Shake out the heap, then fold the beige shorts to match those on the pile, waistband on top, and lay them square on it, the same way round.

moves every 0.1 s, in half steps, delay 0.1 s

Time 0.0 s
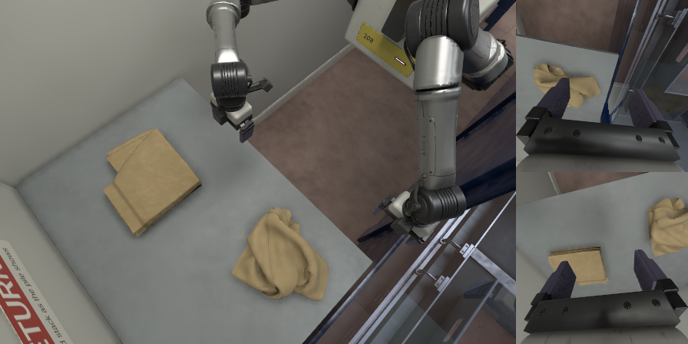C568 R489676357500600500570500428094e486640438 L593685294500600500569500428094e584594361

hold
R506506494500502500500
R518516483500504500500
R533530471500506500500
R546544458500510500500
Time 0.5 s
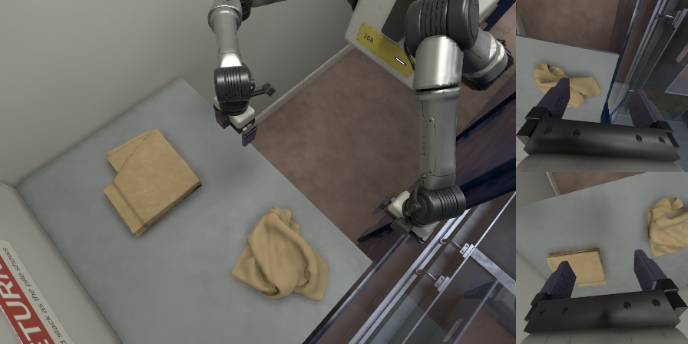C568 R492678354500600500568500427094e487641436 L593685294500600500569500428094e584594361

R554550453500512500500
R556550452500512500500
R554550453500512500500
R554550453500512500500
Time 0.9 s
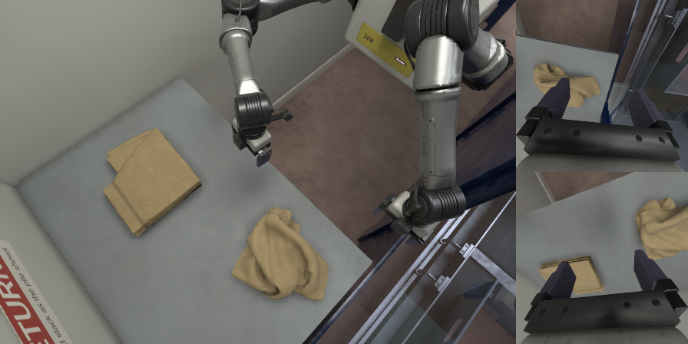C568 R503689344500600500561500421094e492646426 L593685294500600500569500428094e584594362

R554550453500512500500
R555550451499512502500
R555548451497512501500
R554548453498512499500
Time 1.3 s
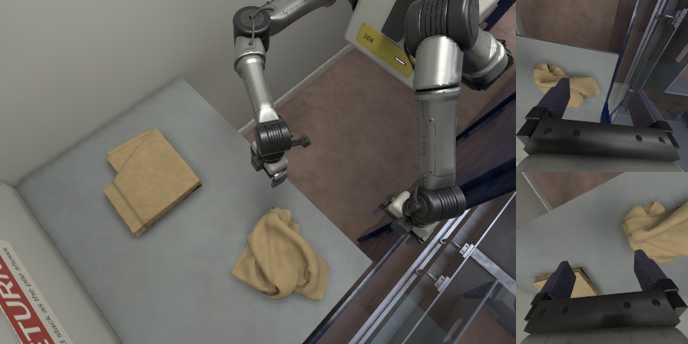C568 R515700334500600500554500416094e500652415 L593685294500600500569500428094e584594362

R554550453500512500500
R554550453500512500500
R551546456500512500500
R543542460499510502500
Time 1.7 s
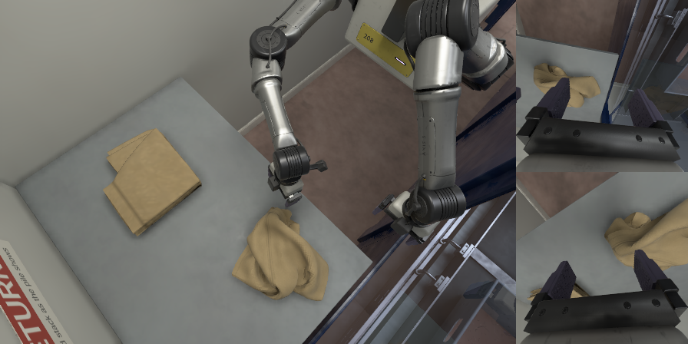C568 R525709325500600500547500412094e511658405 L593685294500600500569500428094e584594362

R534532467499508502500
R527522477
R515512486498502499500
hold
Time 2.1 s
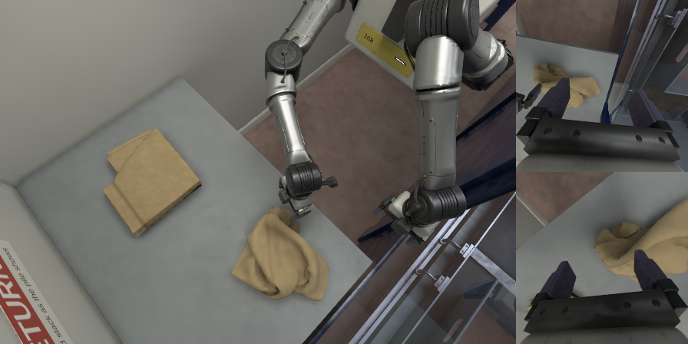C568 R534717317500600501541501409094e522662398 L593685294500600500569500428094e584594362

hold
R497500501
R491502503497498497500
R479504506491492495492
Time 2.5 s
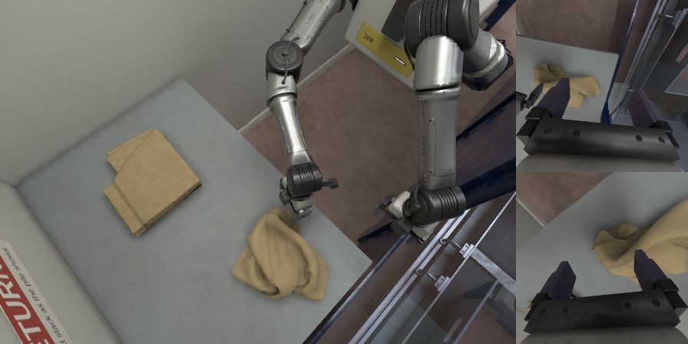C568 R534717317500600500541500409094e522662397 L593685294500600500569500428094e584594361

R468508506486488491500
R464514507483486488488
R467522504480484485500
R470526501480482485483
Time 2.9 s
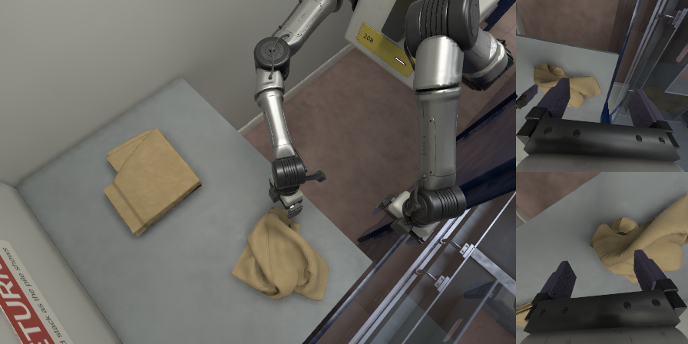C568 R528719318507599491547489413093e515664403 L593685294500600500569500428094e584594361

R476530496481482487500
R481534494479484487495
R485536493479484487500
R490540492481484487497
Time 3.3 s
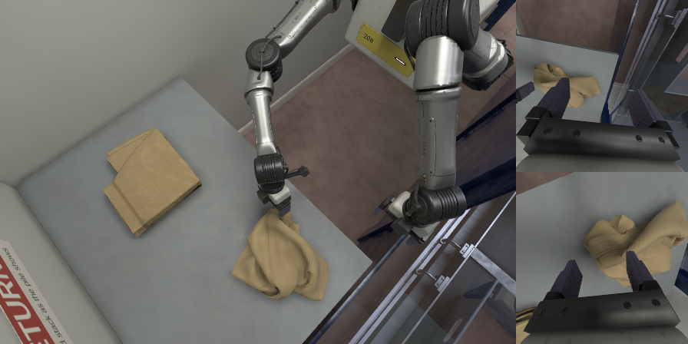C568 R522727317521595476557468424071e510671409 L593685294500600500569500428094e584594361

R496546488487488489500
R501552485492492493500
R506552483
R510548484
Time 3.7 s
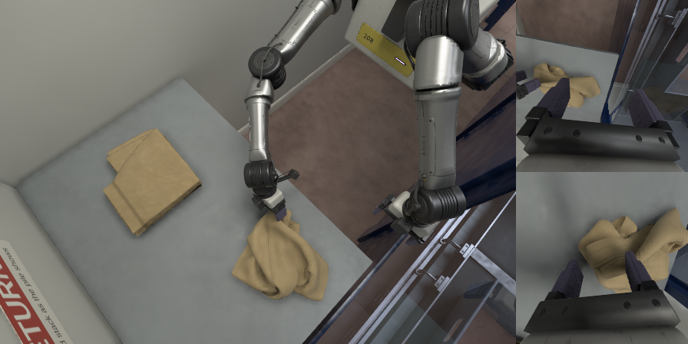C568 R521737315530591470560458432068e512679409 L593685294500600500569500428094e584594361

R509534486
R505524491499500502497
R502512494
hold
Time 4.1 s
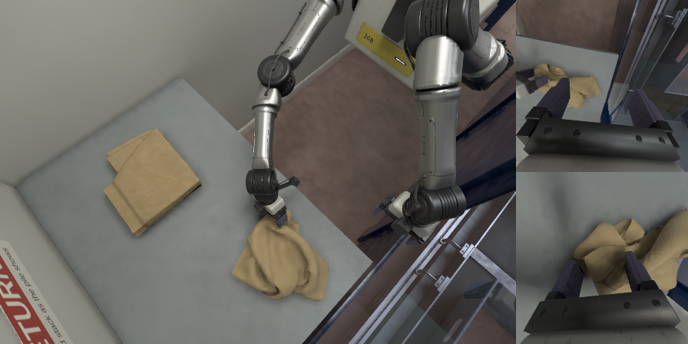C568 R523744312529591470561458433068e520683405 L593685294500600500569500428094e584594362

hold
R500500500500502500490
R499500502500502500490
R499500502500500500495
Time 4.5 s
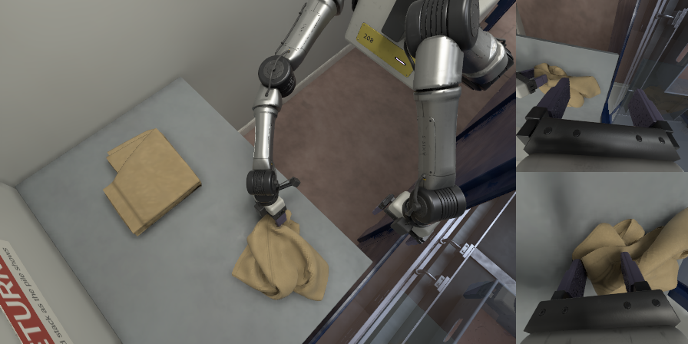C568 R523744312529591469560458432055e520683405 L593685294500600500569500428094e584594361

hold
hold
R501500498500500500486
hold
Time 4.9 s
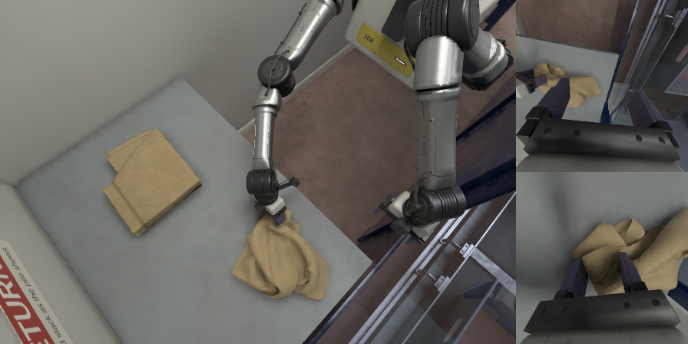C568 R523744312529591469560458432047e520683405 L593685294500600500569500428094e584594361

R500500500500500500492
R499500502500500500490
R499500502500500500503
hold
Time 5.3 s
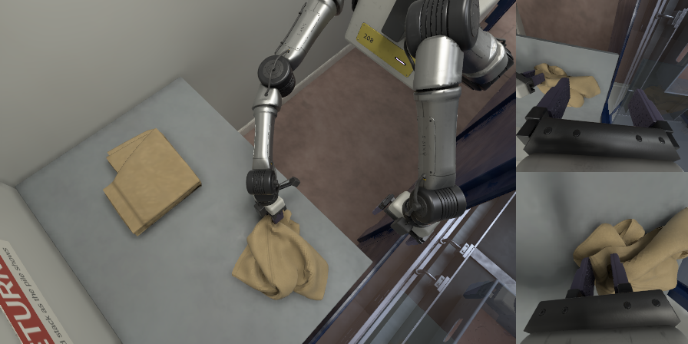C568 R523744312529591469560458432028e520683405 L593685294500600500569500428094e584594361

hold
R500502500500500500490
hold
hold
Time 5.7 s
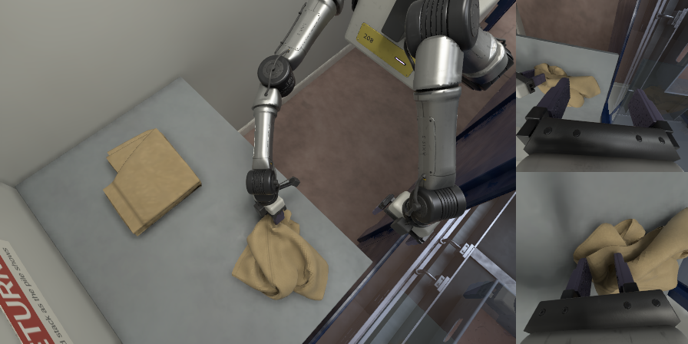C568 R523744312529591469560458432038e520683405 L593685294500600500569500428094e584594361

hold
hold
hold
hold
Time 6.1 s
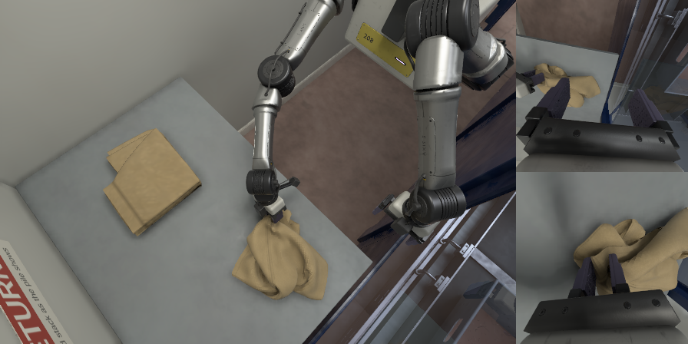C568 R523744312529591469560458433024e520683405 L593685294500600500569500428094e584594361

hold
R500500500500500500490
R500500500500500500490
R500500500502500501490
R500500500502500501490
R500500500500500500494
hold
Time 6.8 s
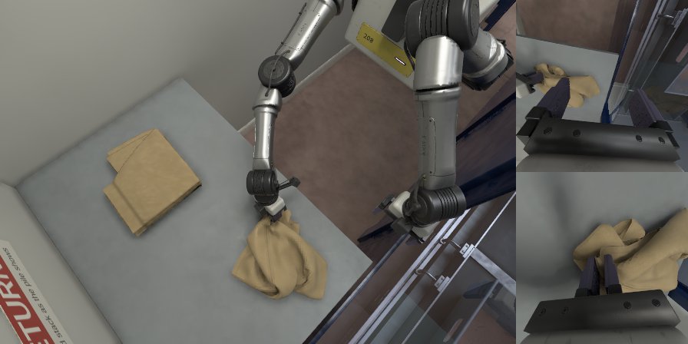C568 R523744312529591470561458432011e520683405 L593685294500600500569500428094e584594361

R500502500500500500495
R500500500500500500495
hold
hold
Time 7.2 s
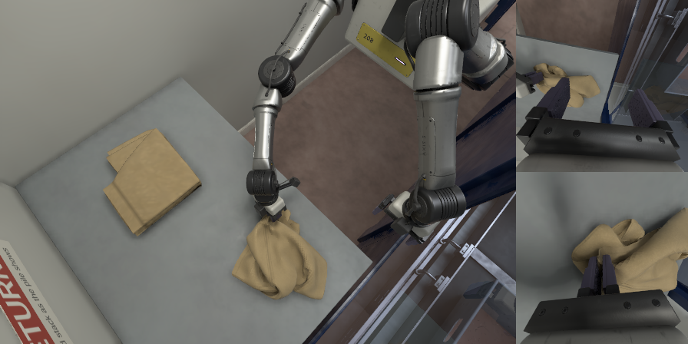C568 R523744312529591470561458433007e520683405 L593685294500600500569500428094e584594361

hold
hold
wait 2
R499482502502504501500
R499460504504510501500
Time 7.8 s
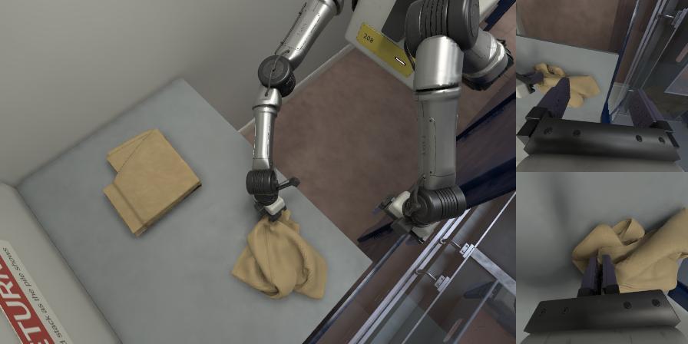C568 R523744312529591470561458432007e520683405 L593685294500600500569500428094e584594361

R493434508506514502500
R492418512508518503500
R492410512507520504500
R494410513508522503500
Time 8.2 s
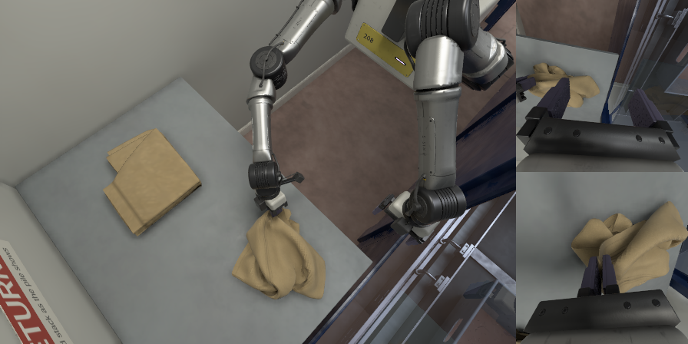C568 R522731314525592470554462425007e512676408 L593685294500600500569500428094e584594361

R496416513508526501500
R494424513506528500500
R494430511507530498500
R496434511508530496500
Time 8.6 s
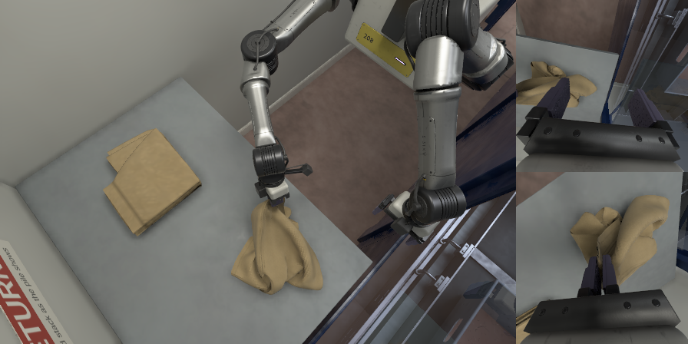C568 R521713316518594471539467414007e506665411 L593685294500600500569500428094e584594361

R496436511505528497500
R496438513505528497500
R496438513505530497500
R496438511505530497500
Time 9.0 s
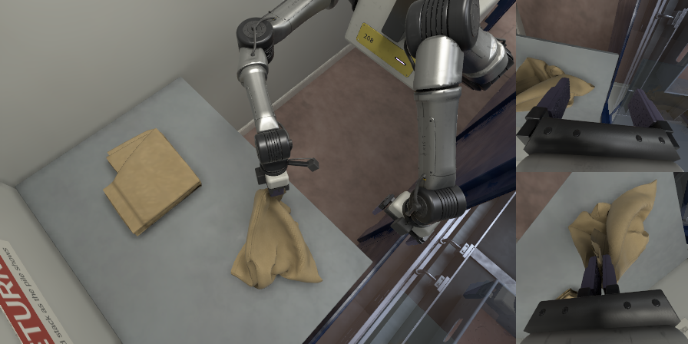C568 R520699319513595472519470406007e502657413 L593685294500600500569500428094e584594361

R496442511507530498500
R496444513508530496500
R496446513505530497500
R496448513505530497500
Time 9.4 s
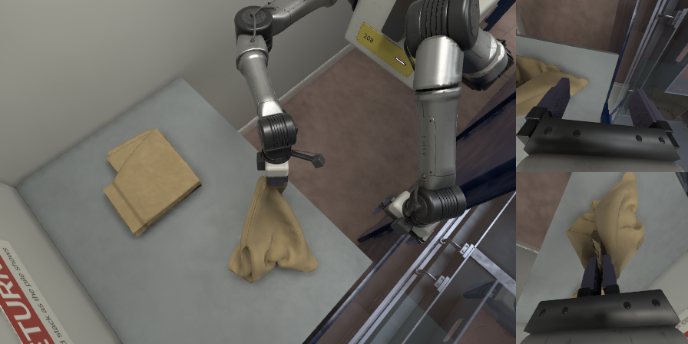C568 R519687321509596474499474403007e501649414 L593685294500600500569500428094e584594361

R498450512507528498500
R498454512507528498500
R498458512505530497500
R497462514505530497500
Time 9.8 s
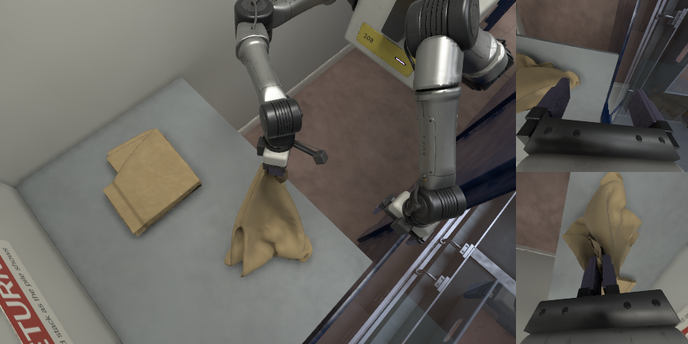C568 R518675325505597477474479406007e501642415 L593685294500600500569500428094e584594361

R497466514505530497500
R498470512507528498500
R498474512507526498500
R499480510504522499500
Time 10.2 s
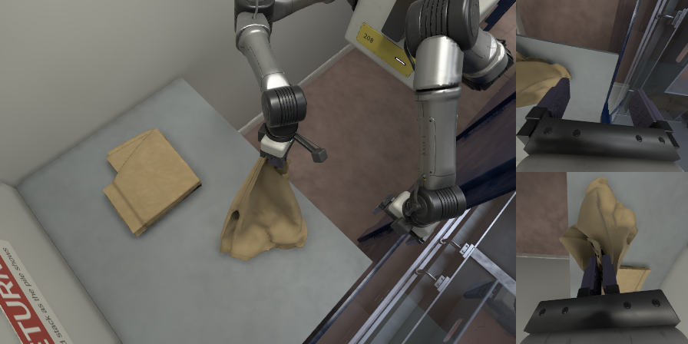C568 R518668328503598480453484413007e501637415 L593685294500600500569500428094e584594361

R499486508503518499500
R500492506503512499500
hold
R500498500500502500500
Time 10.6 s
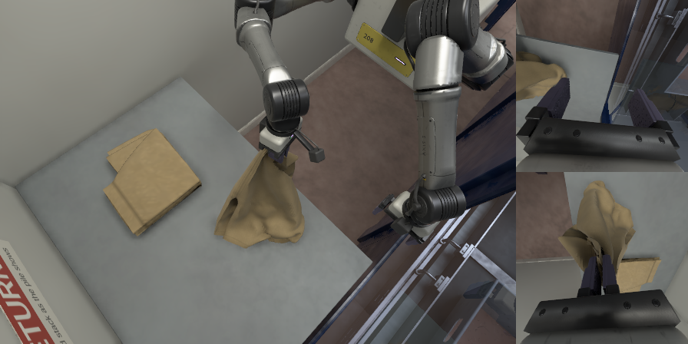C568 R518665329501598483442487420007e501635416 L593685294500600500569500428094e584594361

hold
hold
hold
hold
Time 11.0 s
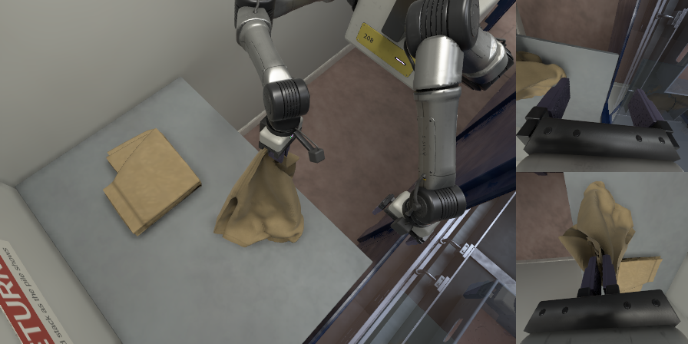C568 R518665329501598483441487420007e501635416 L593685294500600500569500428094e584594361

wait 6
R498496499 L500498500
R498490499e500490500 L500490500e500490500
R500478500e500478500 L500478500e500478500
R500466500e500466500 L498468499e500466500
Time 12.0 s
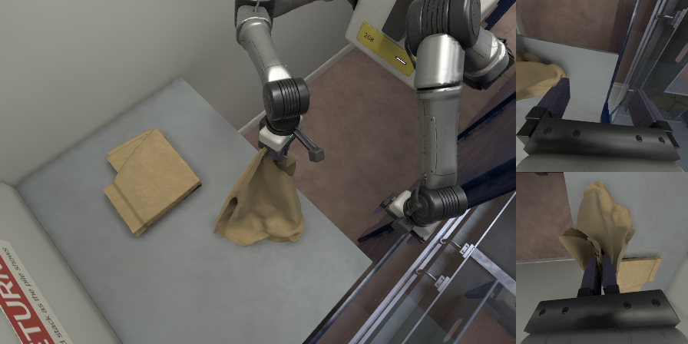C568 R518663329501598483441487420007e501634416 L593684294500600500569500428094e584593362

R500458500e500458500 L500460500e500460500
R500450500e502452501 L500450500e501456503
R500448500e503452499 L500448500e501456504
R500454500e503456499 L500456500e499458502
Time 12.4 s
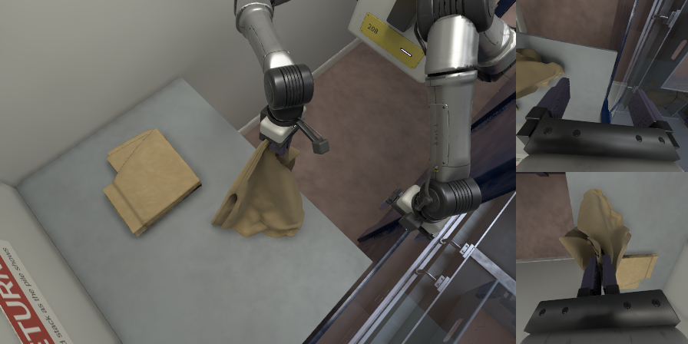C568 R518654329501598483441487420007e501625416 L593674294500600500569500428094e584585362

R500456500e500458500 L500460500e501460498
R500458500e500460500 L500460500e500460500
R500456500e500458500 L498458499e500460500
R500460500e500458500 L499460497e500460500
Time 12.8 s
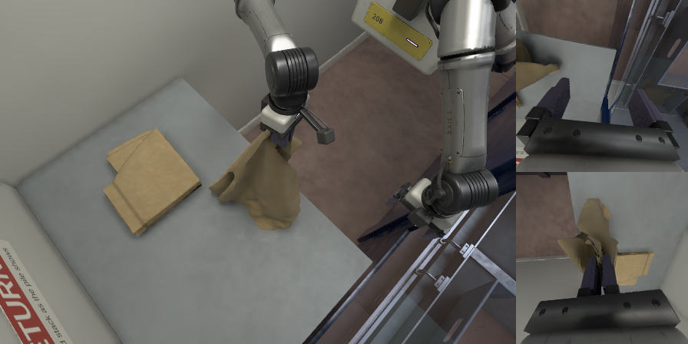C568 R518644329501598483441487420007e501616416 L593665294500600500569500428094e584576362

R500458500e500458500 L500460500e500460500
R500460500e500460500 L500462500e500460500
R498458499e500460500 L500460500e500460500
R498458499e500460500 L500460500e500460500
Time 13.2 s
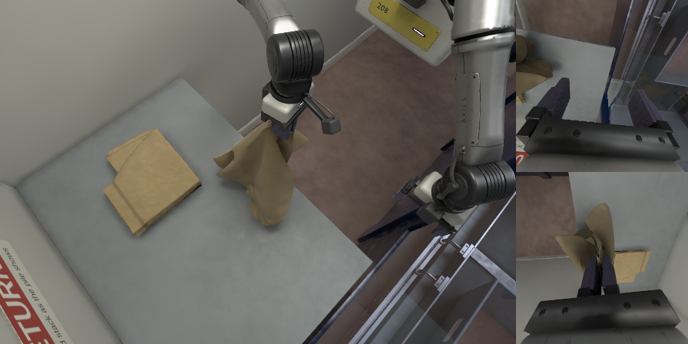C568 R518636329501598483441487420007e501607416 L593657294500600500569500428094e584567362

R500456500e500458500 L500458500e500460500
R500460500e500458500 L500460500e500460500
R500462500e500460500 L500462500e501460498
R500458500e500458500 L500460500e500460500
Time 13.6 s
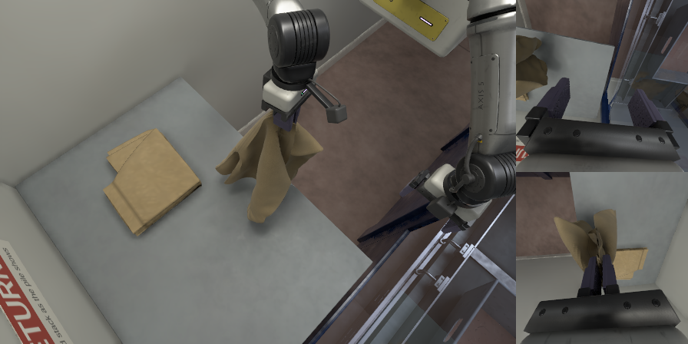C568 R518627329501598483441487420007e501598416 L593647294500600500569500428094e584558362

R500458500e500458500 L500460500e500460500
R500458500e500458500 L500460500e500460500
R500462500e500462500 L500464500e499462497
R500470500e497466501 L500472500e498464493
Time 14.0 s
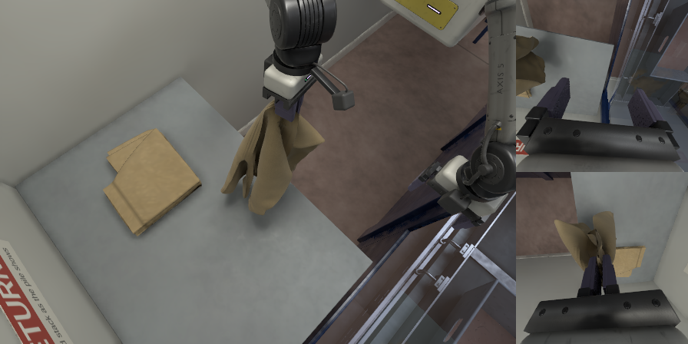C568 R518618329501598483441487420007e501589416 L593638294500600500569500428094e584549362

R499482502e497478501 L500482500e500476494
hold
R500498500 L500500500
hold
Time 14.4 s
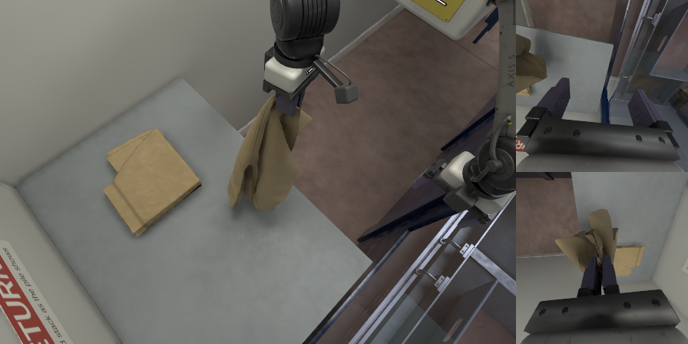C568 R518615330501598483441487420007e501585416 L593636294500600500569500428094e584544361

hold
hold
hold
hold
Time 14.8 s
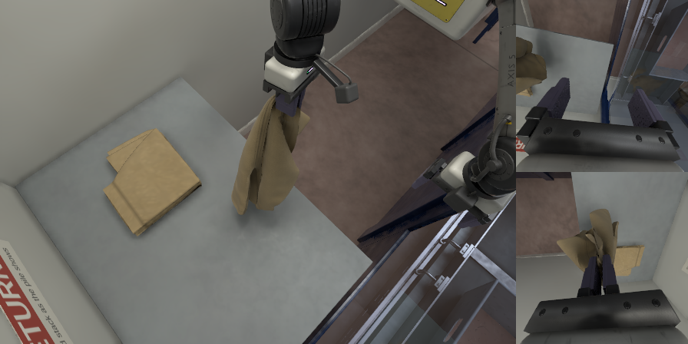C568 R518615329501598483441487420007e501585416 L593635294500600500569500428094e584544361

hold
hold
hold
hold
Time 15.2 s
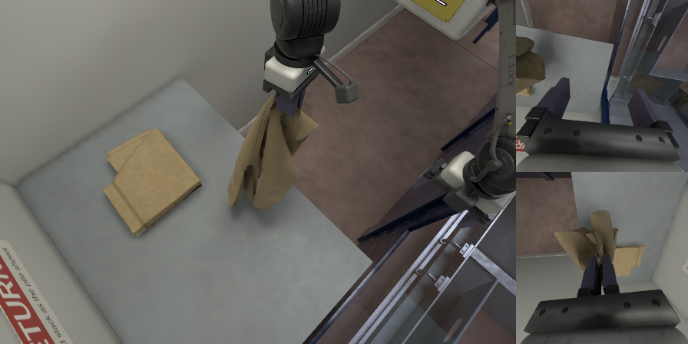C568 R518615329501598483441487420007e501585416 L593635294500600500569500428094e584544361

hold
hold
hold
hold
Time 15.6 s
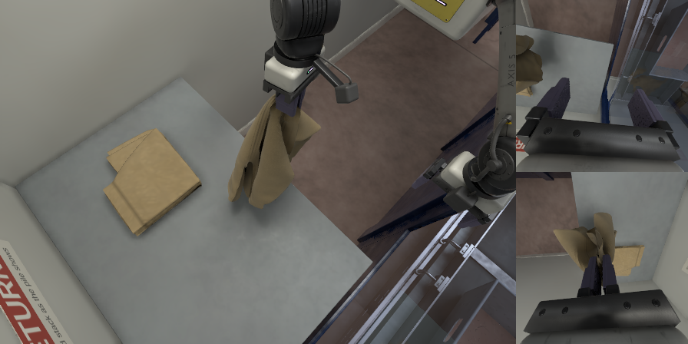C568 R518615329501598483441487420007e501585416 L593635294500600500569500428094e584544361

hold
hold
hold
hold
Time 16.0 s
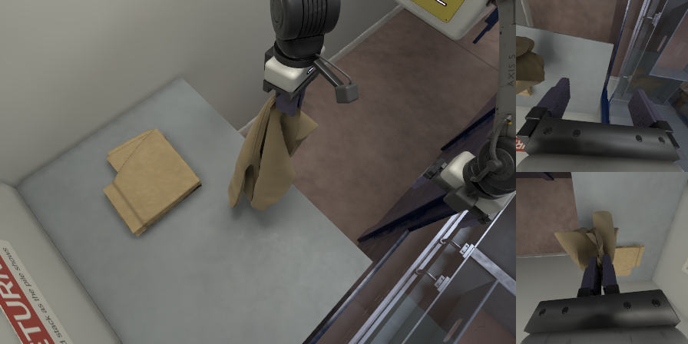C568 R518615329501598483441487420007e501585416 L593635294500600500569500428094e584544361

hold
hold
hold
hold
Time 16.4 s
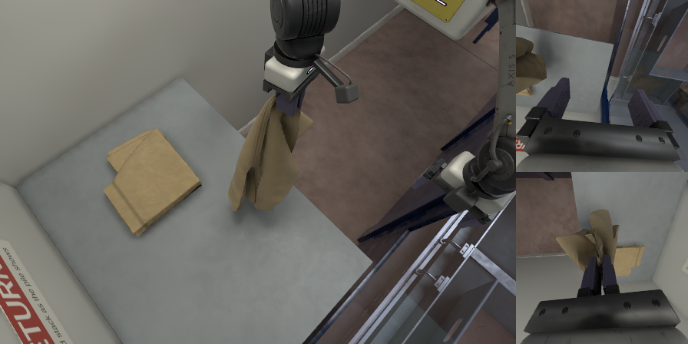C568 R518615329501598483441487420007e501585416 L593635294500600500569500428094e584544362

hold
hold
hold
hold
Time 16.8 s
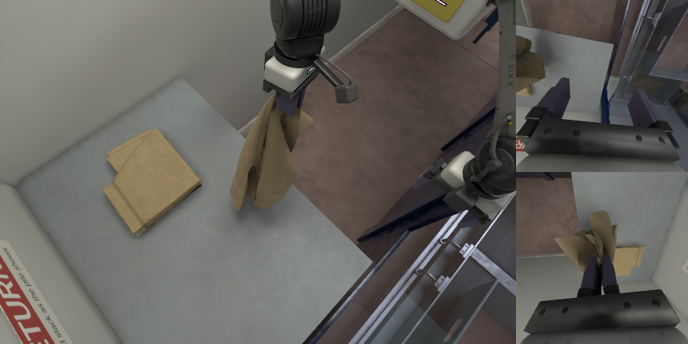C568 R518615329501598483441487420007e501585416 L593635294500600500569500428094e584544362

hold
hold
hold
hold
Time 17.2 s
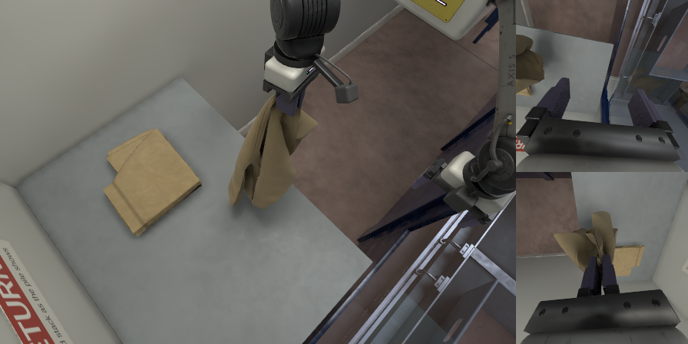C568 R518615329501598483441487420007e501585416 L593635294500600500569500428094e584544362

hold
hold
hold
hold
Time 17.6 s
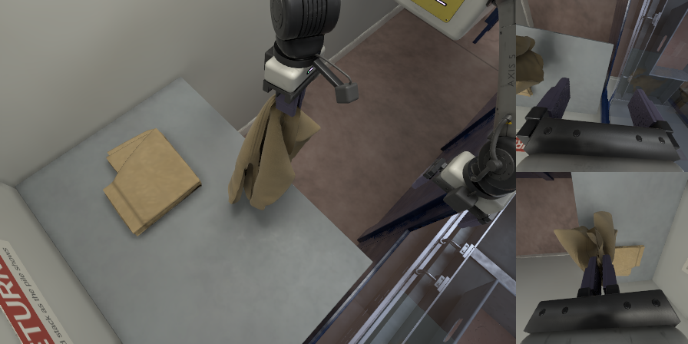C568 R518615329501598483441487420007e501585416 L593635294500600500569500428094e584544362

hold
hold
hold
hold
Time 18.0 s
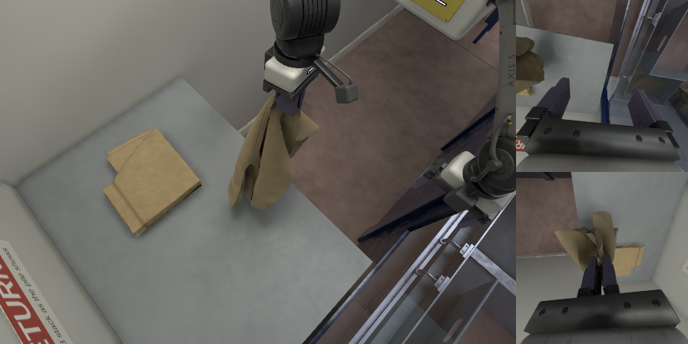C568 R518615329501598483441487420007e501585416 L593635294500600500569500428094e584544362

hold
hold
hold
hold
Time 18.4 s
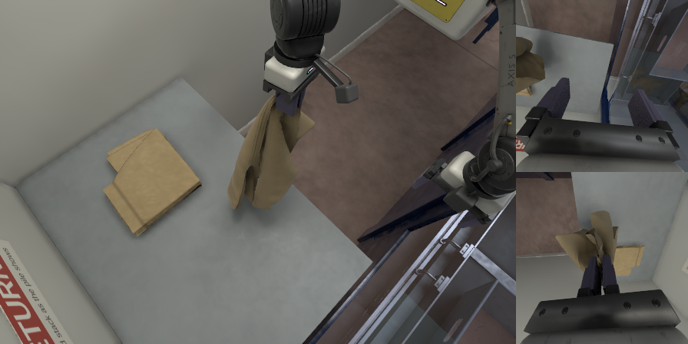C568 R518615329501598483441487420007e501585416 L593635294500600500569500428094e584544362

hold
hold
hold
hold
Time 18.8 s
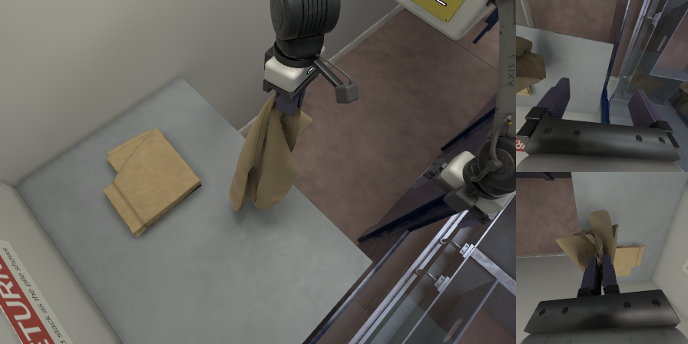C568 R518615329501598483441487420007e501585416 L593635294500600500569500428094e584544362

hold
hold
hold
hold
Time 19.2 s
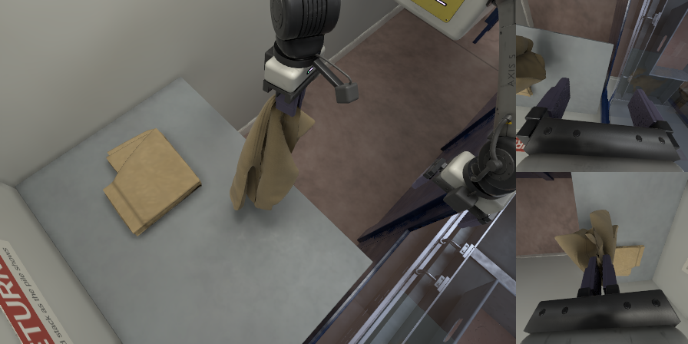C568 R518615329501598483441487420007e501585416 L593635294500600500569500428094e584544362

hold
hold
hold
hold
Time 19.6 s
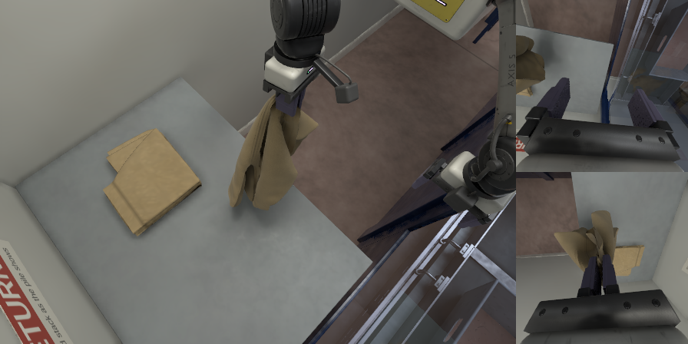C568 R518615329501598483441487420007e501585416 L593635294500600500569500428094e584544362

hold
hold
hold
hold
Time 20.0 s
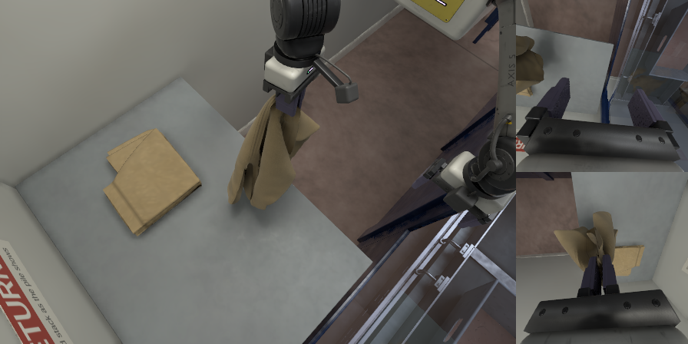C568 R518615329501598483441487420007e501585416 L593635294500600500569500428094e584544362

hold
hold
hold
hold
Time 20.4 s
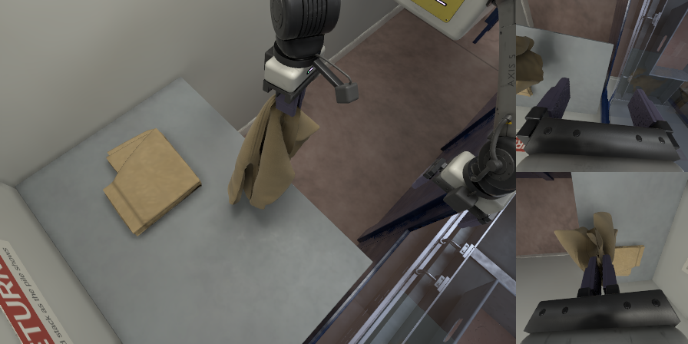C568 R518615329501598483441487420007e501585416 L593635294500600500569500428094e584544362

hold
hold
hold
hold
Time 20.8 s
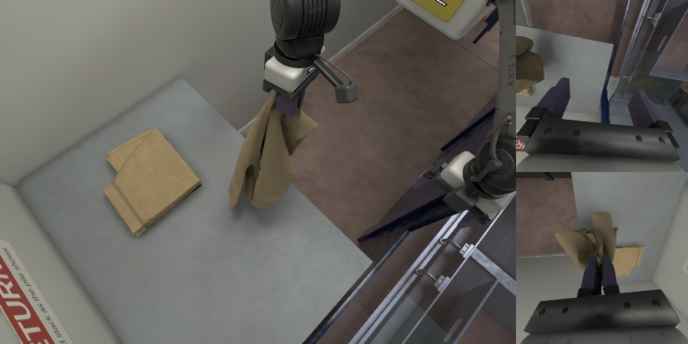C568 R518615329501598483441487420007e501585416 L593635294500600500569500428094e584544362

hold
hold
hold
hold
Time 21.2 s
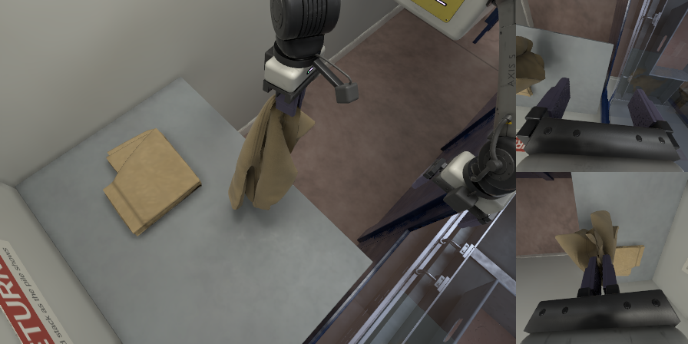C568 R518615329501598483441487420007e501585416 L593635294500600500569500428094e584544362

hold
hold
hold
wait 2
R499500502497498495500
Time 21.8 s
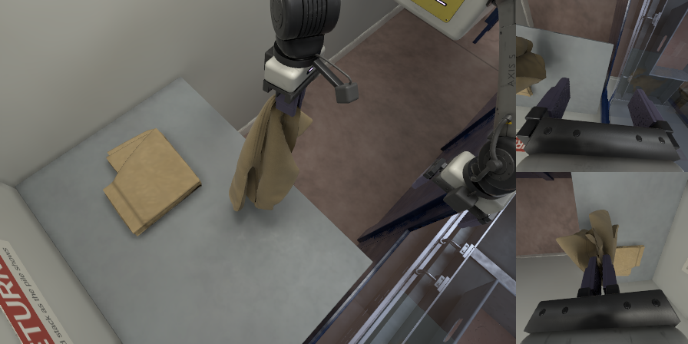C568 R518615329501598483441487420007e501585416 L593635294500600500569500428094e584544362

R499500502494498487500
R499500504489496477500
R501498504484494471500
R503498505483494469500
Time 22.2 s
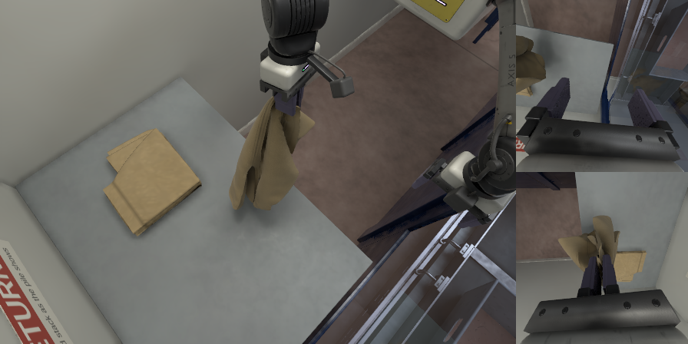C568 R518615330511597478441489420007e498588418 L593635294500600500569500428094e584544362

R503498505484494467500
R501498504486494468500
R501498504485494470500
R501498504483494469500
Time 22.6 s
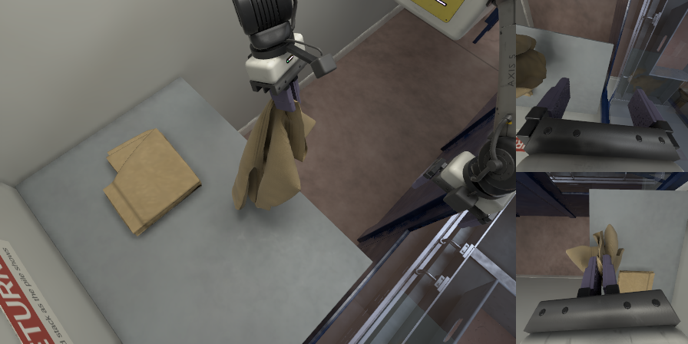C568 R518615331535588468443493418007e493596424 L593635294500600500569500428094e584544361

R502498507483494469500
R500496506483494469500
R500496506484494467500
R500496506484494467500
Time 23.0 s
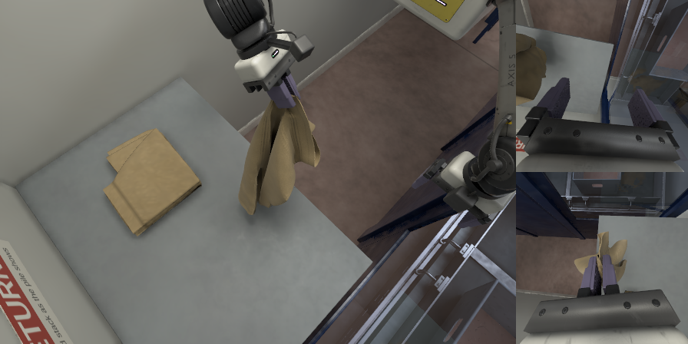C568 R518614332553575461445495417007e491605428 L593635294500600500569500428094e584544361

R500496506485494470500
R500496506485494470500
R500496506484494467500
R499496508484494467500
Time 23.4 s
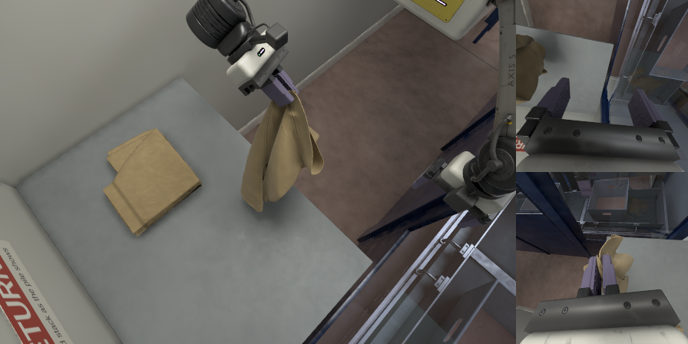C568 R518613334572553455448498414007e490615431 L593635294500600500569500428094e584544361

R497494508483494469500
R498494506483494469500
R500494506484492467500
R500496506485494470500
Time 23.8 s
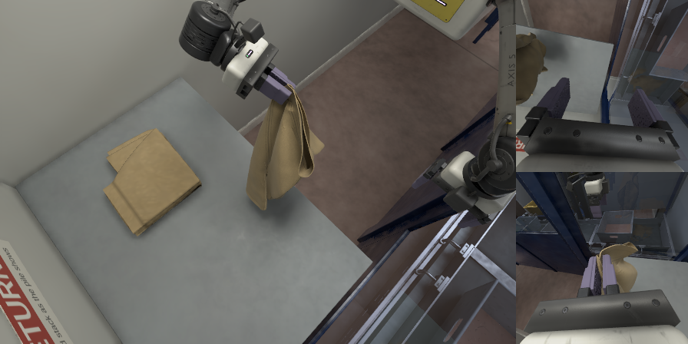C568 R518613335583531454451500413007e492626433 L593635294500600500569500428094e584544362

R498496506487496475500
R498496506491496482500
R499496504494496487500
hold
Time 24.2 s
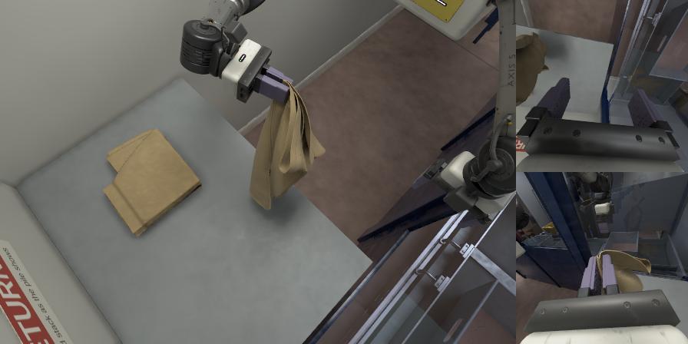C568 R518612337589508456455500411007e494633433 L593635294500600500569500428094e584544362

R500500500499500497500
hold
hold
hold
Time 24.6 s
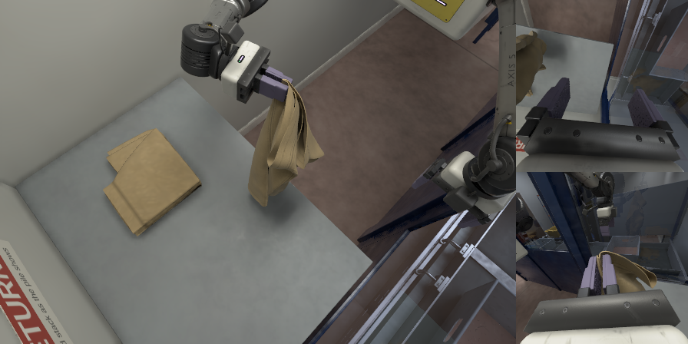C568 R518612337590504456456500410007e495634433 L593635294500600500569500428094e584544362

hold
hold
hold
hold
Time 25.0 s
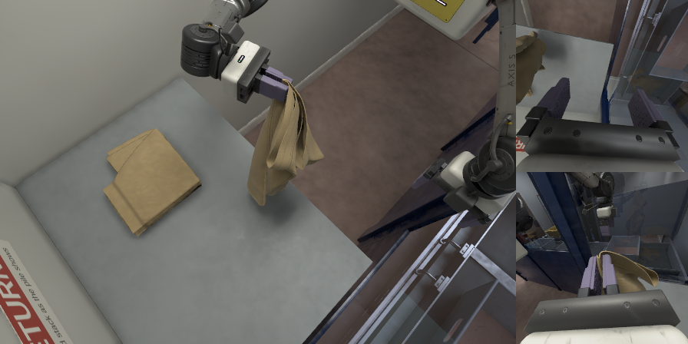C568 R518612337590504456456500410007e495634433 L593635294500600500569500428094e584544362

hold
hold
hold
hold
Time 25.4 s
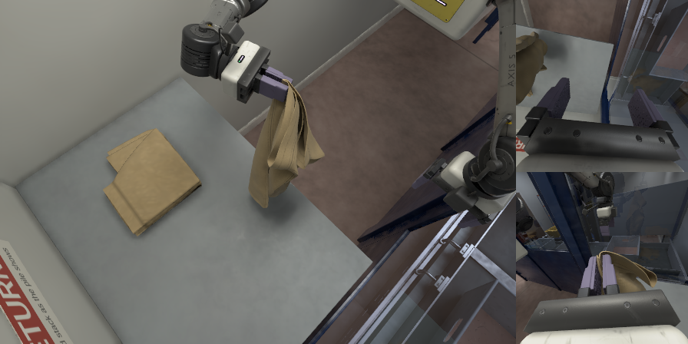C568 R518612337590504456456500410007e495634433 L593635294500600500569500428094e584544362

hold
hold
hold
hold
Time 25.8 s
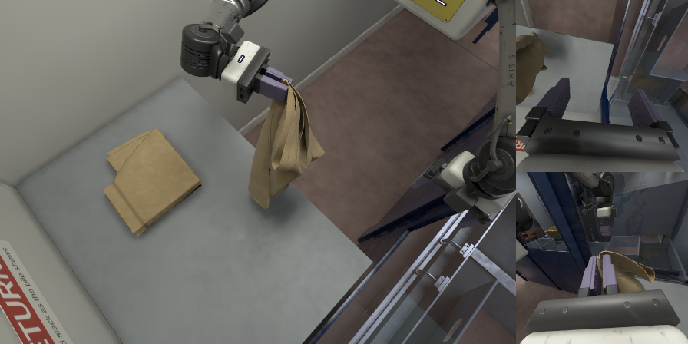C568 R518612337590504456456500410007e495634433 L593635294500600500569500428094e584544362

hold
hold
hold
hold
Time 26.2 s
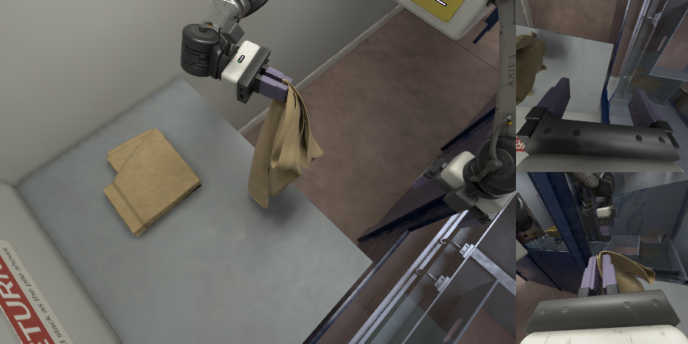C568 R518612337590504456456500410007e495634433 L593635294500600500569500428094e584544362

hold
hold
hold
hold
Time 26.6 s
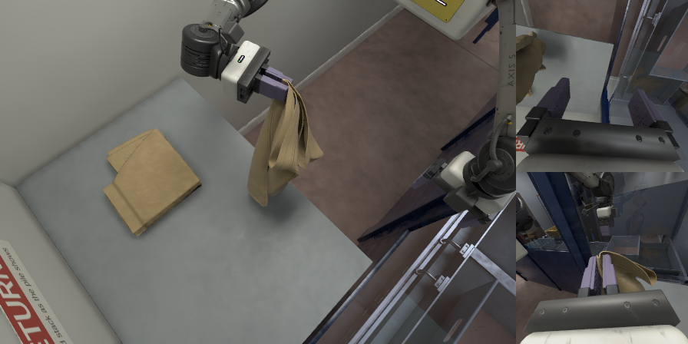C568 R518612337590504456456500410007e495634433 L593635294500600500569500428094e584544362

hold
hold
hold
hold
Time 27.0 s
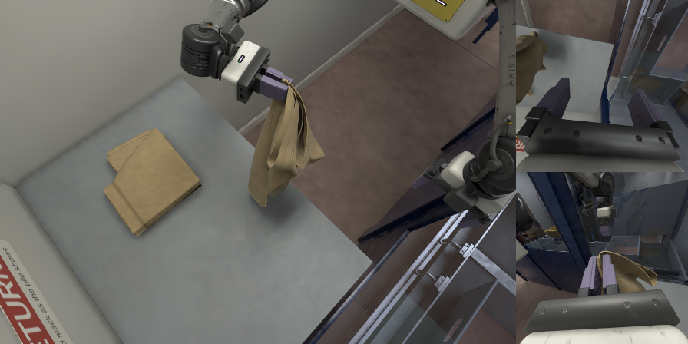C568 R518612337590504456456500410007e495634433 L593635294500600500569500428094e584544362

hold
hold
hold
hold
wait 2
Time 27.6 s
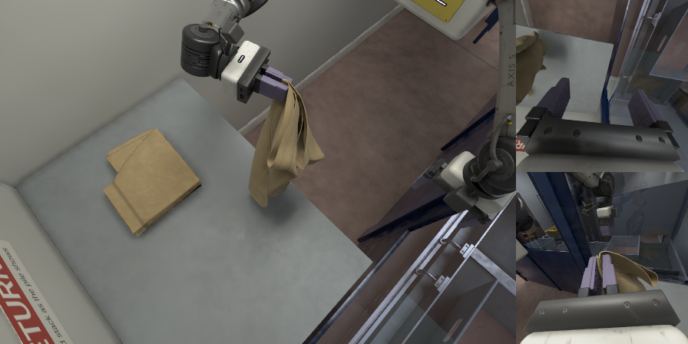C568 R518612337590504456456500410007e495634433 L593635294500600500569500428094e584544362

hold
hold
hold
hold
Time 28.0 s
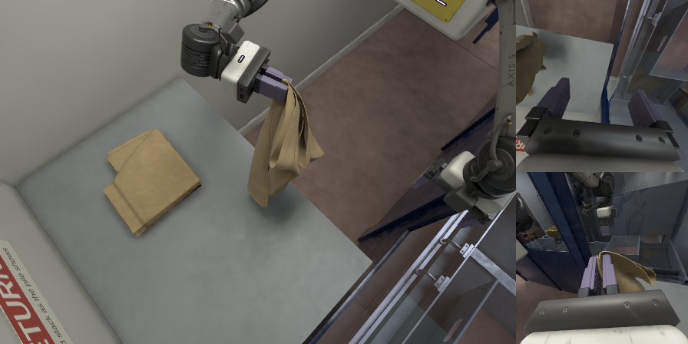C568 R518612337590504456456500410007e495634433 L593635294500600500569500428094e584544362

hold
hold
hold
hold
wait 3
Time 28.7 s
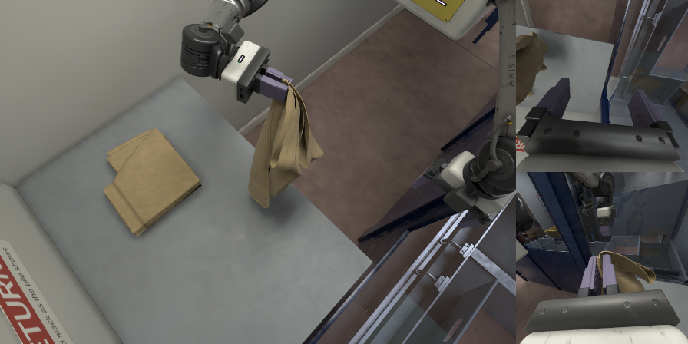C568 R518612337590504456456500410007e495634433 L593635294500600500569500428094e584544362

hold
hold
hold
hold
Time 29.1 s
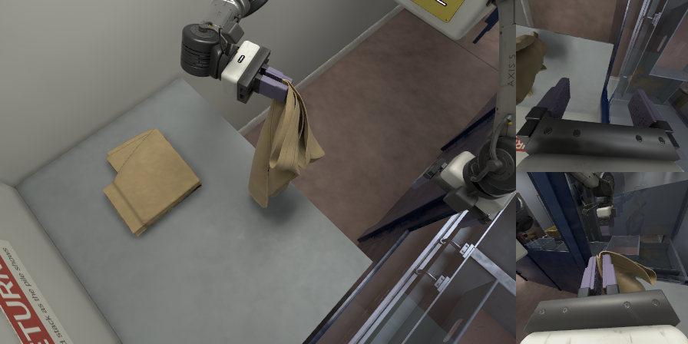C568 R518612337590504456456500410007e495634433 L593635294500600500569500428094e584544362

hold
hold
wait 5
R499498497493500502500
R499498497485498506500
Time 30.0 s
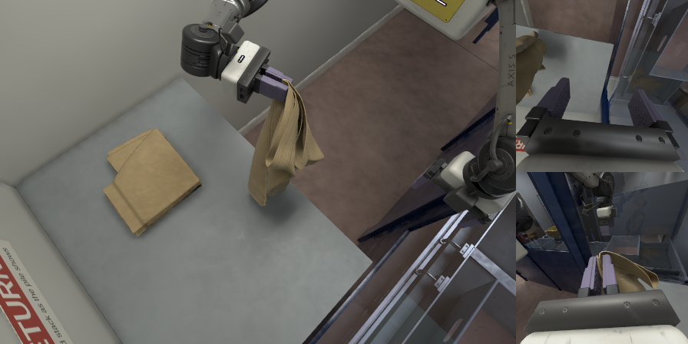C568 R518612337590504456456500410007e495634433 L593635294500600500569500428094e584544362

R497498497478498509500
R495496496473500512500
R495496496470500513500
R495498496470498515500
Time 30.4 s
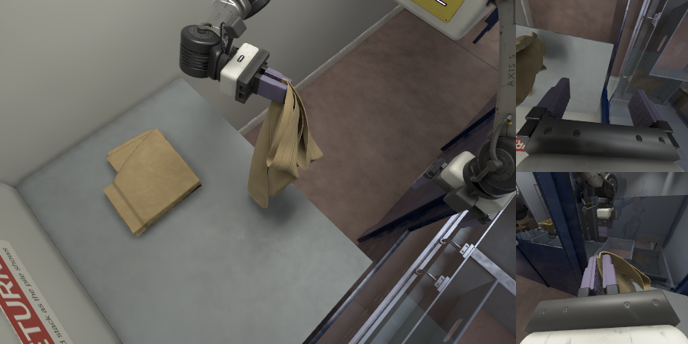C568 R517611336590504456457484411007e496635431 L593635294500600500569500428094e584544362

R496498494470498515500
R497496495470498515500
R497496497470498513500
R495498496470500513500
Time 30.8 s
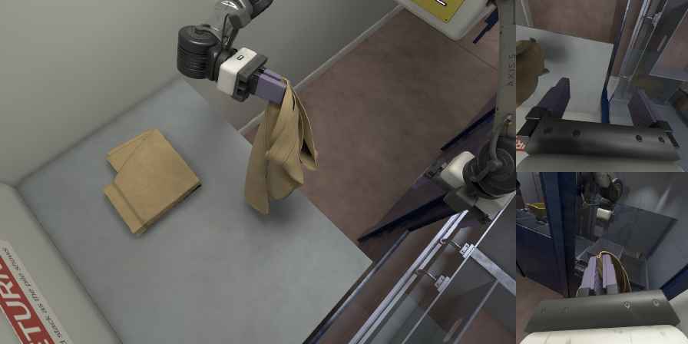C568 R516611335590504456462459417007e497635429 L593635294500600500569500428094e584544362

R495498496470500515500
R496498494470498515500
R496496494470498515500
R497496495470498513500
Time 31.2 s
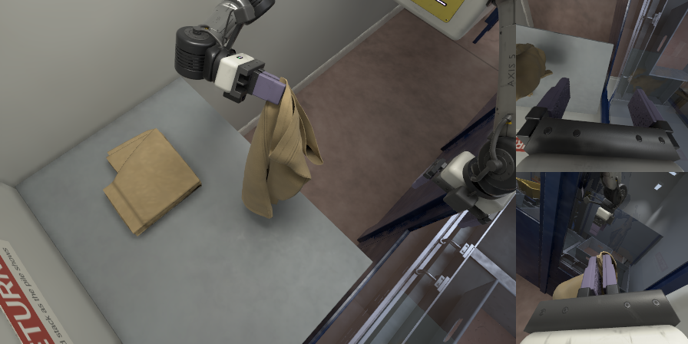C568 R515611335590504456467440427007e499635428 L593635294500600500569500428094e584544362

R497498497475500513500
R497498497477500511500
R496498499482500509500
R499498497487500506500
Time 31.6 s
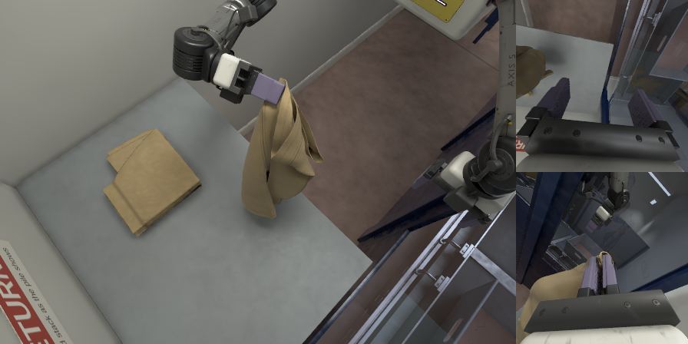C568 R514611334590504456475422443007e500635426 L593635294500600500569500428094e584544362

hold
hold
R498498499
hold
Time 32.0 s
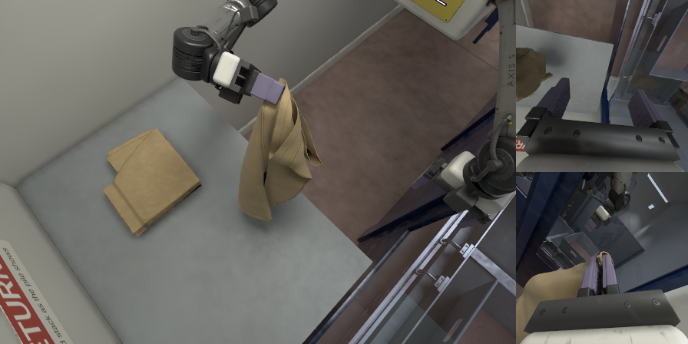C568 R514611333590504456477418447007e500635426 L593635294500600500569500428094e584544362

R500498500498498499500
hold
hold
hold
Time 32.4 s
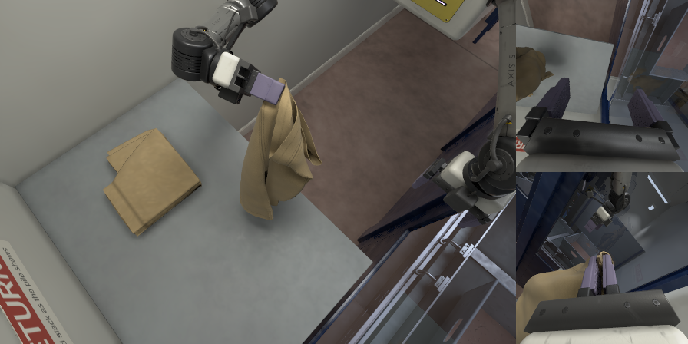C568 R514610333590504456478418447007e500635426 L593635294500600500569500428094e584544362

hold
hold
hold
hold
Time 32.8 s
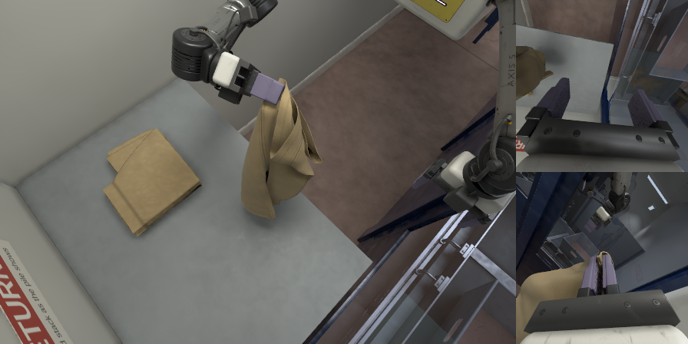C568 R514610333590504456478418447007e500635426 L593635294500600500569500428094e584544362

hold
hold
hold
hold
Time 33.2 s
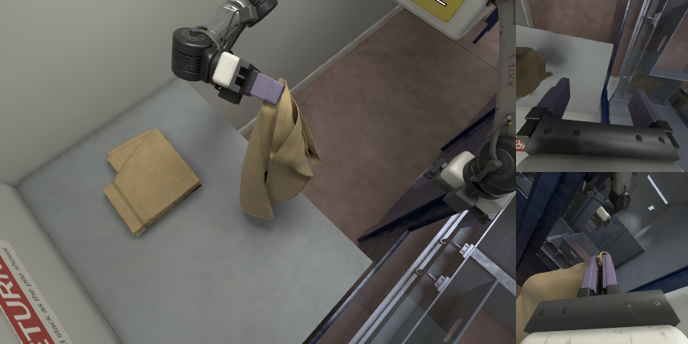C568 R514610333590504456478418447007e500635426 L593635294500600500569500428094e584544362

hold
hold
hold
hold
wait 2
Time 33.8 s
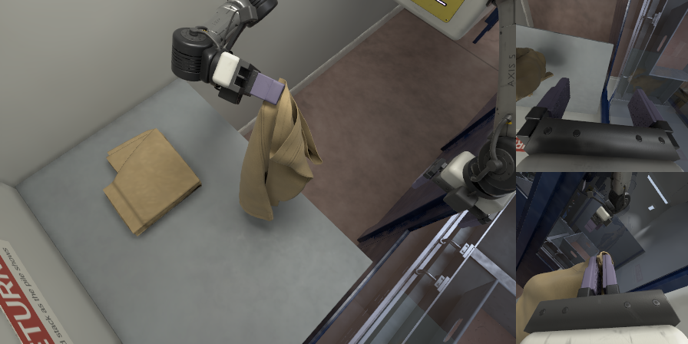C568 R514610333590504456478418447007e500635426 L593635294500600500569500428094e584544362

hold
hold
hold
hold
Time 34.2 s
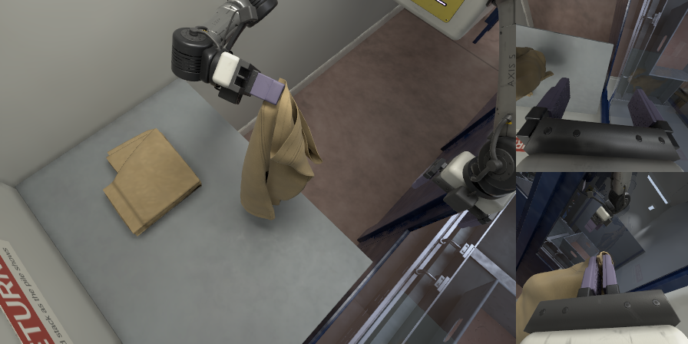C568 R514610333590504456478418447007e500635426 L593635294500600500569500428094e584544362

hold
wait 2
R498498506500498500500 L483502494499500502500
R498498512498494499500 L465506486
R498498518497490501500 L444510479499502504500
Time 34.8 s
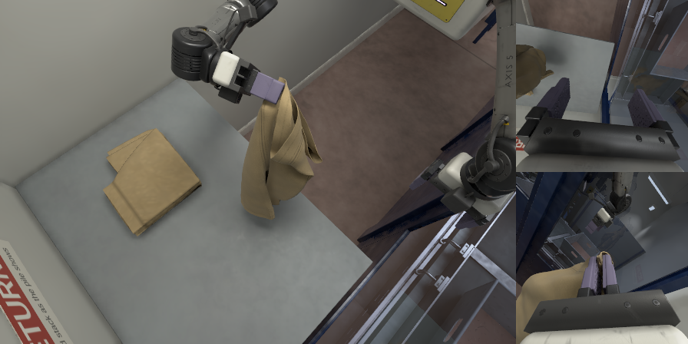C568 R514610334590504458478418447007e500635426 L591636293499600500569500428094e584545361

R499498523497488501500 L431514473496504505500
R498496525496488501500 L425514471496504507500e486526485
R498496525496486499500 L424514470497502508500e489526482
R498498525498486499500 L424512468498502506500e487532481
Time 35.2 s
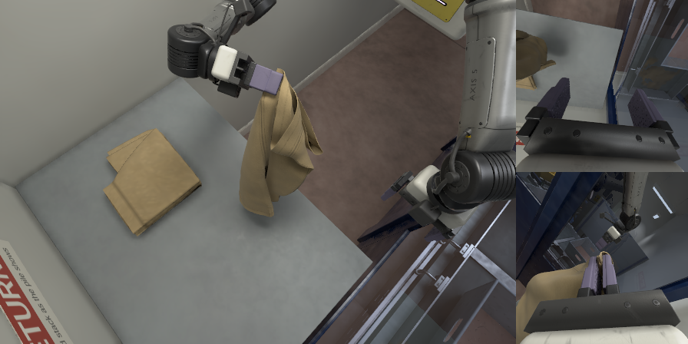C568 R514610339594503466484417447007e499635427 L576638287496600498568501426094e580550359

R496496524497486501500 L424514470496502505500e487536481
R495496526496486501500 L424514470496502507500
R496496524496486501500 L424514470496504507500
R498498525497486501500 L425514471497504508500
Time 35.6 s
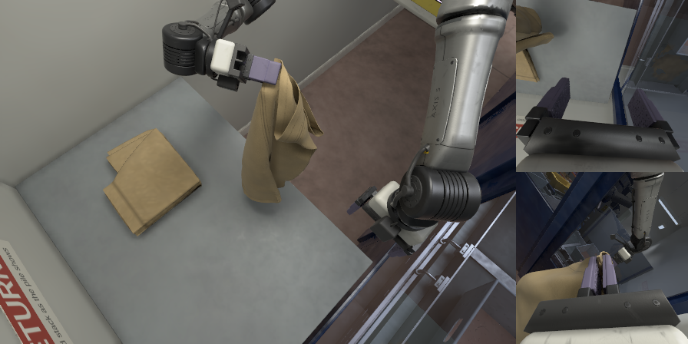C568 R513609345597503475489416447007e499634427 L559641280491600496566503425094e577558355

R498498525497486501500 L424514470497502508500
R496498524498486499500 L424512468496502507500e487556477
R495496526498486499500 L424512468496502507500e487564475
R497496527496486501500 L424514468496502507500e493568472
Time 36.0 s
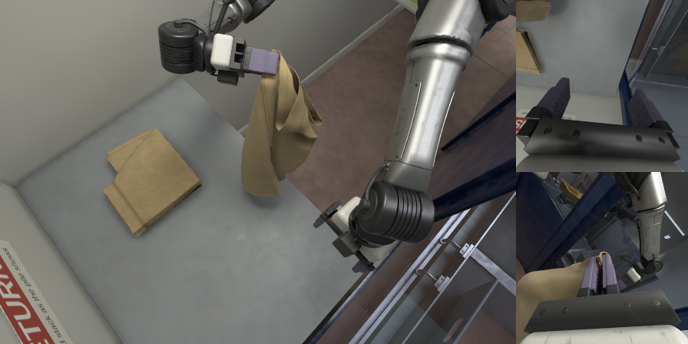C568 R512609350599503486495415448007e498633427 L542644274487599494565504424094e575569349

R498498525496486501500 L426514469496502507500e500570464
R497498520498488499500 L431512473498502506500e506576462
R498498518498490499500 L441510476498502506500
R499496515497492501500 L455508483
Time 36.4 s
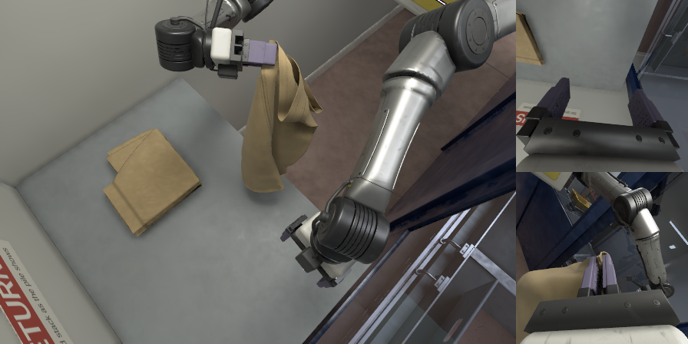C568 R512609355600503495500414449007e498633428 L527647268483598493563505423094e575585342

R499498510498494499500 L471504486497502503500
L484504492
hold
L501500498
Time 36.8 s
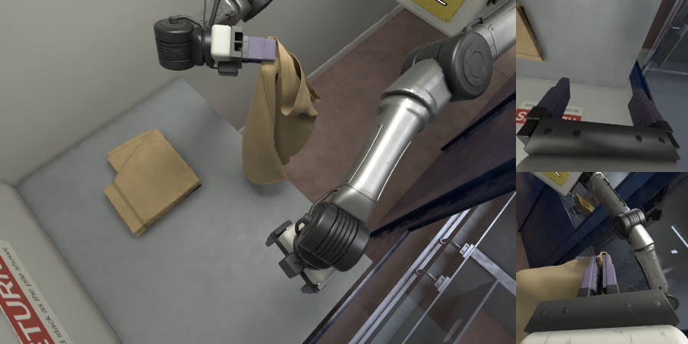C568 R511609357600503498502413450007e497633428 L521648266482598492562505422094e578594335

R500498500
hold
hold
hold
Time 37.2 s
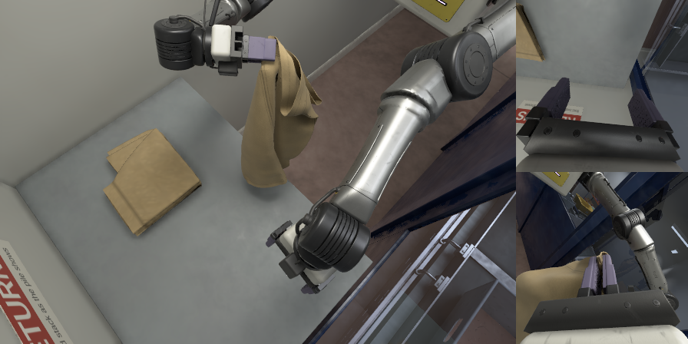C568 R511609357600503498502413450007e497633428 L521648265481598491562505422094e578594335

hold
hold
hold
hold
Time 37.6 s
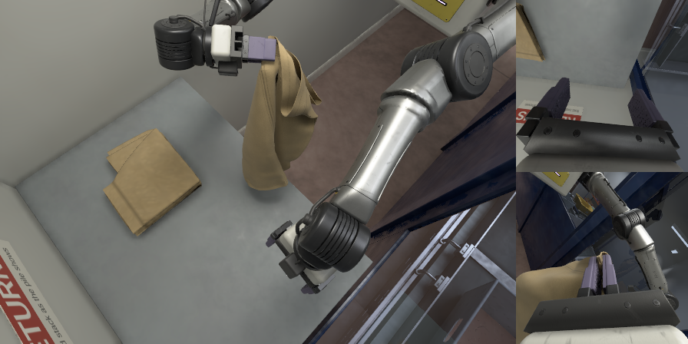C568 R511609357600503498502413450007e497633428 L522648265481598491562505422094e578594335

hold
hold
hold
hold
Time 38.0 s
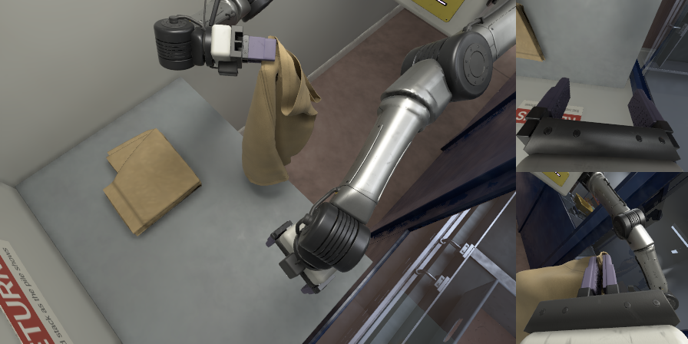C568 R511609357600503498502413450007e497633428 L522648265481598491562505422094e578594335

hold
hold
hold
hold
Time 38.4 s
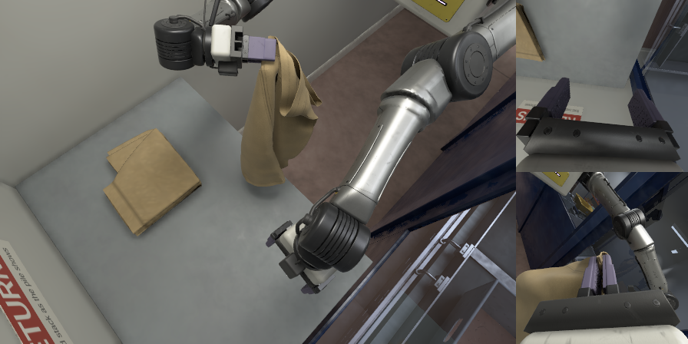C568 R511609357600503498502413450007e497633428 L522648265481598491562505422094e578594335

hold
hold
hold
hold
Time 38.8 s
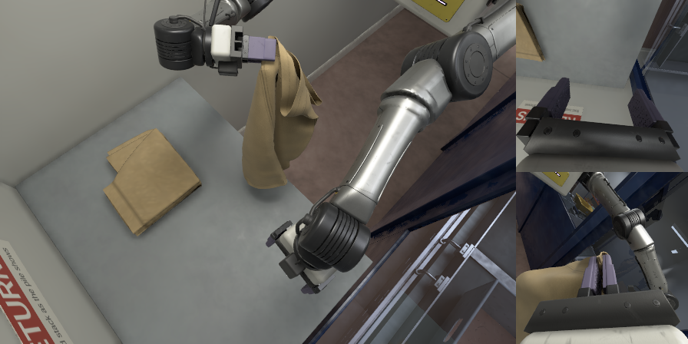C568 R511609357600503498502413450007e497633428 L522648265481598491562505422094e578594335

hold
hold
hold
hold
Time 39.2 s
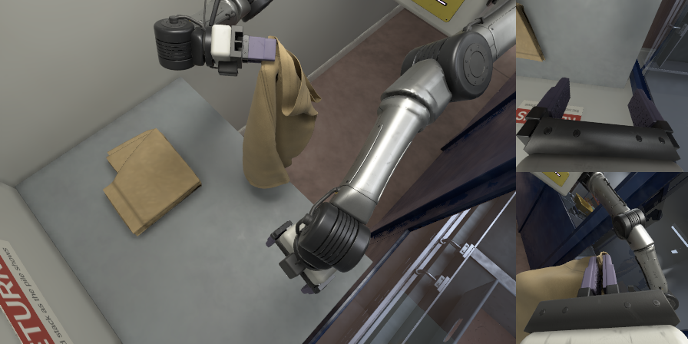C568 R511609357600503498502413450007e497633428 L522648265481598491562505422094e578594335

hold
hold
hold
hold
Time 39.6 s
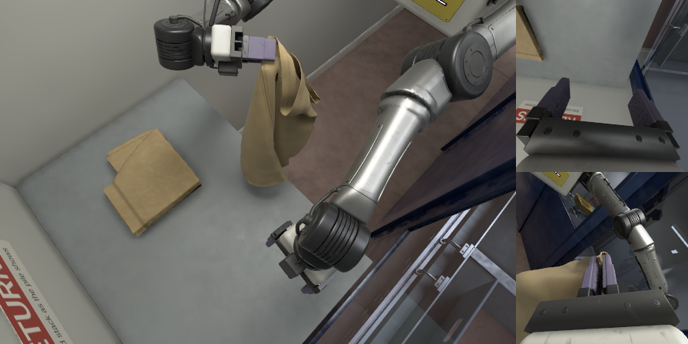C568 R511609357600503498502413450007e497633428 L522648265481598491562505422094e578594335

hold
hold
hold
hold
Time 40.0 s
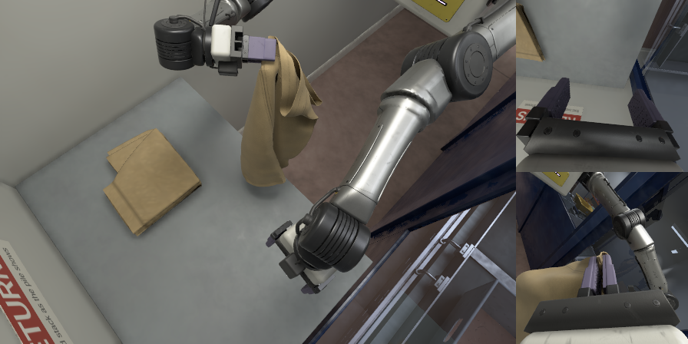C568 R511609357600503498502413450007e497633428 L522648265481598491562505422094e578594335

hold
hold
hold
hold
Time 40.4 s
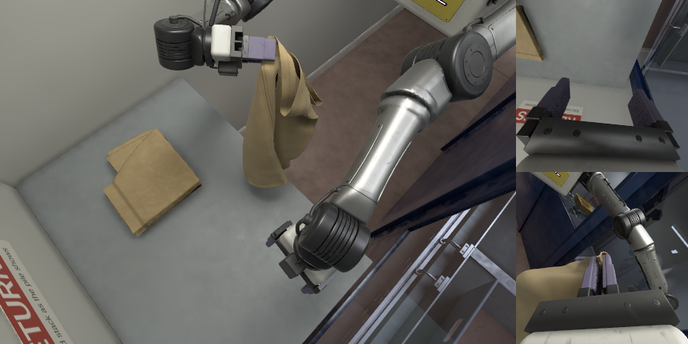C568 R511609357600503498502413450007e497633428 L522648265481598491562505422094e578594335

hold
hold
hold
hold
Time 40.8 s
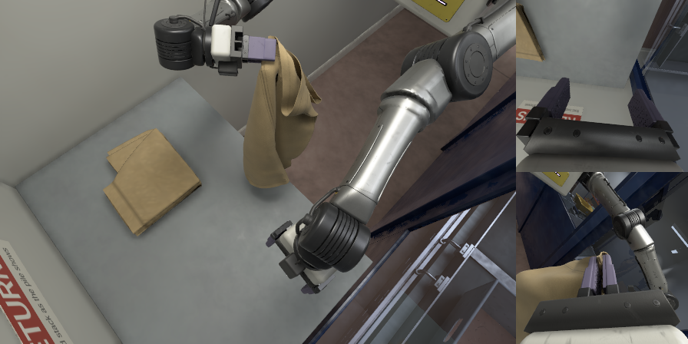C568 R511609357600503498502413450007e497633428 L522648265481598491562505422094e578594335

hold
hold
hold
hold
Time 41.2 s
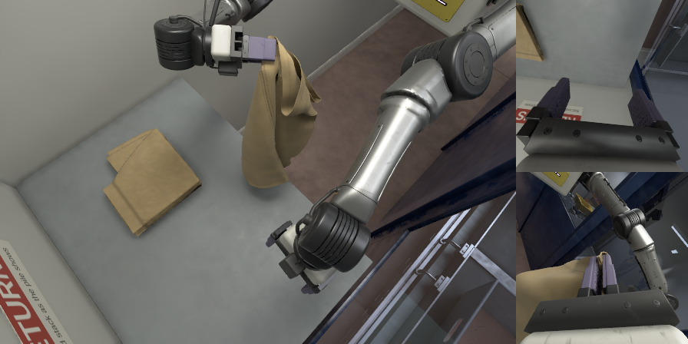C568 R511609357600503498502413450007e497633428 L522648265481598491562505422094e578594335

hold
hold
hold
hold
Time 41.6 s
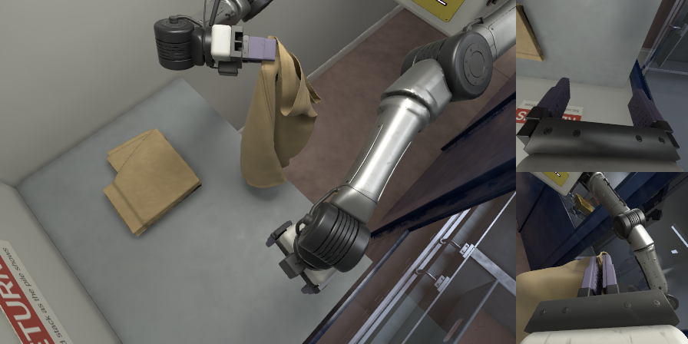C568 R511609357600503498502413450007e497633428 L522648265481598491562505422094e578594335

hold
hold
hold
hold
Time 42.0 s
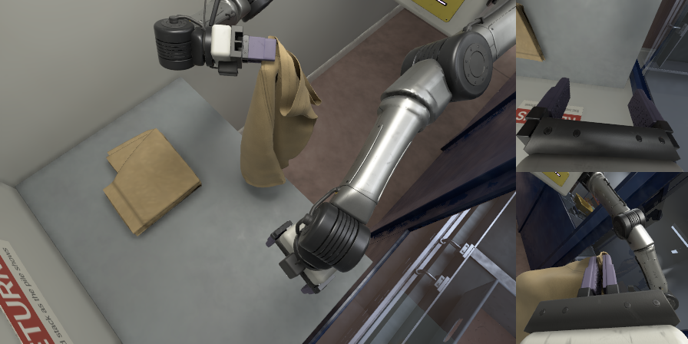C568 R511609357600503498502413450007e497633428 L522648265481598491562505422094e578594335

hold
hold
hold
hold
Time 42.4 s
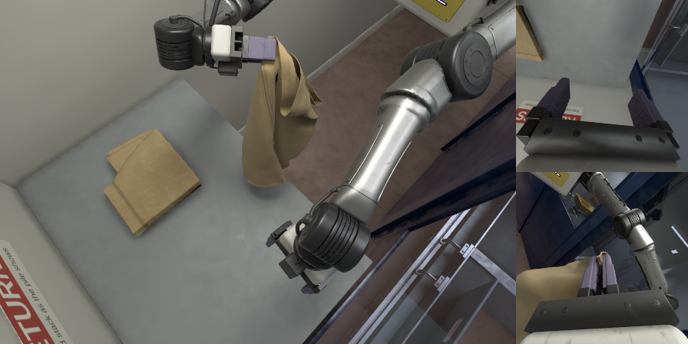C568 R511609357600503498502413450007e497633428 L522648265481598491562505422094e578594335

hold
hold
hold
hold
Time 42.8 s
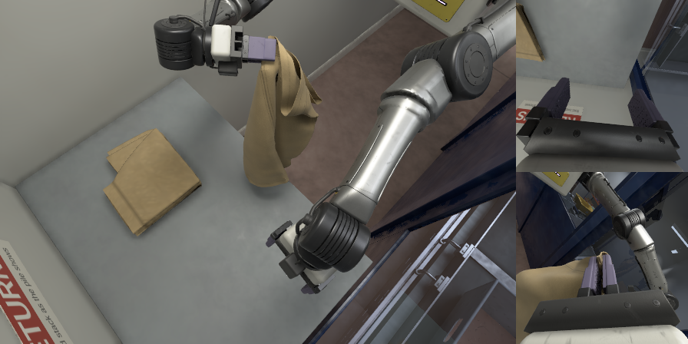C568 R511609357600503498502413450007e497633428 L522648265481598491562505422094e578594335

hold
hold
hold
hold
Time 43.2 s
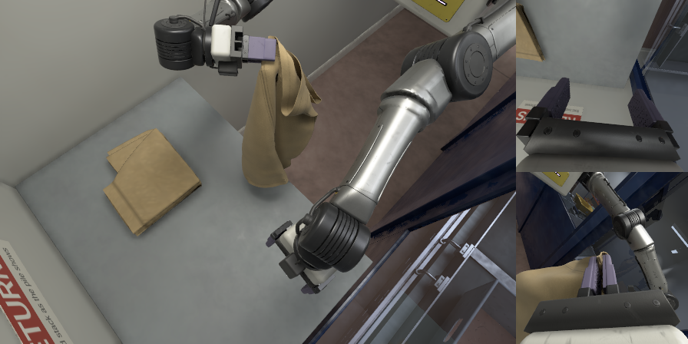C568 R511609357600503498502413450007e497633428 L522648265481598491562505422094e578594335

hold
hold
hold
hold
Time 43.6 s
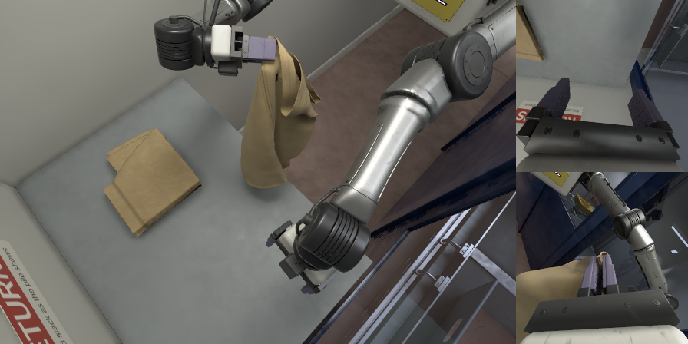C568 R511609357600503498502413450007e497633428 L522648265481598491562505422094e578594335

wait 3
L500502494497500501500
L501504485495498503500
L503508473489498502500e502516501
L503512461482498504500e502520501
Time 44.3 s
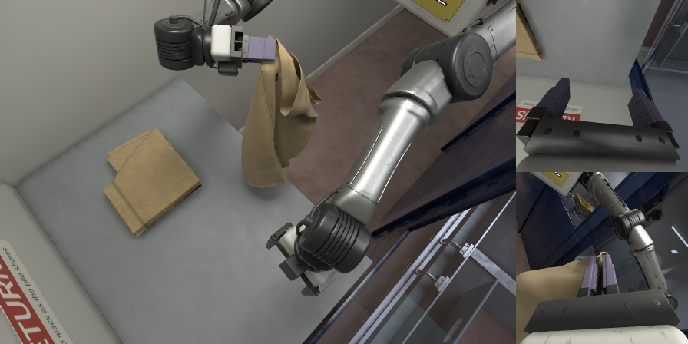C568 R511609357600503498502413450007e497633428 L522649264480598489563504422094e579594334

L501514452475498506500e499522497
L505514441470498507500e502526494
Re501500498 L505512436466498507500e503532497
L504508432459498507500e501534498
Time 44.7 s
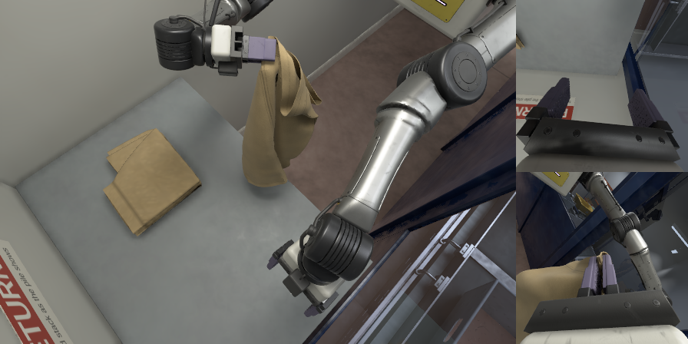C568 R511609357600503498502413450007e497633428 L522651255478594475564495423094e579599333

R500500500500500500500 L501504429455500508500e504534499
L498498430451504509500e502540501
L497494434449506508500e504546501
L489484444445508507500e501544503
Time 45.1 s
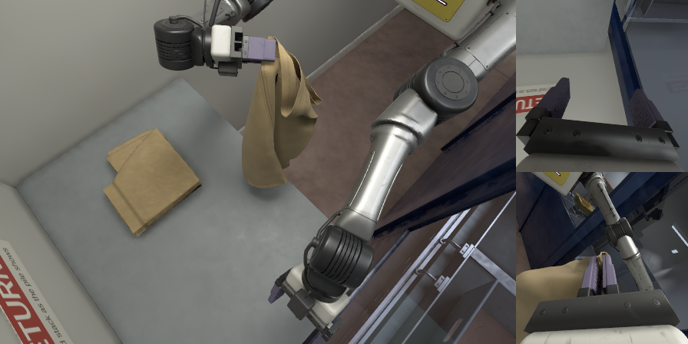C568 R511609357600504498502414450007e498633428 L523653240473581448565476428094e580607332

L484482453445510507500e504546506
L477478467447512507500e505546504
L474478478447516507500e505548504
L469478492449518506500e506544506
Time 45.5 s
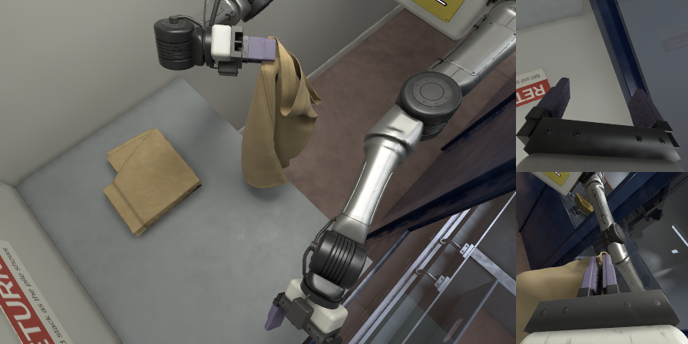C568 R511609357600504498502414450007e498633428 L521650229465554423562452438094e581617333

L466482506451518507500e503542509
L463484515455518508500e508540507
L464488524459518507500e508540507
L467492529465518505500e508534509
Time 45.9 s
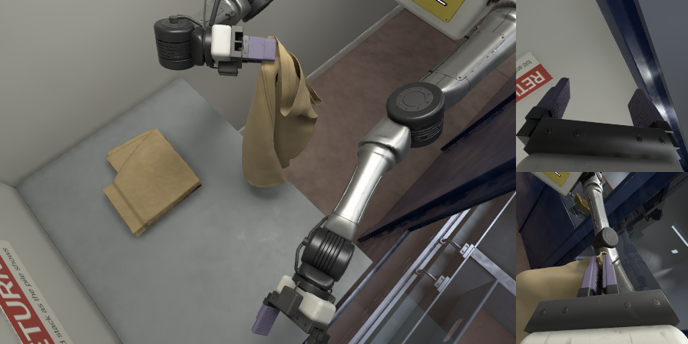C568 R511609357600504498502414450007e498633428 L513645229452518414557433453094e583626334

L470496532471516505500e506530508
L475498532475514504500e504528506
L480500527480512504500
L485500520486510504500
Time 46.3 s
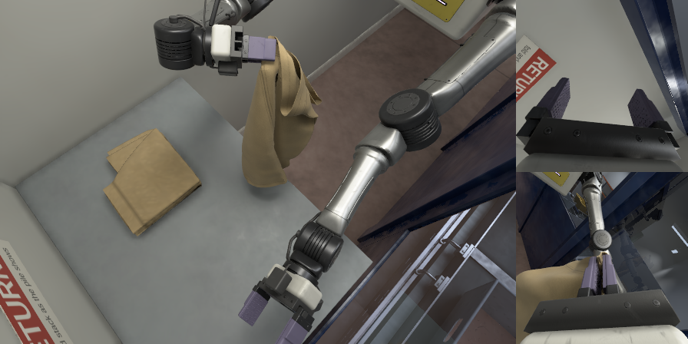C568 R511609357600504498502414450007e498633428 L507644235442499418555425462094e584633336

L489500513492506504500
hold
hold
hold
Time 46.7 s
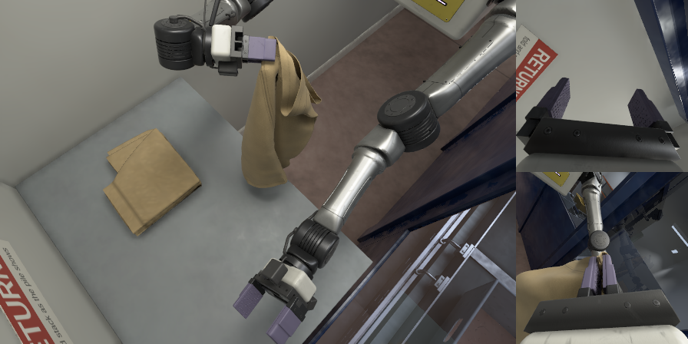C568 R511609357600504498502414450007e498633428 L505644239438491422555424466094e584634337

L500492506492502504500
L497486514485504508500
L498480525479508512500
L500472532474510514500
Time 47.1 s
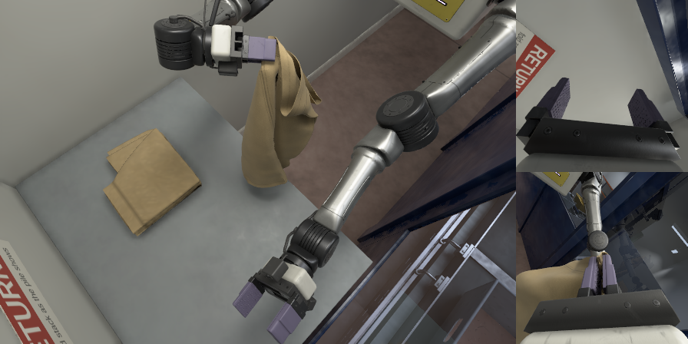C568 R511609357600504498502414450007e498633428 L504642240437485424556423469094e584636338

L500472538471510516500
L501474540471508518500
L505476542471508518500
L509478543471510518500
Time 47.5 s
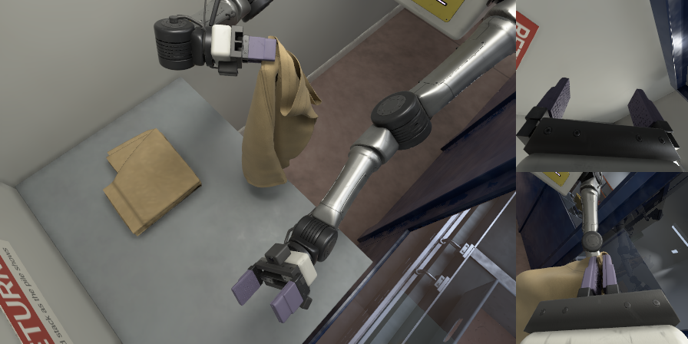C568 R511609357600504498502414450007e498633428 L504637248435463434563425480094e584641342

L508484545471510518500
L507486547471510518500
L509488554471510518500
L514492560471510518500
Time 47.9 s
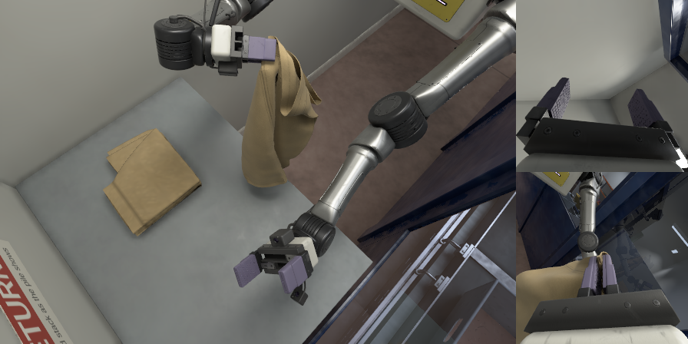C568 R511609357600504498502414450007e498633428 L506633258437441449572431491094e585645345

L516492565473512518500
L517492567473512518500
L521492568470510519500
L524494567470510519500
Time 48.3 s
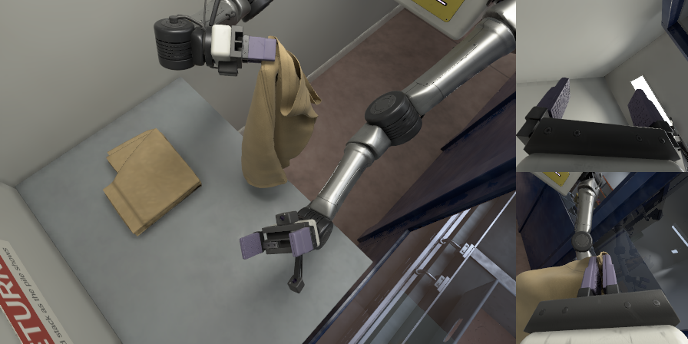C568 R511609357600504498502414450007e498633428 L509631272442425468580440499094e585651350

L524496559471512518500
L526494553471510516500
L528494541470506507500
L526496536470502496500
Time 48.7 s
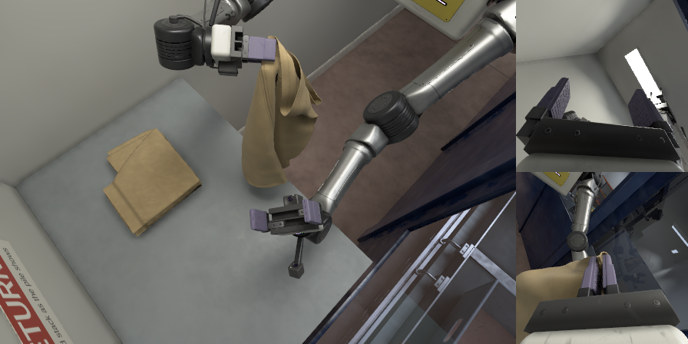C568 R511609357600504498502414450007e498633428 L515630285452413490587451504094e586655353

L526496530470498490500
L525496527469496485500
L523494527470496483500
L523494527470494483500
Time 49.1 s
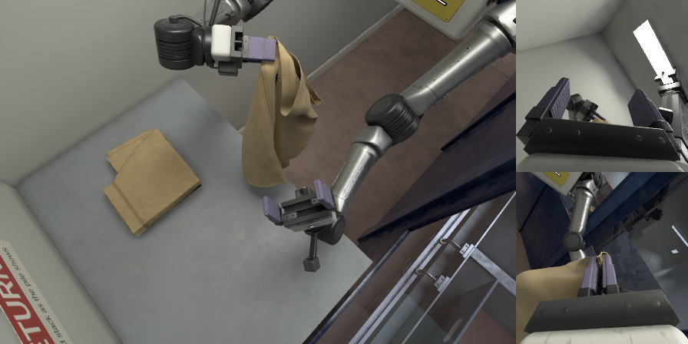C568 R511609357600504498502414450007e498633428 L520629292446417509584448517094e591661355

L523494525469494485500
L524494523469496485500
L525494519470496483500
L526494517470494483500
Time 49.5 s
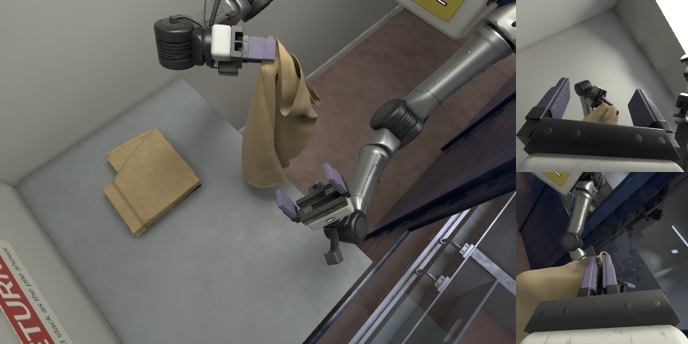C568 R511609357600504498502414450007e498633428 L525627298435428525576443532094e597667356

L526494517469496485500
L525494513469496485500
L527492509470496483500
L527490507470494483500
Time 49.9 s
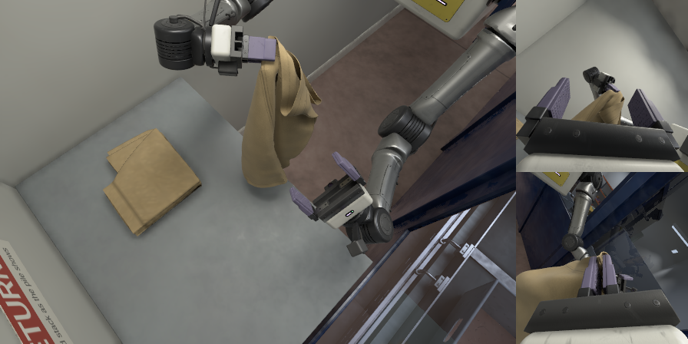C568 R511609357600504498502414450007e498633428 L531626301426444537567444548094e604671354

L527492503469494485500
L525492500469496485500
L525490496473496485500
L523492495477496488500
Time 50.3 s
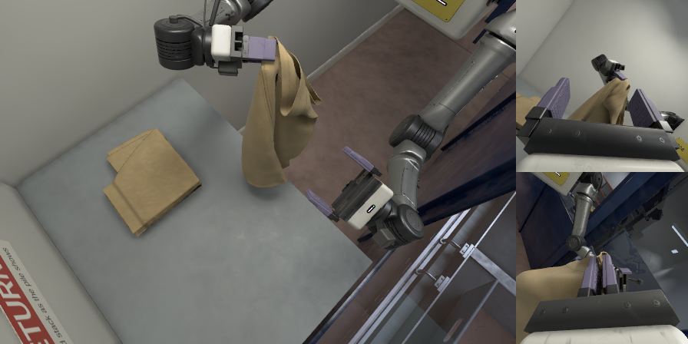C568 R511609357600504498502414450007e498633428 L537624302419463545558449564094e611672348

L519494494482498492500
L512496496487498494500
L505498497
hold
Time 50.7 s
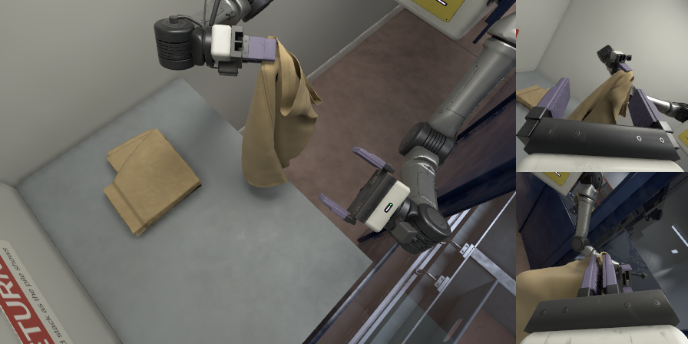C568 R511609357600504498502414450007e498633428 L541623301415476547553455572094e616671343

hold
hold
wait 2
L503502509494500498500
L506506519487500496497
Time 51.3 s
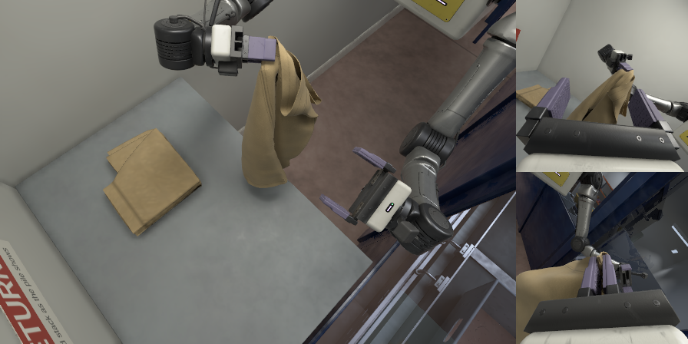C568 R511609357600504498502414450007e498633428 L541623301415476547553455572094e616671343

L511510531480498491500
L514512539476496490495
L515514543473498491500
L515514543473498491500
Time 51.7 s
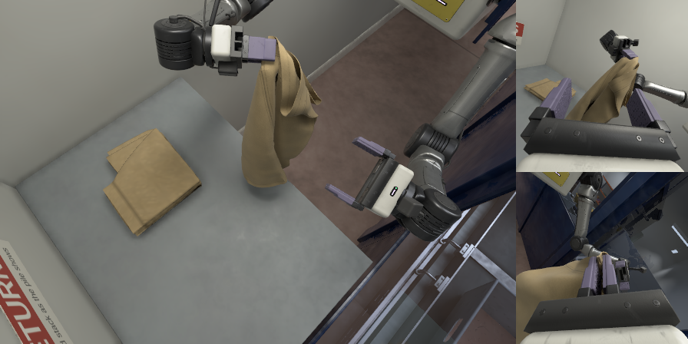C568 R511609357600504498502414450007e498633428 L543625309413489548548464580089e620674344

L515514543472498489500
L516514541472498489496
L516514541473498491500
L516514541473498491497
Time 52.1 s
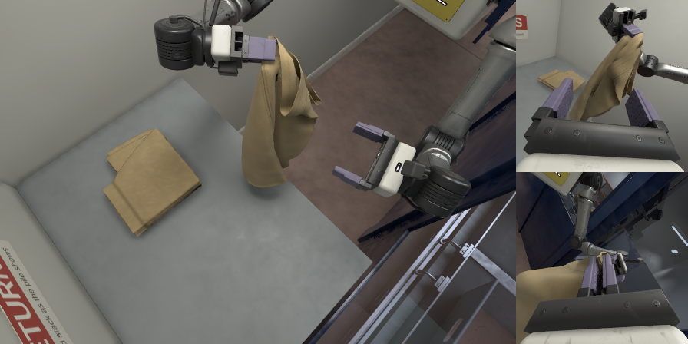C568 R511609357600504498502414450007e498633428 L547628318412506547544478587085e627677345

L516514541472498489500
L514514541474498489500
L513512536475498492500
L513510532479498493500
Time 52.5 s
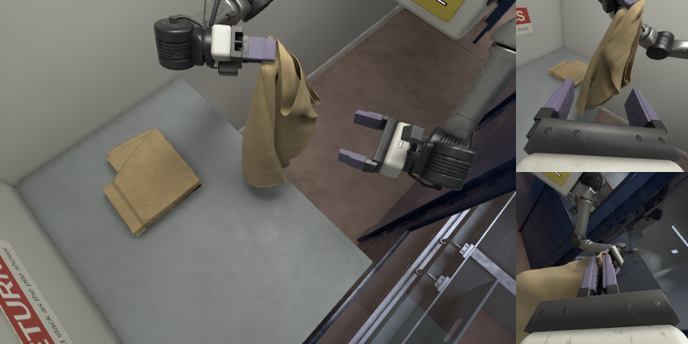C568 R511609357600504498502414450007e498633428 L550631327412522542542492591082e633679345

L509508522485498493500
L505506516489500494497
L503502509494500498497
L501500503
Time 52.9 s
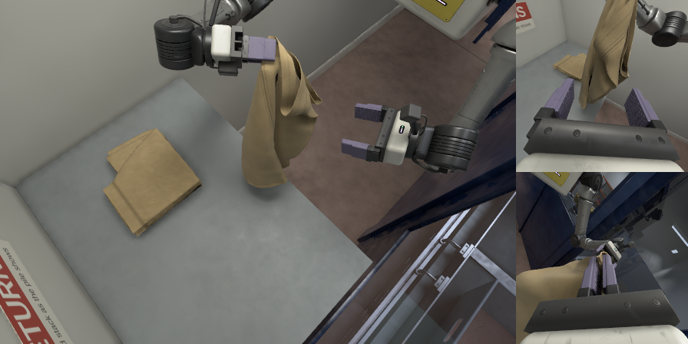C568 R511609357600504498502414450007e498633428 L552633332413530538540500591082e636680345

L500500500500500500497
hold
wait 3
L494500511502502494500
L487500525504504489493
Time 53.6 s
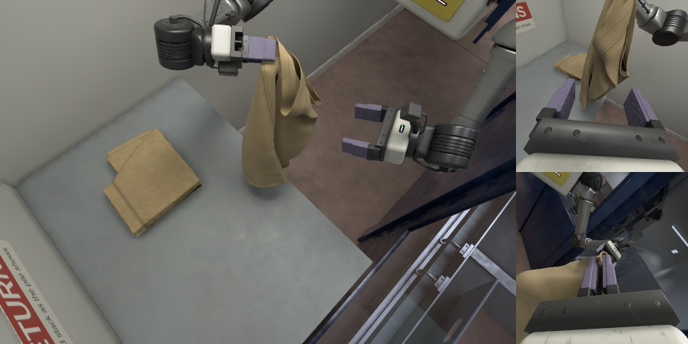C568 R511609357600504498502414450007e498633428 L552633332413531538540500592079e636680345

L478500539508504484500
L475502549510506478488
L474502552511506474500
L474500552509506473487
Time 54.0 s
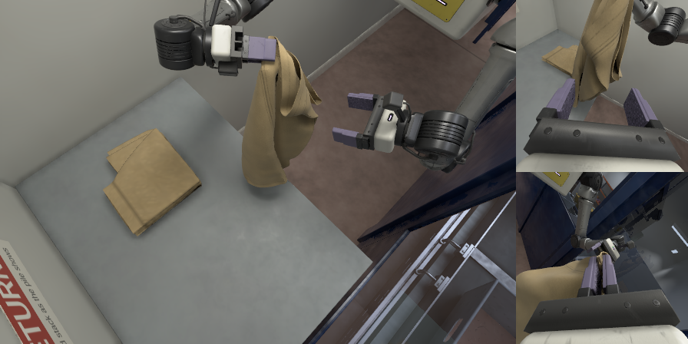C568 R511609357600504498502414450007e498633428 L548633340419539543543490590075e632678344

L473500554509508473500e453486503
L476502553510508476500e439494526
L480500540508504482500e434502545
L487500525504502489500e443504550
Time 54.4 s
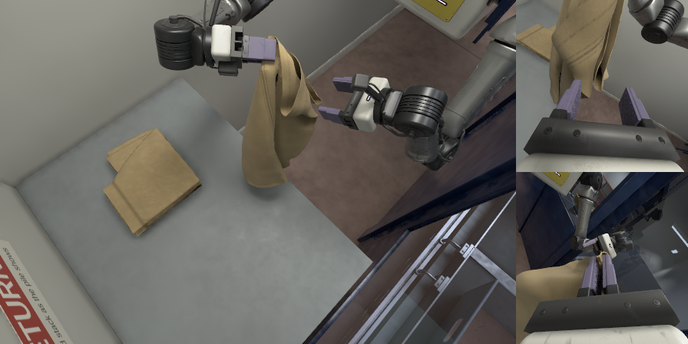C568 R511609357600504498502414450007e498633428 L542634351430550550544475586062e621676346

L494500511502502494500e468502533
hold
hold
hold
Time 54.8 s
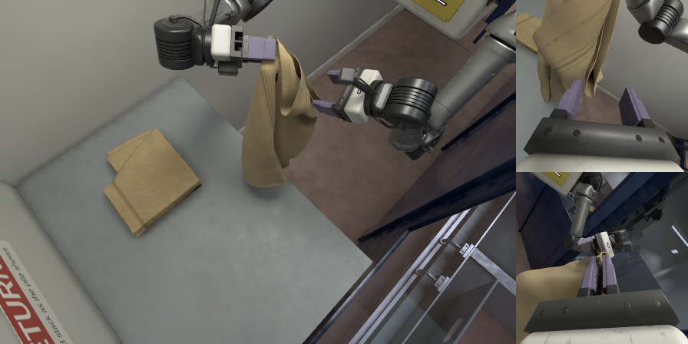C568 R511609357600504498502414450007e498633428 L540634355433553553544471585062e613676353

hold
hold
L492506506
L484512511
L477518513
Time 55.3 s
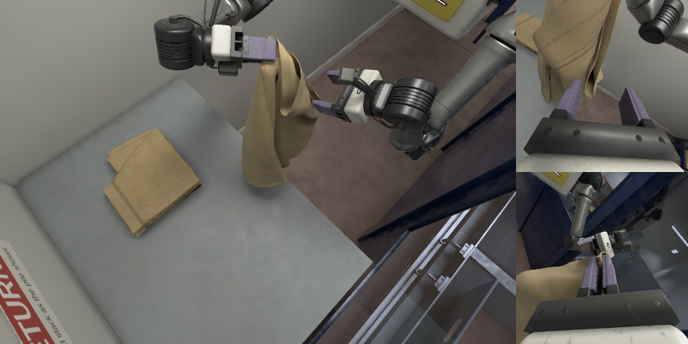C568 R511609357600504498502414450007e498633428 L540634355433553552544471585062e613676353

L473520512500500500496
L473522512
L473520512500500500488
L478516509
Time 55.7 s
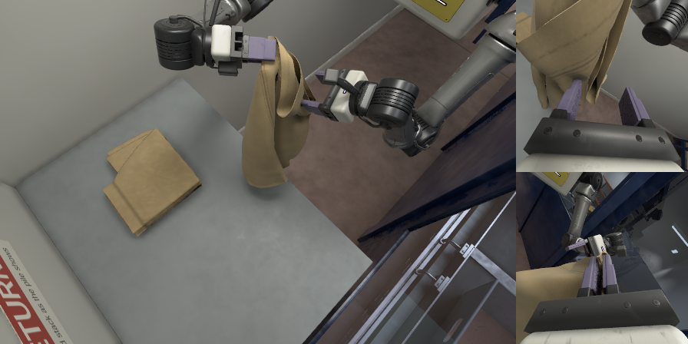C568 R511609357600504498502414450007e498633428 L534638358433553553544471585062e612677356

L485512506500500500481
L491508497
L494504494500498500479
L494502492
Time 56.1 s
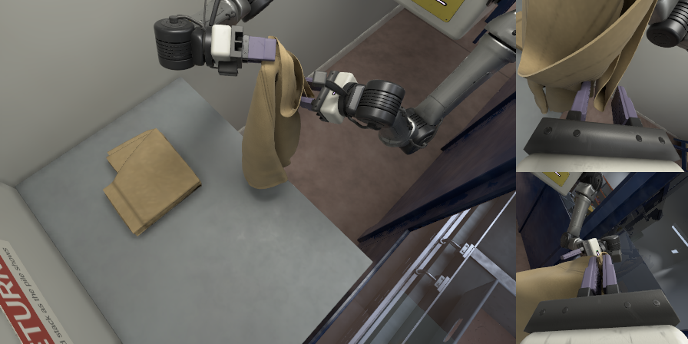C568 R511609357600504498502414450007e498633428 L531641359433553553544471585036e611678357

L494504492500500500481
L497502491
L496502492
hold
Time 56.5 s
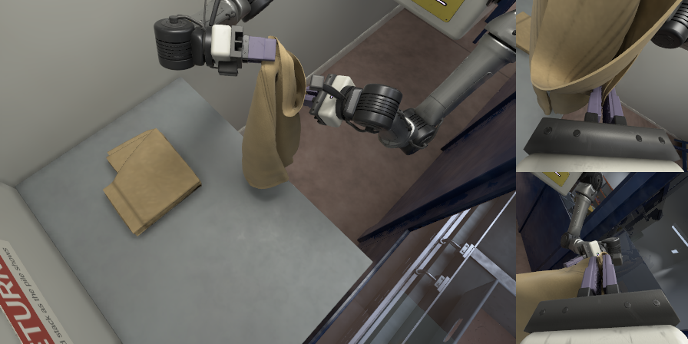C568 R511609357600504498502414450007e498633428 L529642357433553553544471585006e611677357

hold
L500500500499500502495
hold
hold
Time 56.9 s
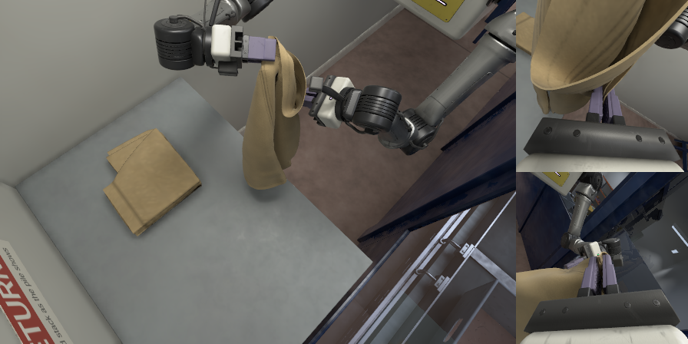C568 R511609357600504498502414450007e498633428 L529642357433552552544471585004e611677357

hold
hold
hold
hold
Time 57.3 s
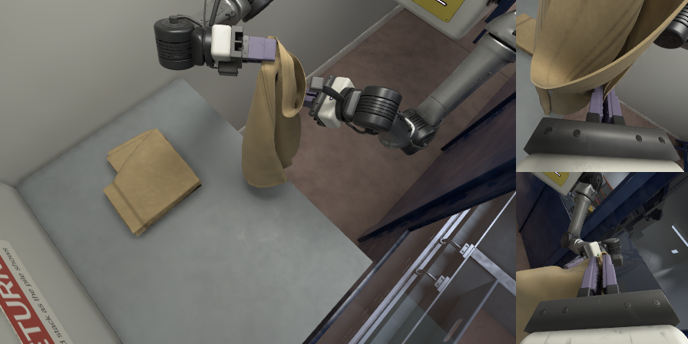C568 R511609357600504498502414450007e498633428 L529642357433552552544471585004e611677357

hold
hold
hold
hold
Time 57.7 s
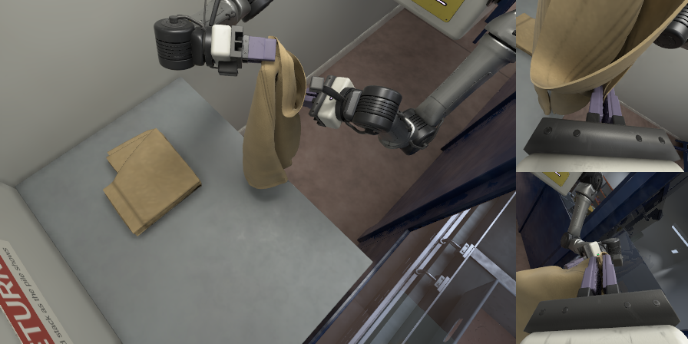C568 R511609357600504498502414450007e498633428 L529642357433552552544471585004e611677357

hold
hold
hold
hold
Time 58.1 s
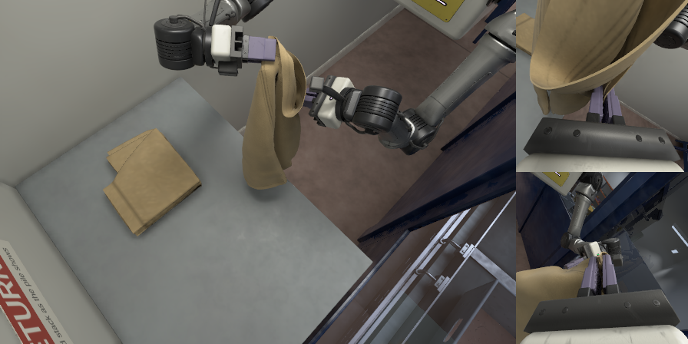C568 R511609357600504498502414450007e498633428 L529642357433552552544471585004e611677357

hold
hold
hold
hold
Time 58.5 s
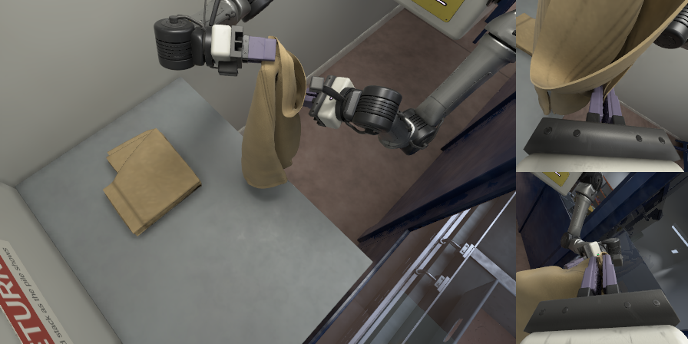C568 R511609357600504498502414450007e498633428 L529642357433552552544471585004e611677357

L503498497493500502500
L505494491487502506500
L507490485479502512500
L509488480473504516500
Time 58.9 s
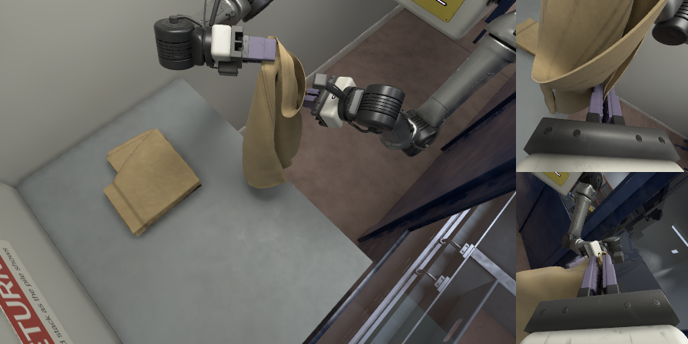C568 R511609357600504498502414450007e498633428 L530641356431553549545478586004e612677355

L508486477471504518500
L506482477471504518500
L504480476471502518500
L502478475473502518500
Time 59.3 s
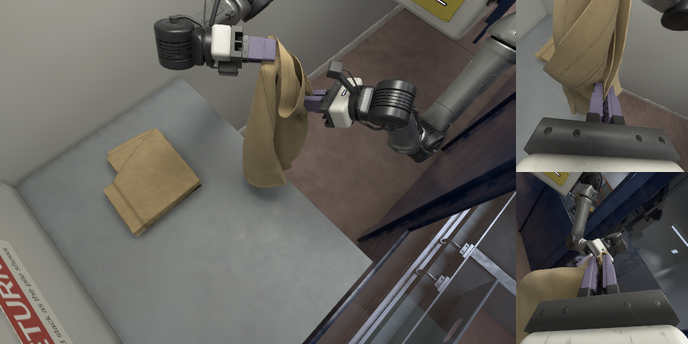C568 R511609357600504498502414450007e498633428 L531639351426554541549501587004e615676350

L501476473473504518500
R500500500500500500513 L501474473471504518500
L501474473471502518500
R500500500500500500533 L499472472471502518500
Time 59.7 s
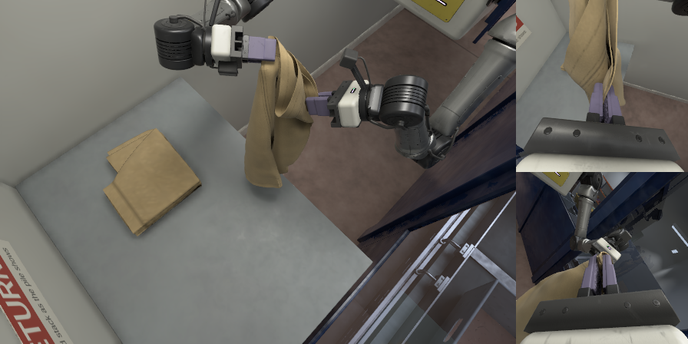C568 R511609357600504498502414450007e497633428 L532633345419551530549529582004e617674345

L499472472471504518500
R500498500500500500540 L497470472471502518500
R500500500 L498468470471494511500
R500500500500500500527 L496466467471486505500
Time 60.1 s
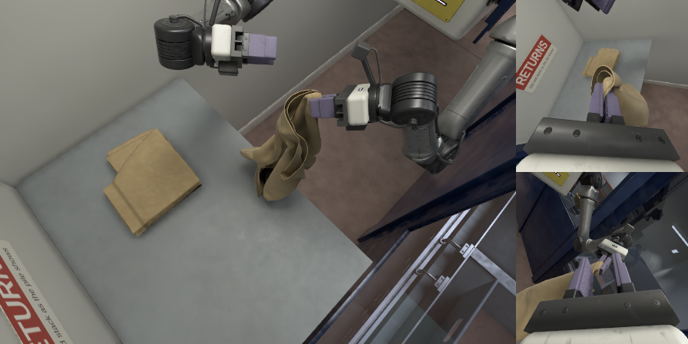C568 R511608357600504498502414450037e497633428 L531627339414547520545552573003e619671340

L492462461472484501500
R498502499 L488460460470484501500
R494504500501502503500 L487458458470484501500
R489506501505506504500 L485456457470482501500
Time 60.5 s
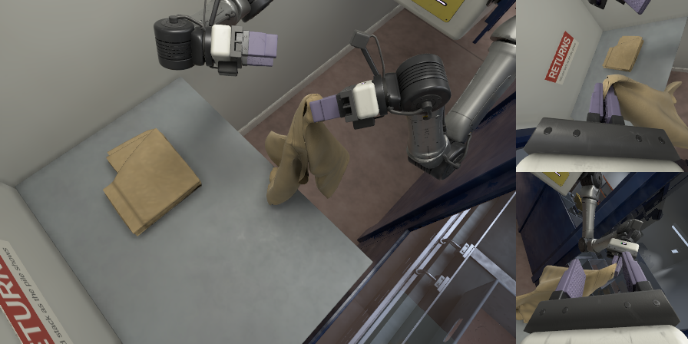C568 R511609357600504498502414450060e497633428 L530620332412548502538566565003e617665333

R482508502508510507500 L484452454470482501500
R478512503512512508500 L481448451470484501500
R476512502512514508500 L481448451472484501500
R476512502511514510500 L478448452472484501500
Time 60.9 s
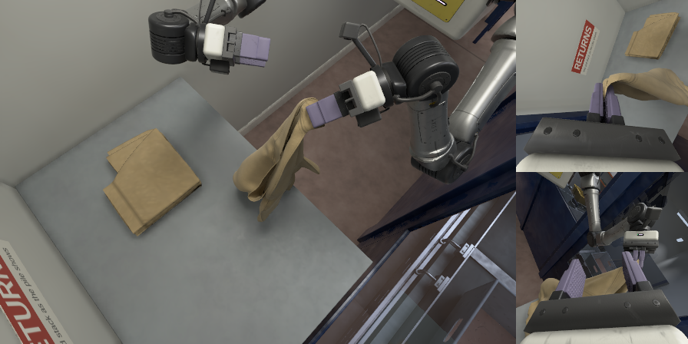C568 R507611357599509491502418443060e495633431 L526608320414546477530581551003e613655327

R475512504511514510500 L477448454474486502500
R476512502511512510500 L477448454474486502500
R476514502511514510500 L477448454474486502500
R476514502512514508500 L477448456476486502500e487454481
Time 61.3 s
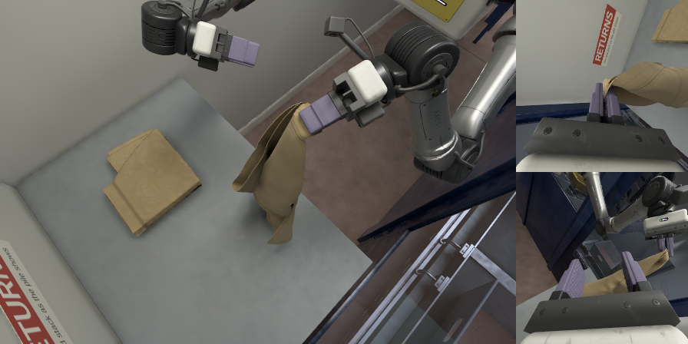C568 R502614358597518482503423436060e493631435 L521597310418540459525590537003e608645322

R475514504514514509500 L477448456477488501500
R475512504512514508500 L477448456477488501500
R478512503509512510500 L477454461480488502500
R480510502510510508500 L481460468482490502500
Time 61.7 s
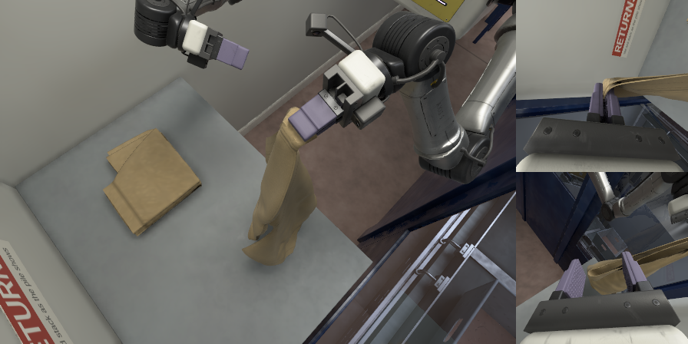C568 R497616359593525475500429430060e490630439 L516588301421532447522594525003e605635319

R487508502509508505500 L487470477487494502500
R491506503505506504500 L491478484491496501500
L495488490
R498500499 L499496497498498499500
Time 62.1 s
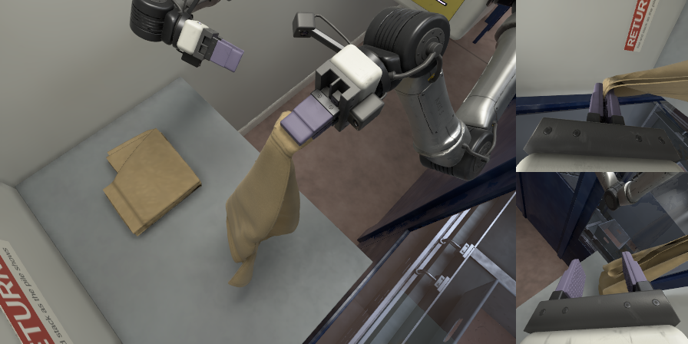C568 R494618359590531471499433426060e489629441 L513581296425526440520597516003e602630318

hold
L500498500
hold
hold
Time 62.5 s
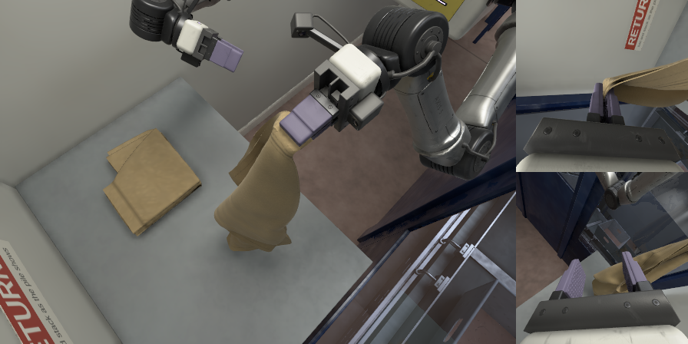C568 R494618359590531471499433426060e489629442 L513581295425526439521596516003e602629318

hold
hold
hold
hold
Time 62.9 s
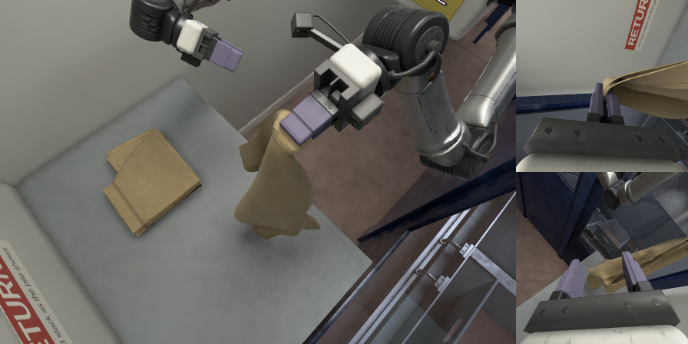C568 R494618359590531471499433426060e489629442 L513581295425526439521596516003e602629318

hold
hold
hold
hold
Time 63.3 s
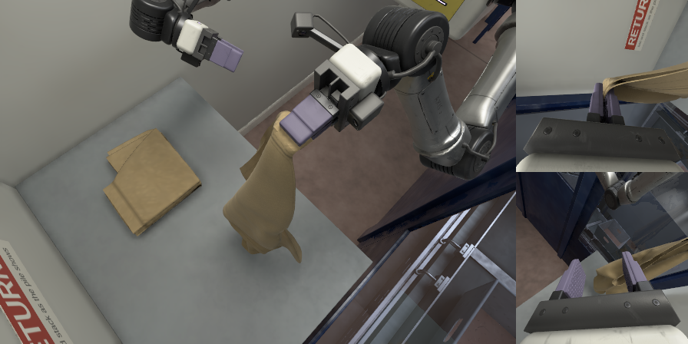C568 R494618359590531471499433426060e489629442 L513581295425526439521596516003e602629318

hold
hold
hold
hold
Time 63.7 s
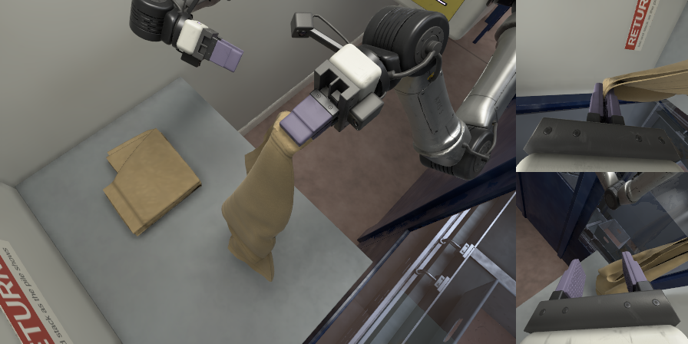C568 R494618359590531471499433426060e489629442 L513581295425526439521596516003e602629318

hold
hold
hold
hold
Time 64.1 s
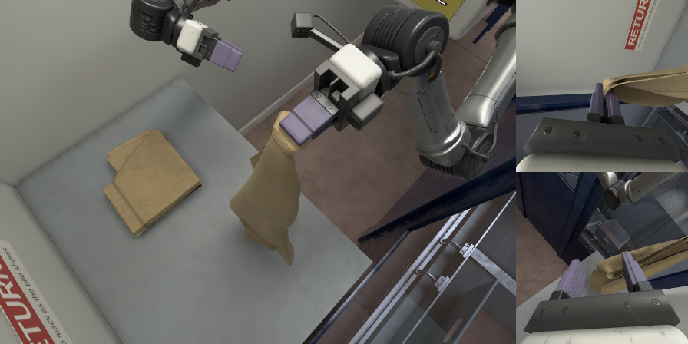C568 R494618359590531471499433426060e489629442 L513581295425526439521596516003e602629318

hold
hold
hold
hold
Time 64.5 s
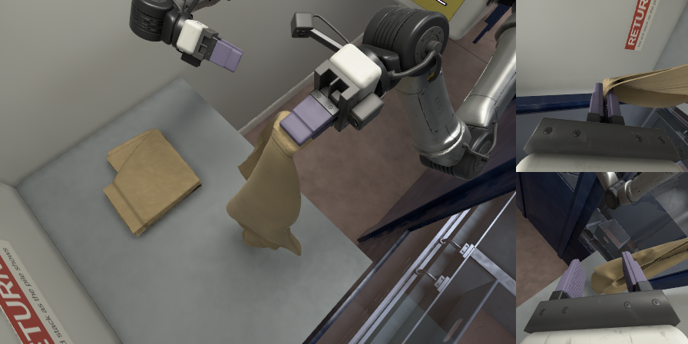C568 R494618359590531471499433426060e489629442 L513581295425526439521596516003e602629318

hold
hold
hold
hold
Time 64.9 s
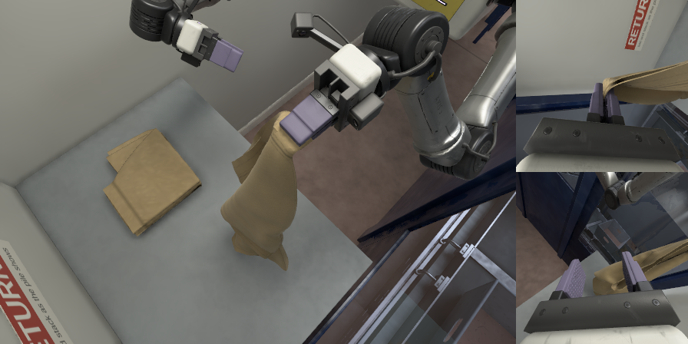C568 R494618359590531471499433426060e489629442 L513581295425526439521596516003e602629318

hold
hold
hold
hold
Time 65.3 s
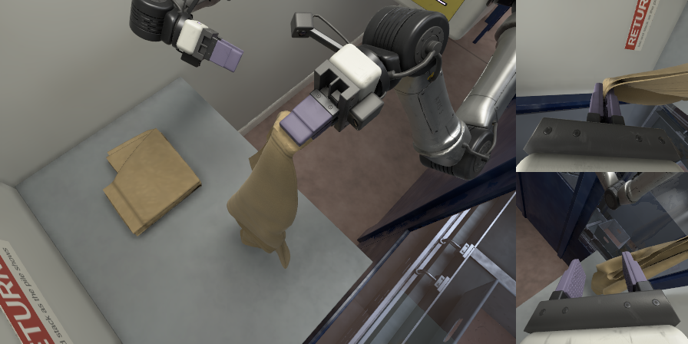C568 R494618359590531471499433426060e489629442 L513581295425526439521596516003e602629318

hold
hold
hold
hold
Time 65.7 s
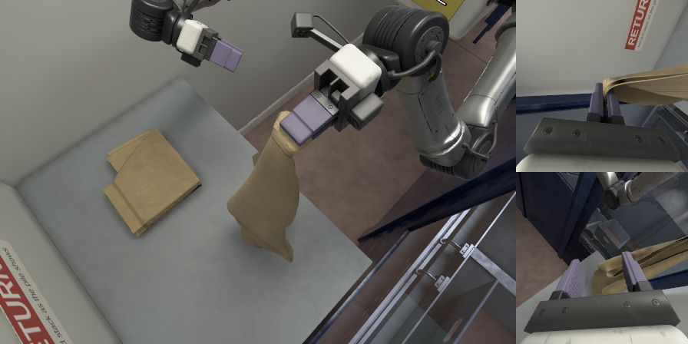C568 R494618359590531471499433426060e489629442 L513581295425526439521596516003e602629318

hold
hold
hold
hold
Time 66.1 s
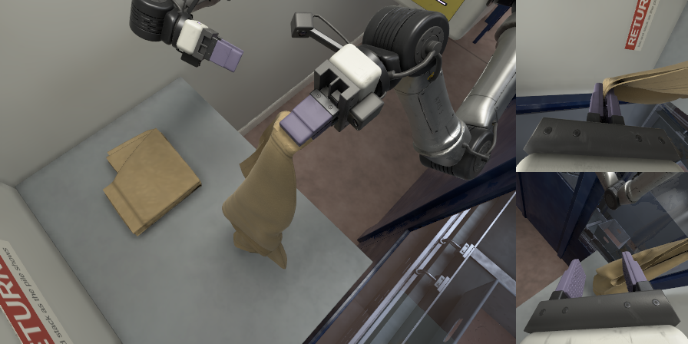C568 R494618359590531471499433426060e489629442 L513581295425526439521596516003e602629318

hold
hold
hold
hold
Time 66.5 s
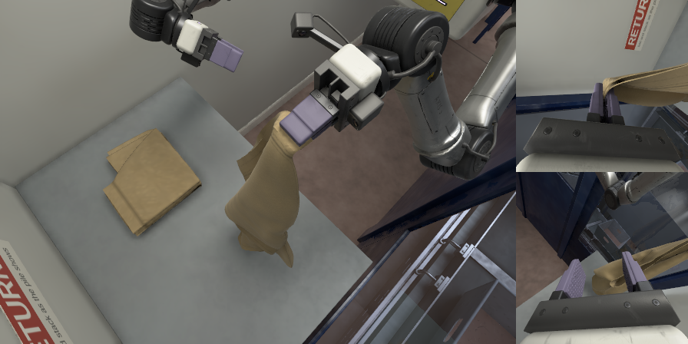C568 R494618359590531471499433426060e489629442 L513581295425526439521596516003e602629318

hold
hold
hold
hold
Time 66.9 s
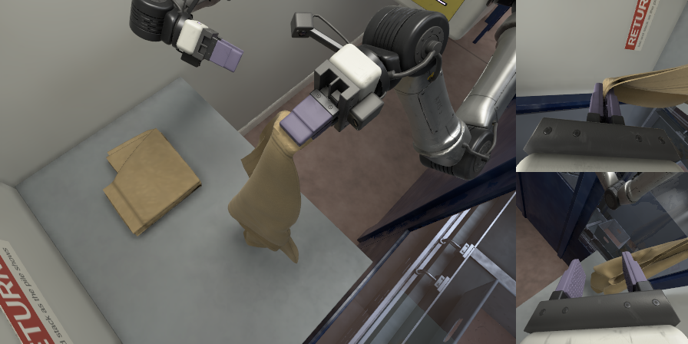C568 R494618359590531471499433426060e489629442 L513581295425526439521596516003e602629318

hold
hold
hold
hold
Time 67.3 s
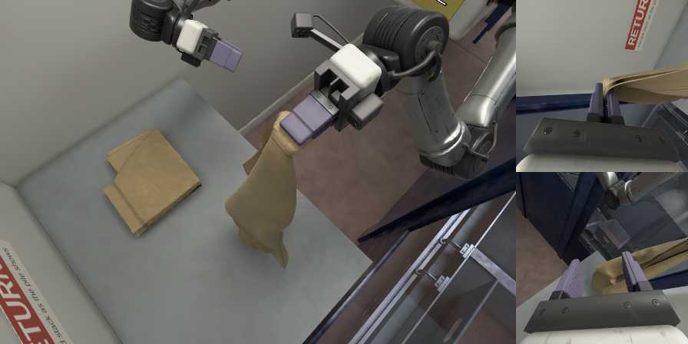C568 R494618359590531471499433426060e489629442 L513581295425526439521596516003e602629318

hold
hold
hold
hold
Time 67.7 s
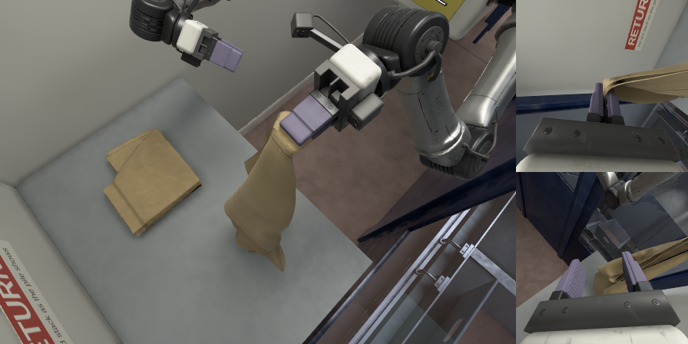C568 R494618359590531471499433426060e489629442 L513581295425526439521596516003e602629318

hold
hold
hold
hold
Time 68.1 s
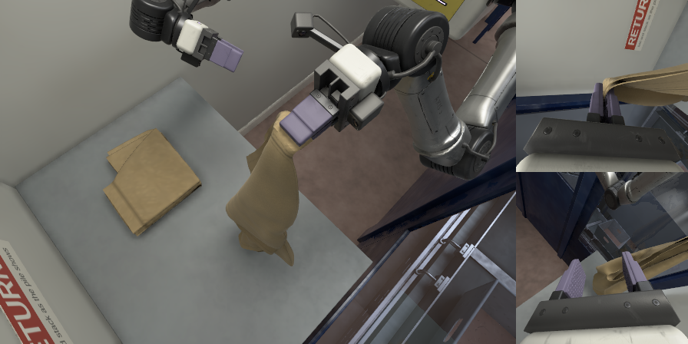C568 R494618359590531471499433426060e489629442 L513581295425526439521596516003e602629318

hold
hold
hold
hold
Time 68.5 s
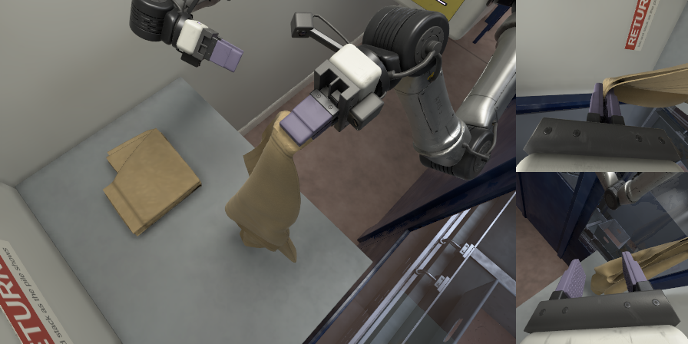C568 R494618359590531471499433426060e489629442 L513581295425526439521596516003e602629318

hold
hold
hold
hold
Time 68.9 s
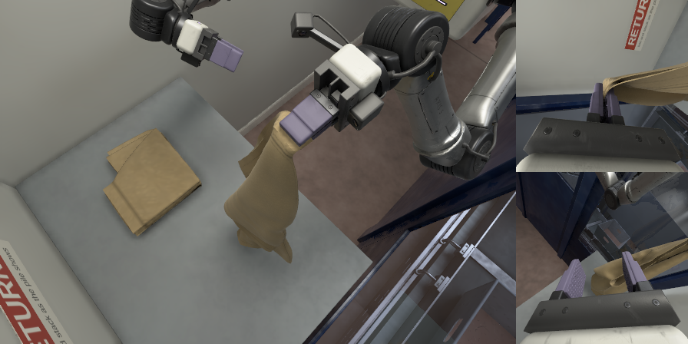C568 R494618359590531471499433426060e489629442 L513581295425526439521596516003e602629318

hold
hold
hold
hold
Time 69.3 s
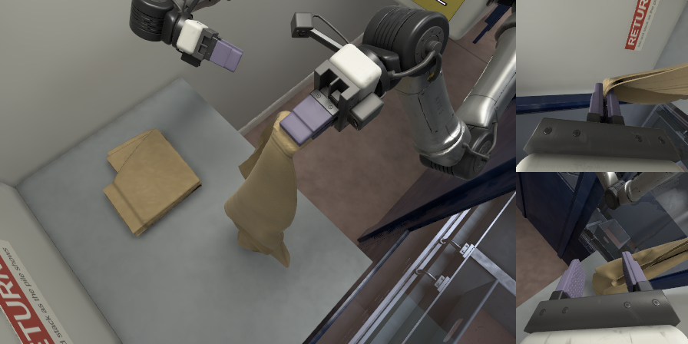C568 R494618359590531471499433426060e489629442 L513581295425526439521596516003e602629318

hold
hold
hold
hold
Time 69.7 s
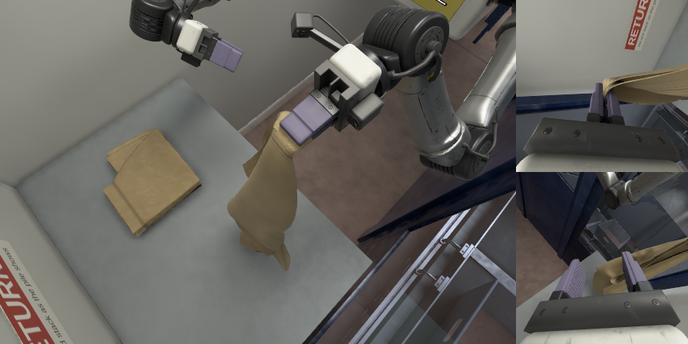C568 R494618359590531471499433426060e489629442 L513581295425526439521596516003e602629318

hold
hold
hold
hold
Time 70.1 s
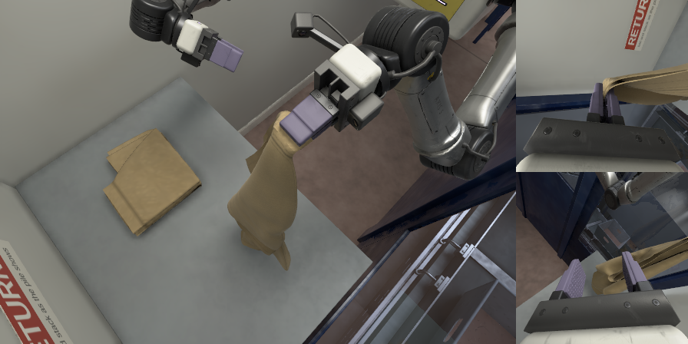C568 R494618359590531471499433426060e489629442 L513581295425526439521596516003e602629318

hold
hold
hold
hold
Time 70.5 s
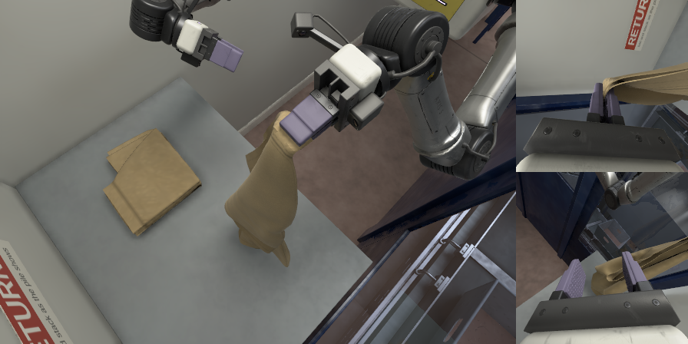C568 R494618359590531471499433426060e489629442 L513581295425526439521596516003e602629318

hold
hold
hold
hold
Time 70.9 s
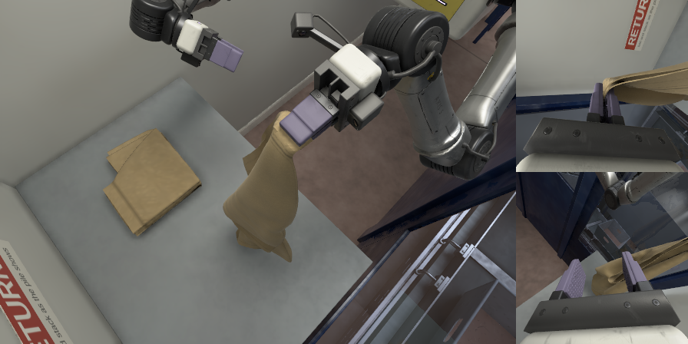C568 R494618359590531471499433426060e489629442 L513581295425526439521596516003e602629318

hold
hold
hold
hold
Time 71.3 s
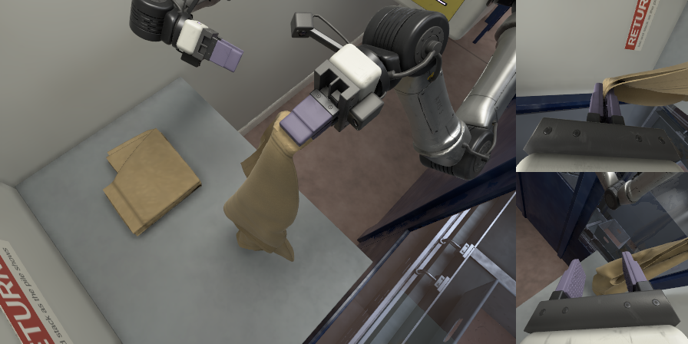C568 R494618359590531471499433426060e489629442 L513581295425526439521596516003e602629318

hold
hold
hold
hold
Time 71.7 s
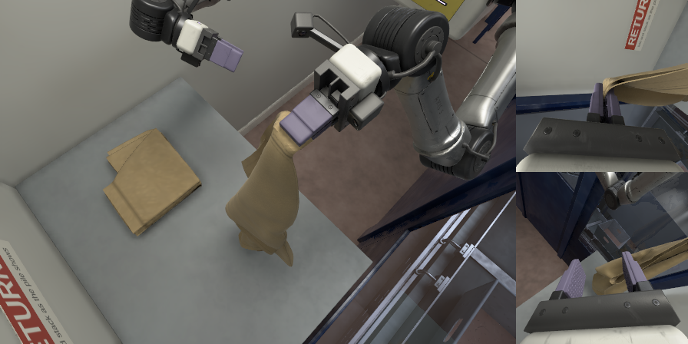C568 R494618359590531471499433426060e489629442 L513581295425526439521596516003e602629318

hold
hold
hold
hold
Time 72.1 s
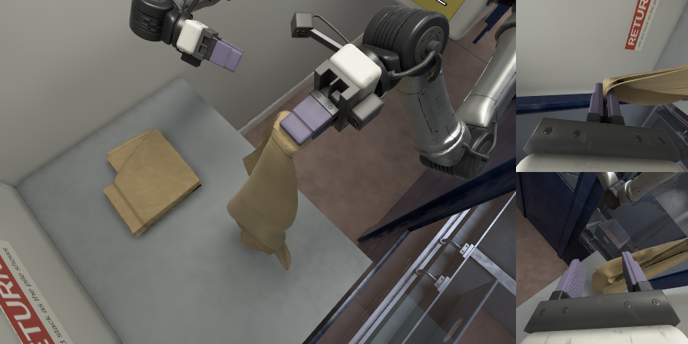C568 R494618359590531471499433426060e489629442 L513581295425526439521596516003e602629318

hold
hold
hold
hold
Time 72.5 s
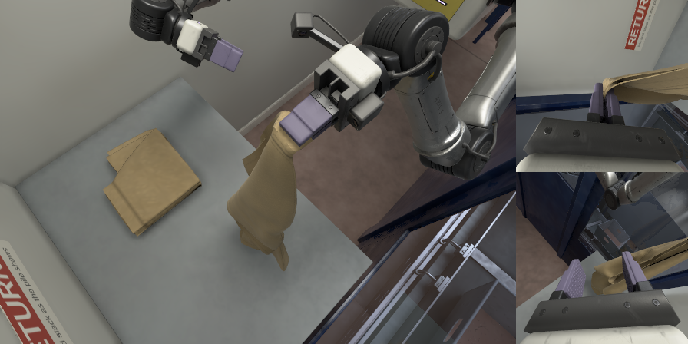C568 R494618359590531471499433426060e489629442 L513581295425526439521596516003e602629318

hold
hold
hold
hold
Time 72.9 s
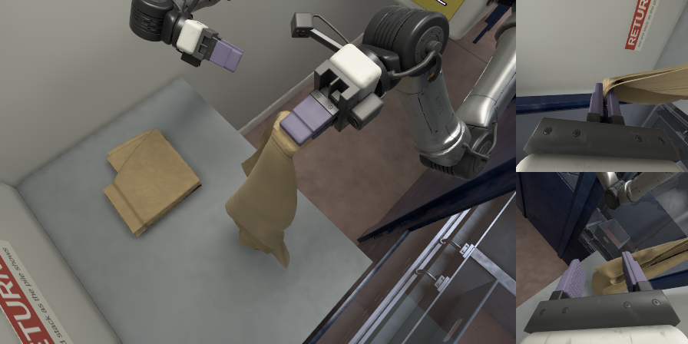C568 R494618359590531471499433426060e489629442 L513581295425526439521596516003e602629318

hold
hold
hold
hold
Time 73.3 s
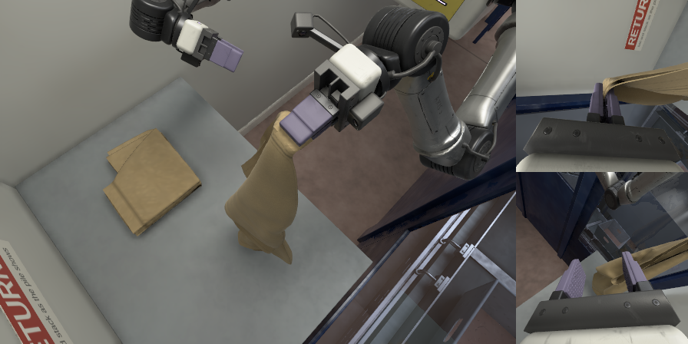C568 R494618359590531471499433426060e489629442 L513581295425526439521596516003e602629318

hold
hold
hold
hold
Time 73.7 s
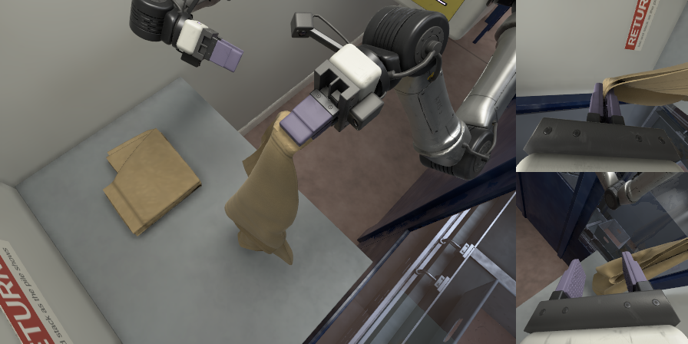C568 R494618359590531471499433426060e489629442 L513581295425526439521596516003e602629318

hold
hold
hold
hold
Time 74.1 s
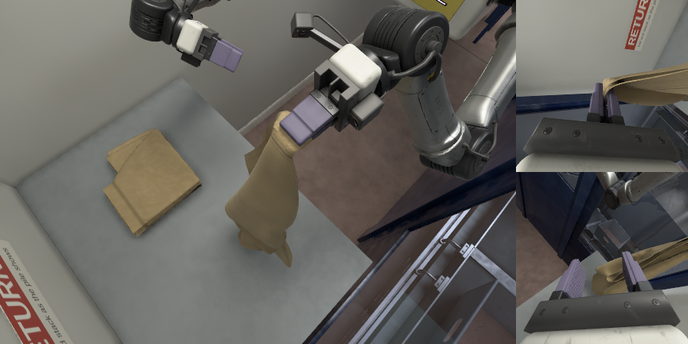C568 R494618359590531471499433426060e489629442 L513581295425526439521596516003e602629318

hold
R499502497501506496500
R497508495505512491503
R497514495507520485500
R499518491508526482504e499530534
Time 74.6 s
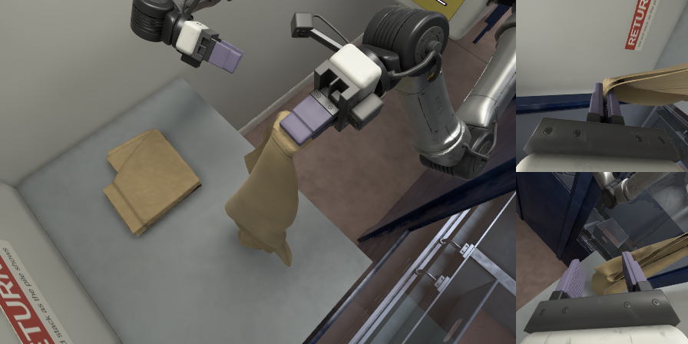C568 R494619359590529467494434425060e489631443 L513581295425526439521596516003e602629318

R499522489511530480500
R498526487511530480506
R498528487509528480500
R498528487509528480500
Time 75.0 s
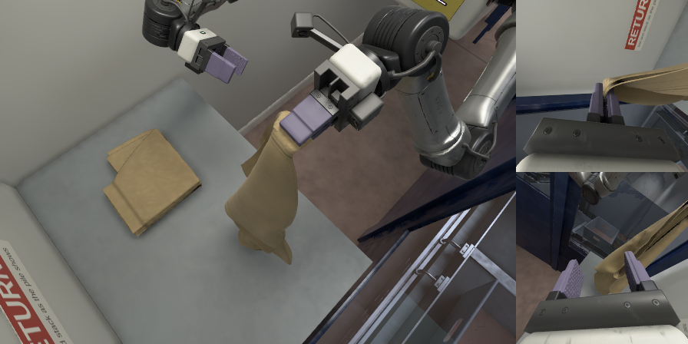C568 R494624356585520450469443424066e489638450 L513581295425526439521596516003e602629318

R499530485509530480500
R499532483509530480503
R498534482509530480500
R498534482507528479500
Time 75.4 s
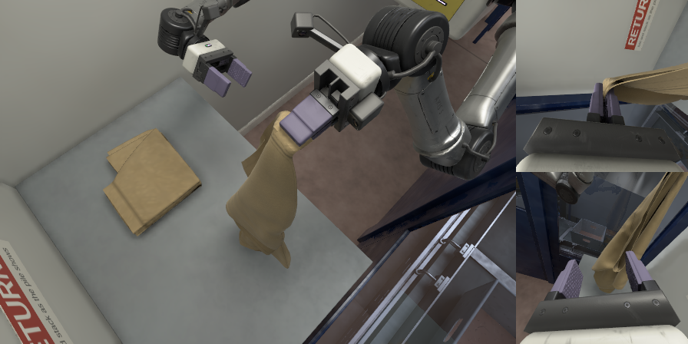C568 R493629354576512436448453429069e491646456 L513581295425526439521596516003e602629318

R501536479501528479500
R504538476496530482500
R507542473492530480500
R506544470490530480500
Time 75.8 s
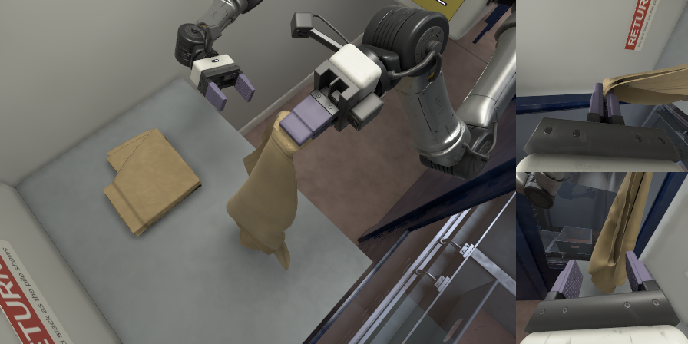C568 R494638349559502419425466444069e496654460 L513581295425526439521596516003e602629318

R507548467490530480500
R510548465492528480500
R511546468494526481500
R510540472493522483500
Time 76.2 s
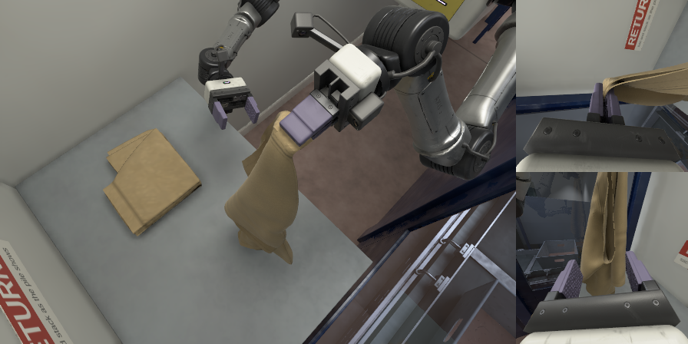C568 R495648342540489409410476464069e506666459 L513581295425526439521596516003e602629318

R507532479496518488500
R503522484496512492500
R501510492
R501504496501502498500
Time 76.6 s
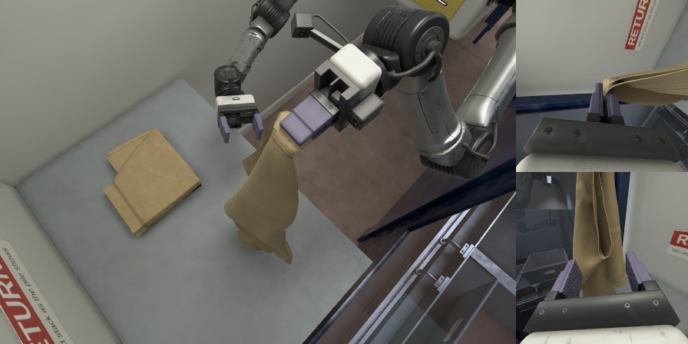C568 R497656337526482405404483477069e514673456 L513581295425526439521596516003e602629318

hold
R500500500500500500500
hold
hold
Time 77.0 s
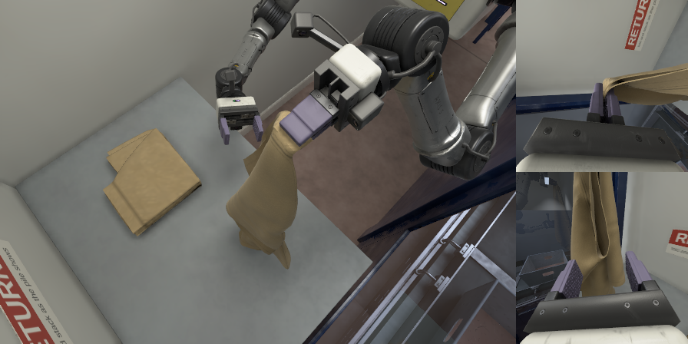C568 R497656337525482405404484478069e515673456 L513581295425526439521596516003e602629318

hold
R501498490
R506496477500500500495
R510496463
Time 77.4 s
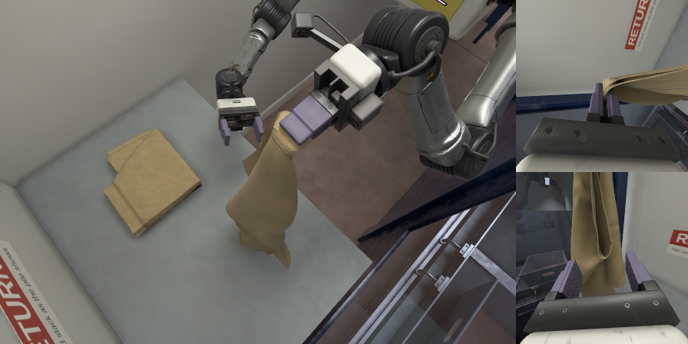C568 R497656335525482405404484478069e515673455 L513581295425526439521596516003e602629318

R513494454500500500491
R513496449
R513496448500500500496
R513496449
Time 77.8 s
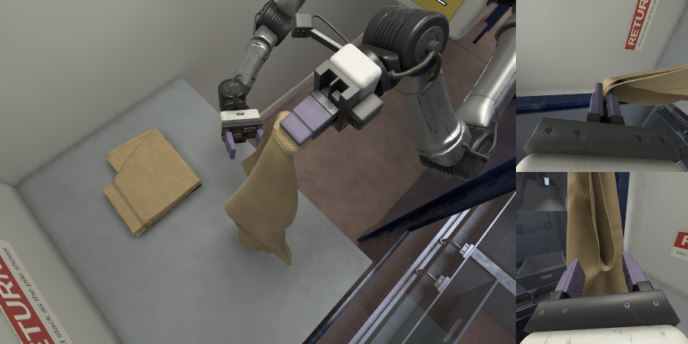C568 R500655325525482405404484478057e517671446 L513581295425526439521597516003e602629318

R512494451
R508496463
R506498477
hold
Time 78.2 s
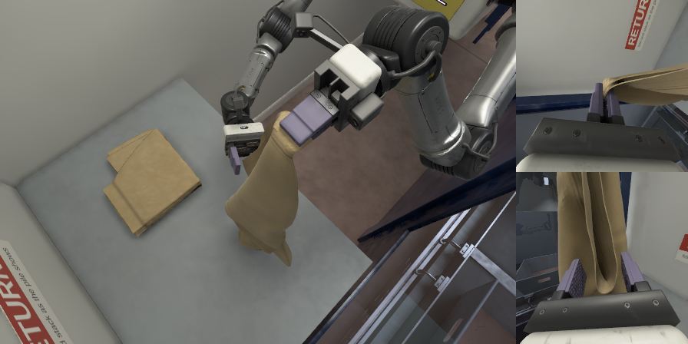C568 R502654316525482405404484478057e519668437 L513581295425526439521597516003e602629318

hold
R498500499500500500479
hold
hold
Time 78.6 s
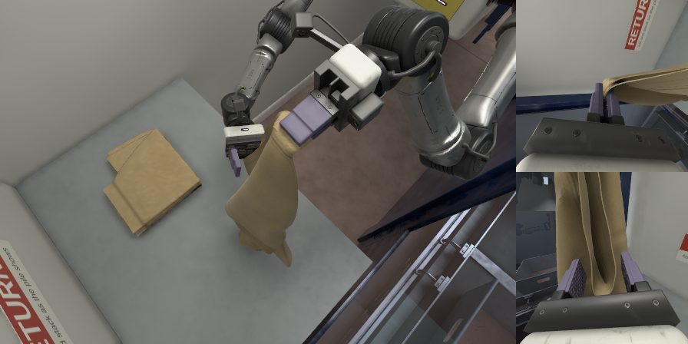C568 R503654315525482405404484478057e520668435 L513581295425526439521596516003e602629318

hold
hold
hold
hold
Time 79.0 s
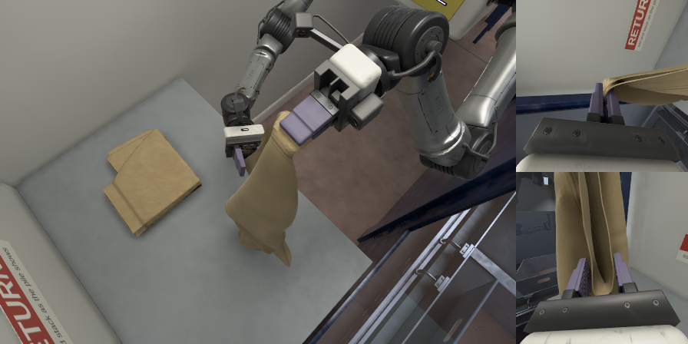C568 R503654315525482405404484478036e520668435 L513581295425526439521596516003e602629318

hold
R500500500500500500482
hold
hold
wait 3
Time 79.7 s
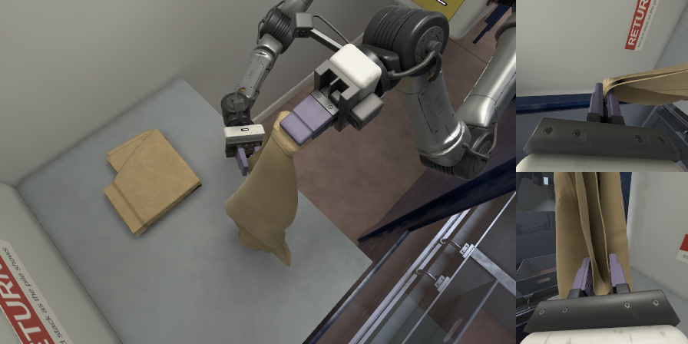C568 R503654315525482405404484478024e520668435 L513581295425526439521596516003e602629318

hold
hold
hold
hold
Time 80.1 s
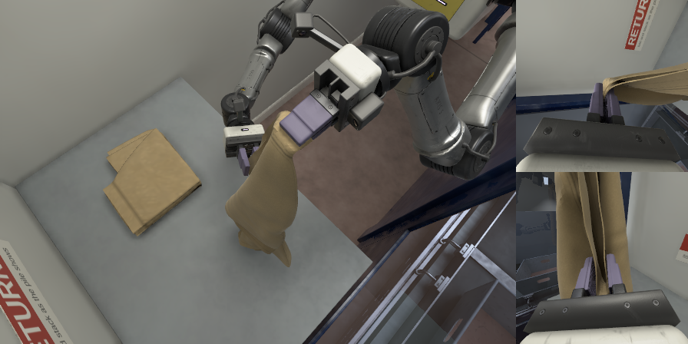C568 R503654315525482405404484478018e520668435 L513581295425526439521596516003e602629318

hold
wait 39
R500498500500500500491
R500498500500500500491
R500500500500500500491
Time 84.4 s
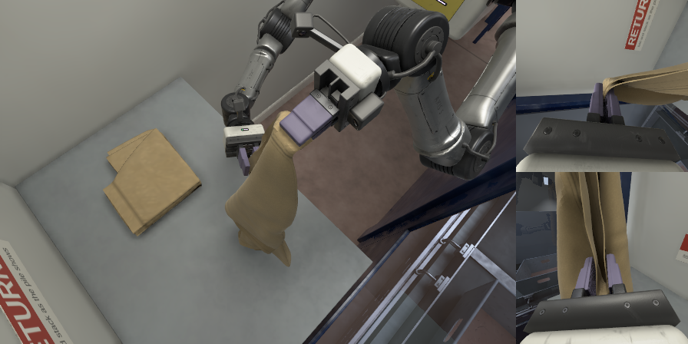C568 R503654315525482405404484478018e520668435 L513581295425526439521596516003e602629318

hold
R500500500500500500492
R500500500500500500495
hold
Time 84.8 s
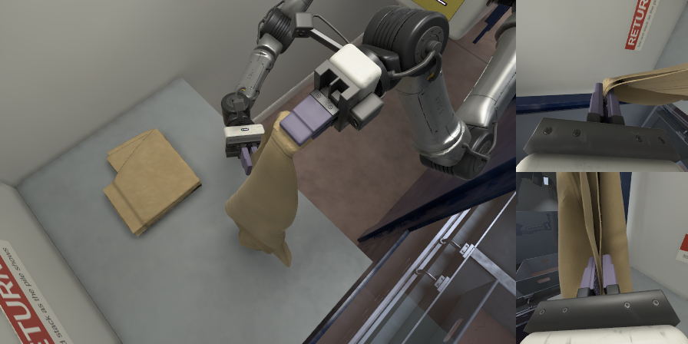C568 R503654315525482405404485478004e520668435 L513581295425526439521596516003e602629318

hold
hold
hold
R498500499499500502490
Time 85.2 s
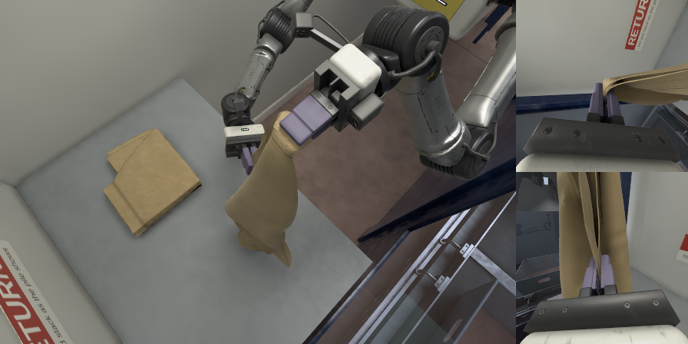C568 R503654315525482405404485478003e520668435 L513581295425526439521596516003e602629318

hold
hold
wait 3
R489494507504502506500 L501502496502500501500
R476488515509502511500 L505506491506498502500
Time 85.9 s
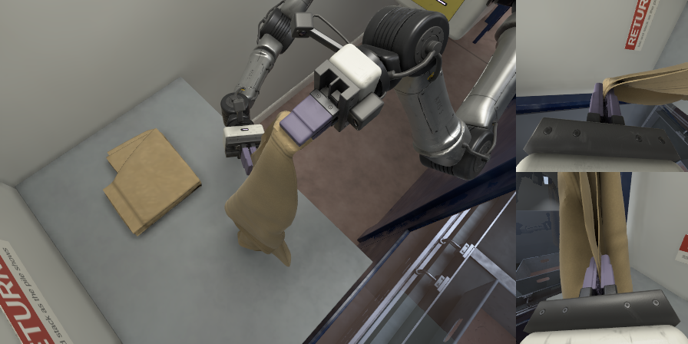C568 R502654315525482405404484478003e520668435 L513581295425526439521596516003e602629318

R459480526512502521500 L508510484508494501500
R451474532514504526500 L509512480511492499500
R449468533518504529500 L510514478513492498500
R450466530518502529500 L511516479513492498500e504496495
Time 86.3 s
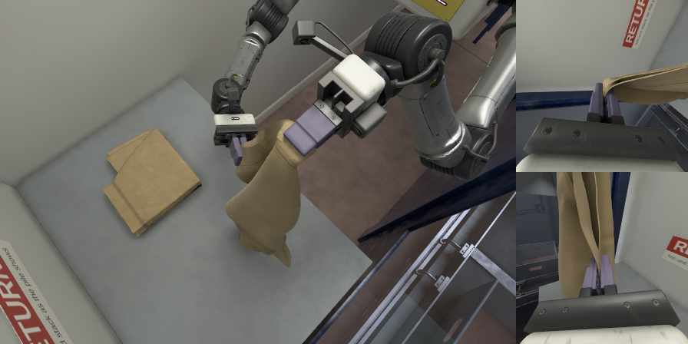C568 R495650320524493403406472478003e509662442 L514583292427530438520595523003e602630318

R455462527518502529500 L511516479513492498500
R460460525518504529500 L511514479513492500500
R461456523518504529500 L511516480515492501500
R464454519518502529500 L511518480513492498500
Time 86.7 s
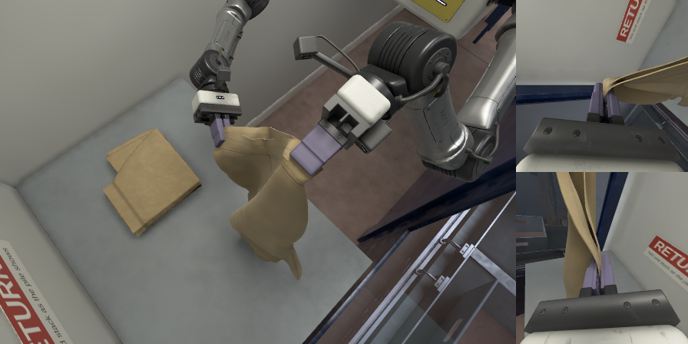C568 R485642326521512403414455476003e494648450 L517586287431537437519592533003e603630318

R469452517518502529500 L511516480508494494500
R472450514518504527500 L510516482505498491500
R475444513518504527500 L510518482504502489500
R477440511518504529500 L510518482502506488500
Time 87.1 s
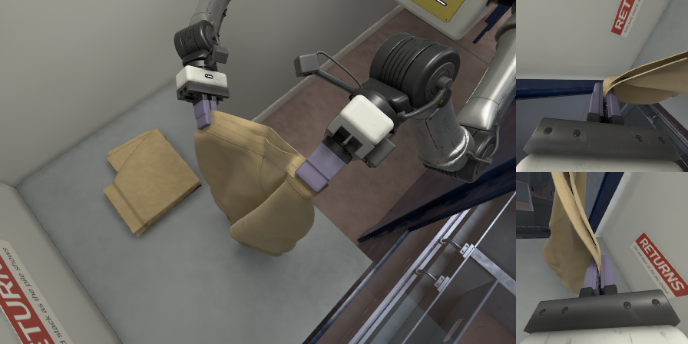C568 R479633330516526405423443472003e486632453 L519590284435543437521589540003e604630317

R477436511518504529500 L510518482502506488500
R478430509518502529500 L512520483502504488500
R480426508518502529500 L510520482500504487500
R483426507516504529500 L510520484500504487500
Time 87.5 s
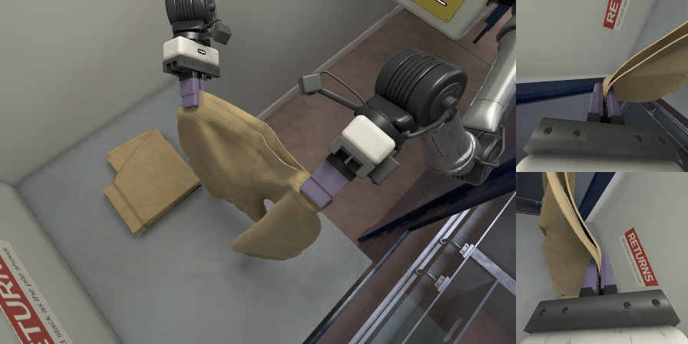C568 R473618332504543410438431464003e482618453 L521594280438551440531586541003e606630316

R486432504515504524500 L509518486499504489500
R491440501512502521500e499440489 L508516488501504490500
R496454501509502516500e501454492 L505512491501504492500
R496468501507502511500 L504508495
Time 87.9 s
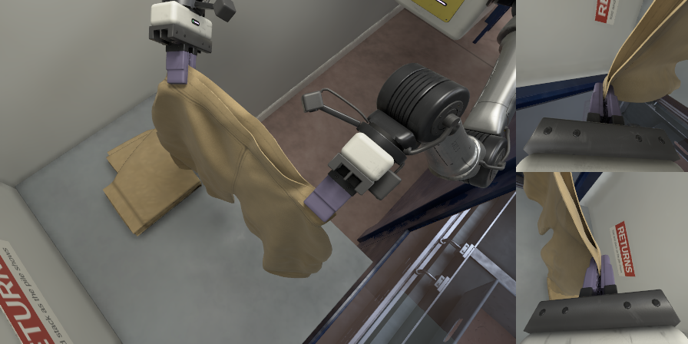C568 R470604333493552415450424457003e481604450 L523599277440556443539583540003e608630315

R497484501 L503504499501500498500
hold
hold
hold
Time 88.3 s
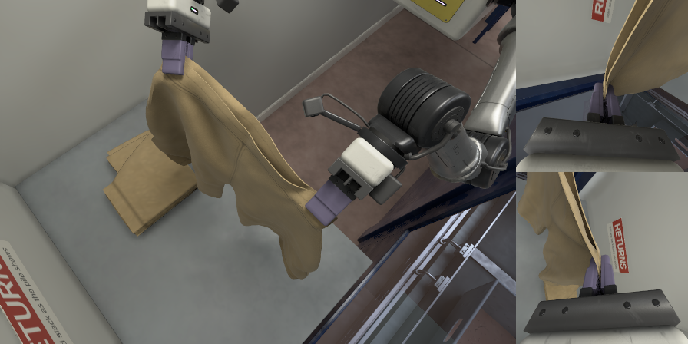C568 R469599334490555417454423455003e481600449 L524600276441557443541582540003e609630314

hold
hold
hold
hold
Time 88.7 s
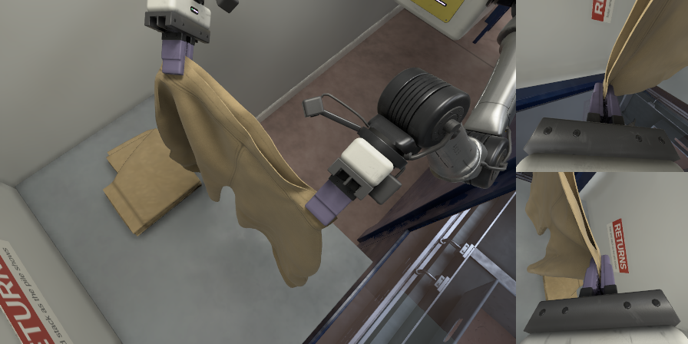C568 R470599334490554417453423456003e481600449 L524600276441557443541582540003e609630314

hold
hold
hold
hold
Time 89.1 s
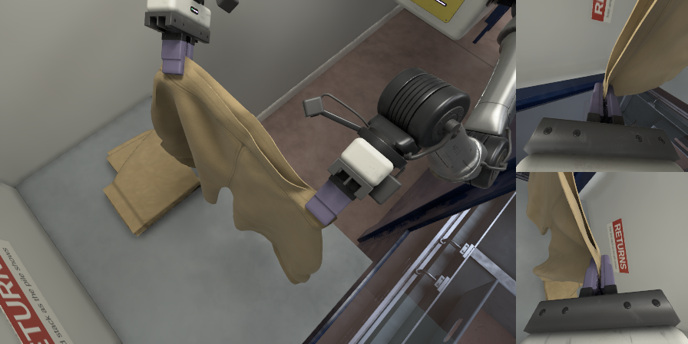C568 R469600334490554417453423456003e481600449 L524600276441557443541582540003e609630314

hold
hold
hold
hold
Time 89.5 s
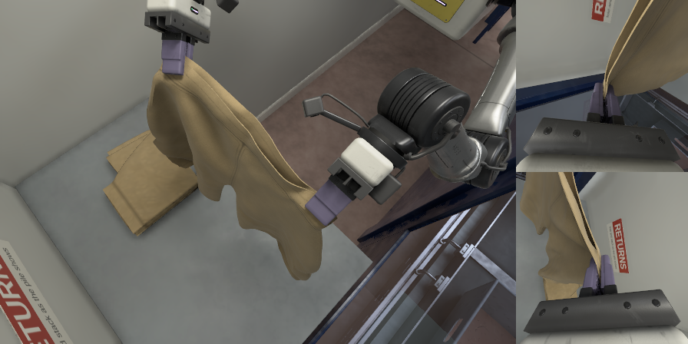C568 R469600334490554417453423456003e481600449 L524600276441557443541582540003e609630314

hold
hold
hold
hold
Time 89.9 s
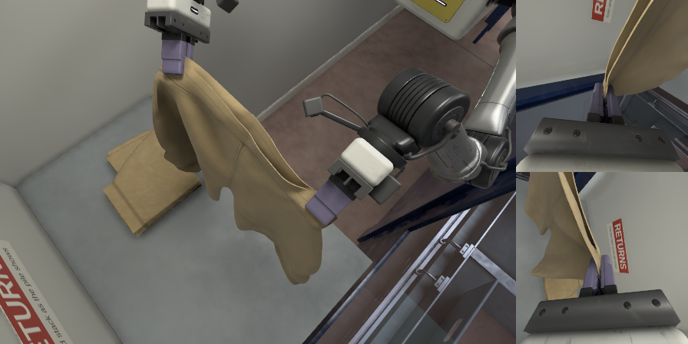C568 R469600334490554417453423456003e481600449 L524600276441557443541582540003e609630314

hold
hold
hold
hold
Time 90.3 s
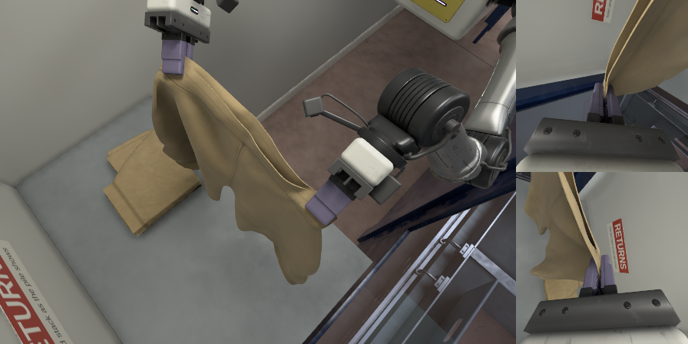C568 R470600334490554417453423456003e481600449 L524600276441557443541582540003e609630314

hold
hold
hold
hold
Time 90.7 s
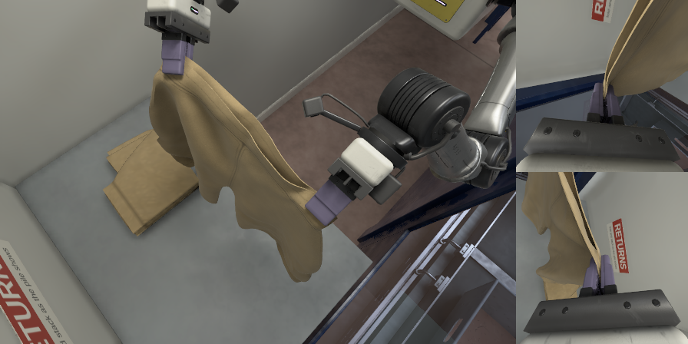C568 R470600334490554417453423456003e481600449 L524600276441557443541582540003e609630314

hold
hold
hold
hold
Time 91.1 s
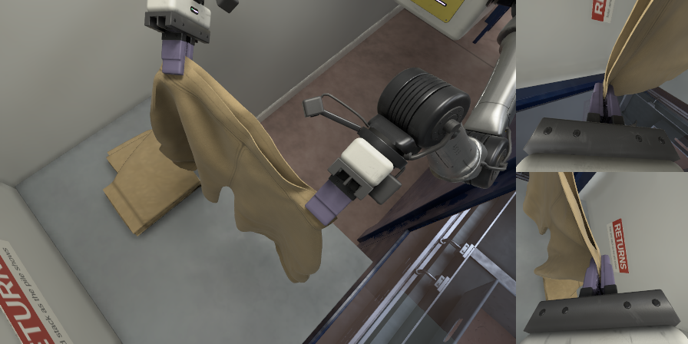C568 R470600334490554417453423456003e481600449 L524600276441557443541582540003e609630314

hold
hold
hold
hold
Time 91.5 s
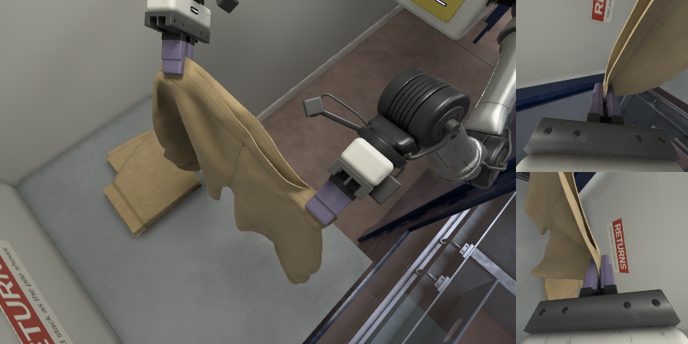C568 R470600334490554417453423456003e481600449 L524600276441557443541582540003e609630314

hold
hold
hold
hold
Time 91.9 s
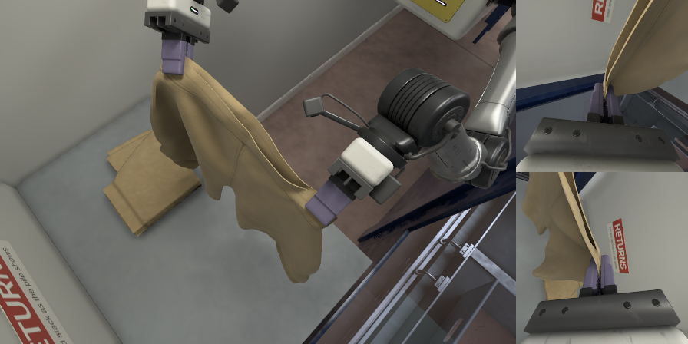C568 R470600334490554417453423456003e481600449 L524600276441557443541582540003e609630314

hold
hold
hold
hold
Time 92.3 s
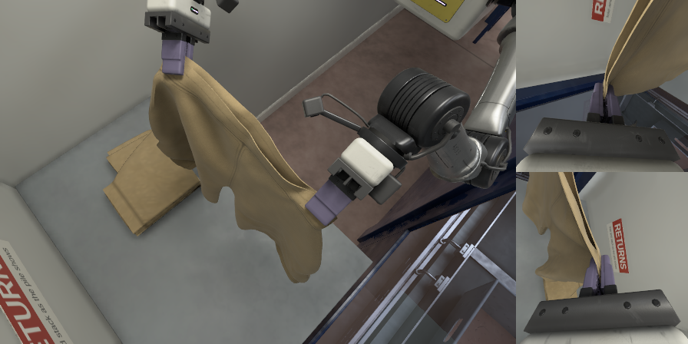C568 R469600334490554417453423456003e481600449 L524600276441557443541582540003e609630314

hold
hold
hold
hold
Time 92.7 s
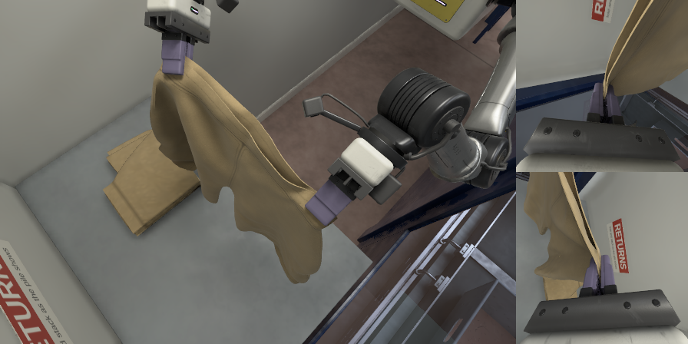C568 R469600334490554417453423456003e481600449 L524600276441557443541582540003e609630314

hold
hold
hold
hold
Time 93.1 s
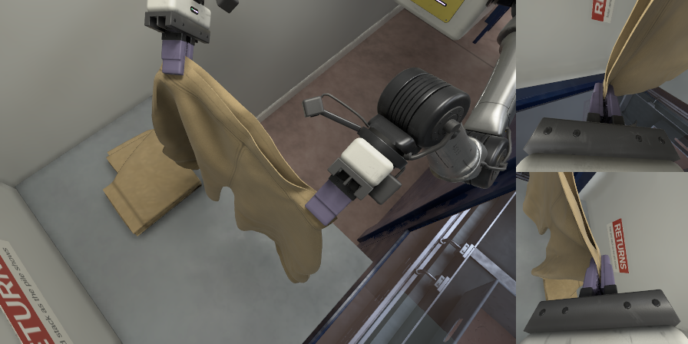C568 R470600334490554417453423456003e481600449 L524600276441557443541582540003e609630314

hold
hold
hold
hold
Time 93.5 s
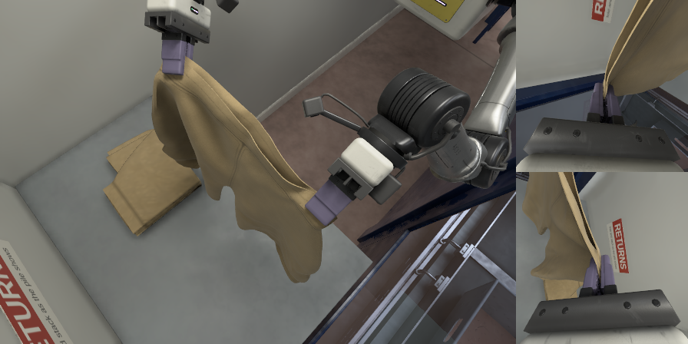C568 R470600334490554417453423456003e481600449 L524600276441557443541582540003e609630314

hold
hold
hold
hold
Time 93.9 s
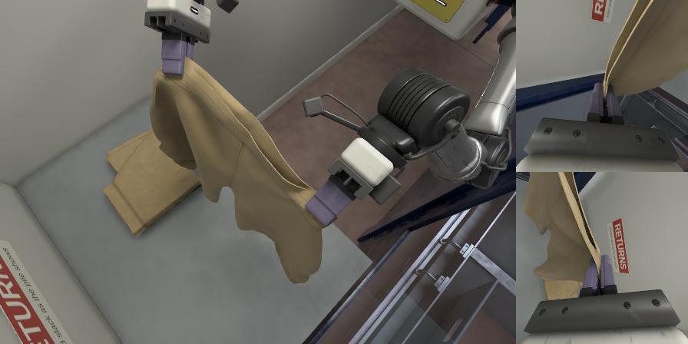C568 R469600334490554417453423456003e481600449 L524600276441557443541582540003e609630314

hold
hold
hold
hold
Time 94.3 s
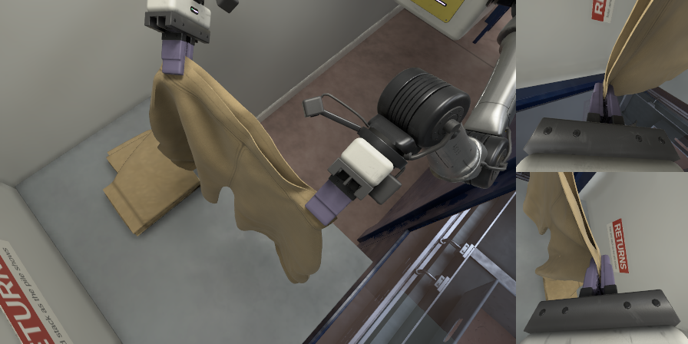C568 R470600334490554417453423456003e481600449 L524600276441557443541582540003e609630314

hold
hold
hold
hold
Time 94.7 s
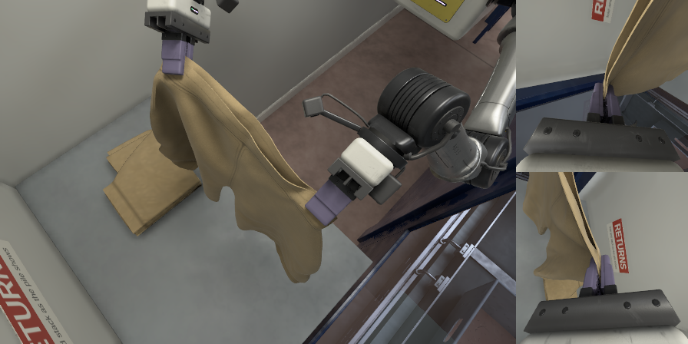C568 R470600334490554417453423456003e481600449 L524600276441557443541582540003e609630314

hold
hold
hold
hold
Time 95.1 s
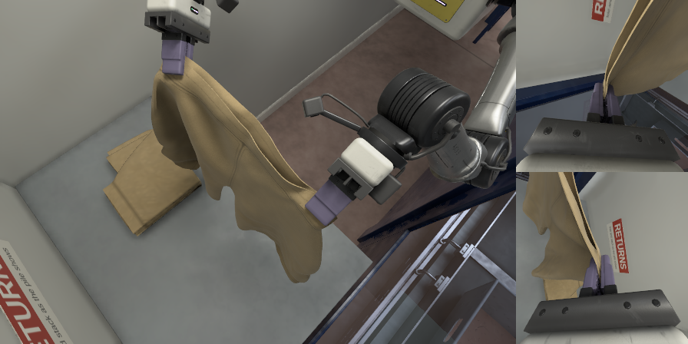C568 R470600334490554417453423456003e481600449 L524600276441557443541582540003e609630314

hold
hold
hold
hold
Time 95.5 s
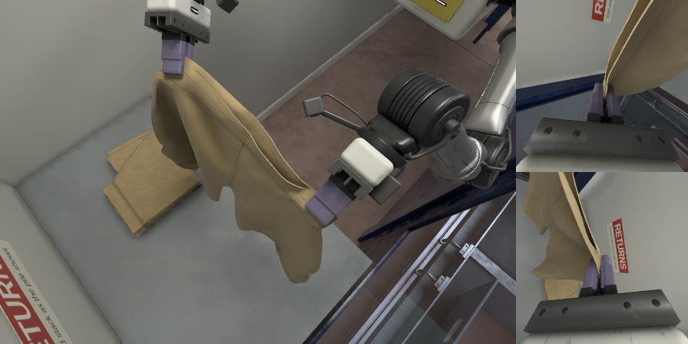C568 R470600334490554417453423456003e481600449 L524600276441557443541582540003e609630314

hold
hold
hold
hold
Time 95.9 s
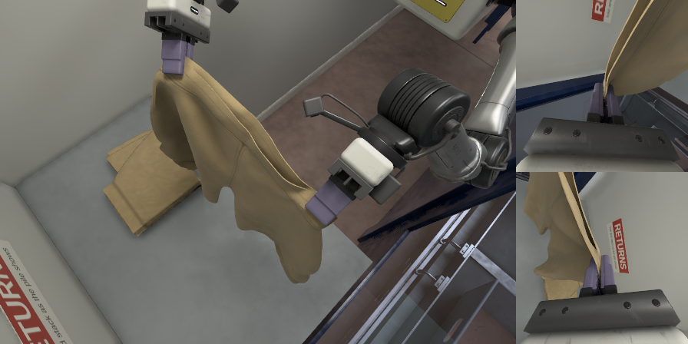C568 R470600334490554417453423456003e481600449 L524600276441557443541582540003e609630314

hold
hold
hold
R497452501 L503452497e494464492
R494422500 L501422492e484440490
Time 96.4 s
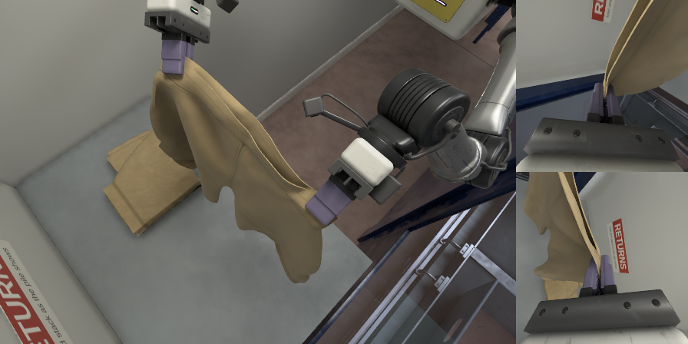C568 R470600334490554417453423456003e481600449 L524600276441557443541582540003e609630314

R480498485 L484498478e494488500
R474592477 L476590477e509546510
R511518510 L511516510e509514499
R540396539499500502500 L540398537e500456487
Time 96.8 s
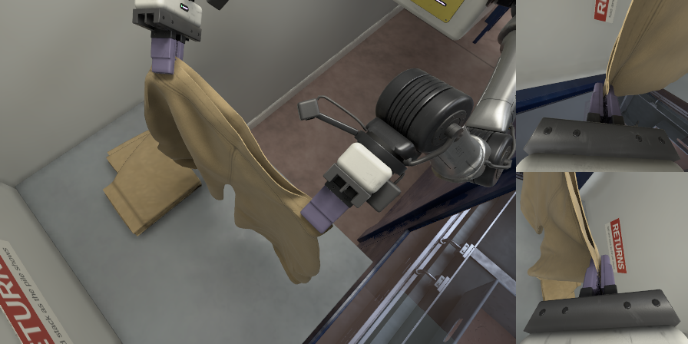C568 R466600331490555417453424455003e482600446 L521600273441558443542582540003e608627314

R504464508 L506468506e499488497
R467600468 L467600468e504546512
R496538494 L494536494e503516503
R533404532 L533406532e498456489
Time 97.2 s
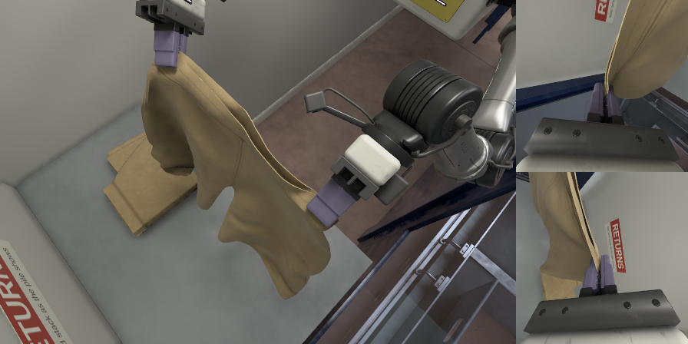C568 R467599332490555417454424455003e482599447 L522599273441558443542582540003e608627314

R505462510 L508464509
R470604471 L470602469
R483592482 L481590481
R509492510 L509494510
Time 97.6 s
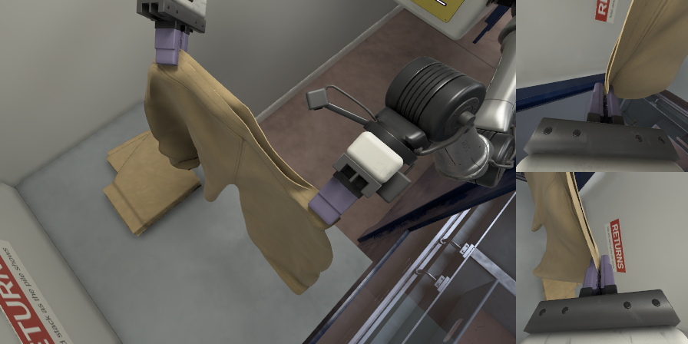C568 R468594334490555417454423455003e482599448 L524594275441557443541582540003e608628314

R512470515 L514474513
R506508506 L506510506
R502518501 L502518501
hold
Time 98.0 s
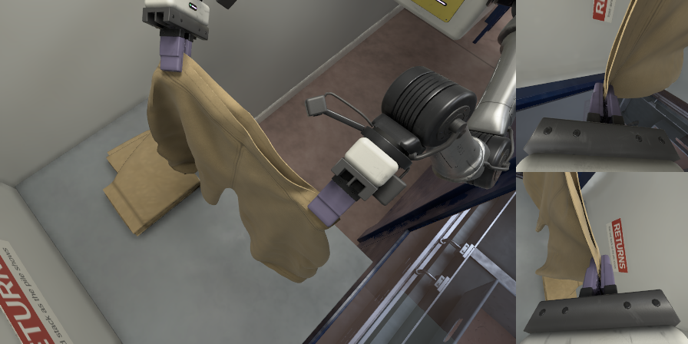C568 R469598334490555417454423455003e481600449 L524598275441557443541582540003e609629314

hold
hold
hold
hold
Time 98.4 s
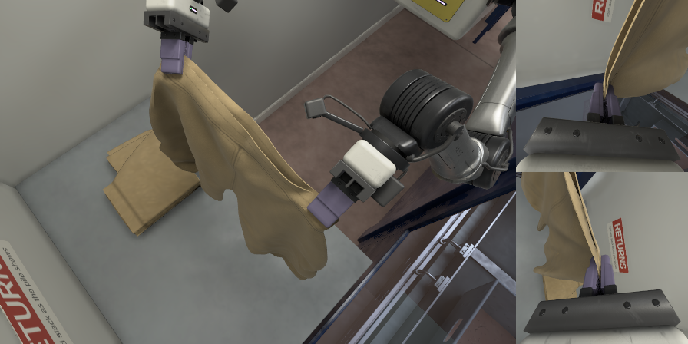C568 R469600334490555417454423455003e481600449 L524600275441557443541582540003e609630314

hold
hold
hold
B503500500
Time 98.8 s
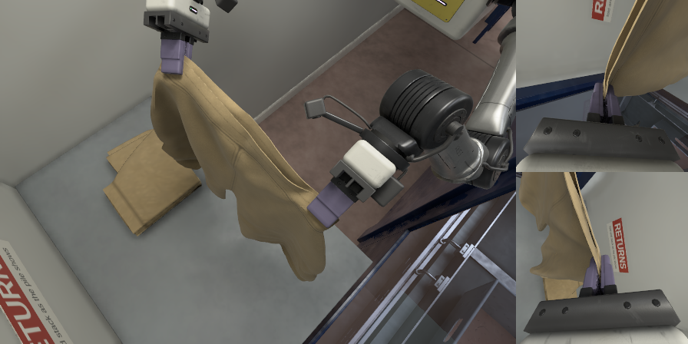C568 R469600334490555417454423455003e481600449 L524600275441557443541582540003e609630314

B514500500
B529500500
B539500500
R498496499 B538500500
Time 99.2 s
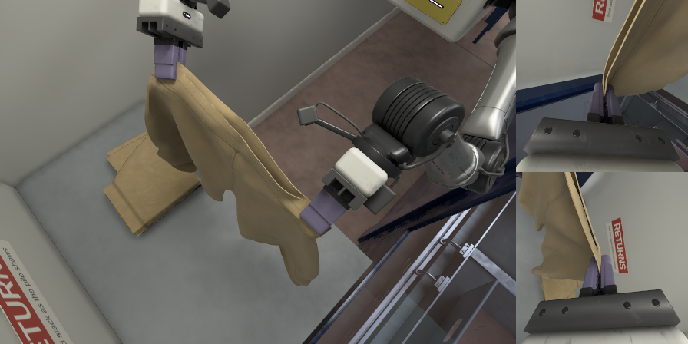C568 R465600330490555417454423455003e477600445 L520600272441557443542582540003e605630310

B524500500
R501502503
hold
hold
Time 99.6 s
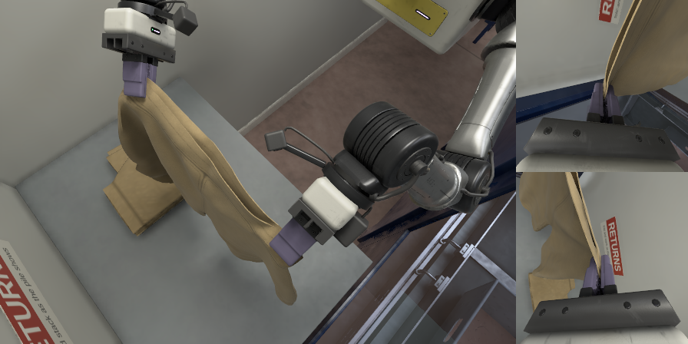C568 R457599322490555417454423455003e469600438 L512599263441557443541582540003e597630302

hold
hold
hold
hold
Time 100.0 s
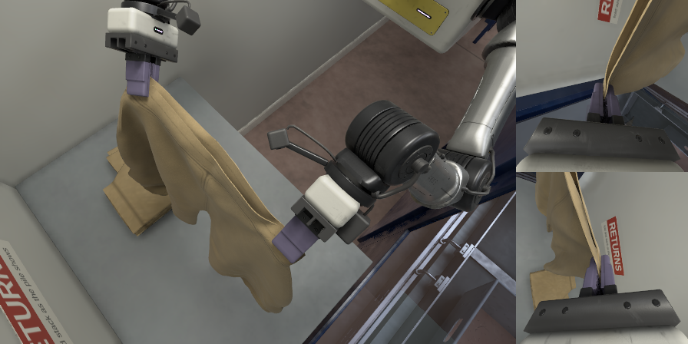C568 R457600323490555417454423455003e469600438 L513600264441557443541582540003e598630303

hold
hold
hold
hold
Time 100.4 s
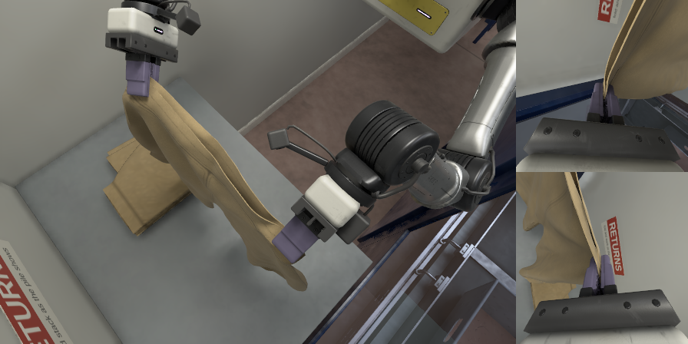C568 R457600323490555417454423455003e469600438 L513600264441557443541582540003e598630303

hold
hold
hold
hold
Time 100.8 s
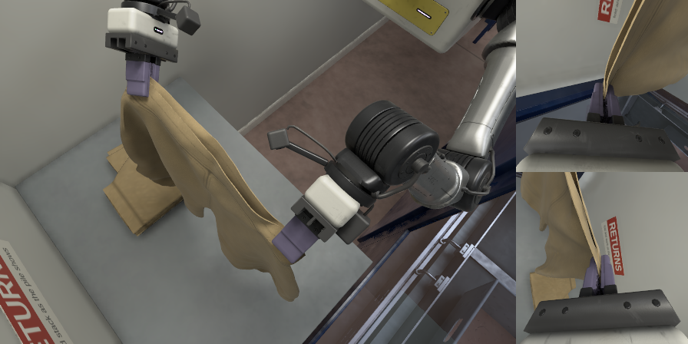C568 R457600323490555417454423455003e469600438 L513600264441557443541582540003e597630303

hold
hold
hold
hold
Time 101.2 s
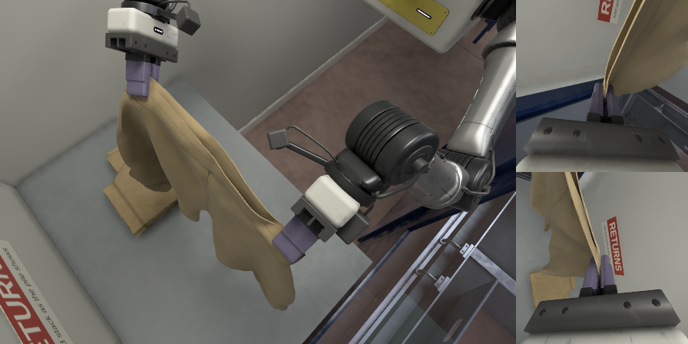C568 R457600323490555417454423455003e469600438 L513600264441557443541582540003e597630303

hold
hold
hold
hold
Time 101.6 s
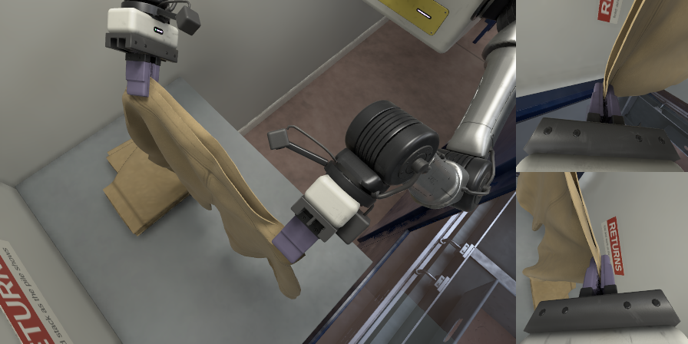C568 R457600323490555417454423455003e469600438 L513600264441557443541582540003e597630303

hold
hold
hold
hold
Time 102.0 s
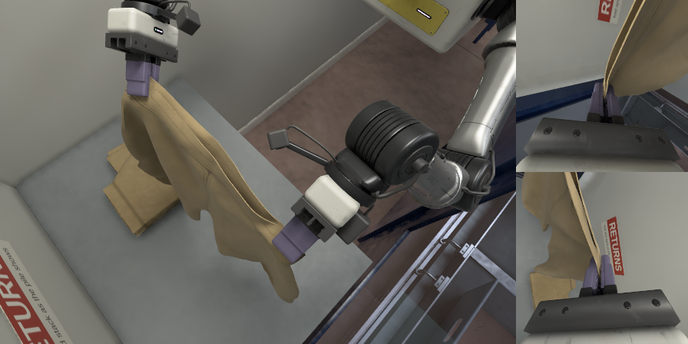C568 R457600323490555417454423455003e469600438 L513600264441557443541582540003e597630303

hold
hold
hold
hold
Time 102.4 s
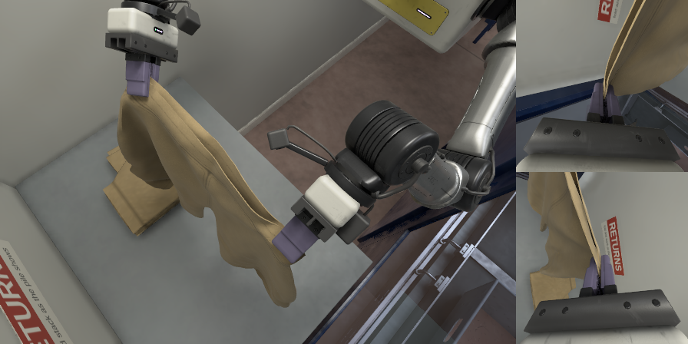C568 R457600323490555417454423455003e469600438 L513600264441557443541582540003e597630303

hold
hold
hold
hold
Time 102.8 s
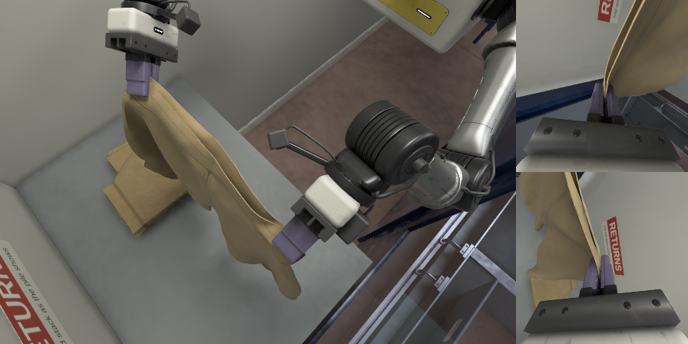C568 R457600323490555417454423455003e469600438 L513600264441557443541582540003e597630303

hold
hold
hold
hold
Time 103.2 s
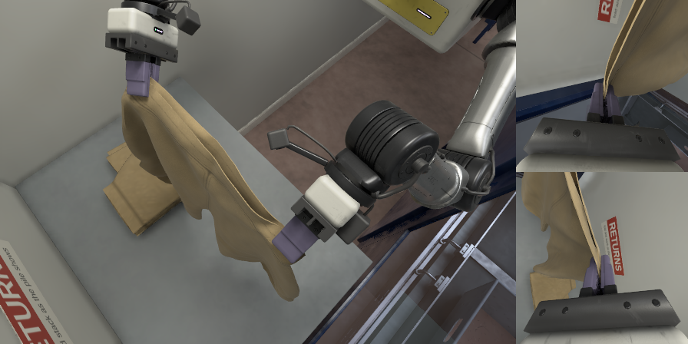C568 R457600323490555417454423455003e469600438 L513600264441557443541582540003e597630303

hold
hold
hold
hold
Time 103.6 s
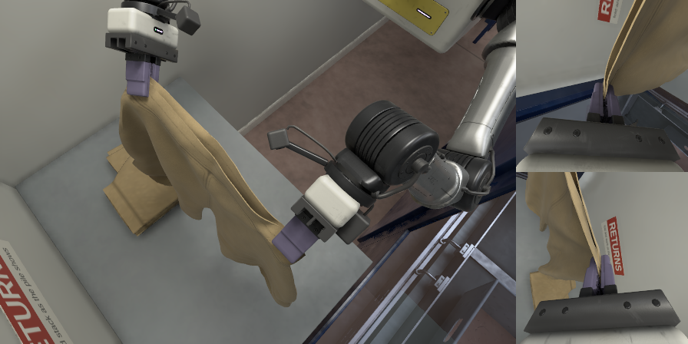C568 R457600323490555417454423455003e469600438 L513600264441557443541582540003e597630303

hold
hold
L500498500e494506506
Le477516520
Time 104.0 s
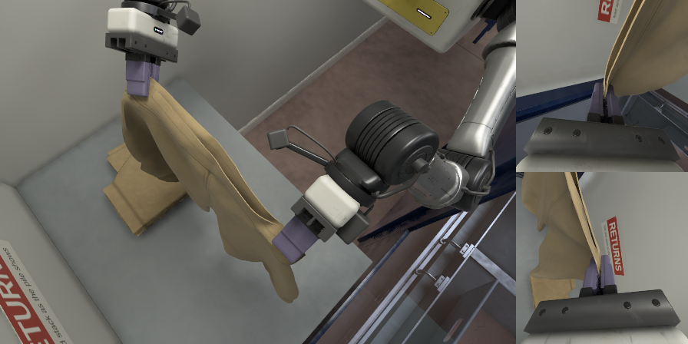C568 R457600323490555417454423455003e469600438 L513600264441557443541582540003e597630303

Le463528534
Le457528540
Le456524542
Le456520544
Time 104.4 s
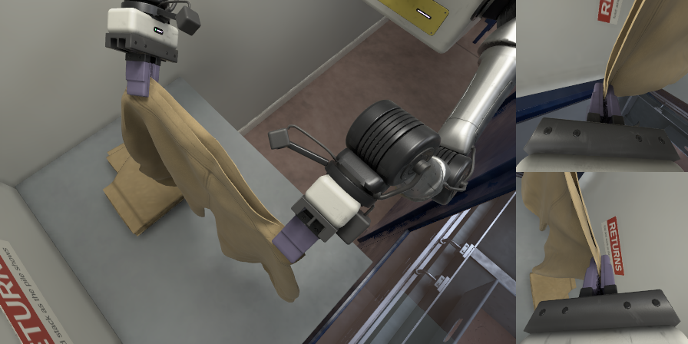C568 R457600323490555417454423455003e469600438 L513600264441557444542582540003e591634309

Le468512533
hold
hold
hold
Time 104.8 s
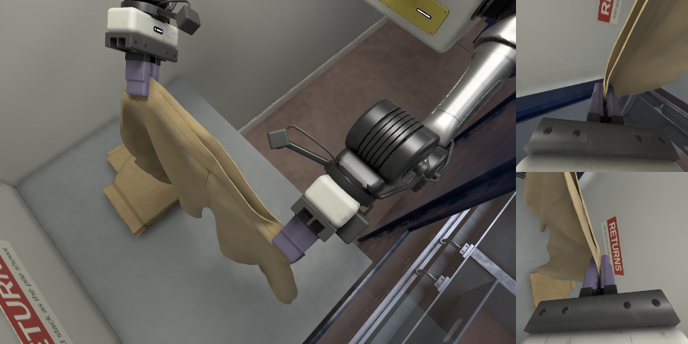C568 R457599323490555417454423455003e469600438 L512600264441557443541582540003e584637315

hold
hold
hold
hold
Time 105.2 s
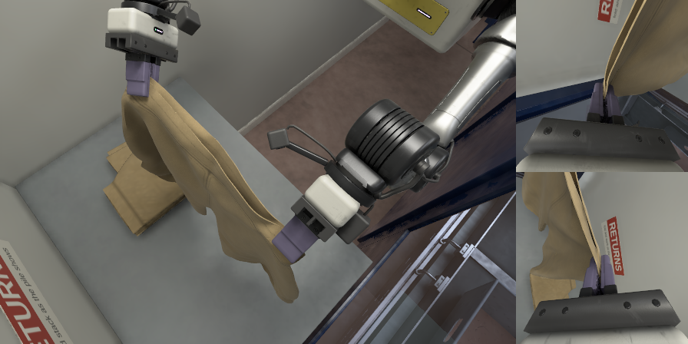C568 R457600323490555417454423455003e469600438 L513600264441557443541582540003e584637315

hold
hold
hold
hold
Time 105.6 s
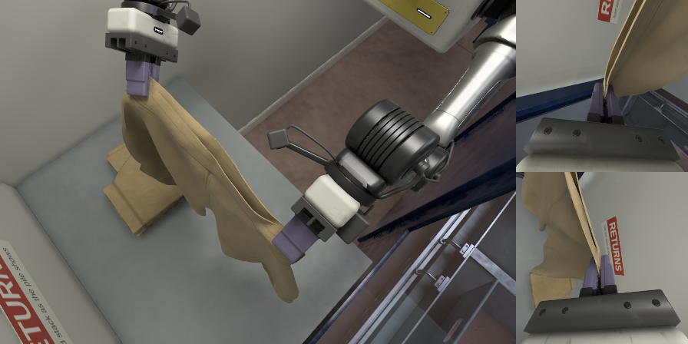C568 R457600323490555417454423455003e469600438 L513600264441557443541582540003e584637315

hold
hold
hold
hold
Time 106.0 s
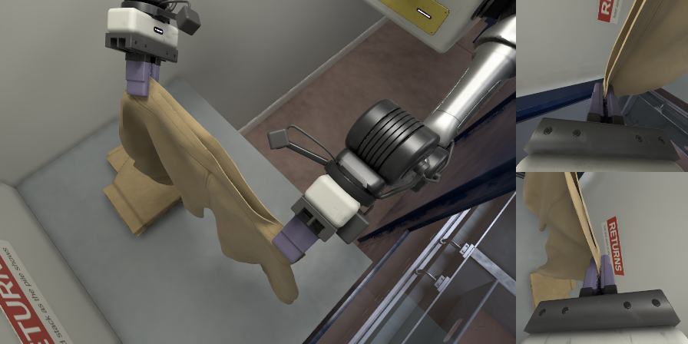C568 R457600323490555417454423455003e469600438 L513600264441557443541582540003e584637315

hold
hold
hold
hold
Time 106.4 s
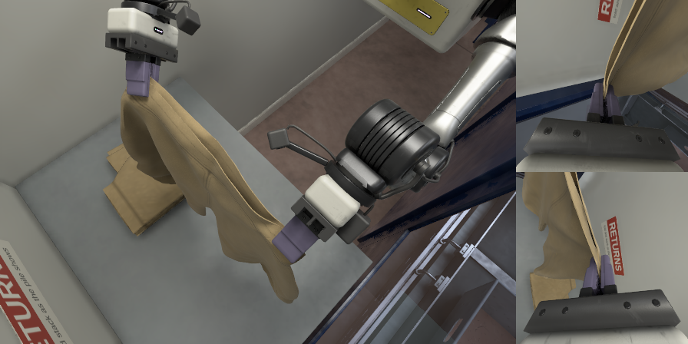C568 R457600323490555417454423455003e469600438 L513600264441557443541582540003e584637315

hold
hold
hold
hold
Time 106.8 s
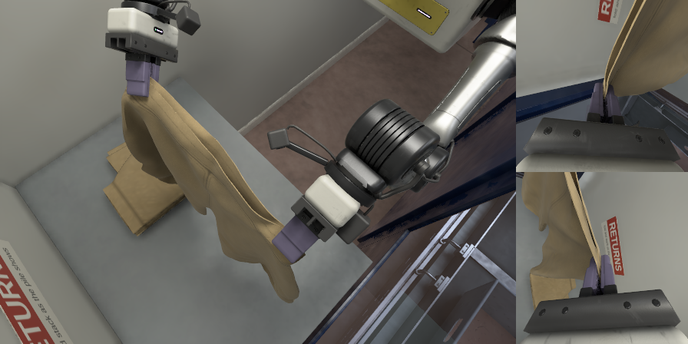C568 R457600323490555417454423455003e469600438 L513600264441557443541582540003e584637315

hold
hold
hold
hold
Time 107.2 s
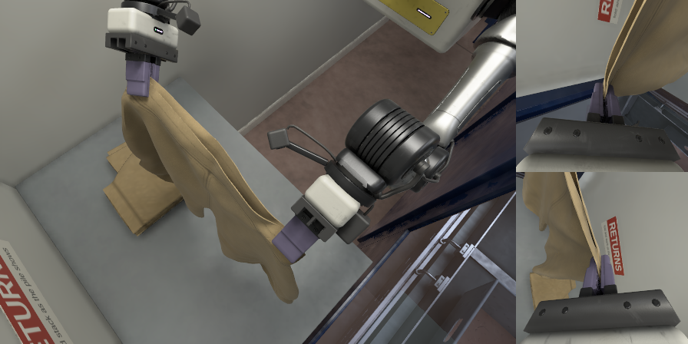C568 R457600323490555417454423455003e469600438 L513600264441557443541582540003e584637315

hold
hold
hold
hold
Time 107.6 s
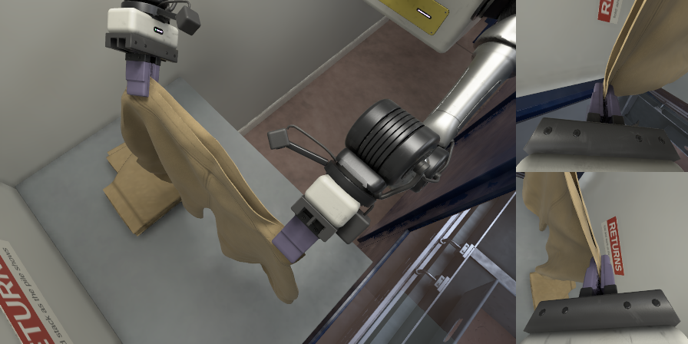C568 R457600323490555417454423455003e469600438 L513600264441557443541582540003e584637315

hold
hold
hold
hold
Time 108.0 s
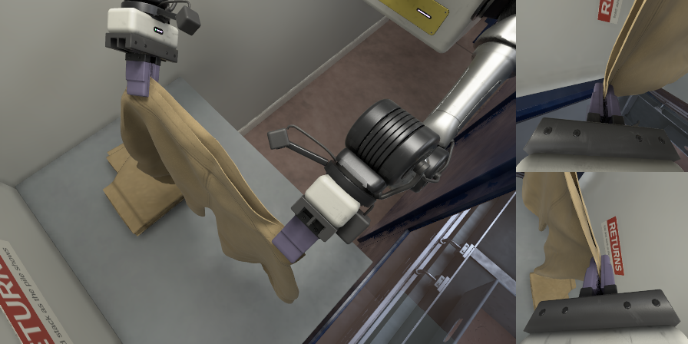C568 R457600323490555417454423455003e469600438 L513600264441557443541582540003e584637315

hold
hold
hold
hold
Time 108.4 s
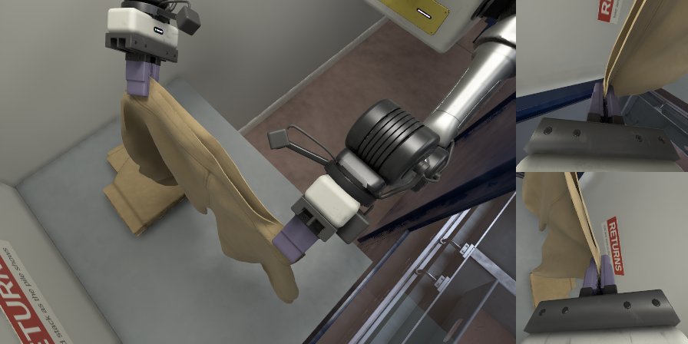C568 R457600323490555417454423455003e469600438 L513600264441557443541582540003e584637315

hold
hold
hold
hold
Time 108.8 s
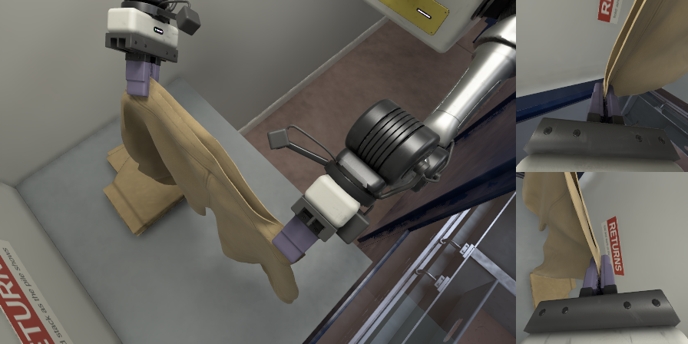C568 R457600323490555417454423455003e469600438 L513600264441557443541582540003e584637315

hold
hold
hold
hold
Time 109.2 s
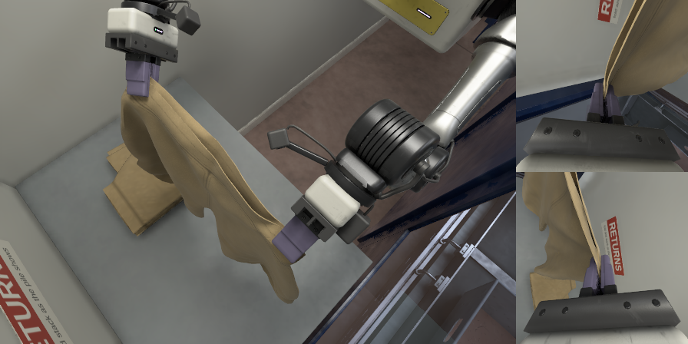C568 R457600323490555417454423455003e469600438 L513600264441557443541582540003e584637315

hold
hold
hold
hold
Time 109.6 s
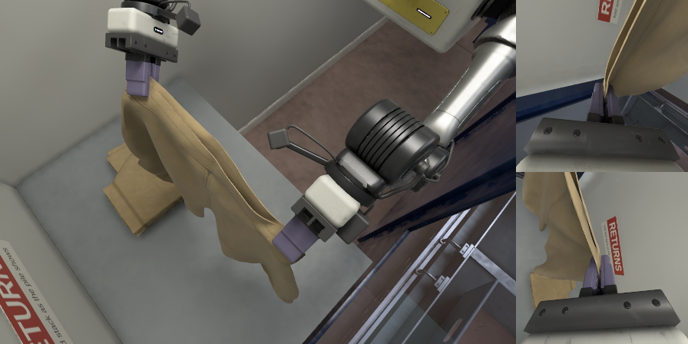C568 R457600323490555417454423455003e469600438 L513600264441557443541582540003e584637315

hold
hold
hold
hold
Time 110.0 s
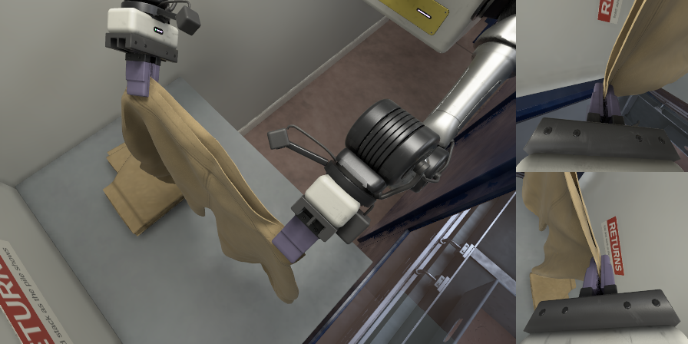C568 R457600323490555417454423455003e469600438 L513600264441557443541582540003e584637315

hold
hold
hold
hold
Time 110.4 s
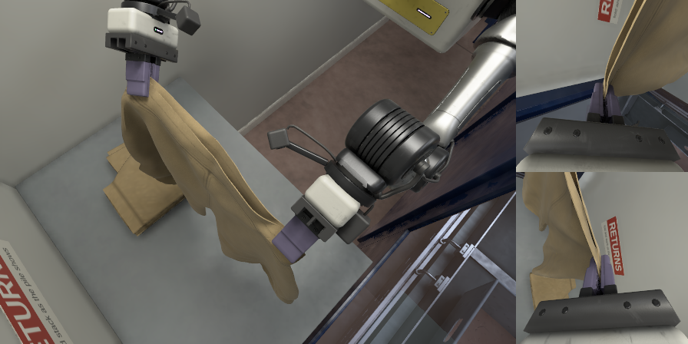C568 R457600323490555417454423455003e469600438 L513600264441557443541582540003e584637315

hold
hold
hold
hold
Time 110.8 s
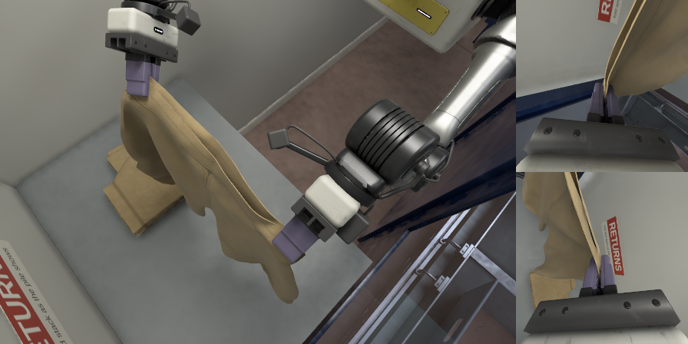C568 R457600323490555417454423455003e469600438 L513600264441557443541582540003e584637315

hold
hold
hold
hold
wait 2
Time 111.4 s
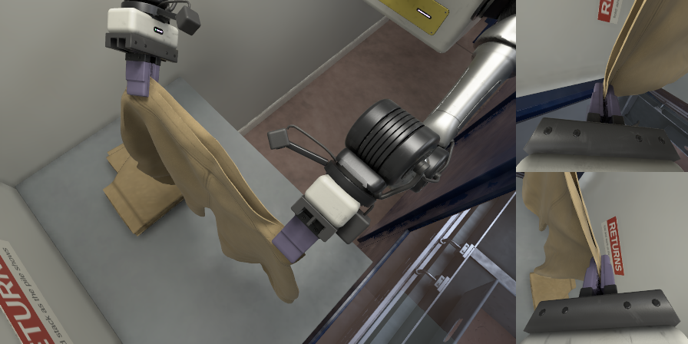C568 R457600323490555417454423455003e469600438 L513600264441557443541582540003e584637315

hold
hold
hold
hold
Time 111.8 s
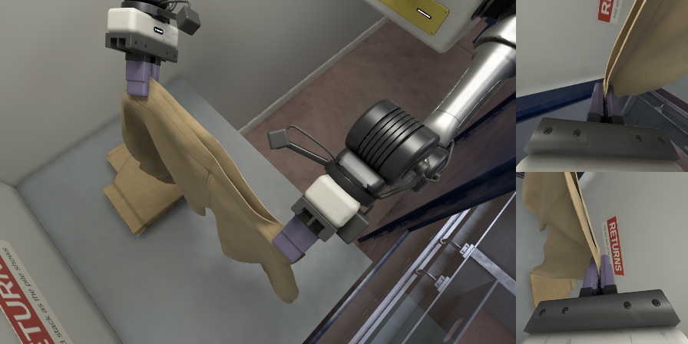C568 R457600323490555417454423455003e469600438 L513600264441557443541582540003e584637315

hold
hold
hold
hold
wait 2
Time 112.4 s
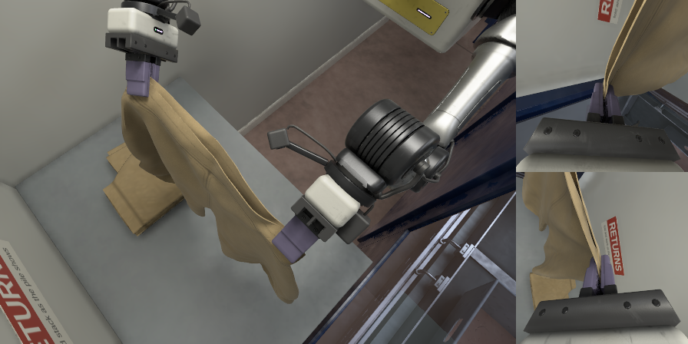C568 R457600323490555417454423455003e469600438 L513600264441557443541582540003e584637315

hold
hold
hold
hold
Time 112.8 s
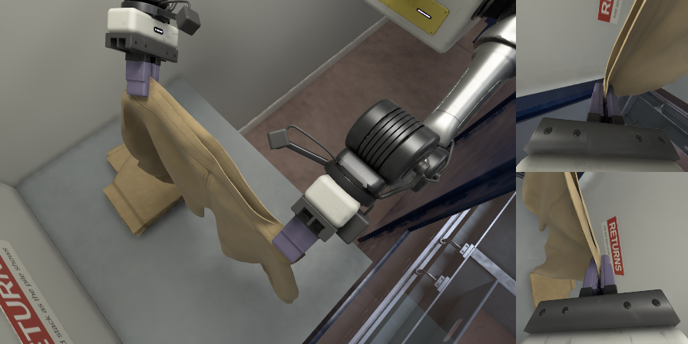C568 R457600323490555417454423455003e469600438 L513600264441557443541582540003e584637315

hold
hold
hold
hold
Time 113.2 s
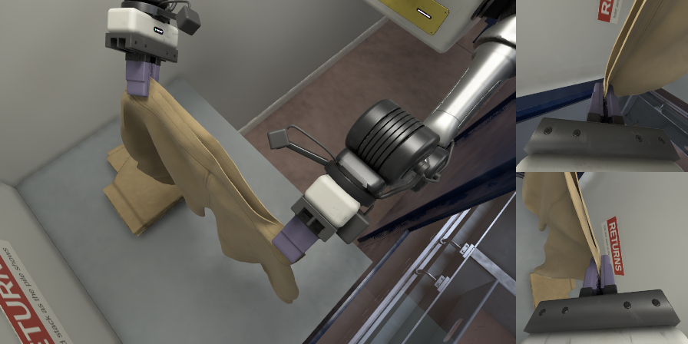C568 R457600323490555417454423455003e469600438 L513600264441557443541582540003e584637315

hold
hold
hold
hold
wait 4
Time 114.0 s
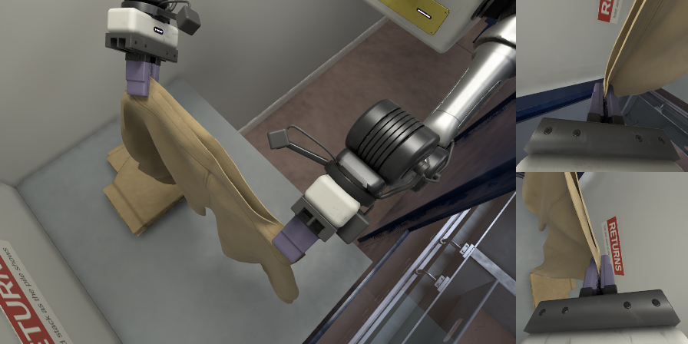C568 R457600323490555417454423455003e469600438 L513600264441557443541582540003e584637315

hold
hold
hold
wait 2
R505504497 L506504496
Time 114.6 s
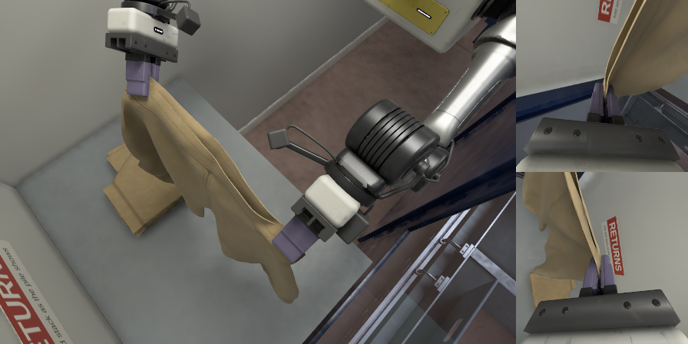C568 R457600323490555417454423455003e469600438 L513600264441557443541582540003e584637315

R515510494 L513510492
R527516488497500501500 L525516489499500502500
R532518486497500503500 L534520486497500503500
R537520483497500503500 L539520484497500503500
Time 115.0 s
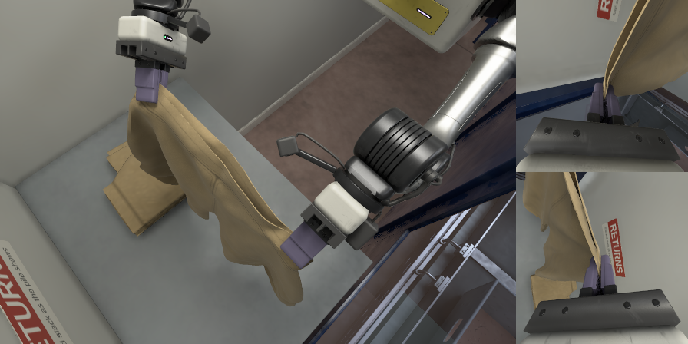C568 R461602321489554416454423456003e469601438 L516602262440557443541582539003e586639315

R542518481497500503500 L542520481497500503500
R545518479497500503500 L543518479497500503500
R542520481497500503500 L542518481497500503500
R538516481496500505500 L541516480497500503500
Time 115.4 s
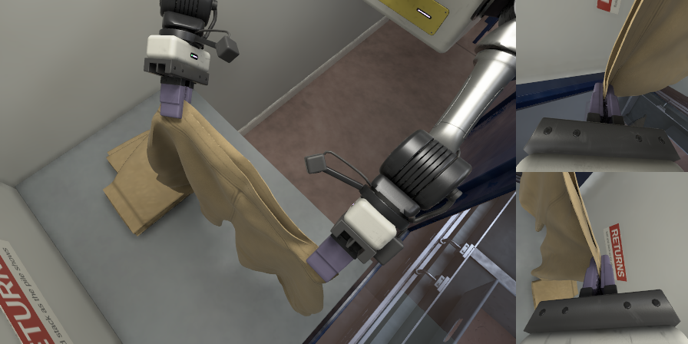C568 R470606317488552415456421458003e470604435 L526607258439554442539584537003e593646314

R535512482496498505500 L534514482497500503500
R527508488497498503500 L526508486497500503500
R511506487497500503500 L511504485496500505500
R471502461493500508500 L471502461490500509500
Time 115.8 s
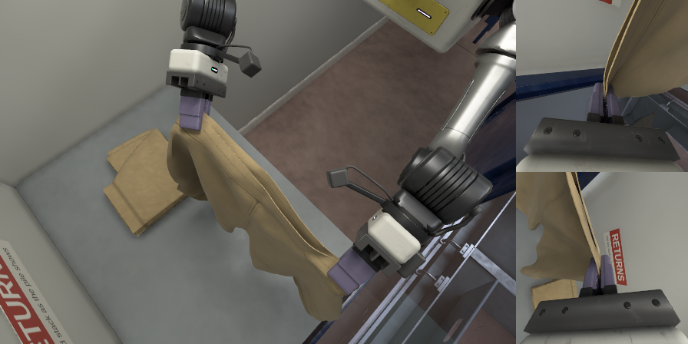C568 R477609314487550414458419459003e471606432 L532609255438551441537586535003e599651313

R433500431487500513500 L431500430487500514500e479476495
R411500415485500514500 L409500414484500516500e467458491
R405502411486500516500 L407502412484498516500e460448493
R417502426487502514500 L422502425484498516500
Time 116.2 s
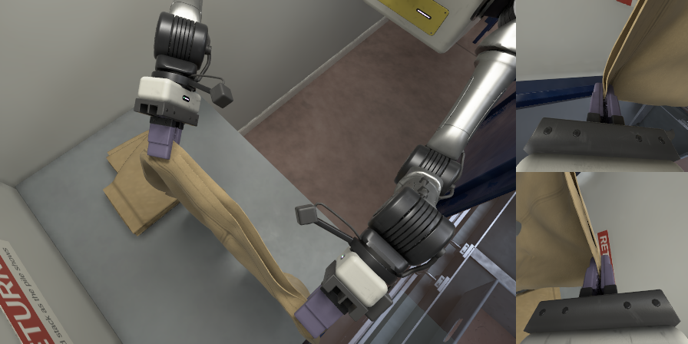C568 R463610298484541410465412466003e476607422 L518610239433539436528592527003e595646312

R433500442488502511500 L438500441487500514500
R443500449490500509500 L445500450490500511500
R458502463499500504500 L460500463
R477508480506502494500 L479506482500500500500
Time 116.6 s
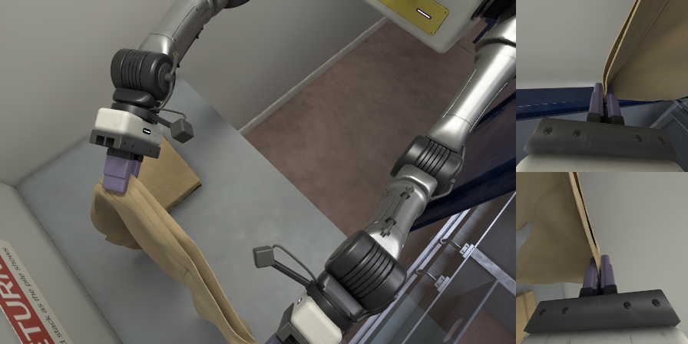C568 R449611285481533408472408472003e487606405 L504610226431528433520596519003e588634311

R496550499511502487500 L496550499504500495500
R509602510513500486500 L508600509504500495500
R520662523515500486500 L523660520506500496500
R532700532513500486500 L532700530506500496500e551616536
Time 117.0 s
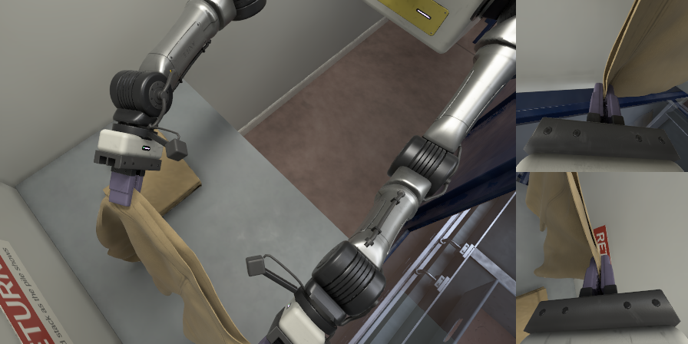C568 R448622285484542411465413466003e493608399 L503621226432531434522595521003e588637312

R545714543513500486500 L543712542506500494500e561618546
R555704550513500486500 L552704551508500490500e562608553
R562686561516500484500 L562686559510500489500
R571670570516500484500 L571670566510500489500
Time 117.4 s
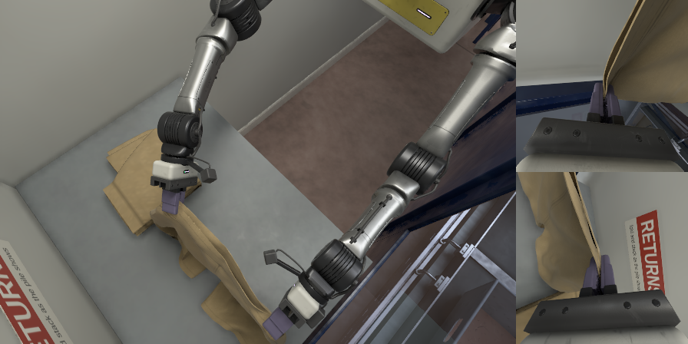C568 R459671295489553416455422456003e490630409 L514670236434539436528592527003e600661322

R580656576514500484500 L577656572510500491500
R583644579514498484500 L581644578510500491500
R588632584516498484500 L586632582510500489500e584564569
R591620588516500484500 L588622584510500489500e587552567
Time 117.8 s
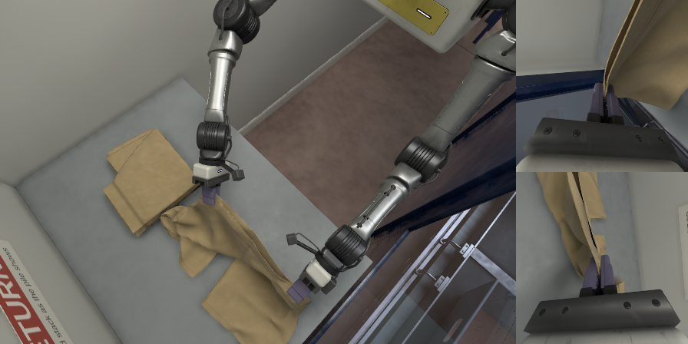C568 R477705312496563423446433448003e490647423 L532704253437549439535587534003e616680337

R593610588514500484500 L591612586512500489500
R593602588514500484500 L591602586512500489500
R589592585510500489500 L588590583507500492500
R585580579 L584580581
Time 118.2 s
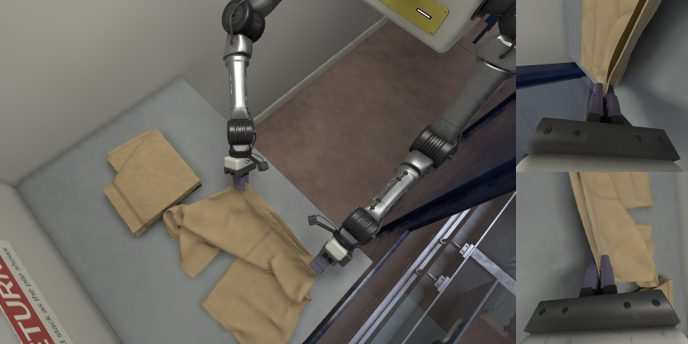C568 R497728332503571430439446442003e493662437 L551727272441558444542581541003e634690353

R579566577 L579570577501500498500
R577556572 L575558572503500499500e569506559
R567544563 L567544563e564500549
R561536557 L561536557501500498500e555498548
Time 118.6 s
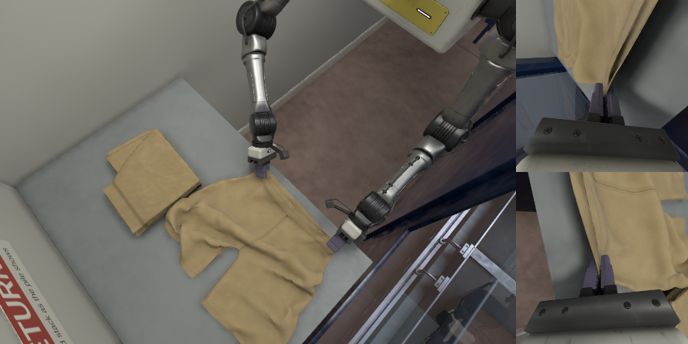C568 R514742348504572430439447442003e503675453 L568741289442560444543580542003e650693368

R553528550 L553528550
R545522543 L545522543
R535514533e538522536 L535516533503500499500
R527512526e540522532 L525512525
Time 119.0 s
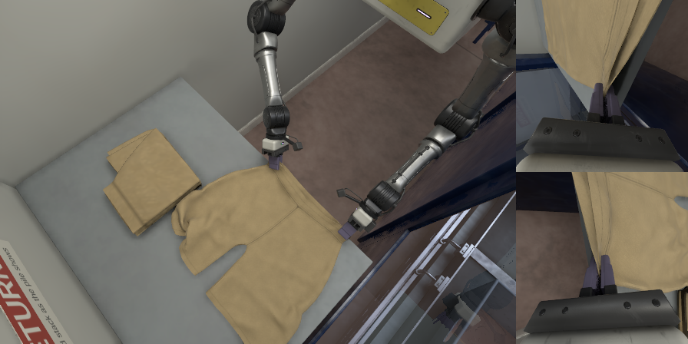C568 R524747358504571430439446442003e511682464 L579747299443560445543580542003e660692378

R521512520e533518522 L520508517
R516512516e523512514 L514506513501500498500
R511512512e513506506 L508502507
R508510507e504502499
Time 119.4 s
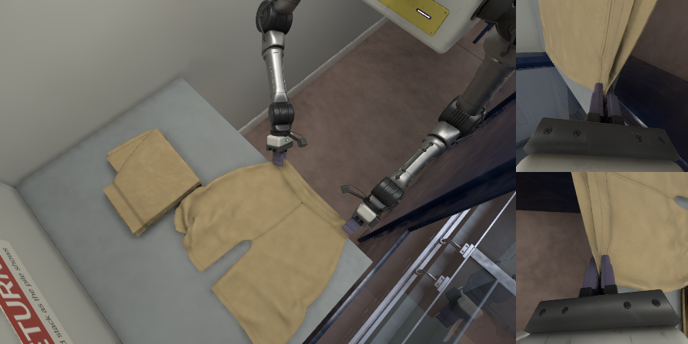C568 R527748361503571429439445442004e518685469 L583748302443561445544579542003e664692381

Re501500498 L503502503
hold
hold
hold
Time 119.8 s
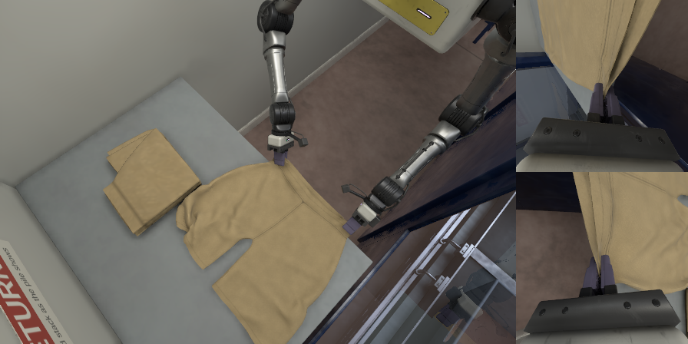C568 R528749362504572430439446442003e519686470 L583749303443561445544579542003e664692382

hold
hold
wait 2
R503502503497498501500 L505502504499500502500
R508502509493496502500e518508515 L509504510496500505500
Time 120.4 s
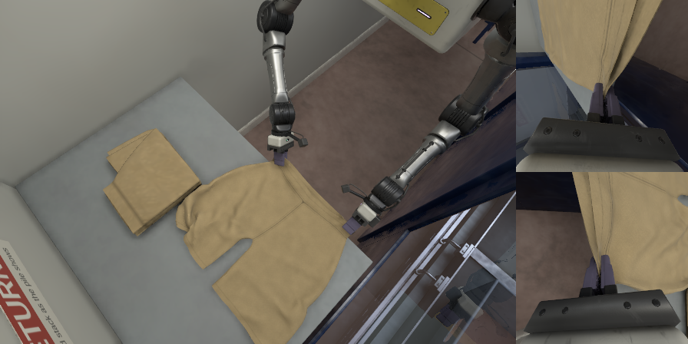C568 R528749362504572430439447442003e519686470 L583749303443561445544579542003e664691382

R511504512491496503500 L513506513494500506500
R511504510492498504512 L511504512494500506500
R505502504495500503500 L506502506
hold
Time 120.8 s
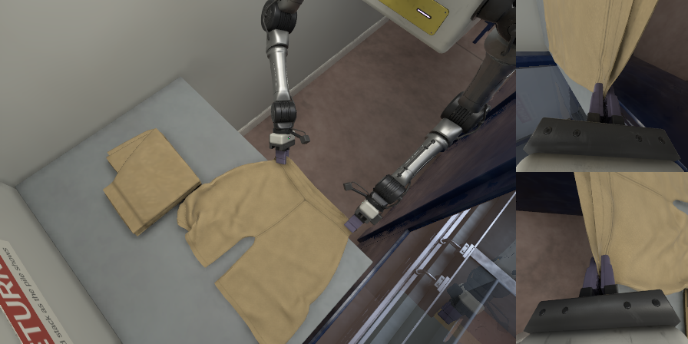C568 R530750364504568427442442443003e523687473 L585749305441556443541583539003e666691384

L500502500
hold
hold
hold
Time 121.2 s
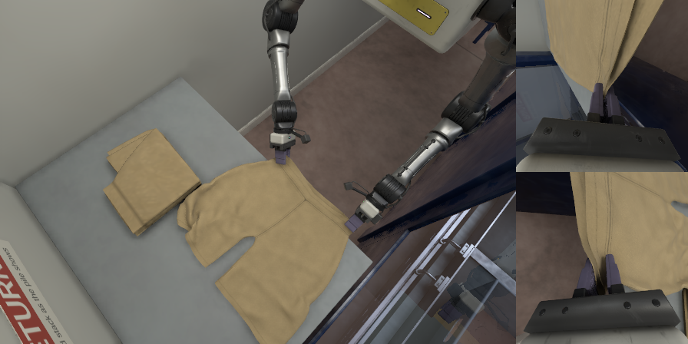C568 R530750364504567426442441444015e523687473 L585750305440556443540583539003e666691384

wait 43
R500500500500500500513 L500498500498500499500
L497486501495504496500
R500500500500500500516 L492472504491510490500
L487456506486514485500
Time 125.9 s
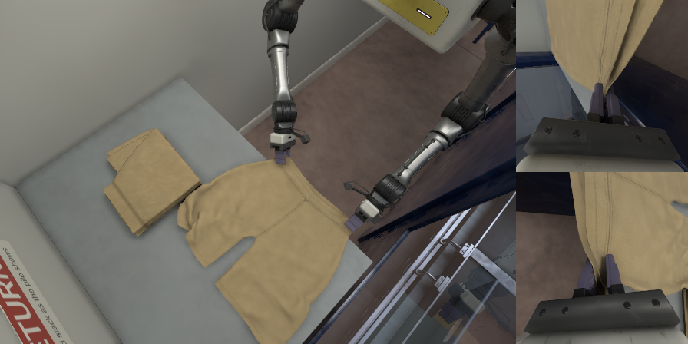C568 R530750364504567426442441444015e523687473 L585749305440556442542583537003e666691385

R499498502500500500519 L484446511481518481500
R500490513e509502518 L482442515479520480500
R501480523499500502523e514502532 L482444515480520478500
R503468535497500503500e517500550 L479450518480520478500
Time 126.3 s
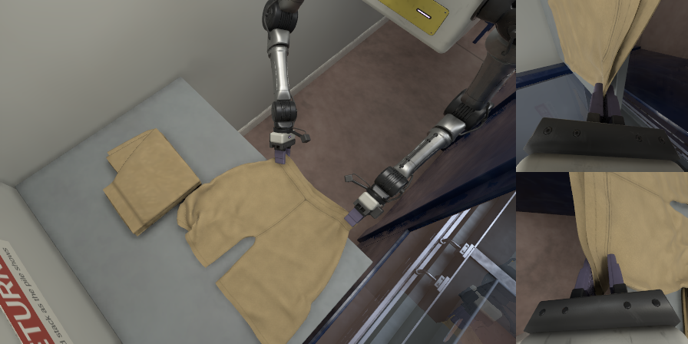C568 R530749365503567426442441444024e524687475 L582738307441556443556580520003e669690386

R497460541495502503507e520498560 L477454520479522480500
R487464540491510495500e530498556 L478458520479522480500
R482472528486518487500e542502546 L478462520478520478500
R478480522483524482500e551506536 L476466521477520480500
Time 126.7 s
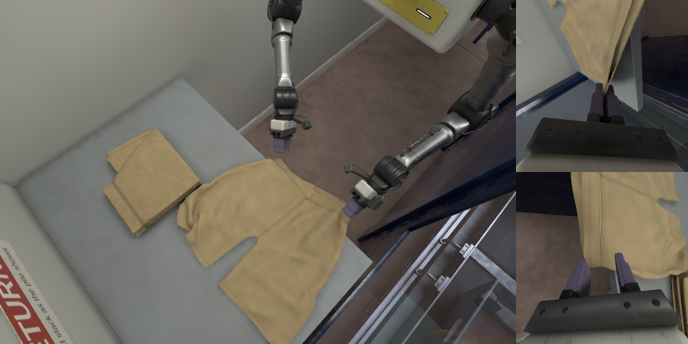C568 R529741373501564423440439448040e529687486 L577727311441557443570571499003e671689384

R475482519484526480500e557508530 L472470526477520482500
R475482519484526480500e559508524 L471472528476520483500
R475482519482528479503e561506519 L469472530476518483500
R473484518482528479500e559504513 L466474533477518482500
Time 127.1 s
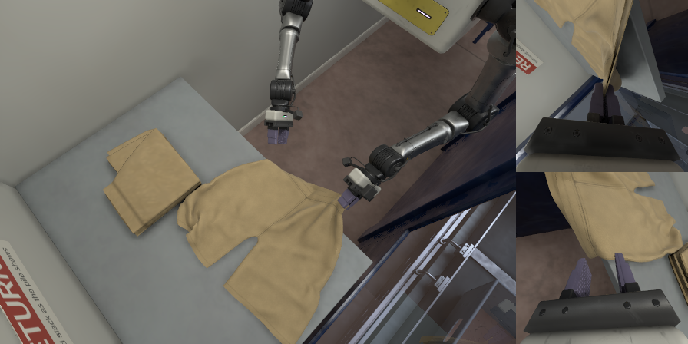C568 R524737378495555416423444468040e540688493 L572721317440556442578558476003e671690383

R473484518484526480504e547502512 L465476535477520482500
R473486516484526480500e534502512 L465478535476520483500
R475486517483528482500e528500510 L463478536476520483500
R475488517484528480500e527500507 L462482538475520481500
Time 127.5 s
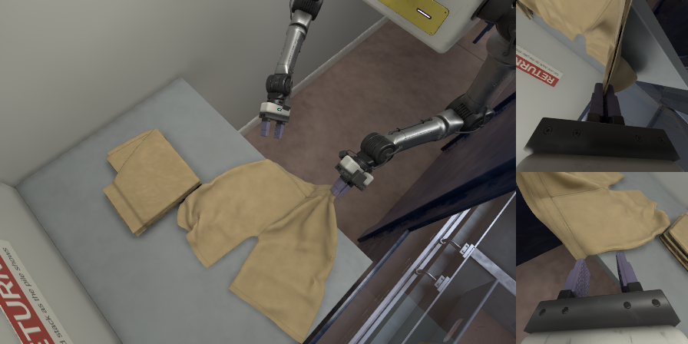C568 R518733382486545412411455492044e550689496 L564715324439553441580541455003e668691383

R476488515482526479500e528500505 L464488537475518481500
R474490514482526479500e529500501 L465492535477518482500
R476490515484526480503e532500498 L467496535477520482500
R478490514484528480500e533502496 L467500535477520482500
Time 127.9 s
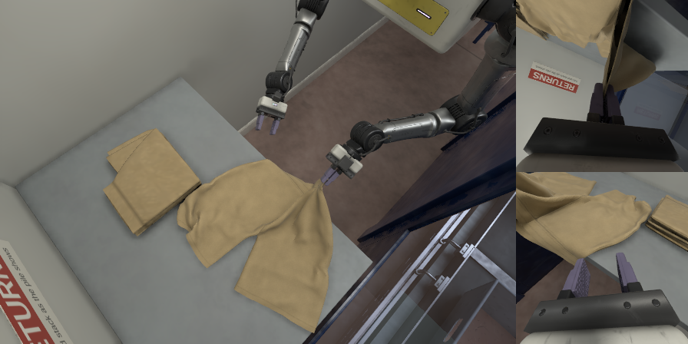C568 R512731385474536411406470515044e556689498 L556712332438551440577520439003e663692382

R478492514484528480500e536504493 L467506535477518480500
R478494514484526480500e538504487 L466512537477518480500
R481494513482526479505 L466514539475518479500
R484496511484526480500 L468518538475518479500e473504497
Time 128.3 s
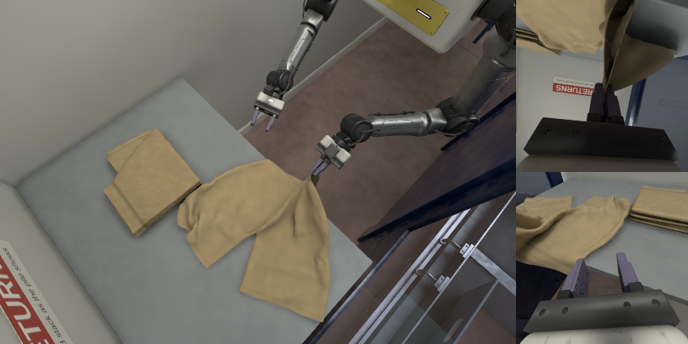C568 R507729388461530413408488537047e563689496 L549713340437549440568497427003e658693381

R484496511484528480500 L468520538477518480500e472504495
R487496508484528480500 L469522536477518480500e472504497
R489498509482526479500 L471526537477518480500e471504499
R491498508482522477500 L471528535477518480500e473502497
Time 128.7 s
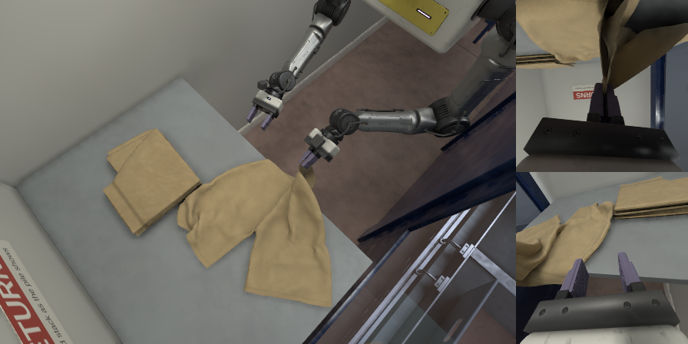C568 R504728391448527419417508555049e573690491 L542718348437548439556473421003e653694381

R493500508481518475503 L475526532475516479500e474502495
R496502505480514472500 L478524526475516481500
R495504509480514472500 L478526526475518481500
R497504508480514472500 L482528523475516481500
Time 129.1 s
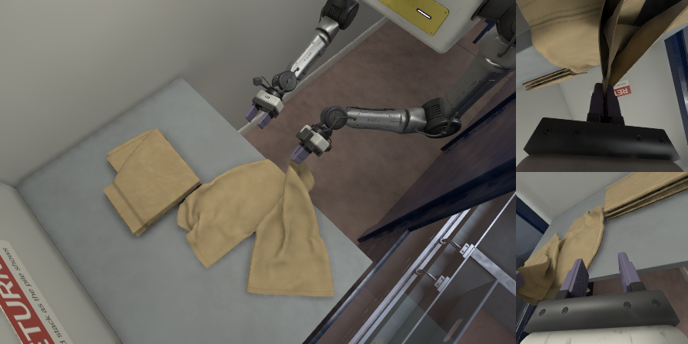C568 R502728392442526423430532564049e579690488 L536724355437547438540451422003e647694380

R498504506481512470504 L482530521475514481500
R497504508480512472500 L482530521475516481500
R499506508478514471500 L483532520475516481500
R499508510480514472500 L485536518473516480500
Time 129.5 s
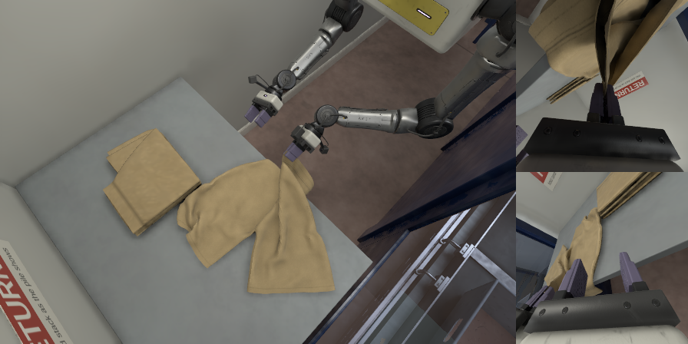C568 R502729394440527424445555563053e582690485 L532730360436544437522432430003e641695380

R501508509480512472500 L487536519473514480500
R502510507480512472503 L488538517475514481500
R501510509481514470500 L488538517475516481500
R503510509481514470500 L492536512476514483500
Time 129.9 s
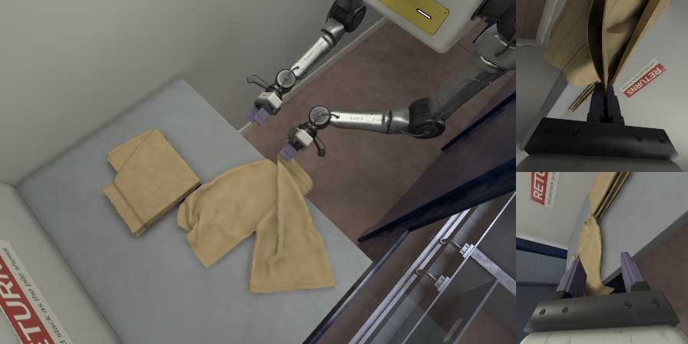C568 R502731396439529426466575557056e585689484 L529738364435541436504418444003e636694379

R506512508480512472500e510498495 L495532509480512485500
R502514511480512472500e504498499 L493526508485510489500
R502514511480514472500e512498489 L496518507490506492500
R508516507478514471503e518496483
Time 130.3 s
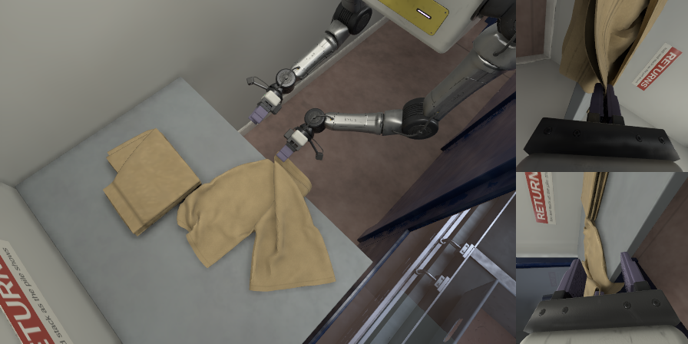C568 R502733398438531428489588547056e589688481 L527745366433538436490410457003e631694379

R508516509480512472500e516496484
R506514508483512475500 L498500499
R504512506484510478500 L498502499
R505510504487508483500
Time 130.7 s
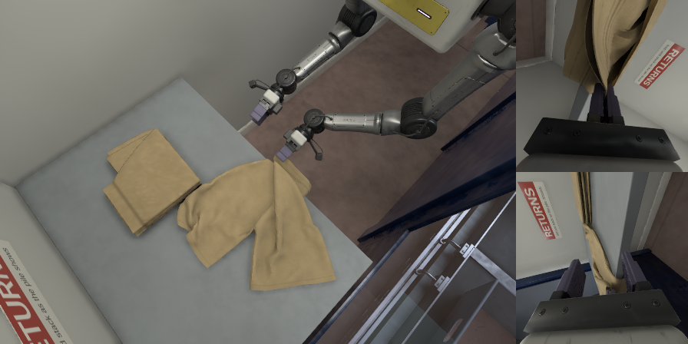C568 R504737400438533429512594533059e592688477 L527746366433538436488409459003e630694379

R503508503493504489500
R501506503497502495500
hold
hold
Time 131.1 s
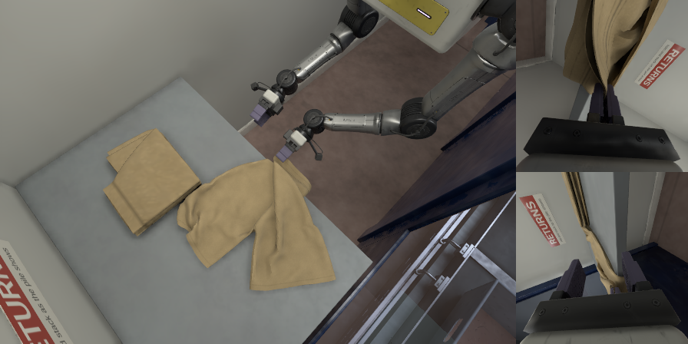C568 R505738401438534429522594526059e593687476 L527746366433538436488409459003e630694379

hold
L500500500498500499500
R499494497502496501500
R497488495505492504500
R492480491509484510500
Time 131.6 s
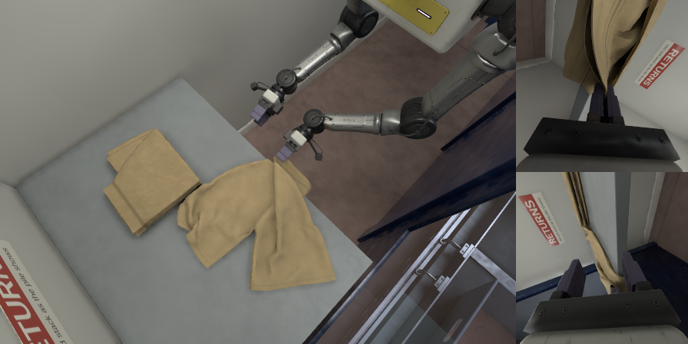C568 R504738400439534428521594527059e593687476 L527746366433537435488409460003e630694379

R490470486514478515500
R487462483518474517500
R487460481518472517500
R486462480518472517500
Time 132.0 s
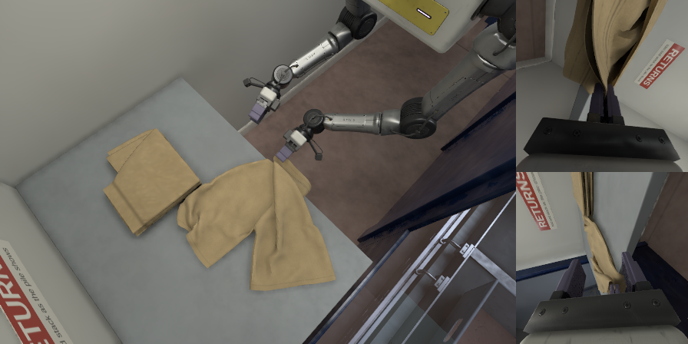C568 R502731397448537423505592540059e592688475 L527746366433537435488409460003e630694379

R485460482518472517500
R486458480518472517500
R484458478516472516500
R484458478515472518497
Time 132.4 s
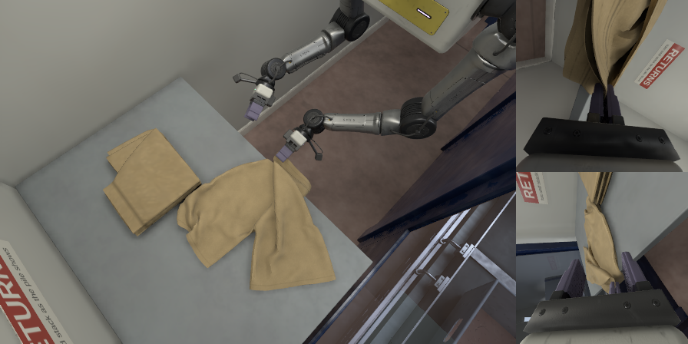C568 R499722393460542418484585551059e586690475 L527746366433537435488409460003e630694379

R485454476517472518497
R485454476518474517500
R483454475518474517500
R480454477518472517500
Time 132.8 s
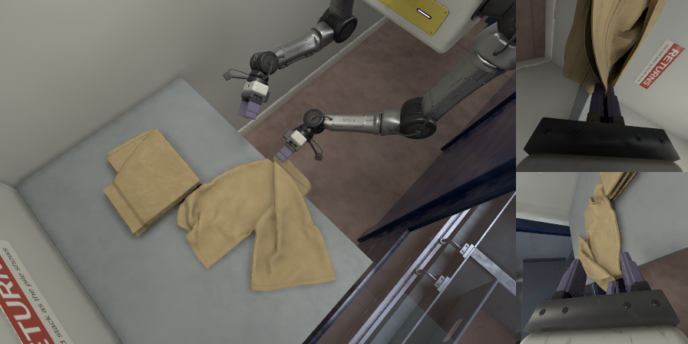C568 R496712388471548417463574556056e576692475 L527746366433537435488409460003e630694379

R480454477518472517500
R483452475518472517500
R484450473515472518500
R482448471514474520500
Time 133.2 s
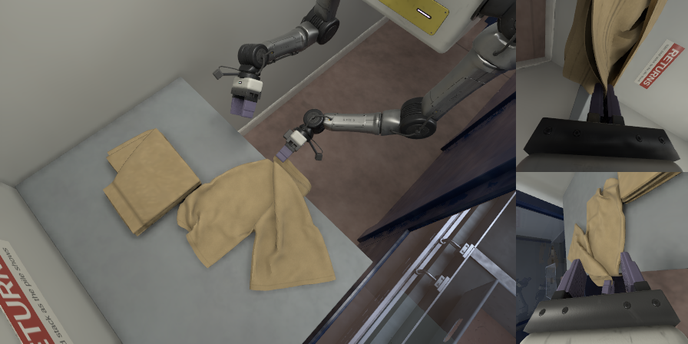C568 R492702382482556419442561555056e561694474 L527746366433537435488409460003e630694379

R484448467512474521500
R488446460511474523500
R493446453511474525500
R496444448511474525500
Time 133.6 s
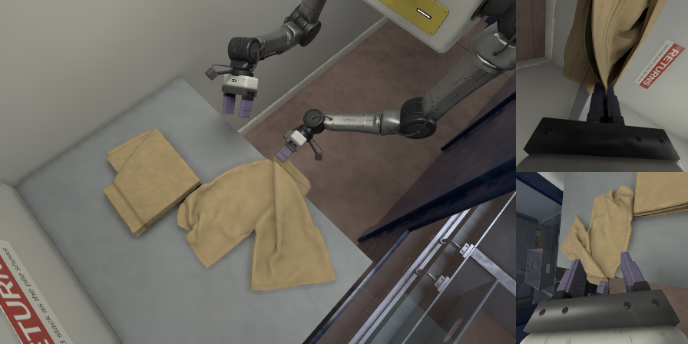C568 R489690374488561422423544546056e544693470 L527746366433537435488409460003e630694379

R500442443509474522500
R501440439509474522500
R503438435511474523500
R504438432511474523500
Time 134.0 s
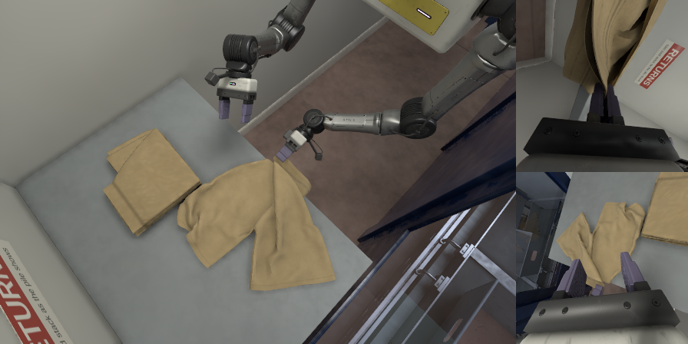C568 R489678361492565425409526532056e529689460 L527746366433537435488409460003e630694379

R505436428511474523500
R506440432509476522500
R506444439508478520500e459460429
R505456449508482515500
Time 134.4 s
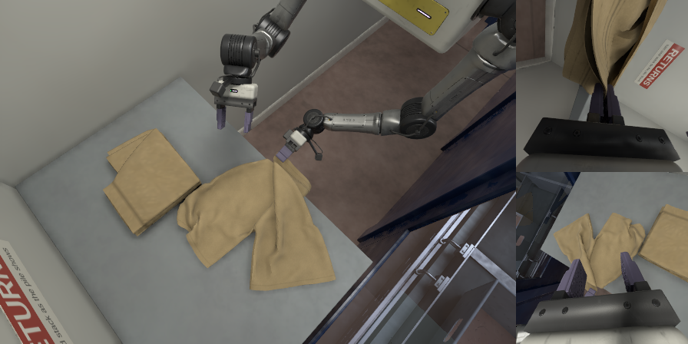C568 R490664346494570429402508516056e515681444 L527746366433537435488409460003e630694379

R505468461505486510500
R501480477502492507500
hold
hold
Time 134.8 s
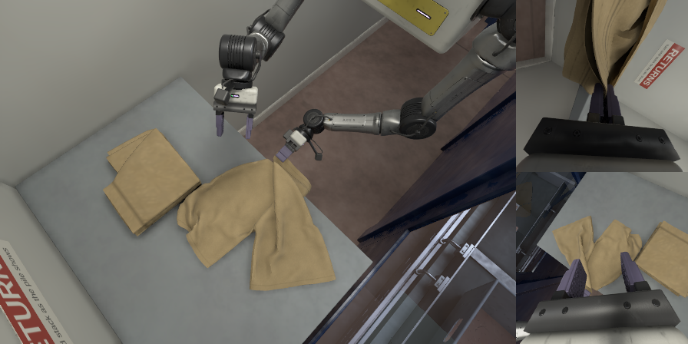C568 R491658339495572431400500507056e510675434 L527746366433537435488409460003e630694379

R502500501500500500500
hold
L499500502
L497500503500502500500 B500500502
L496500507 B500500505
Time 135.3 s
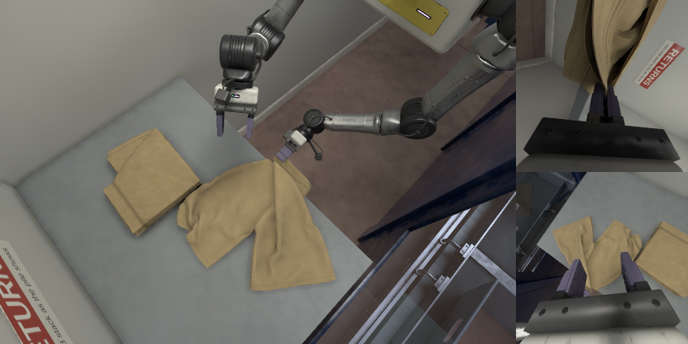C568 R491658339495572431400500507056e510674434 L527746366433537435488409460003e630694379

L493498508500504500500 B500500507
L492498512500504500500 B500500509
L489500513500506500500 B500500512
L486500516500506500500 B500500514
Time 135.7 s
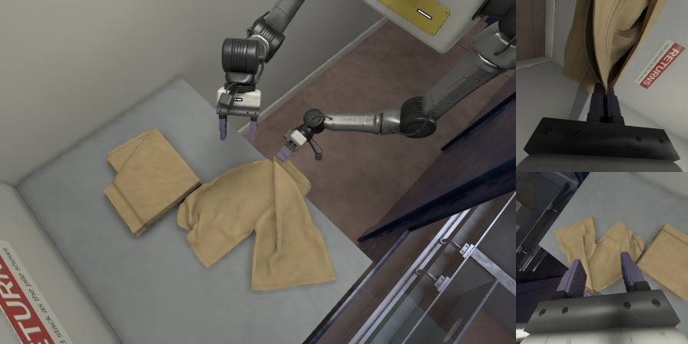C568 R493658336497572430400500505056e510674432 L527746366433537436488409460003e630694380

L485500518500506500500 B500500515
L485500520500508500500 B500500517
L484500522500508500500 B500500519
L484500522500508500500 B500500520
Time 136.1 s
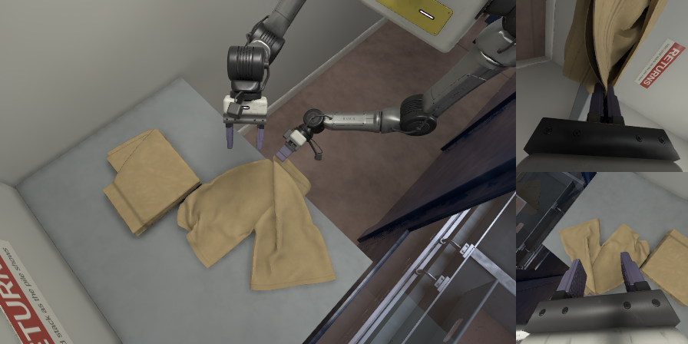C568 R498658331500572430400500500056e510674428 L527746366433537436488409460003e630694382

L481500525500510500500 B500500521
L480500527500510500500 B500500522
L480500527500510500500 B500500523
L480500527500510500500 B500500524
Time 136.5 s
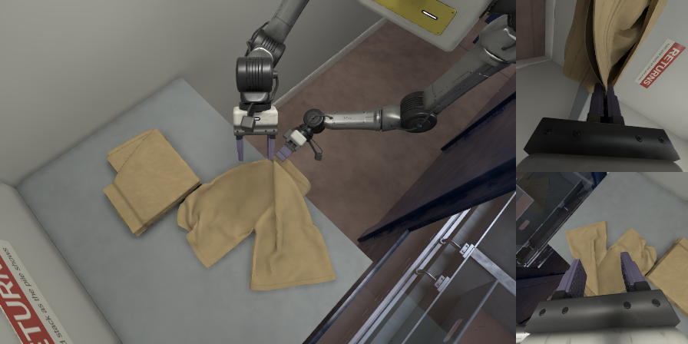C568 R505658324504572431400500493056e510674422 L527746366433537436488409460003e631693384

L480500527501510498500 B500500524
L478500526501510498500 B500500523
L478500526500510500500 B500500523
L481500525500508500500 B500500523
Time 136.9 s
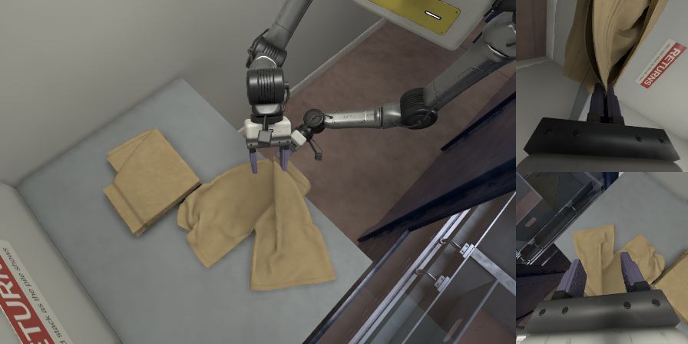C568 R513658317509572431401500486056e511674415 L527746366433538436488409459003e631693387

L483500524498508499500 B500500522
L481500525498508499500 B500500520
L482500523500508500500 B500500519
L485500520500508500500 B500500518
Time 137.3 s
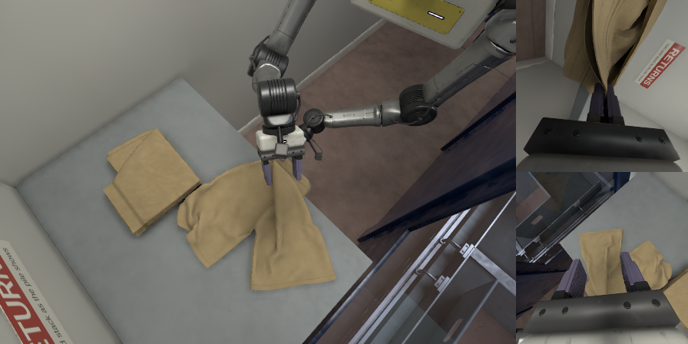C568 R520658311514572432402500480056e512674408 L527746366433537436488409460003e630692390

L488500517500508500500 B500500516
L488500517500506500500 B500500514
L489500515500504500500 B500500512
L490500511500504500500 B500500510
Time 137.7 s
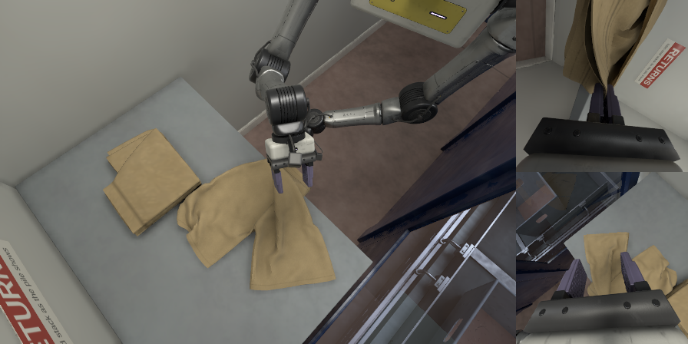C568 R526658307517572433403500475056e513674404 L527746366433537436488409460003e631692392

L493500508500504500500 B500500508
L496500507 B500500506
B500500503
hold
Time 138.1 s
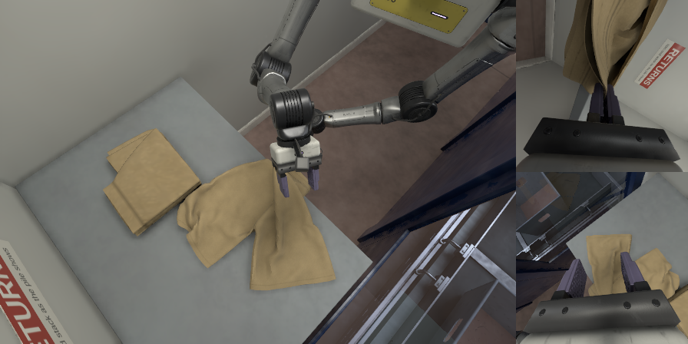C568 R529658305519572433404500473056e514674401 L527746366433537436488409460003e630692393

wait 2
R500504500
R500510500e500510500 L500498500e506512502
R500516500e500516500 Le511520504
R500520500e501522498 Le514526503
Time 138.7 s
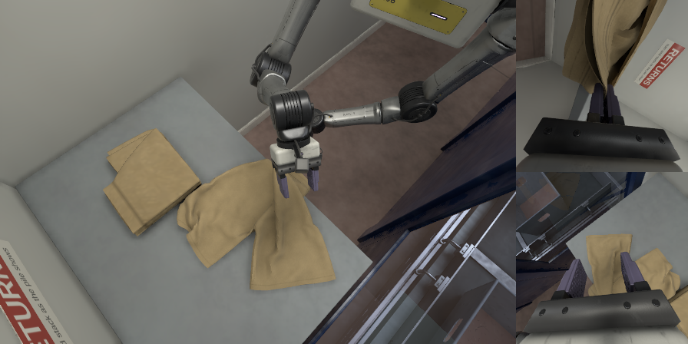C568 R529660305519572433404500473056e514675401 L527746366433537436488409460003e631692393

R500522500e501524498 Le514528503
R500528500e500528500 Le513534504
R500532500e498532499 Le515536505
R500536500e500536500 Le513540504
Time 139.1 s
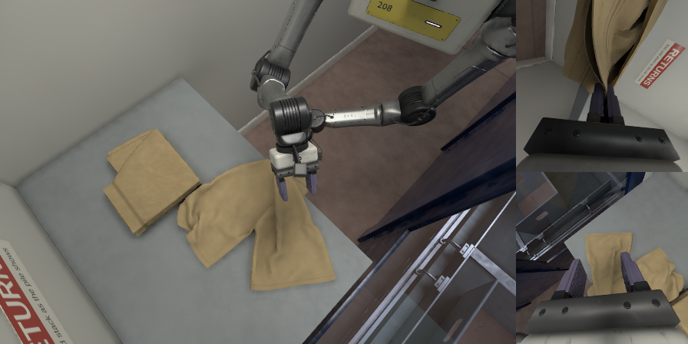C568 R529664305519572433404500473056e514681401 L527746366433538436488409460003e634699394

R500538500e500538500 Le513542504
R500540500e500540500 Le513544504
R500542500e500542500 Le512544502
R500544500e500542500 Le510544501
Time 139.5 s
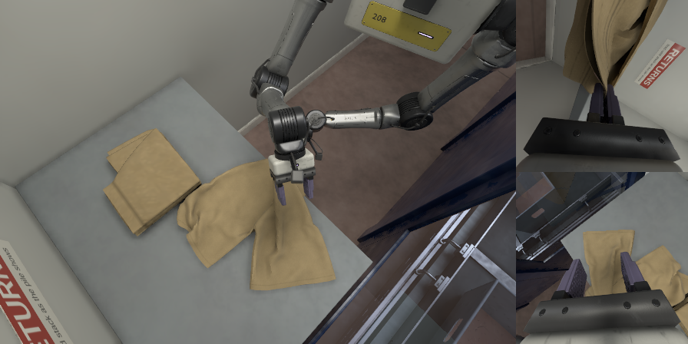C568 R529674305519572433404500473056e514689401 L527746366433538436488409459003e637708395

R500544500e499542502 Le508542503
R499542502e499542502 Le508542503
R500540500e500542500 Le506542502
R500540500e501540498 Le504542501
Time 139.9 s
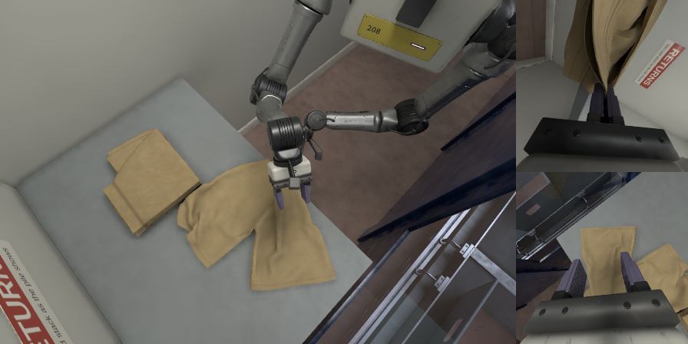C568 R529684305519572433404500473056e514698401 L527746366433538436488409460003e639717395

R500536500e501540498 Le504542501
R500532500e501536498 Le502538501
R500528500e501530498 Le500532500
R500524500e500524500 Le501524498
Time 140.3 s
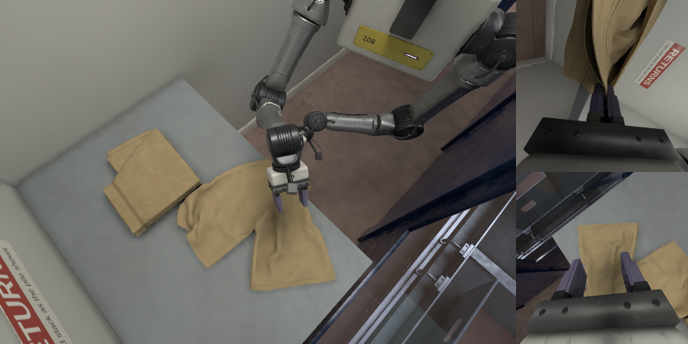C568 R529691305519572433404500473056e514707401 L527746366433538436488409460003e640726396

R500520500e500520500 L500502500e500520500
R500516500e500516500 Le500516500
R500512500e500510500
hold
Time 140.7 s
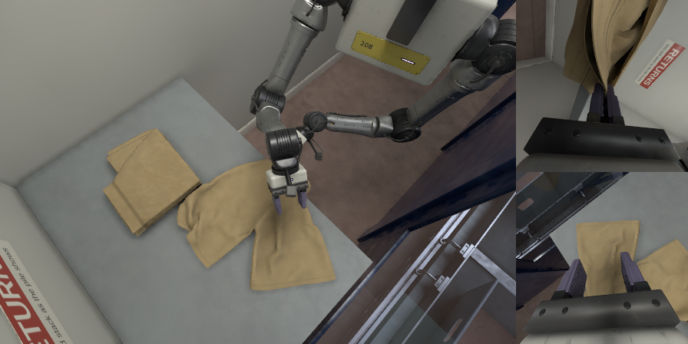C568 R529695305519572433404500473056e514711401 L527746366433537436488409460003e640731395

hold
hold
hold
Re466486506
R500500500e430468512
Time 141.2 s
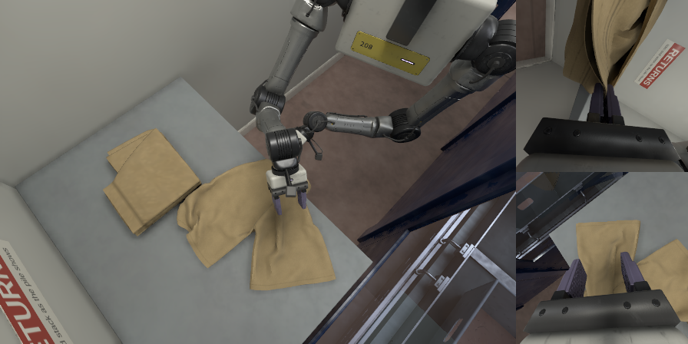C568 R529696305519572433404500473056e514712401 L527746366433537436488409460003e640731395

Re415456514
Re418450512
Re423444510
Re428438507
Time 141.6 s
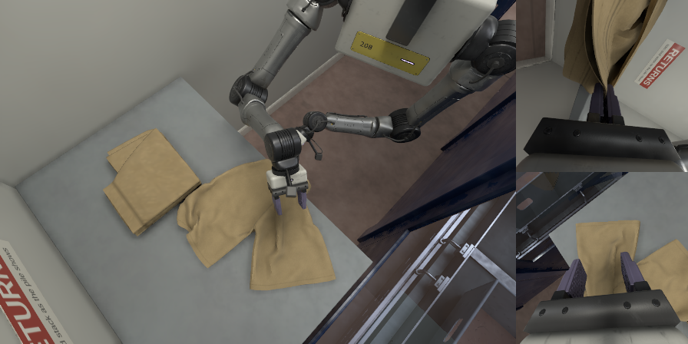C568 R529696305518572433404500473056e498703403 L527746366433537436488409460003e640731395

Re435436505
Re440432503
Re445430500
Re452428499
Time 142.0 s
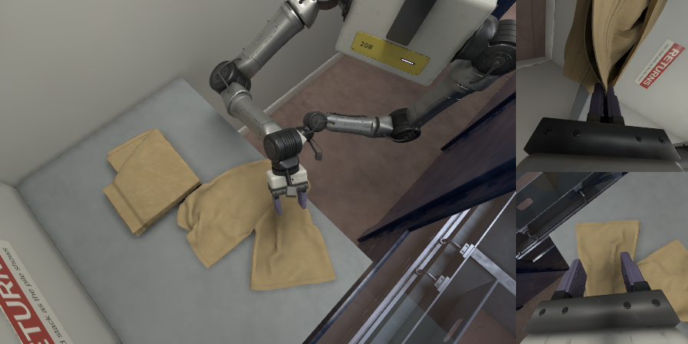C568 R529696305518572433404500473056e484690404 L527746366433537436488409460003e640731395

Re459428497
Re464426494
Re468426494
R497500501e475426492
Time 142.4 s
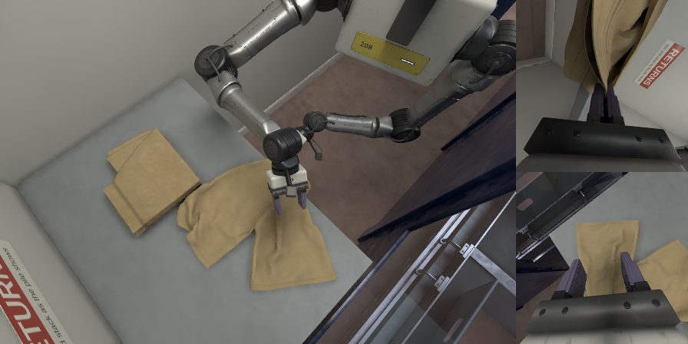C568 R529696305519572433404500473056e475674403 L527746366433537436488409460003e640731395

Re480424491
Re484426490
Re492430485
R500500500e498454489
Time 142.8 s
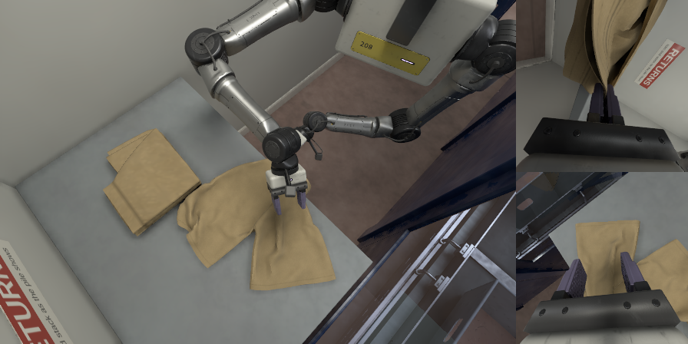C568 R529696305519572433404500473056e470658401 L527746366433537436488409460003e640731395

Re499482496
hold
hold
hold
R513506487
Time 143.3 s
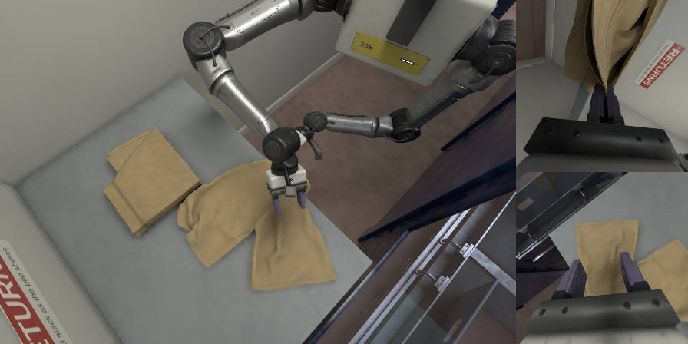C568 R529696305519572433404500473056e470652400 L527746366433537436488409460003e640731395

R528516474502500501500
R544526458504502501500
R552534446506502502500
R557542443506500502500e558520433
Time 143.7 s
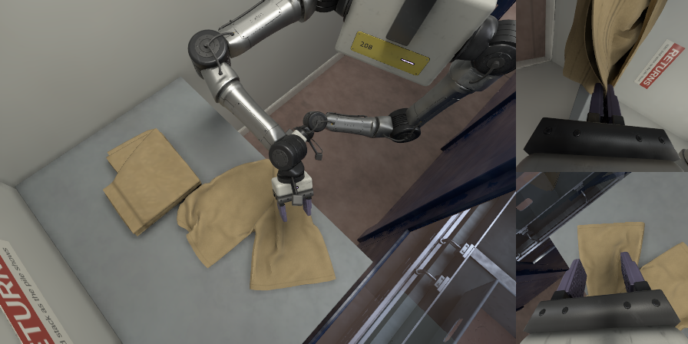C568 R534699300518573434404500473056e474654393 L527746366433537436488409460003e640731395

R555546445506500502503e562518436
R551550448506502502500e564522441
R551554450506502502500e567526446
R551558450506500502500
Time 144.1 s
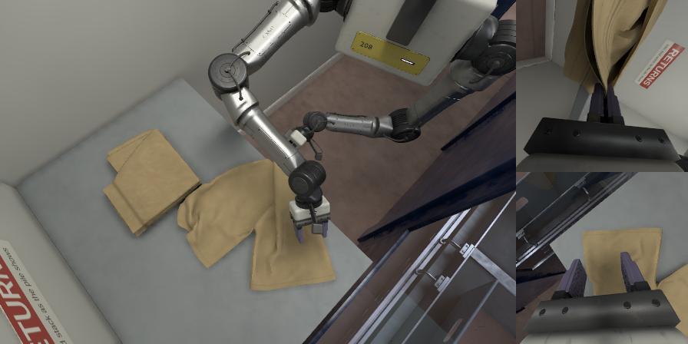C568 R546709288517576438404500474059e488659379 L527746366433537436488409460003e640731395

R546560452506500502500
R543564455506500502500
R542568457506500502500
R539570458504502501500
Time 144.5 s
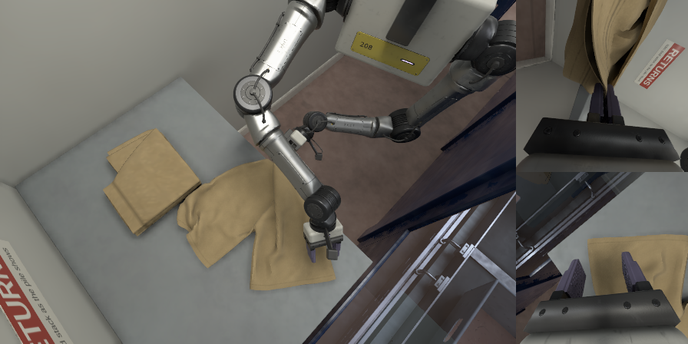C568 R556722277516579441403500474059e504665370 L527746366433537436488409460003e640731395

R535570459502502501500
R527568465
R518562472
R509548480499500502500
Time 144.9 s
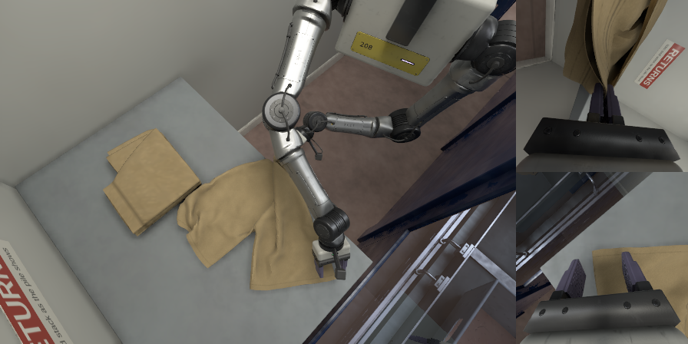C568 R564737269515581443403500475059e523674364 L527746366433537436488409460003e640731395

R505534485
R501528492
R499526497
R499522502
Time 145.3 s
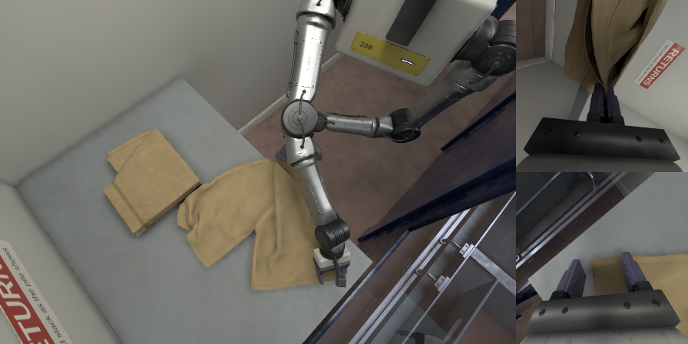C568 R566746265515581443403500474059e534678363 L527746366433537436488409460003e640731395

R500514500
hold
hold
hold
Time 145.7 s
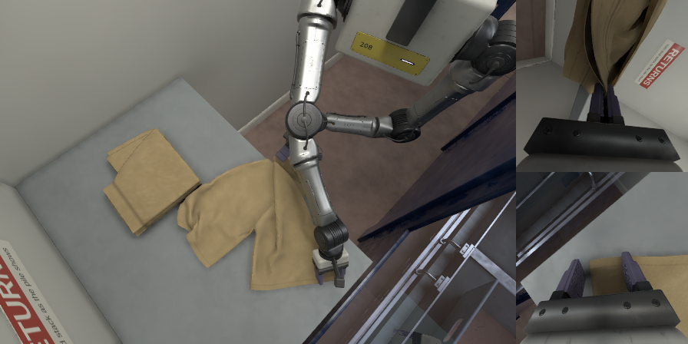C568 R566748265514581443403499475059e537679364 L527746366433537436488409460003e640731395

R499506502501500498489
hold
hold
hold
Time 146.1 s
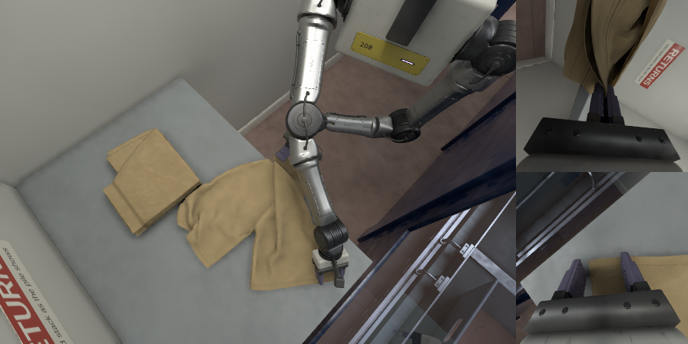C568 R566748265515581443403499475056e537679364 L527746366433537436488409460003e640731395

R503506505501500498497
R503506505501500498490
R501506503501500498490
R503506503
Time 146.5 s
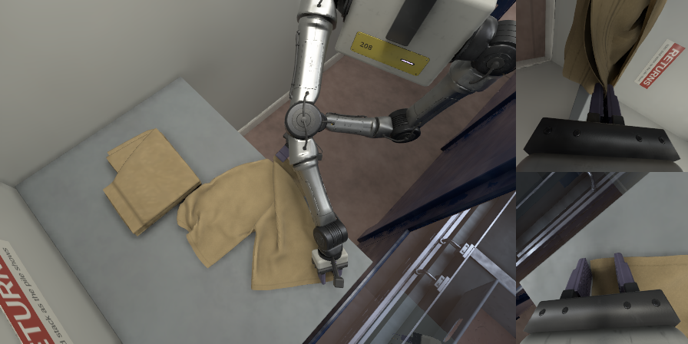C568 R565748265514581443403499475036e537679364 L527746366433537436488409460003e640731395

hold
hold
R503506505502500501490
R503506503502500501490
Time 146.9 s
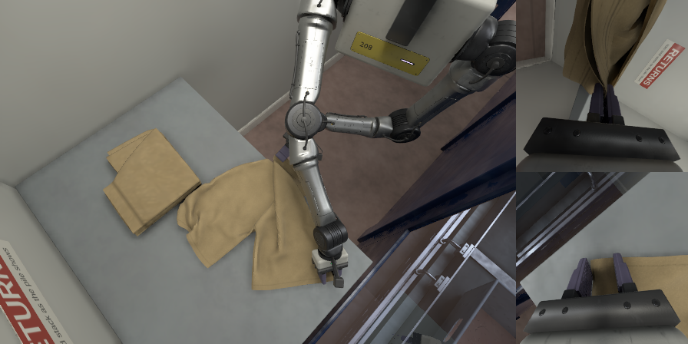C568 R565748265515581443403499475032e537679364 L527746366433537436488409460003e640731395

R503506503501500498495
hold
hold
R501506504501500498490
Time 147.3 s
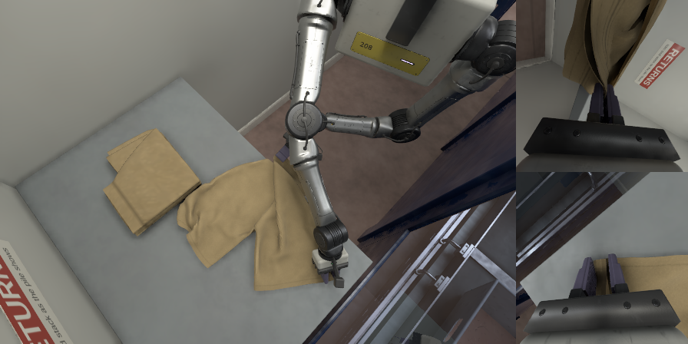C568 R566748265515581443403499475022e537679364 L527746366433537436488409460003e640731395

hold
R501506503502500501497
hold
hold
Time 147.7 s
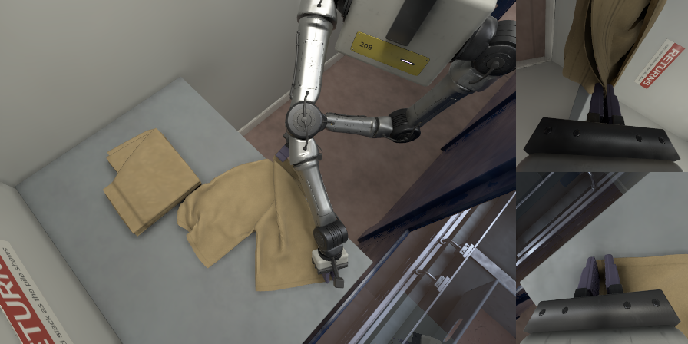C568 R566748265514581443403499475013e537679363 L527746366433537436488409460003e640731395

hold
R503506505501500498493
R503506505501500498493
R501506503500500500495
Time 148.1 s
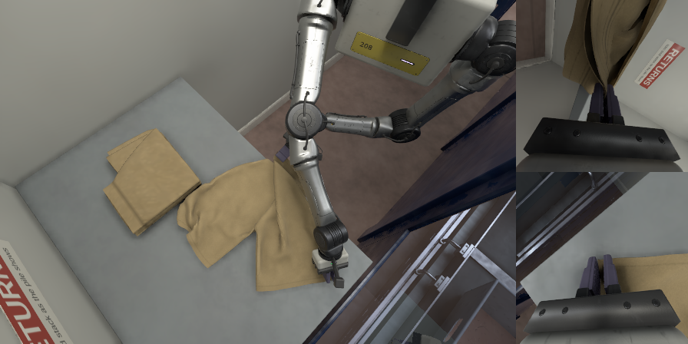C568 R566748265515581443403500475010e537679363 L527746366433537436488409460003e640731395

R501506503500500500495
R501506503500500500495
hold
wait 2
R497488503
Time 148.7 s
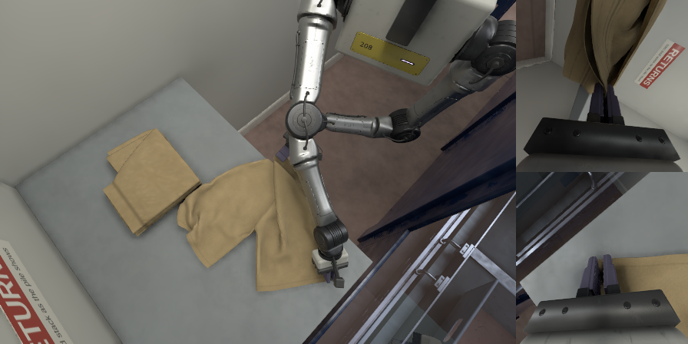C568 R566748265514581443403499474009e537679363 L527746366433537436488409460003e640731395

R492468504499502497500
R480442504496504499500
R471424505494506498500
R464420507494508498500
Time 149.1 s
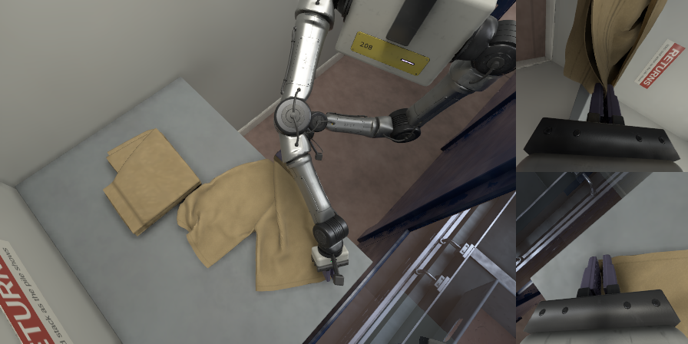C568 R563739266514580441403499477008e529676364 L527746366433537436488409460003e640731395

R458424511496510499500e429454510
R453430516496512499500
R447434518496512499500
R442438521496512499500
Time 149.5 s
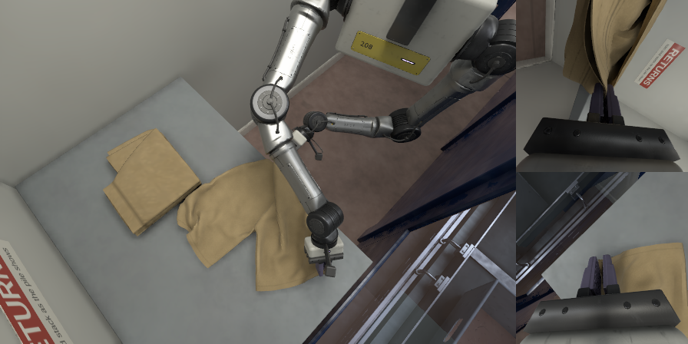C568 R553723268509577437401500485008e512667366 L527746366433537436488409460003e640731395

R439440519496512501500
R436446521496512501500
R434450522496512499500
R428456524498514499500e444470534
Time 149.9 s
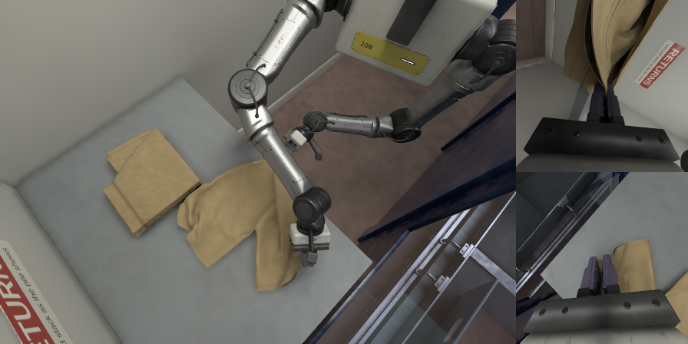C568 R540710273504575434400500494008e499661372 L527746366433537436488409460003e640731395

R427458524498516499500
R425462523500518500500
R423464522500518500500
R422468524500518500500
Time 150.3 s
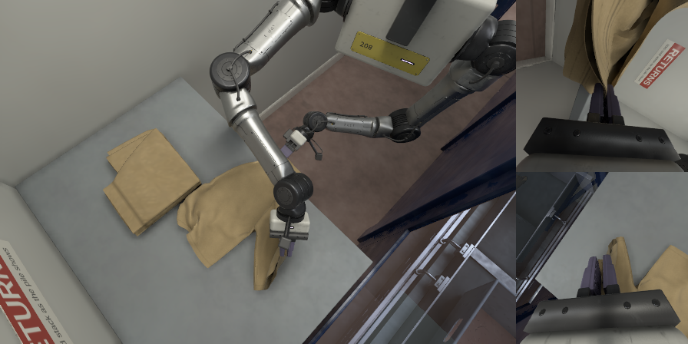C568 R526702278497574433400500505008e487655379 L527746366433537436488409460003e640731395

R420470524500518500500
R420474524500518500500e465476535
R418478525500520500500e467478535
R415482526502520501500
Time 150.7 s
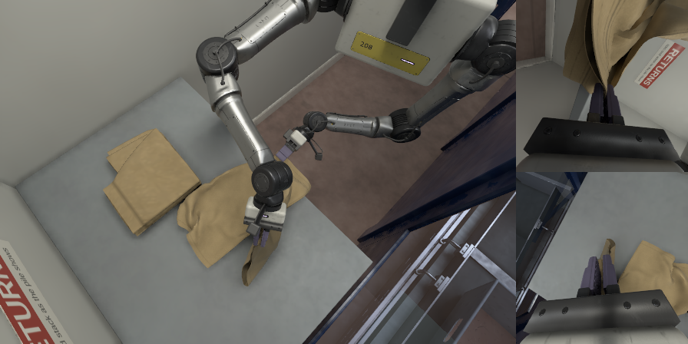C568 R506695284487574434402500520008e479651387 L527746366433537436488409460003e640731395

R417488527500520500500
R420498526497518495500
R420510526495516490500
R420520526494514487500
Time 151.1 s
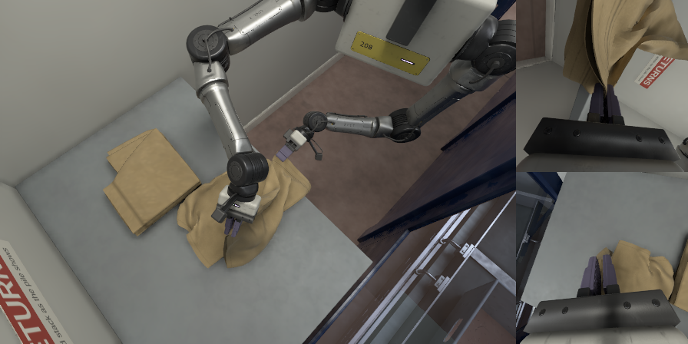C568 R488694289480574436406503534008e473650395 L527746366433537436488409460003e640731395

R421528526494512487500
R424534525493512489500e482514536
R428538524493514489500
R431542523494514487500
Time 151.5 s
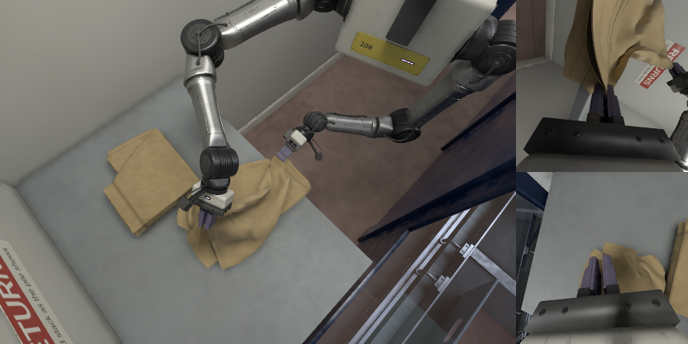C568 R471700295480573435411513543007e468653404 L527746366433537436488409460003e640731395

R433546524494514487500
R435550524494512487500
R436552527492512487500
R441556524490512486500
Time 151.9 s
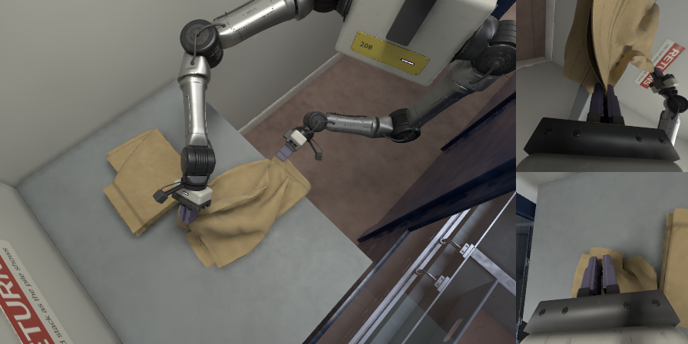C568 R456711300481572433417525550007e466659410 L527746366433537436488409460003e640731395

R446560524490512486500
R450564523490512486500e504528512
R454566523490512486500e507528504
R462562519489510488500
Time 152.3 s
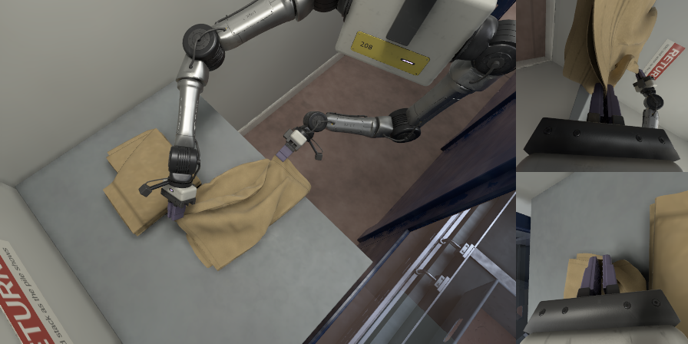C568 R445724305482569429426537555007e466665414 L527746366433537436488409460003e640731395

R470556515491508489500
R477542511494506492500
R485528506496504494500
R493516502
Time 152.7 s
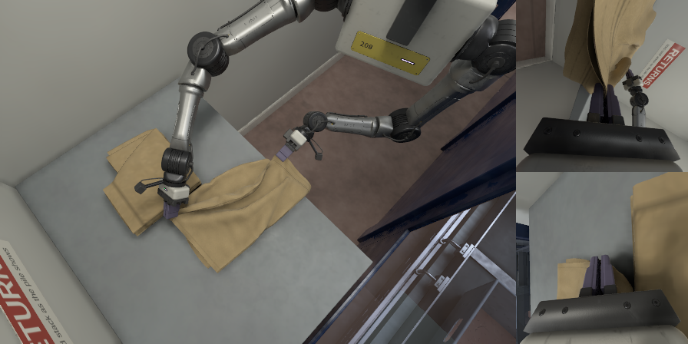C568 R439735308483566427432546557003e469671414 L527746366433537436488409460003e640731395

R497506501500502500490
hold
hold
hold
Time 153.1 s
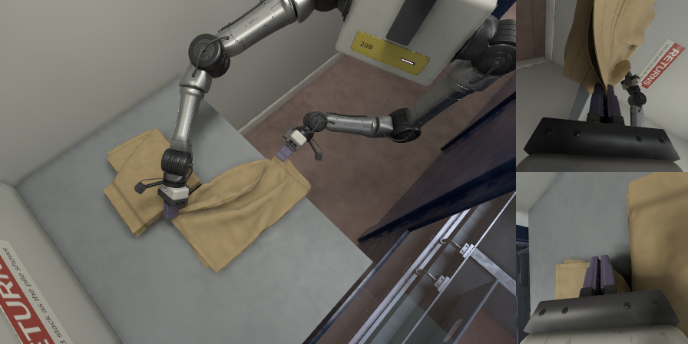C568 R438736308483566426433547557003e469673413 L527746366433537436488409460003e640731395

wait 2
R500500500500500500540
R500500500500500500540
R500500500500500500540
R500500500500500500540
R500500500500500500540
R500500500500500500533
hold
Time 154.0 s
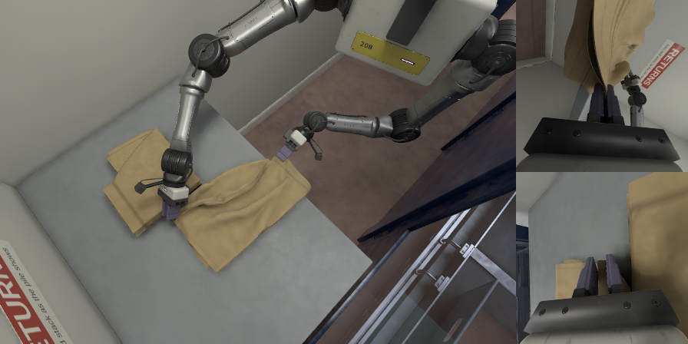C568 R438736308483566426433547557021e469673413 L527746366433537436488409460003e640731395

hold
hold
hold
hold
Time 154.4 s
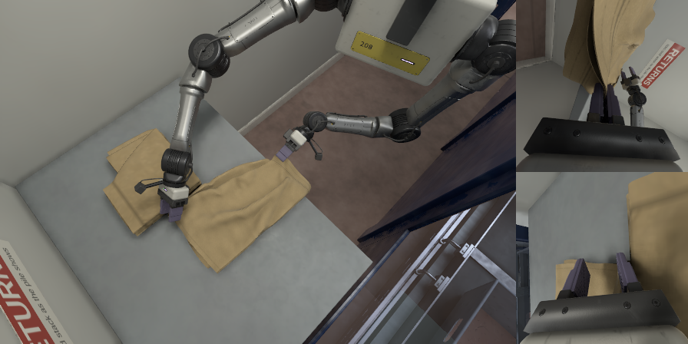C568 R438736308483566426433547557045e469673413 L527746366433537436488409460003e640731395

hold
R490488511
R483474526500498500505
R479454537501498503500
R486440542501494504500
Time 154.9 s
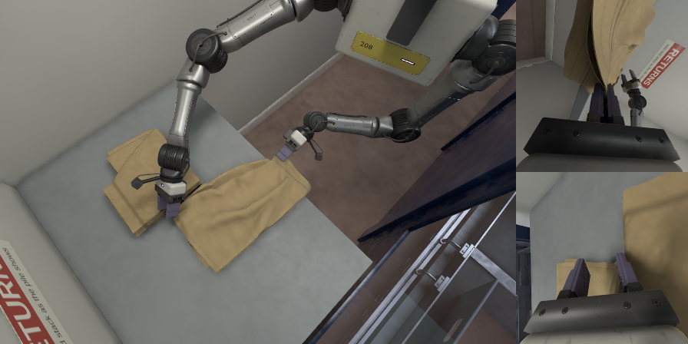C568 R436734311483566426432547557045e467671416 L527746366433537436488409460003e640731395

R506436534502486511500
R528436524504478520500
R547438516505474523500
R558442515505472523500
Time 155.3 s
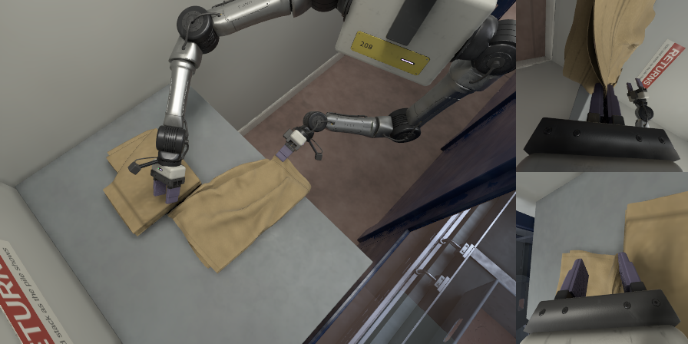C568 R439718319485565426421537549050e461663428 L527746366433537436488409460003e640731395

R570448511506474521500
R577454505504478518500e492476516
R583462497502480518500e496482501
R585468493503480516500
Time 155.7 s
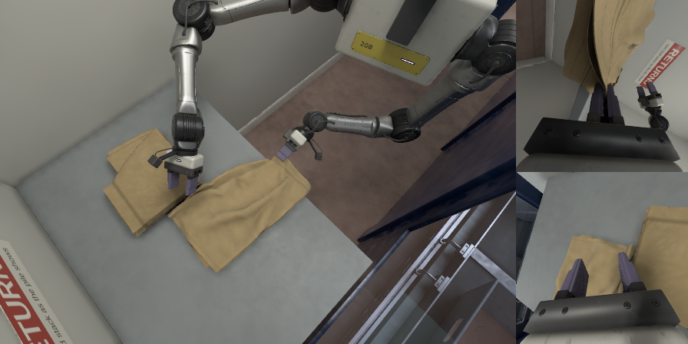C568 R452708321487566426410524536050e459657434 L527746366433537436488409460003e640731395

R586474489504482514500
R585476485504484512500
R587480481502486511500
R587482479501488511500
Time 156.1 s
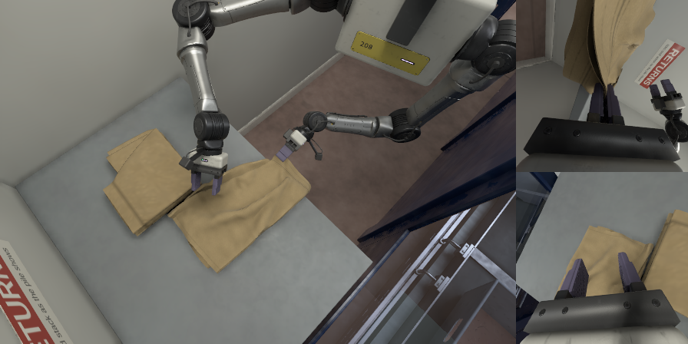C568 R470702319490566426404512524050e459656432 L527746366433537436488409460003e640731395

R585488478503488509500e510504457
R584490478503488509500e513500449
R577490478501490509500e514504452
R568492481502492507500e515506456
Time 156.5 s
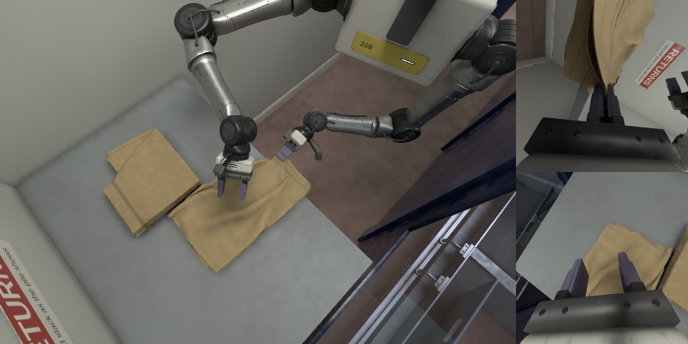C568 R491699314491567426401503515050e461657423 L527746366433537436488409460003e640731395

R550494483501494504500e512502466
R534496488
R516500495499498502500
hold
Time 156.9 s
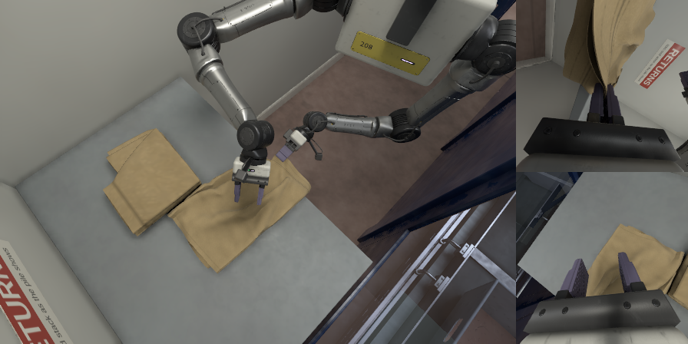C568 R500698311492567426401500511050e464658415 L527746366433537436488409460003e640731395

hold
hold
R500500500e501510503
Re506534506
Re511554510
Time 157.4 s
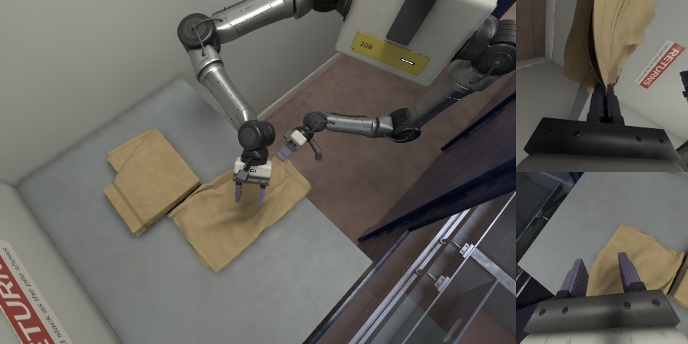C568 R501698311492567426401500511050e464659415 L527746366433537436488409460003e640731395

R502500501e518564508
Re521564507
R500500500500500500500e523562506
Re528564503
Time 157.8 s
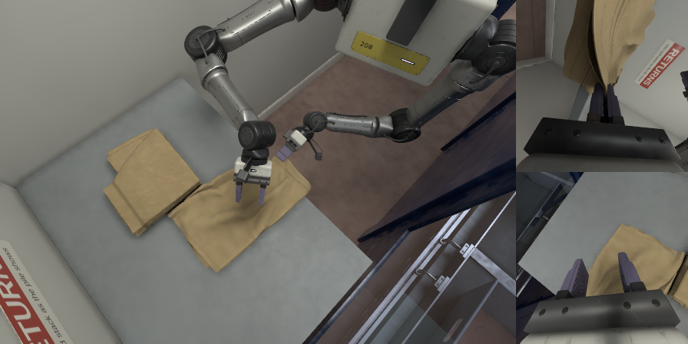C568 R501698311492567426401500511050e467672417 L527746366433537436488409460003e640731395

Re533566503
R501502498e538566500
Re541564497
Re546562496
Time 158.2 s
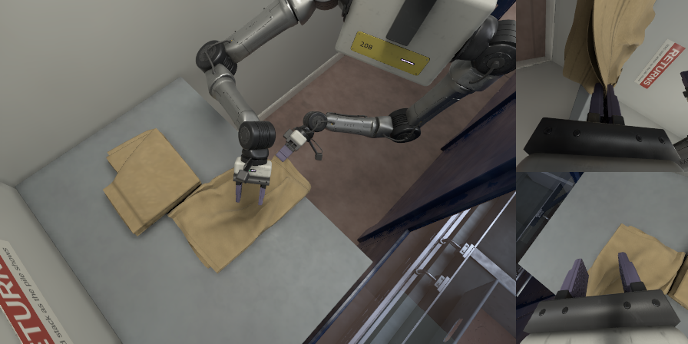C568 R501698311492567426401500510050e474686418 L527746366433537436488409460003e640731395

Re551562494
Re556560491
Re561558489
Re554546489
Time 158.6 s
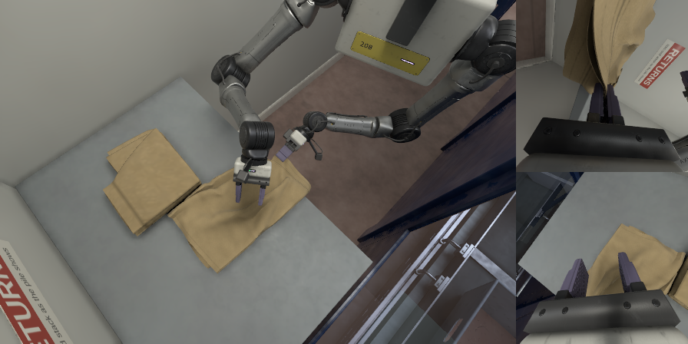C568 R501698311492567426401500510050e485699417 L527746366433537436488409460003e640731395

hold
hold
hold
hold
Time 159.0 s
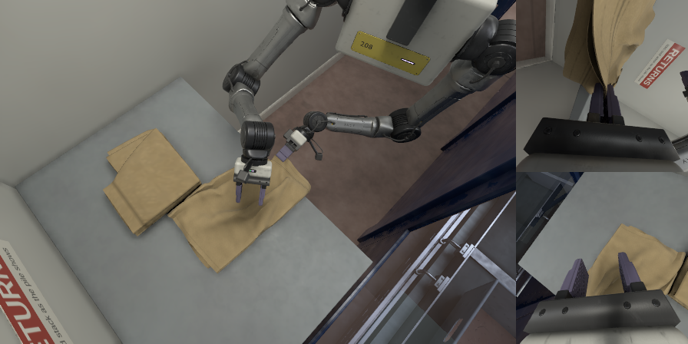C568 R501698311492567426401500511050e492705416 L527746366433537436488409460003e640731395

L503500497 B500500498
L504500495500498500500 B500500495
L505500491500496500500 B500500493
L508500490500496500500 B500500491
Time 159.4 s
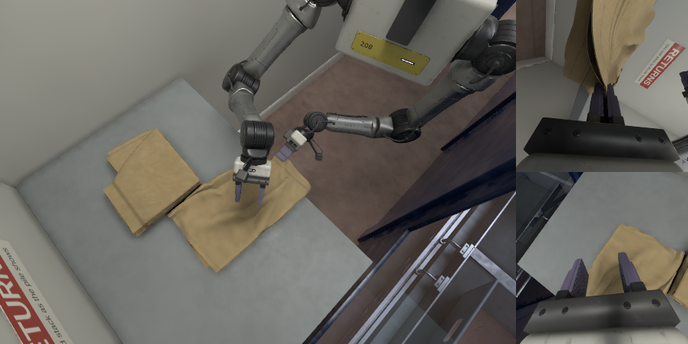C568 R500698311491567426401500511050e491705417 L527746366433537436488409460003e640731395

L511500487500496500500 B500500489
L513500486500494500500 B500500486
L514500484498494499500 B500500484
L515500482498492499500 B500500483
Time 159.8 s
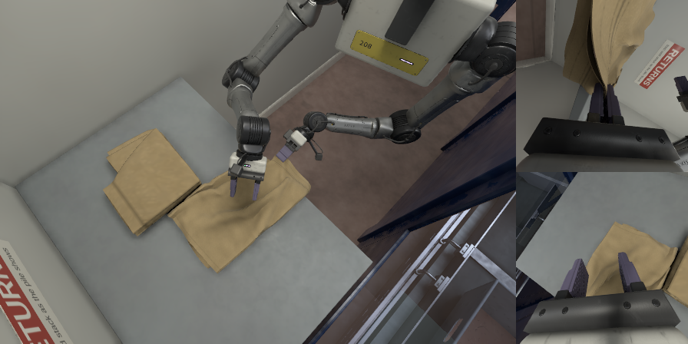C568 R497698314489567426401500514050e491705420 L527746366433537436488409459003e640731394

L518500477500492500500 B500500481
L518500477500492500500 B500500480
L518500477500492500500 B500500479
L521500475500490500500 B500500478
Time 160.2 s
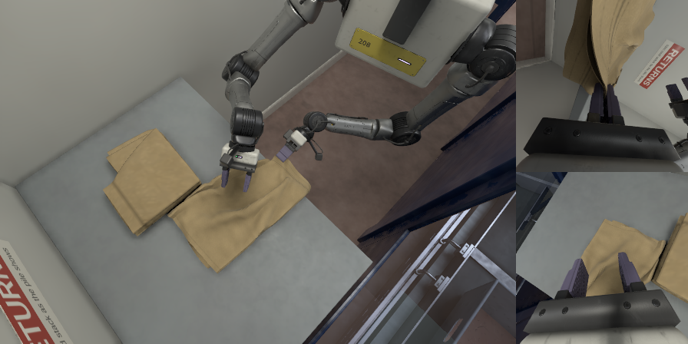C568 R490698321485567427402500520050e491705427 L527746366433537436488409460003e640731392

L522500474500490500500 B500500477
L521500475500490500500 B500500476
L521500475500490500500 B500500476
L521500475498492499500 B500500477
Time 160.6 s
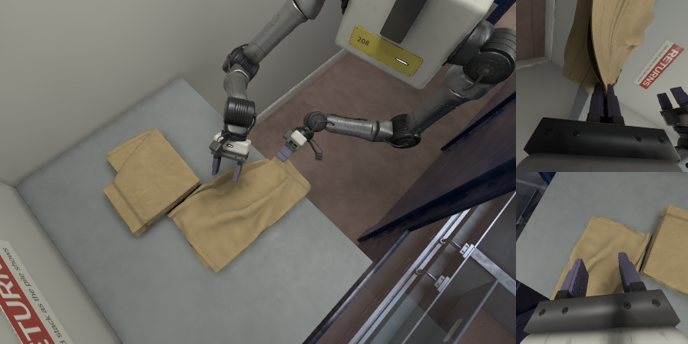C568 R483698330480567428404500527050e491705435 L527746366433537435489409459003e639732390

L522500474498492499500 B500500477
L522500474500490500500 B500500478
L518500477500490500500 B500500479
L518500479500492500500 B500500480
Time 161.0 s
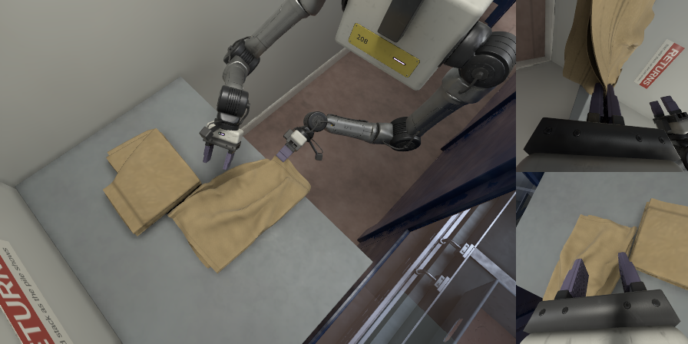C568 R476698339475567430406500534050e491705443 L527746366433537435488409460003e639732387

L517500480500494500500e510502491 B500500481
L515500480500494500500e508502490 B500500482
L513500481500494500500e506500494 B500500484
L511500485500494500500 B500500486
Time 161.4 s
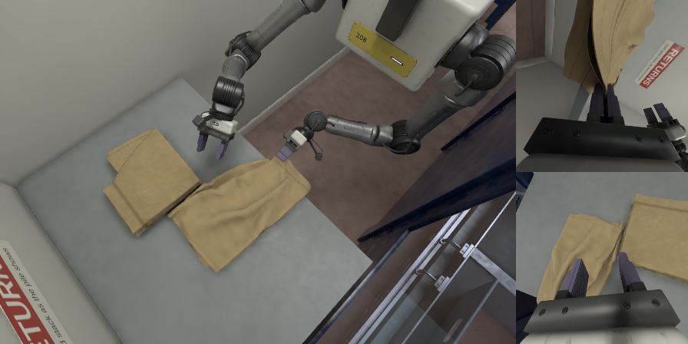C568 R471698347471567431408500539050e492705450 L527746366433537436488409460003e639732384

L511500487500494500500 B500500488
L510500491 B500500490
L507500492498498499500 B500500493
B500500496
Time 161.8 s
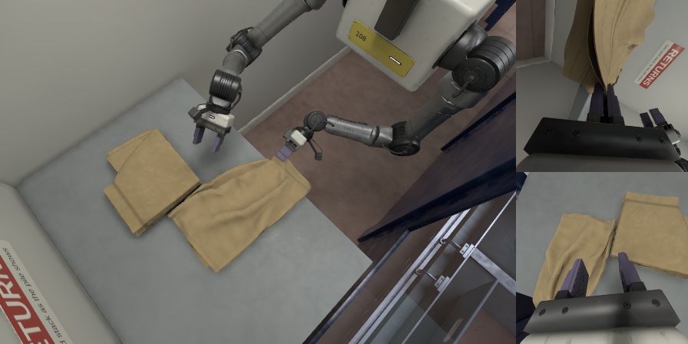C568 R468698352468567433410500543050e493705454 L527746366433537436489409459003e638732382

L501500496 B500500498
hold
hold
L500500500
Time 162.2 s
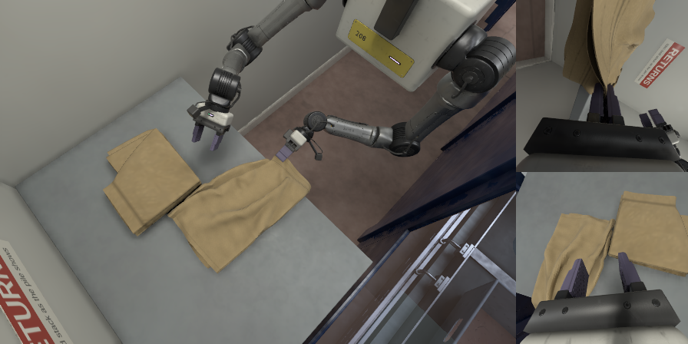C568 R467698353467567433410500543050e493705455 L527746366433537436488409460003e638732382

L501502503496500501500
L503504505491502503500
L505508510485502506500
L506510513482502509500
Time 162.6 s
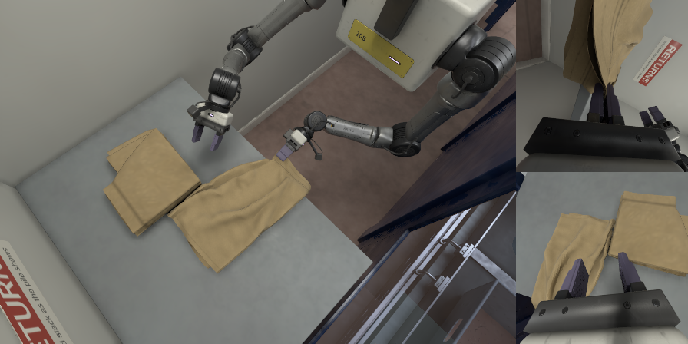C568 R467698353467567433410500543050e493705455 L527747367432533434489407465003e639732381

L506510513482502511500
L506512513480502510500
L506512513480502508500
L506510513482502509500
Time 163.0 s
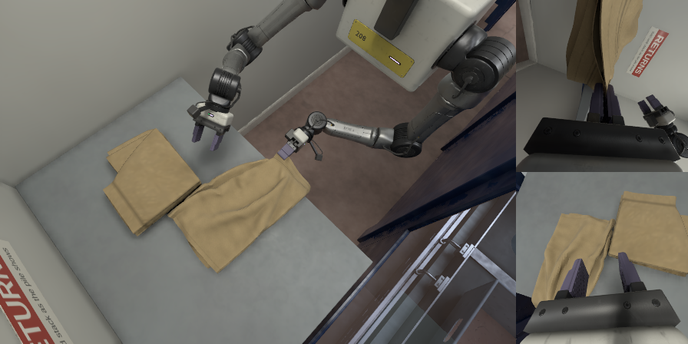C568 R467698353467567433410500543050e493705455 L529749370429518432496402479003e640732381

L505506510485502506500
L502504507491500503500
hold
L500500500499500502500
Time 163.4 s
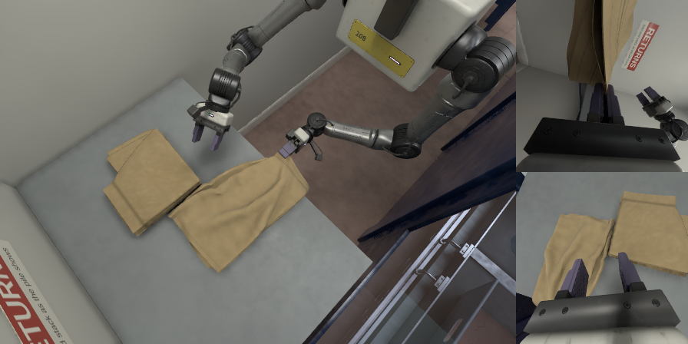C568 R467698353467567433410500543050e493705455 L530751372428509431500401488003e640732380

hold
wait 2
L499500502500500500527
hold
hold
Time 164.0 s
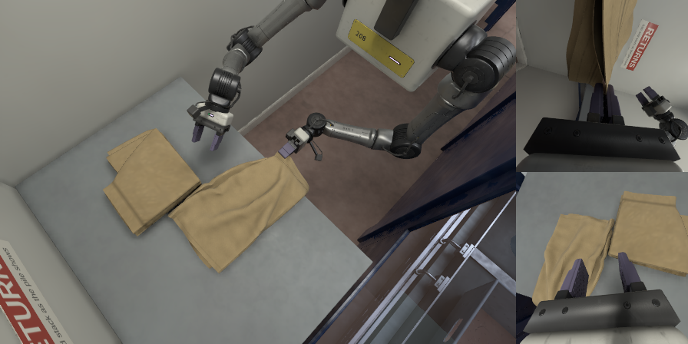C568 R467698353467567433410500543050e493705455 L530751371428509431500401487003e640732380

hold
hold
hold
hold
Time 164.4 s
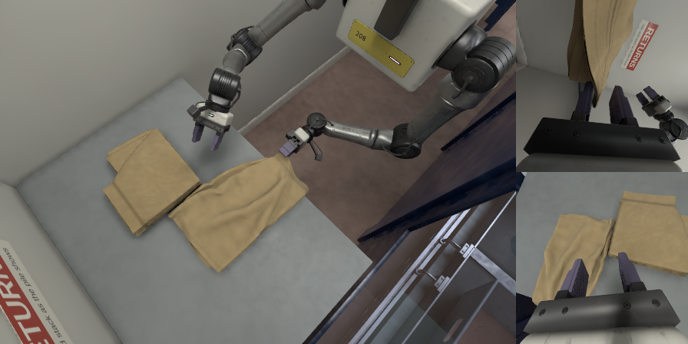C568 R467698353467567433410500543050e493705455 L530751372428509431500401487030e640732380

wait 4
R516508510495500496500 L513504511495500503504
R533516520490500492503 L529508520487500506514
R552528532484498486500 L545514528482500511500
R566534537479498482500 L552516522476500515519
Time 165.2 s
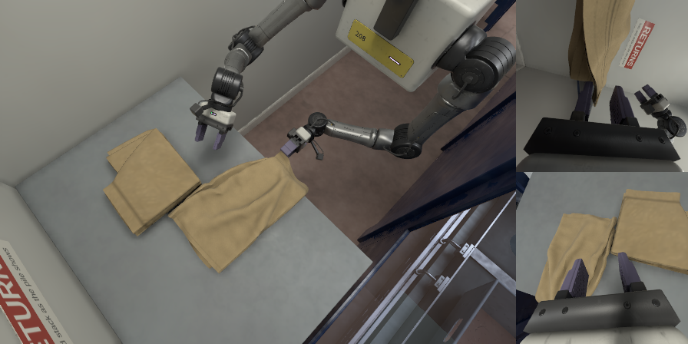C568 R470699355469565430410504543050e496707458 L532751374428504431502400492030e642732380

R571536541477498480500 L548520495475502517500
R571536541475498479500 L546522465477504518510
R569538538475498479500 L546522446482504517500
R570538536475498479503 L547520442484504516503
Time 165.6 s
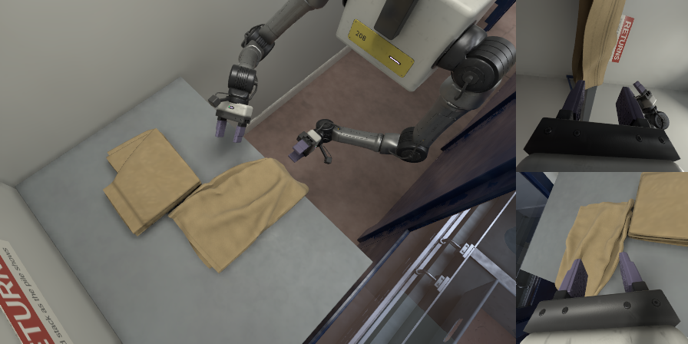C568 R485707364479556420411524540053e507717473 L543756373428483433514401509052e646732375

R570540536474498478500 L550520441487504514500
R569542534472498476500 L550520441487504514503
R564544530472496476500 L548520440484504516500
R558542528472496478504 L541520442482502517500
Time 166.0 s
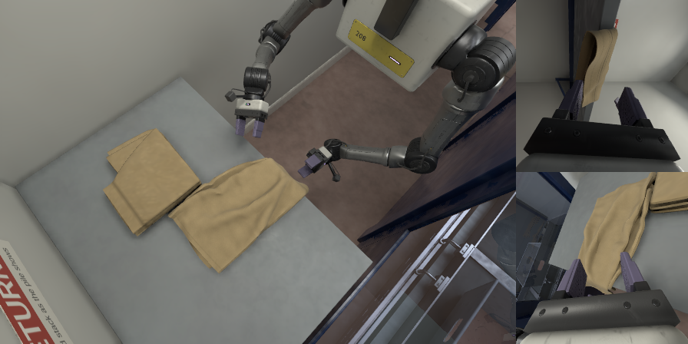C568 R500715372489542410417546532056e524722488 L554760360428468438526405519058e651730364

R553544524472498478500 L522520455480502521500
R551544519472498476500 L501518471480502523500
R544542515472500476500 L487512481482500521500
R537542510472504478500 L480508483485500520503
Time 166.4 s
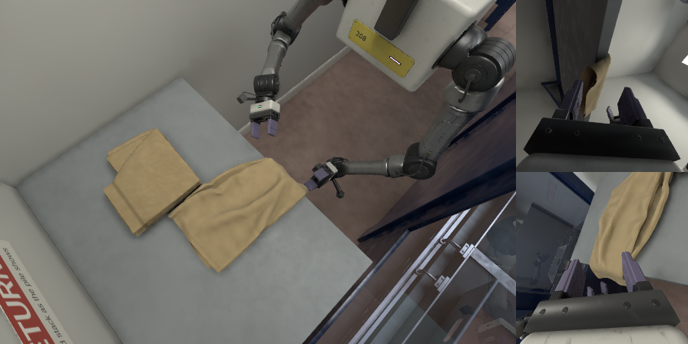C568 R513725377497523403426565518060e533722501 L560764350433449446540414532058e645730360

R536544506474506478500 L484506484489500515500
R534546505474508477500 L489504488492500510500
R532548506474508477500e444482490
R530548506474508477500e470496477 L498500499
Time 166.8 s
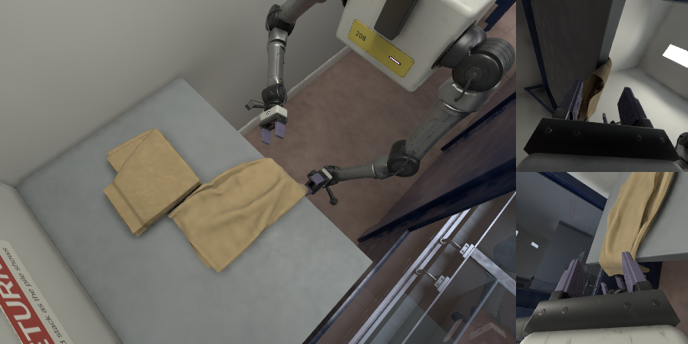C568 R521735378495503400440580506060e526717505 L556766347440436452550423540058e633730362

R533548503474508477500e489510469
R529546501474508477500e508520465
R525544500472508476500e519526462 L498500499498500499500
R524544498472508476500e527528456
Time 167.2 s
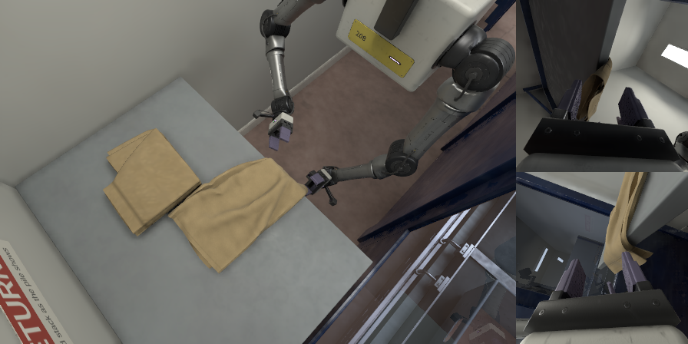C568 R526744380488488401453588495060e523718499 L556766347440436452550423540061e632730362

R518544496474510478500e531528453
R516542495474510478500
R513538492472506482500
R508534490468502487500
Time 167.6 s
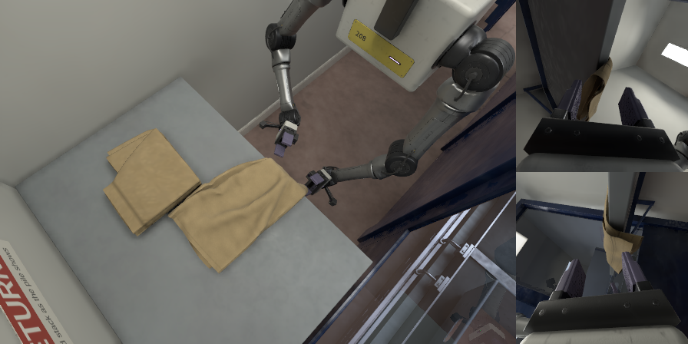C568 R531755379477469408470592476060e529724489 L556766347440436452550423540061e632730362

R501532485467502493500
R498530482466502495500
R496524482470500496500
R494520485473500497500
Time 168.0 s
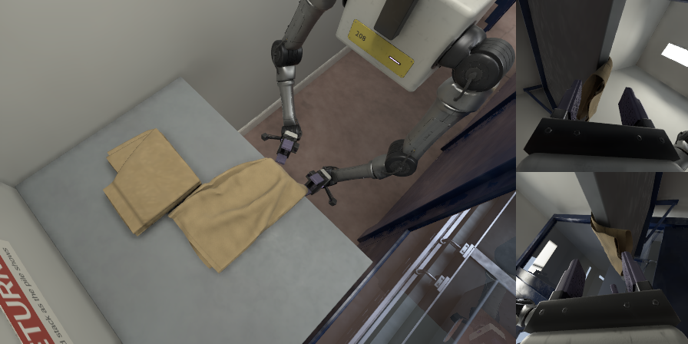C568 R532762376473449419476586454060e535729472 L556766347440436452550423540061e632730362

R493514489479500499500
R495510490485500499500
hold
R498502499498500499500
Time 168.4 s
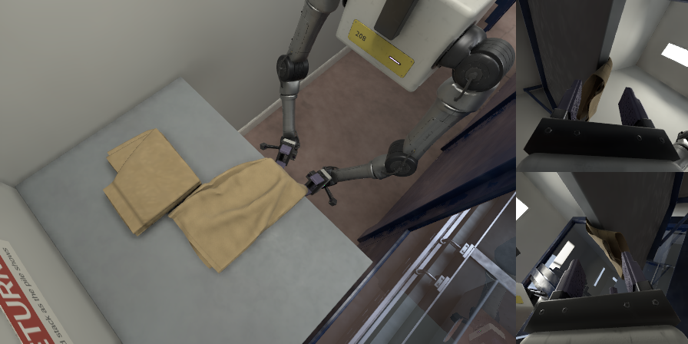C568 R531766374473436428477577441060e540730456 L556766347440436452550423540061e632730362

hold
R500500500
hold
hold
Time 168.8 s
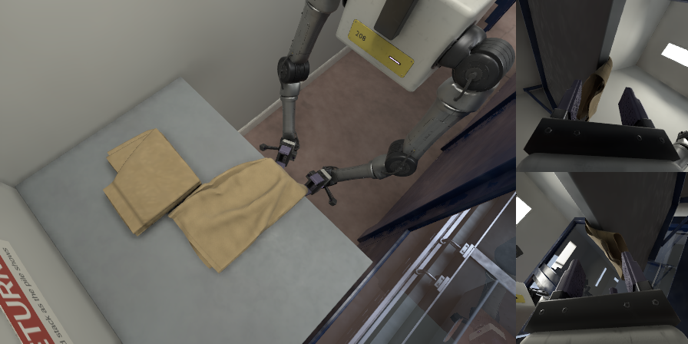C568 R531766374473436429477577440060e541730455 L556766347440436452550423540061e632730362

R500500500501506503504 L500500500502498501503
R498500499503510505512 L501500498501494503511
R497500497504514506500 L499498496501492503500
R495498496508518509520 L497498495504490501519
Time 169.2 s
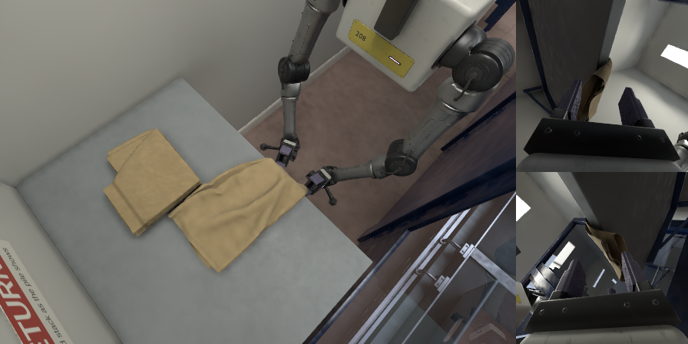C568 R531766373471436429473577442060e541730455 L556766347442436451550424541061e631730363

R494498494507520511500 L496498492504488501500
R492498493507518511509 L494498492501488503511
R491496489508518509500 L491496489503488503500
R487494487506518508500 L489494488505488504500
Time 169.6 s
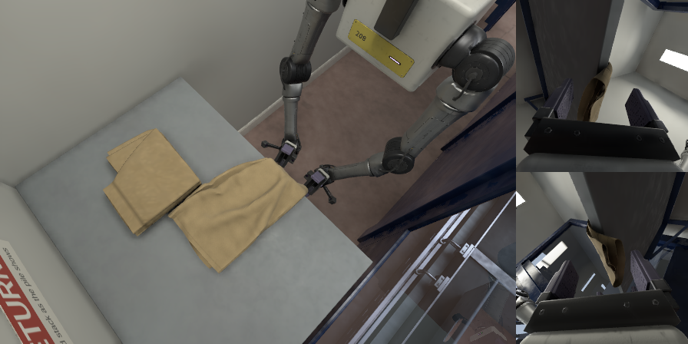C568 R530765372466437430460577450086e542730455 L555765346447436445547423543087e629730365

R488490485501512504500 L488490485504488506500
R487484483498506499503 L487484483506488506503
R485478482 L485478482507490504500
R486476487499502497500 L488476485505494504500
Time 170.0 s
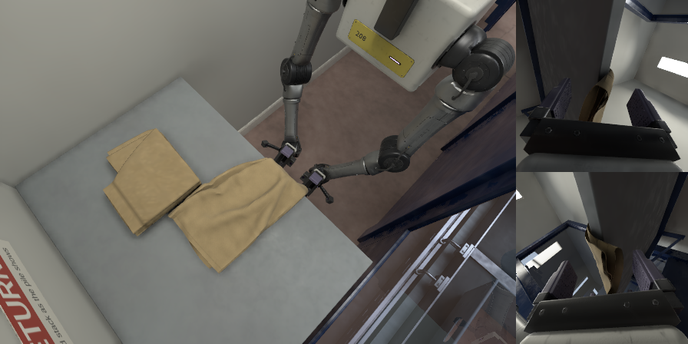C568 R528764370462437432453576455089e543730453 L553764343454436439546424545090e626730366

R490476492 L493476489
R496478494 L496478494
R497482497 L497484497
R499488497 L498488499
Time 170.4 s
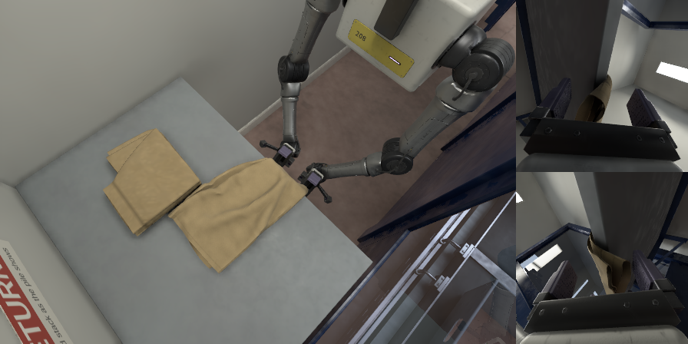C568 R525759367460437433454577455089e540730456 L551758340458437435546423544090e628730363

hold
hold
R500500500
hold
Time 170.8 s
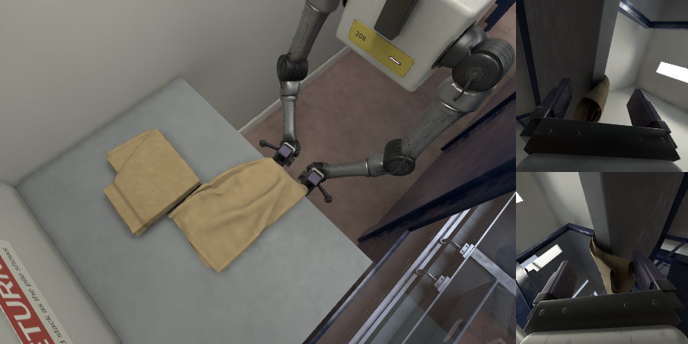C568 R524756366460437433454577455089e540730457 L550756340457437435546423544090e629730363

R500500500500500500485 L498500499500500500485
hold
hold
R500500500
hold
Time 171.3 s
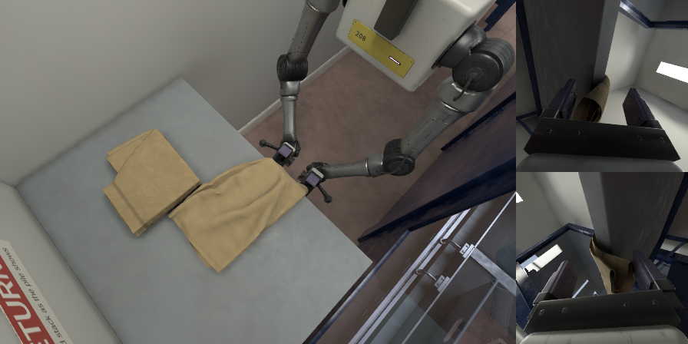C568 R524756366460437433454577455085e540730457 L550756340457437435546423544075e629730363

hold
R500500500500500500485 L500500500500500500485
hold
hold
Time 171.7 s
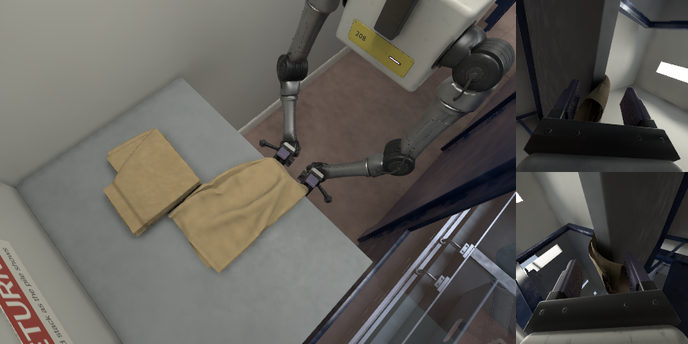C568 R524756366460437433454577455061e540730457 L550756340457437435546423544061e629730363

hold
R500500500500500500485 L500500500500500500485
hold
hold
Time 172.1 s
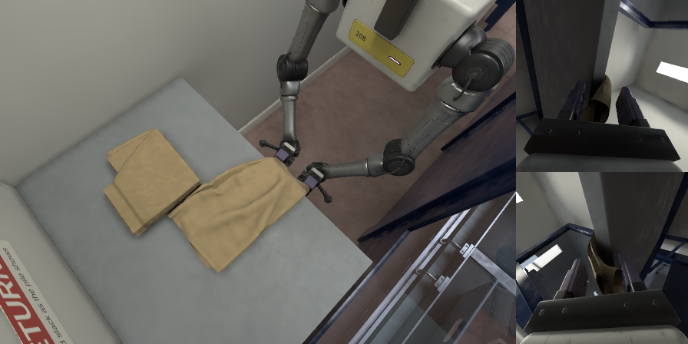C568 R524756366460437433454577455051e540730457 L550756340457437435546423544051e629730363

hold
R500500500500500500485 L500500500500500500485
hold
R500498500 L500498500
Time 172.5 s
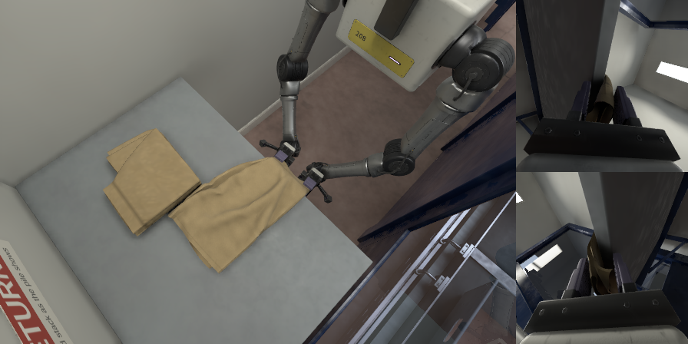C568 R524756366460437433454577455036e540730457 L550756340457437435546423544036e629730363

hold
hold
R500500500500500500490 L500500500500500500490
R500500500500500500490 L500500500500500500490
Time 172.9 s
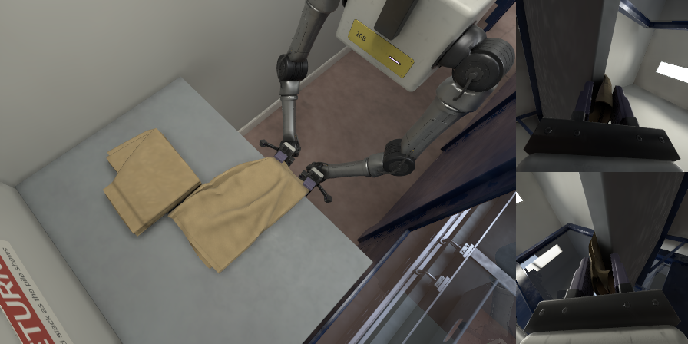C568 R524756366460437433454577455025e539730457 L550756340457437435546423544025e629730363

R498500499500500500490 L500500500500500500490
hold
hold
hold
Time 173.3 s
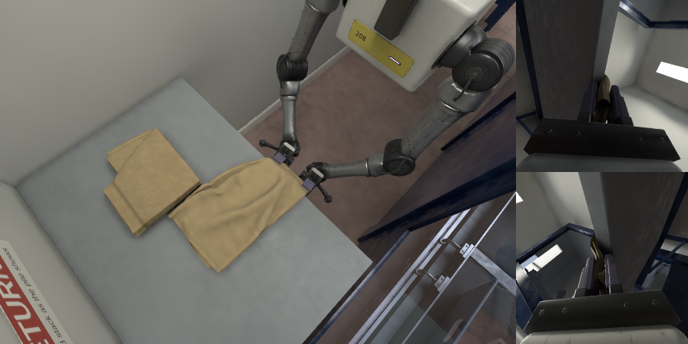C568 R524756366460437433454577455013e539730457 L550756340457437435546423544020e629730363

hold
hold
R500498500500500500494 L501498498500500500494
R500498500500500500494 L501498498500500500494
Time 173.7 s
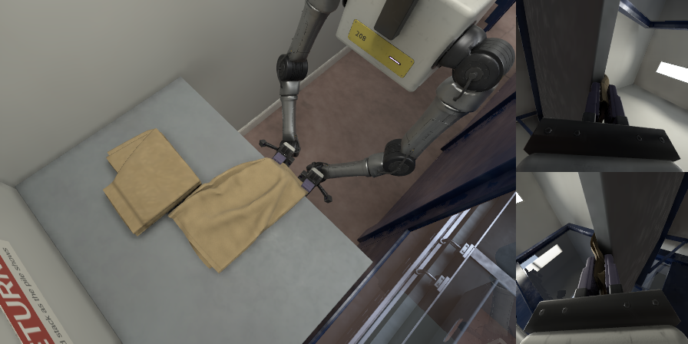C568 R524756366460437433454577455013e539730457 L550756340457437435546423544008e629730363

R500500500500500500494
hold
hold
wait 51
R501496503506498496500 L501496503503498497500
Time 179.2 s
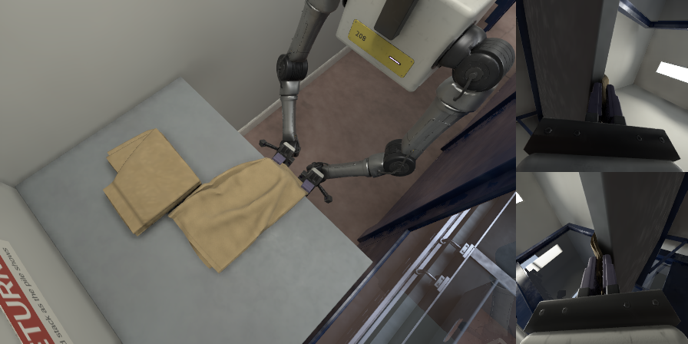C568 R524756366460437433454577455007e539730457 L550756339457437435546423544006e630730362

R503490503511496491500 L503490503509496492500
R506482506517494487500e496500562 L506482506515496488500
R506476506521492482500 L509476505518494485500
R506470506523490480500 L508470503520494484500
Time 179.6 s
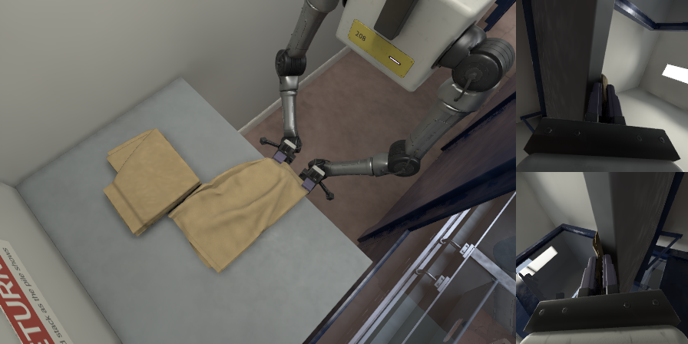C568 R525754367459445427460583460007e538730465 L551754340456443430541418540006e635730362

R503466503523490480500 L503466503520494484500
R501464503523490480500 L502462501518494483500
R502460501524490479500 L504460499518494483500
R503458499524490479500 L503458499520494484500
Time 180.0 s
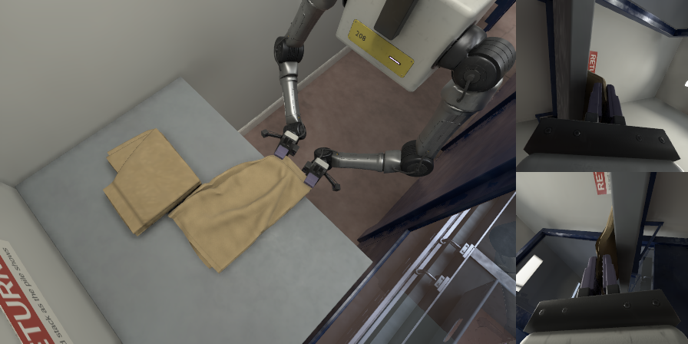C568 R526747367457465416476593474007e536728480 L552746341453460421528409529006e646730362

R503456499523490480500 L503454497518494483500
R501446498517490487500 L499444496516494484500
R499434496511492491500 L498436493515496488500e515498501
R493426489506494496500 L492426485511498491500
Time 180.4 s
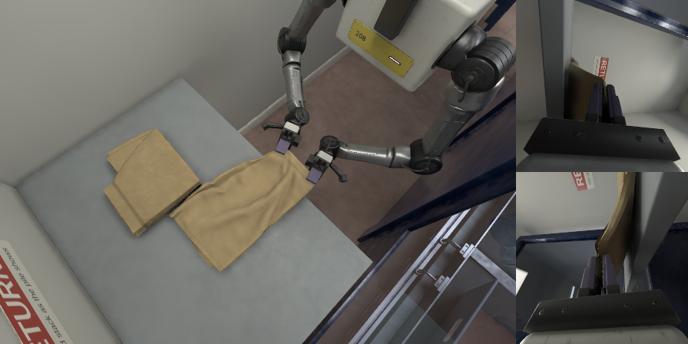C568 R526738367460484410490599488007e540727489 L552738340453476415517403518006e653730364

R487420481500496500500 L489420477509498492500
R480418477497496503500 L486420474506498494500
R477418475 L482420473506498494500
R475420473497498501500 L479420470506498496500e468500483
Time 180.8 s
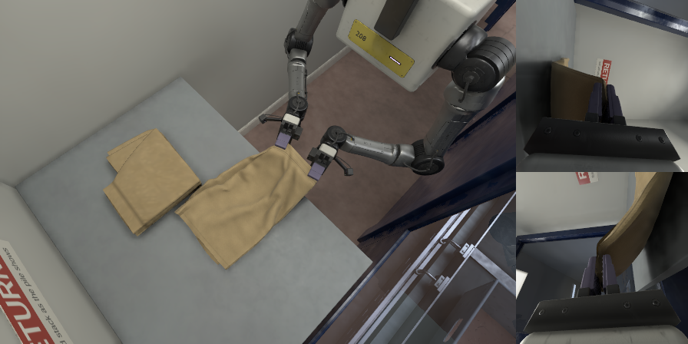C568 R524719363464488407492599490007e546729488 L550719336452488413509401509006e652730363

R476424471497496501500 L477420467506498496500e461498478
R477426469499496502500 L479422468506498496500e456498481
R476424471499498502500 L479422470506498496500e449498481
R474424472499498502500 L477422469506498494500e442496478
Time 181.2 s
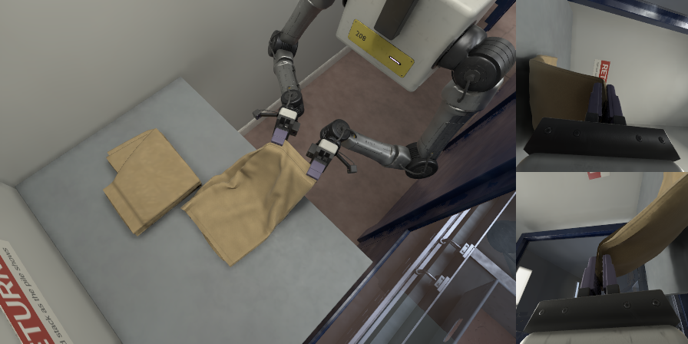C568 R520702357467486407491599488007e528726480 L546702330452494412504400504006e645730360

R474422472503498499500 L477420469506498494500
R472422471508500494500 L477420469507498492500
R472424471514502490500 L477422469510500491500
R472424471517502487500 L475422468511500491500
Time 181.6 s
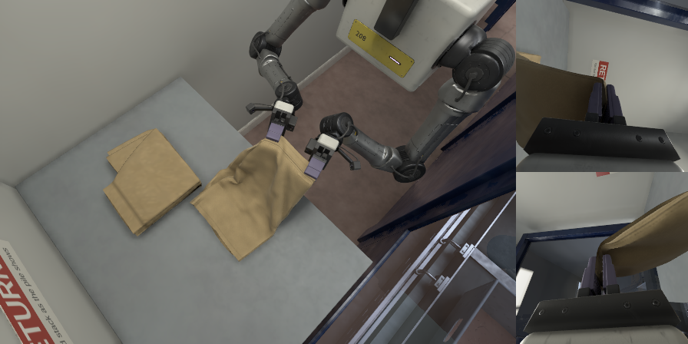C568 R515687352468486406492599489007e510719469 L541687325452500412500400500006e631728355

R472426471517504487500 L475424468510500491500e414470467
R469426473517504487500 L474424470510500491500e413464464
R470426471517502487500 L475424468511498491500e412458468
R470424471519502487500 L472424470511498491500
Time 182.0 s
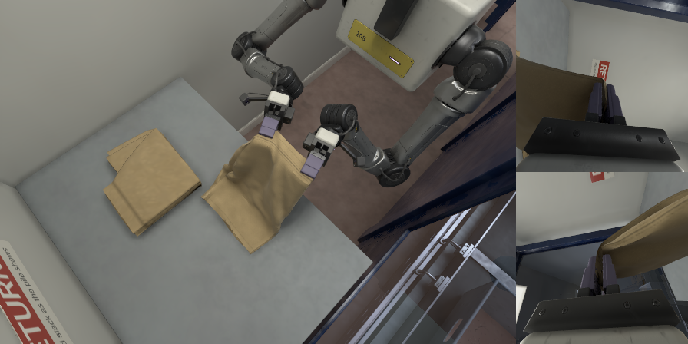C568 R509669345466502406502600502007e496707454 L535668318452511413492401492006e613722349

R467424472520504486500 L472426470510500491500
R467424472518504485500 L473426468510500491500
R470426471517504487500 L472426470511500491500
R468424470517504487500 L470426469511500491500
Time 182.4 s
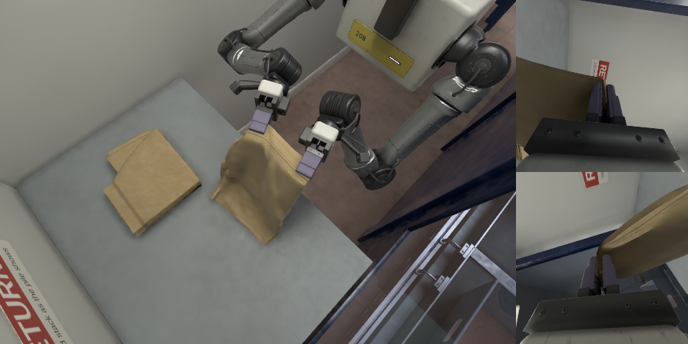C568 R504655339466516407511599513007e487692439 L530654313452520414486402486006e595711342

R467426472517504487500 L470428469510500491500
R470432475515502488500 L474434472509500492500
R475442479514502490500 L478444478509500492500
R480456485511502493500 L482458483506500494500
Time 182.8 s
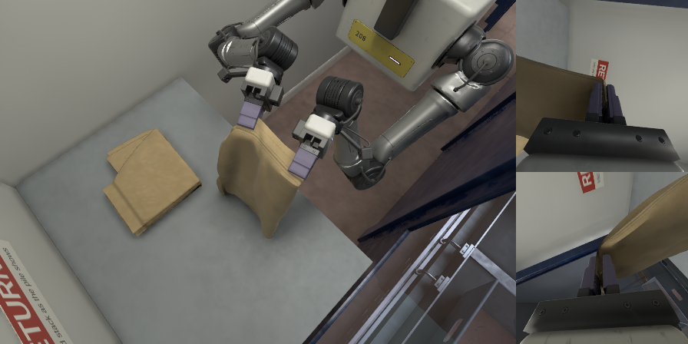C568 R497637332468532411521594526007e482677427 L523637305454530417478405477006e581696337

R485468489506504494500 L487472487
R491484495 L494486494503500499500
hold
hold
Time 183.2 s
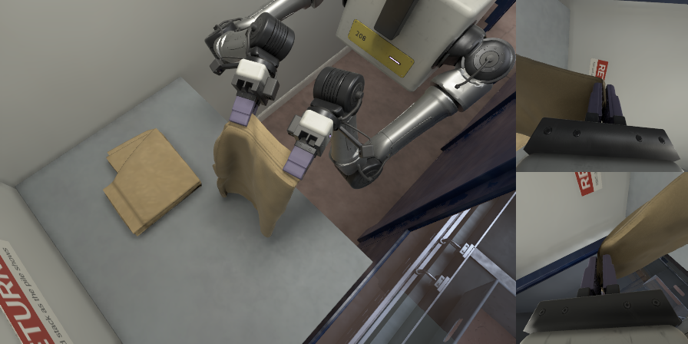C568 R495630330468538413526592531007e481669422 L521630303454535418475407474006e576688335

hold
hold
hold
hold
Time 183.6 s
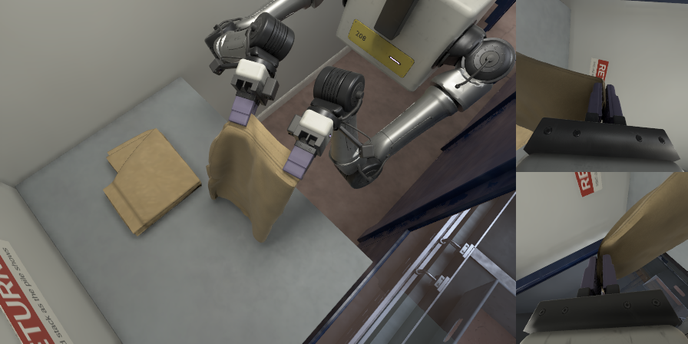C568 R494630330468538413526592531007e481669422 L521630303454535418475407474006e576688335

hold
R500498500
hold
hold
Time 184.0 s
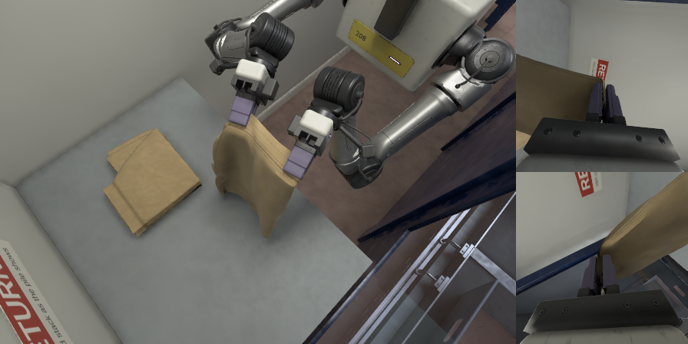C568 R494630330468538413526592531007e481669422 L521630303454535418475407474006e576688335

hold
hold
hold
hold
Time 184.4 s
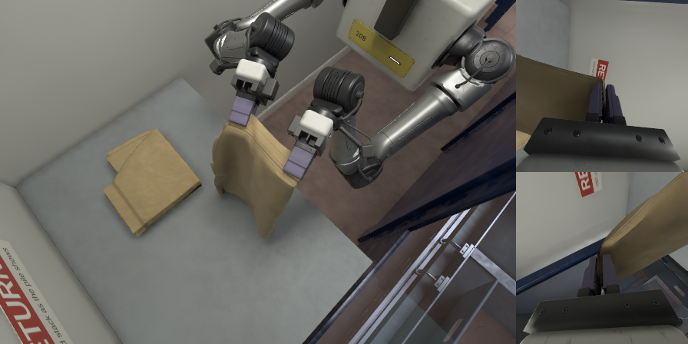C568 R494630330468538413526592531007e481669422 L521630303454535418475407474006e576688335

hold
hold
hold
hold
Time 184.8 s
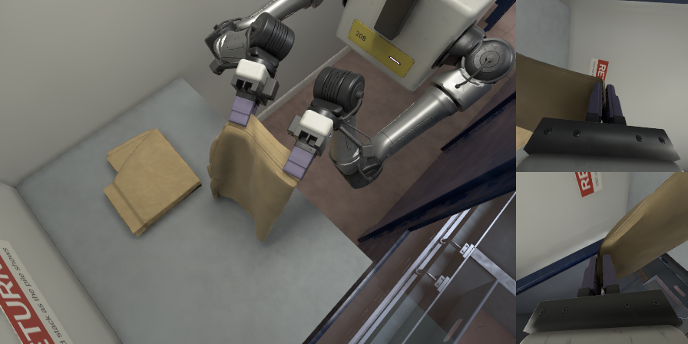C568 R494630330468538413526592530007e481669422 L521630303454535418475407474006e576688335

hold
hold
hold
hold
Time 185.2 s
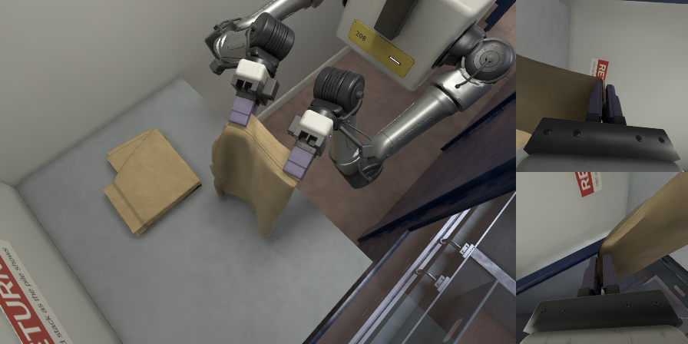C568 R494630330468538413526592530007e481669422 L521630303454535418475407474006e576688335

hold
hold
hold
hold
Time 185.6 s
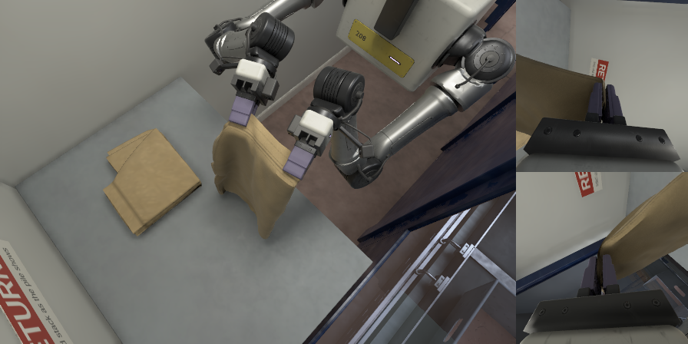C568 R494630330468538413526592530007e481669422 L521630303454535418475407474006e576688335

hold
hold
hold
hold
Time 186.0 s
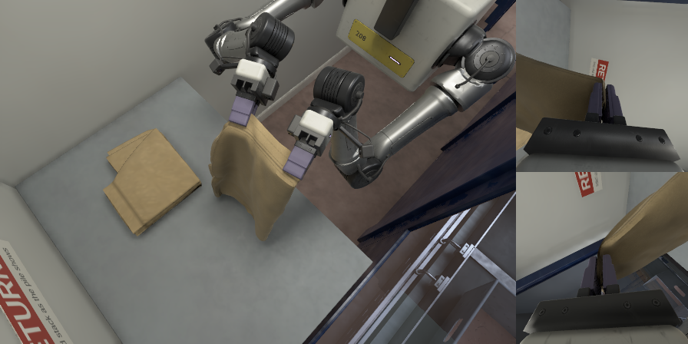C568 R494630330468538413526592530007e481669422 L521630303454535418475407474006e576688335

hold
hold
hold
hold
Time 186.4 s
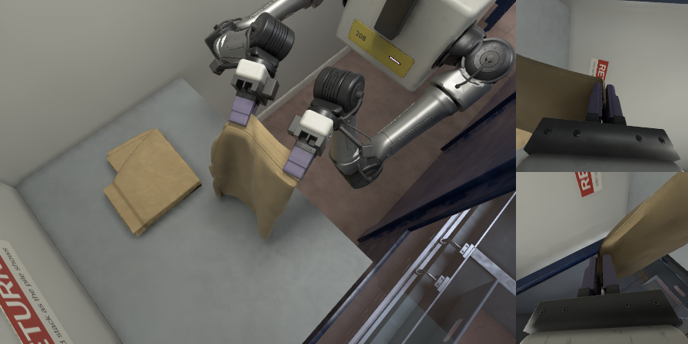C568 R494630330468538413526592530007e481669422 L521630303454535418475407474006e576688335

hold
hold
hold
hold
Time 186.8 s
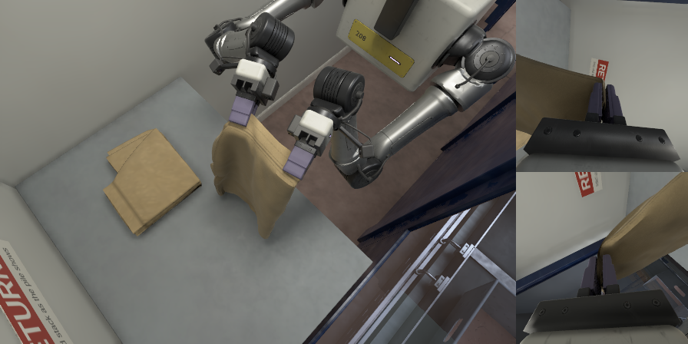C568 R494630330468538413526592530007e481669422 L521630303454535418475407474006e576688335

hold
hold
hold
hold
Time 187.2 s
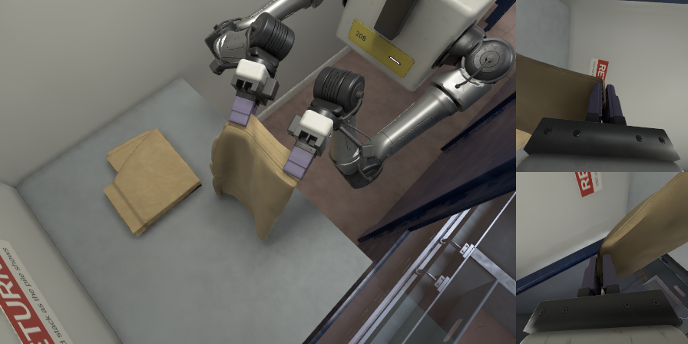C568 R494630330468538413526592530007e481669422 L521630303454535418475407474006e576688335

hold
hold
hold
hold
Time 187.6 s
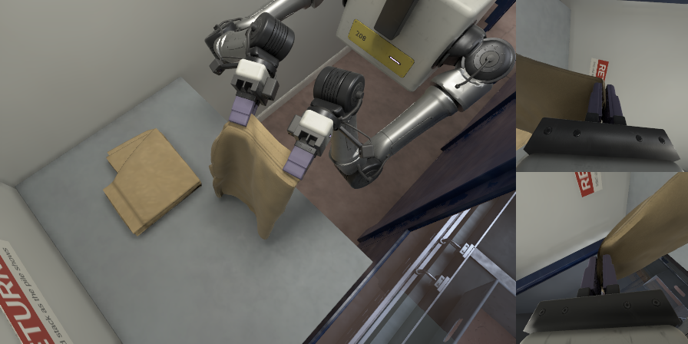C568 R494630330468538413526592530007e481669422 L521630303454535418475407474006e576688335

hold
hold
hold
hold
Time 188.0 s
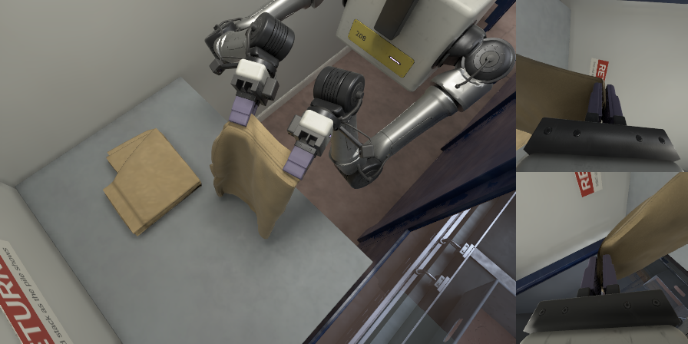C568 R494630330468538413526592530007e481669422 L521630303454535418475407474006e576688335

hold
hold
hold
hold
R506506508503500499500 L507506504
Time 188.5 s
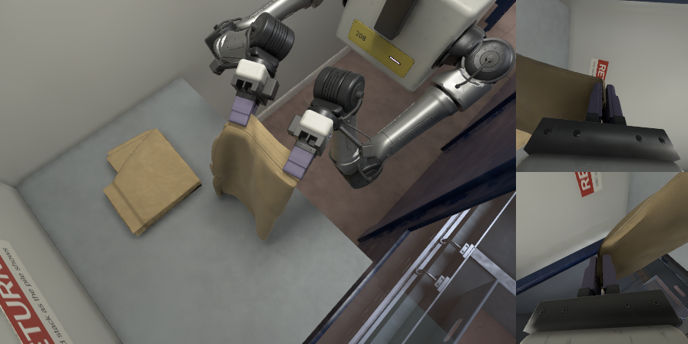C568 R494630330468538413526592530007e481669422 L521630303454535418475407474006e576688335

R514512515 L514512513500498500500
R524520523503502497500 L525522521
R528526529506504496500 L529528527
R530530529506504496500 L531532527500498500500
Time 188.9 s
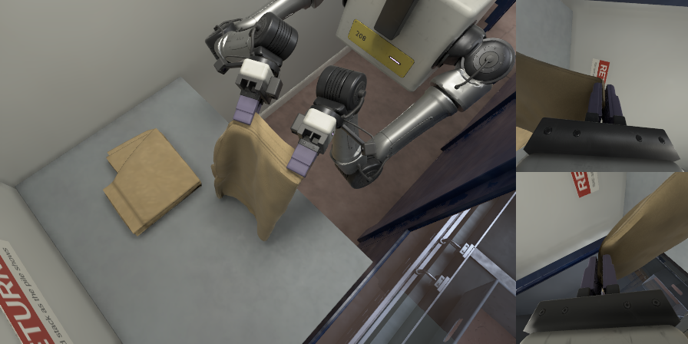C568 R497633333467540414527591532007e481671423 L523633306455535418475407474006e577691336

R528532529506504496500 L531534527e515540530
R529534527508502494500 L529536527500498500500e512544546
R529536527509502492500 L527536526500496500500e515542543
R525538525509502492500 L526538523e518540542
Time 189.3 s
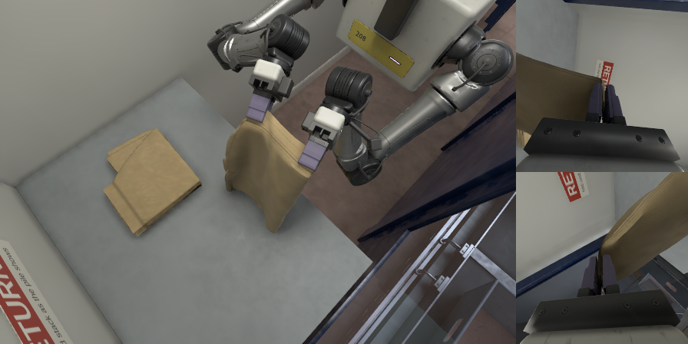C568 R504640339467545417531588536007e482675424 L530640312455535418476407474006e581700342

R524538523510502491500 L524538523499496497500e519542549
R522536522509500492500 L520536522e520536541
R518532517508500494500 L518532517500496500500
R513524511506502494500 L513526511
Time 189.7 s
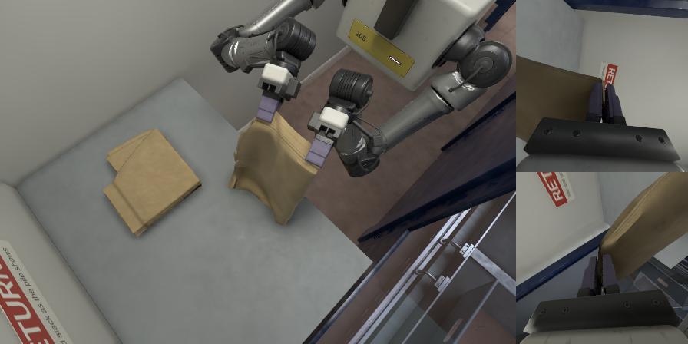C568 R509648344469553421537584541007e484679426 L535648317458535416476407474006e585708352

R510516508 L508516507
R504508506503500499500 L503508503
L502502501
hold
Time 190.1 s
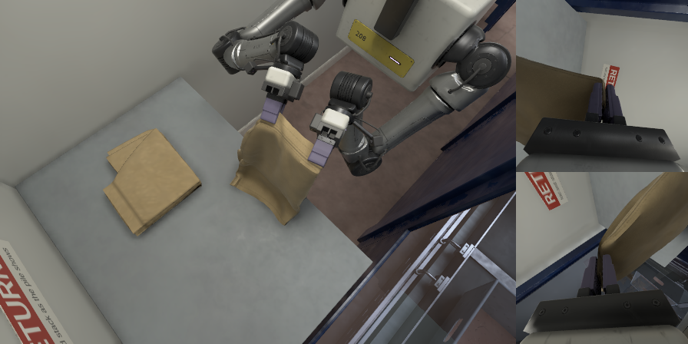C568 R511652346470556423540581543007e485682426 L537652319459534416476407473006e588711354

hold
hold
hold
hold
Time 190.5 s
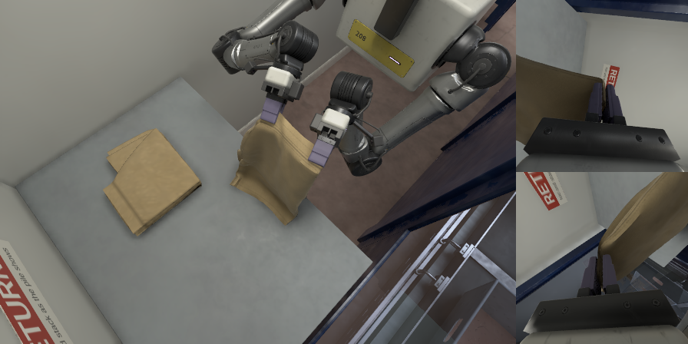C568 R511652346470556423539581544007e485681426 L538652319459535416476407473006e588711354

hold
hold
hold
hold
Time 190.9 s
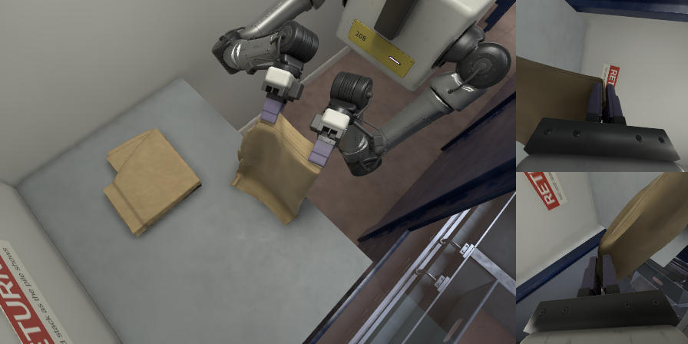C568 R511652346470556423539581544007e485681426 L537652319459535416476407473006e588711354

hold
hold
hold
R495492496497500501500 L496492494
R491482490497500503500 L491482490
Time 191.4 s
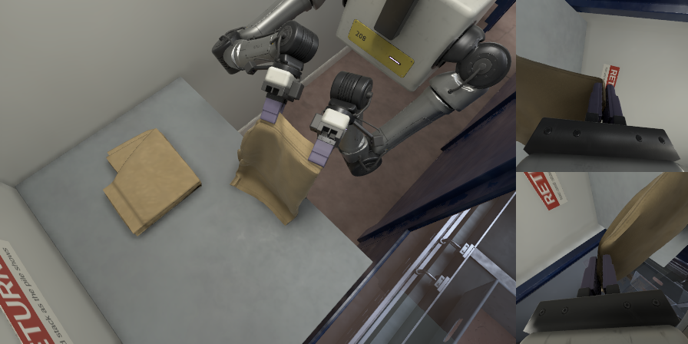C568 R511652346470556423539581544007e485681426 L537652319459535416476407473006e588711354

R484470484494498504500 L484472484500502500500
R479464480492498506500 L479466480
R475464479491498508500 L476464477500502500500
R474464478491498508500 L476464477500504500500
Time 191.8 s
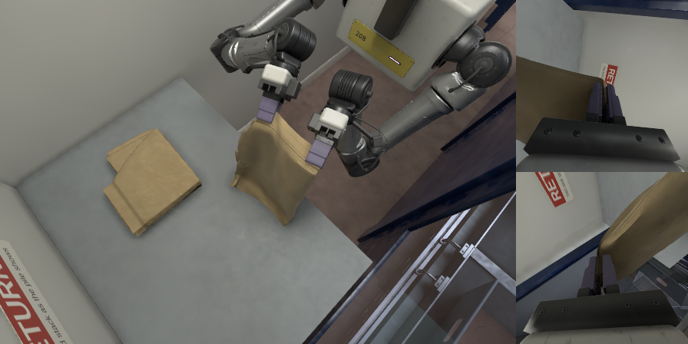C568 R508647343469552421537584540007e484678425 L534647316458535416476407474006e584707351

R474466477491500508500 L475466475
R473468474491500508500 L473470474501502503500
R473470474494498506500 L471472473
R471474473494496504500 L472472471500502500500
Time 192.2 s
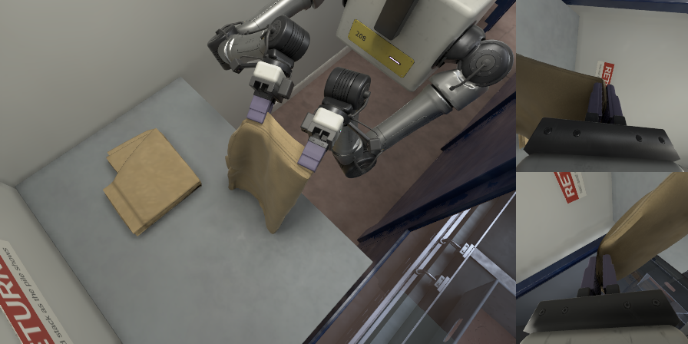C568 R502640337466545417531588535007e482674424 L529640310456535417476407474006e578700347

R469474473495496503500 L472474471
R469476473495498503500 L472478471
R473480474495498503500 L473482474
R476484477495498503500 L476484477500502500500
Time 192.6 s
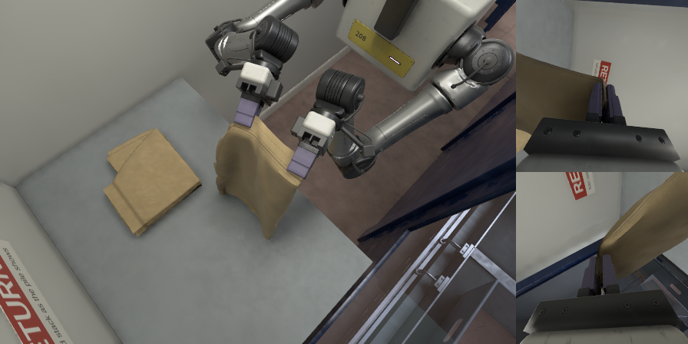C568 R496634331467542415528590533007e481670423 L522634304455535418475407474006e574693344

R480488483497498503500 L481490481
R487492489 L487492487
R493496496 L494496494
hold
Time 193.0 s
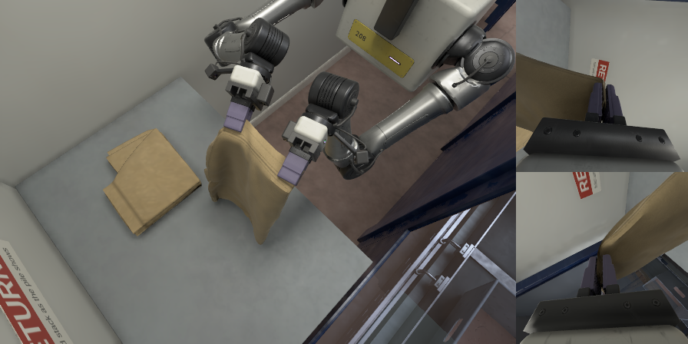C568 R492632327468539414526591532007e481668422 L518632300454535418475407474006e572690342

hold
hold
hold
hold
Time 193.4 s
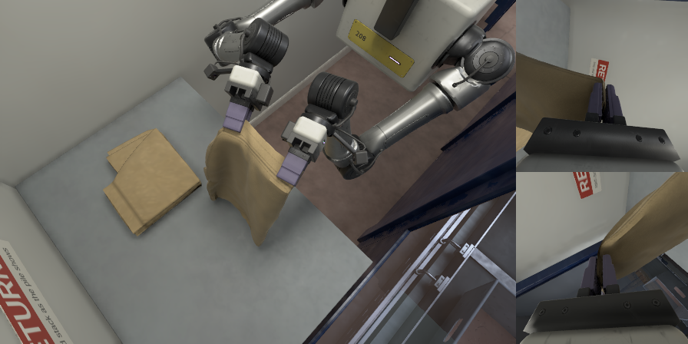C568 R492632327468539414526591532007e481668422 L518631300454535418475407474006e572690342

hold
hold
hold
hold
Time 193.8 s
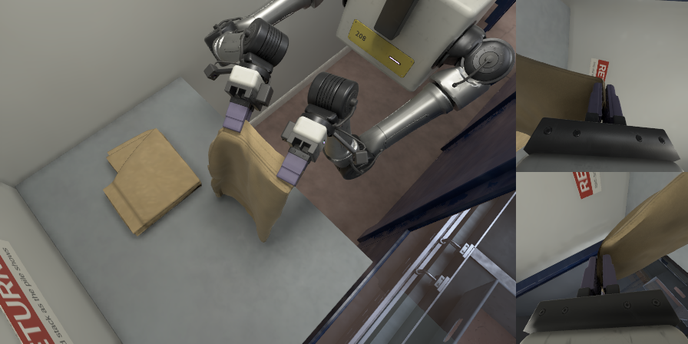C568 R492632327468539414526591532007e481668422 L518631300454535418475407474006e572690342

hold
hold
hold
hold
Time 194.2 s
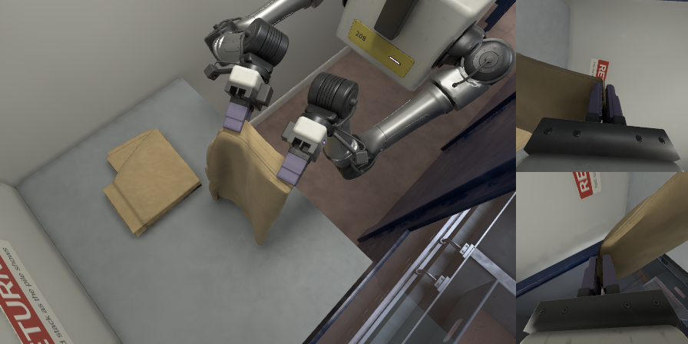C568 R492632327468539414526591532007e481668422 L518632300454535418475407474006e572690342

hold
hold
hold
hold
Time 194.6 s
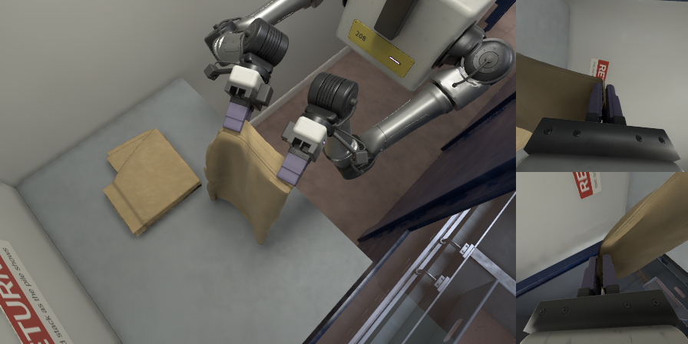C568 R492632327468539414526591532007e481668422 L518632300454535418475407474006e572690342

hold
hold
hold
hold
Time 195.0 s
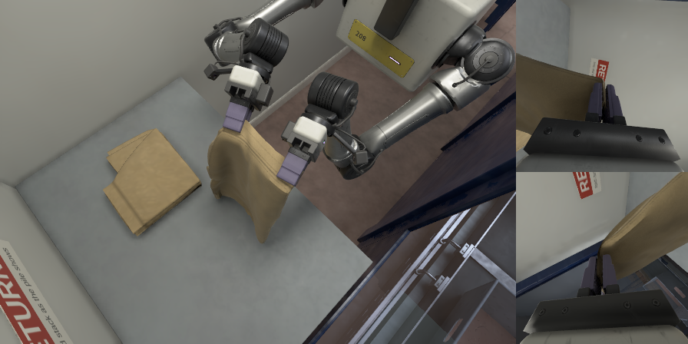C568 R492632327468539414526591532007e481668422 L518631300454535418475407474006e572690342

hold
hold
hold
hold
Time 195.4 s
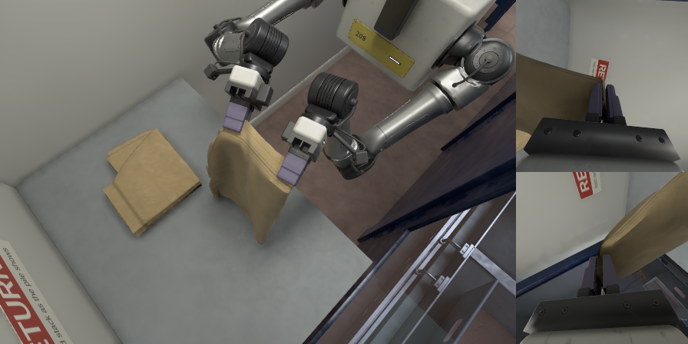C568 R492632327468539414526591532007e481668422 L518631300454535418475407474006e572690342

hold
hold
hold
hold
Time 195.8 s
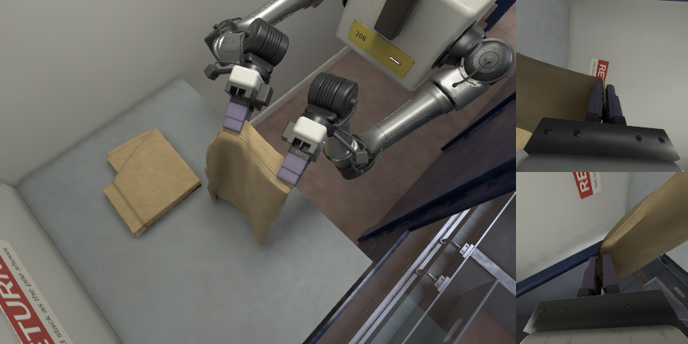C568 R492632327468539414526591532007e481668422 L518631300454535418475407474006e572690342

hold
hold
hold
hold
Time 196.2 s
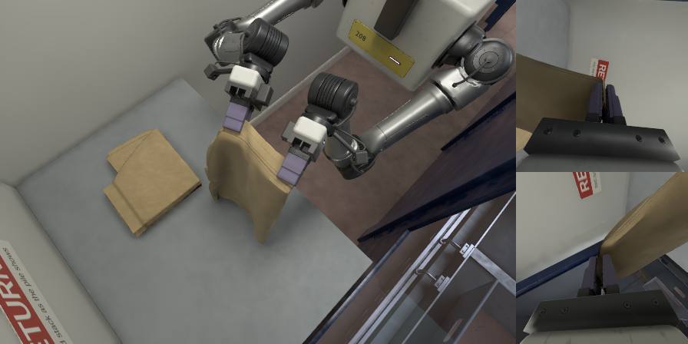C568 R492632327468539414526591532007e481668422 L518631300454535418475407474006e572690342

hold
hold
hold
hold
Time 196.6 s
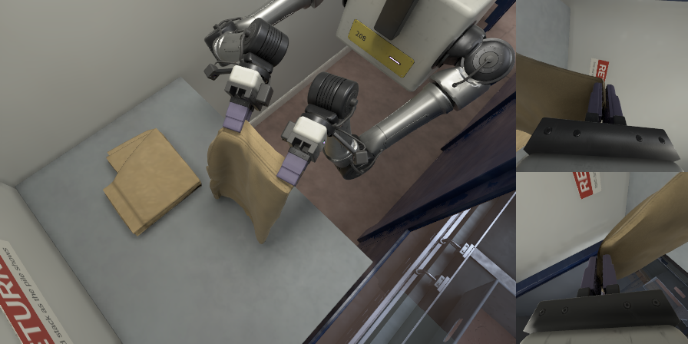C568 R492632327468539414526591532007e481668422 L518631300454535418475407474006e572690342

hold
hold
hold
hold
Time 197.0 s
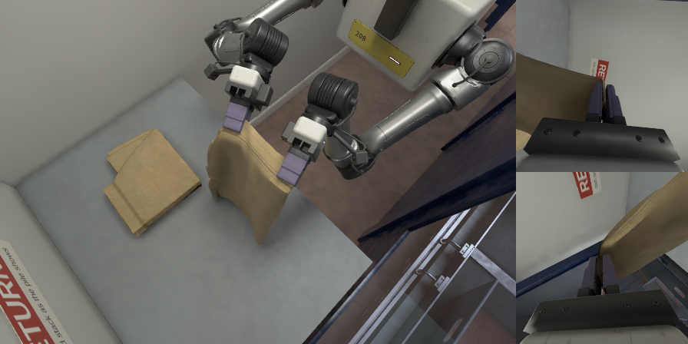C568 R492632327468539414526591532007e481668422 L518631300454535418475407474006e572690342

hold
hold
hold
hold
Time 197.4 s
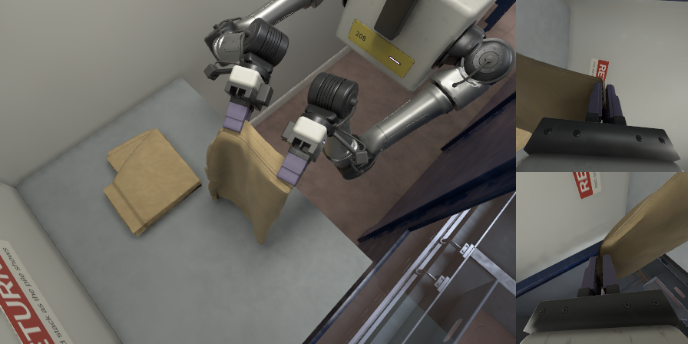C568 R492632327468539414526591532007e481668422 L518631300454535418475407474006e572690342

hold
hold
hold
hold
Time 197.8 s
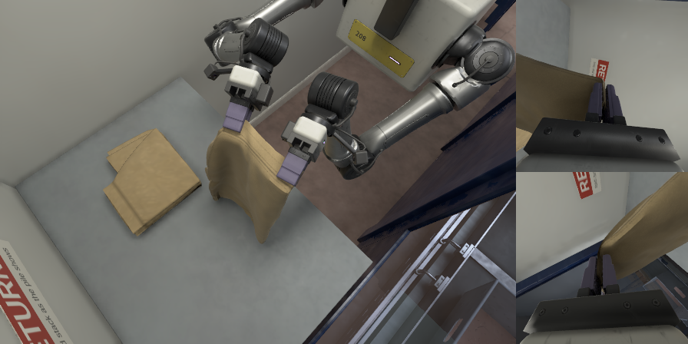C568 R492632327468539414526591532007e481668422 L518631300454535418475407474006e572690342

hold
hold
R504506506 L507508504
R513516513503502499500 L513518511
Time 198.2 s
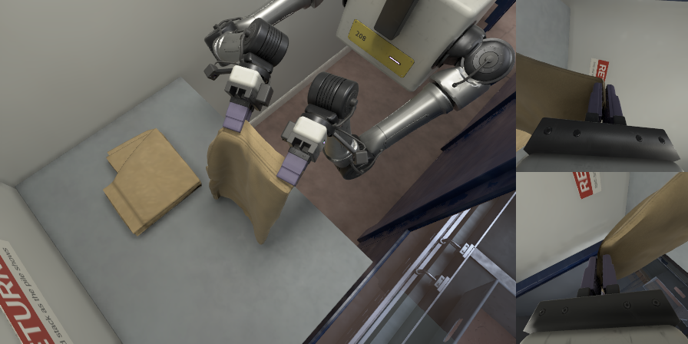C568 R492632327468539414526591532007e481668422 L518631300454535418475407474006e572690342

R520528522506504496500 L521530520500498500500
R525534525506504496500 L526534523
R529538527506502496500 L528538524500496500500
R529540527506502494500e510530508 L528540524
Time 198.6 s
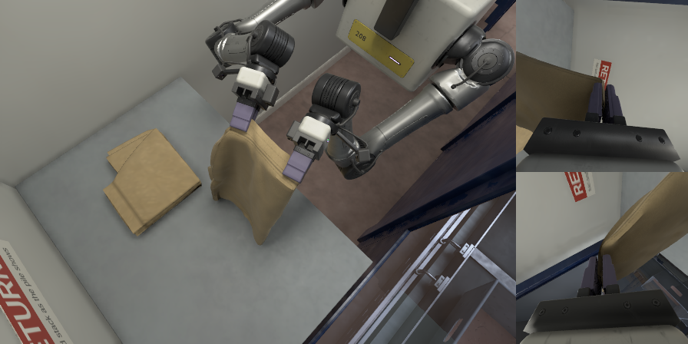C568 R496637331467543416529589534007e482672423 L522637304455535418475407474006e576696345

R527540526508502494500 L528542524500496500500
R527540526509502492500 L527542526
R525540525509502492500 L527542526500498500500
R526540523506502494500 L526540523498498499500
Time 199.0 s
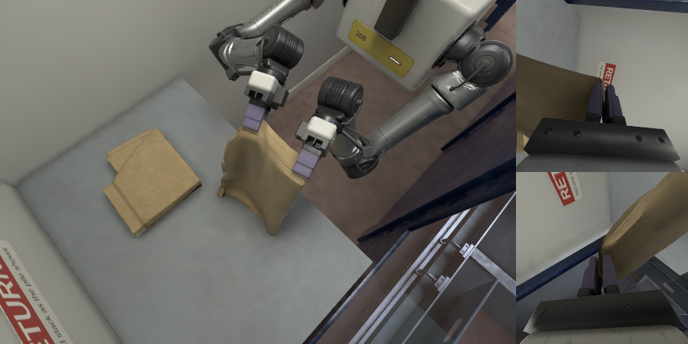C568 R502646337468549419534586538007e483678425 L528646310457535417476407473006e582704349

R525538521506500494500 L523538520499496497500
R519534519506500494500 L520532517
R514524515506502496500 L514524513
R509516510 L509516510
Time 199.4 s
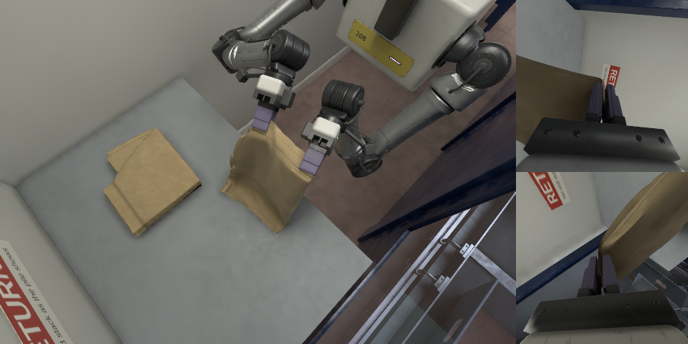C568 R507654342469554422538582542007e485683428 L533654315458535416476407474006e589711353

R505508504503500499500 L505508504
hold
hold
hold
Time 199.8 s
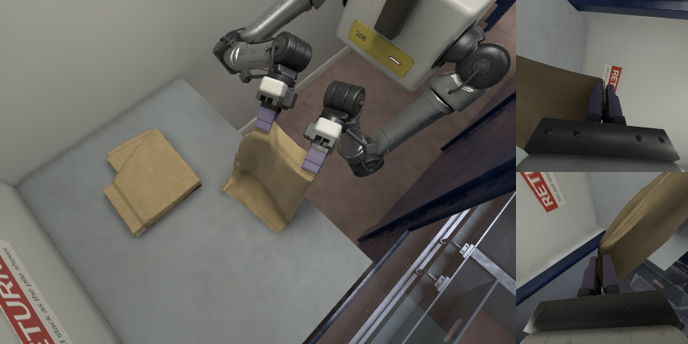C568 R508657343470556423539581544007e485684428 L534656316458535416476407474006e591713354

L500500500
hold
hold
hold
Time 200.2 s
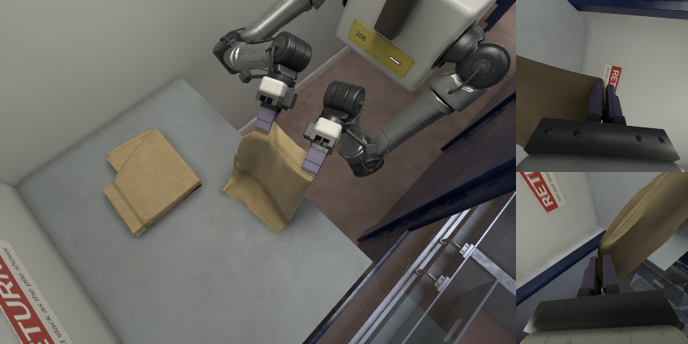C568 R508657343470556423539581544007e485684428 L534656316458535416475407474006e591713354

hold
hold
hold
R506508506501500498500 L506510506500498500500
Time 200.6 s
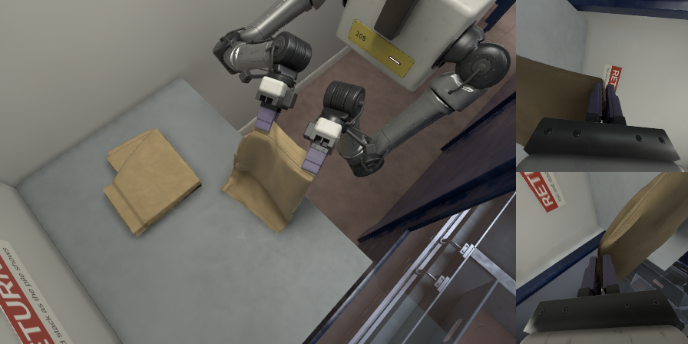C568 R508657343470556423539581544007e485684428 L534656316458535416475407474006e591713354

R514518515503498497500 L514520513500496500500
R523532525506498494500 L525532521503496499500
R530540529507498492500 L529540527503496499500
R532544530510498491500 L533544528501494498500
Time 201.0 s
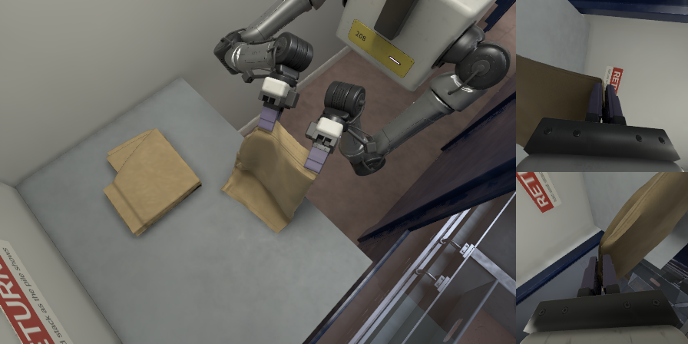C568 R511660346472559424541579546007e486686430 L537660319460535415476407473006e594716356

R530546529510498491500 L530546529501494496500
R530546529510498491500 L529548527501494496500e544530544
R528546529510498491500 L529548527e545530568
R530546529510498491500 L530548529503496497500e544528563
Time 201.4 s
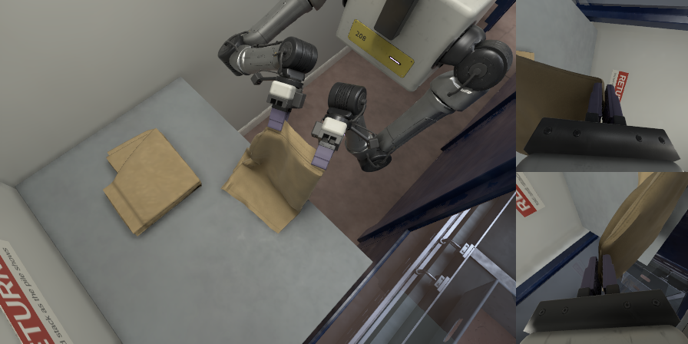C568 R518670352477566428545573552007e489692434 L544670325464537414475408471006e604723364

R530546529509498492500 L530546529504494495500e547522543
R529546527509500492500 L529546527502494494500e550518532
R529546527510500491500 L529548527503496497500e554518529
R528550529510500491500 L530550525504496495500
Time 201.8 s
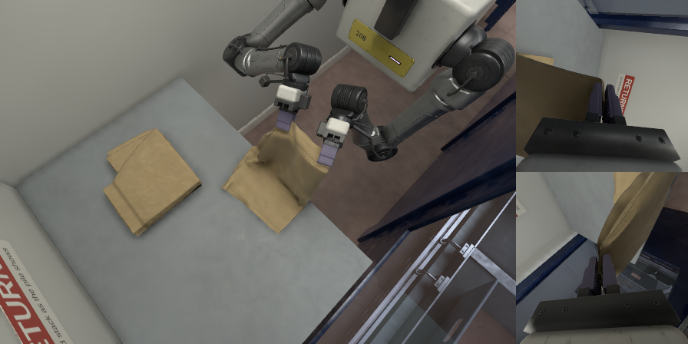C568 R524681358482571432549566557007e492699439 L550681332468539414474409469006e614728375

R523550525511500491500 L525550521504496493500
R509548510511502491500 L508550507511498491500
R494548494511504491500 L492548493516502489500
R477542480511504493500 L476542477519504487500
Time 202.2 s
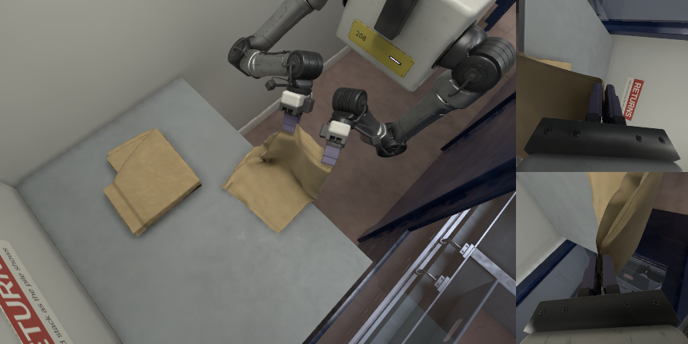C568 R529692363486578438554558561007e495704444 L555692336471545415470412463006e624731380

R466534470509504497500 L468536468519506487500
R462528464509504497500 L462530464518506489500
R462528462508504496500e503498486 L460528461516506489500
R462528464508504496500e504500487 L462528464516506489500
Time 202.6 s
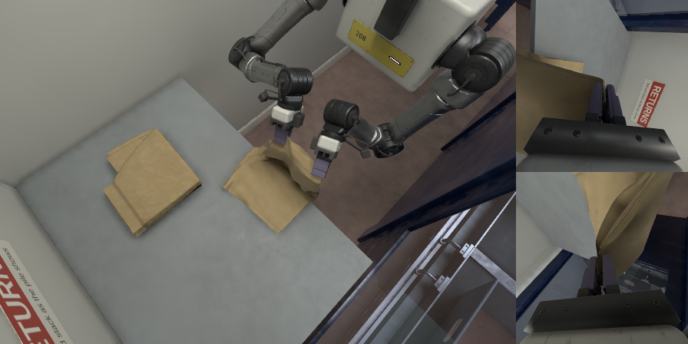C568 R523700357488583445558551564007e496704444 L549700330473559424461421453006e619730378

R463532464510504495500 L465530465519508487500
R463532466513502492500 L465534467522506486500
R463534466514502490500 L463534466522506486500
R463532466514502490500 L465534467520506486500
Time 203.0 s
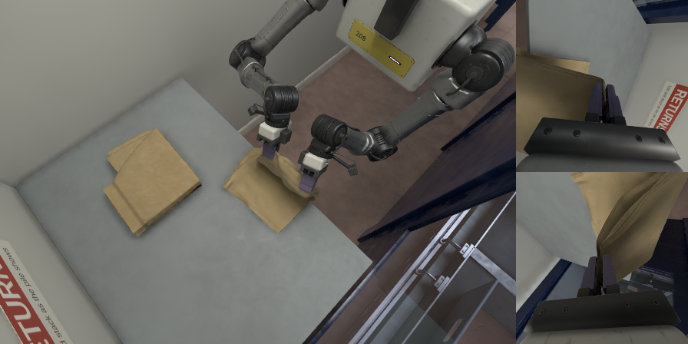C568 R515707349490587452562543566007e496704440 L541707322476571434451432445006e610727373

R467534468514502490500 L467534468520506484500
R467536468514502490500 L467534468522504484500
R467536468514502490500 L466536470522504486490
R468536470514502490500 L468538470520506486500e472478459
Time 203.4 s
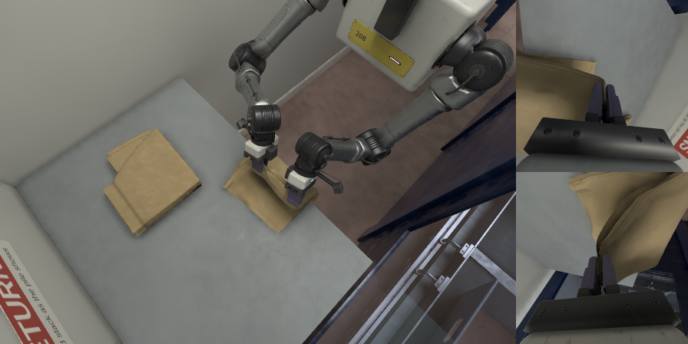C568 R508714343496592461565532569007e496701434 L534714315481582445443446438006e602723368

R470538471515502488500 L470540471520506484500
R471540473513502487500 L474540472521504482500
R472542476513502487500 L472542476521502482500
R474544478514502490500 L474544477521502482500
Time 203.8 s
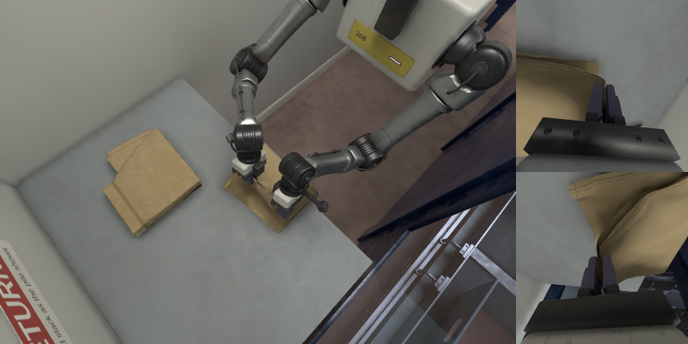C568 R501722336504596471568518571007e498699427 L527723309490591460435464433005e595718360

R477544475514502490500 L477544475521502482500
R476546477513502487500 L478546478521504482500
R477546480512502489500 L479546480518504483500
R480544483511500491500 L480542483518502485500
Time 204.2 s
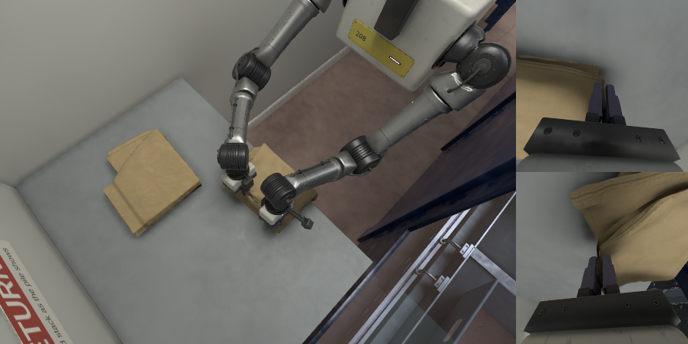C568 R495734330513598483570503571007e500695419 L521734303505597477430487430005e587710353

R484538484510500491500 L484538484515500486500
R489530490508502494500 L489528488512502489500
R492520493506502496500 L494518494509502492500
L496510499
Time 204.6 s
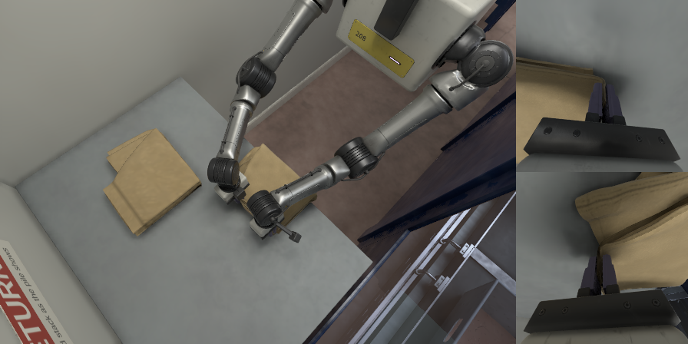C568 R491742327520598490571493570007e504691410 L517742300515598488428503431005e580702347

R498502499 L498504499
hold
hold
hold
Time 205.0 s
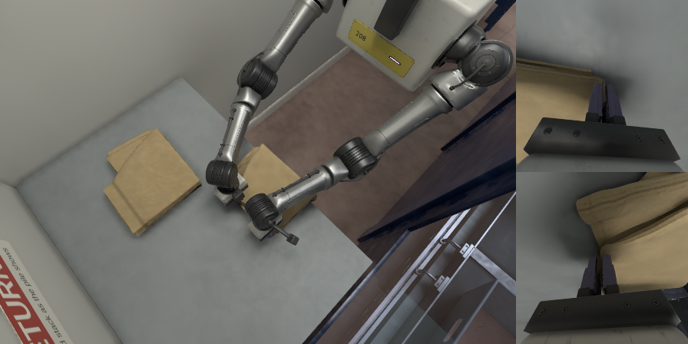C568 R491744326521597491571491570007e505690408 L517744299516598490428505431005e579700346

R500500500500500500540 L500500500501500498540
R500500500500500500540 L500500500501500498540
R500500500500500500540 L500498500500500500540
R500498500500500500540 L500498500500500500540
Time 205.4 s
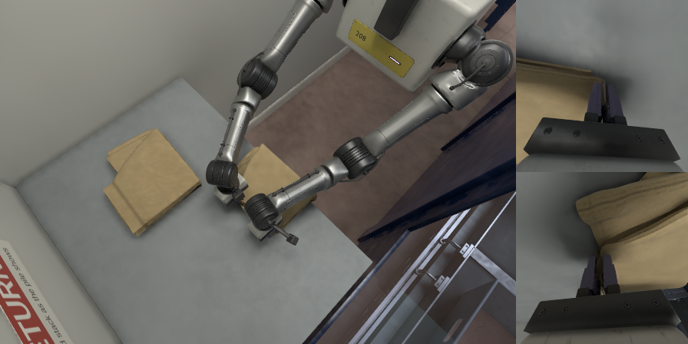C568 R491744326521597491571491570013e505690408 L517744299517598490428505431012e579700346

R500498500500500500537 L500500500500500500538
hold
hold
hold
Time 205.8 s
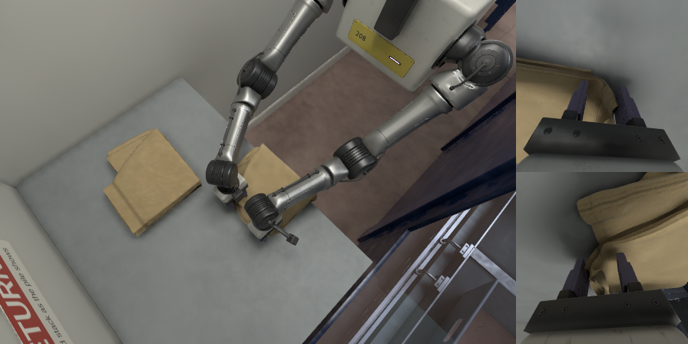C568 R491743326521597491571491570049e505690408 L517743299517598490428505431048e579700346

hold
hold
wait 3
R497484497499500504500 L497484497499500502500
R494462494496500507500 L494462494498500506500
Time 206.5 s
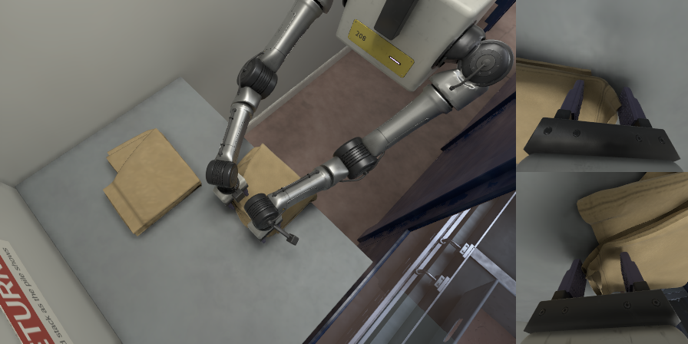C568 R491743326521597491571492570055e505690408 L517743299517598490428505431054e579700346

R489438490490502509500 L489438490495500509500
R488428492488502511500 L491428490492500510500
R492440499485502514500 L495436496488502517500
R497458508482502515500 L502452501484506522500
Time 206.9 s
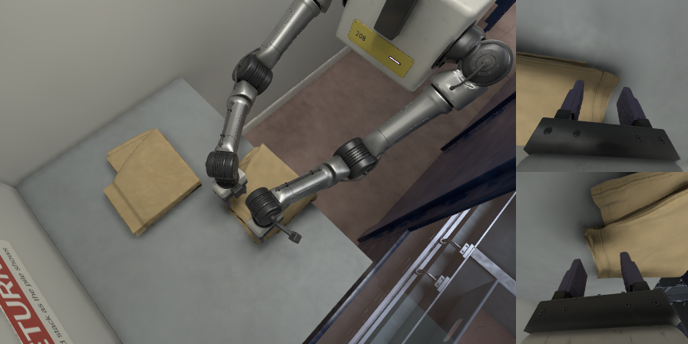C568 R489729324513598483572503570055e501689411 L515730297509598485428496431054e579700346

R506472527482502515500 L513464513481508525500
R506476540482500515500 L523468520480508527500
R507480553482500515500 L530470529480508527500e551556543
R511482563482500515500 L537472536478508526500
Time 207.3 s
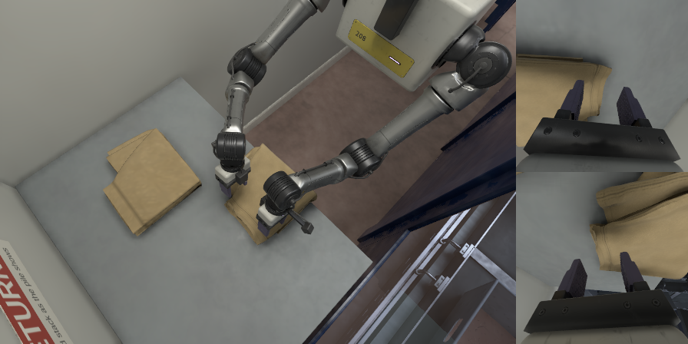C568 R489723331501595470571521567055e496694423 L518721300489595471427472437054e586709350

R514482572482500515500 L541476541478508526500
R517484575483500513500 L545478543481510525500
R518486578483500513500 L548480546480510527500
R519488576480502514500 L548482546480508527500
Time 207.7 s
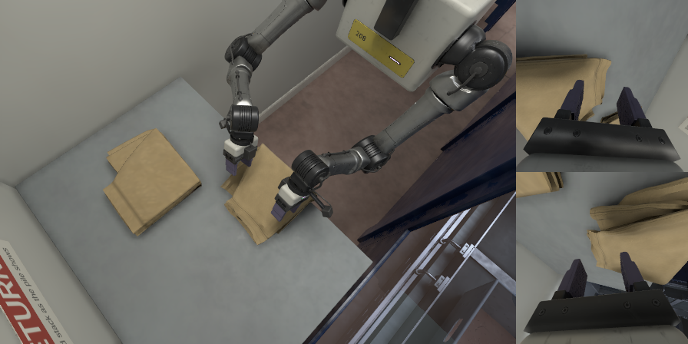C568 R492719345491591458568536564055e493701442 L526716308471587460430452447054e599720360

R522490573482502515500 L547484548480508527500
R524492567482500515500 L546486545478508526500e581532548
R525494557482500515500 L542490539478508526500
R526496549482500515500 L537494536480508527500
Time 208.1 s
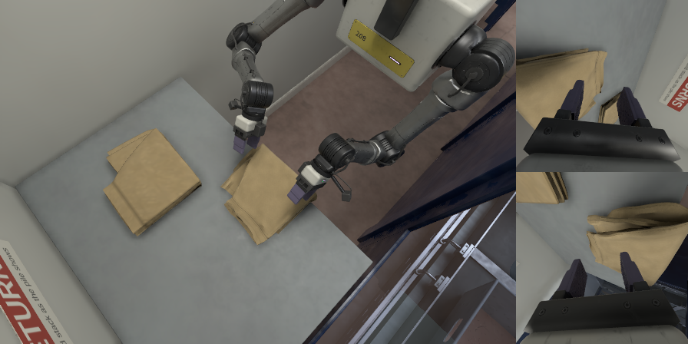C568 R497716362480581445563554556055e493705462 L537711319449569449441429462054e617728370

R528498537483504520500 L531496534483508526500
R528498530482508523500 L530496531485510525500
R527498526480508527500 L528498530488510523500
R527500526482510528500 L526500530488508523500
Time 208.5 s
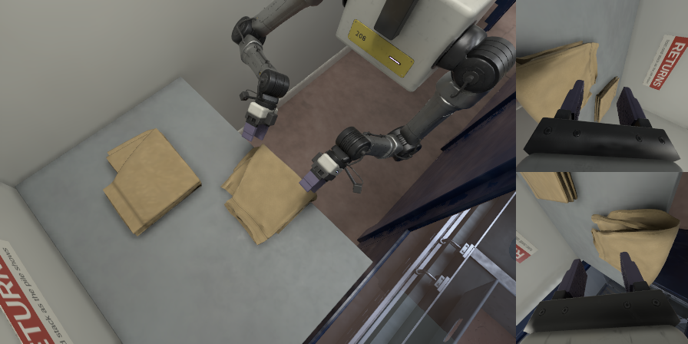C568 R503715370465568435555571545055e497708474 L544710326434552445454415475054e635732377

R527500526482510528500 L526502530488508523500e575498534
R527498526480510527500 L526502528488510523500e576494532
R525500525482510528500 L525504527488510523500
R526500523482510528500 L524506529488508523500
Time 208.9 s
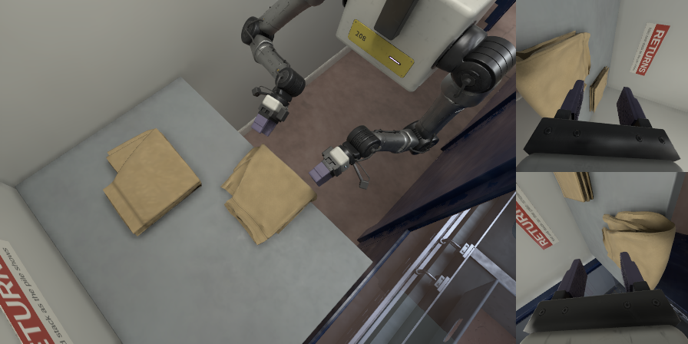C568 R509715376448550430542586530055e505714482 L550711333423534446468406486054e651732384

R526502522480510527500 L524508529488508523500
R526504522480510527500 L522510529488510523500
R527506520482510530500 L523512527487510525500
R527506520482510530500 L523514527487510525500
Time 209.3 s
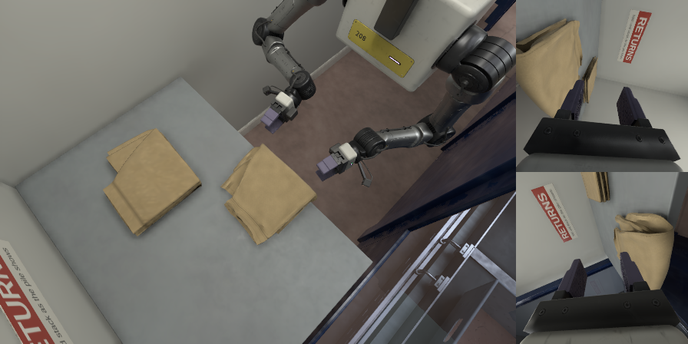C568 R514716381435528429524596515055e515718488 L555712339415515450485401496054e666728391

R527506520482510528500 L520516528488510523500
R528508516482508528500 L518518527488508523500
R526508511483508526500 L518518523490508522500
R524508510484508522500 L514518520492508518500
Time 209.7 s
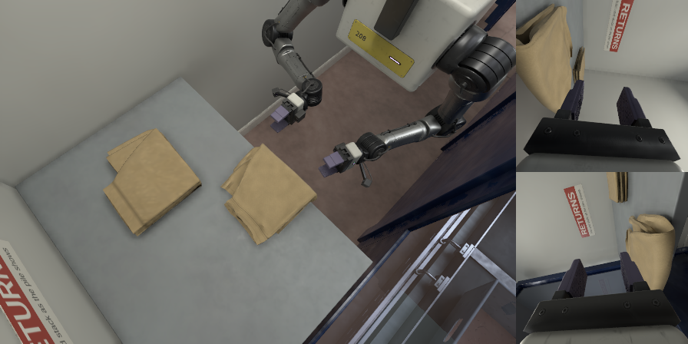C568 R520717385428506431507600502055e525721492 L559716344411497454501400505054e674724399

R519506506488506517500 L510514514493506515500
R511506504492504510500 L506510508495502509500
R503502503496502505500 L503506505
L501502503499500502500
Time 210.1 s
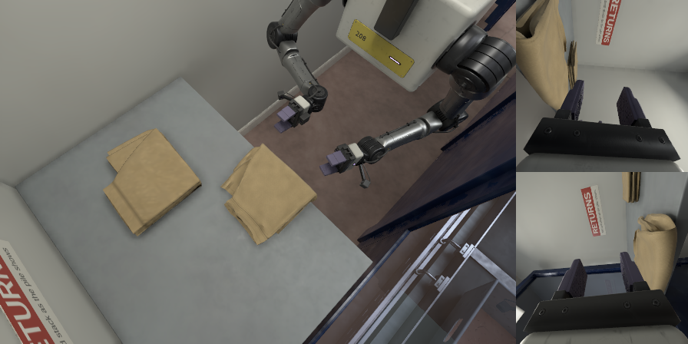C568 R524719386425490435493600493055e529723493 L561719348410485458512401510054e676722403

R500500500 L500500500
hold
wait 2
R500504500 L500504500
R500516500e498514499 L500516500e501516496
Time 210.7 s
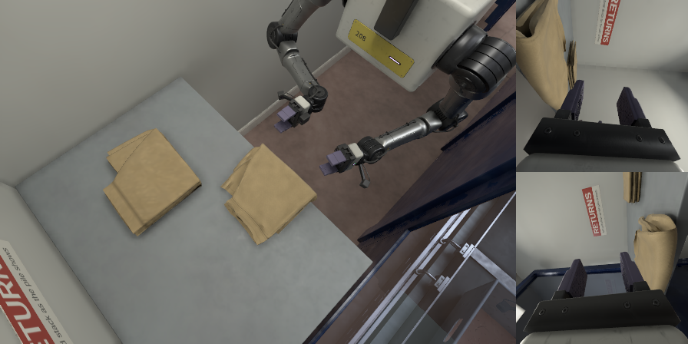C568 R524719387425490435493599493055e530723493 L562719348410484458513401510054e676722404

R500532500e496532499 L500532500e502534494
R500544500e498542499 L500544500e501544498
R500552500e502542501 L500552500e497542503
R500548500e502542501 L500548500e497540501
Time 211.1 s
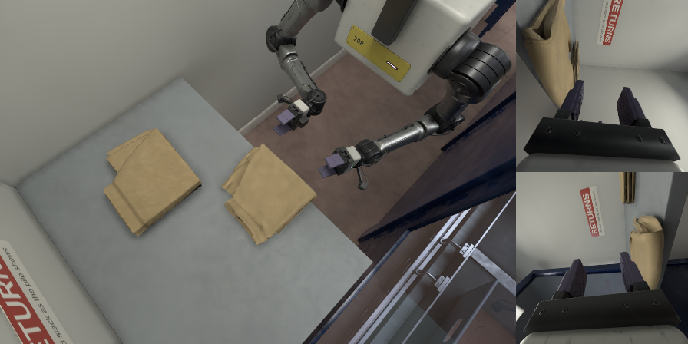C568 R524725386425490435493599493055e529729492 L562725348410484458513401510054e676728403

R500542500e500540500 L500540500e500540500
R500538500e500540500 L500538500e500540500
R500540500e500540500 L500540500e500542500
R500538500e500542500 L500538500e500542500
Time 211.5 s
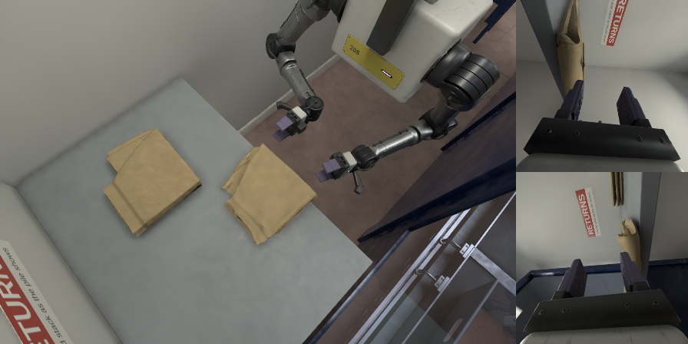C568 R524735386425490435493599492055e529738493 L562735348410484458513401510054e676737404

R500530500e498542499 L500530500e501542496
Re498526499 Le501526496
hold
hold
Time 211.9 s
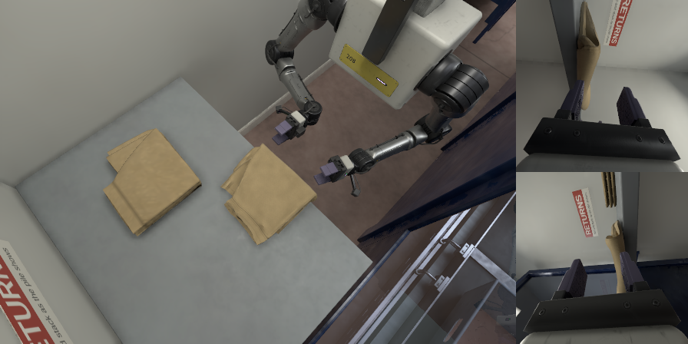C568 R524741386425490435493599493055e529746492 L562741348410484458513401510054e676745403

hold
R500502500
R500502500500500500503 L501502498500500500503
R500506494 L503508492501498498500
R500514487503504499509 L503514486504496495509
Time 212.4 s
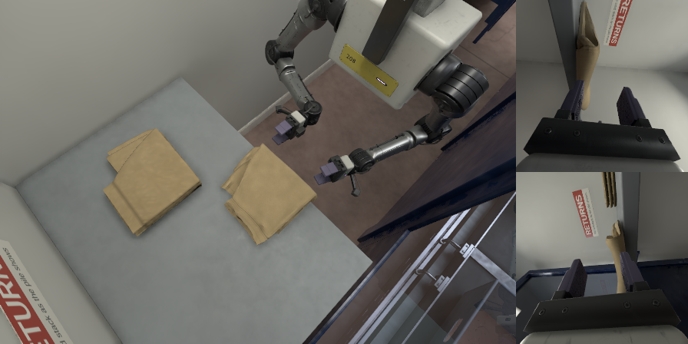C568 R524741386425490435493599493055e529746492 L562741348410484458513401510054e676745403

R501520479504506495500 L501520477507490492500
R499526472504506493504 L500524468510486491505
R491522470506506496500 L492522468510486491500
R486516468506506496500 L483516469508490490500
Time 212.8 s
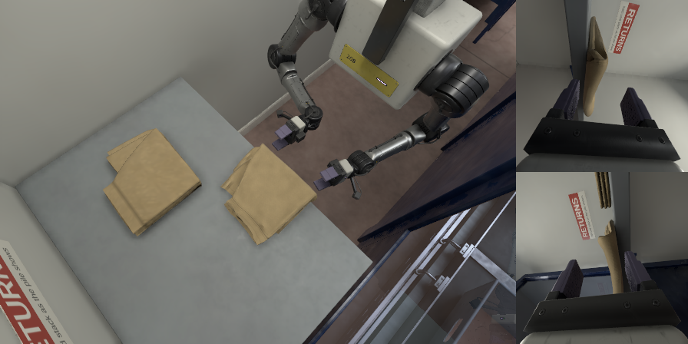C568 R524745383423493437495600495068e532748488 L562745344412490453508401507067e673745405

R480508466504504495500 L476510471507494492500
R477504467504502495500 L474506472
R476502471503500497500 L472502476503500497500
R479502476 L475500481
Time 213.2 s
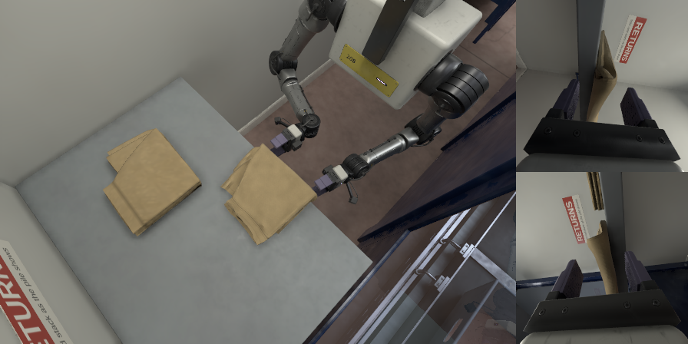C568 R520748375420498440499600499068e533750481 L557748337415498447502400501067e667748402

R483502482 L479502487
R489500488503500499500 L485502493
R494500494 L492500497
hold
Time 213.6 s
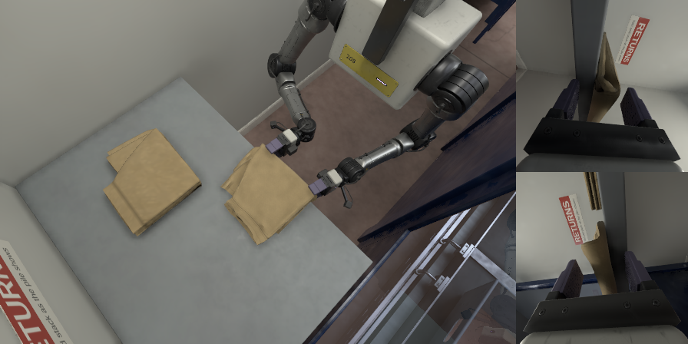C568 R516748371420500440500600500068e532750477 L553748333415499448501400501067e663750398

hold
hold
R500506500500500500482 L500504500501500498482
R498508499500500500460 L499508497501500498460
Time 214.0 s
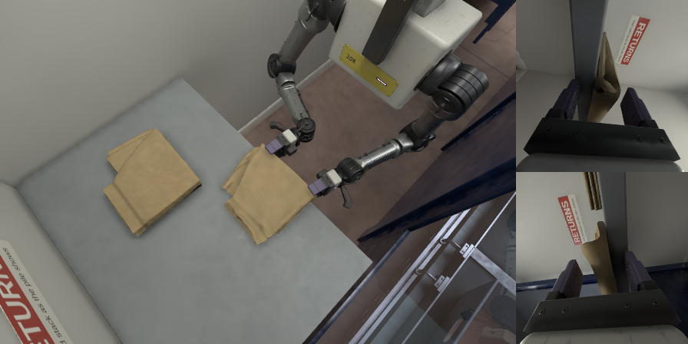C568 R516748370420500440500600500068e532750477 L552748333415500448500400500067e663751398

R500506500500500500460 L499506497500500500460
R500502500500500500460 L500502500500500500460
R500500500500500500460
R500500500500500500460
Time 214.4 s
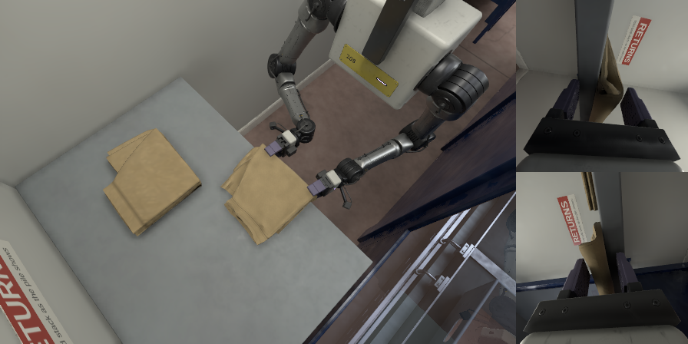C568 R516749370420500440500600500040e532750477 L552749333415500448500400500067e663751398

R500500500500500500464
hold
hold
L500500500500500500460
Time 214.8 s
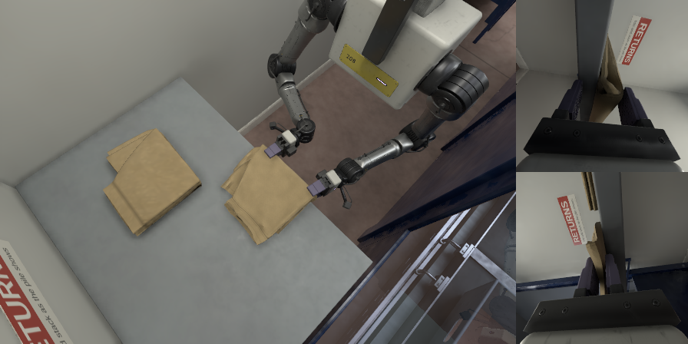C568 R516749370420500440500600500009e532750477 L552749333415500448500400500054e663751398

L500500500500500500460
L500500500500500500460
hold
hold
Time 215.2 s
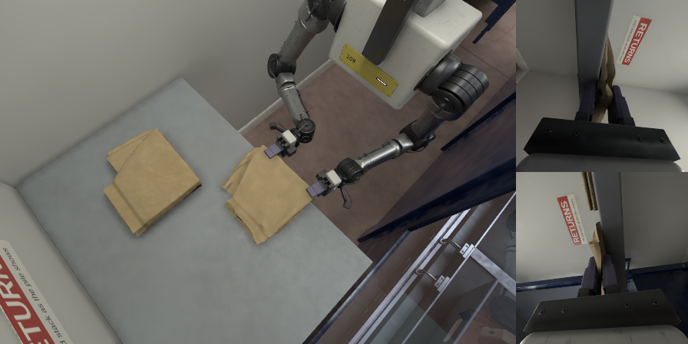C568 R516749370420500440500600500007e532750477 L552749333415500448500400500018e663751398

hold
hold
hold
R505500504e495498503 L504500506
R509498510 L509500510
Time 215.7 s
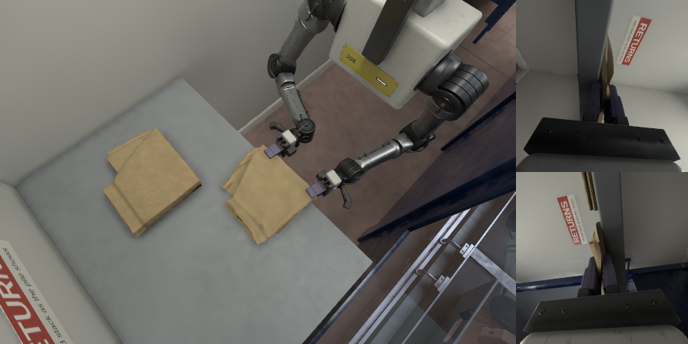C568 R516749370420500440500600500007e532750477 L552749333415500448500400500011e663751398

R514498515 L514500513
R518500517 L516498514
R516500514 L516498514
R511500510498500499540 L513500513499500502540
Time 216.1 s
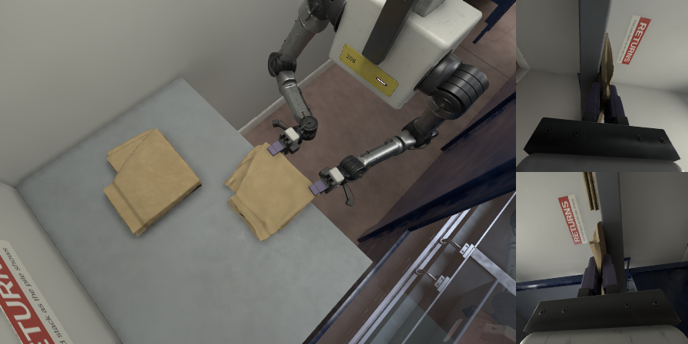C568 R519749373420500440500600501007e532750479 L555749336415500448500400500011e665749400

R506500506498500499540 L506502506499500502540
R501500503500500500540 L501500503500500500540
R500500500500500500540 L500500500500500500540
R500500500500500500540 L500500500500500500540
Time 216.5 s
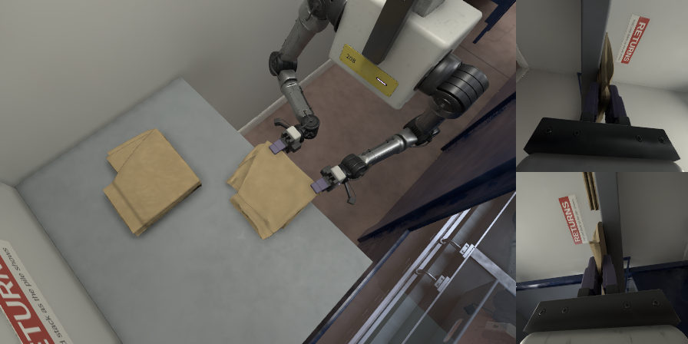C568 R520749375420500440500600500007e533750480 L557749337415500448500400500014e667748402

R500500500500500500540 L500500500500500500539
R500500500500500500538
hold
hold
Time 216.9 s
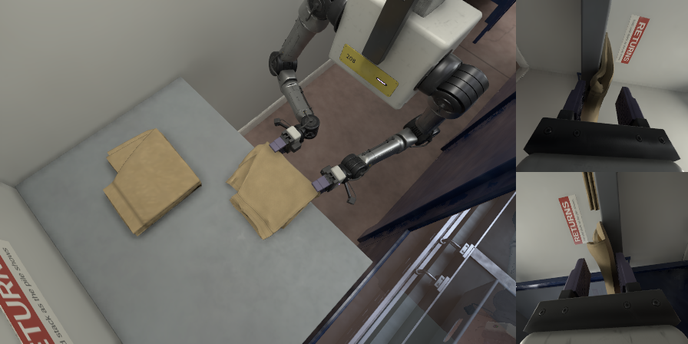C568 R520749375420500440500600500047e533750480 L557749337415500448500400500055e667748403

hold
hold
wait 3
R500506500500500500518 L500506500500500500518
R500512500500500500528 L500512500500500500528
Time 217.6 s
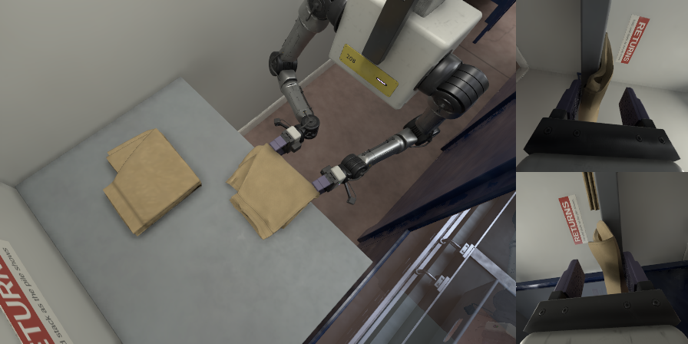C568 R520749375420500440500600500062e533750480 L557749337415500448500400500062e667748402

R497512497 L497512497
R494510494 L494510494
R486506487 L486506487
R479502480 L479502480
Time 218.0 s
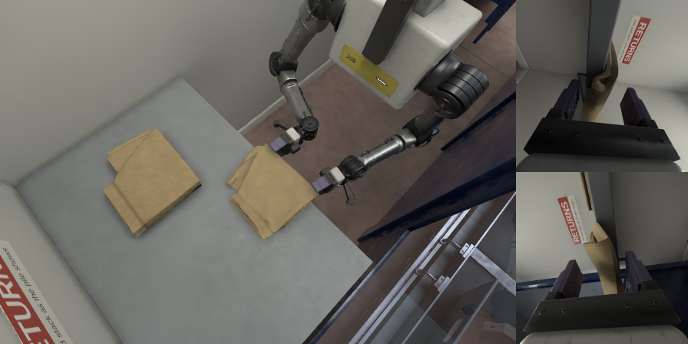C568 R520751374420500440500600500069e533750480 L556751337415500448500400500067e666749402

R478500478 L478500478
R481500481 L481500481
R489500490 L491500490
hold
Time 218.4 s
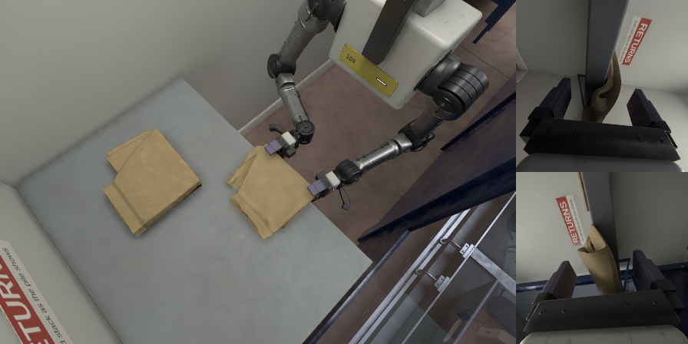C568 R515752370420500440500600500090e532750476 L551752332415499448500400501090e662751398

hold
L500502500
hold
hold
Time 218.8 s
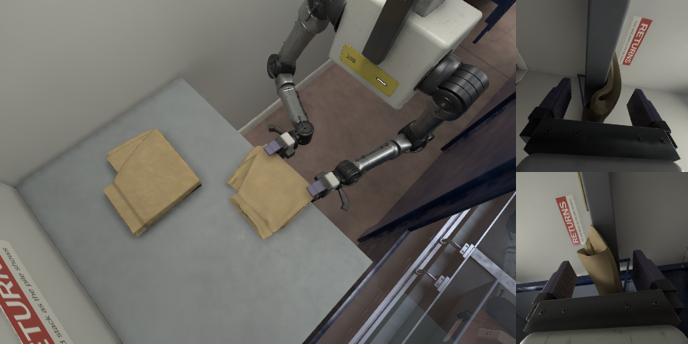C568 R515752369420500440500600500090e531750476 L551752332415500448500400500090e661751397

R503494503500500500490 L503494503500500500490
R506490506500500500470 L506488506500500500470
R504488506 L506488506
R503490503 L503492503
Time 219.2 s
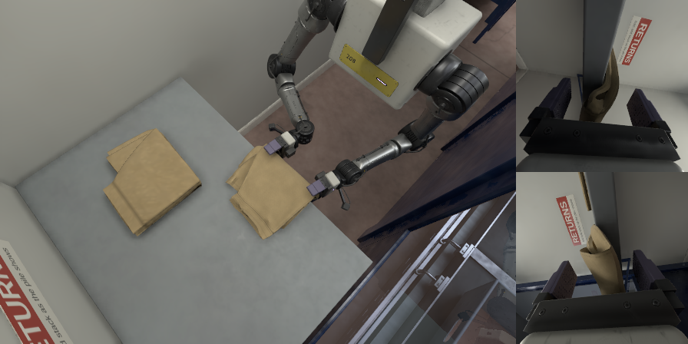C568 R515751370420500440500600500090e531750477 L552751333415500448500400500090e662751398

L500494500
hold
hold
R500500500500500500460 L500500500500500500460
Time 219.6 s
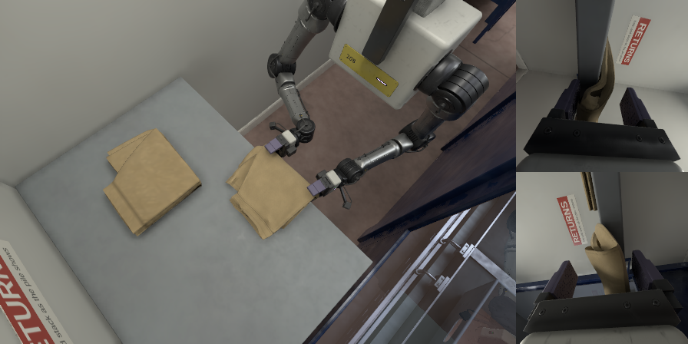C568 R516749370420500440500600500083e532750477 L552749333415500448500400500061e663751398

R500500500500500500460 L500500500500500500460
R500500500500500500460 L500500500500500500460
R500500500500500500460 L500500500500500500460
R500500500500500500460 L500500500500500500490
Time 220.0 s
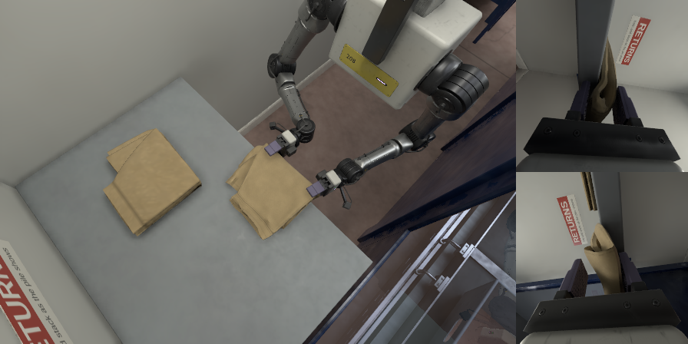C568 R516749370420500440500600500047e532750477 L552749333415500448500400500033e663751398

R500500500500500500490 L500500500500500500490
R500500500500500500490 L500500500500500500492
R500500500500500500490 L500500500500500500495
R500500500500500500494 L500500500500500500490
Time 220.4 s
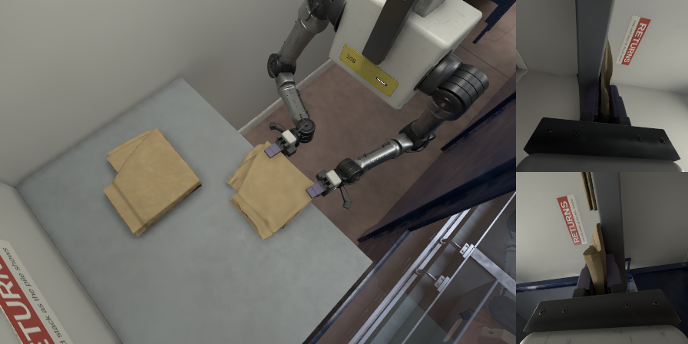C568 R516749370420500440500600500012e532750477 L552749333415500448500400500019e663751398

R500500500500500500494 L500500500500500500490
L500500500500500500494
hold
L500500500500500500494
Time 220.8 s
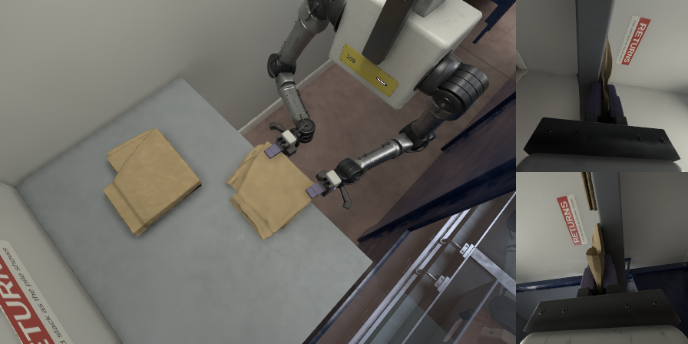C568 R516749370420500440500600500008e532750477 L552749333415500448500400500011e663751398

L500500500500500500494
L500500500500500500495
hold
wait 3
R497484497e489498496 L496484499
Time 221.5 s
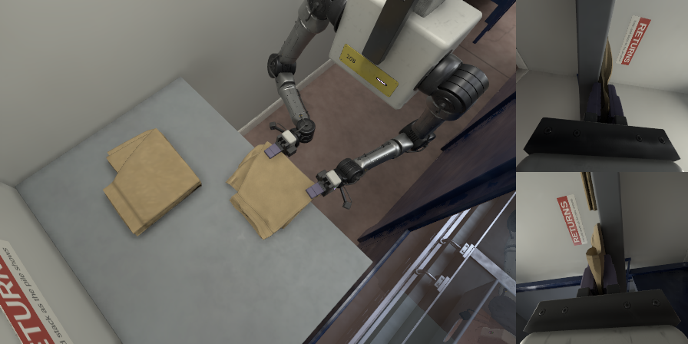C568 R516749370420500440500600500008e532750477 L552749333415500448500400500008e663751398

R493466496 L493468496
R490448492 L489450490
R487436489 L485436489500502500500
R483432488 L484430486
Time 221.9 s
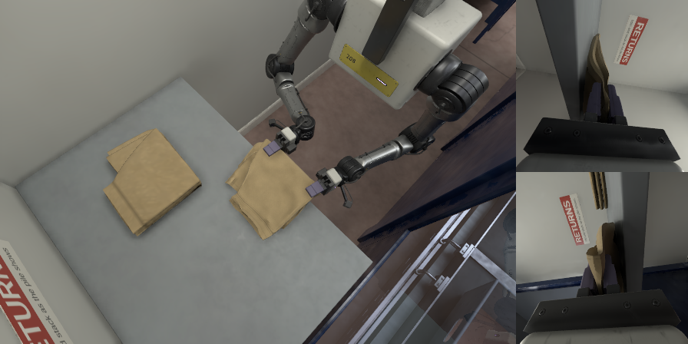C568 R514741369420501440500600500008e530750476 L550741332415500448500400500008e662751395

R481430487 L482430485500502500500
R479432487502500501500e476494471 L480432485503502499500
R478434484503500497500e474492464 L478434484503502497500
R476434483504500495500e477492461 L474434483504502495500
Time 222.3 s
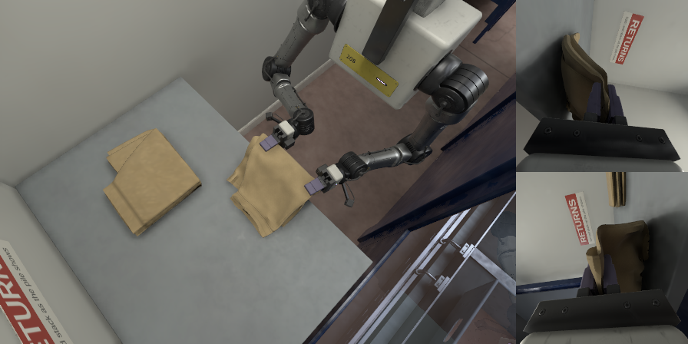C568 R510726366420502440501600501008e526749470 L546726329414502449499400499008e658753384

R474436483504500495500e476490458 L472434482504502495500
R472438482504500495500 L472436482506500496500
R468438483504500495500 L470438482506500496500
R467438480506500496500 L468440481504502495500
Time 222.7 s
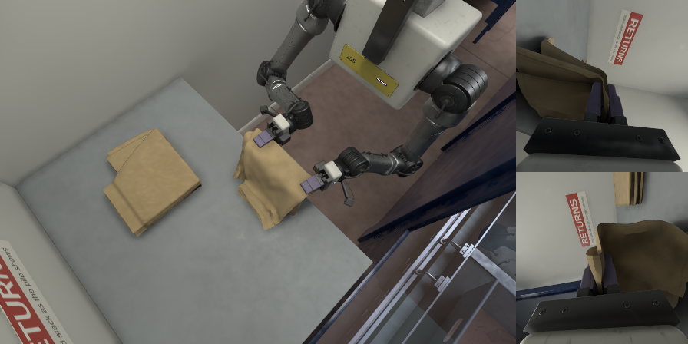C568 R505714363420506440505600504008e521747461 L541714325414506450495400496008e647754371

R467438478505500497500 L467438480504502495500
R465440478503500497500 L465440478506502496500
R463442479504500495500 L463442479506502496500
R461444478504502495500 L461444478504500495500
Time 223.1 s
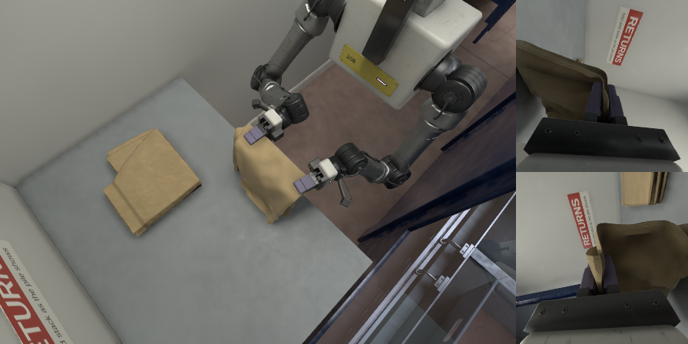C568 R497699358421511440508599508008e515742450 L533699320413512451491401491008e632752359

R461444478504502495500 L462444476504500495500e422472461
R459446478504500495500 L460446476506502496500
R459448478506500496500 L459448478505502497500
R461454478506500496500 L463454479503500497500
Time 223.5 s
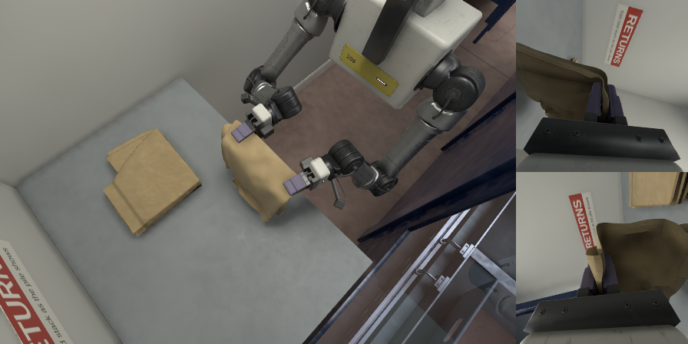C568 R488688353421517441512599512008e508736439 L524688315414517452488401488008e615745349

R467460480 L468460481503500497500
R473470485501500498500 L475470487503502497500
R482480490501500498500 L482480492
R491490495 L491490495
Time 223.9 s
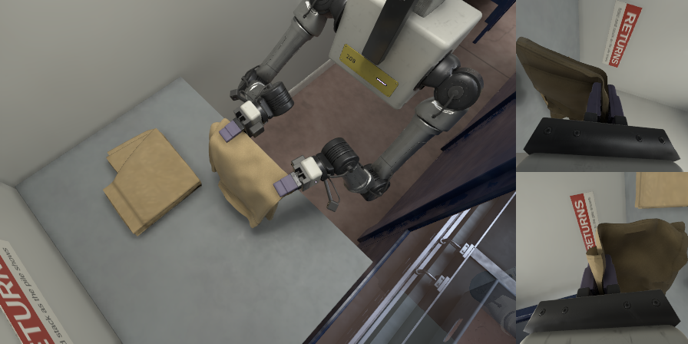C568 R482680349421519441514598514008e503729432 L518680312414519453486402486008e604738342

hold
hold
hold
hold
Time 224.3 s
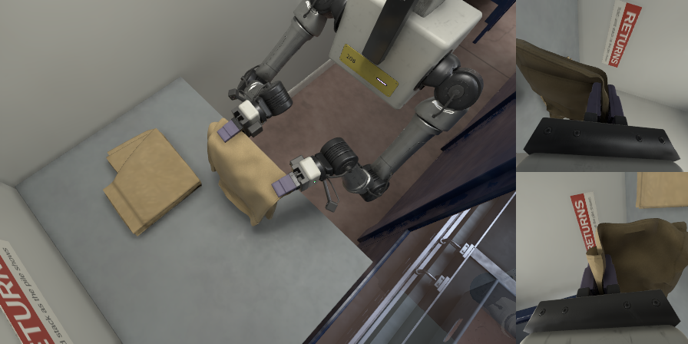C568 R481679349422520441515598514008e503728431 L517679311414519453485402486008e603737341

hold
hold
hold
hold
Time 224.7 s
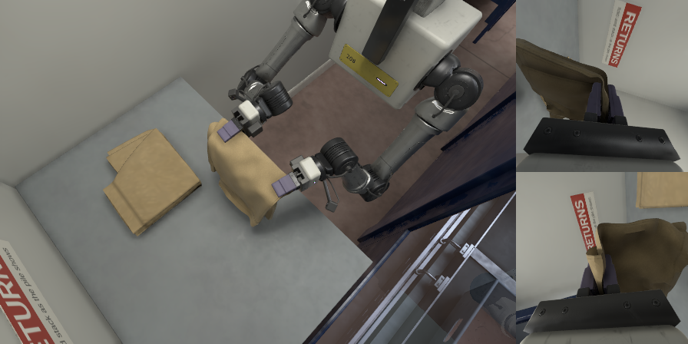C568 R481679349422520441515598514008e503728431 L517679311414519453485402486008e603737341

hold
L500500500
hold
hold
hold
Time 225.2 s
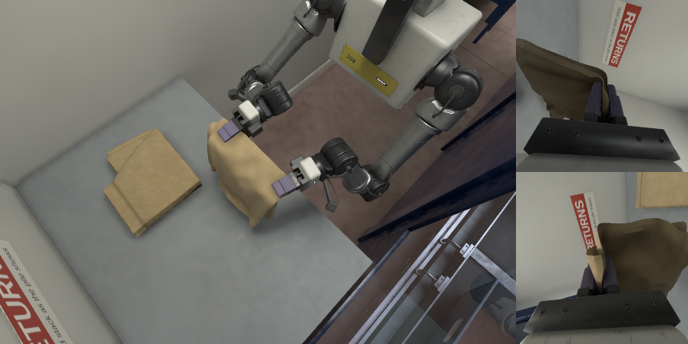C568 R481679349422520441515598514008e503728431 L517679311414519453485402486008e603737341

hold
hold
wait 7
B500500497
B500500485
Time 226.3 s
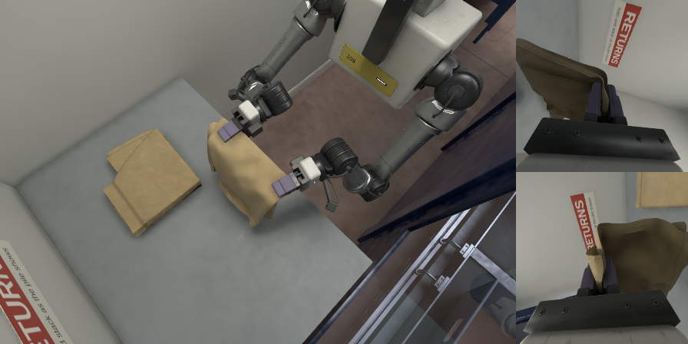C568 R481679349422520441515598514008e503728431 L517679311414519454485402486008e603737341

B500500467
B500500451
B500500444
L500500500501500498500 B500500445
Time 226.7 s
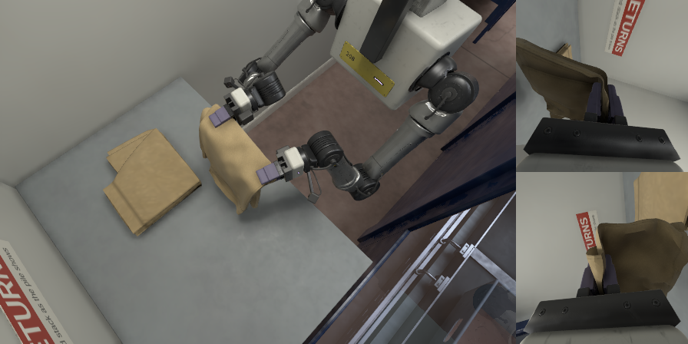C568 R473679363416520450516598512008e503728440 L504679322409519463484402488008e595737342

B500500454
L503498499500500500500 B500500470
hold
L501500498
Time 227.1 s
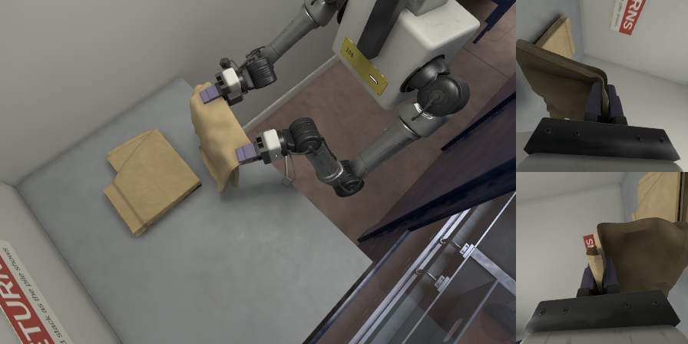C568 R466679380410520461517598510008e506728455 L492679335405520474482402490008e583737344

L501500498
hold
hold
hold
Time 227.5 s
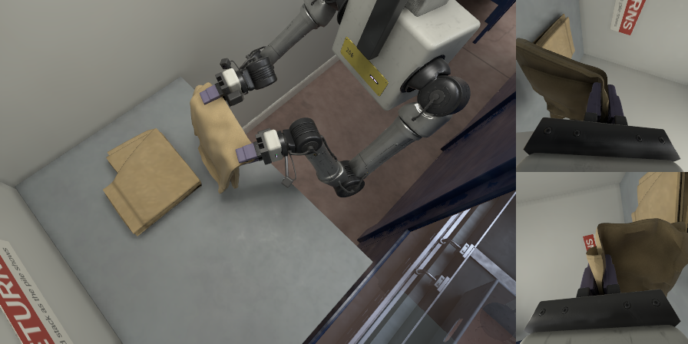C568 R466679379410520460517598510008e506728455 L493679335406520474482402490008e583737344

hold
hold
hold
hold
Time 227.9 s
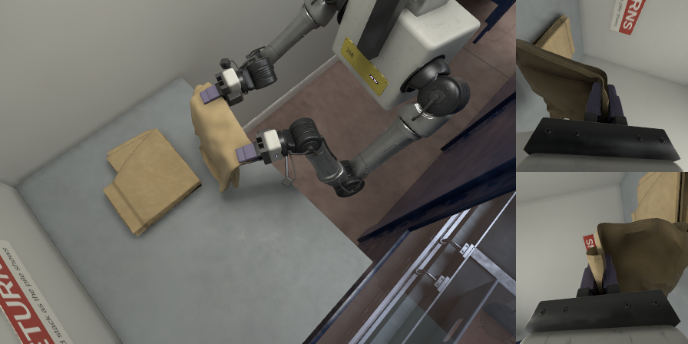C568 R466679379410520460517598510008e506728455 L493679335406520474482402490008e583737344

hold
hold
hold
hold
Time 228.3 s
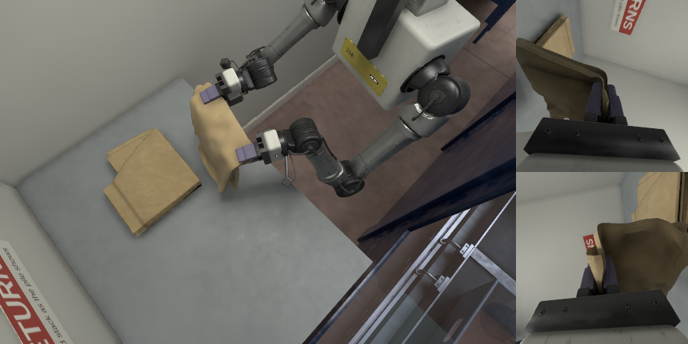C568 R466679379410520460517598510008e506728455 L493679335406520474482402490008e583737344

hold
hold
hold
hold
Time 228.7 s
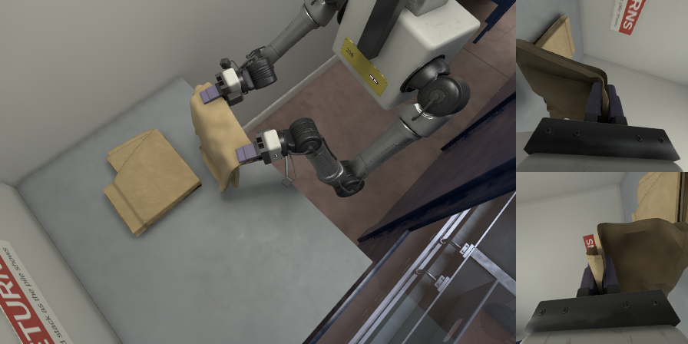C568 R466679379410520460517598510008e506728455 L493679335406520474482402490008e583737344

hold
hold
hold
hold
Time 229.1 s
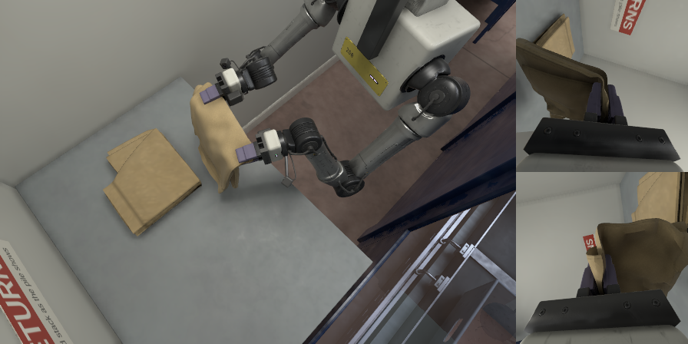C568 R466679379410520460517598510008e506728455 L493679335406520474482402490008e583737344

hold
hold
hold
hold
R490498505500498500500 L491498508500498500500
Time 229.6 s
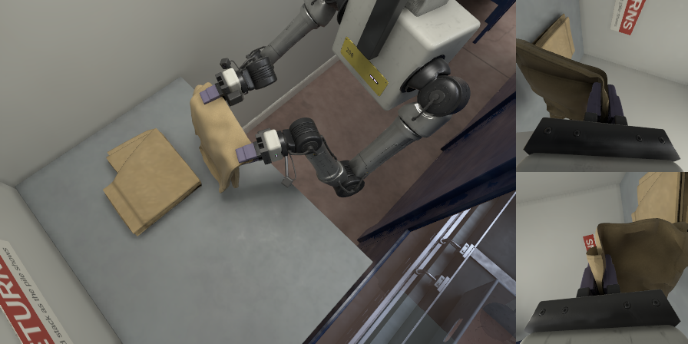C568 R466679379410520460517598510008e506728455 L493679335406520474482402490008e583737344

R477496511499496502500 L483496518499496502500
R461494521499494502500 L473494529499494502500
R453492526497492501500 L467492535499494504500
R448490529497490503500 L463490536499494504500
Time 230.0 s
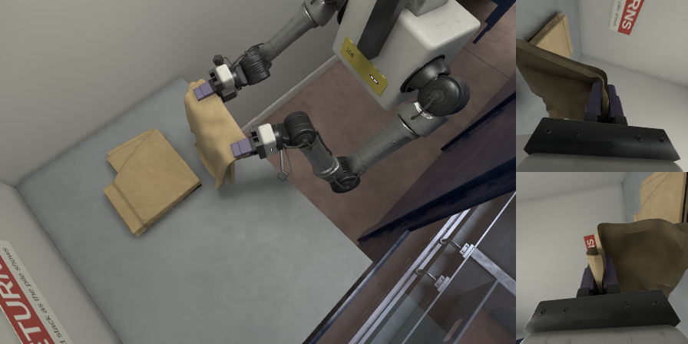C568 R460678382412519457516598510008e504727459 L488678339406519470484402490008e580736348

R448492529499490504500 L464490537497492501500
R449492527499490504500 L464492538497492501500
R449492527497490501500 L464492538499492504500
R449492527497492501500 L464492537499492504500e473488544
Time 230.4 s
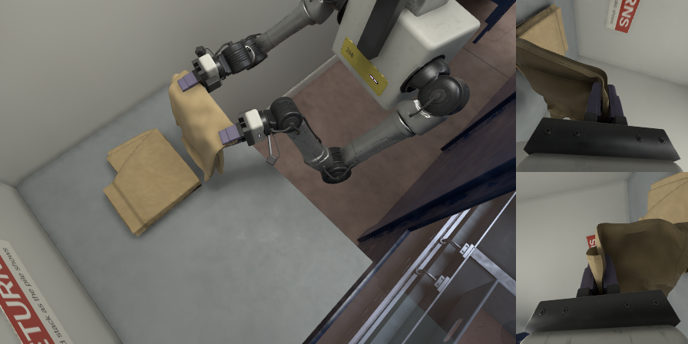C568 R449677388415517450513599510008e499725469 L480677347408517465486401490008e573734355

R451492528499492504500 L464492537499492504500e474486540
R456492525499492504500 L468492533499494502500e478484516
R461492523497492501500 L473494529499496502500e480482496
R470494515 L480494521499496502500e485486495
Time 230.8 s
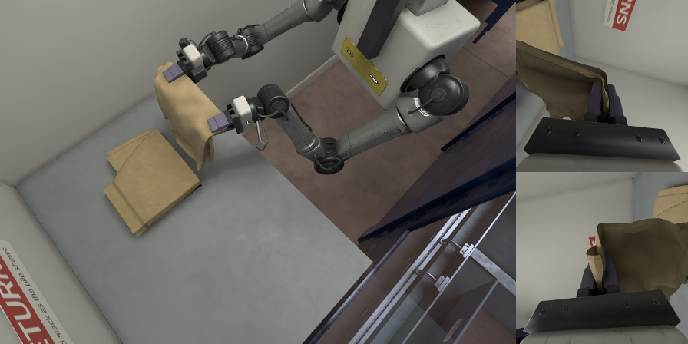C568 R440675393418515445511599510008e496721478 L473675354409515460488401490008e567731362

R480496510499496502500 L485498514
R492498506 L493498508499498502500
R497500503
L501500498500500500500
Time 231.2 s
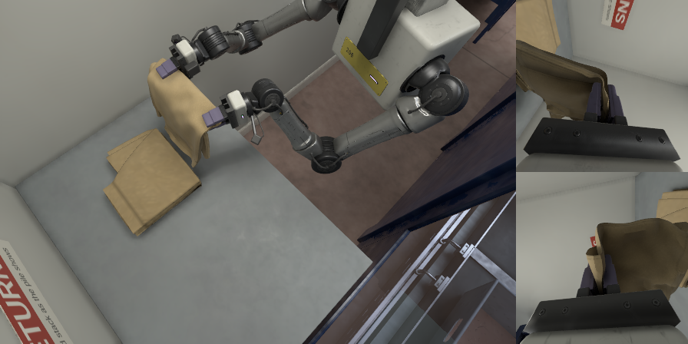C568 R435674396419514442510599509008e495719482 L470675357410513457490401490008e565729362

L501498498
hold
hold
hold
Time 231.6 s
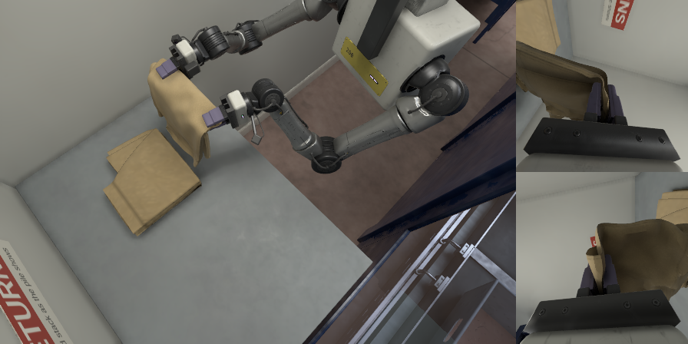C568 R435674396419514442510599509008e495719482 L470674357410513458490401490008e565729362

hold
hold
hold
hold
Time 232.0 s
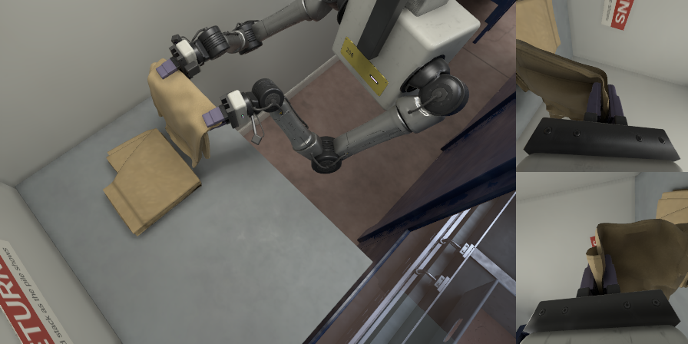C568 R435674396419514442510599509008e495719482 L470674357410513458490401490008e565729362

hold
hold
hold
hold
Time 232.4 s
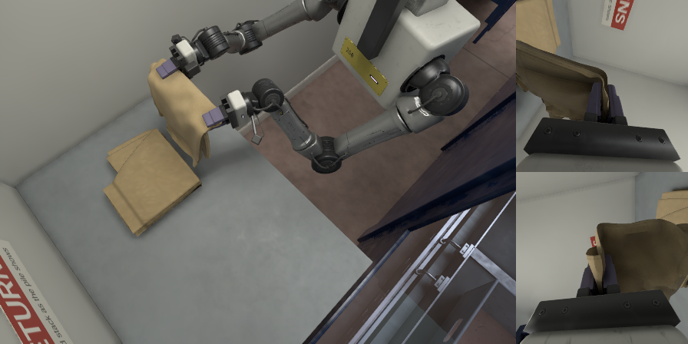C568 R435675396419514442510599509008e495719482 L470674357410513458490401490008e565729362

hold
hold
hold
hold
hold
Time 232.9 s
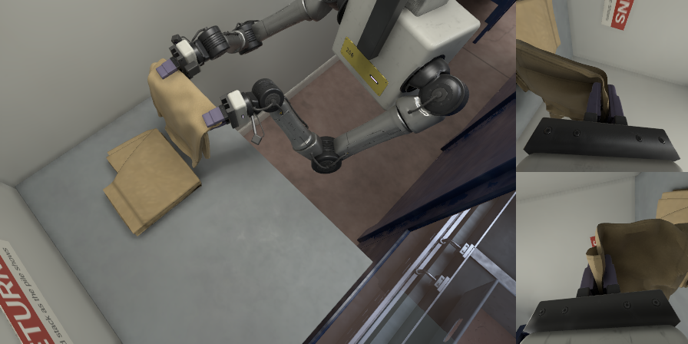C568 R435674396419514442510599509008e495719482 L470674357410513458490401490008e565729362

hold
hold
hold
hold
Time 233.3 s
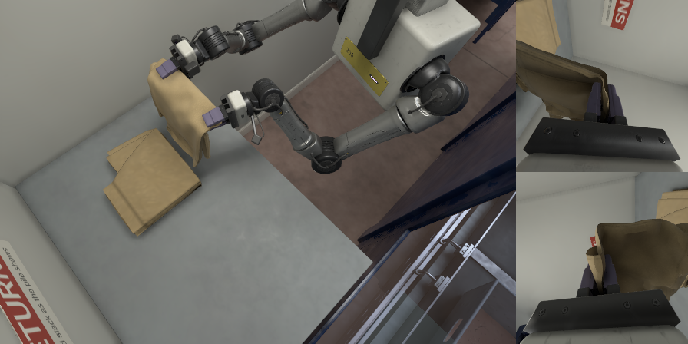C568 R435674396419514442510599509008e495719482 L470674357410513458490401490008e565729362

hold
hold
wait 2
R447506450 L447506450
R395512399499500502500 L395512399497500501500
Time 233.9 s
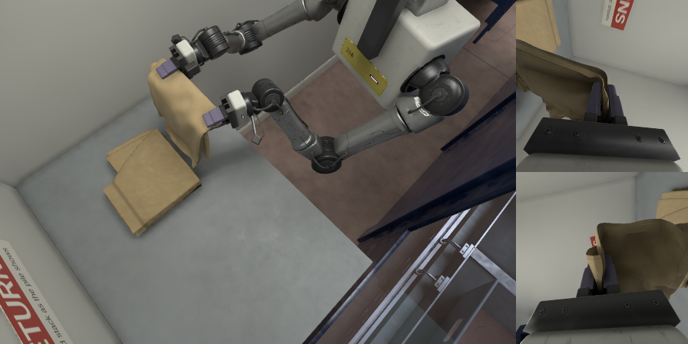C568 R434675395419514442510599509008e495719482 L469675357410513458490401490008e565729362

R371510374497500503500 L371510374497502503500
R393512397 L392512394499502504500
R422518425499502502500 L420520424
R434520440499502502500 L434522438499500502500
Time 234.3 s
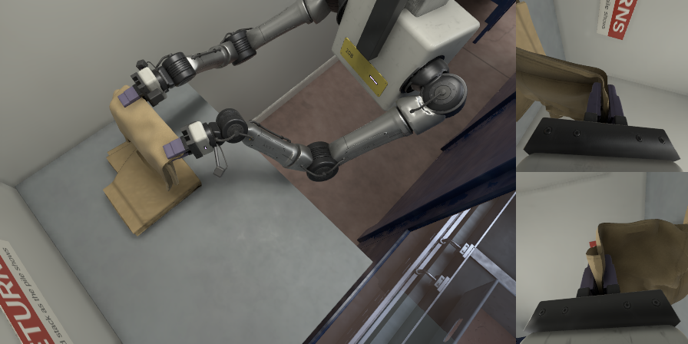C568 R411677373419512442509599508008e489710460 L446677335410511458491401492008e557717351

R433516437 L435516436497500501500
R429512436499500502500 L431514435
R444538447 L442540447
R469594473503500497500 L470594471503500497500
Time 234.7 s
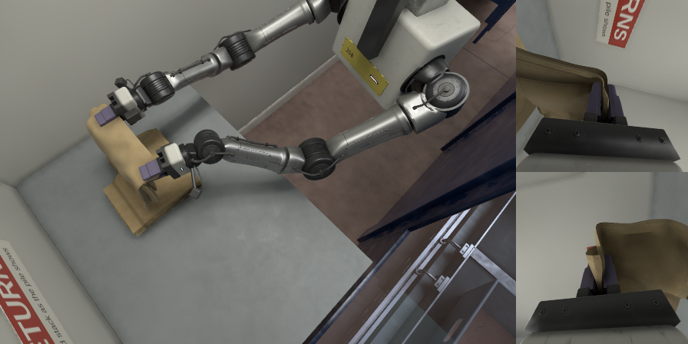C568 R396681359419511443508599508008e487698444 L432681321410510457492401493008e550704347

R496652494508500490500 L496650494510500491500
R510690508513500486500 L509688510514500484500
R522676522517500482500 L523678520517500482500
R540620539514500484500 L542624537516500484500
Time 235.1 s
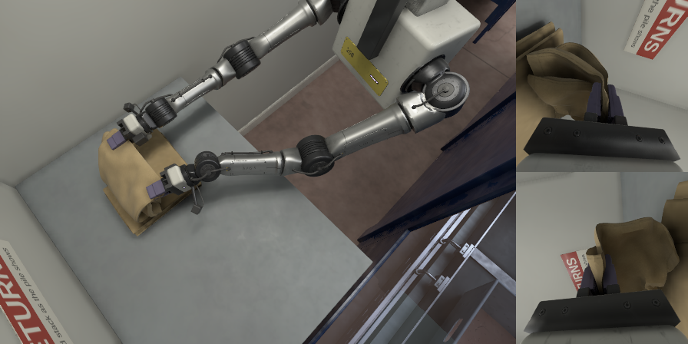C568 R394715357420521443515598514008e492699436 L429715319412521458484402486008e550706350

R554578552513500486500e521588575 L554578552513502486500
R555554550513500486500 L554554552511502487500
R545536541510500489500 L546536539510500489500e537550521
R525516521506500494500 L523516520507500492500
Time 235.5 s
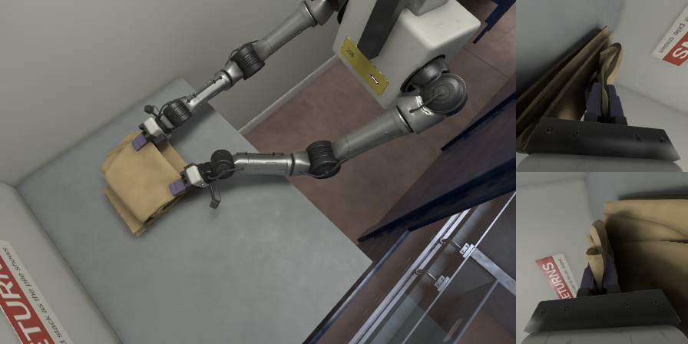C568 R405731367423535447526594524008e496715449 L440731329414533461474406477008e560721354

L506504508
hold
hold
hold
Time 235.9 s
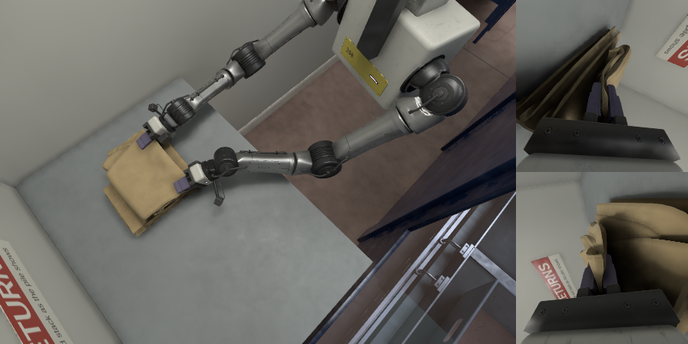C568 R407733369423537447527593525008e497719453 L442732330415536462472407475008e562725356

hold
hold
hold
hold
R497484497497500501500 L497484497499500502500
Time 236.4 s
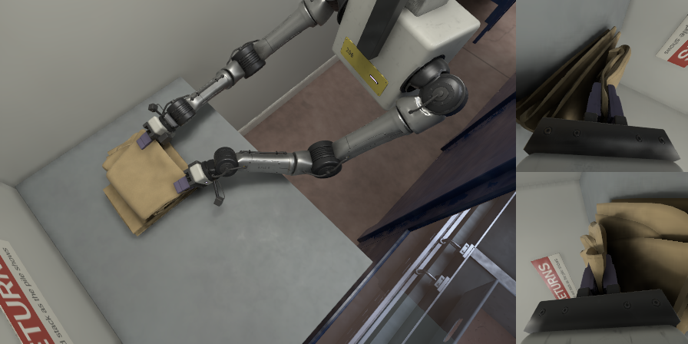C568 R407733369424537447527593525008e497719453 L442733330415536462472407475008e562725356

R492464493497500503500 L492466493497500503500
R487440489494500506500 L486442487494500506500
R484426486493500508500 L484428486493500508500
R484420486493500508500 L486420487492500510500
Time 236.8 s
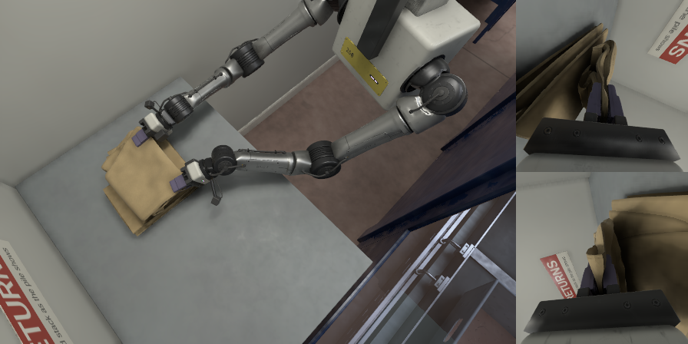C568 R405723367422532446524595522008e496717452 L440723328414531461476406478008e561723355

R487420487493500508500 L487420487492500510500
R489420490493500508500 L489420490493500508500
R489420490493500508500 L489420490494500506500
R488420492493500508500 L489418490493500508500
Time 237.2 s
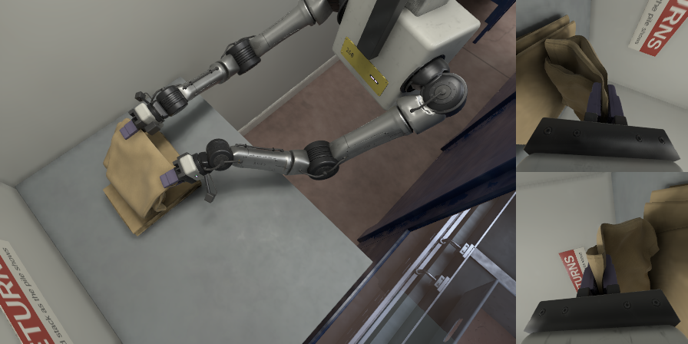C568 R402708364421526445519597518008e492711450 L438708326412524459481403482008e557717352

R490418492493500508500 L490418492493500508500
R493418496494500506500 L495420496494500506500
R497420497494500506500 L499420497494500506500
R498420499 L499418497
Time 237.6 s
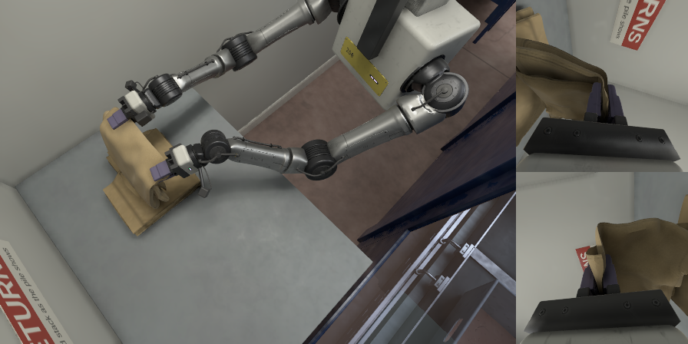C568 R400688363420518443513598512008e489704448 L436689325411517458487402488008e553711349

R500420500497500503500 L500420500497500503500
R500426500497500503500 L500426500497500503500
R500438500497500503500 L500438500
R500454500 L500452500499500504500
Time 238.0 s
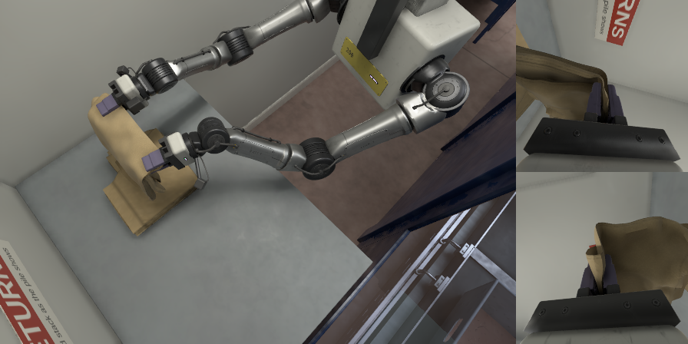C568 R400672363419515443511599510008e486697448 L436672325411514458489401490008e550704347

R500468500 L500468500
R500482500499500502500 L500484500
L500494500
hold
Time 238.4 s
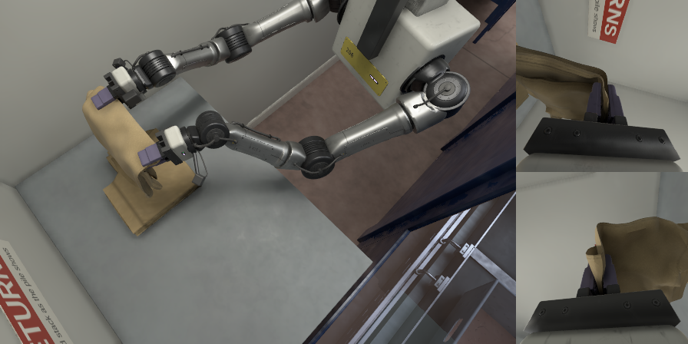C568 R400666363419514443510599510008e484694447 L436667325410513457490401490008e548700346

hold
hold
hold
hold
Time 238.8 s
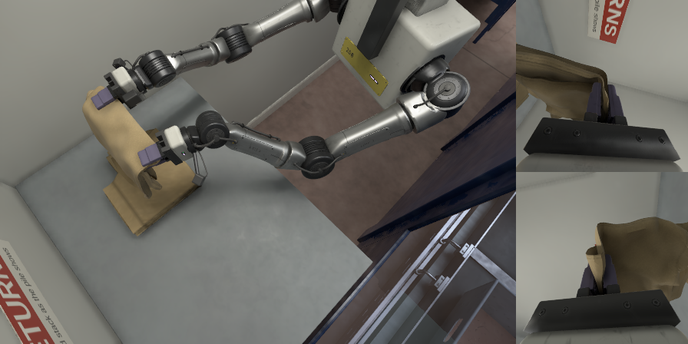C568 R400666363419514443510599510008e484694447 L436666325410513457490401490008e548700346

hold
hold
hold
hold
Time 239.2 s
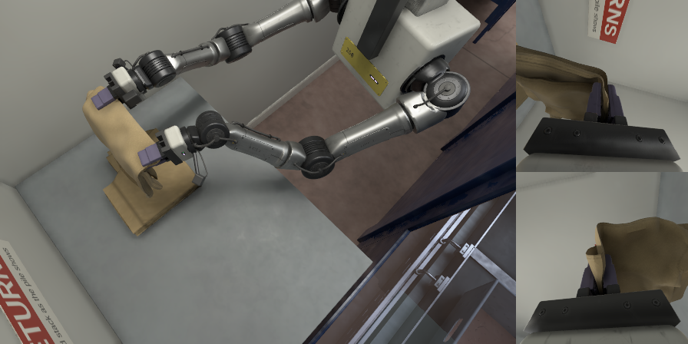C568 R400666363419514443510599510008e484694447 L436666325410513457490401490008e548700346

hold
hold
hold
hold
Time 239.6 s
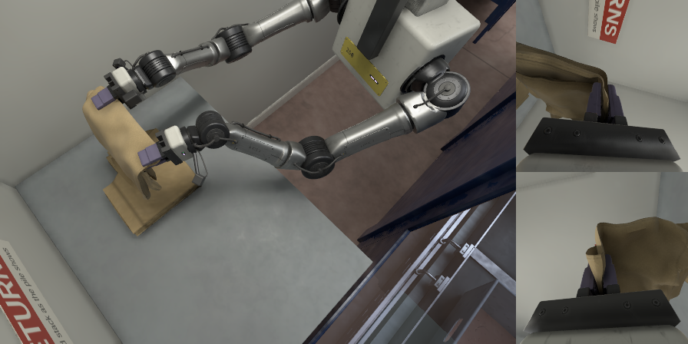C568 R400666363419514443510599510008e484694447 L436667325410513457490401490008e548700346

hold
hold
hold
hold
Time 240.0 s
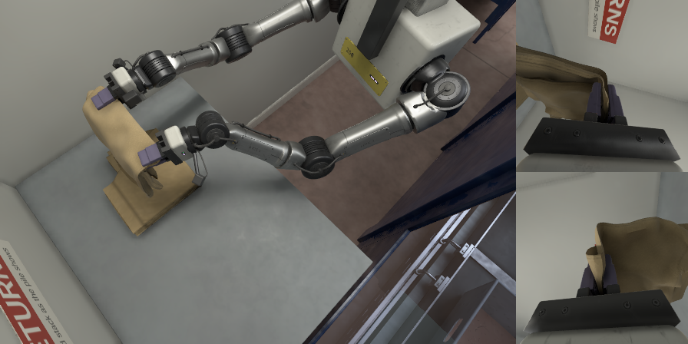C568 R400666363419514443510599510008e484694447 L436667325410513457490401490008e548700346

hold
hold
hold
hold
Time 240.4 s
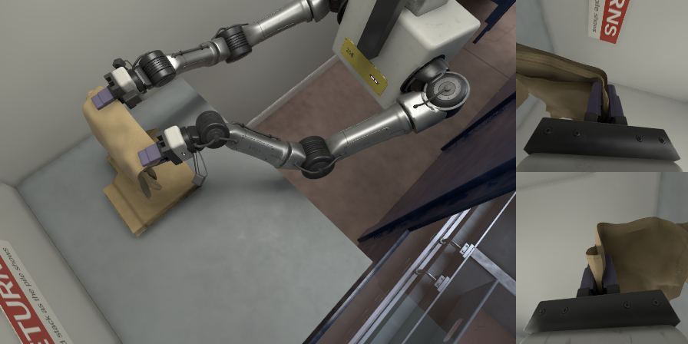C568 R400666363419514443510599510008e484694447 L436667325410513457490401490008e548700346

R538516536504500495500e506542538 L540516537504500495500
R579532573510500489500e510570577 L581532574510500489500
R600538597513500487500e512570597 L601538595513500487500e538582544
R610504607507500492500e514554604 L609504609507500492500e531568553
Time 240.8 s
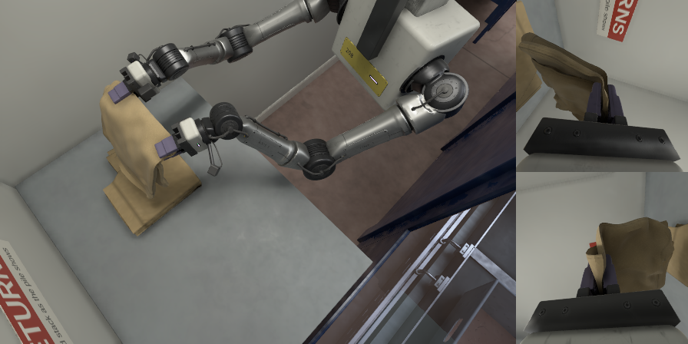C568 R412671373420521444515598514008e486701455 L447671335411520458485402486008e552709349

R617468616e512538608 L618468614e525546534
R568482567497500501500 L571482566497500503500e520522496
R472532471493500508500 L471532473493500508500
R397564398487500513500 L397564400490500511500
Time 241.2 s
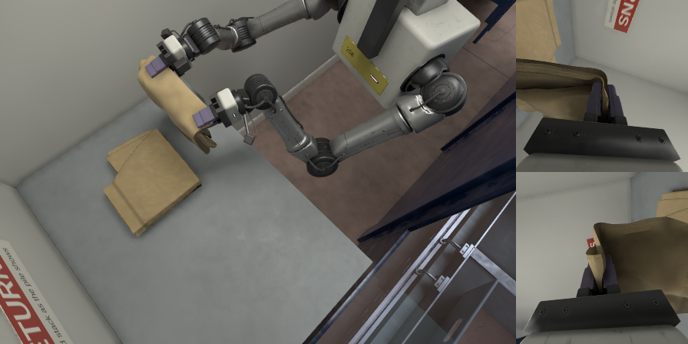C568 R429670390420522444516598515008e488711475 L464670352411520459484402485008e558719355

R387550390489500513500 L386552388489502513500
R413516420492500510500 L412518416492502510500
R432494439496500507500 L433496437496500507500
R435484442496500505500 L436486440496500505500
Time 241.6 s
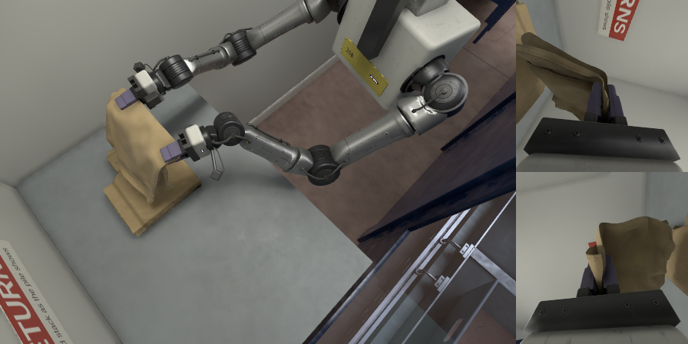C568 R408678370419512442509599508008e489708458 L443678331410511458491401492008e556714346

R434480440494500504500 L435482436494500504500
R434480440494500504500 L434482438494500504500
R442480447496502505500 L442482447496500505500
R460474463496502505500 L458476461
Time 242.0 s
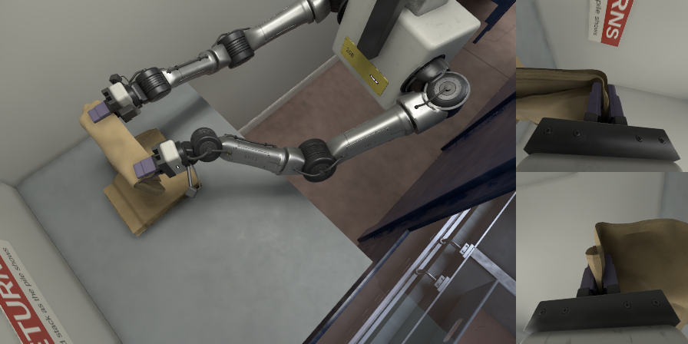C568 R394675357419508442506600505008e486694442 L429675318410507457495400495008e549699344

R481522481500500500500 L479524480500500500500
R501654503510500491500 L502654501507500492500
R525750525517500482500 L528752524517500482500
R555740550518500479500 L557740549520500479500
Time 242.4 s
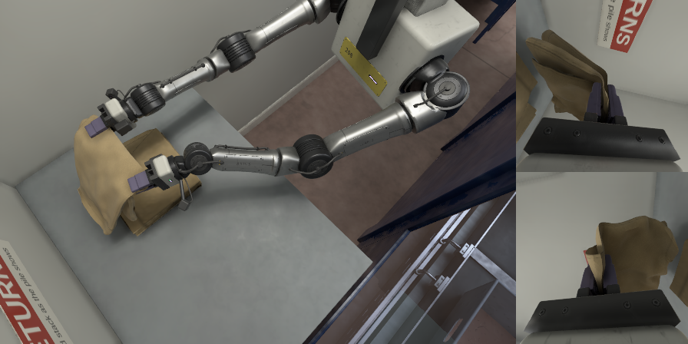C568 R389686353419510442507599507008e488689434 L424686315410509457493400493008e547696345

R566680560518500479500e536624575 L566682560520500477500
R559620558519500481500e529596577 L559620558518500479500
R553576550517500482500e521564570 L553576550517500482500
R534536530510500489500e509530543 L534538530510502489500
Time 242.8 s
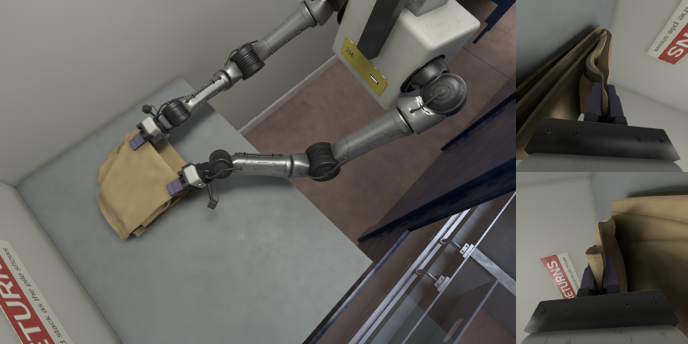C568 R404730366422532446524595522008e496715448 L439729328414531460476405478008e559720352

Re501508515 L513514513504502495500
R498498499
hold
R502498501501500498500
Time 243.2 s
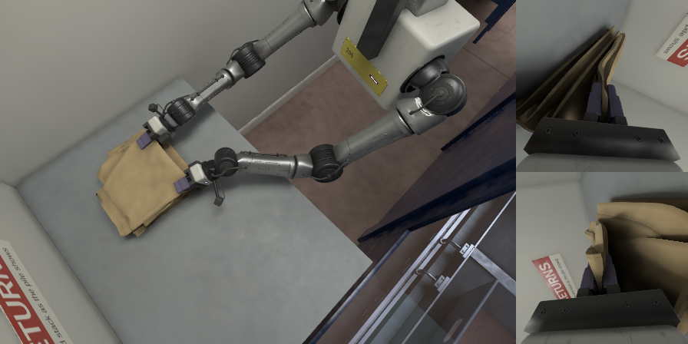C568 R407733369423536447527593525008e497719453 L442733330415535462473407475008e563724353

R502500501
hold
R498498499
hold
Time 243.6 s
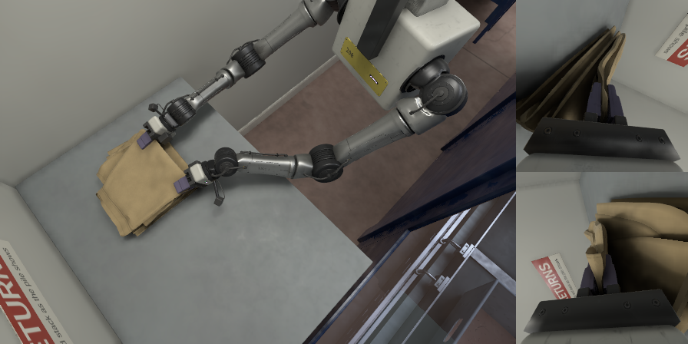C568 R407732369424537447528593525008e497719454 L442733331415535462473407475008e563724353

hold
R503502503503500499500 L504502501503500499500
R505504504 L506504502503500497500
R510508508503500497500 L509508505
R513510511504500495500 L512508508503502497500
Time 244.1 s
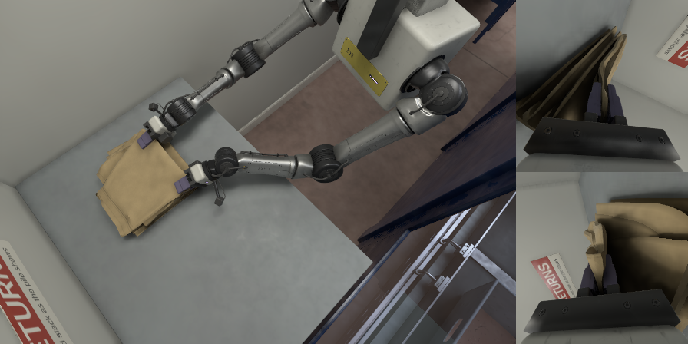C568 R407733369424538447528593526008e497719454 L443733331415537462472408474008e563725353

R515510511 L514510509504502495500
R513508511503502497500 L512510508504502495500
R513508511504502495500 L512508508503502497500
R511508512 L511508510503500497500
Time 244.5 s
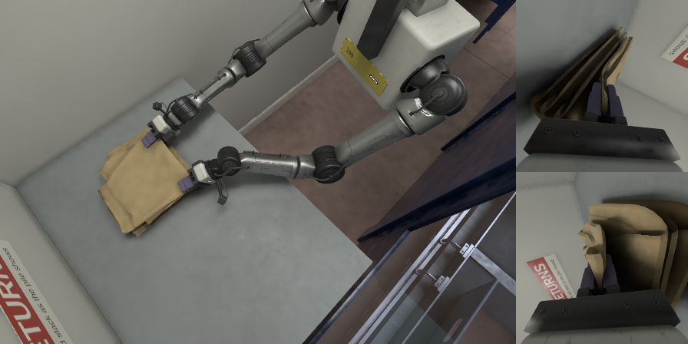C568 R410735371425540448530591527008e498721457 L445735332416539464469409473008e565727353

R509506510503500497500 L509508510503500497500
R506504506 L506504508
L503502503
R502502501 L502502501501500498500
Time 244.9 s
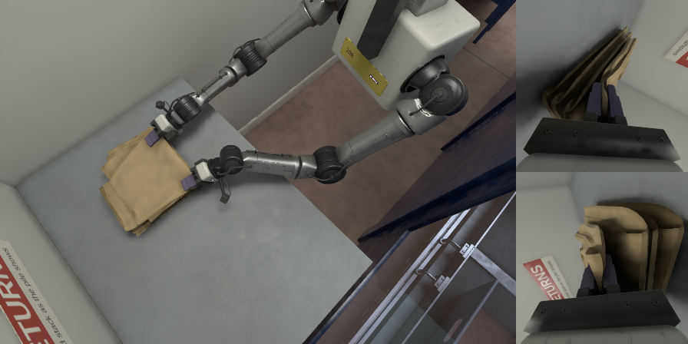C568 R412736373425543450533590529008e499722459 L447736334416541465468410471008e567728353

hold
hold
R498492499 L500492500
R496484499500500500536 L496486499500500500536
R496488499 L496488499
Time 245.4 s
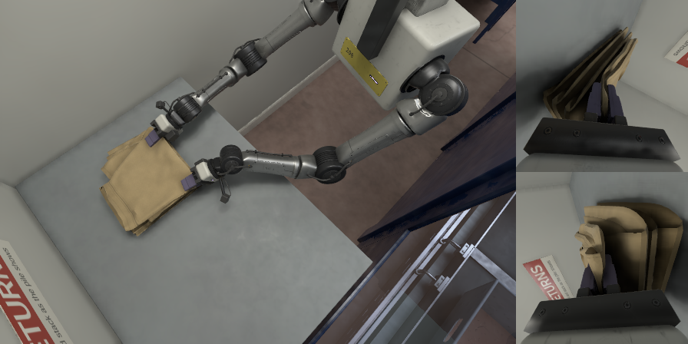C568 R412736373425543450533590529008e498722459 L447736334416542465467410471008e567728353

hold
R500500500
hold
hold
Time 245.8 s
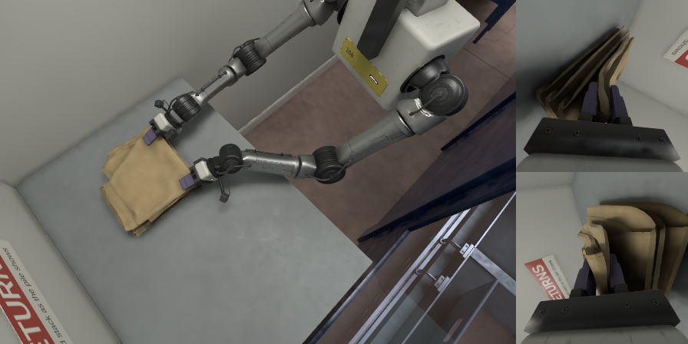C568 R412734373425543450533590529021e498721459 L447734334416542464468410471017e566727353

hold
hold
R502504501 L503506503
R509502505 L511504506
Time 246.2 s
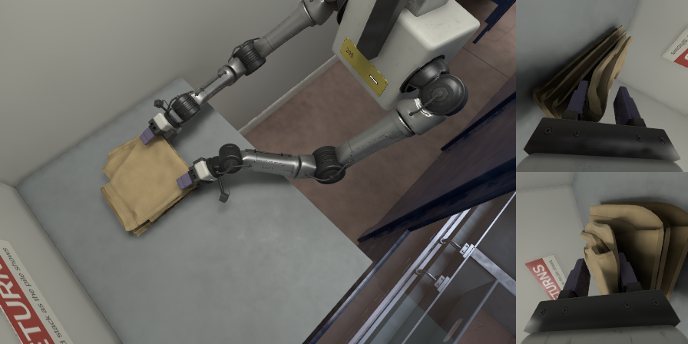C568 R412734373425543450532590529044e498721459 L446733334416541464468410471043e566727353

R519504513 L520506509
R528506518 L531508515
R533506522 L539506517
R536504525 L540506518
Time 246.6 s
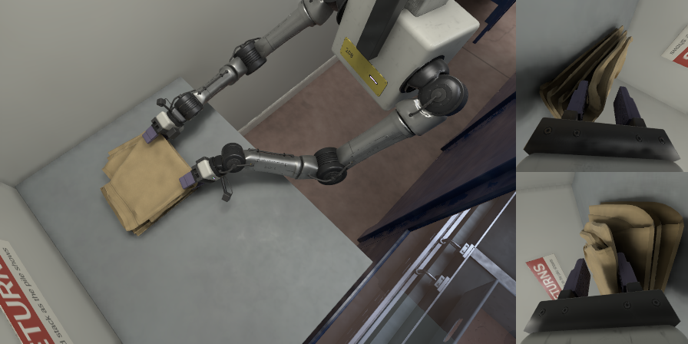C568 R414733375425543450532590529043e499724462 L449733335416541464468410471043e569730353

R538504525 L540504518
R537502523 L540502518
R537500523 L542502518
R533494522e517516525 L537494517
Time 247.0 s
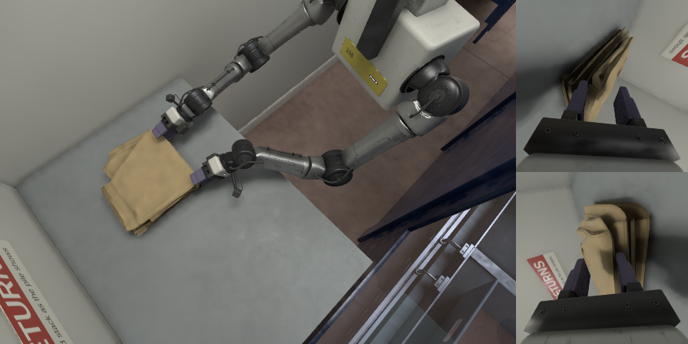C568 R422734380425543450532590529044e502728469 L458734339416541464468410471044e576736354

R525488519e514512520 L528490511e520514509
R519484513 L521486507e514512509
R516486510 L516484508
R509490505 L511490504
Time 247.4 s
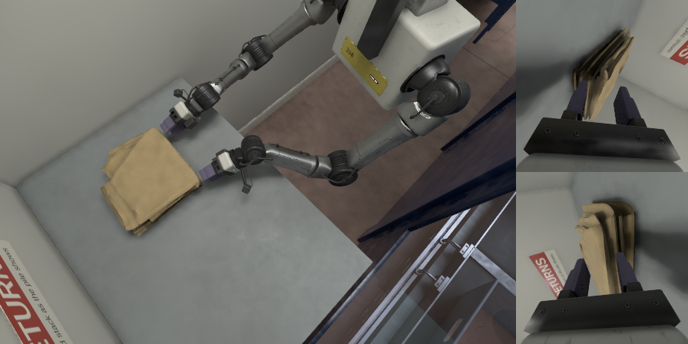C568 R428732384425543450532590529044e505731474 L465732342416542465467410471044e581739355

hold
hold
hold
hold
hold
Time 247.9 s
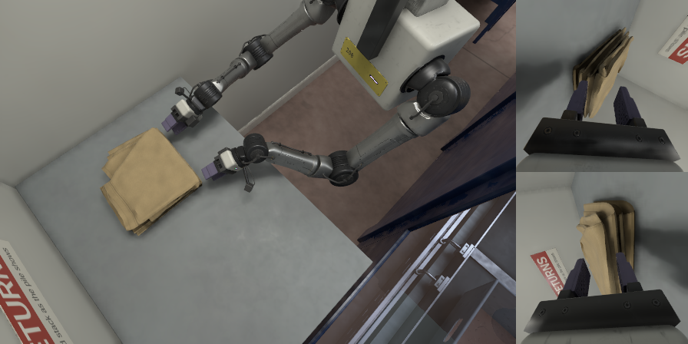C568 R429731385425543450533590529044e505731475 L466731342416542465467410471044e581740355

L497498501
hold
hold
hold
R503490499505496504504 L511490499495502496503
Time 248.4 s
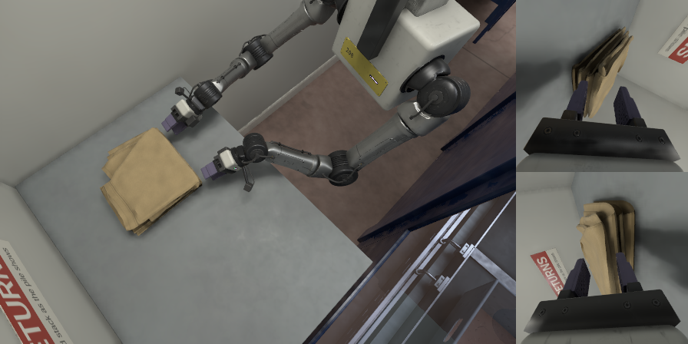C568 R429730385425543450532590529044e505731475 L466730342416542465467410471044e581740355

R506478500510490508512 L522480499487506494507
R510466501515486511500 L530468498480510491500
R513460500521484513520 L539460498476512490510
R515460499525482515500 L540458499472512489500
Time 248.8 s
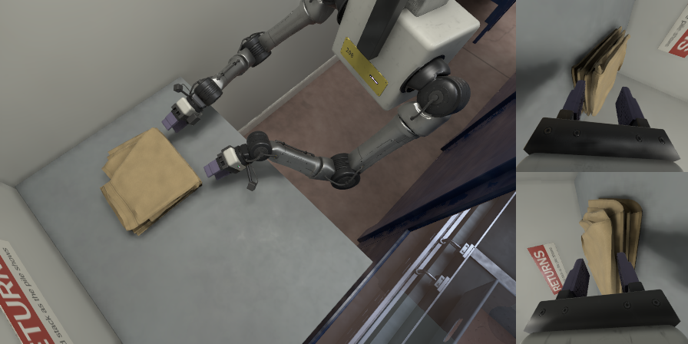C568 R431726385426543448526589537051e503729477 L470726342417542464463409480051e583740351

R513460498524480517511 L539460496472512489504
R509464497522480516500 L534464494475512487500
R508468494522480516500 L528468493477510488500
R507470492523482518500 L523470489482508492500
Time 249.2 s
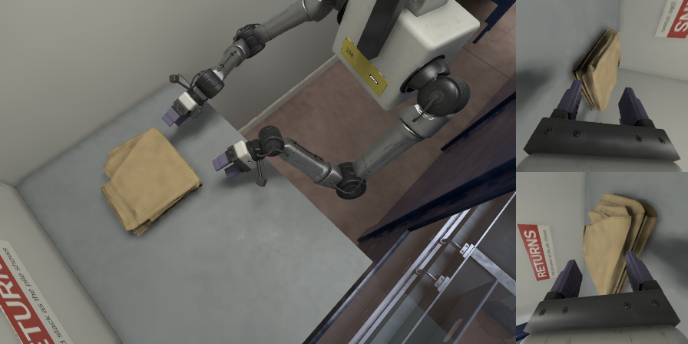C568 R433718384428544445509583555071e497722481 L479718342417542463454411502061e586738342

R507470492523482518504 L523470489485508493500
R510472491521482518500 L523472489485506493500
R508474490521482518503 L520472490487506494503
R508476490523482518500 L520474490487506494500
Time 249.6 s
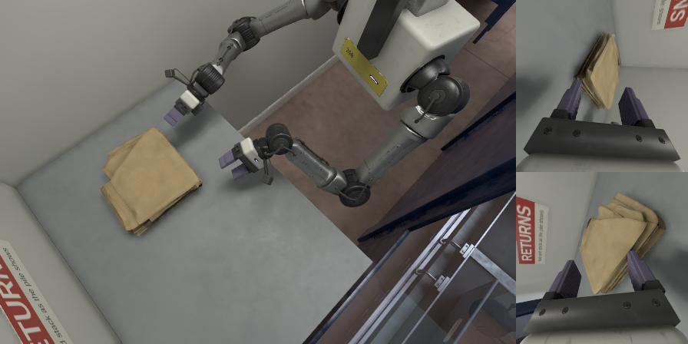C568 R435711382430543443489572568075e491715483 L484711339418543463449416516061e587735335

R508474490523482518500 L519474487487506494504
R508476488521482518500 L518474489487506494500
R506476487521484518504 L518474489487506494500
R506478487521484518500 L516478489487506494500
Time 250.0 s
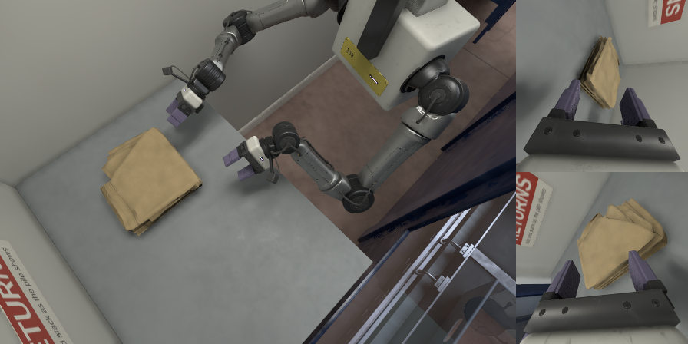C568 R437706380432544441470556577078e487708483 L488705337418543462446420527065e588732329

R506480487521482518503 L516478489487506494503
R506482487523482518500 L516482491487506494500
R505482485523482518500 L513482492487506494500
R504484482521482520500 L512484489486506491500
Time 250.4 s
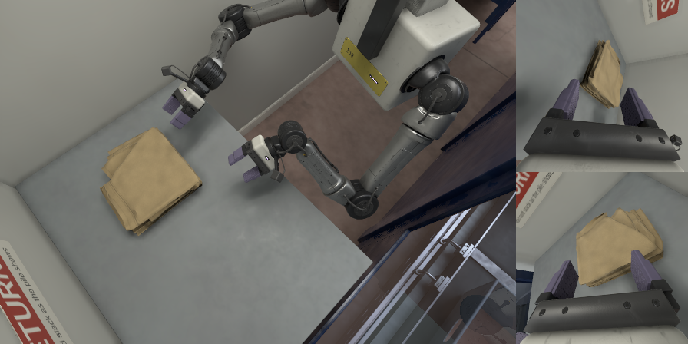C568 R438702378433544440455540580085e484702483 L491701335418543462444425536068e589729323

R504488482521482518504 L512484489485506493500
R504490482520484515500 L511488491489504494500
R503492484516486514500 L508492494491504495503
R502496488513490511500 L504494495493504496500
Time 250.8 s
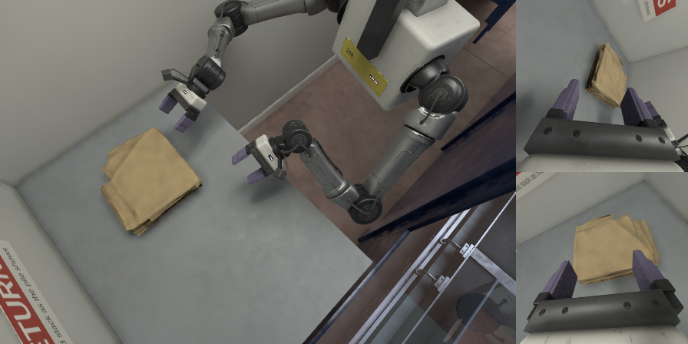C568 R439698373435545439439517577089e481696481 L494697333419544461442433546068e590725319

R501498492510494508500 L504496495494502498500
hold
hold
hold
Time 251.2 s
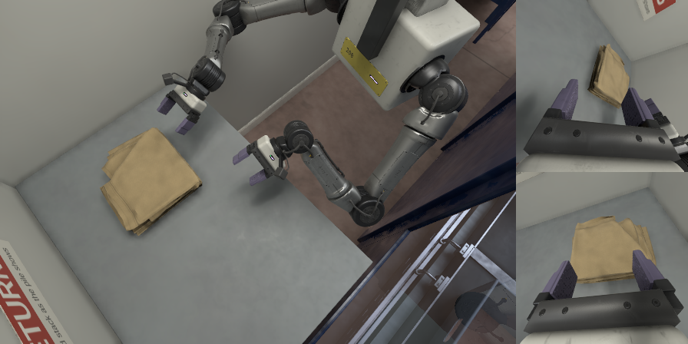C568 R440698371436545438434508575089e480694479 L495696332419544461441436550071e590724317

hold
hold
hold
hold
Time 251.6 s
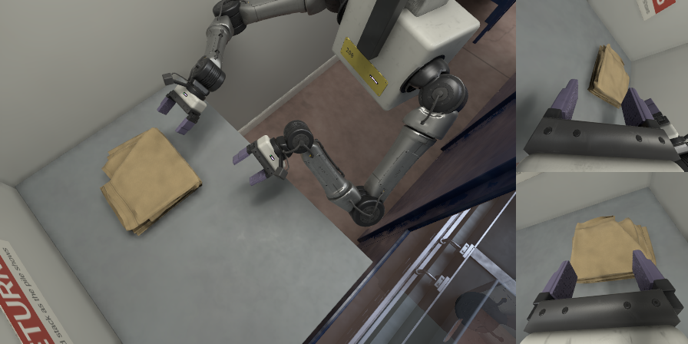C568 R440698371436545438434508575089e480694479 L495696332419544461441436550071e590724317

hold
hold
hold
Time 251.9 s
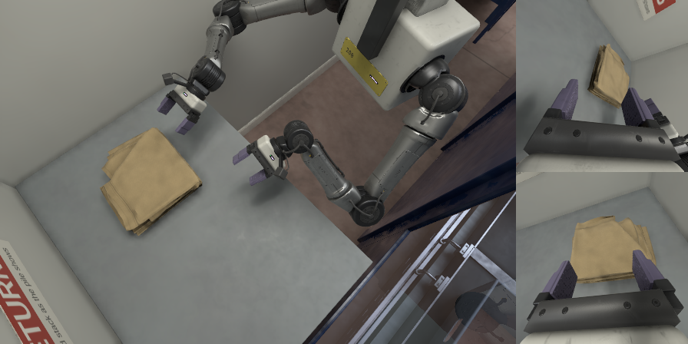C568 R440698371436545438434508575089e480694479 L495697332419544461441436550071e590724317

hold
hold
hold
hold
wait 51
done
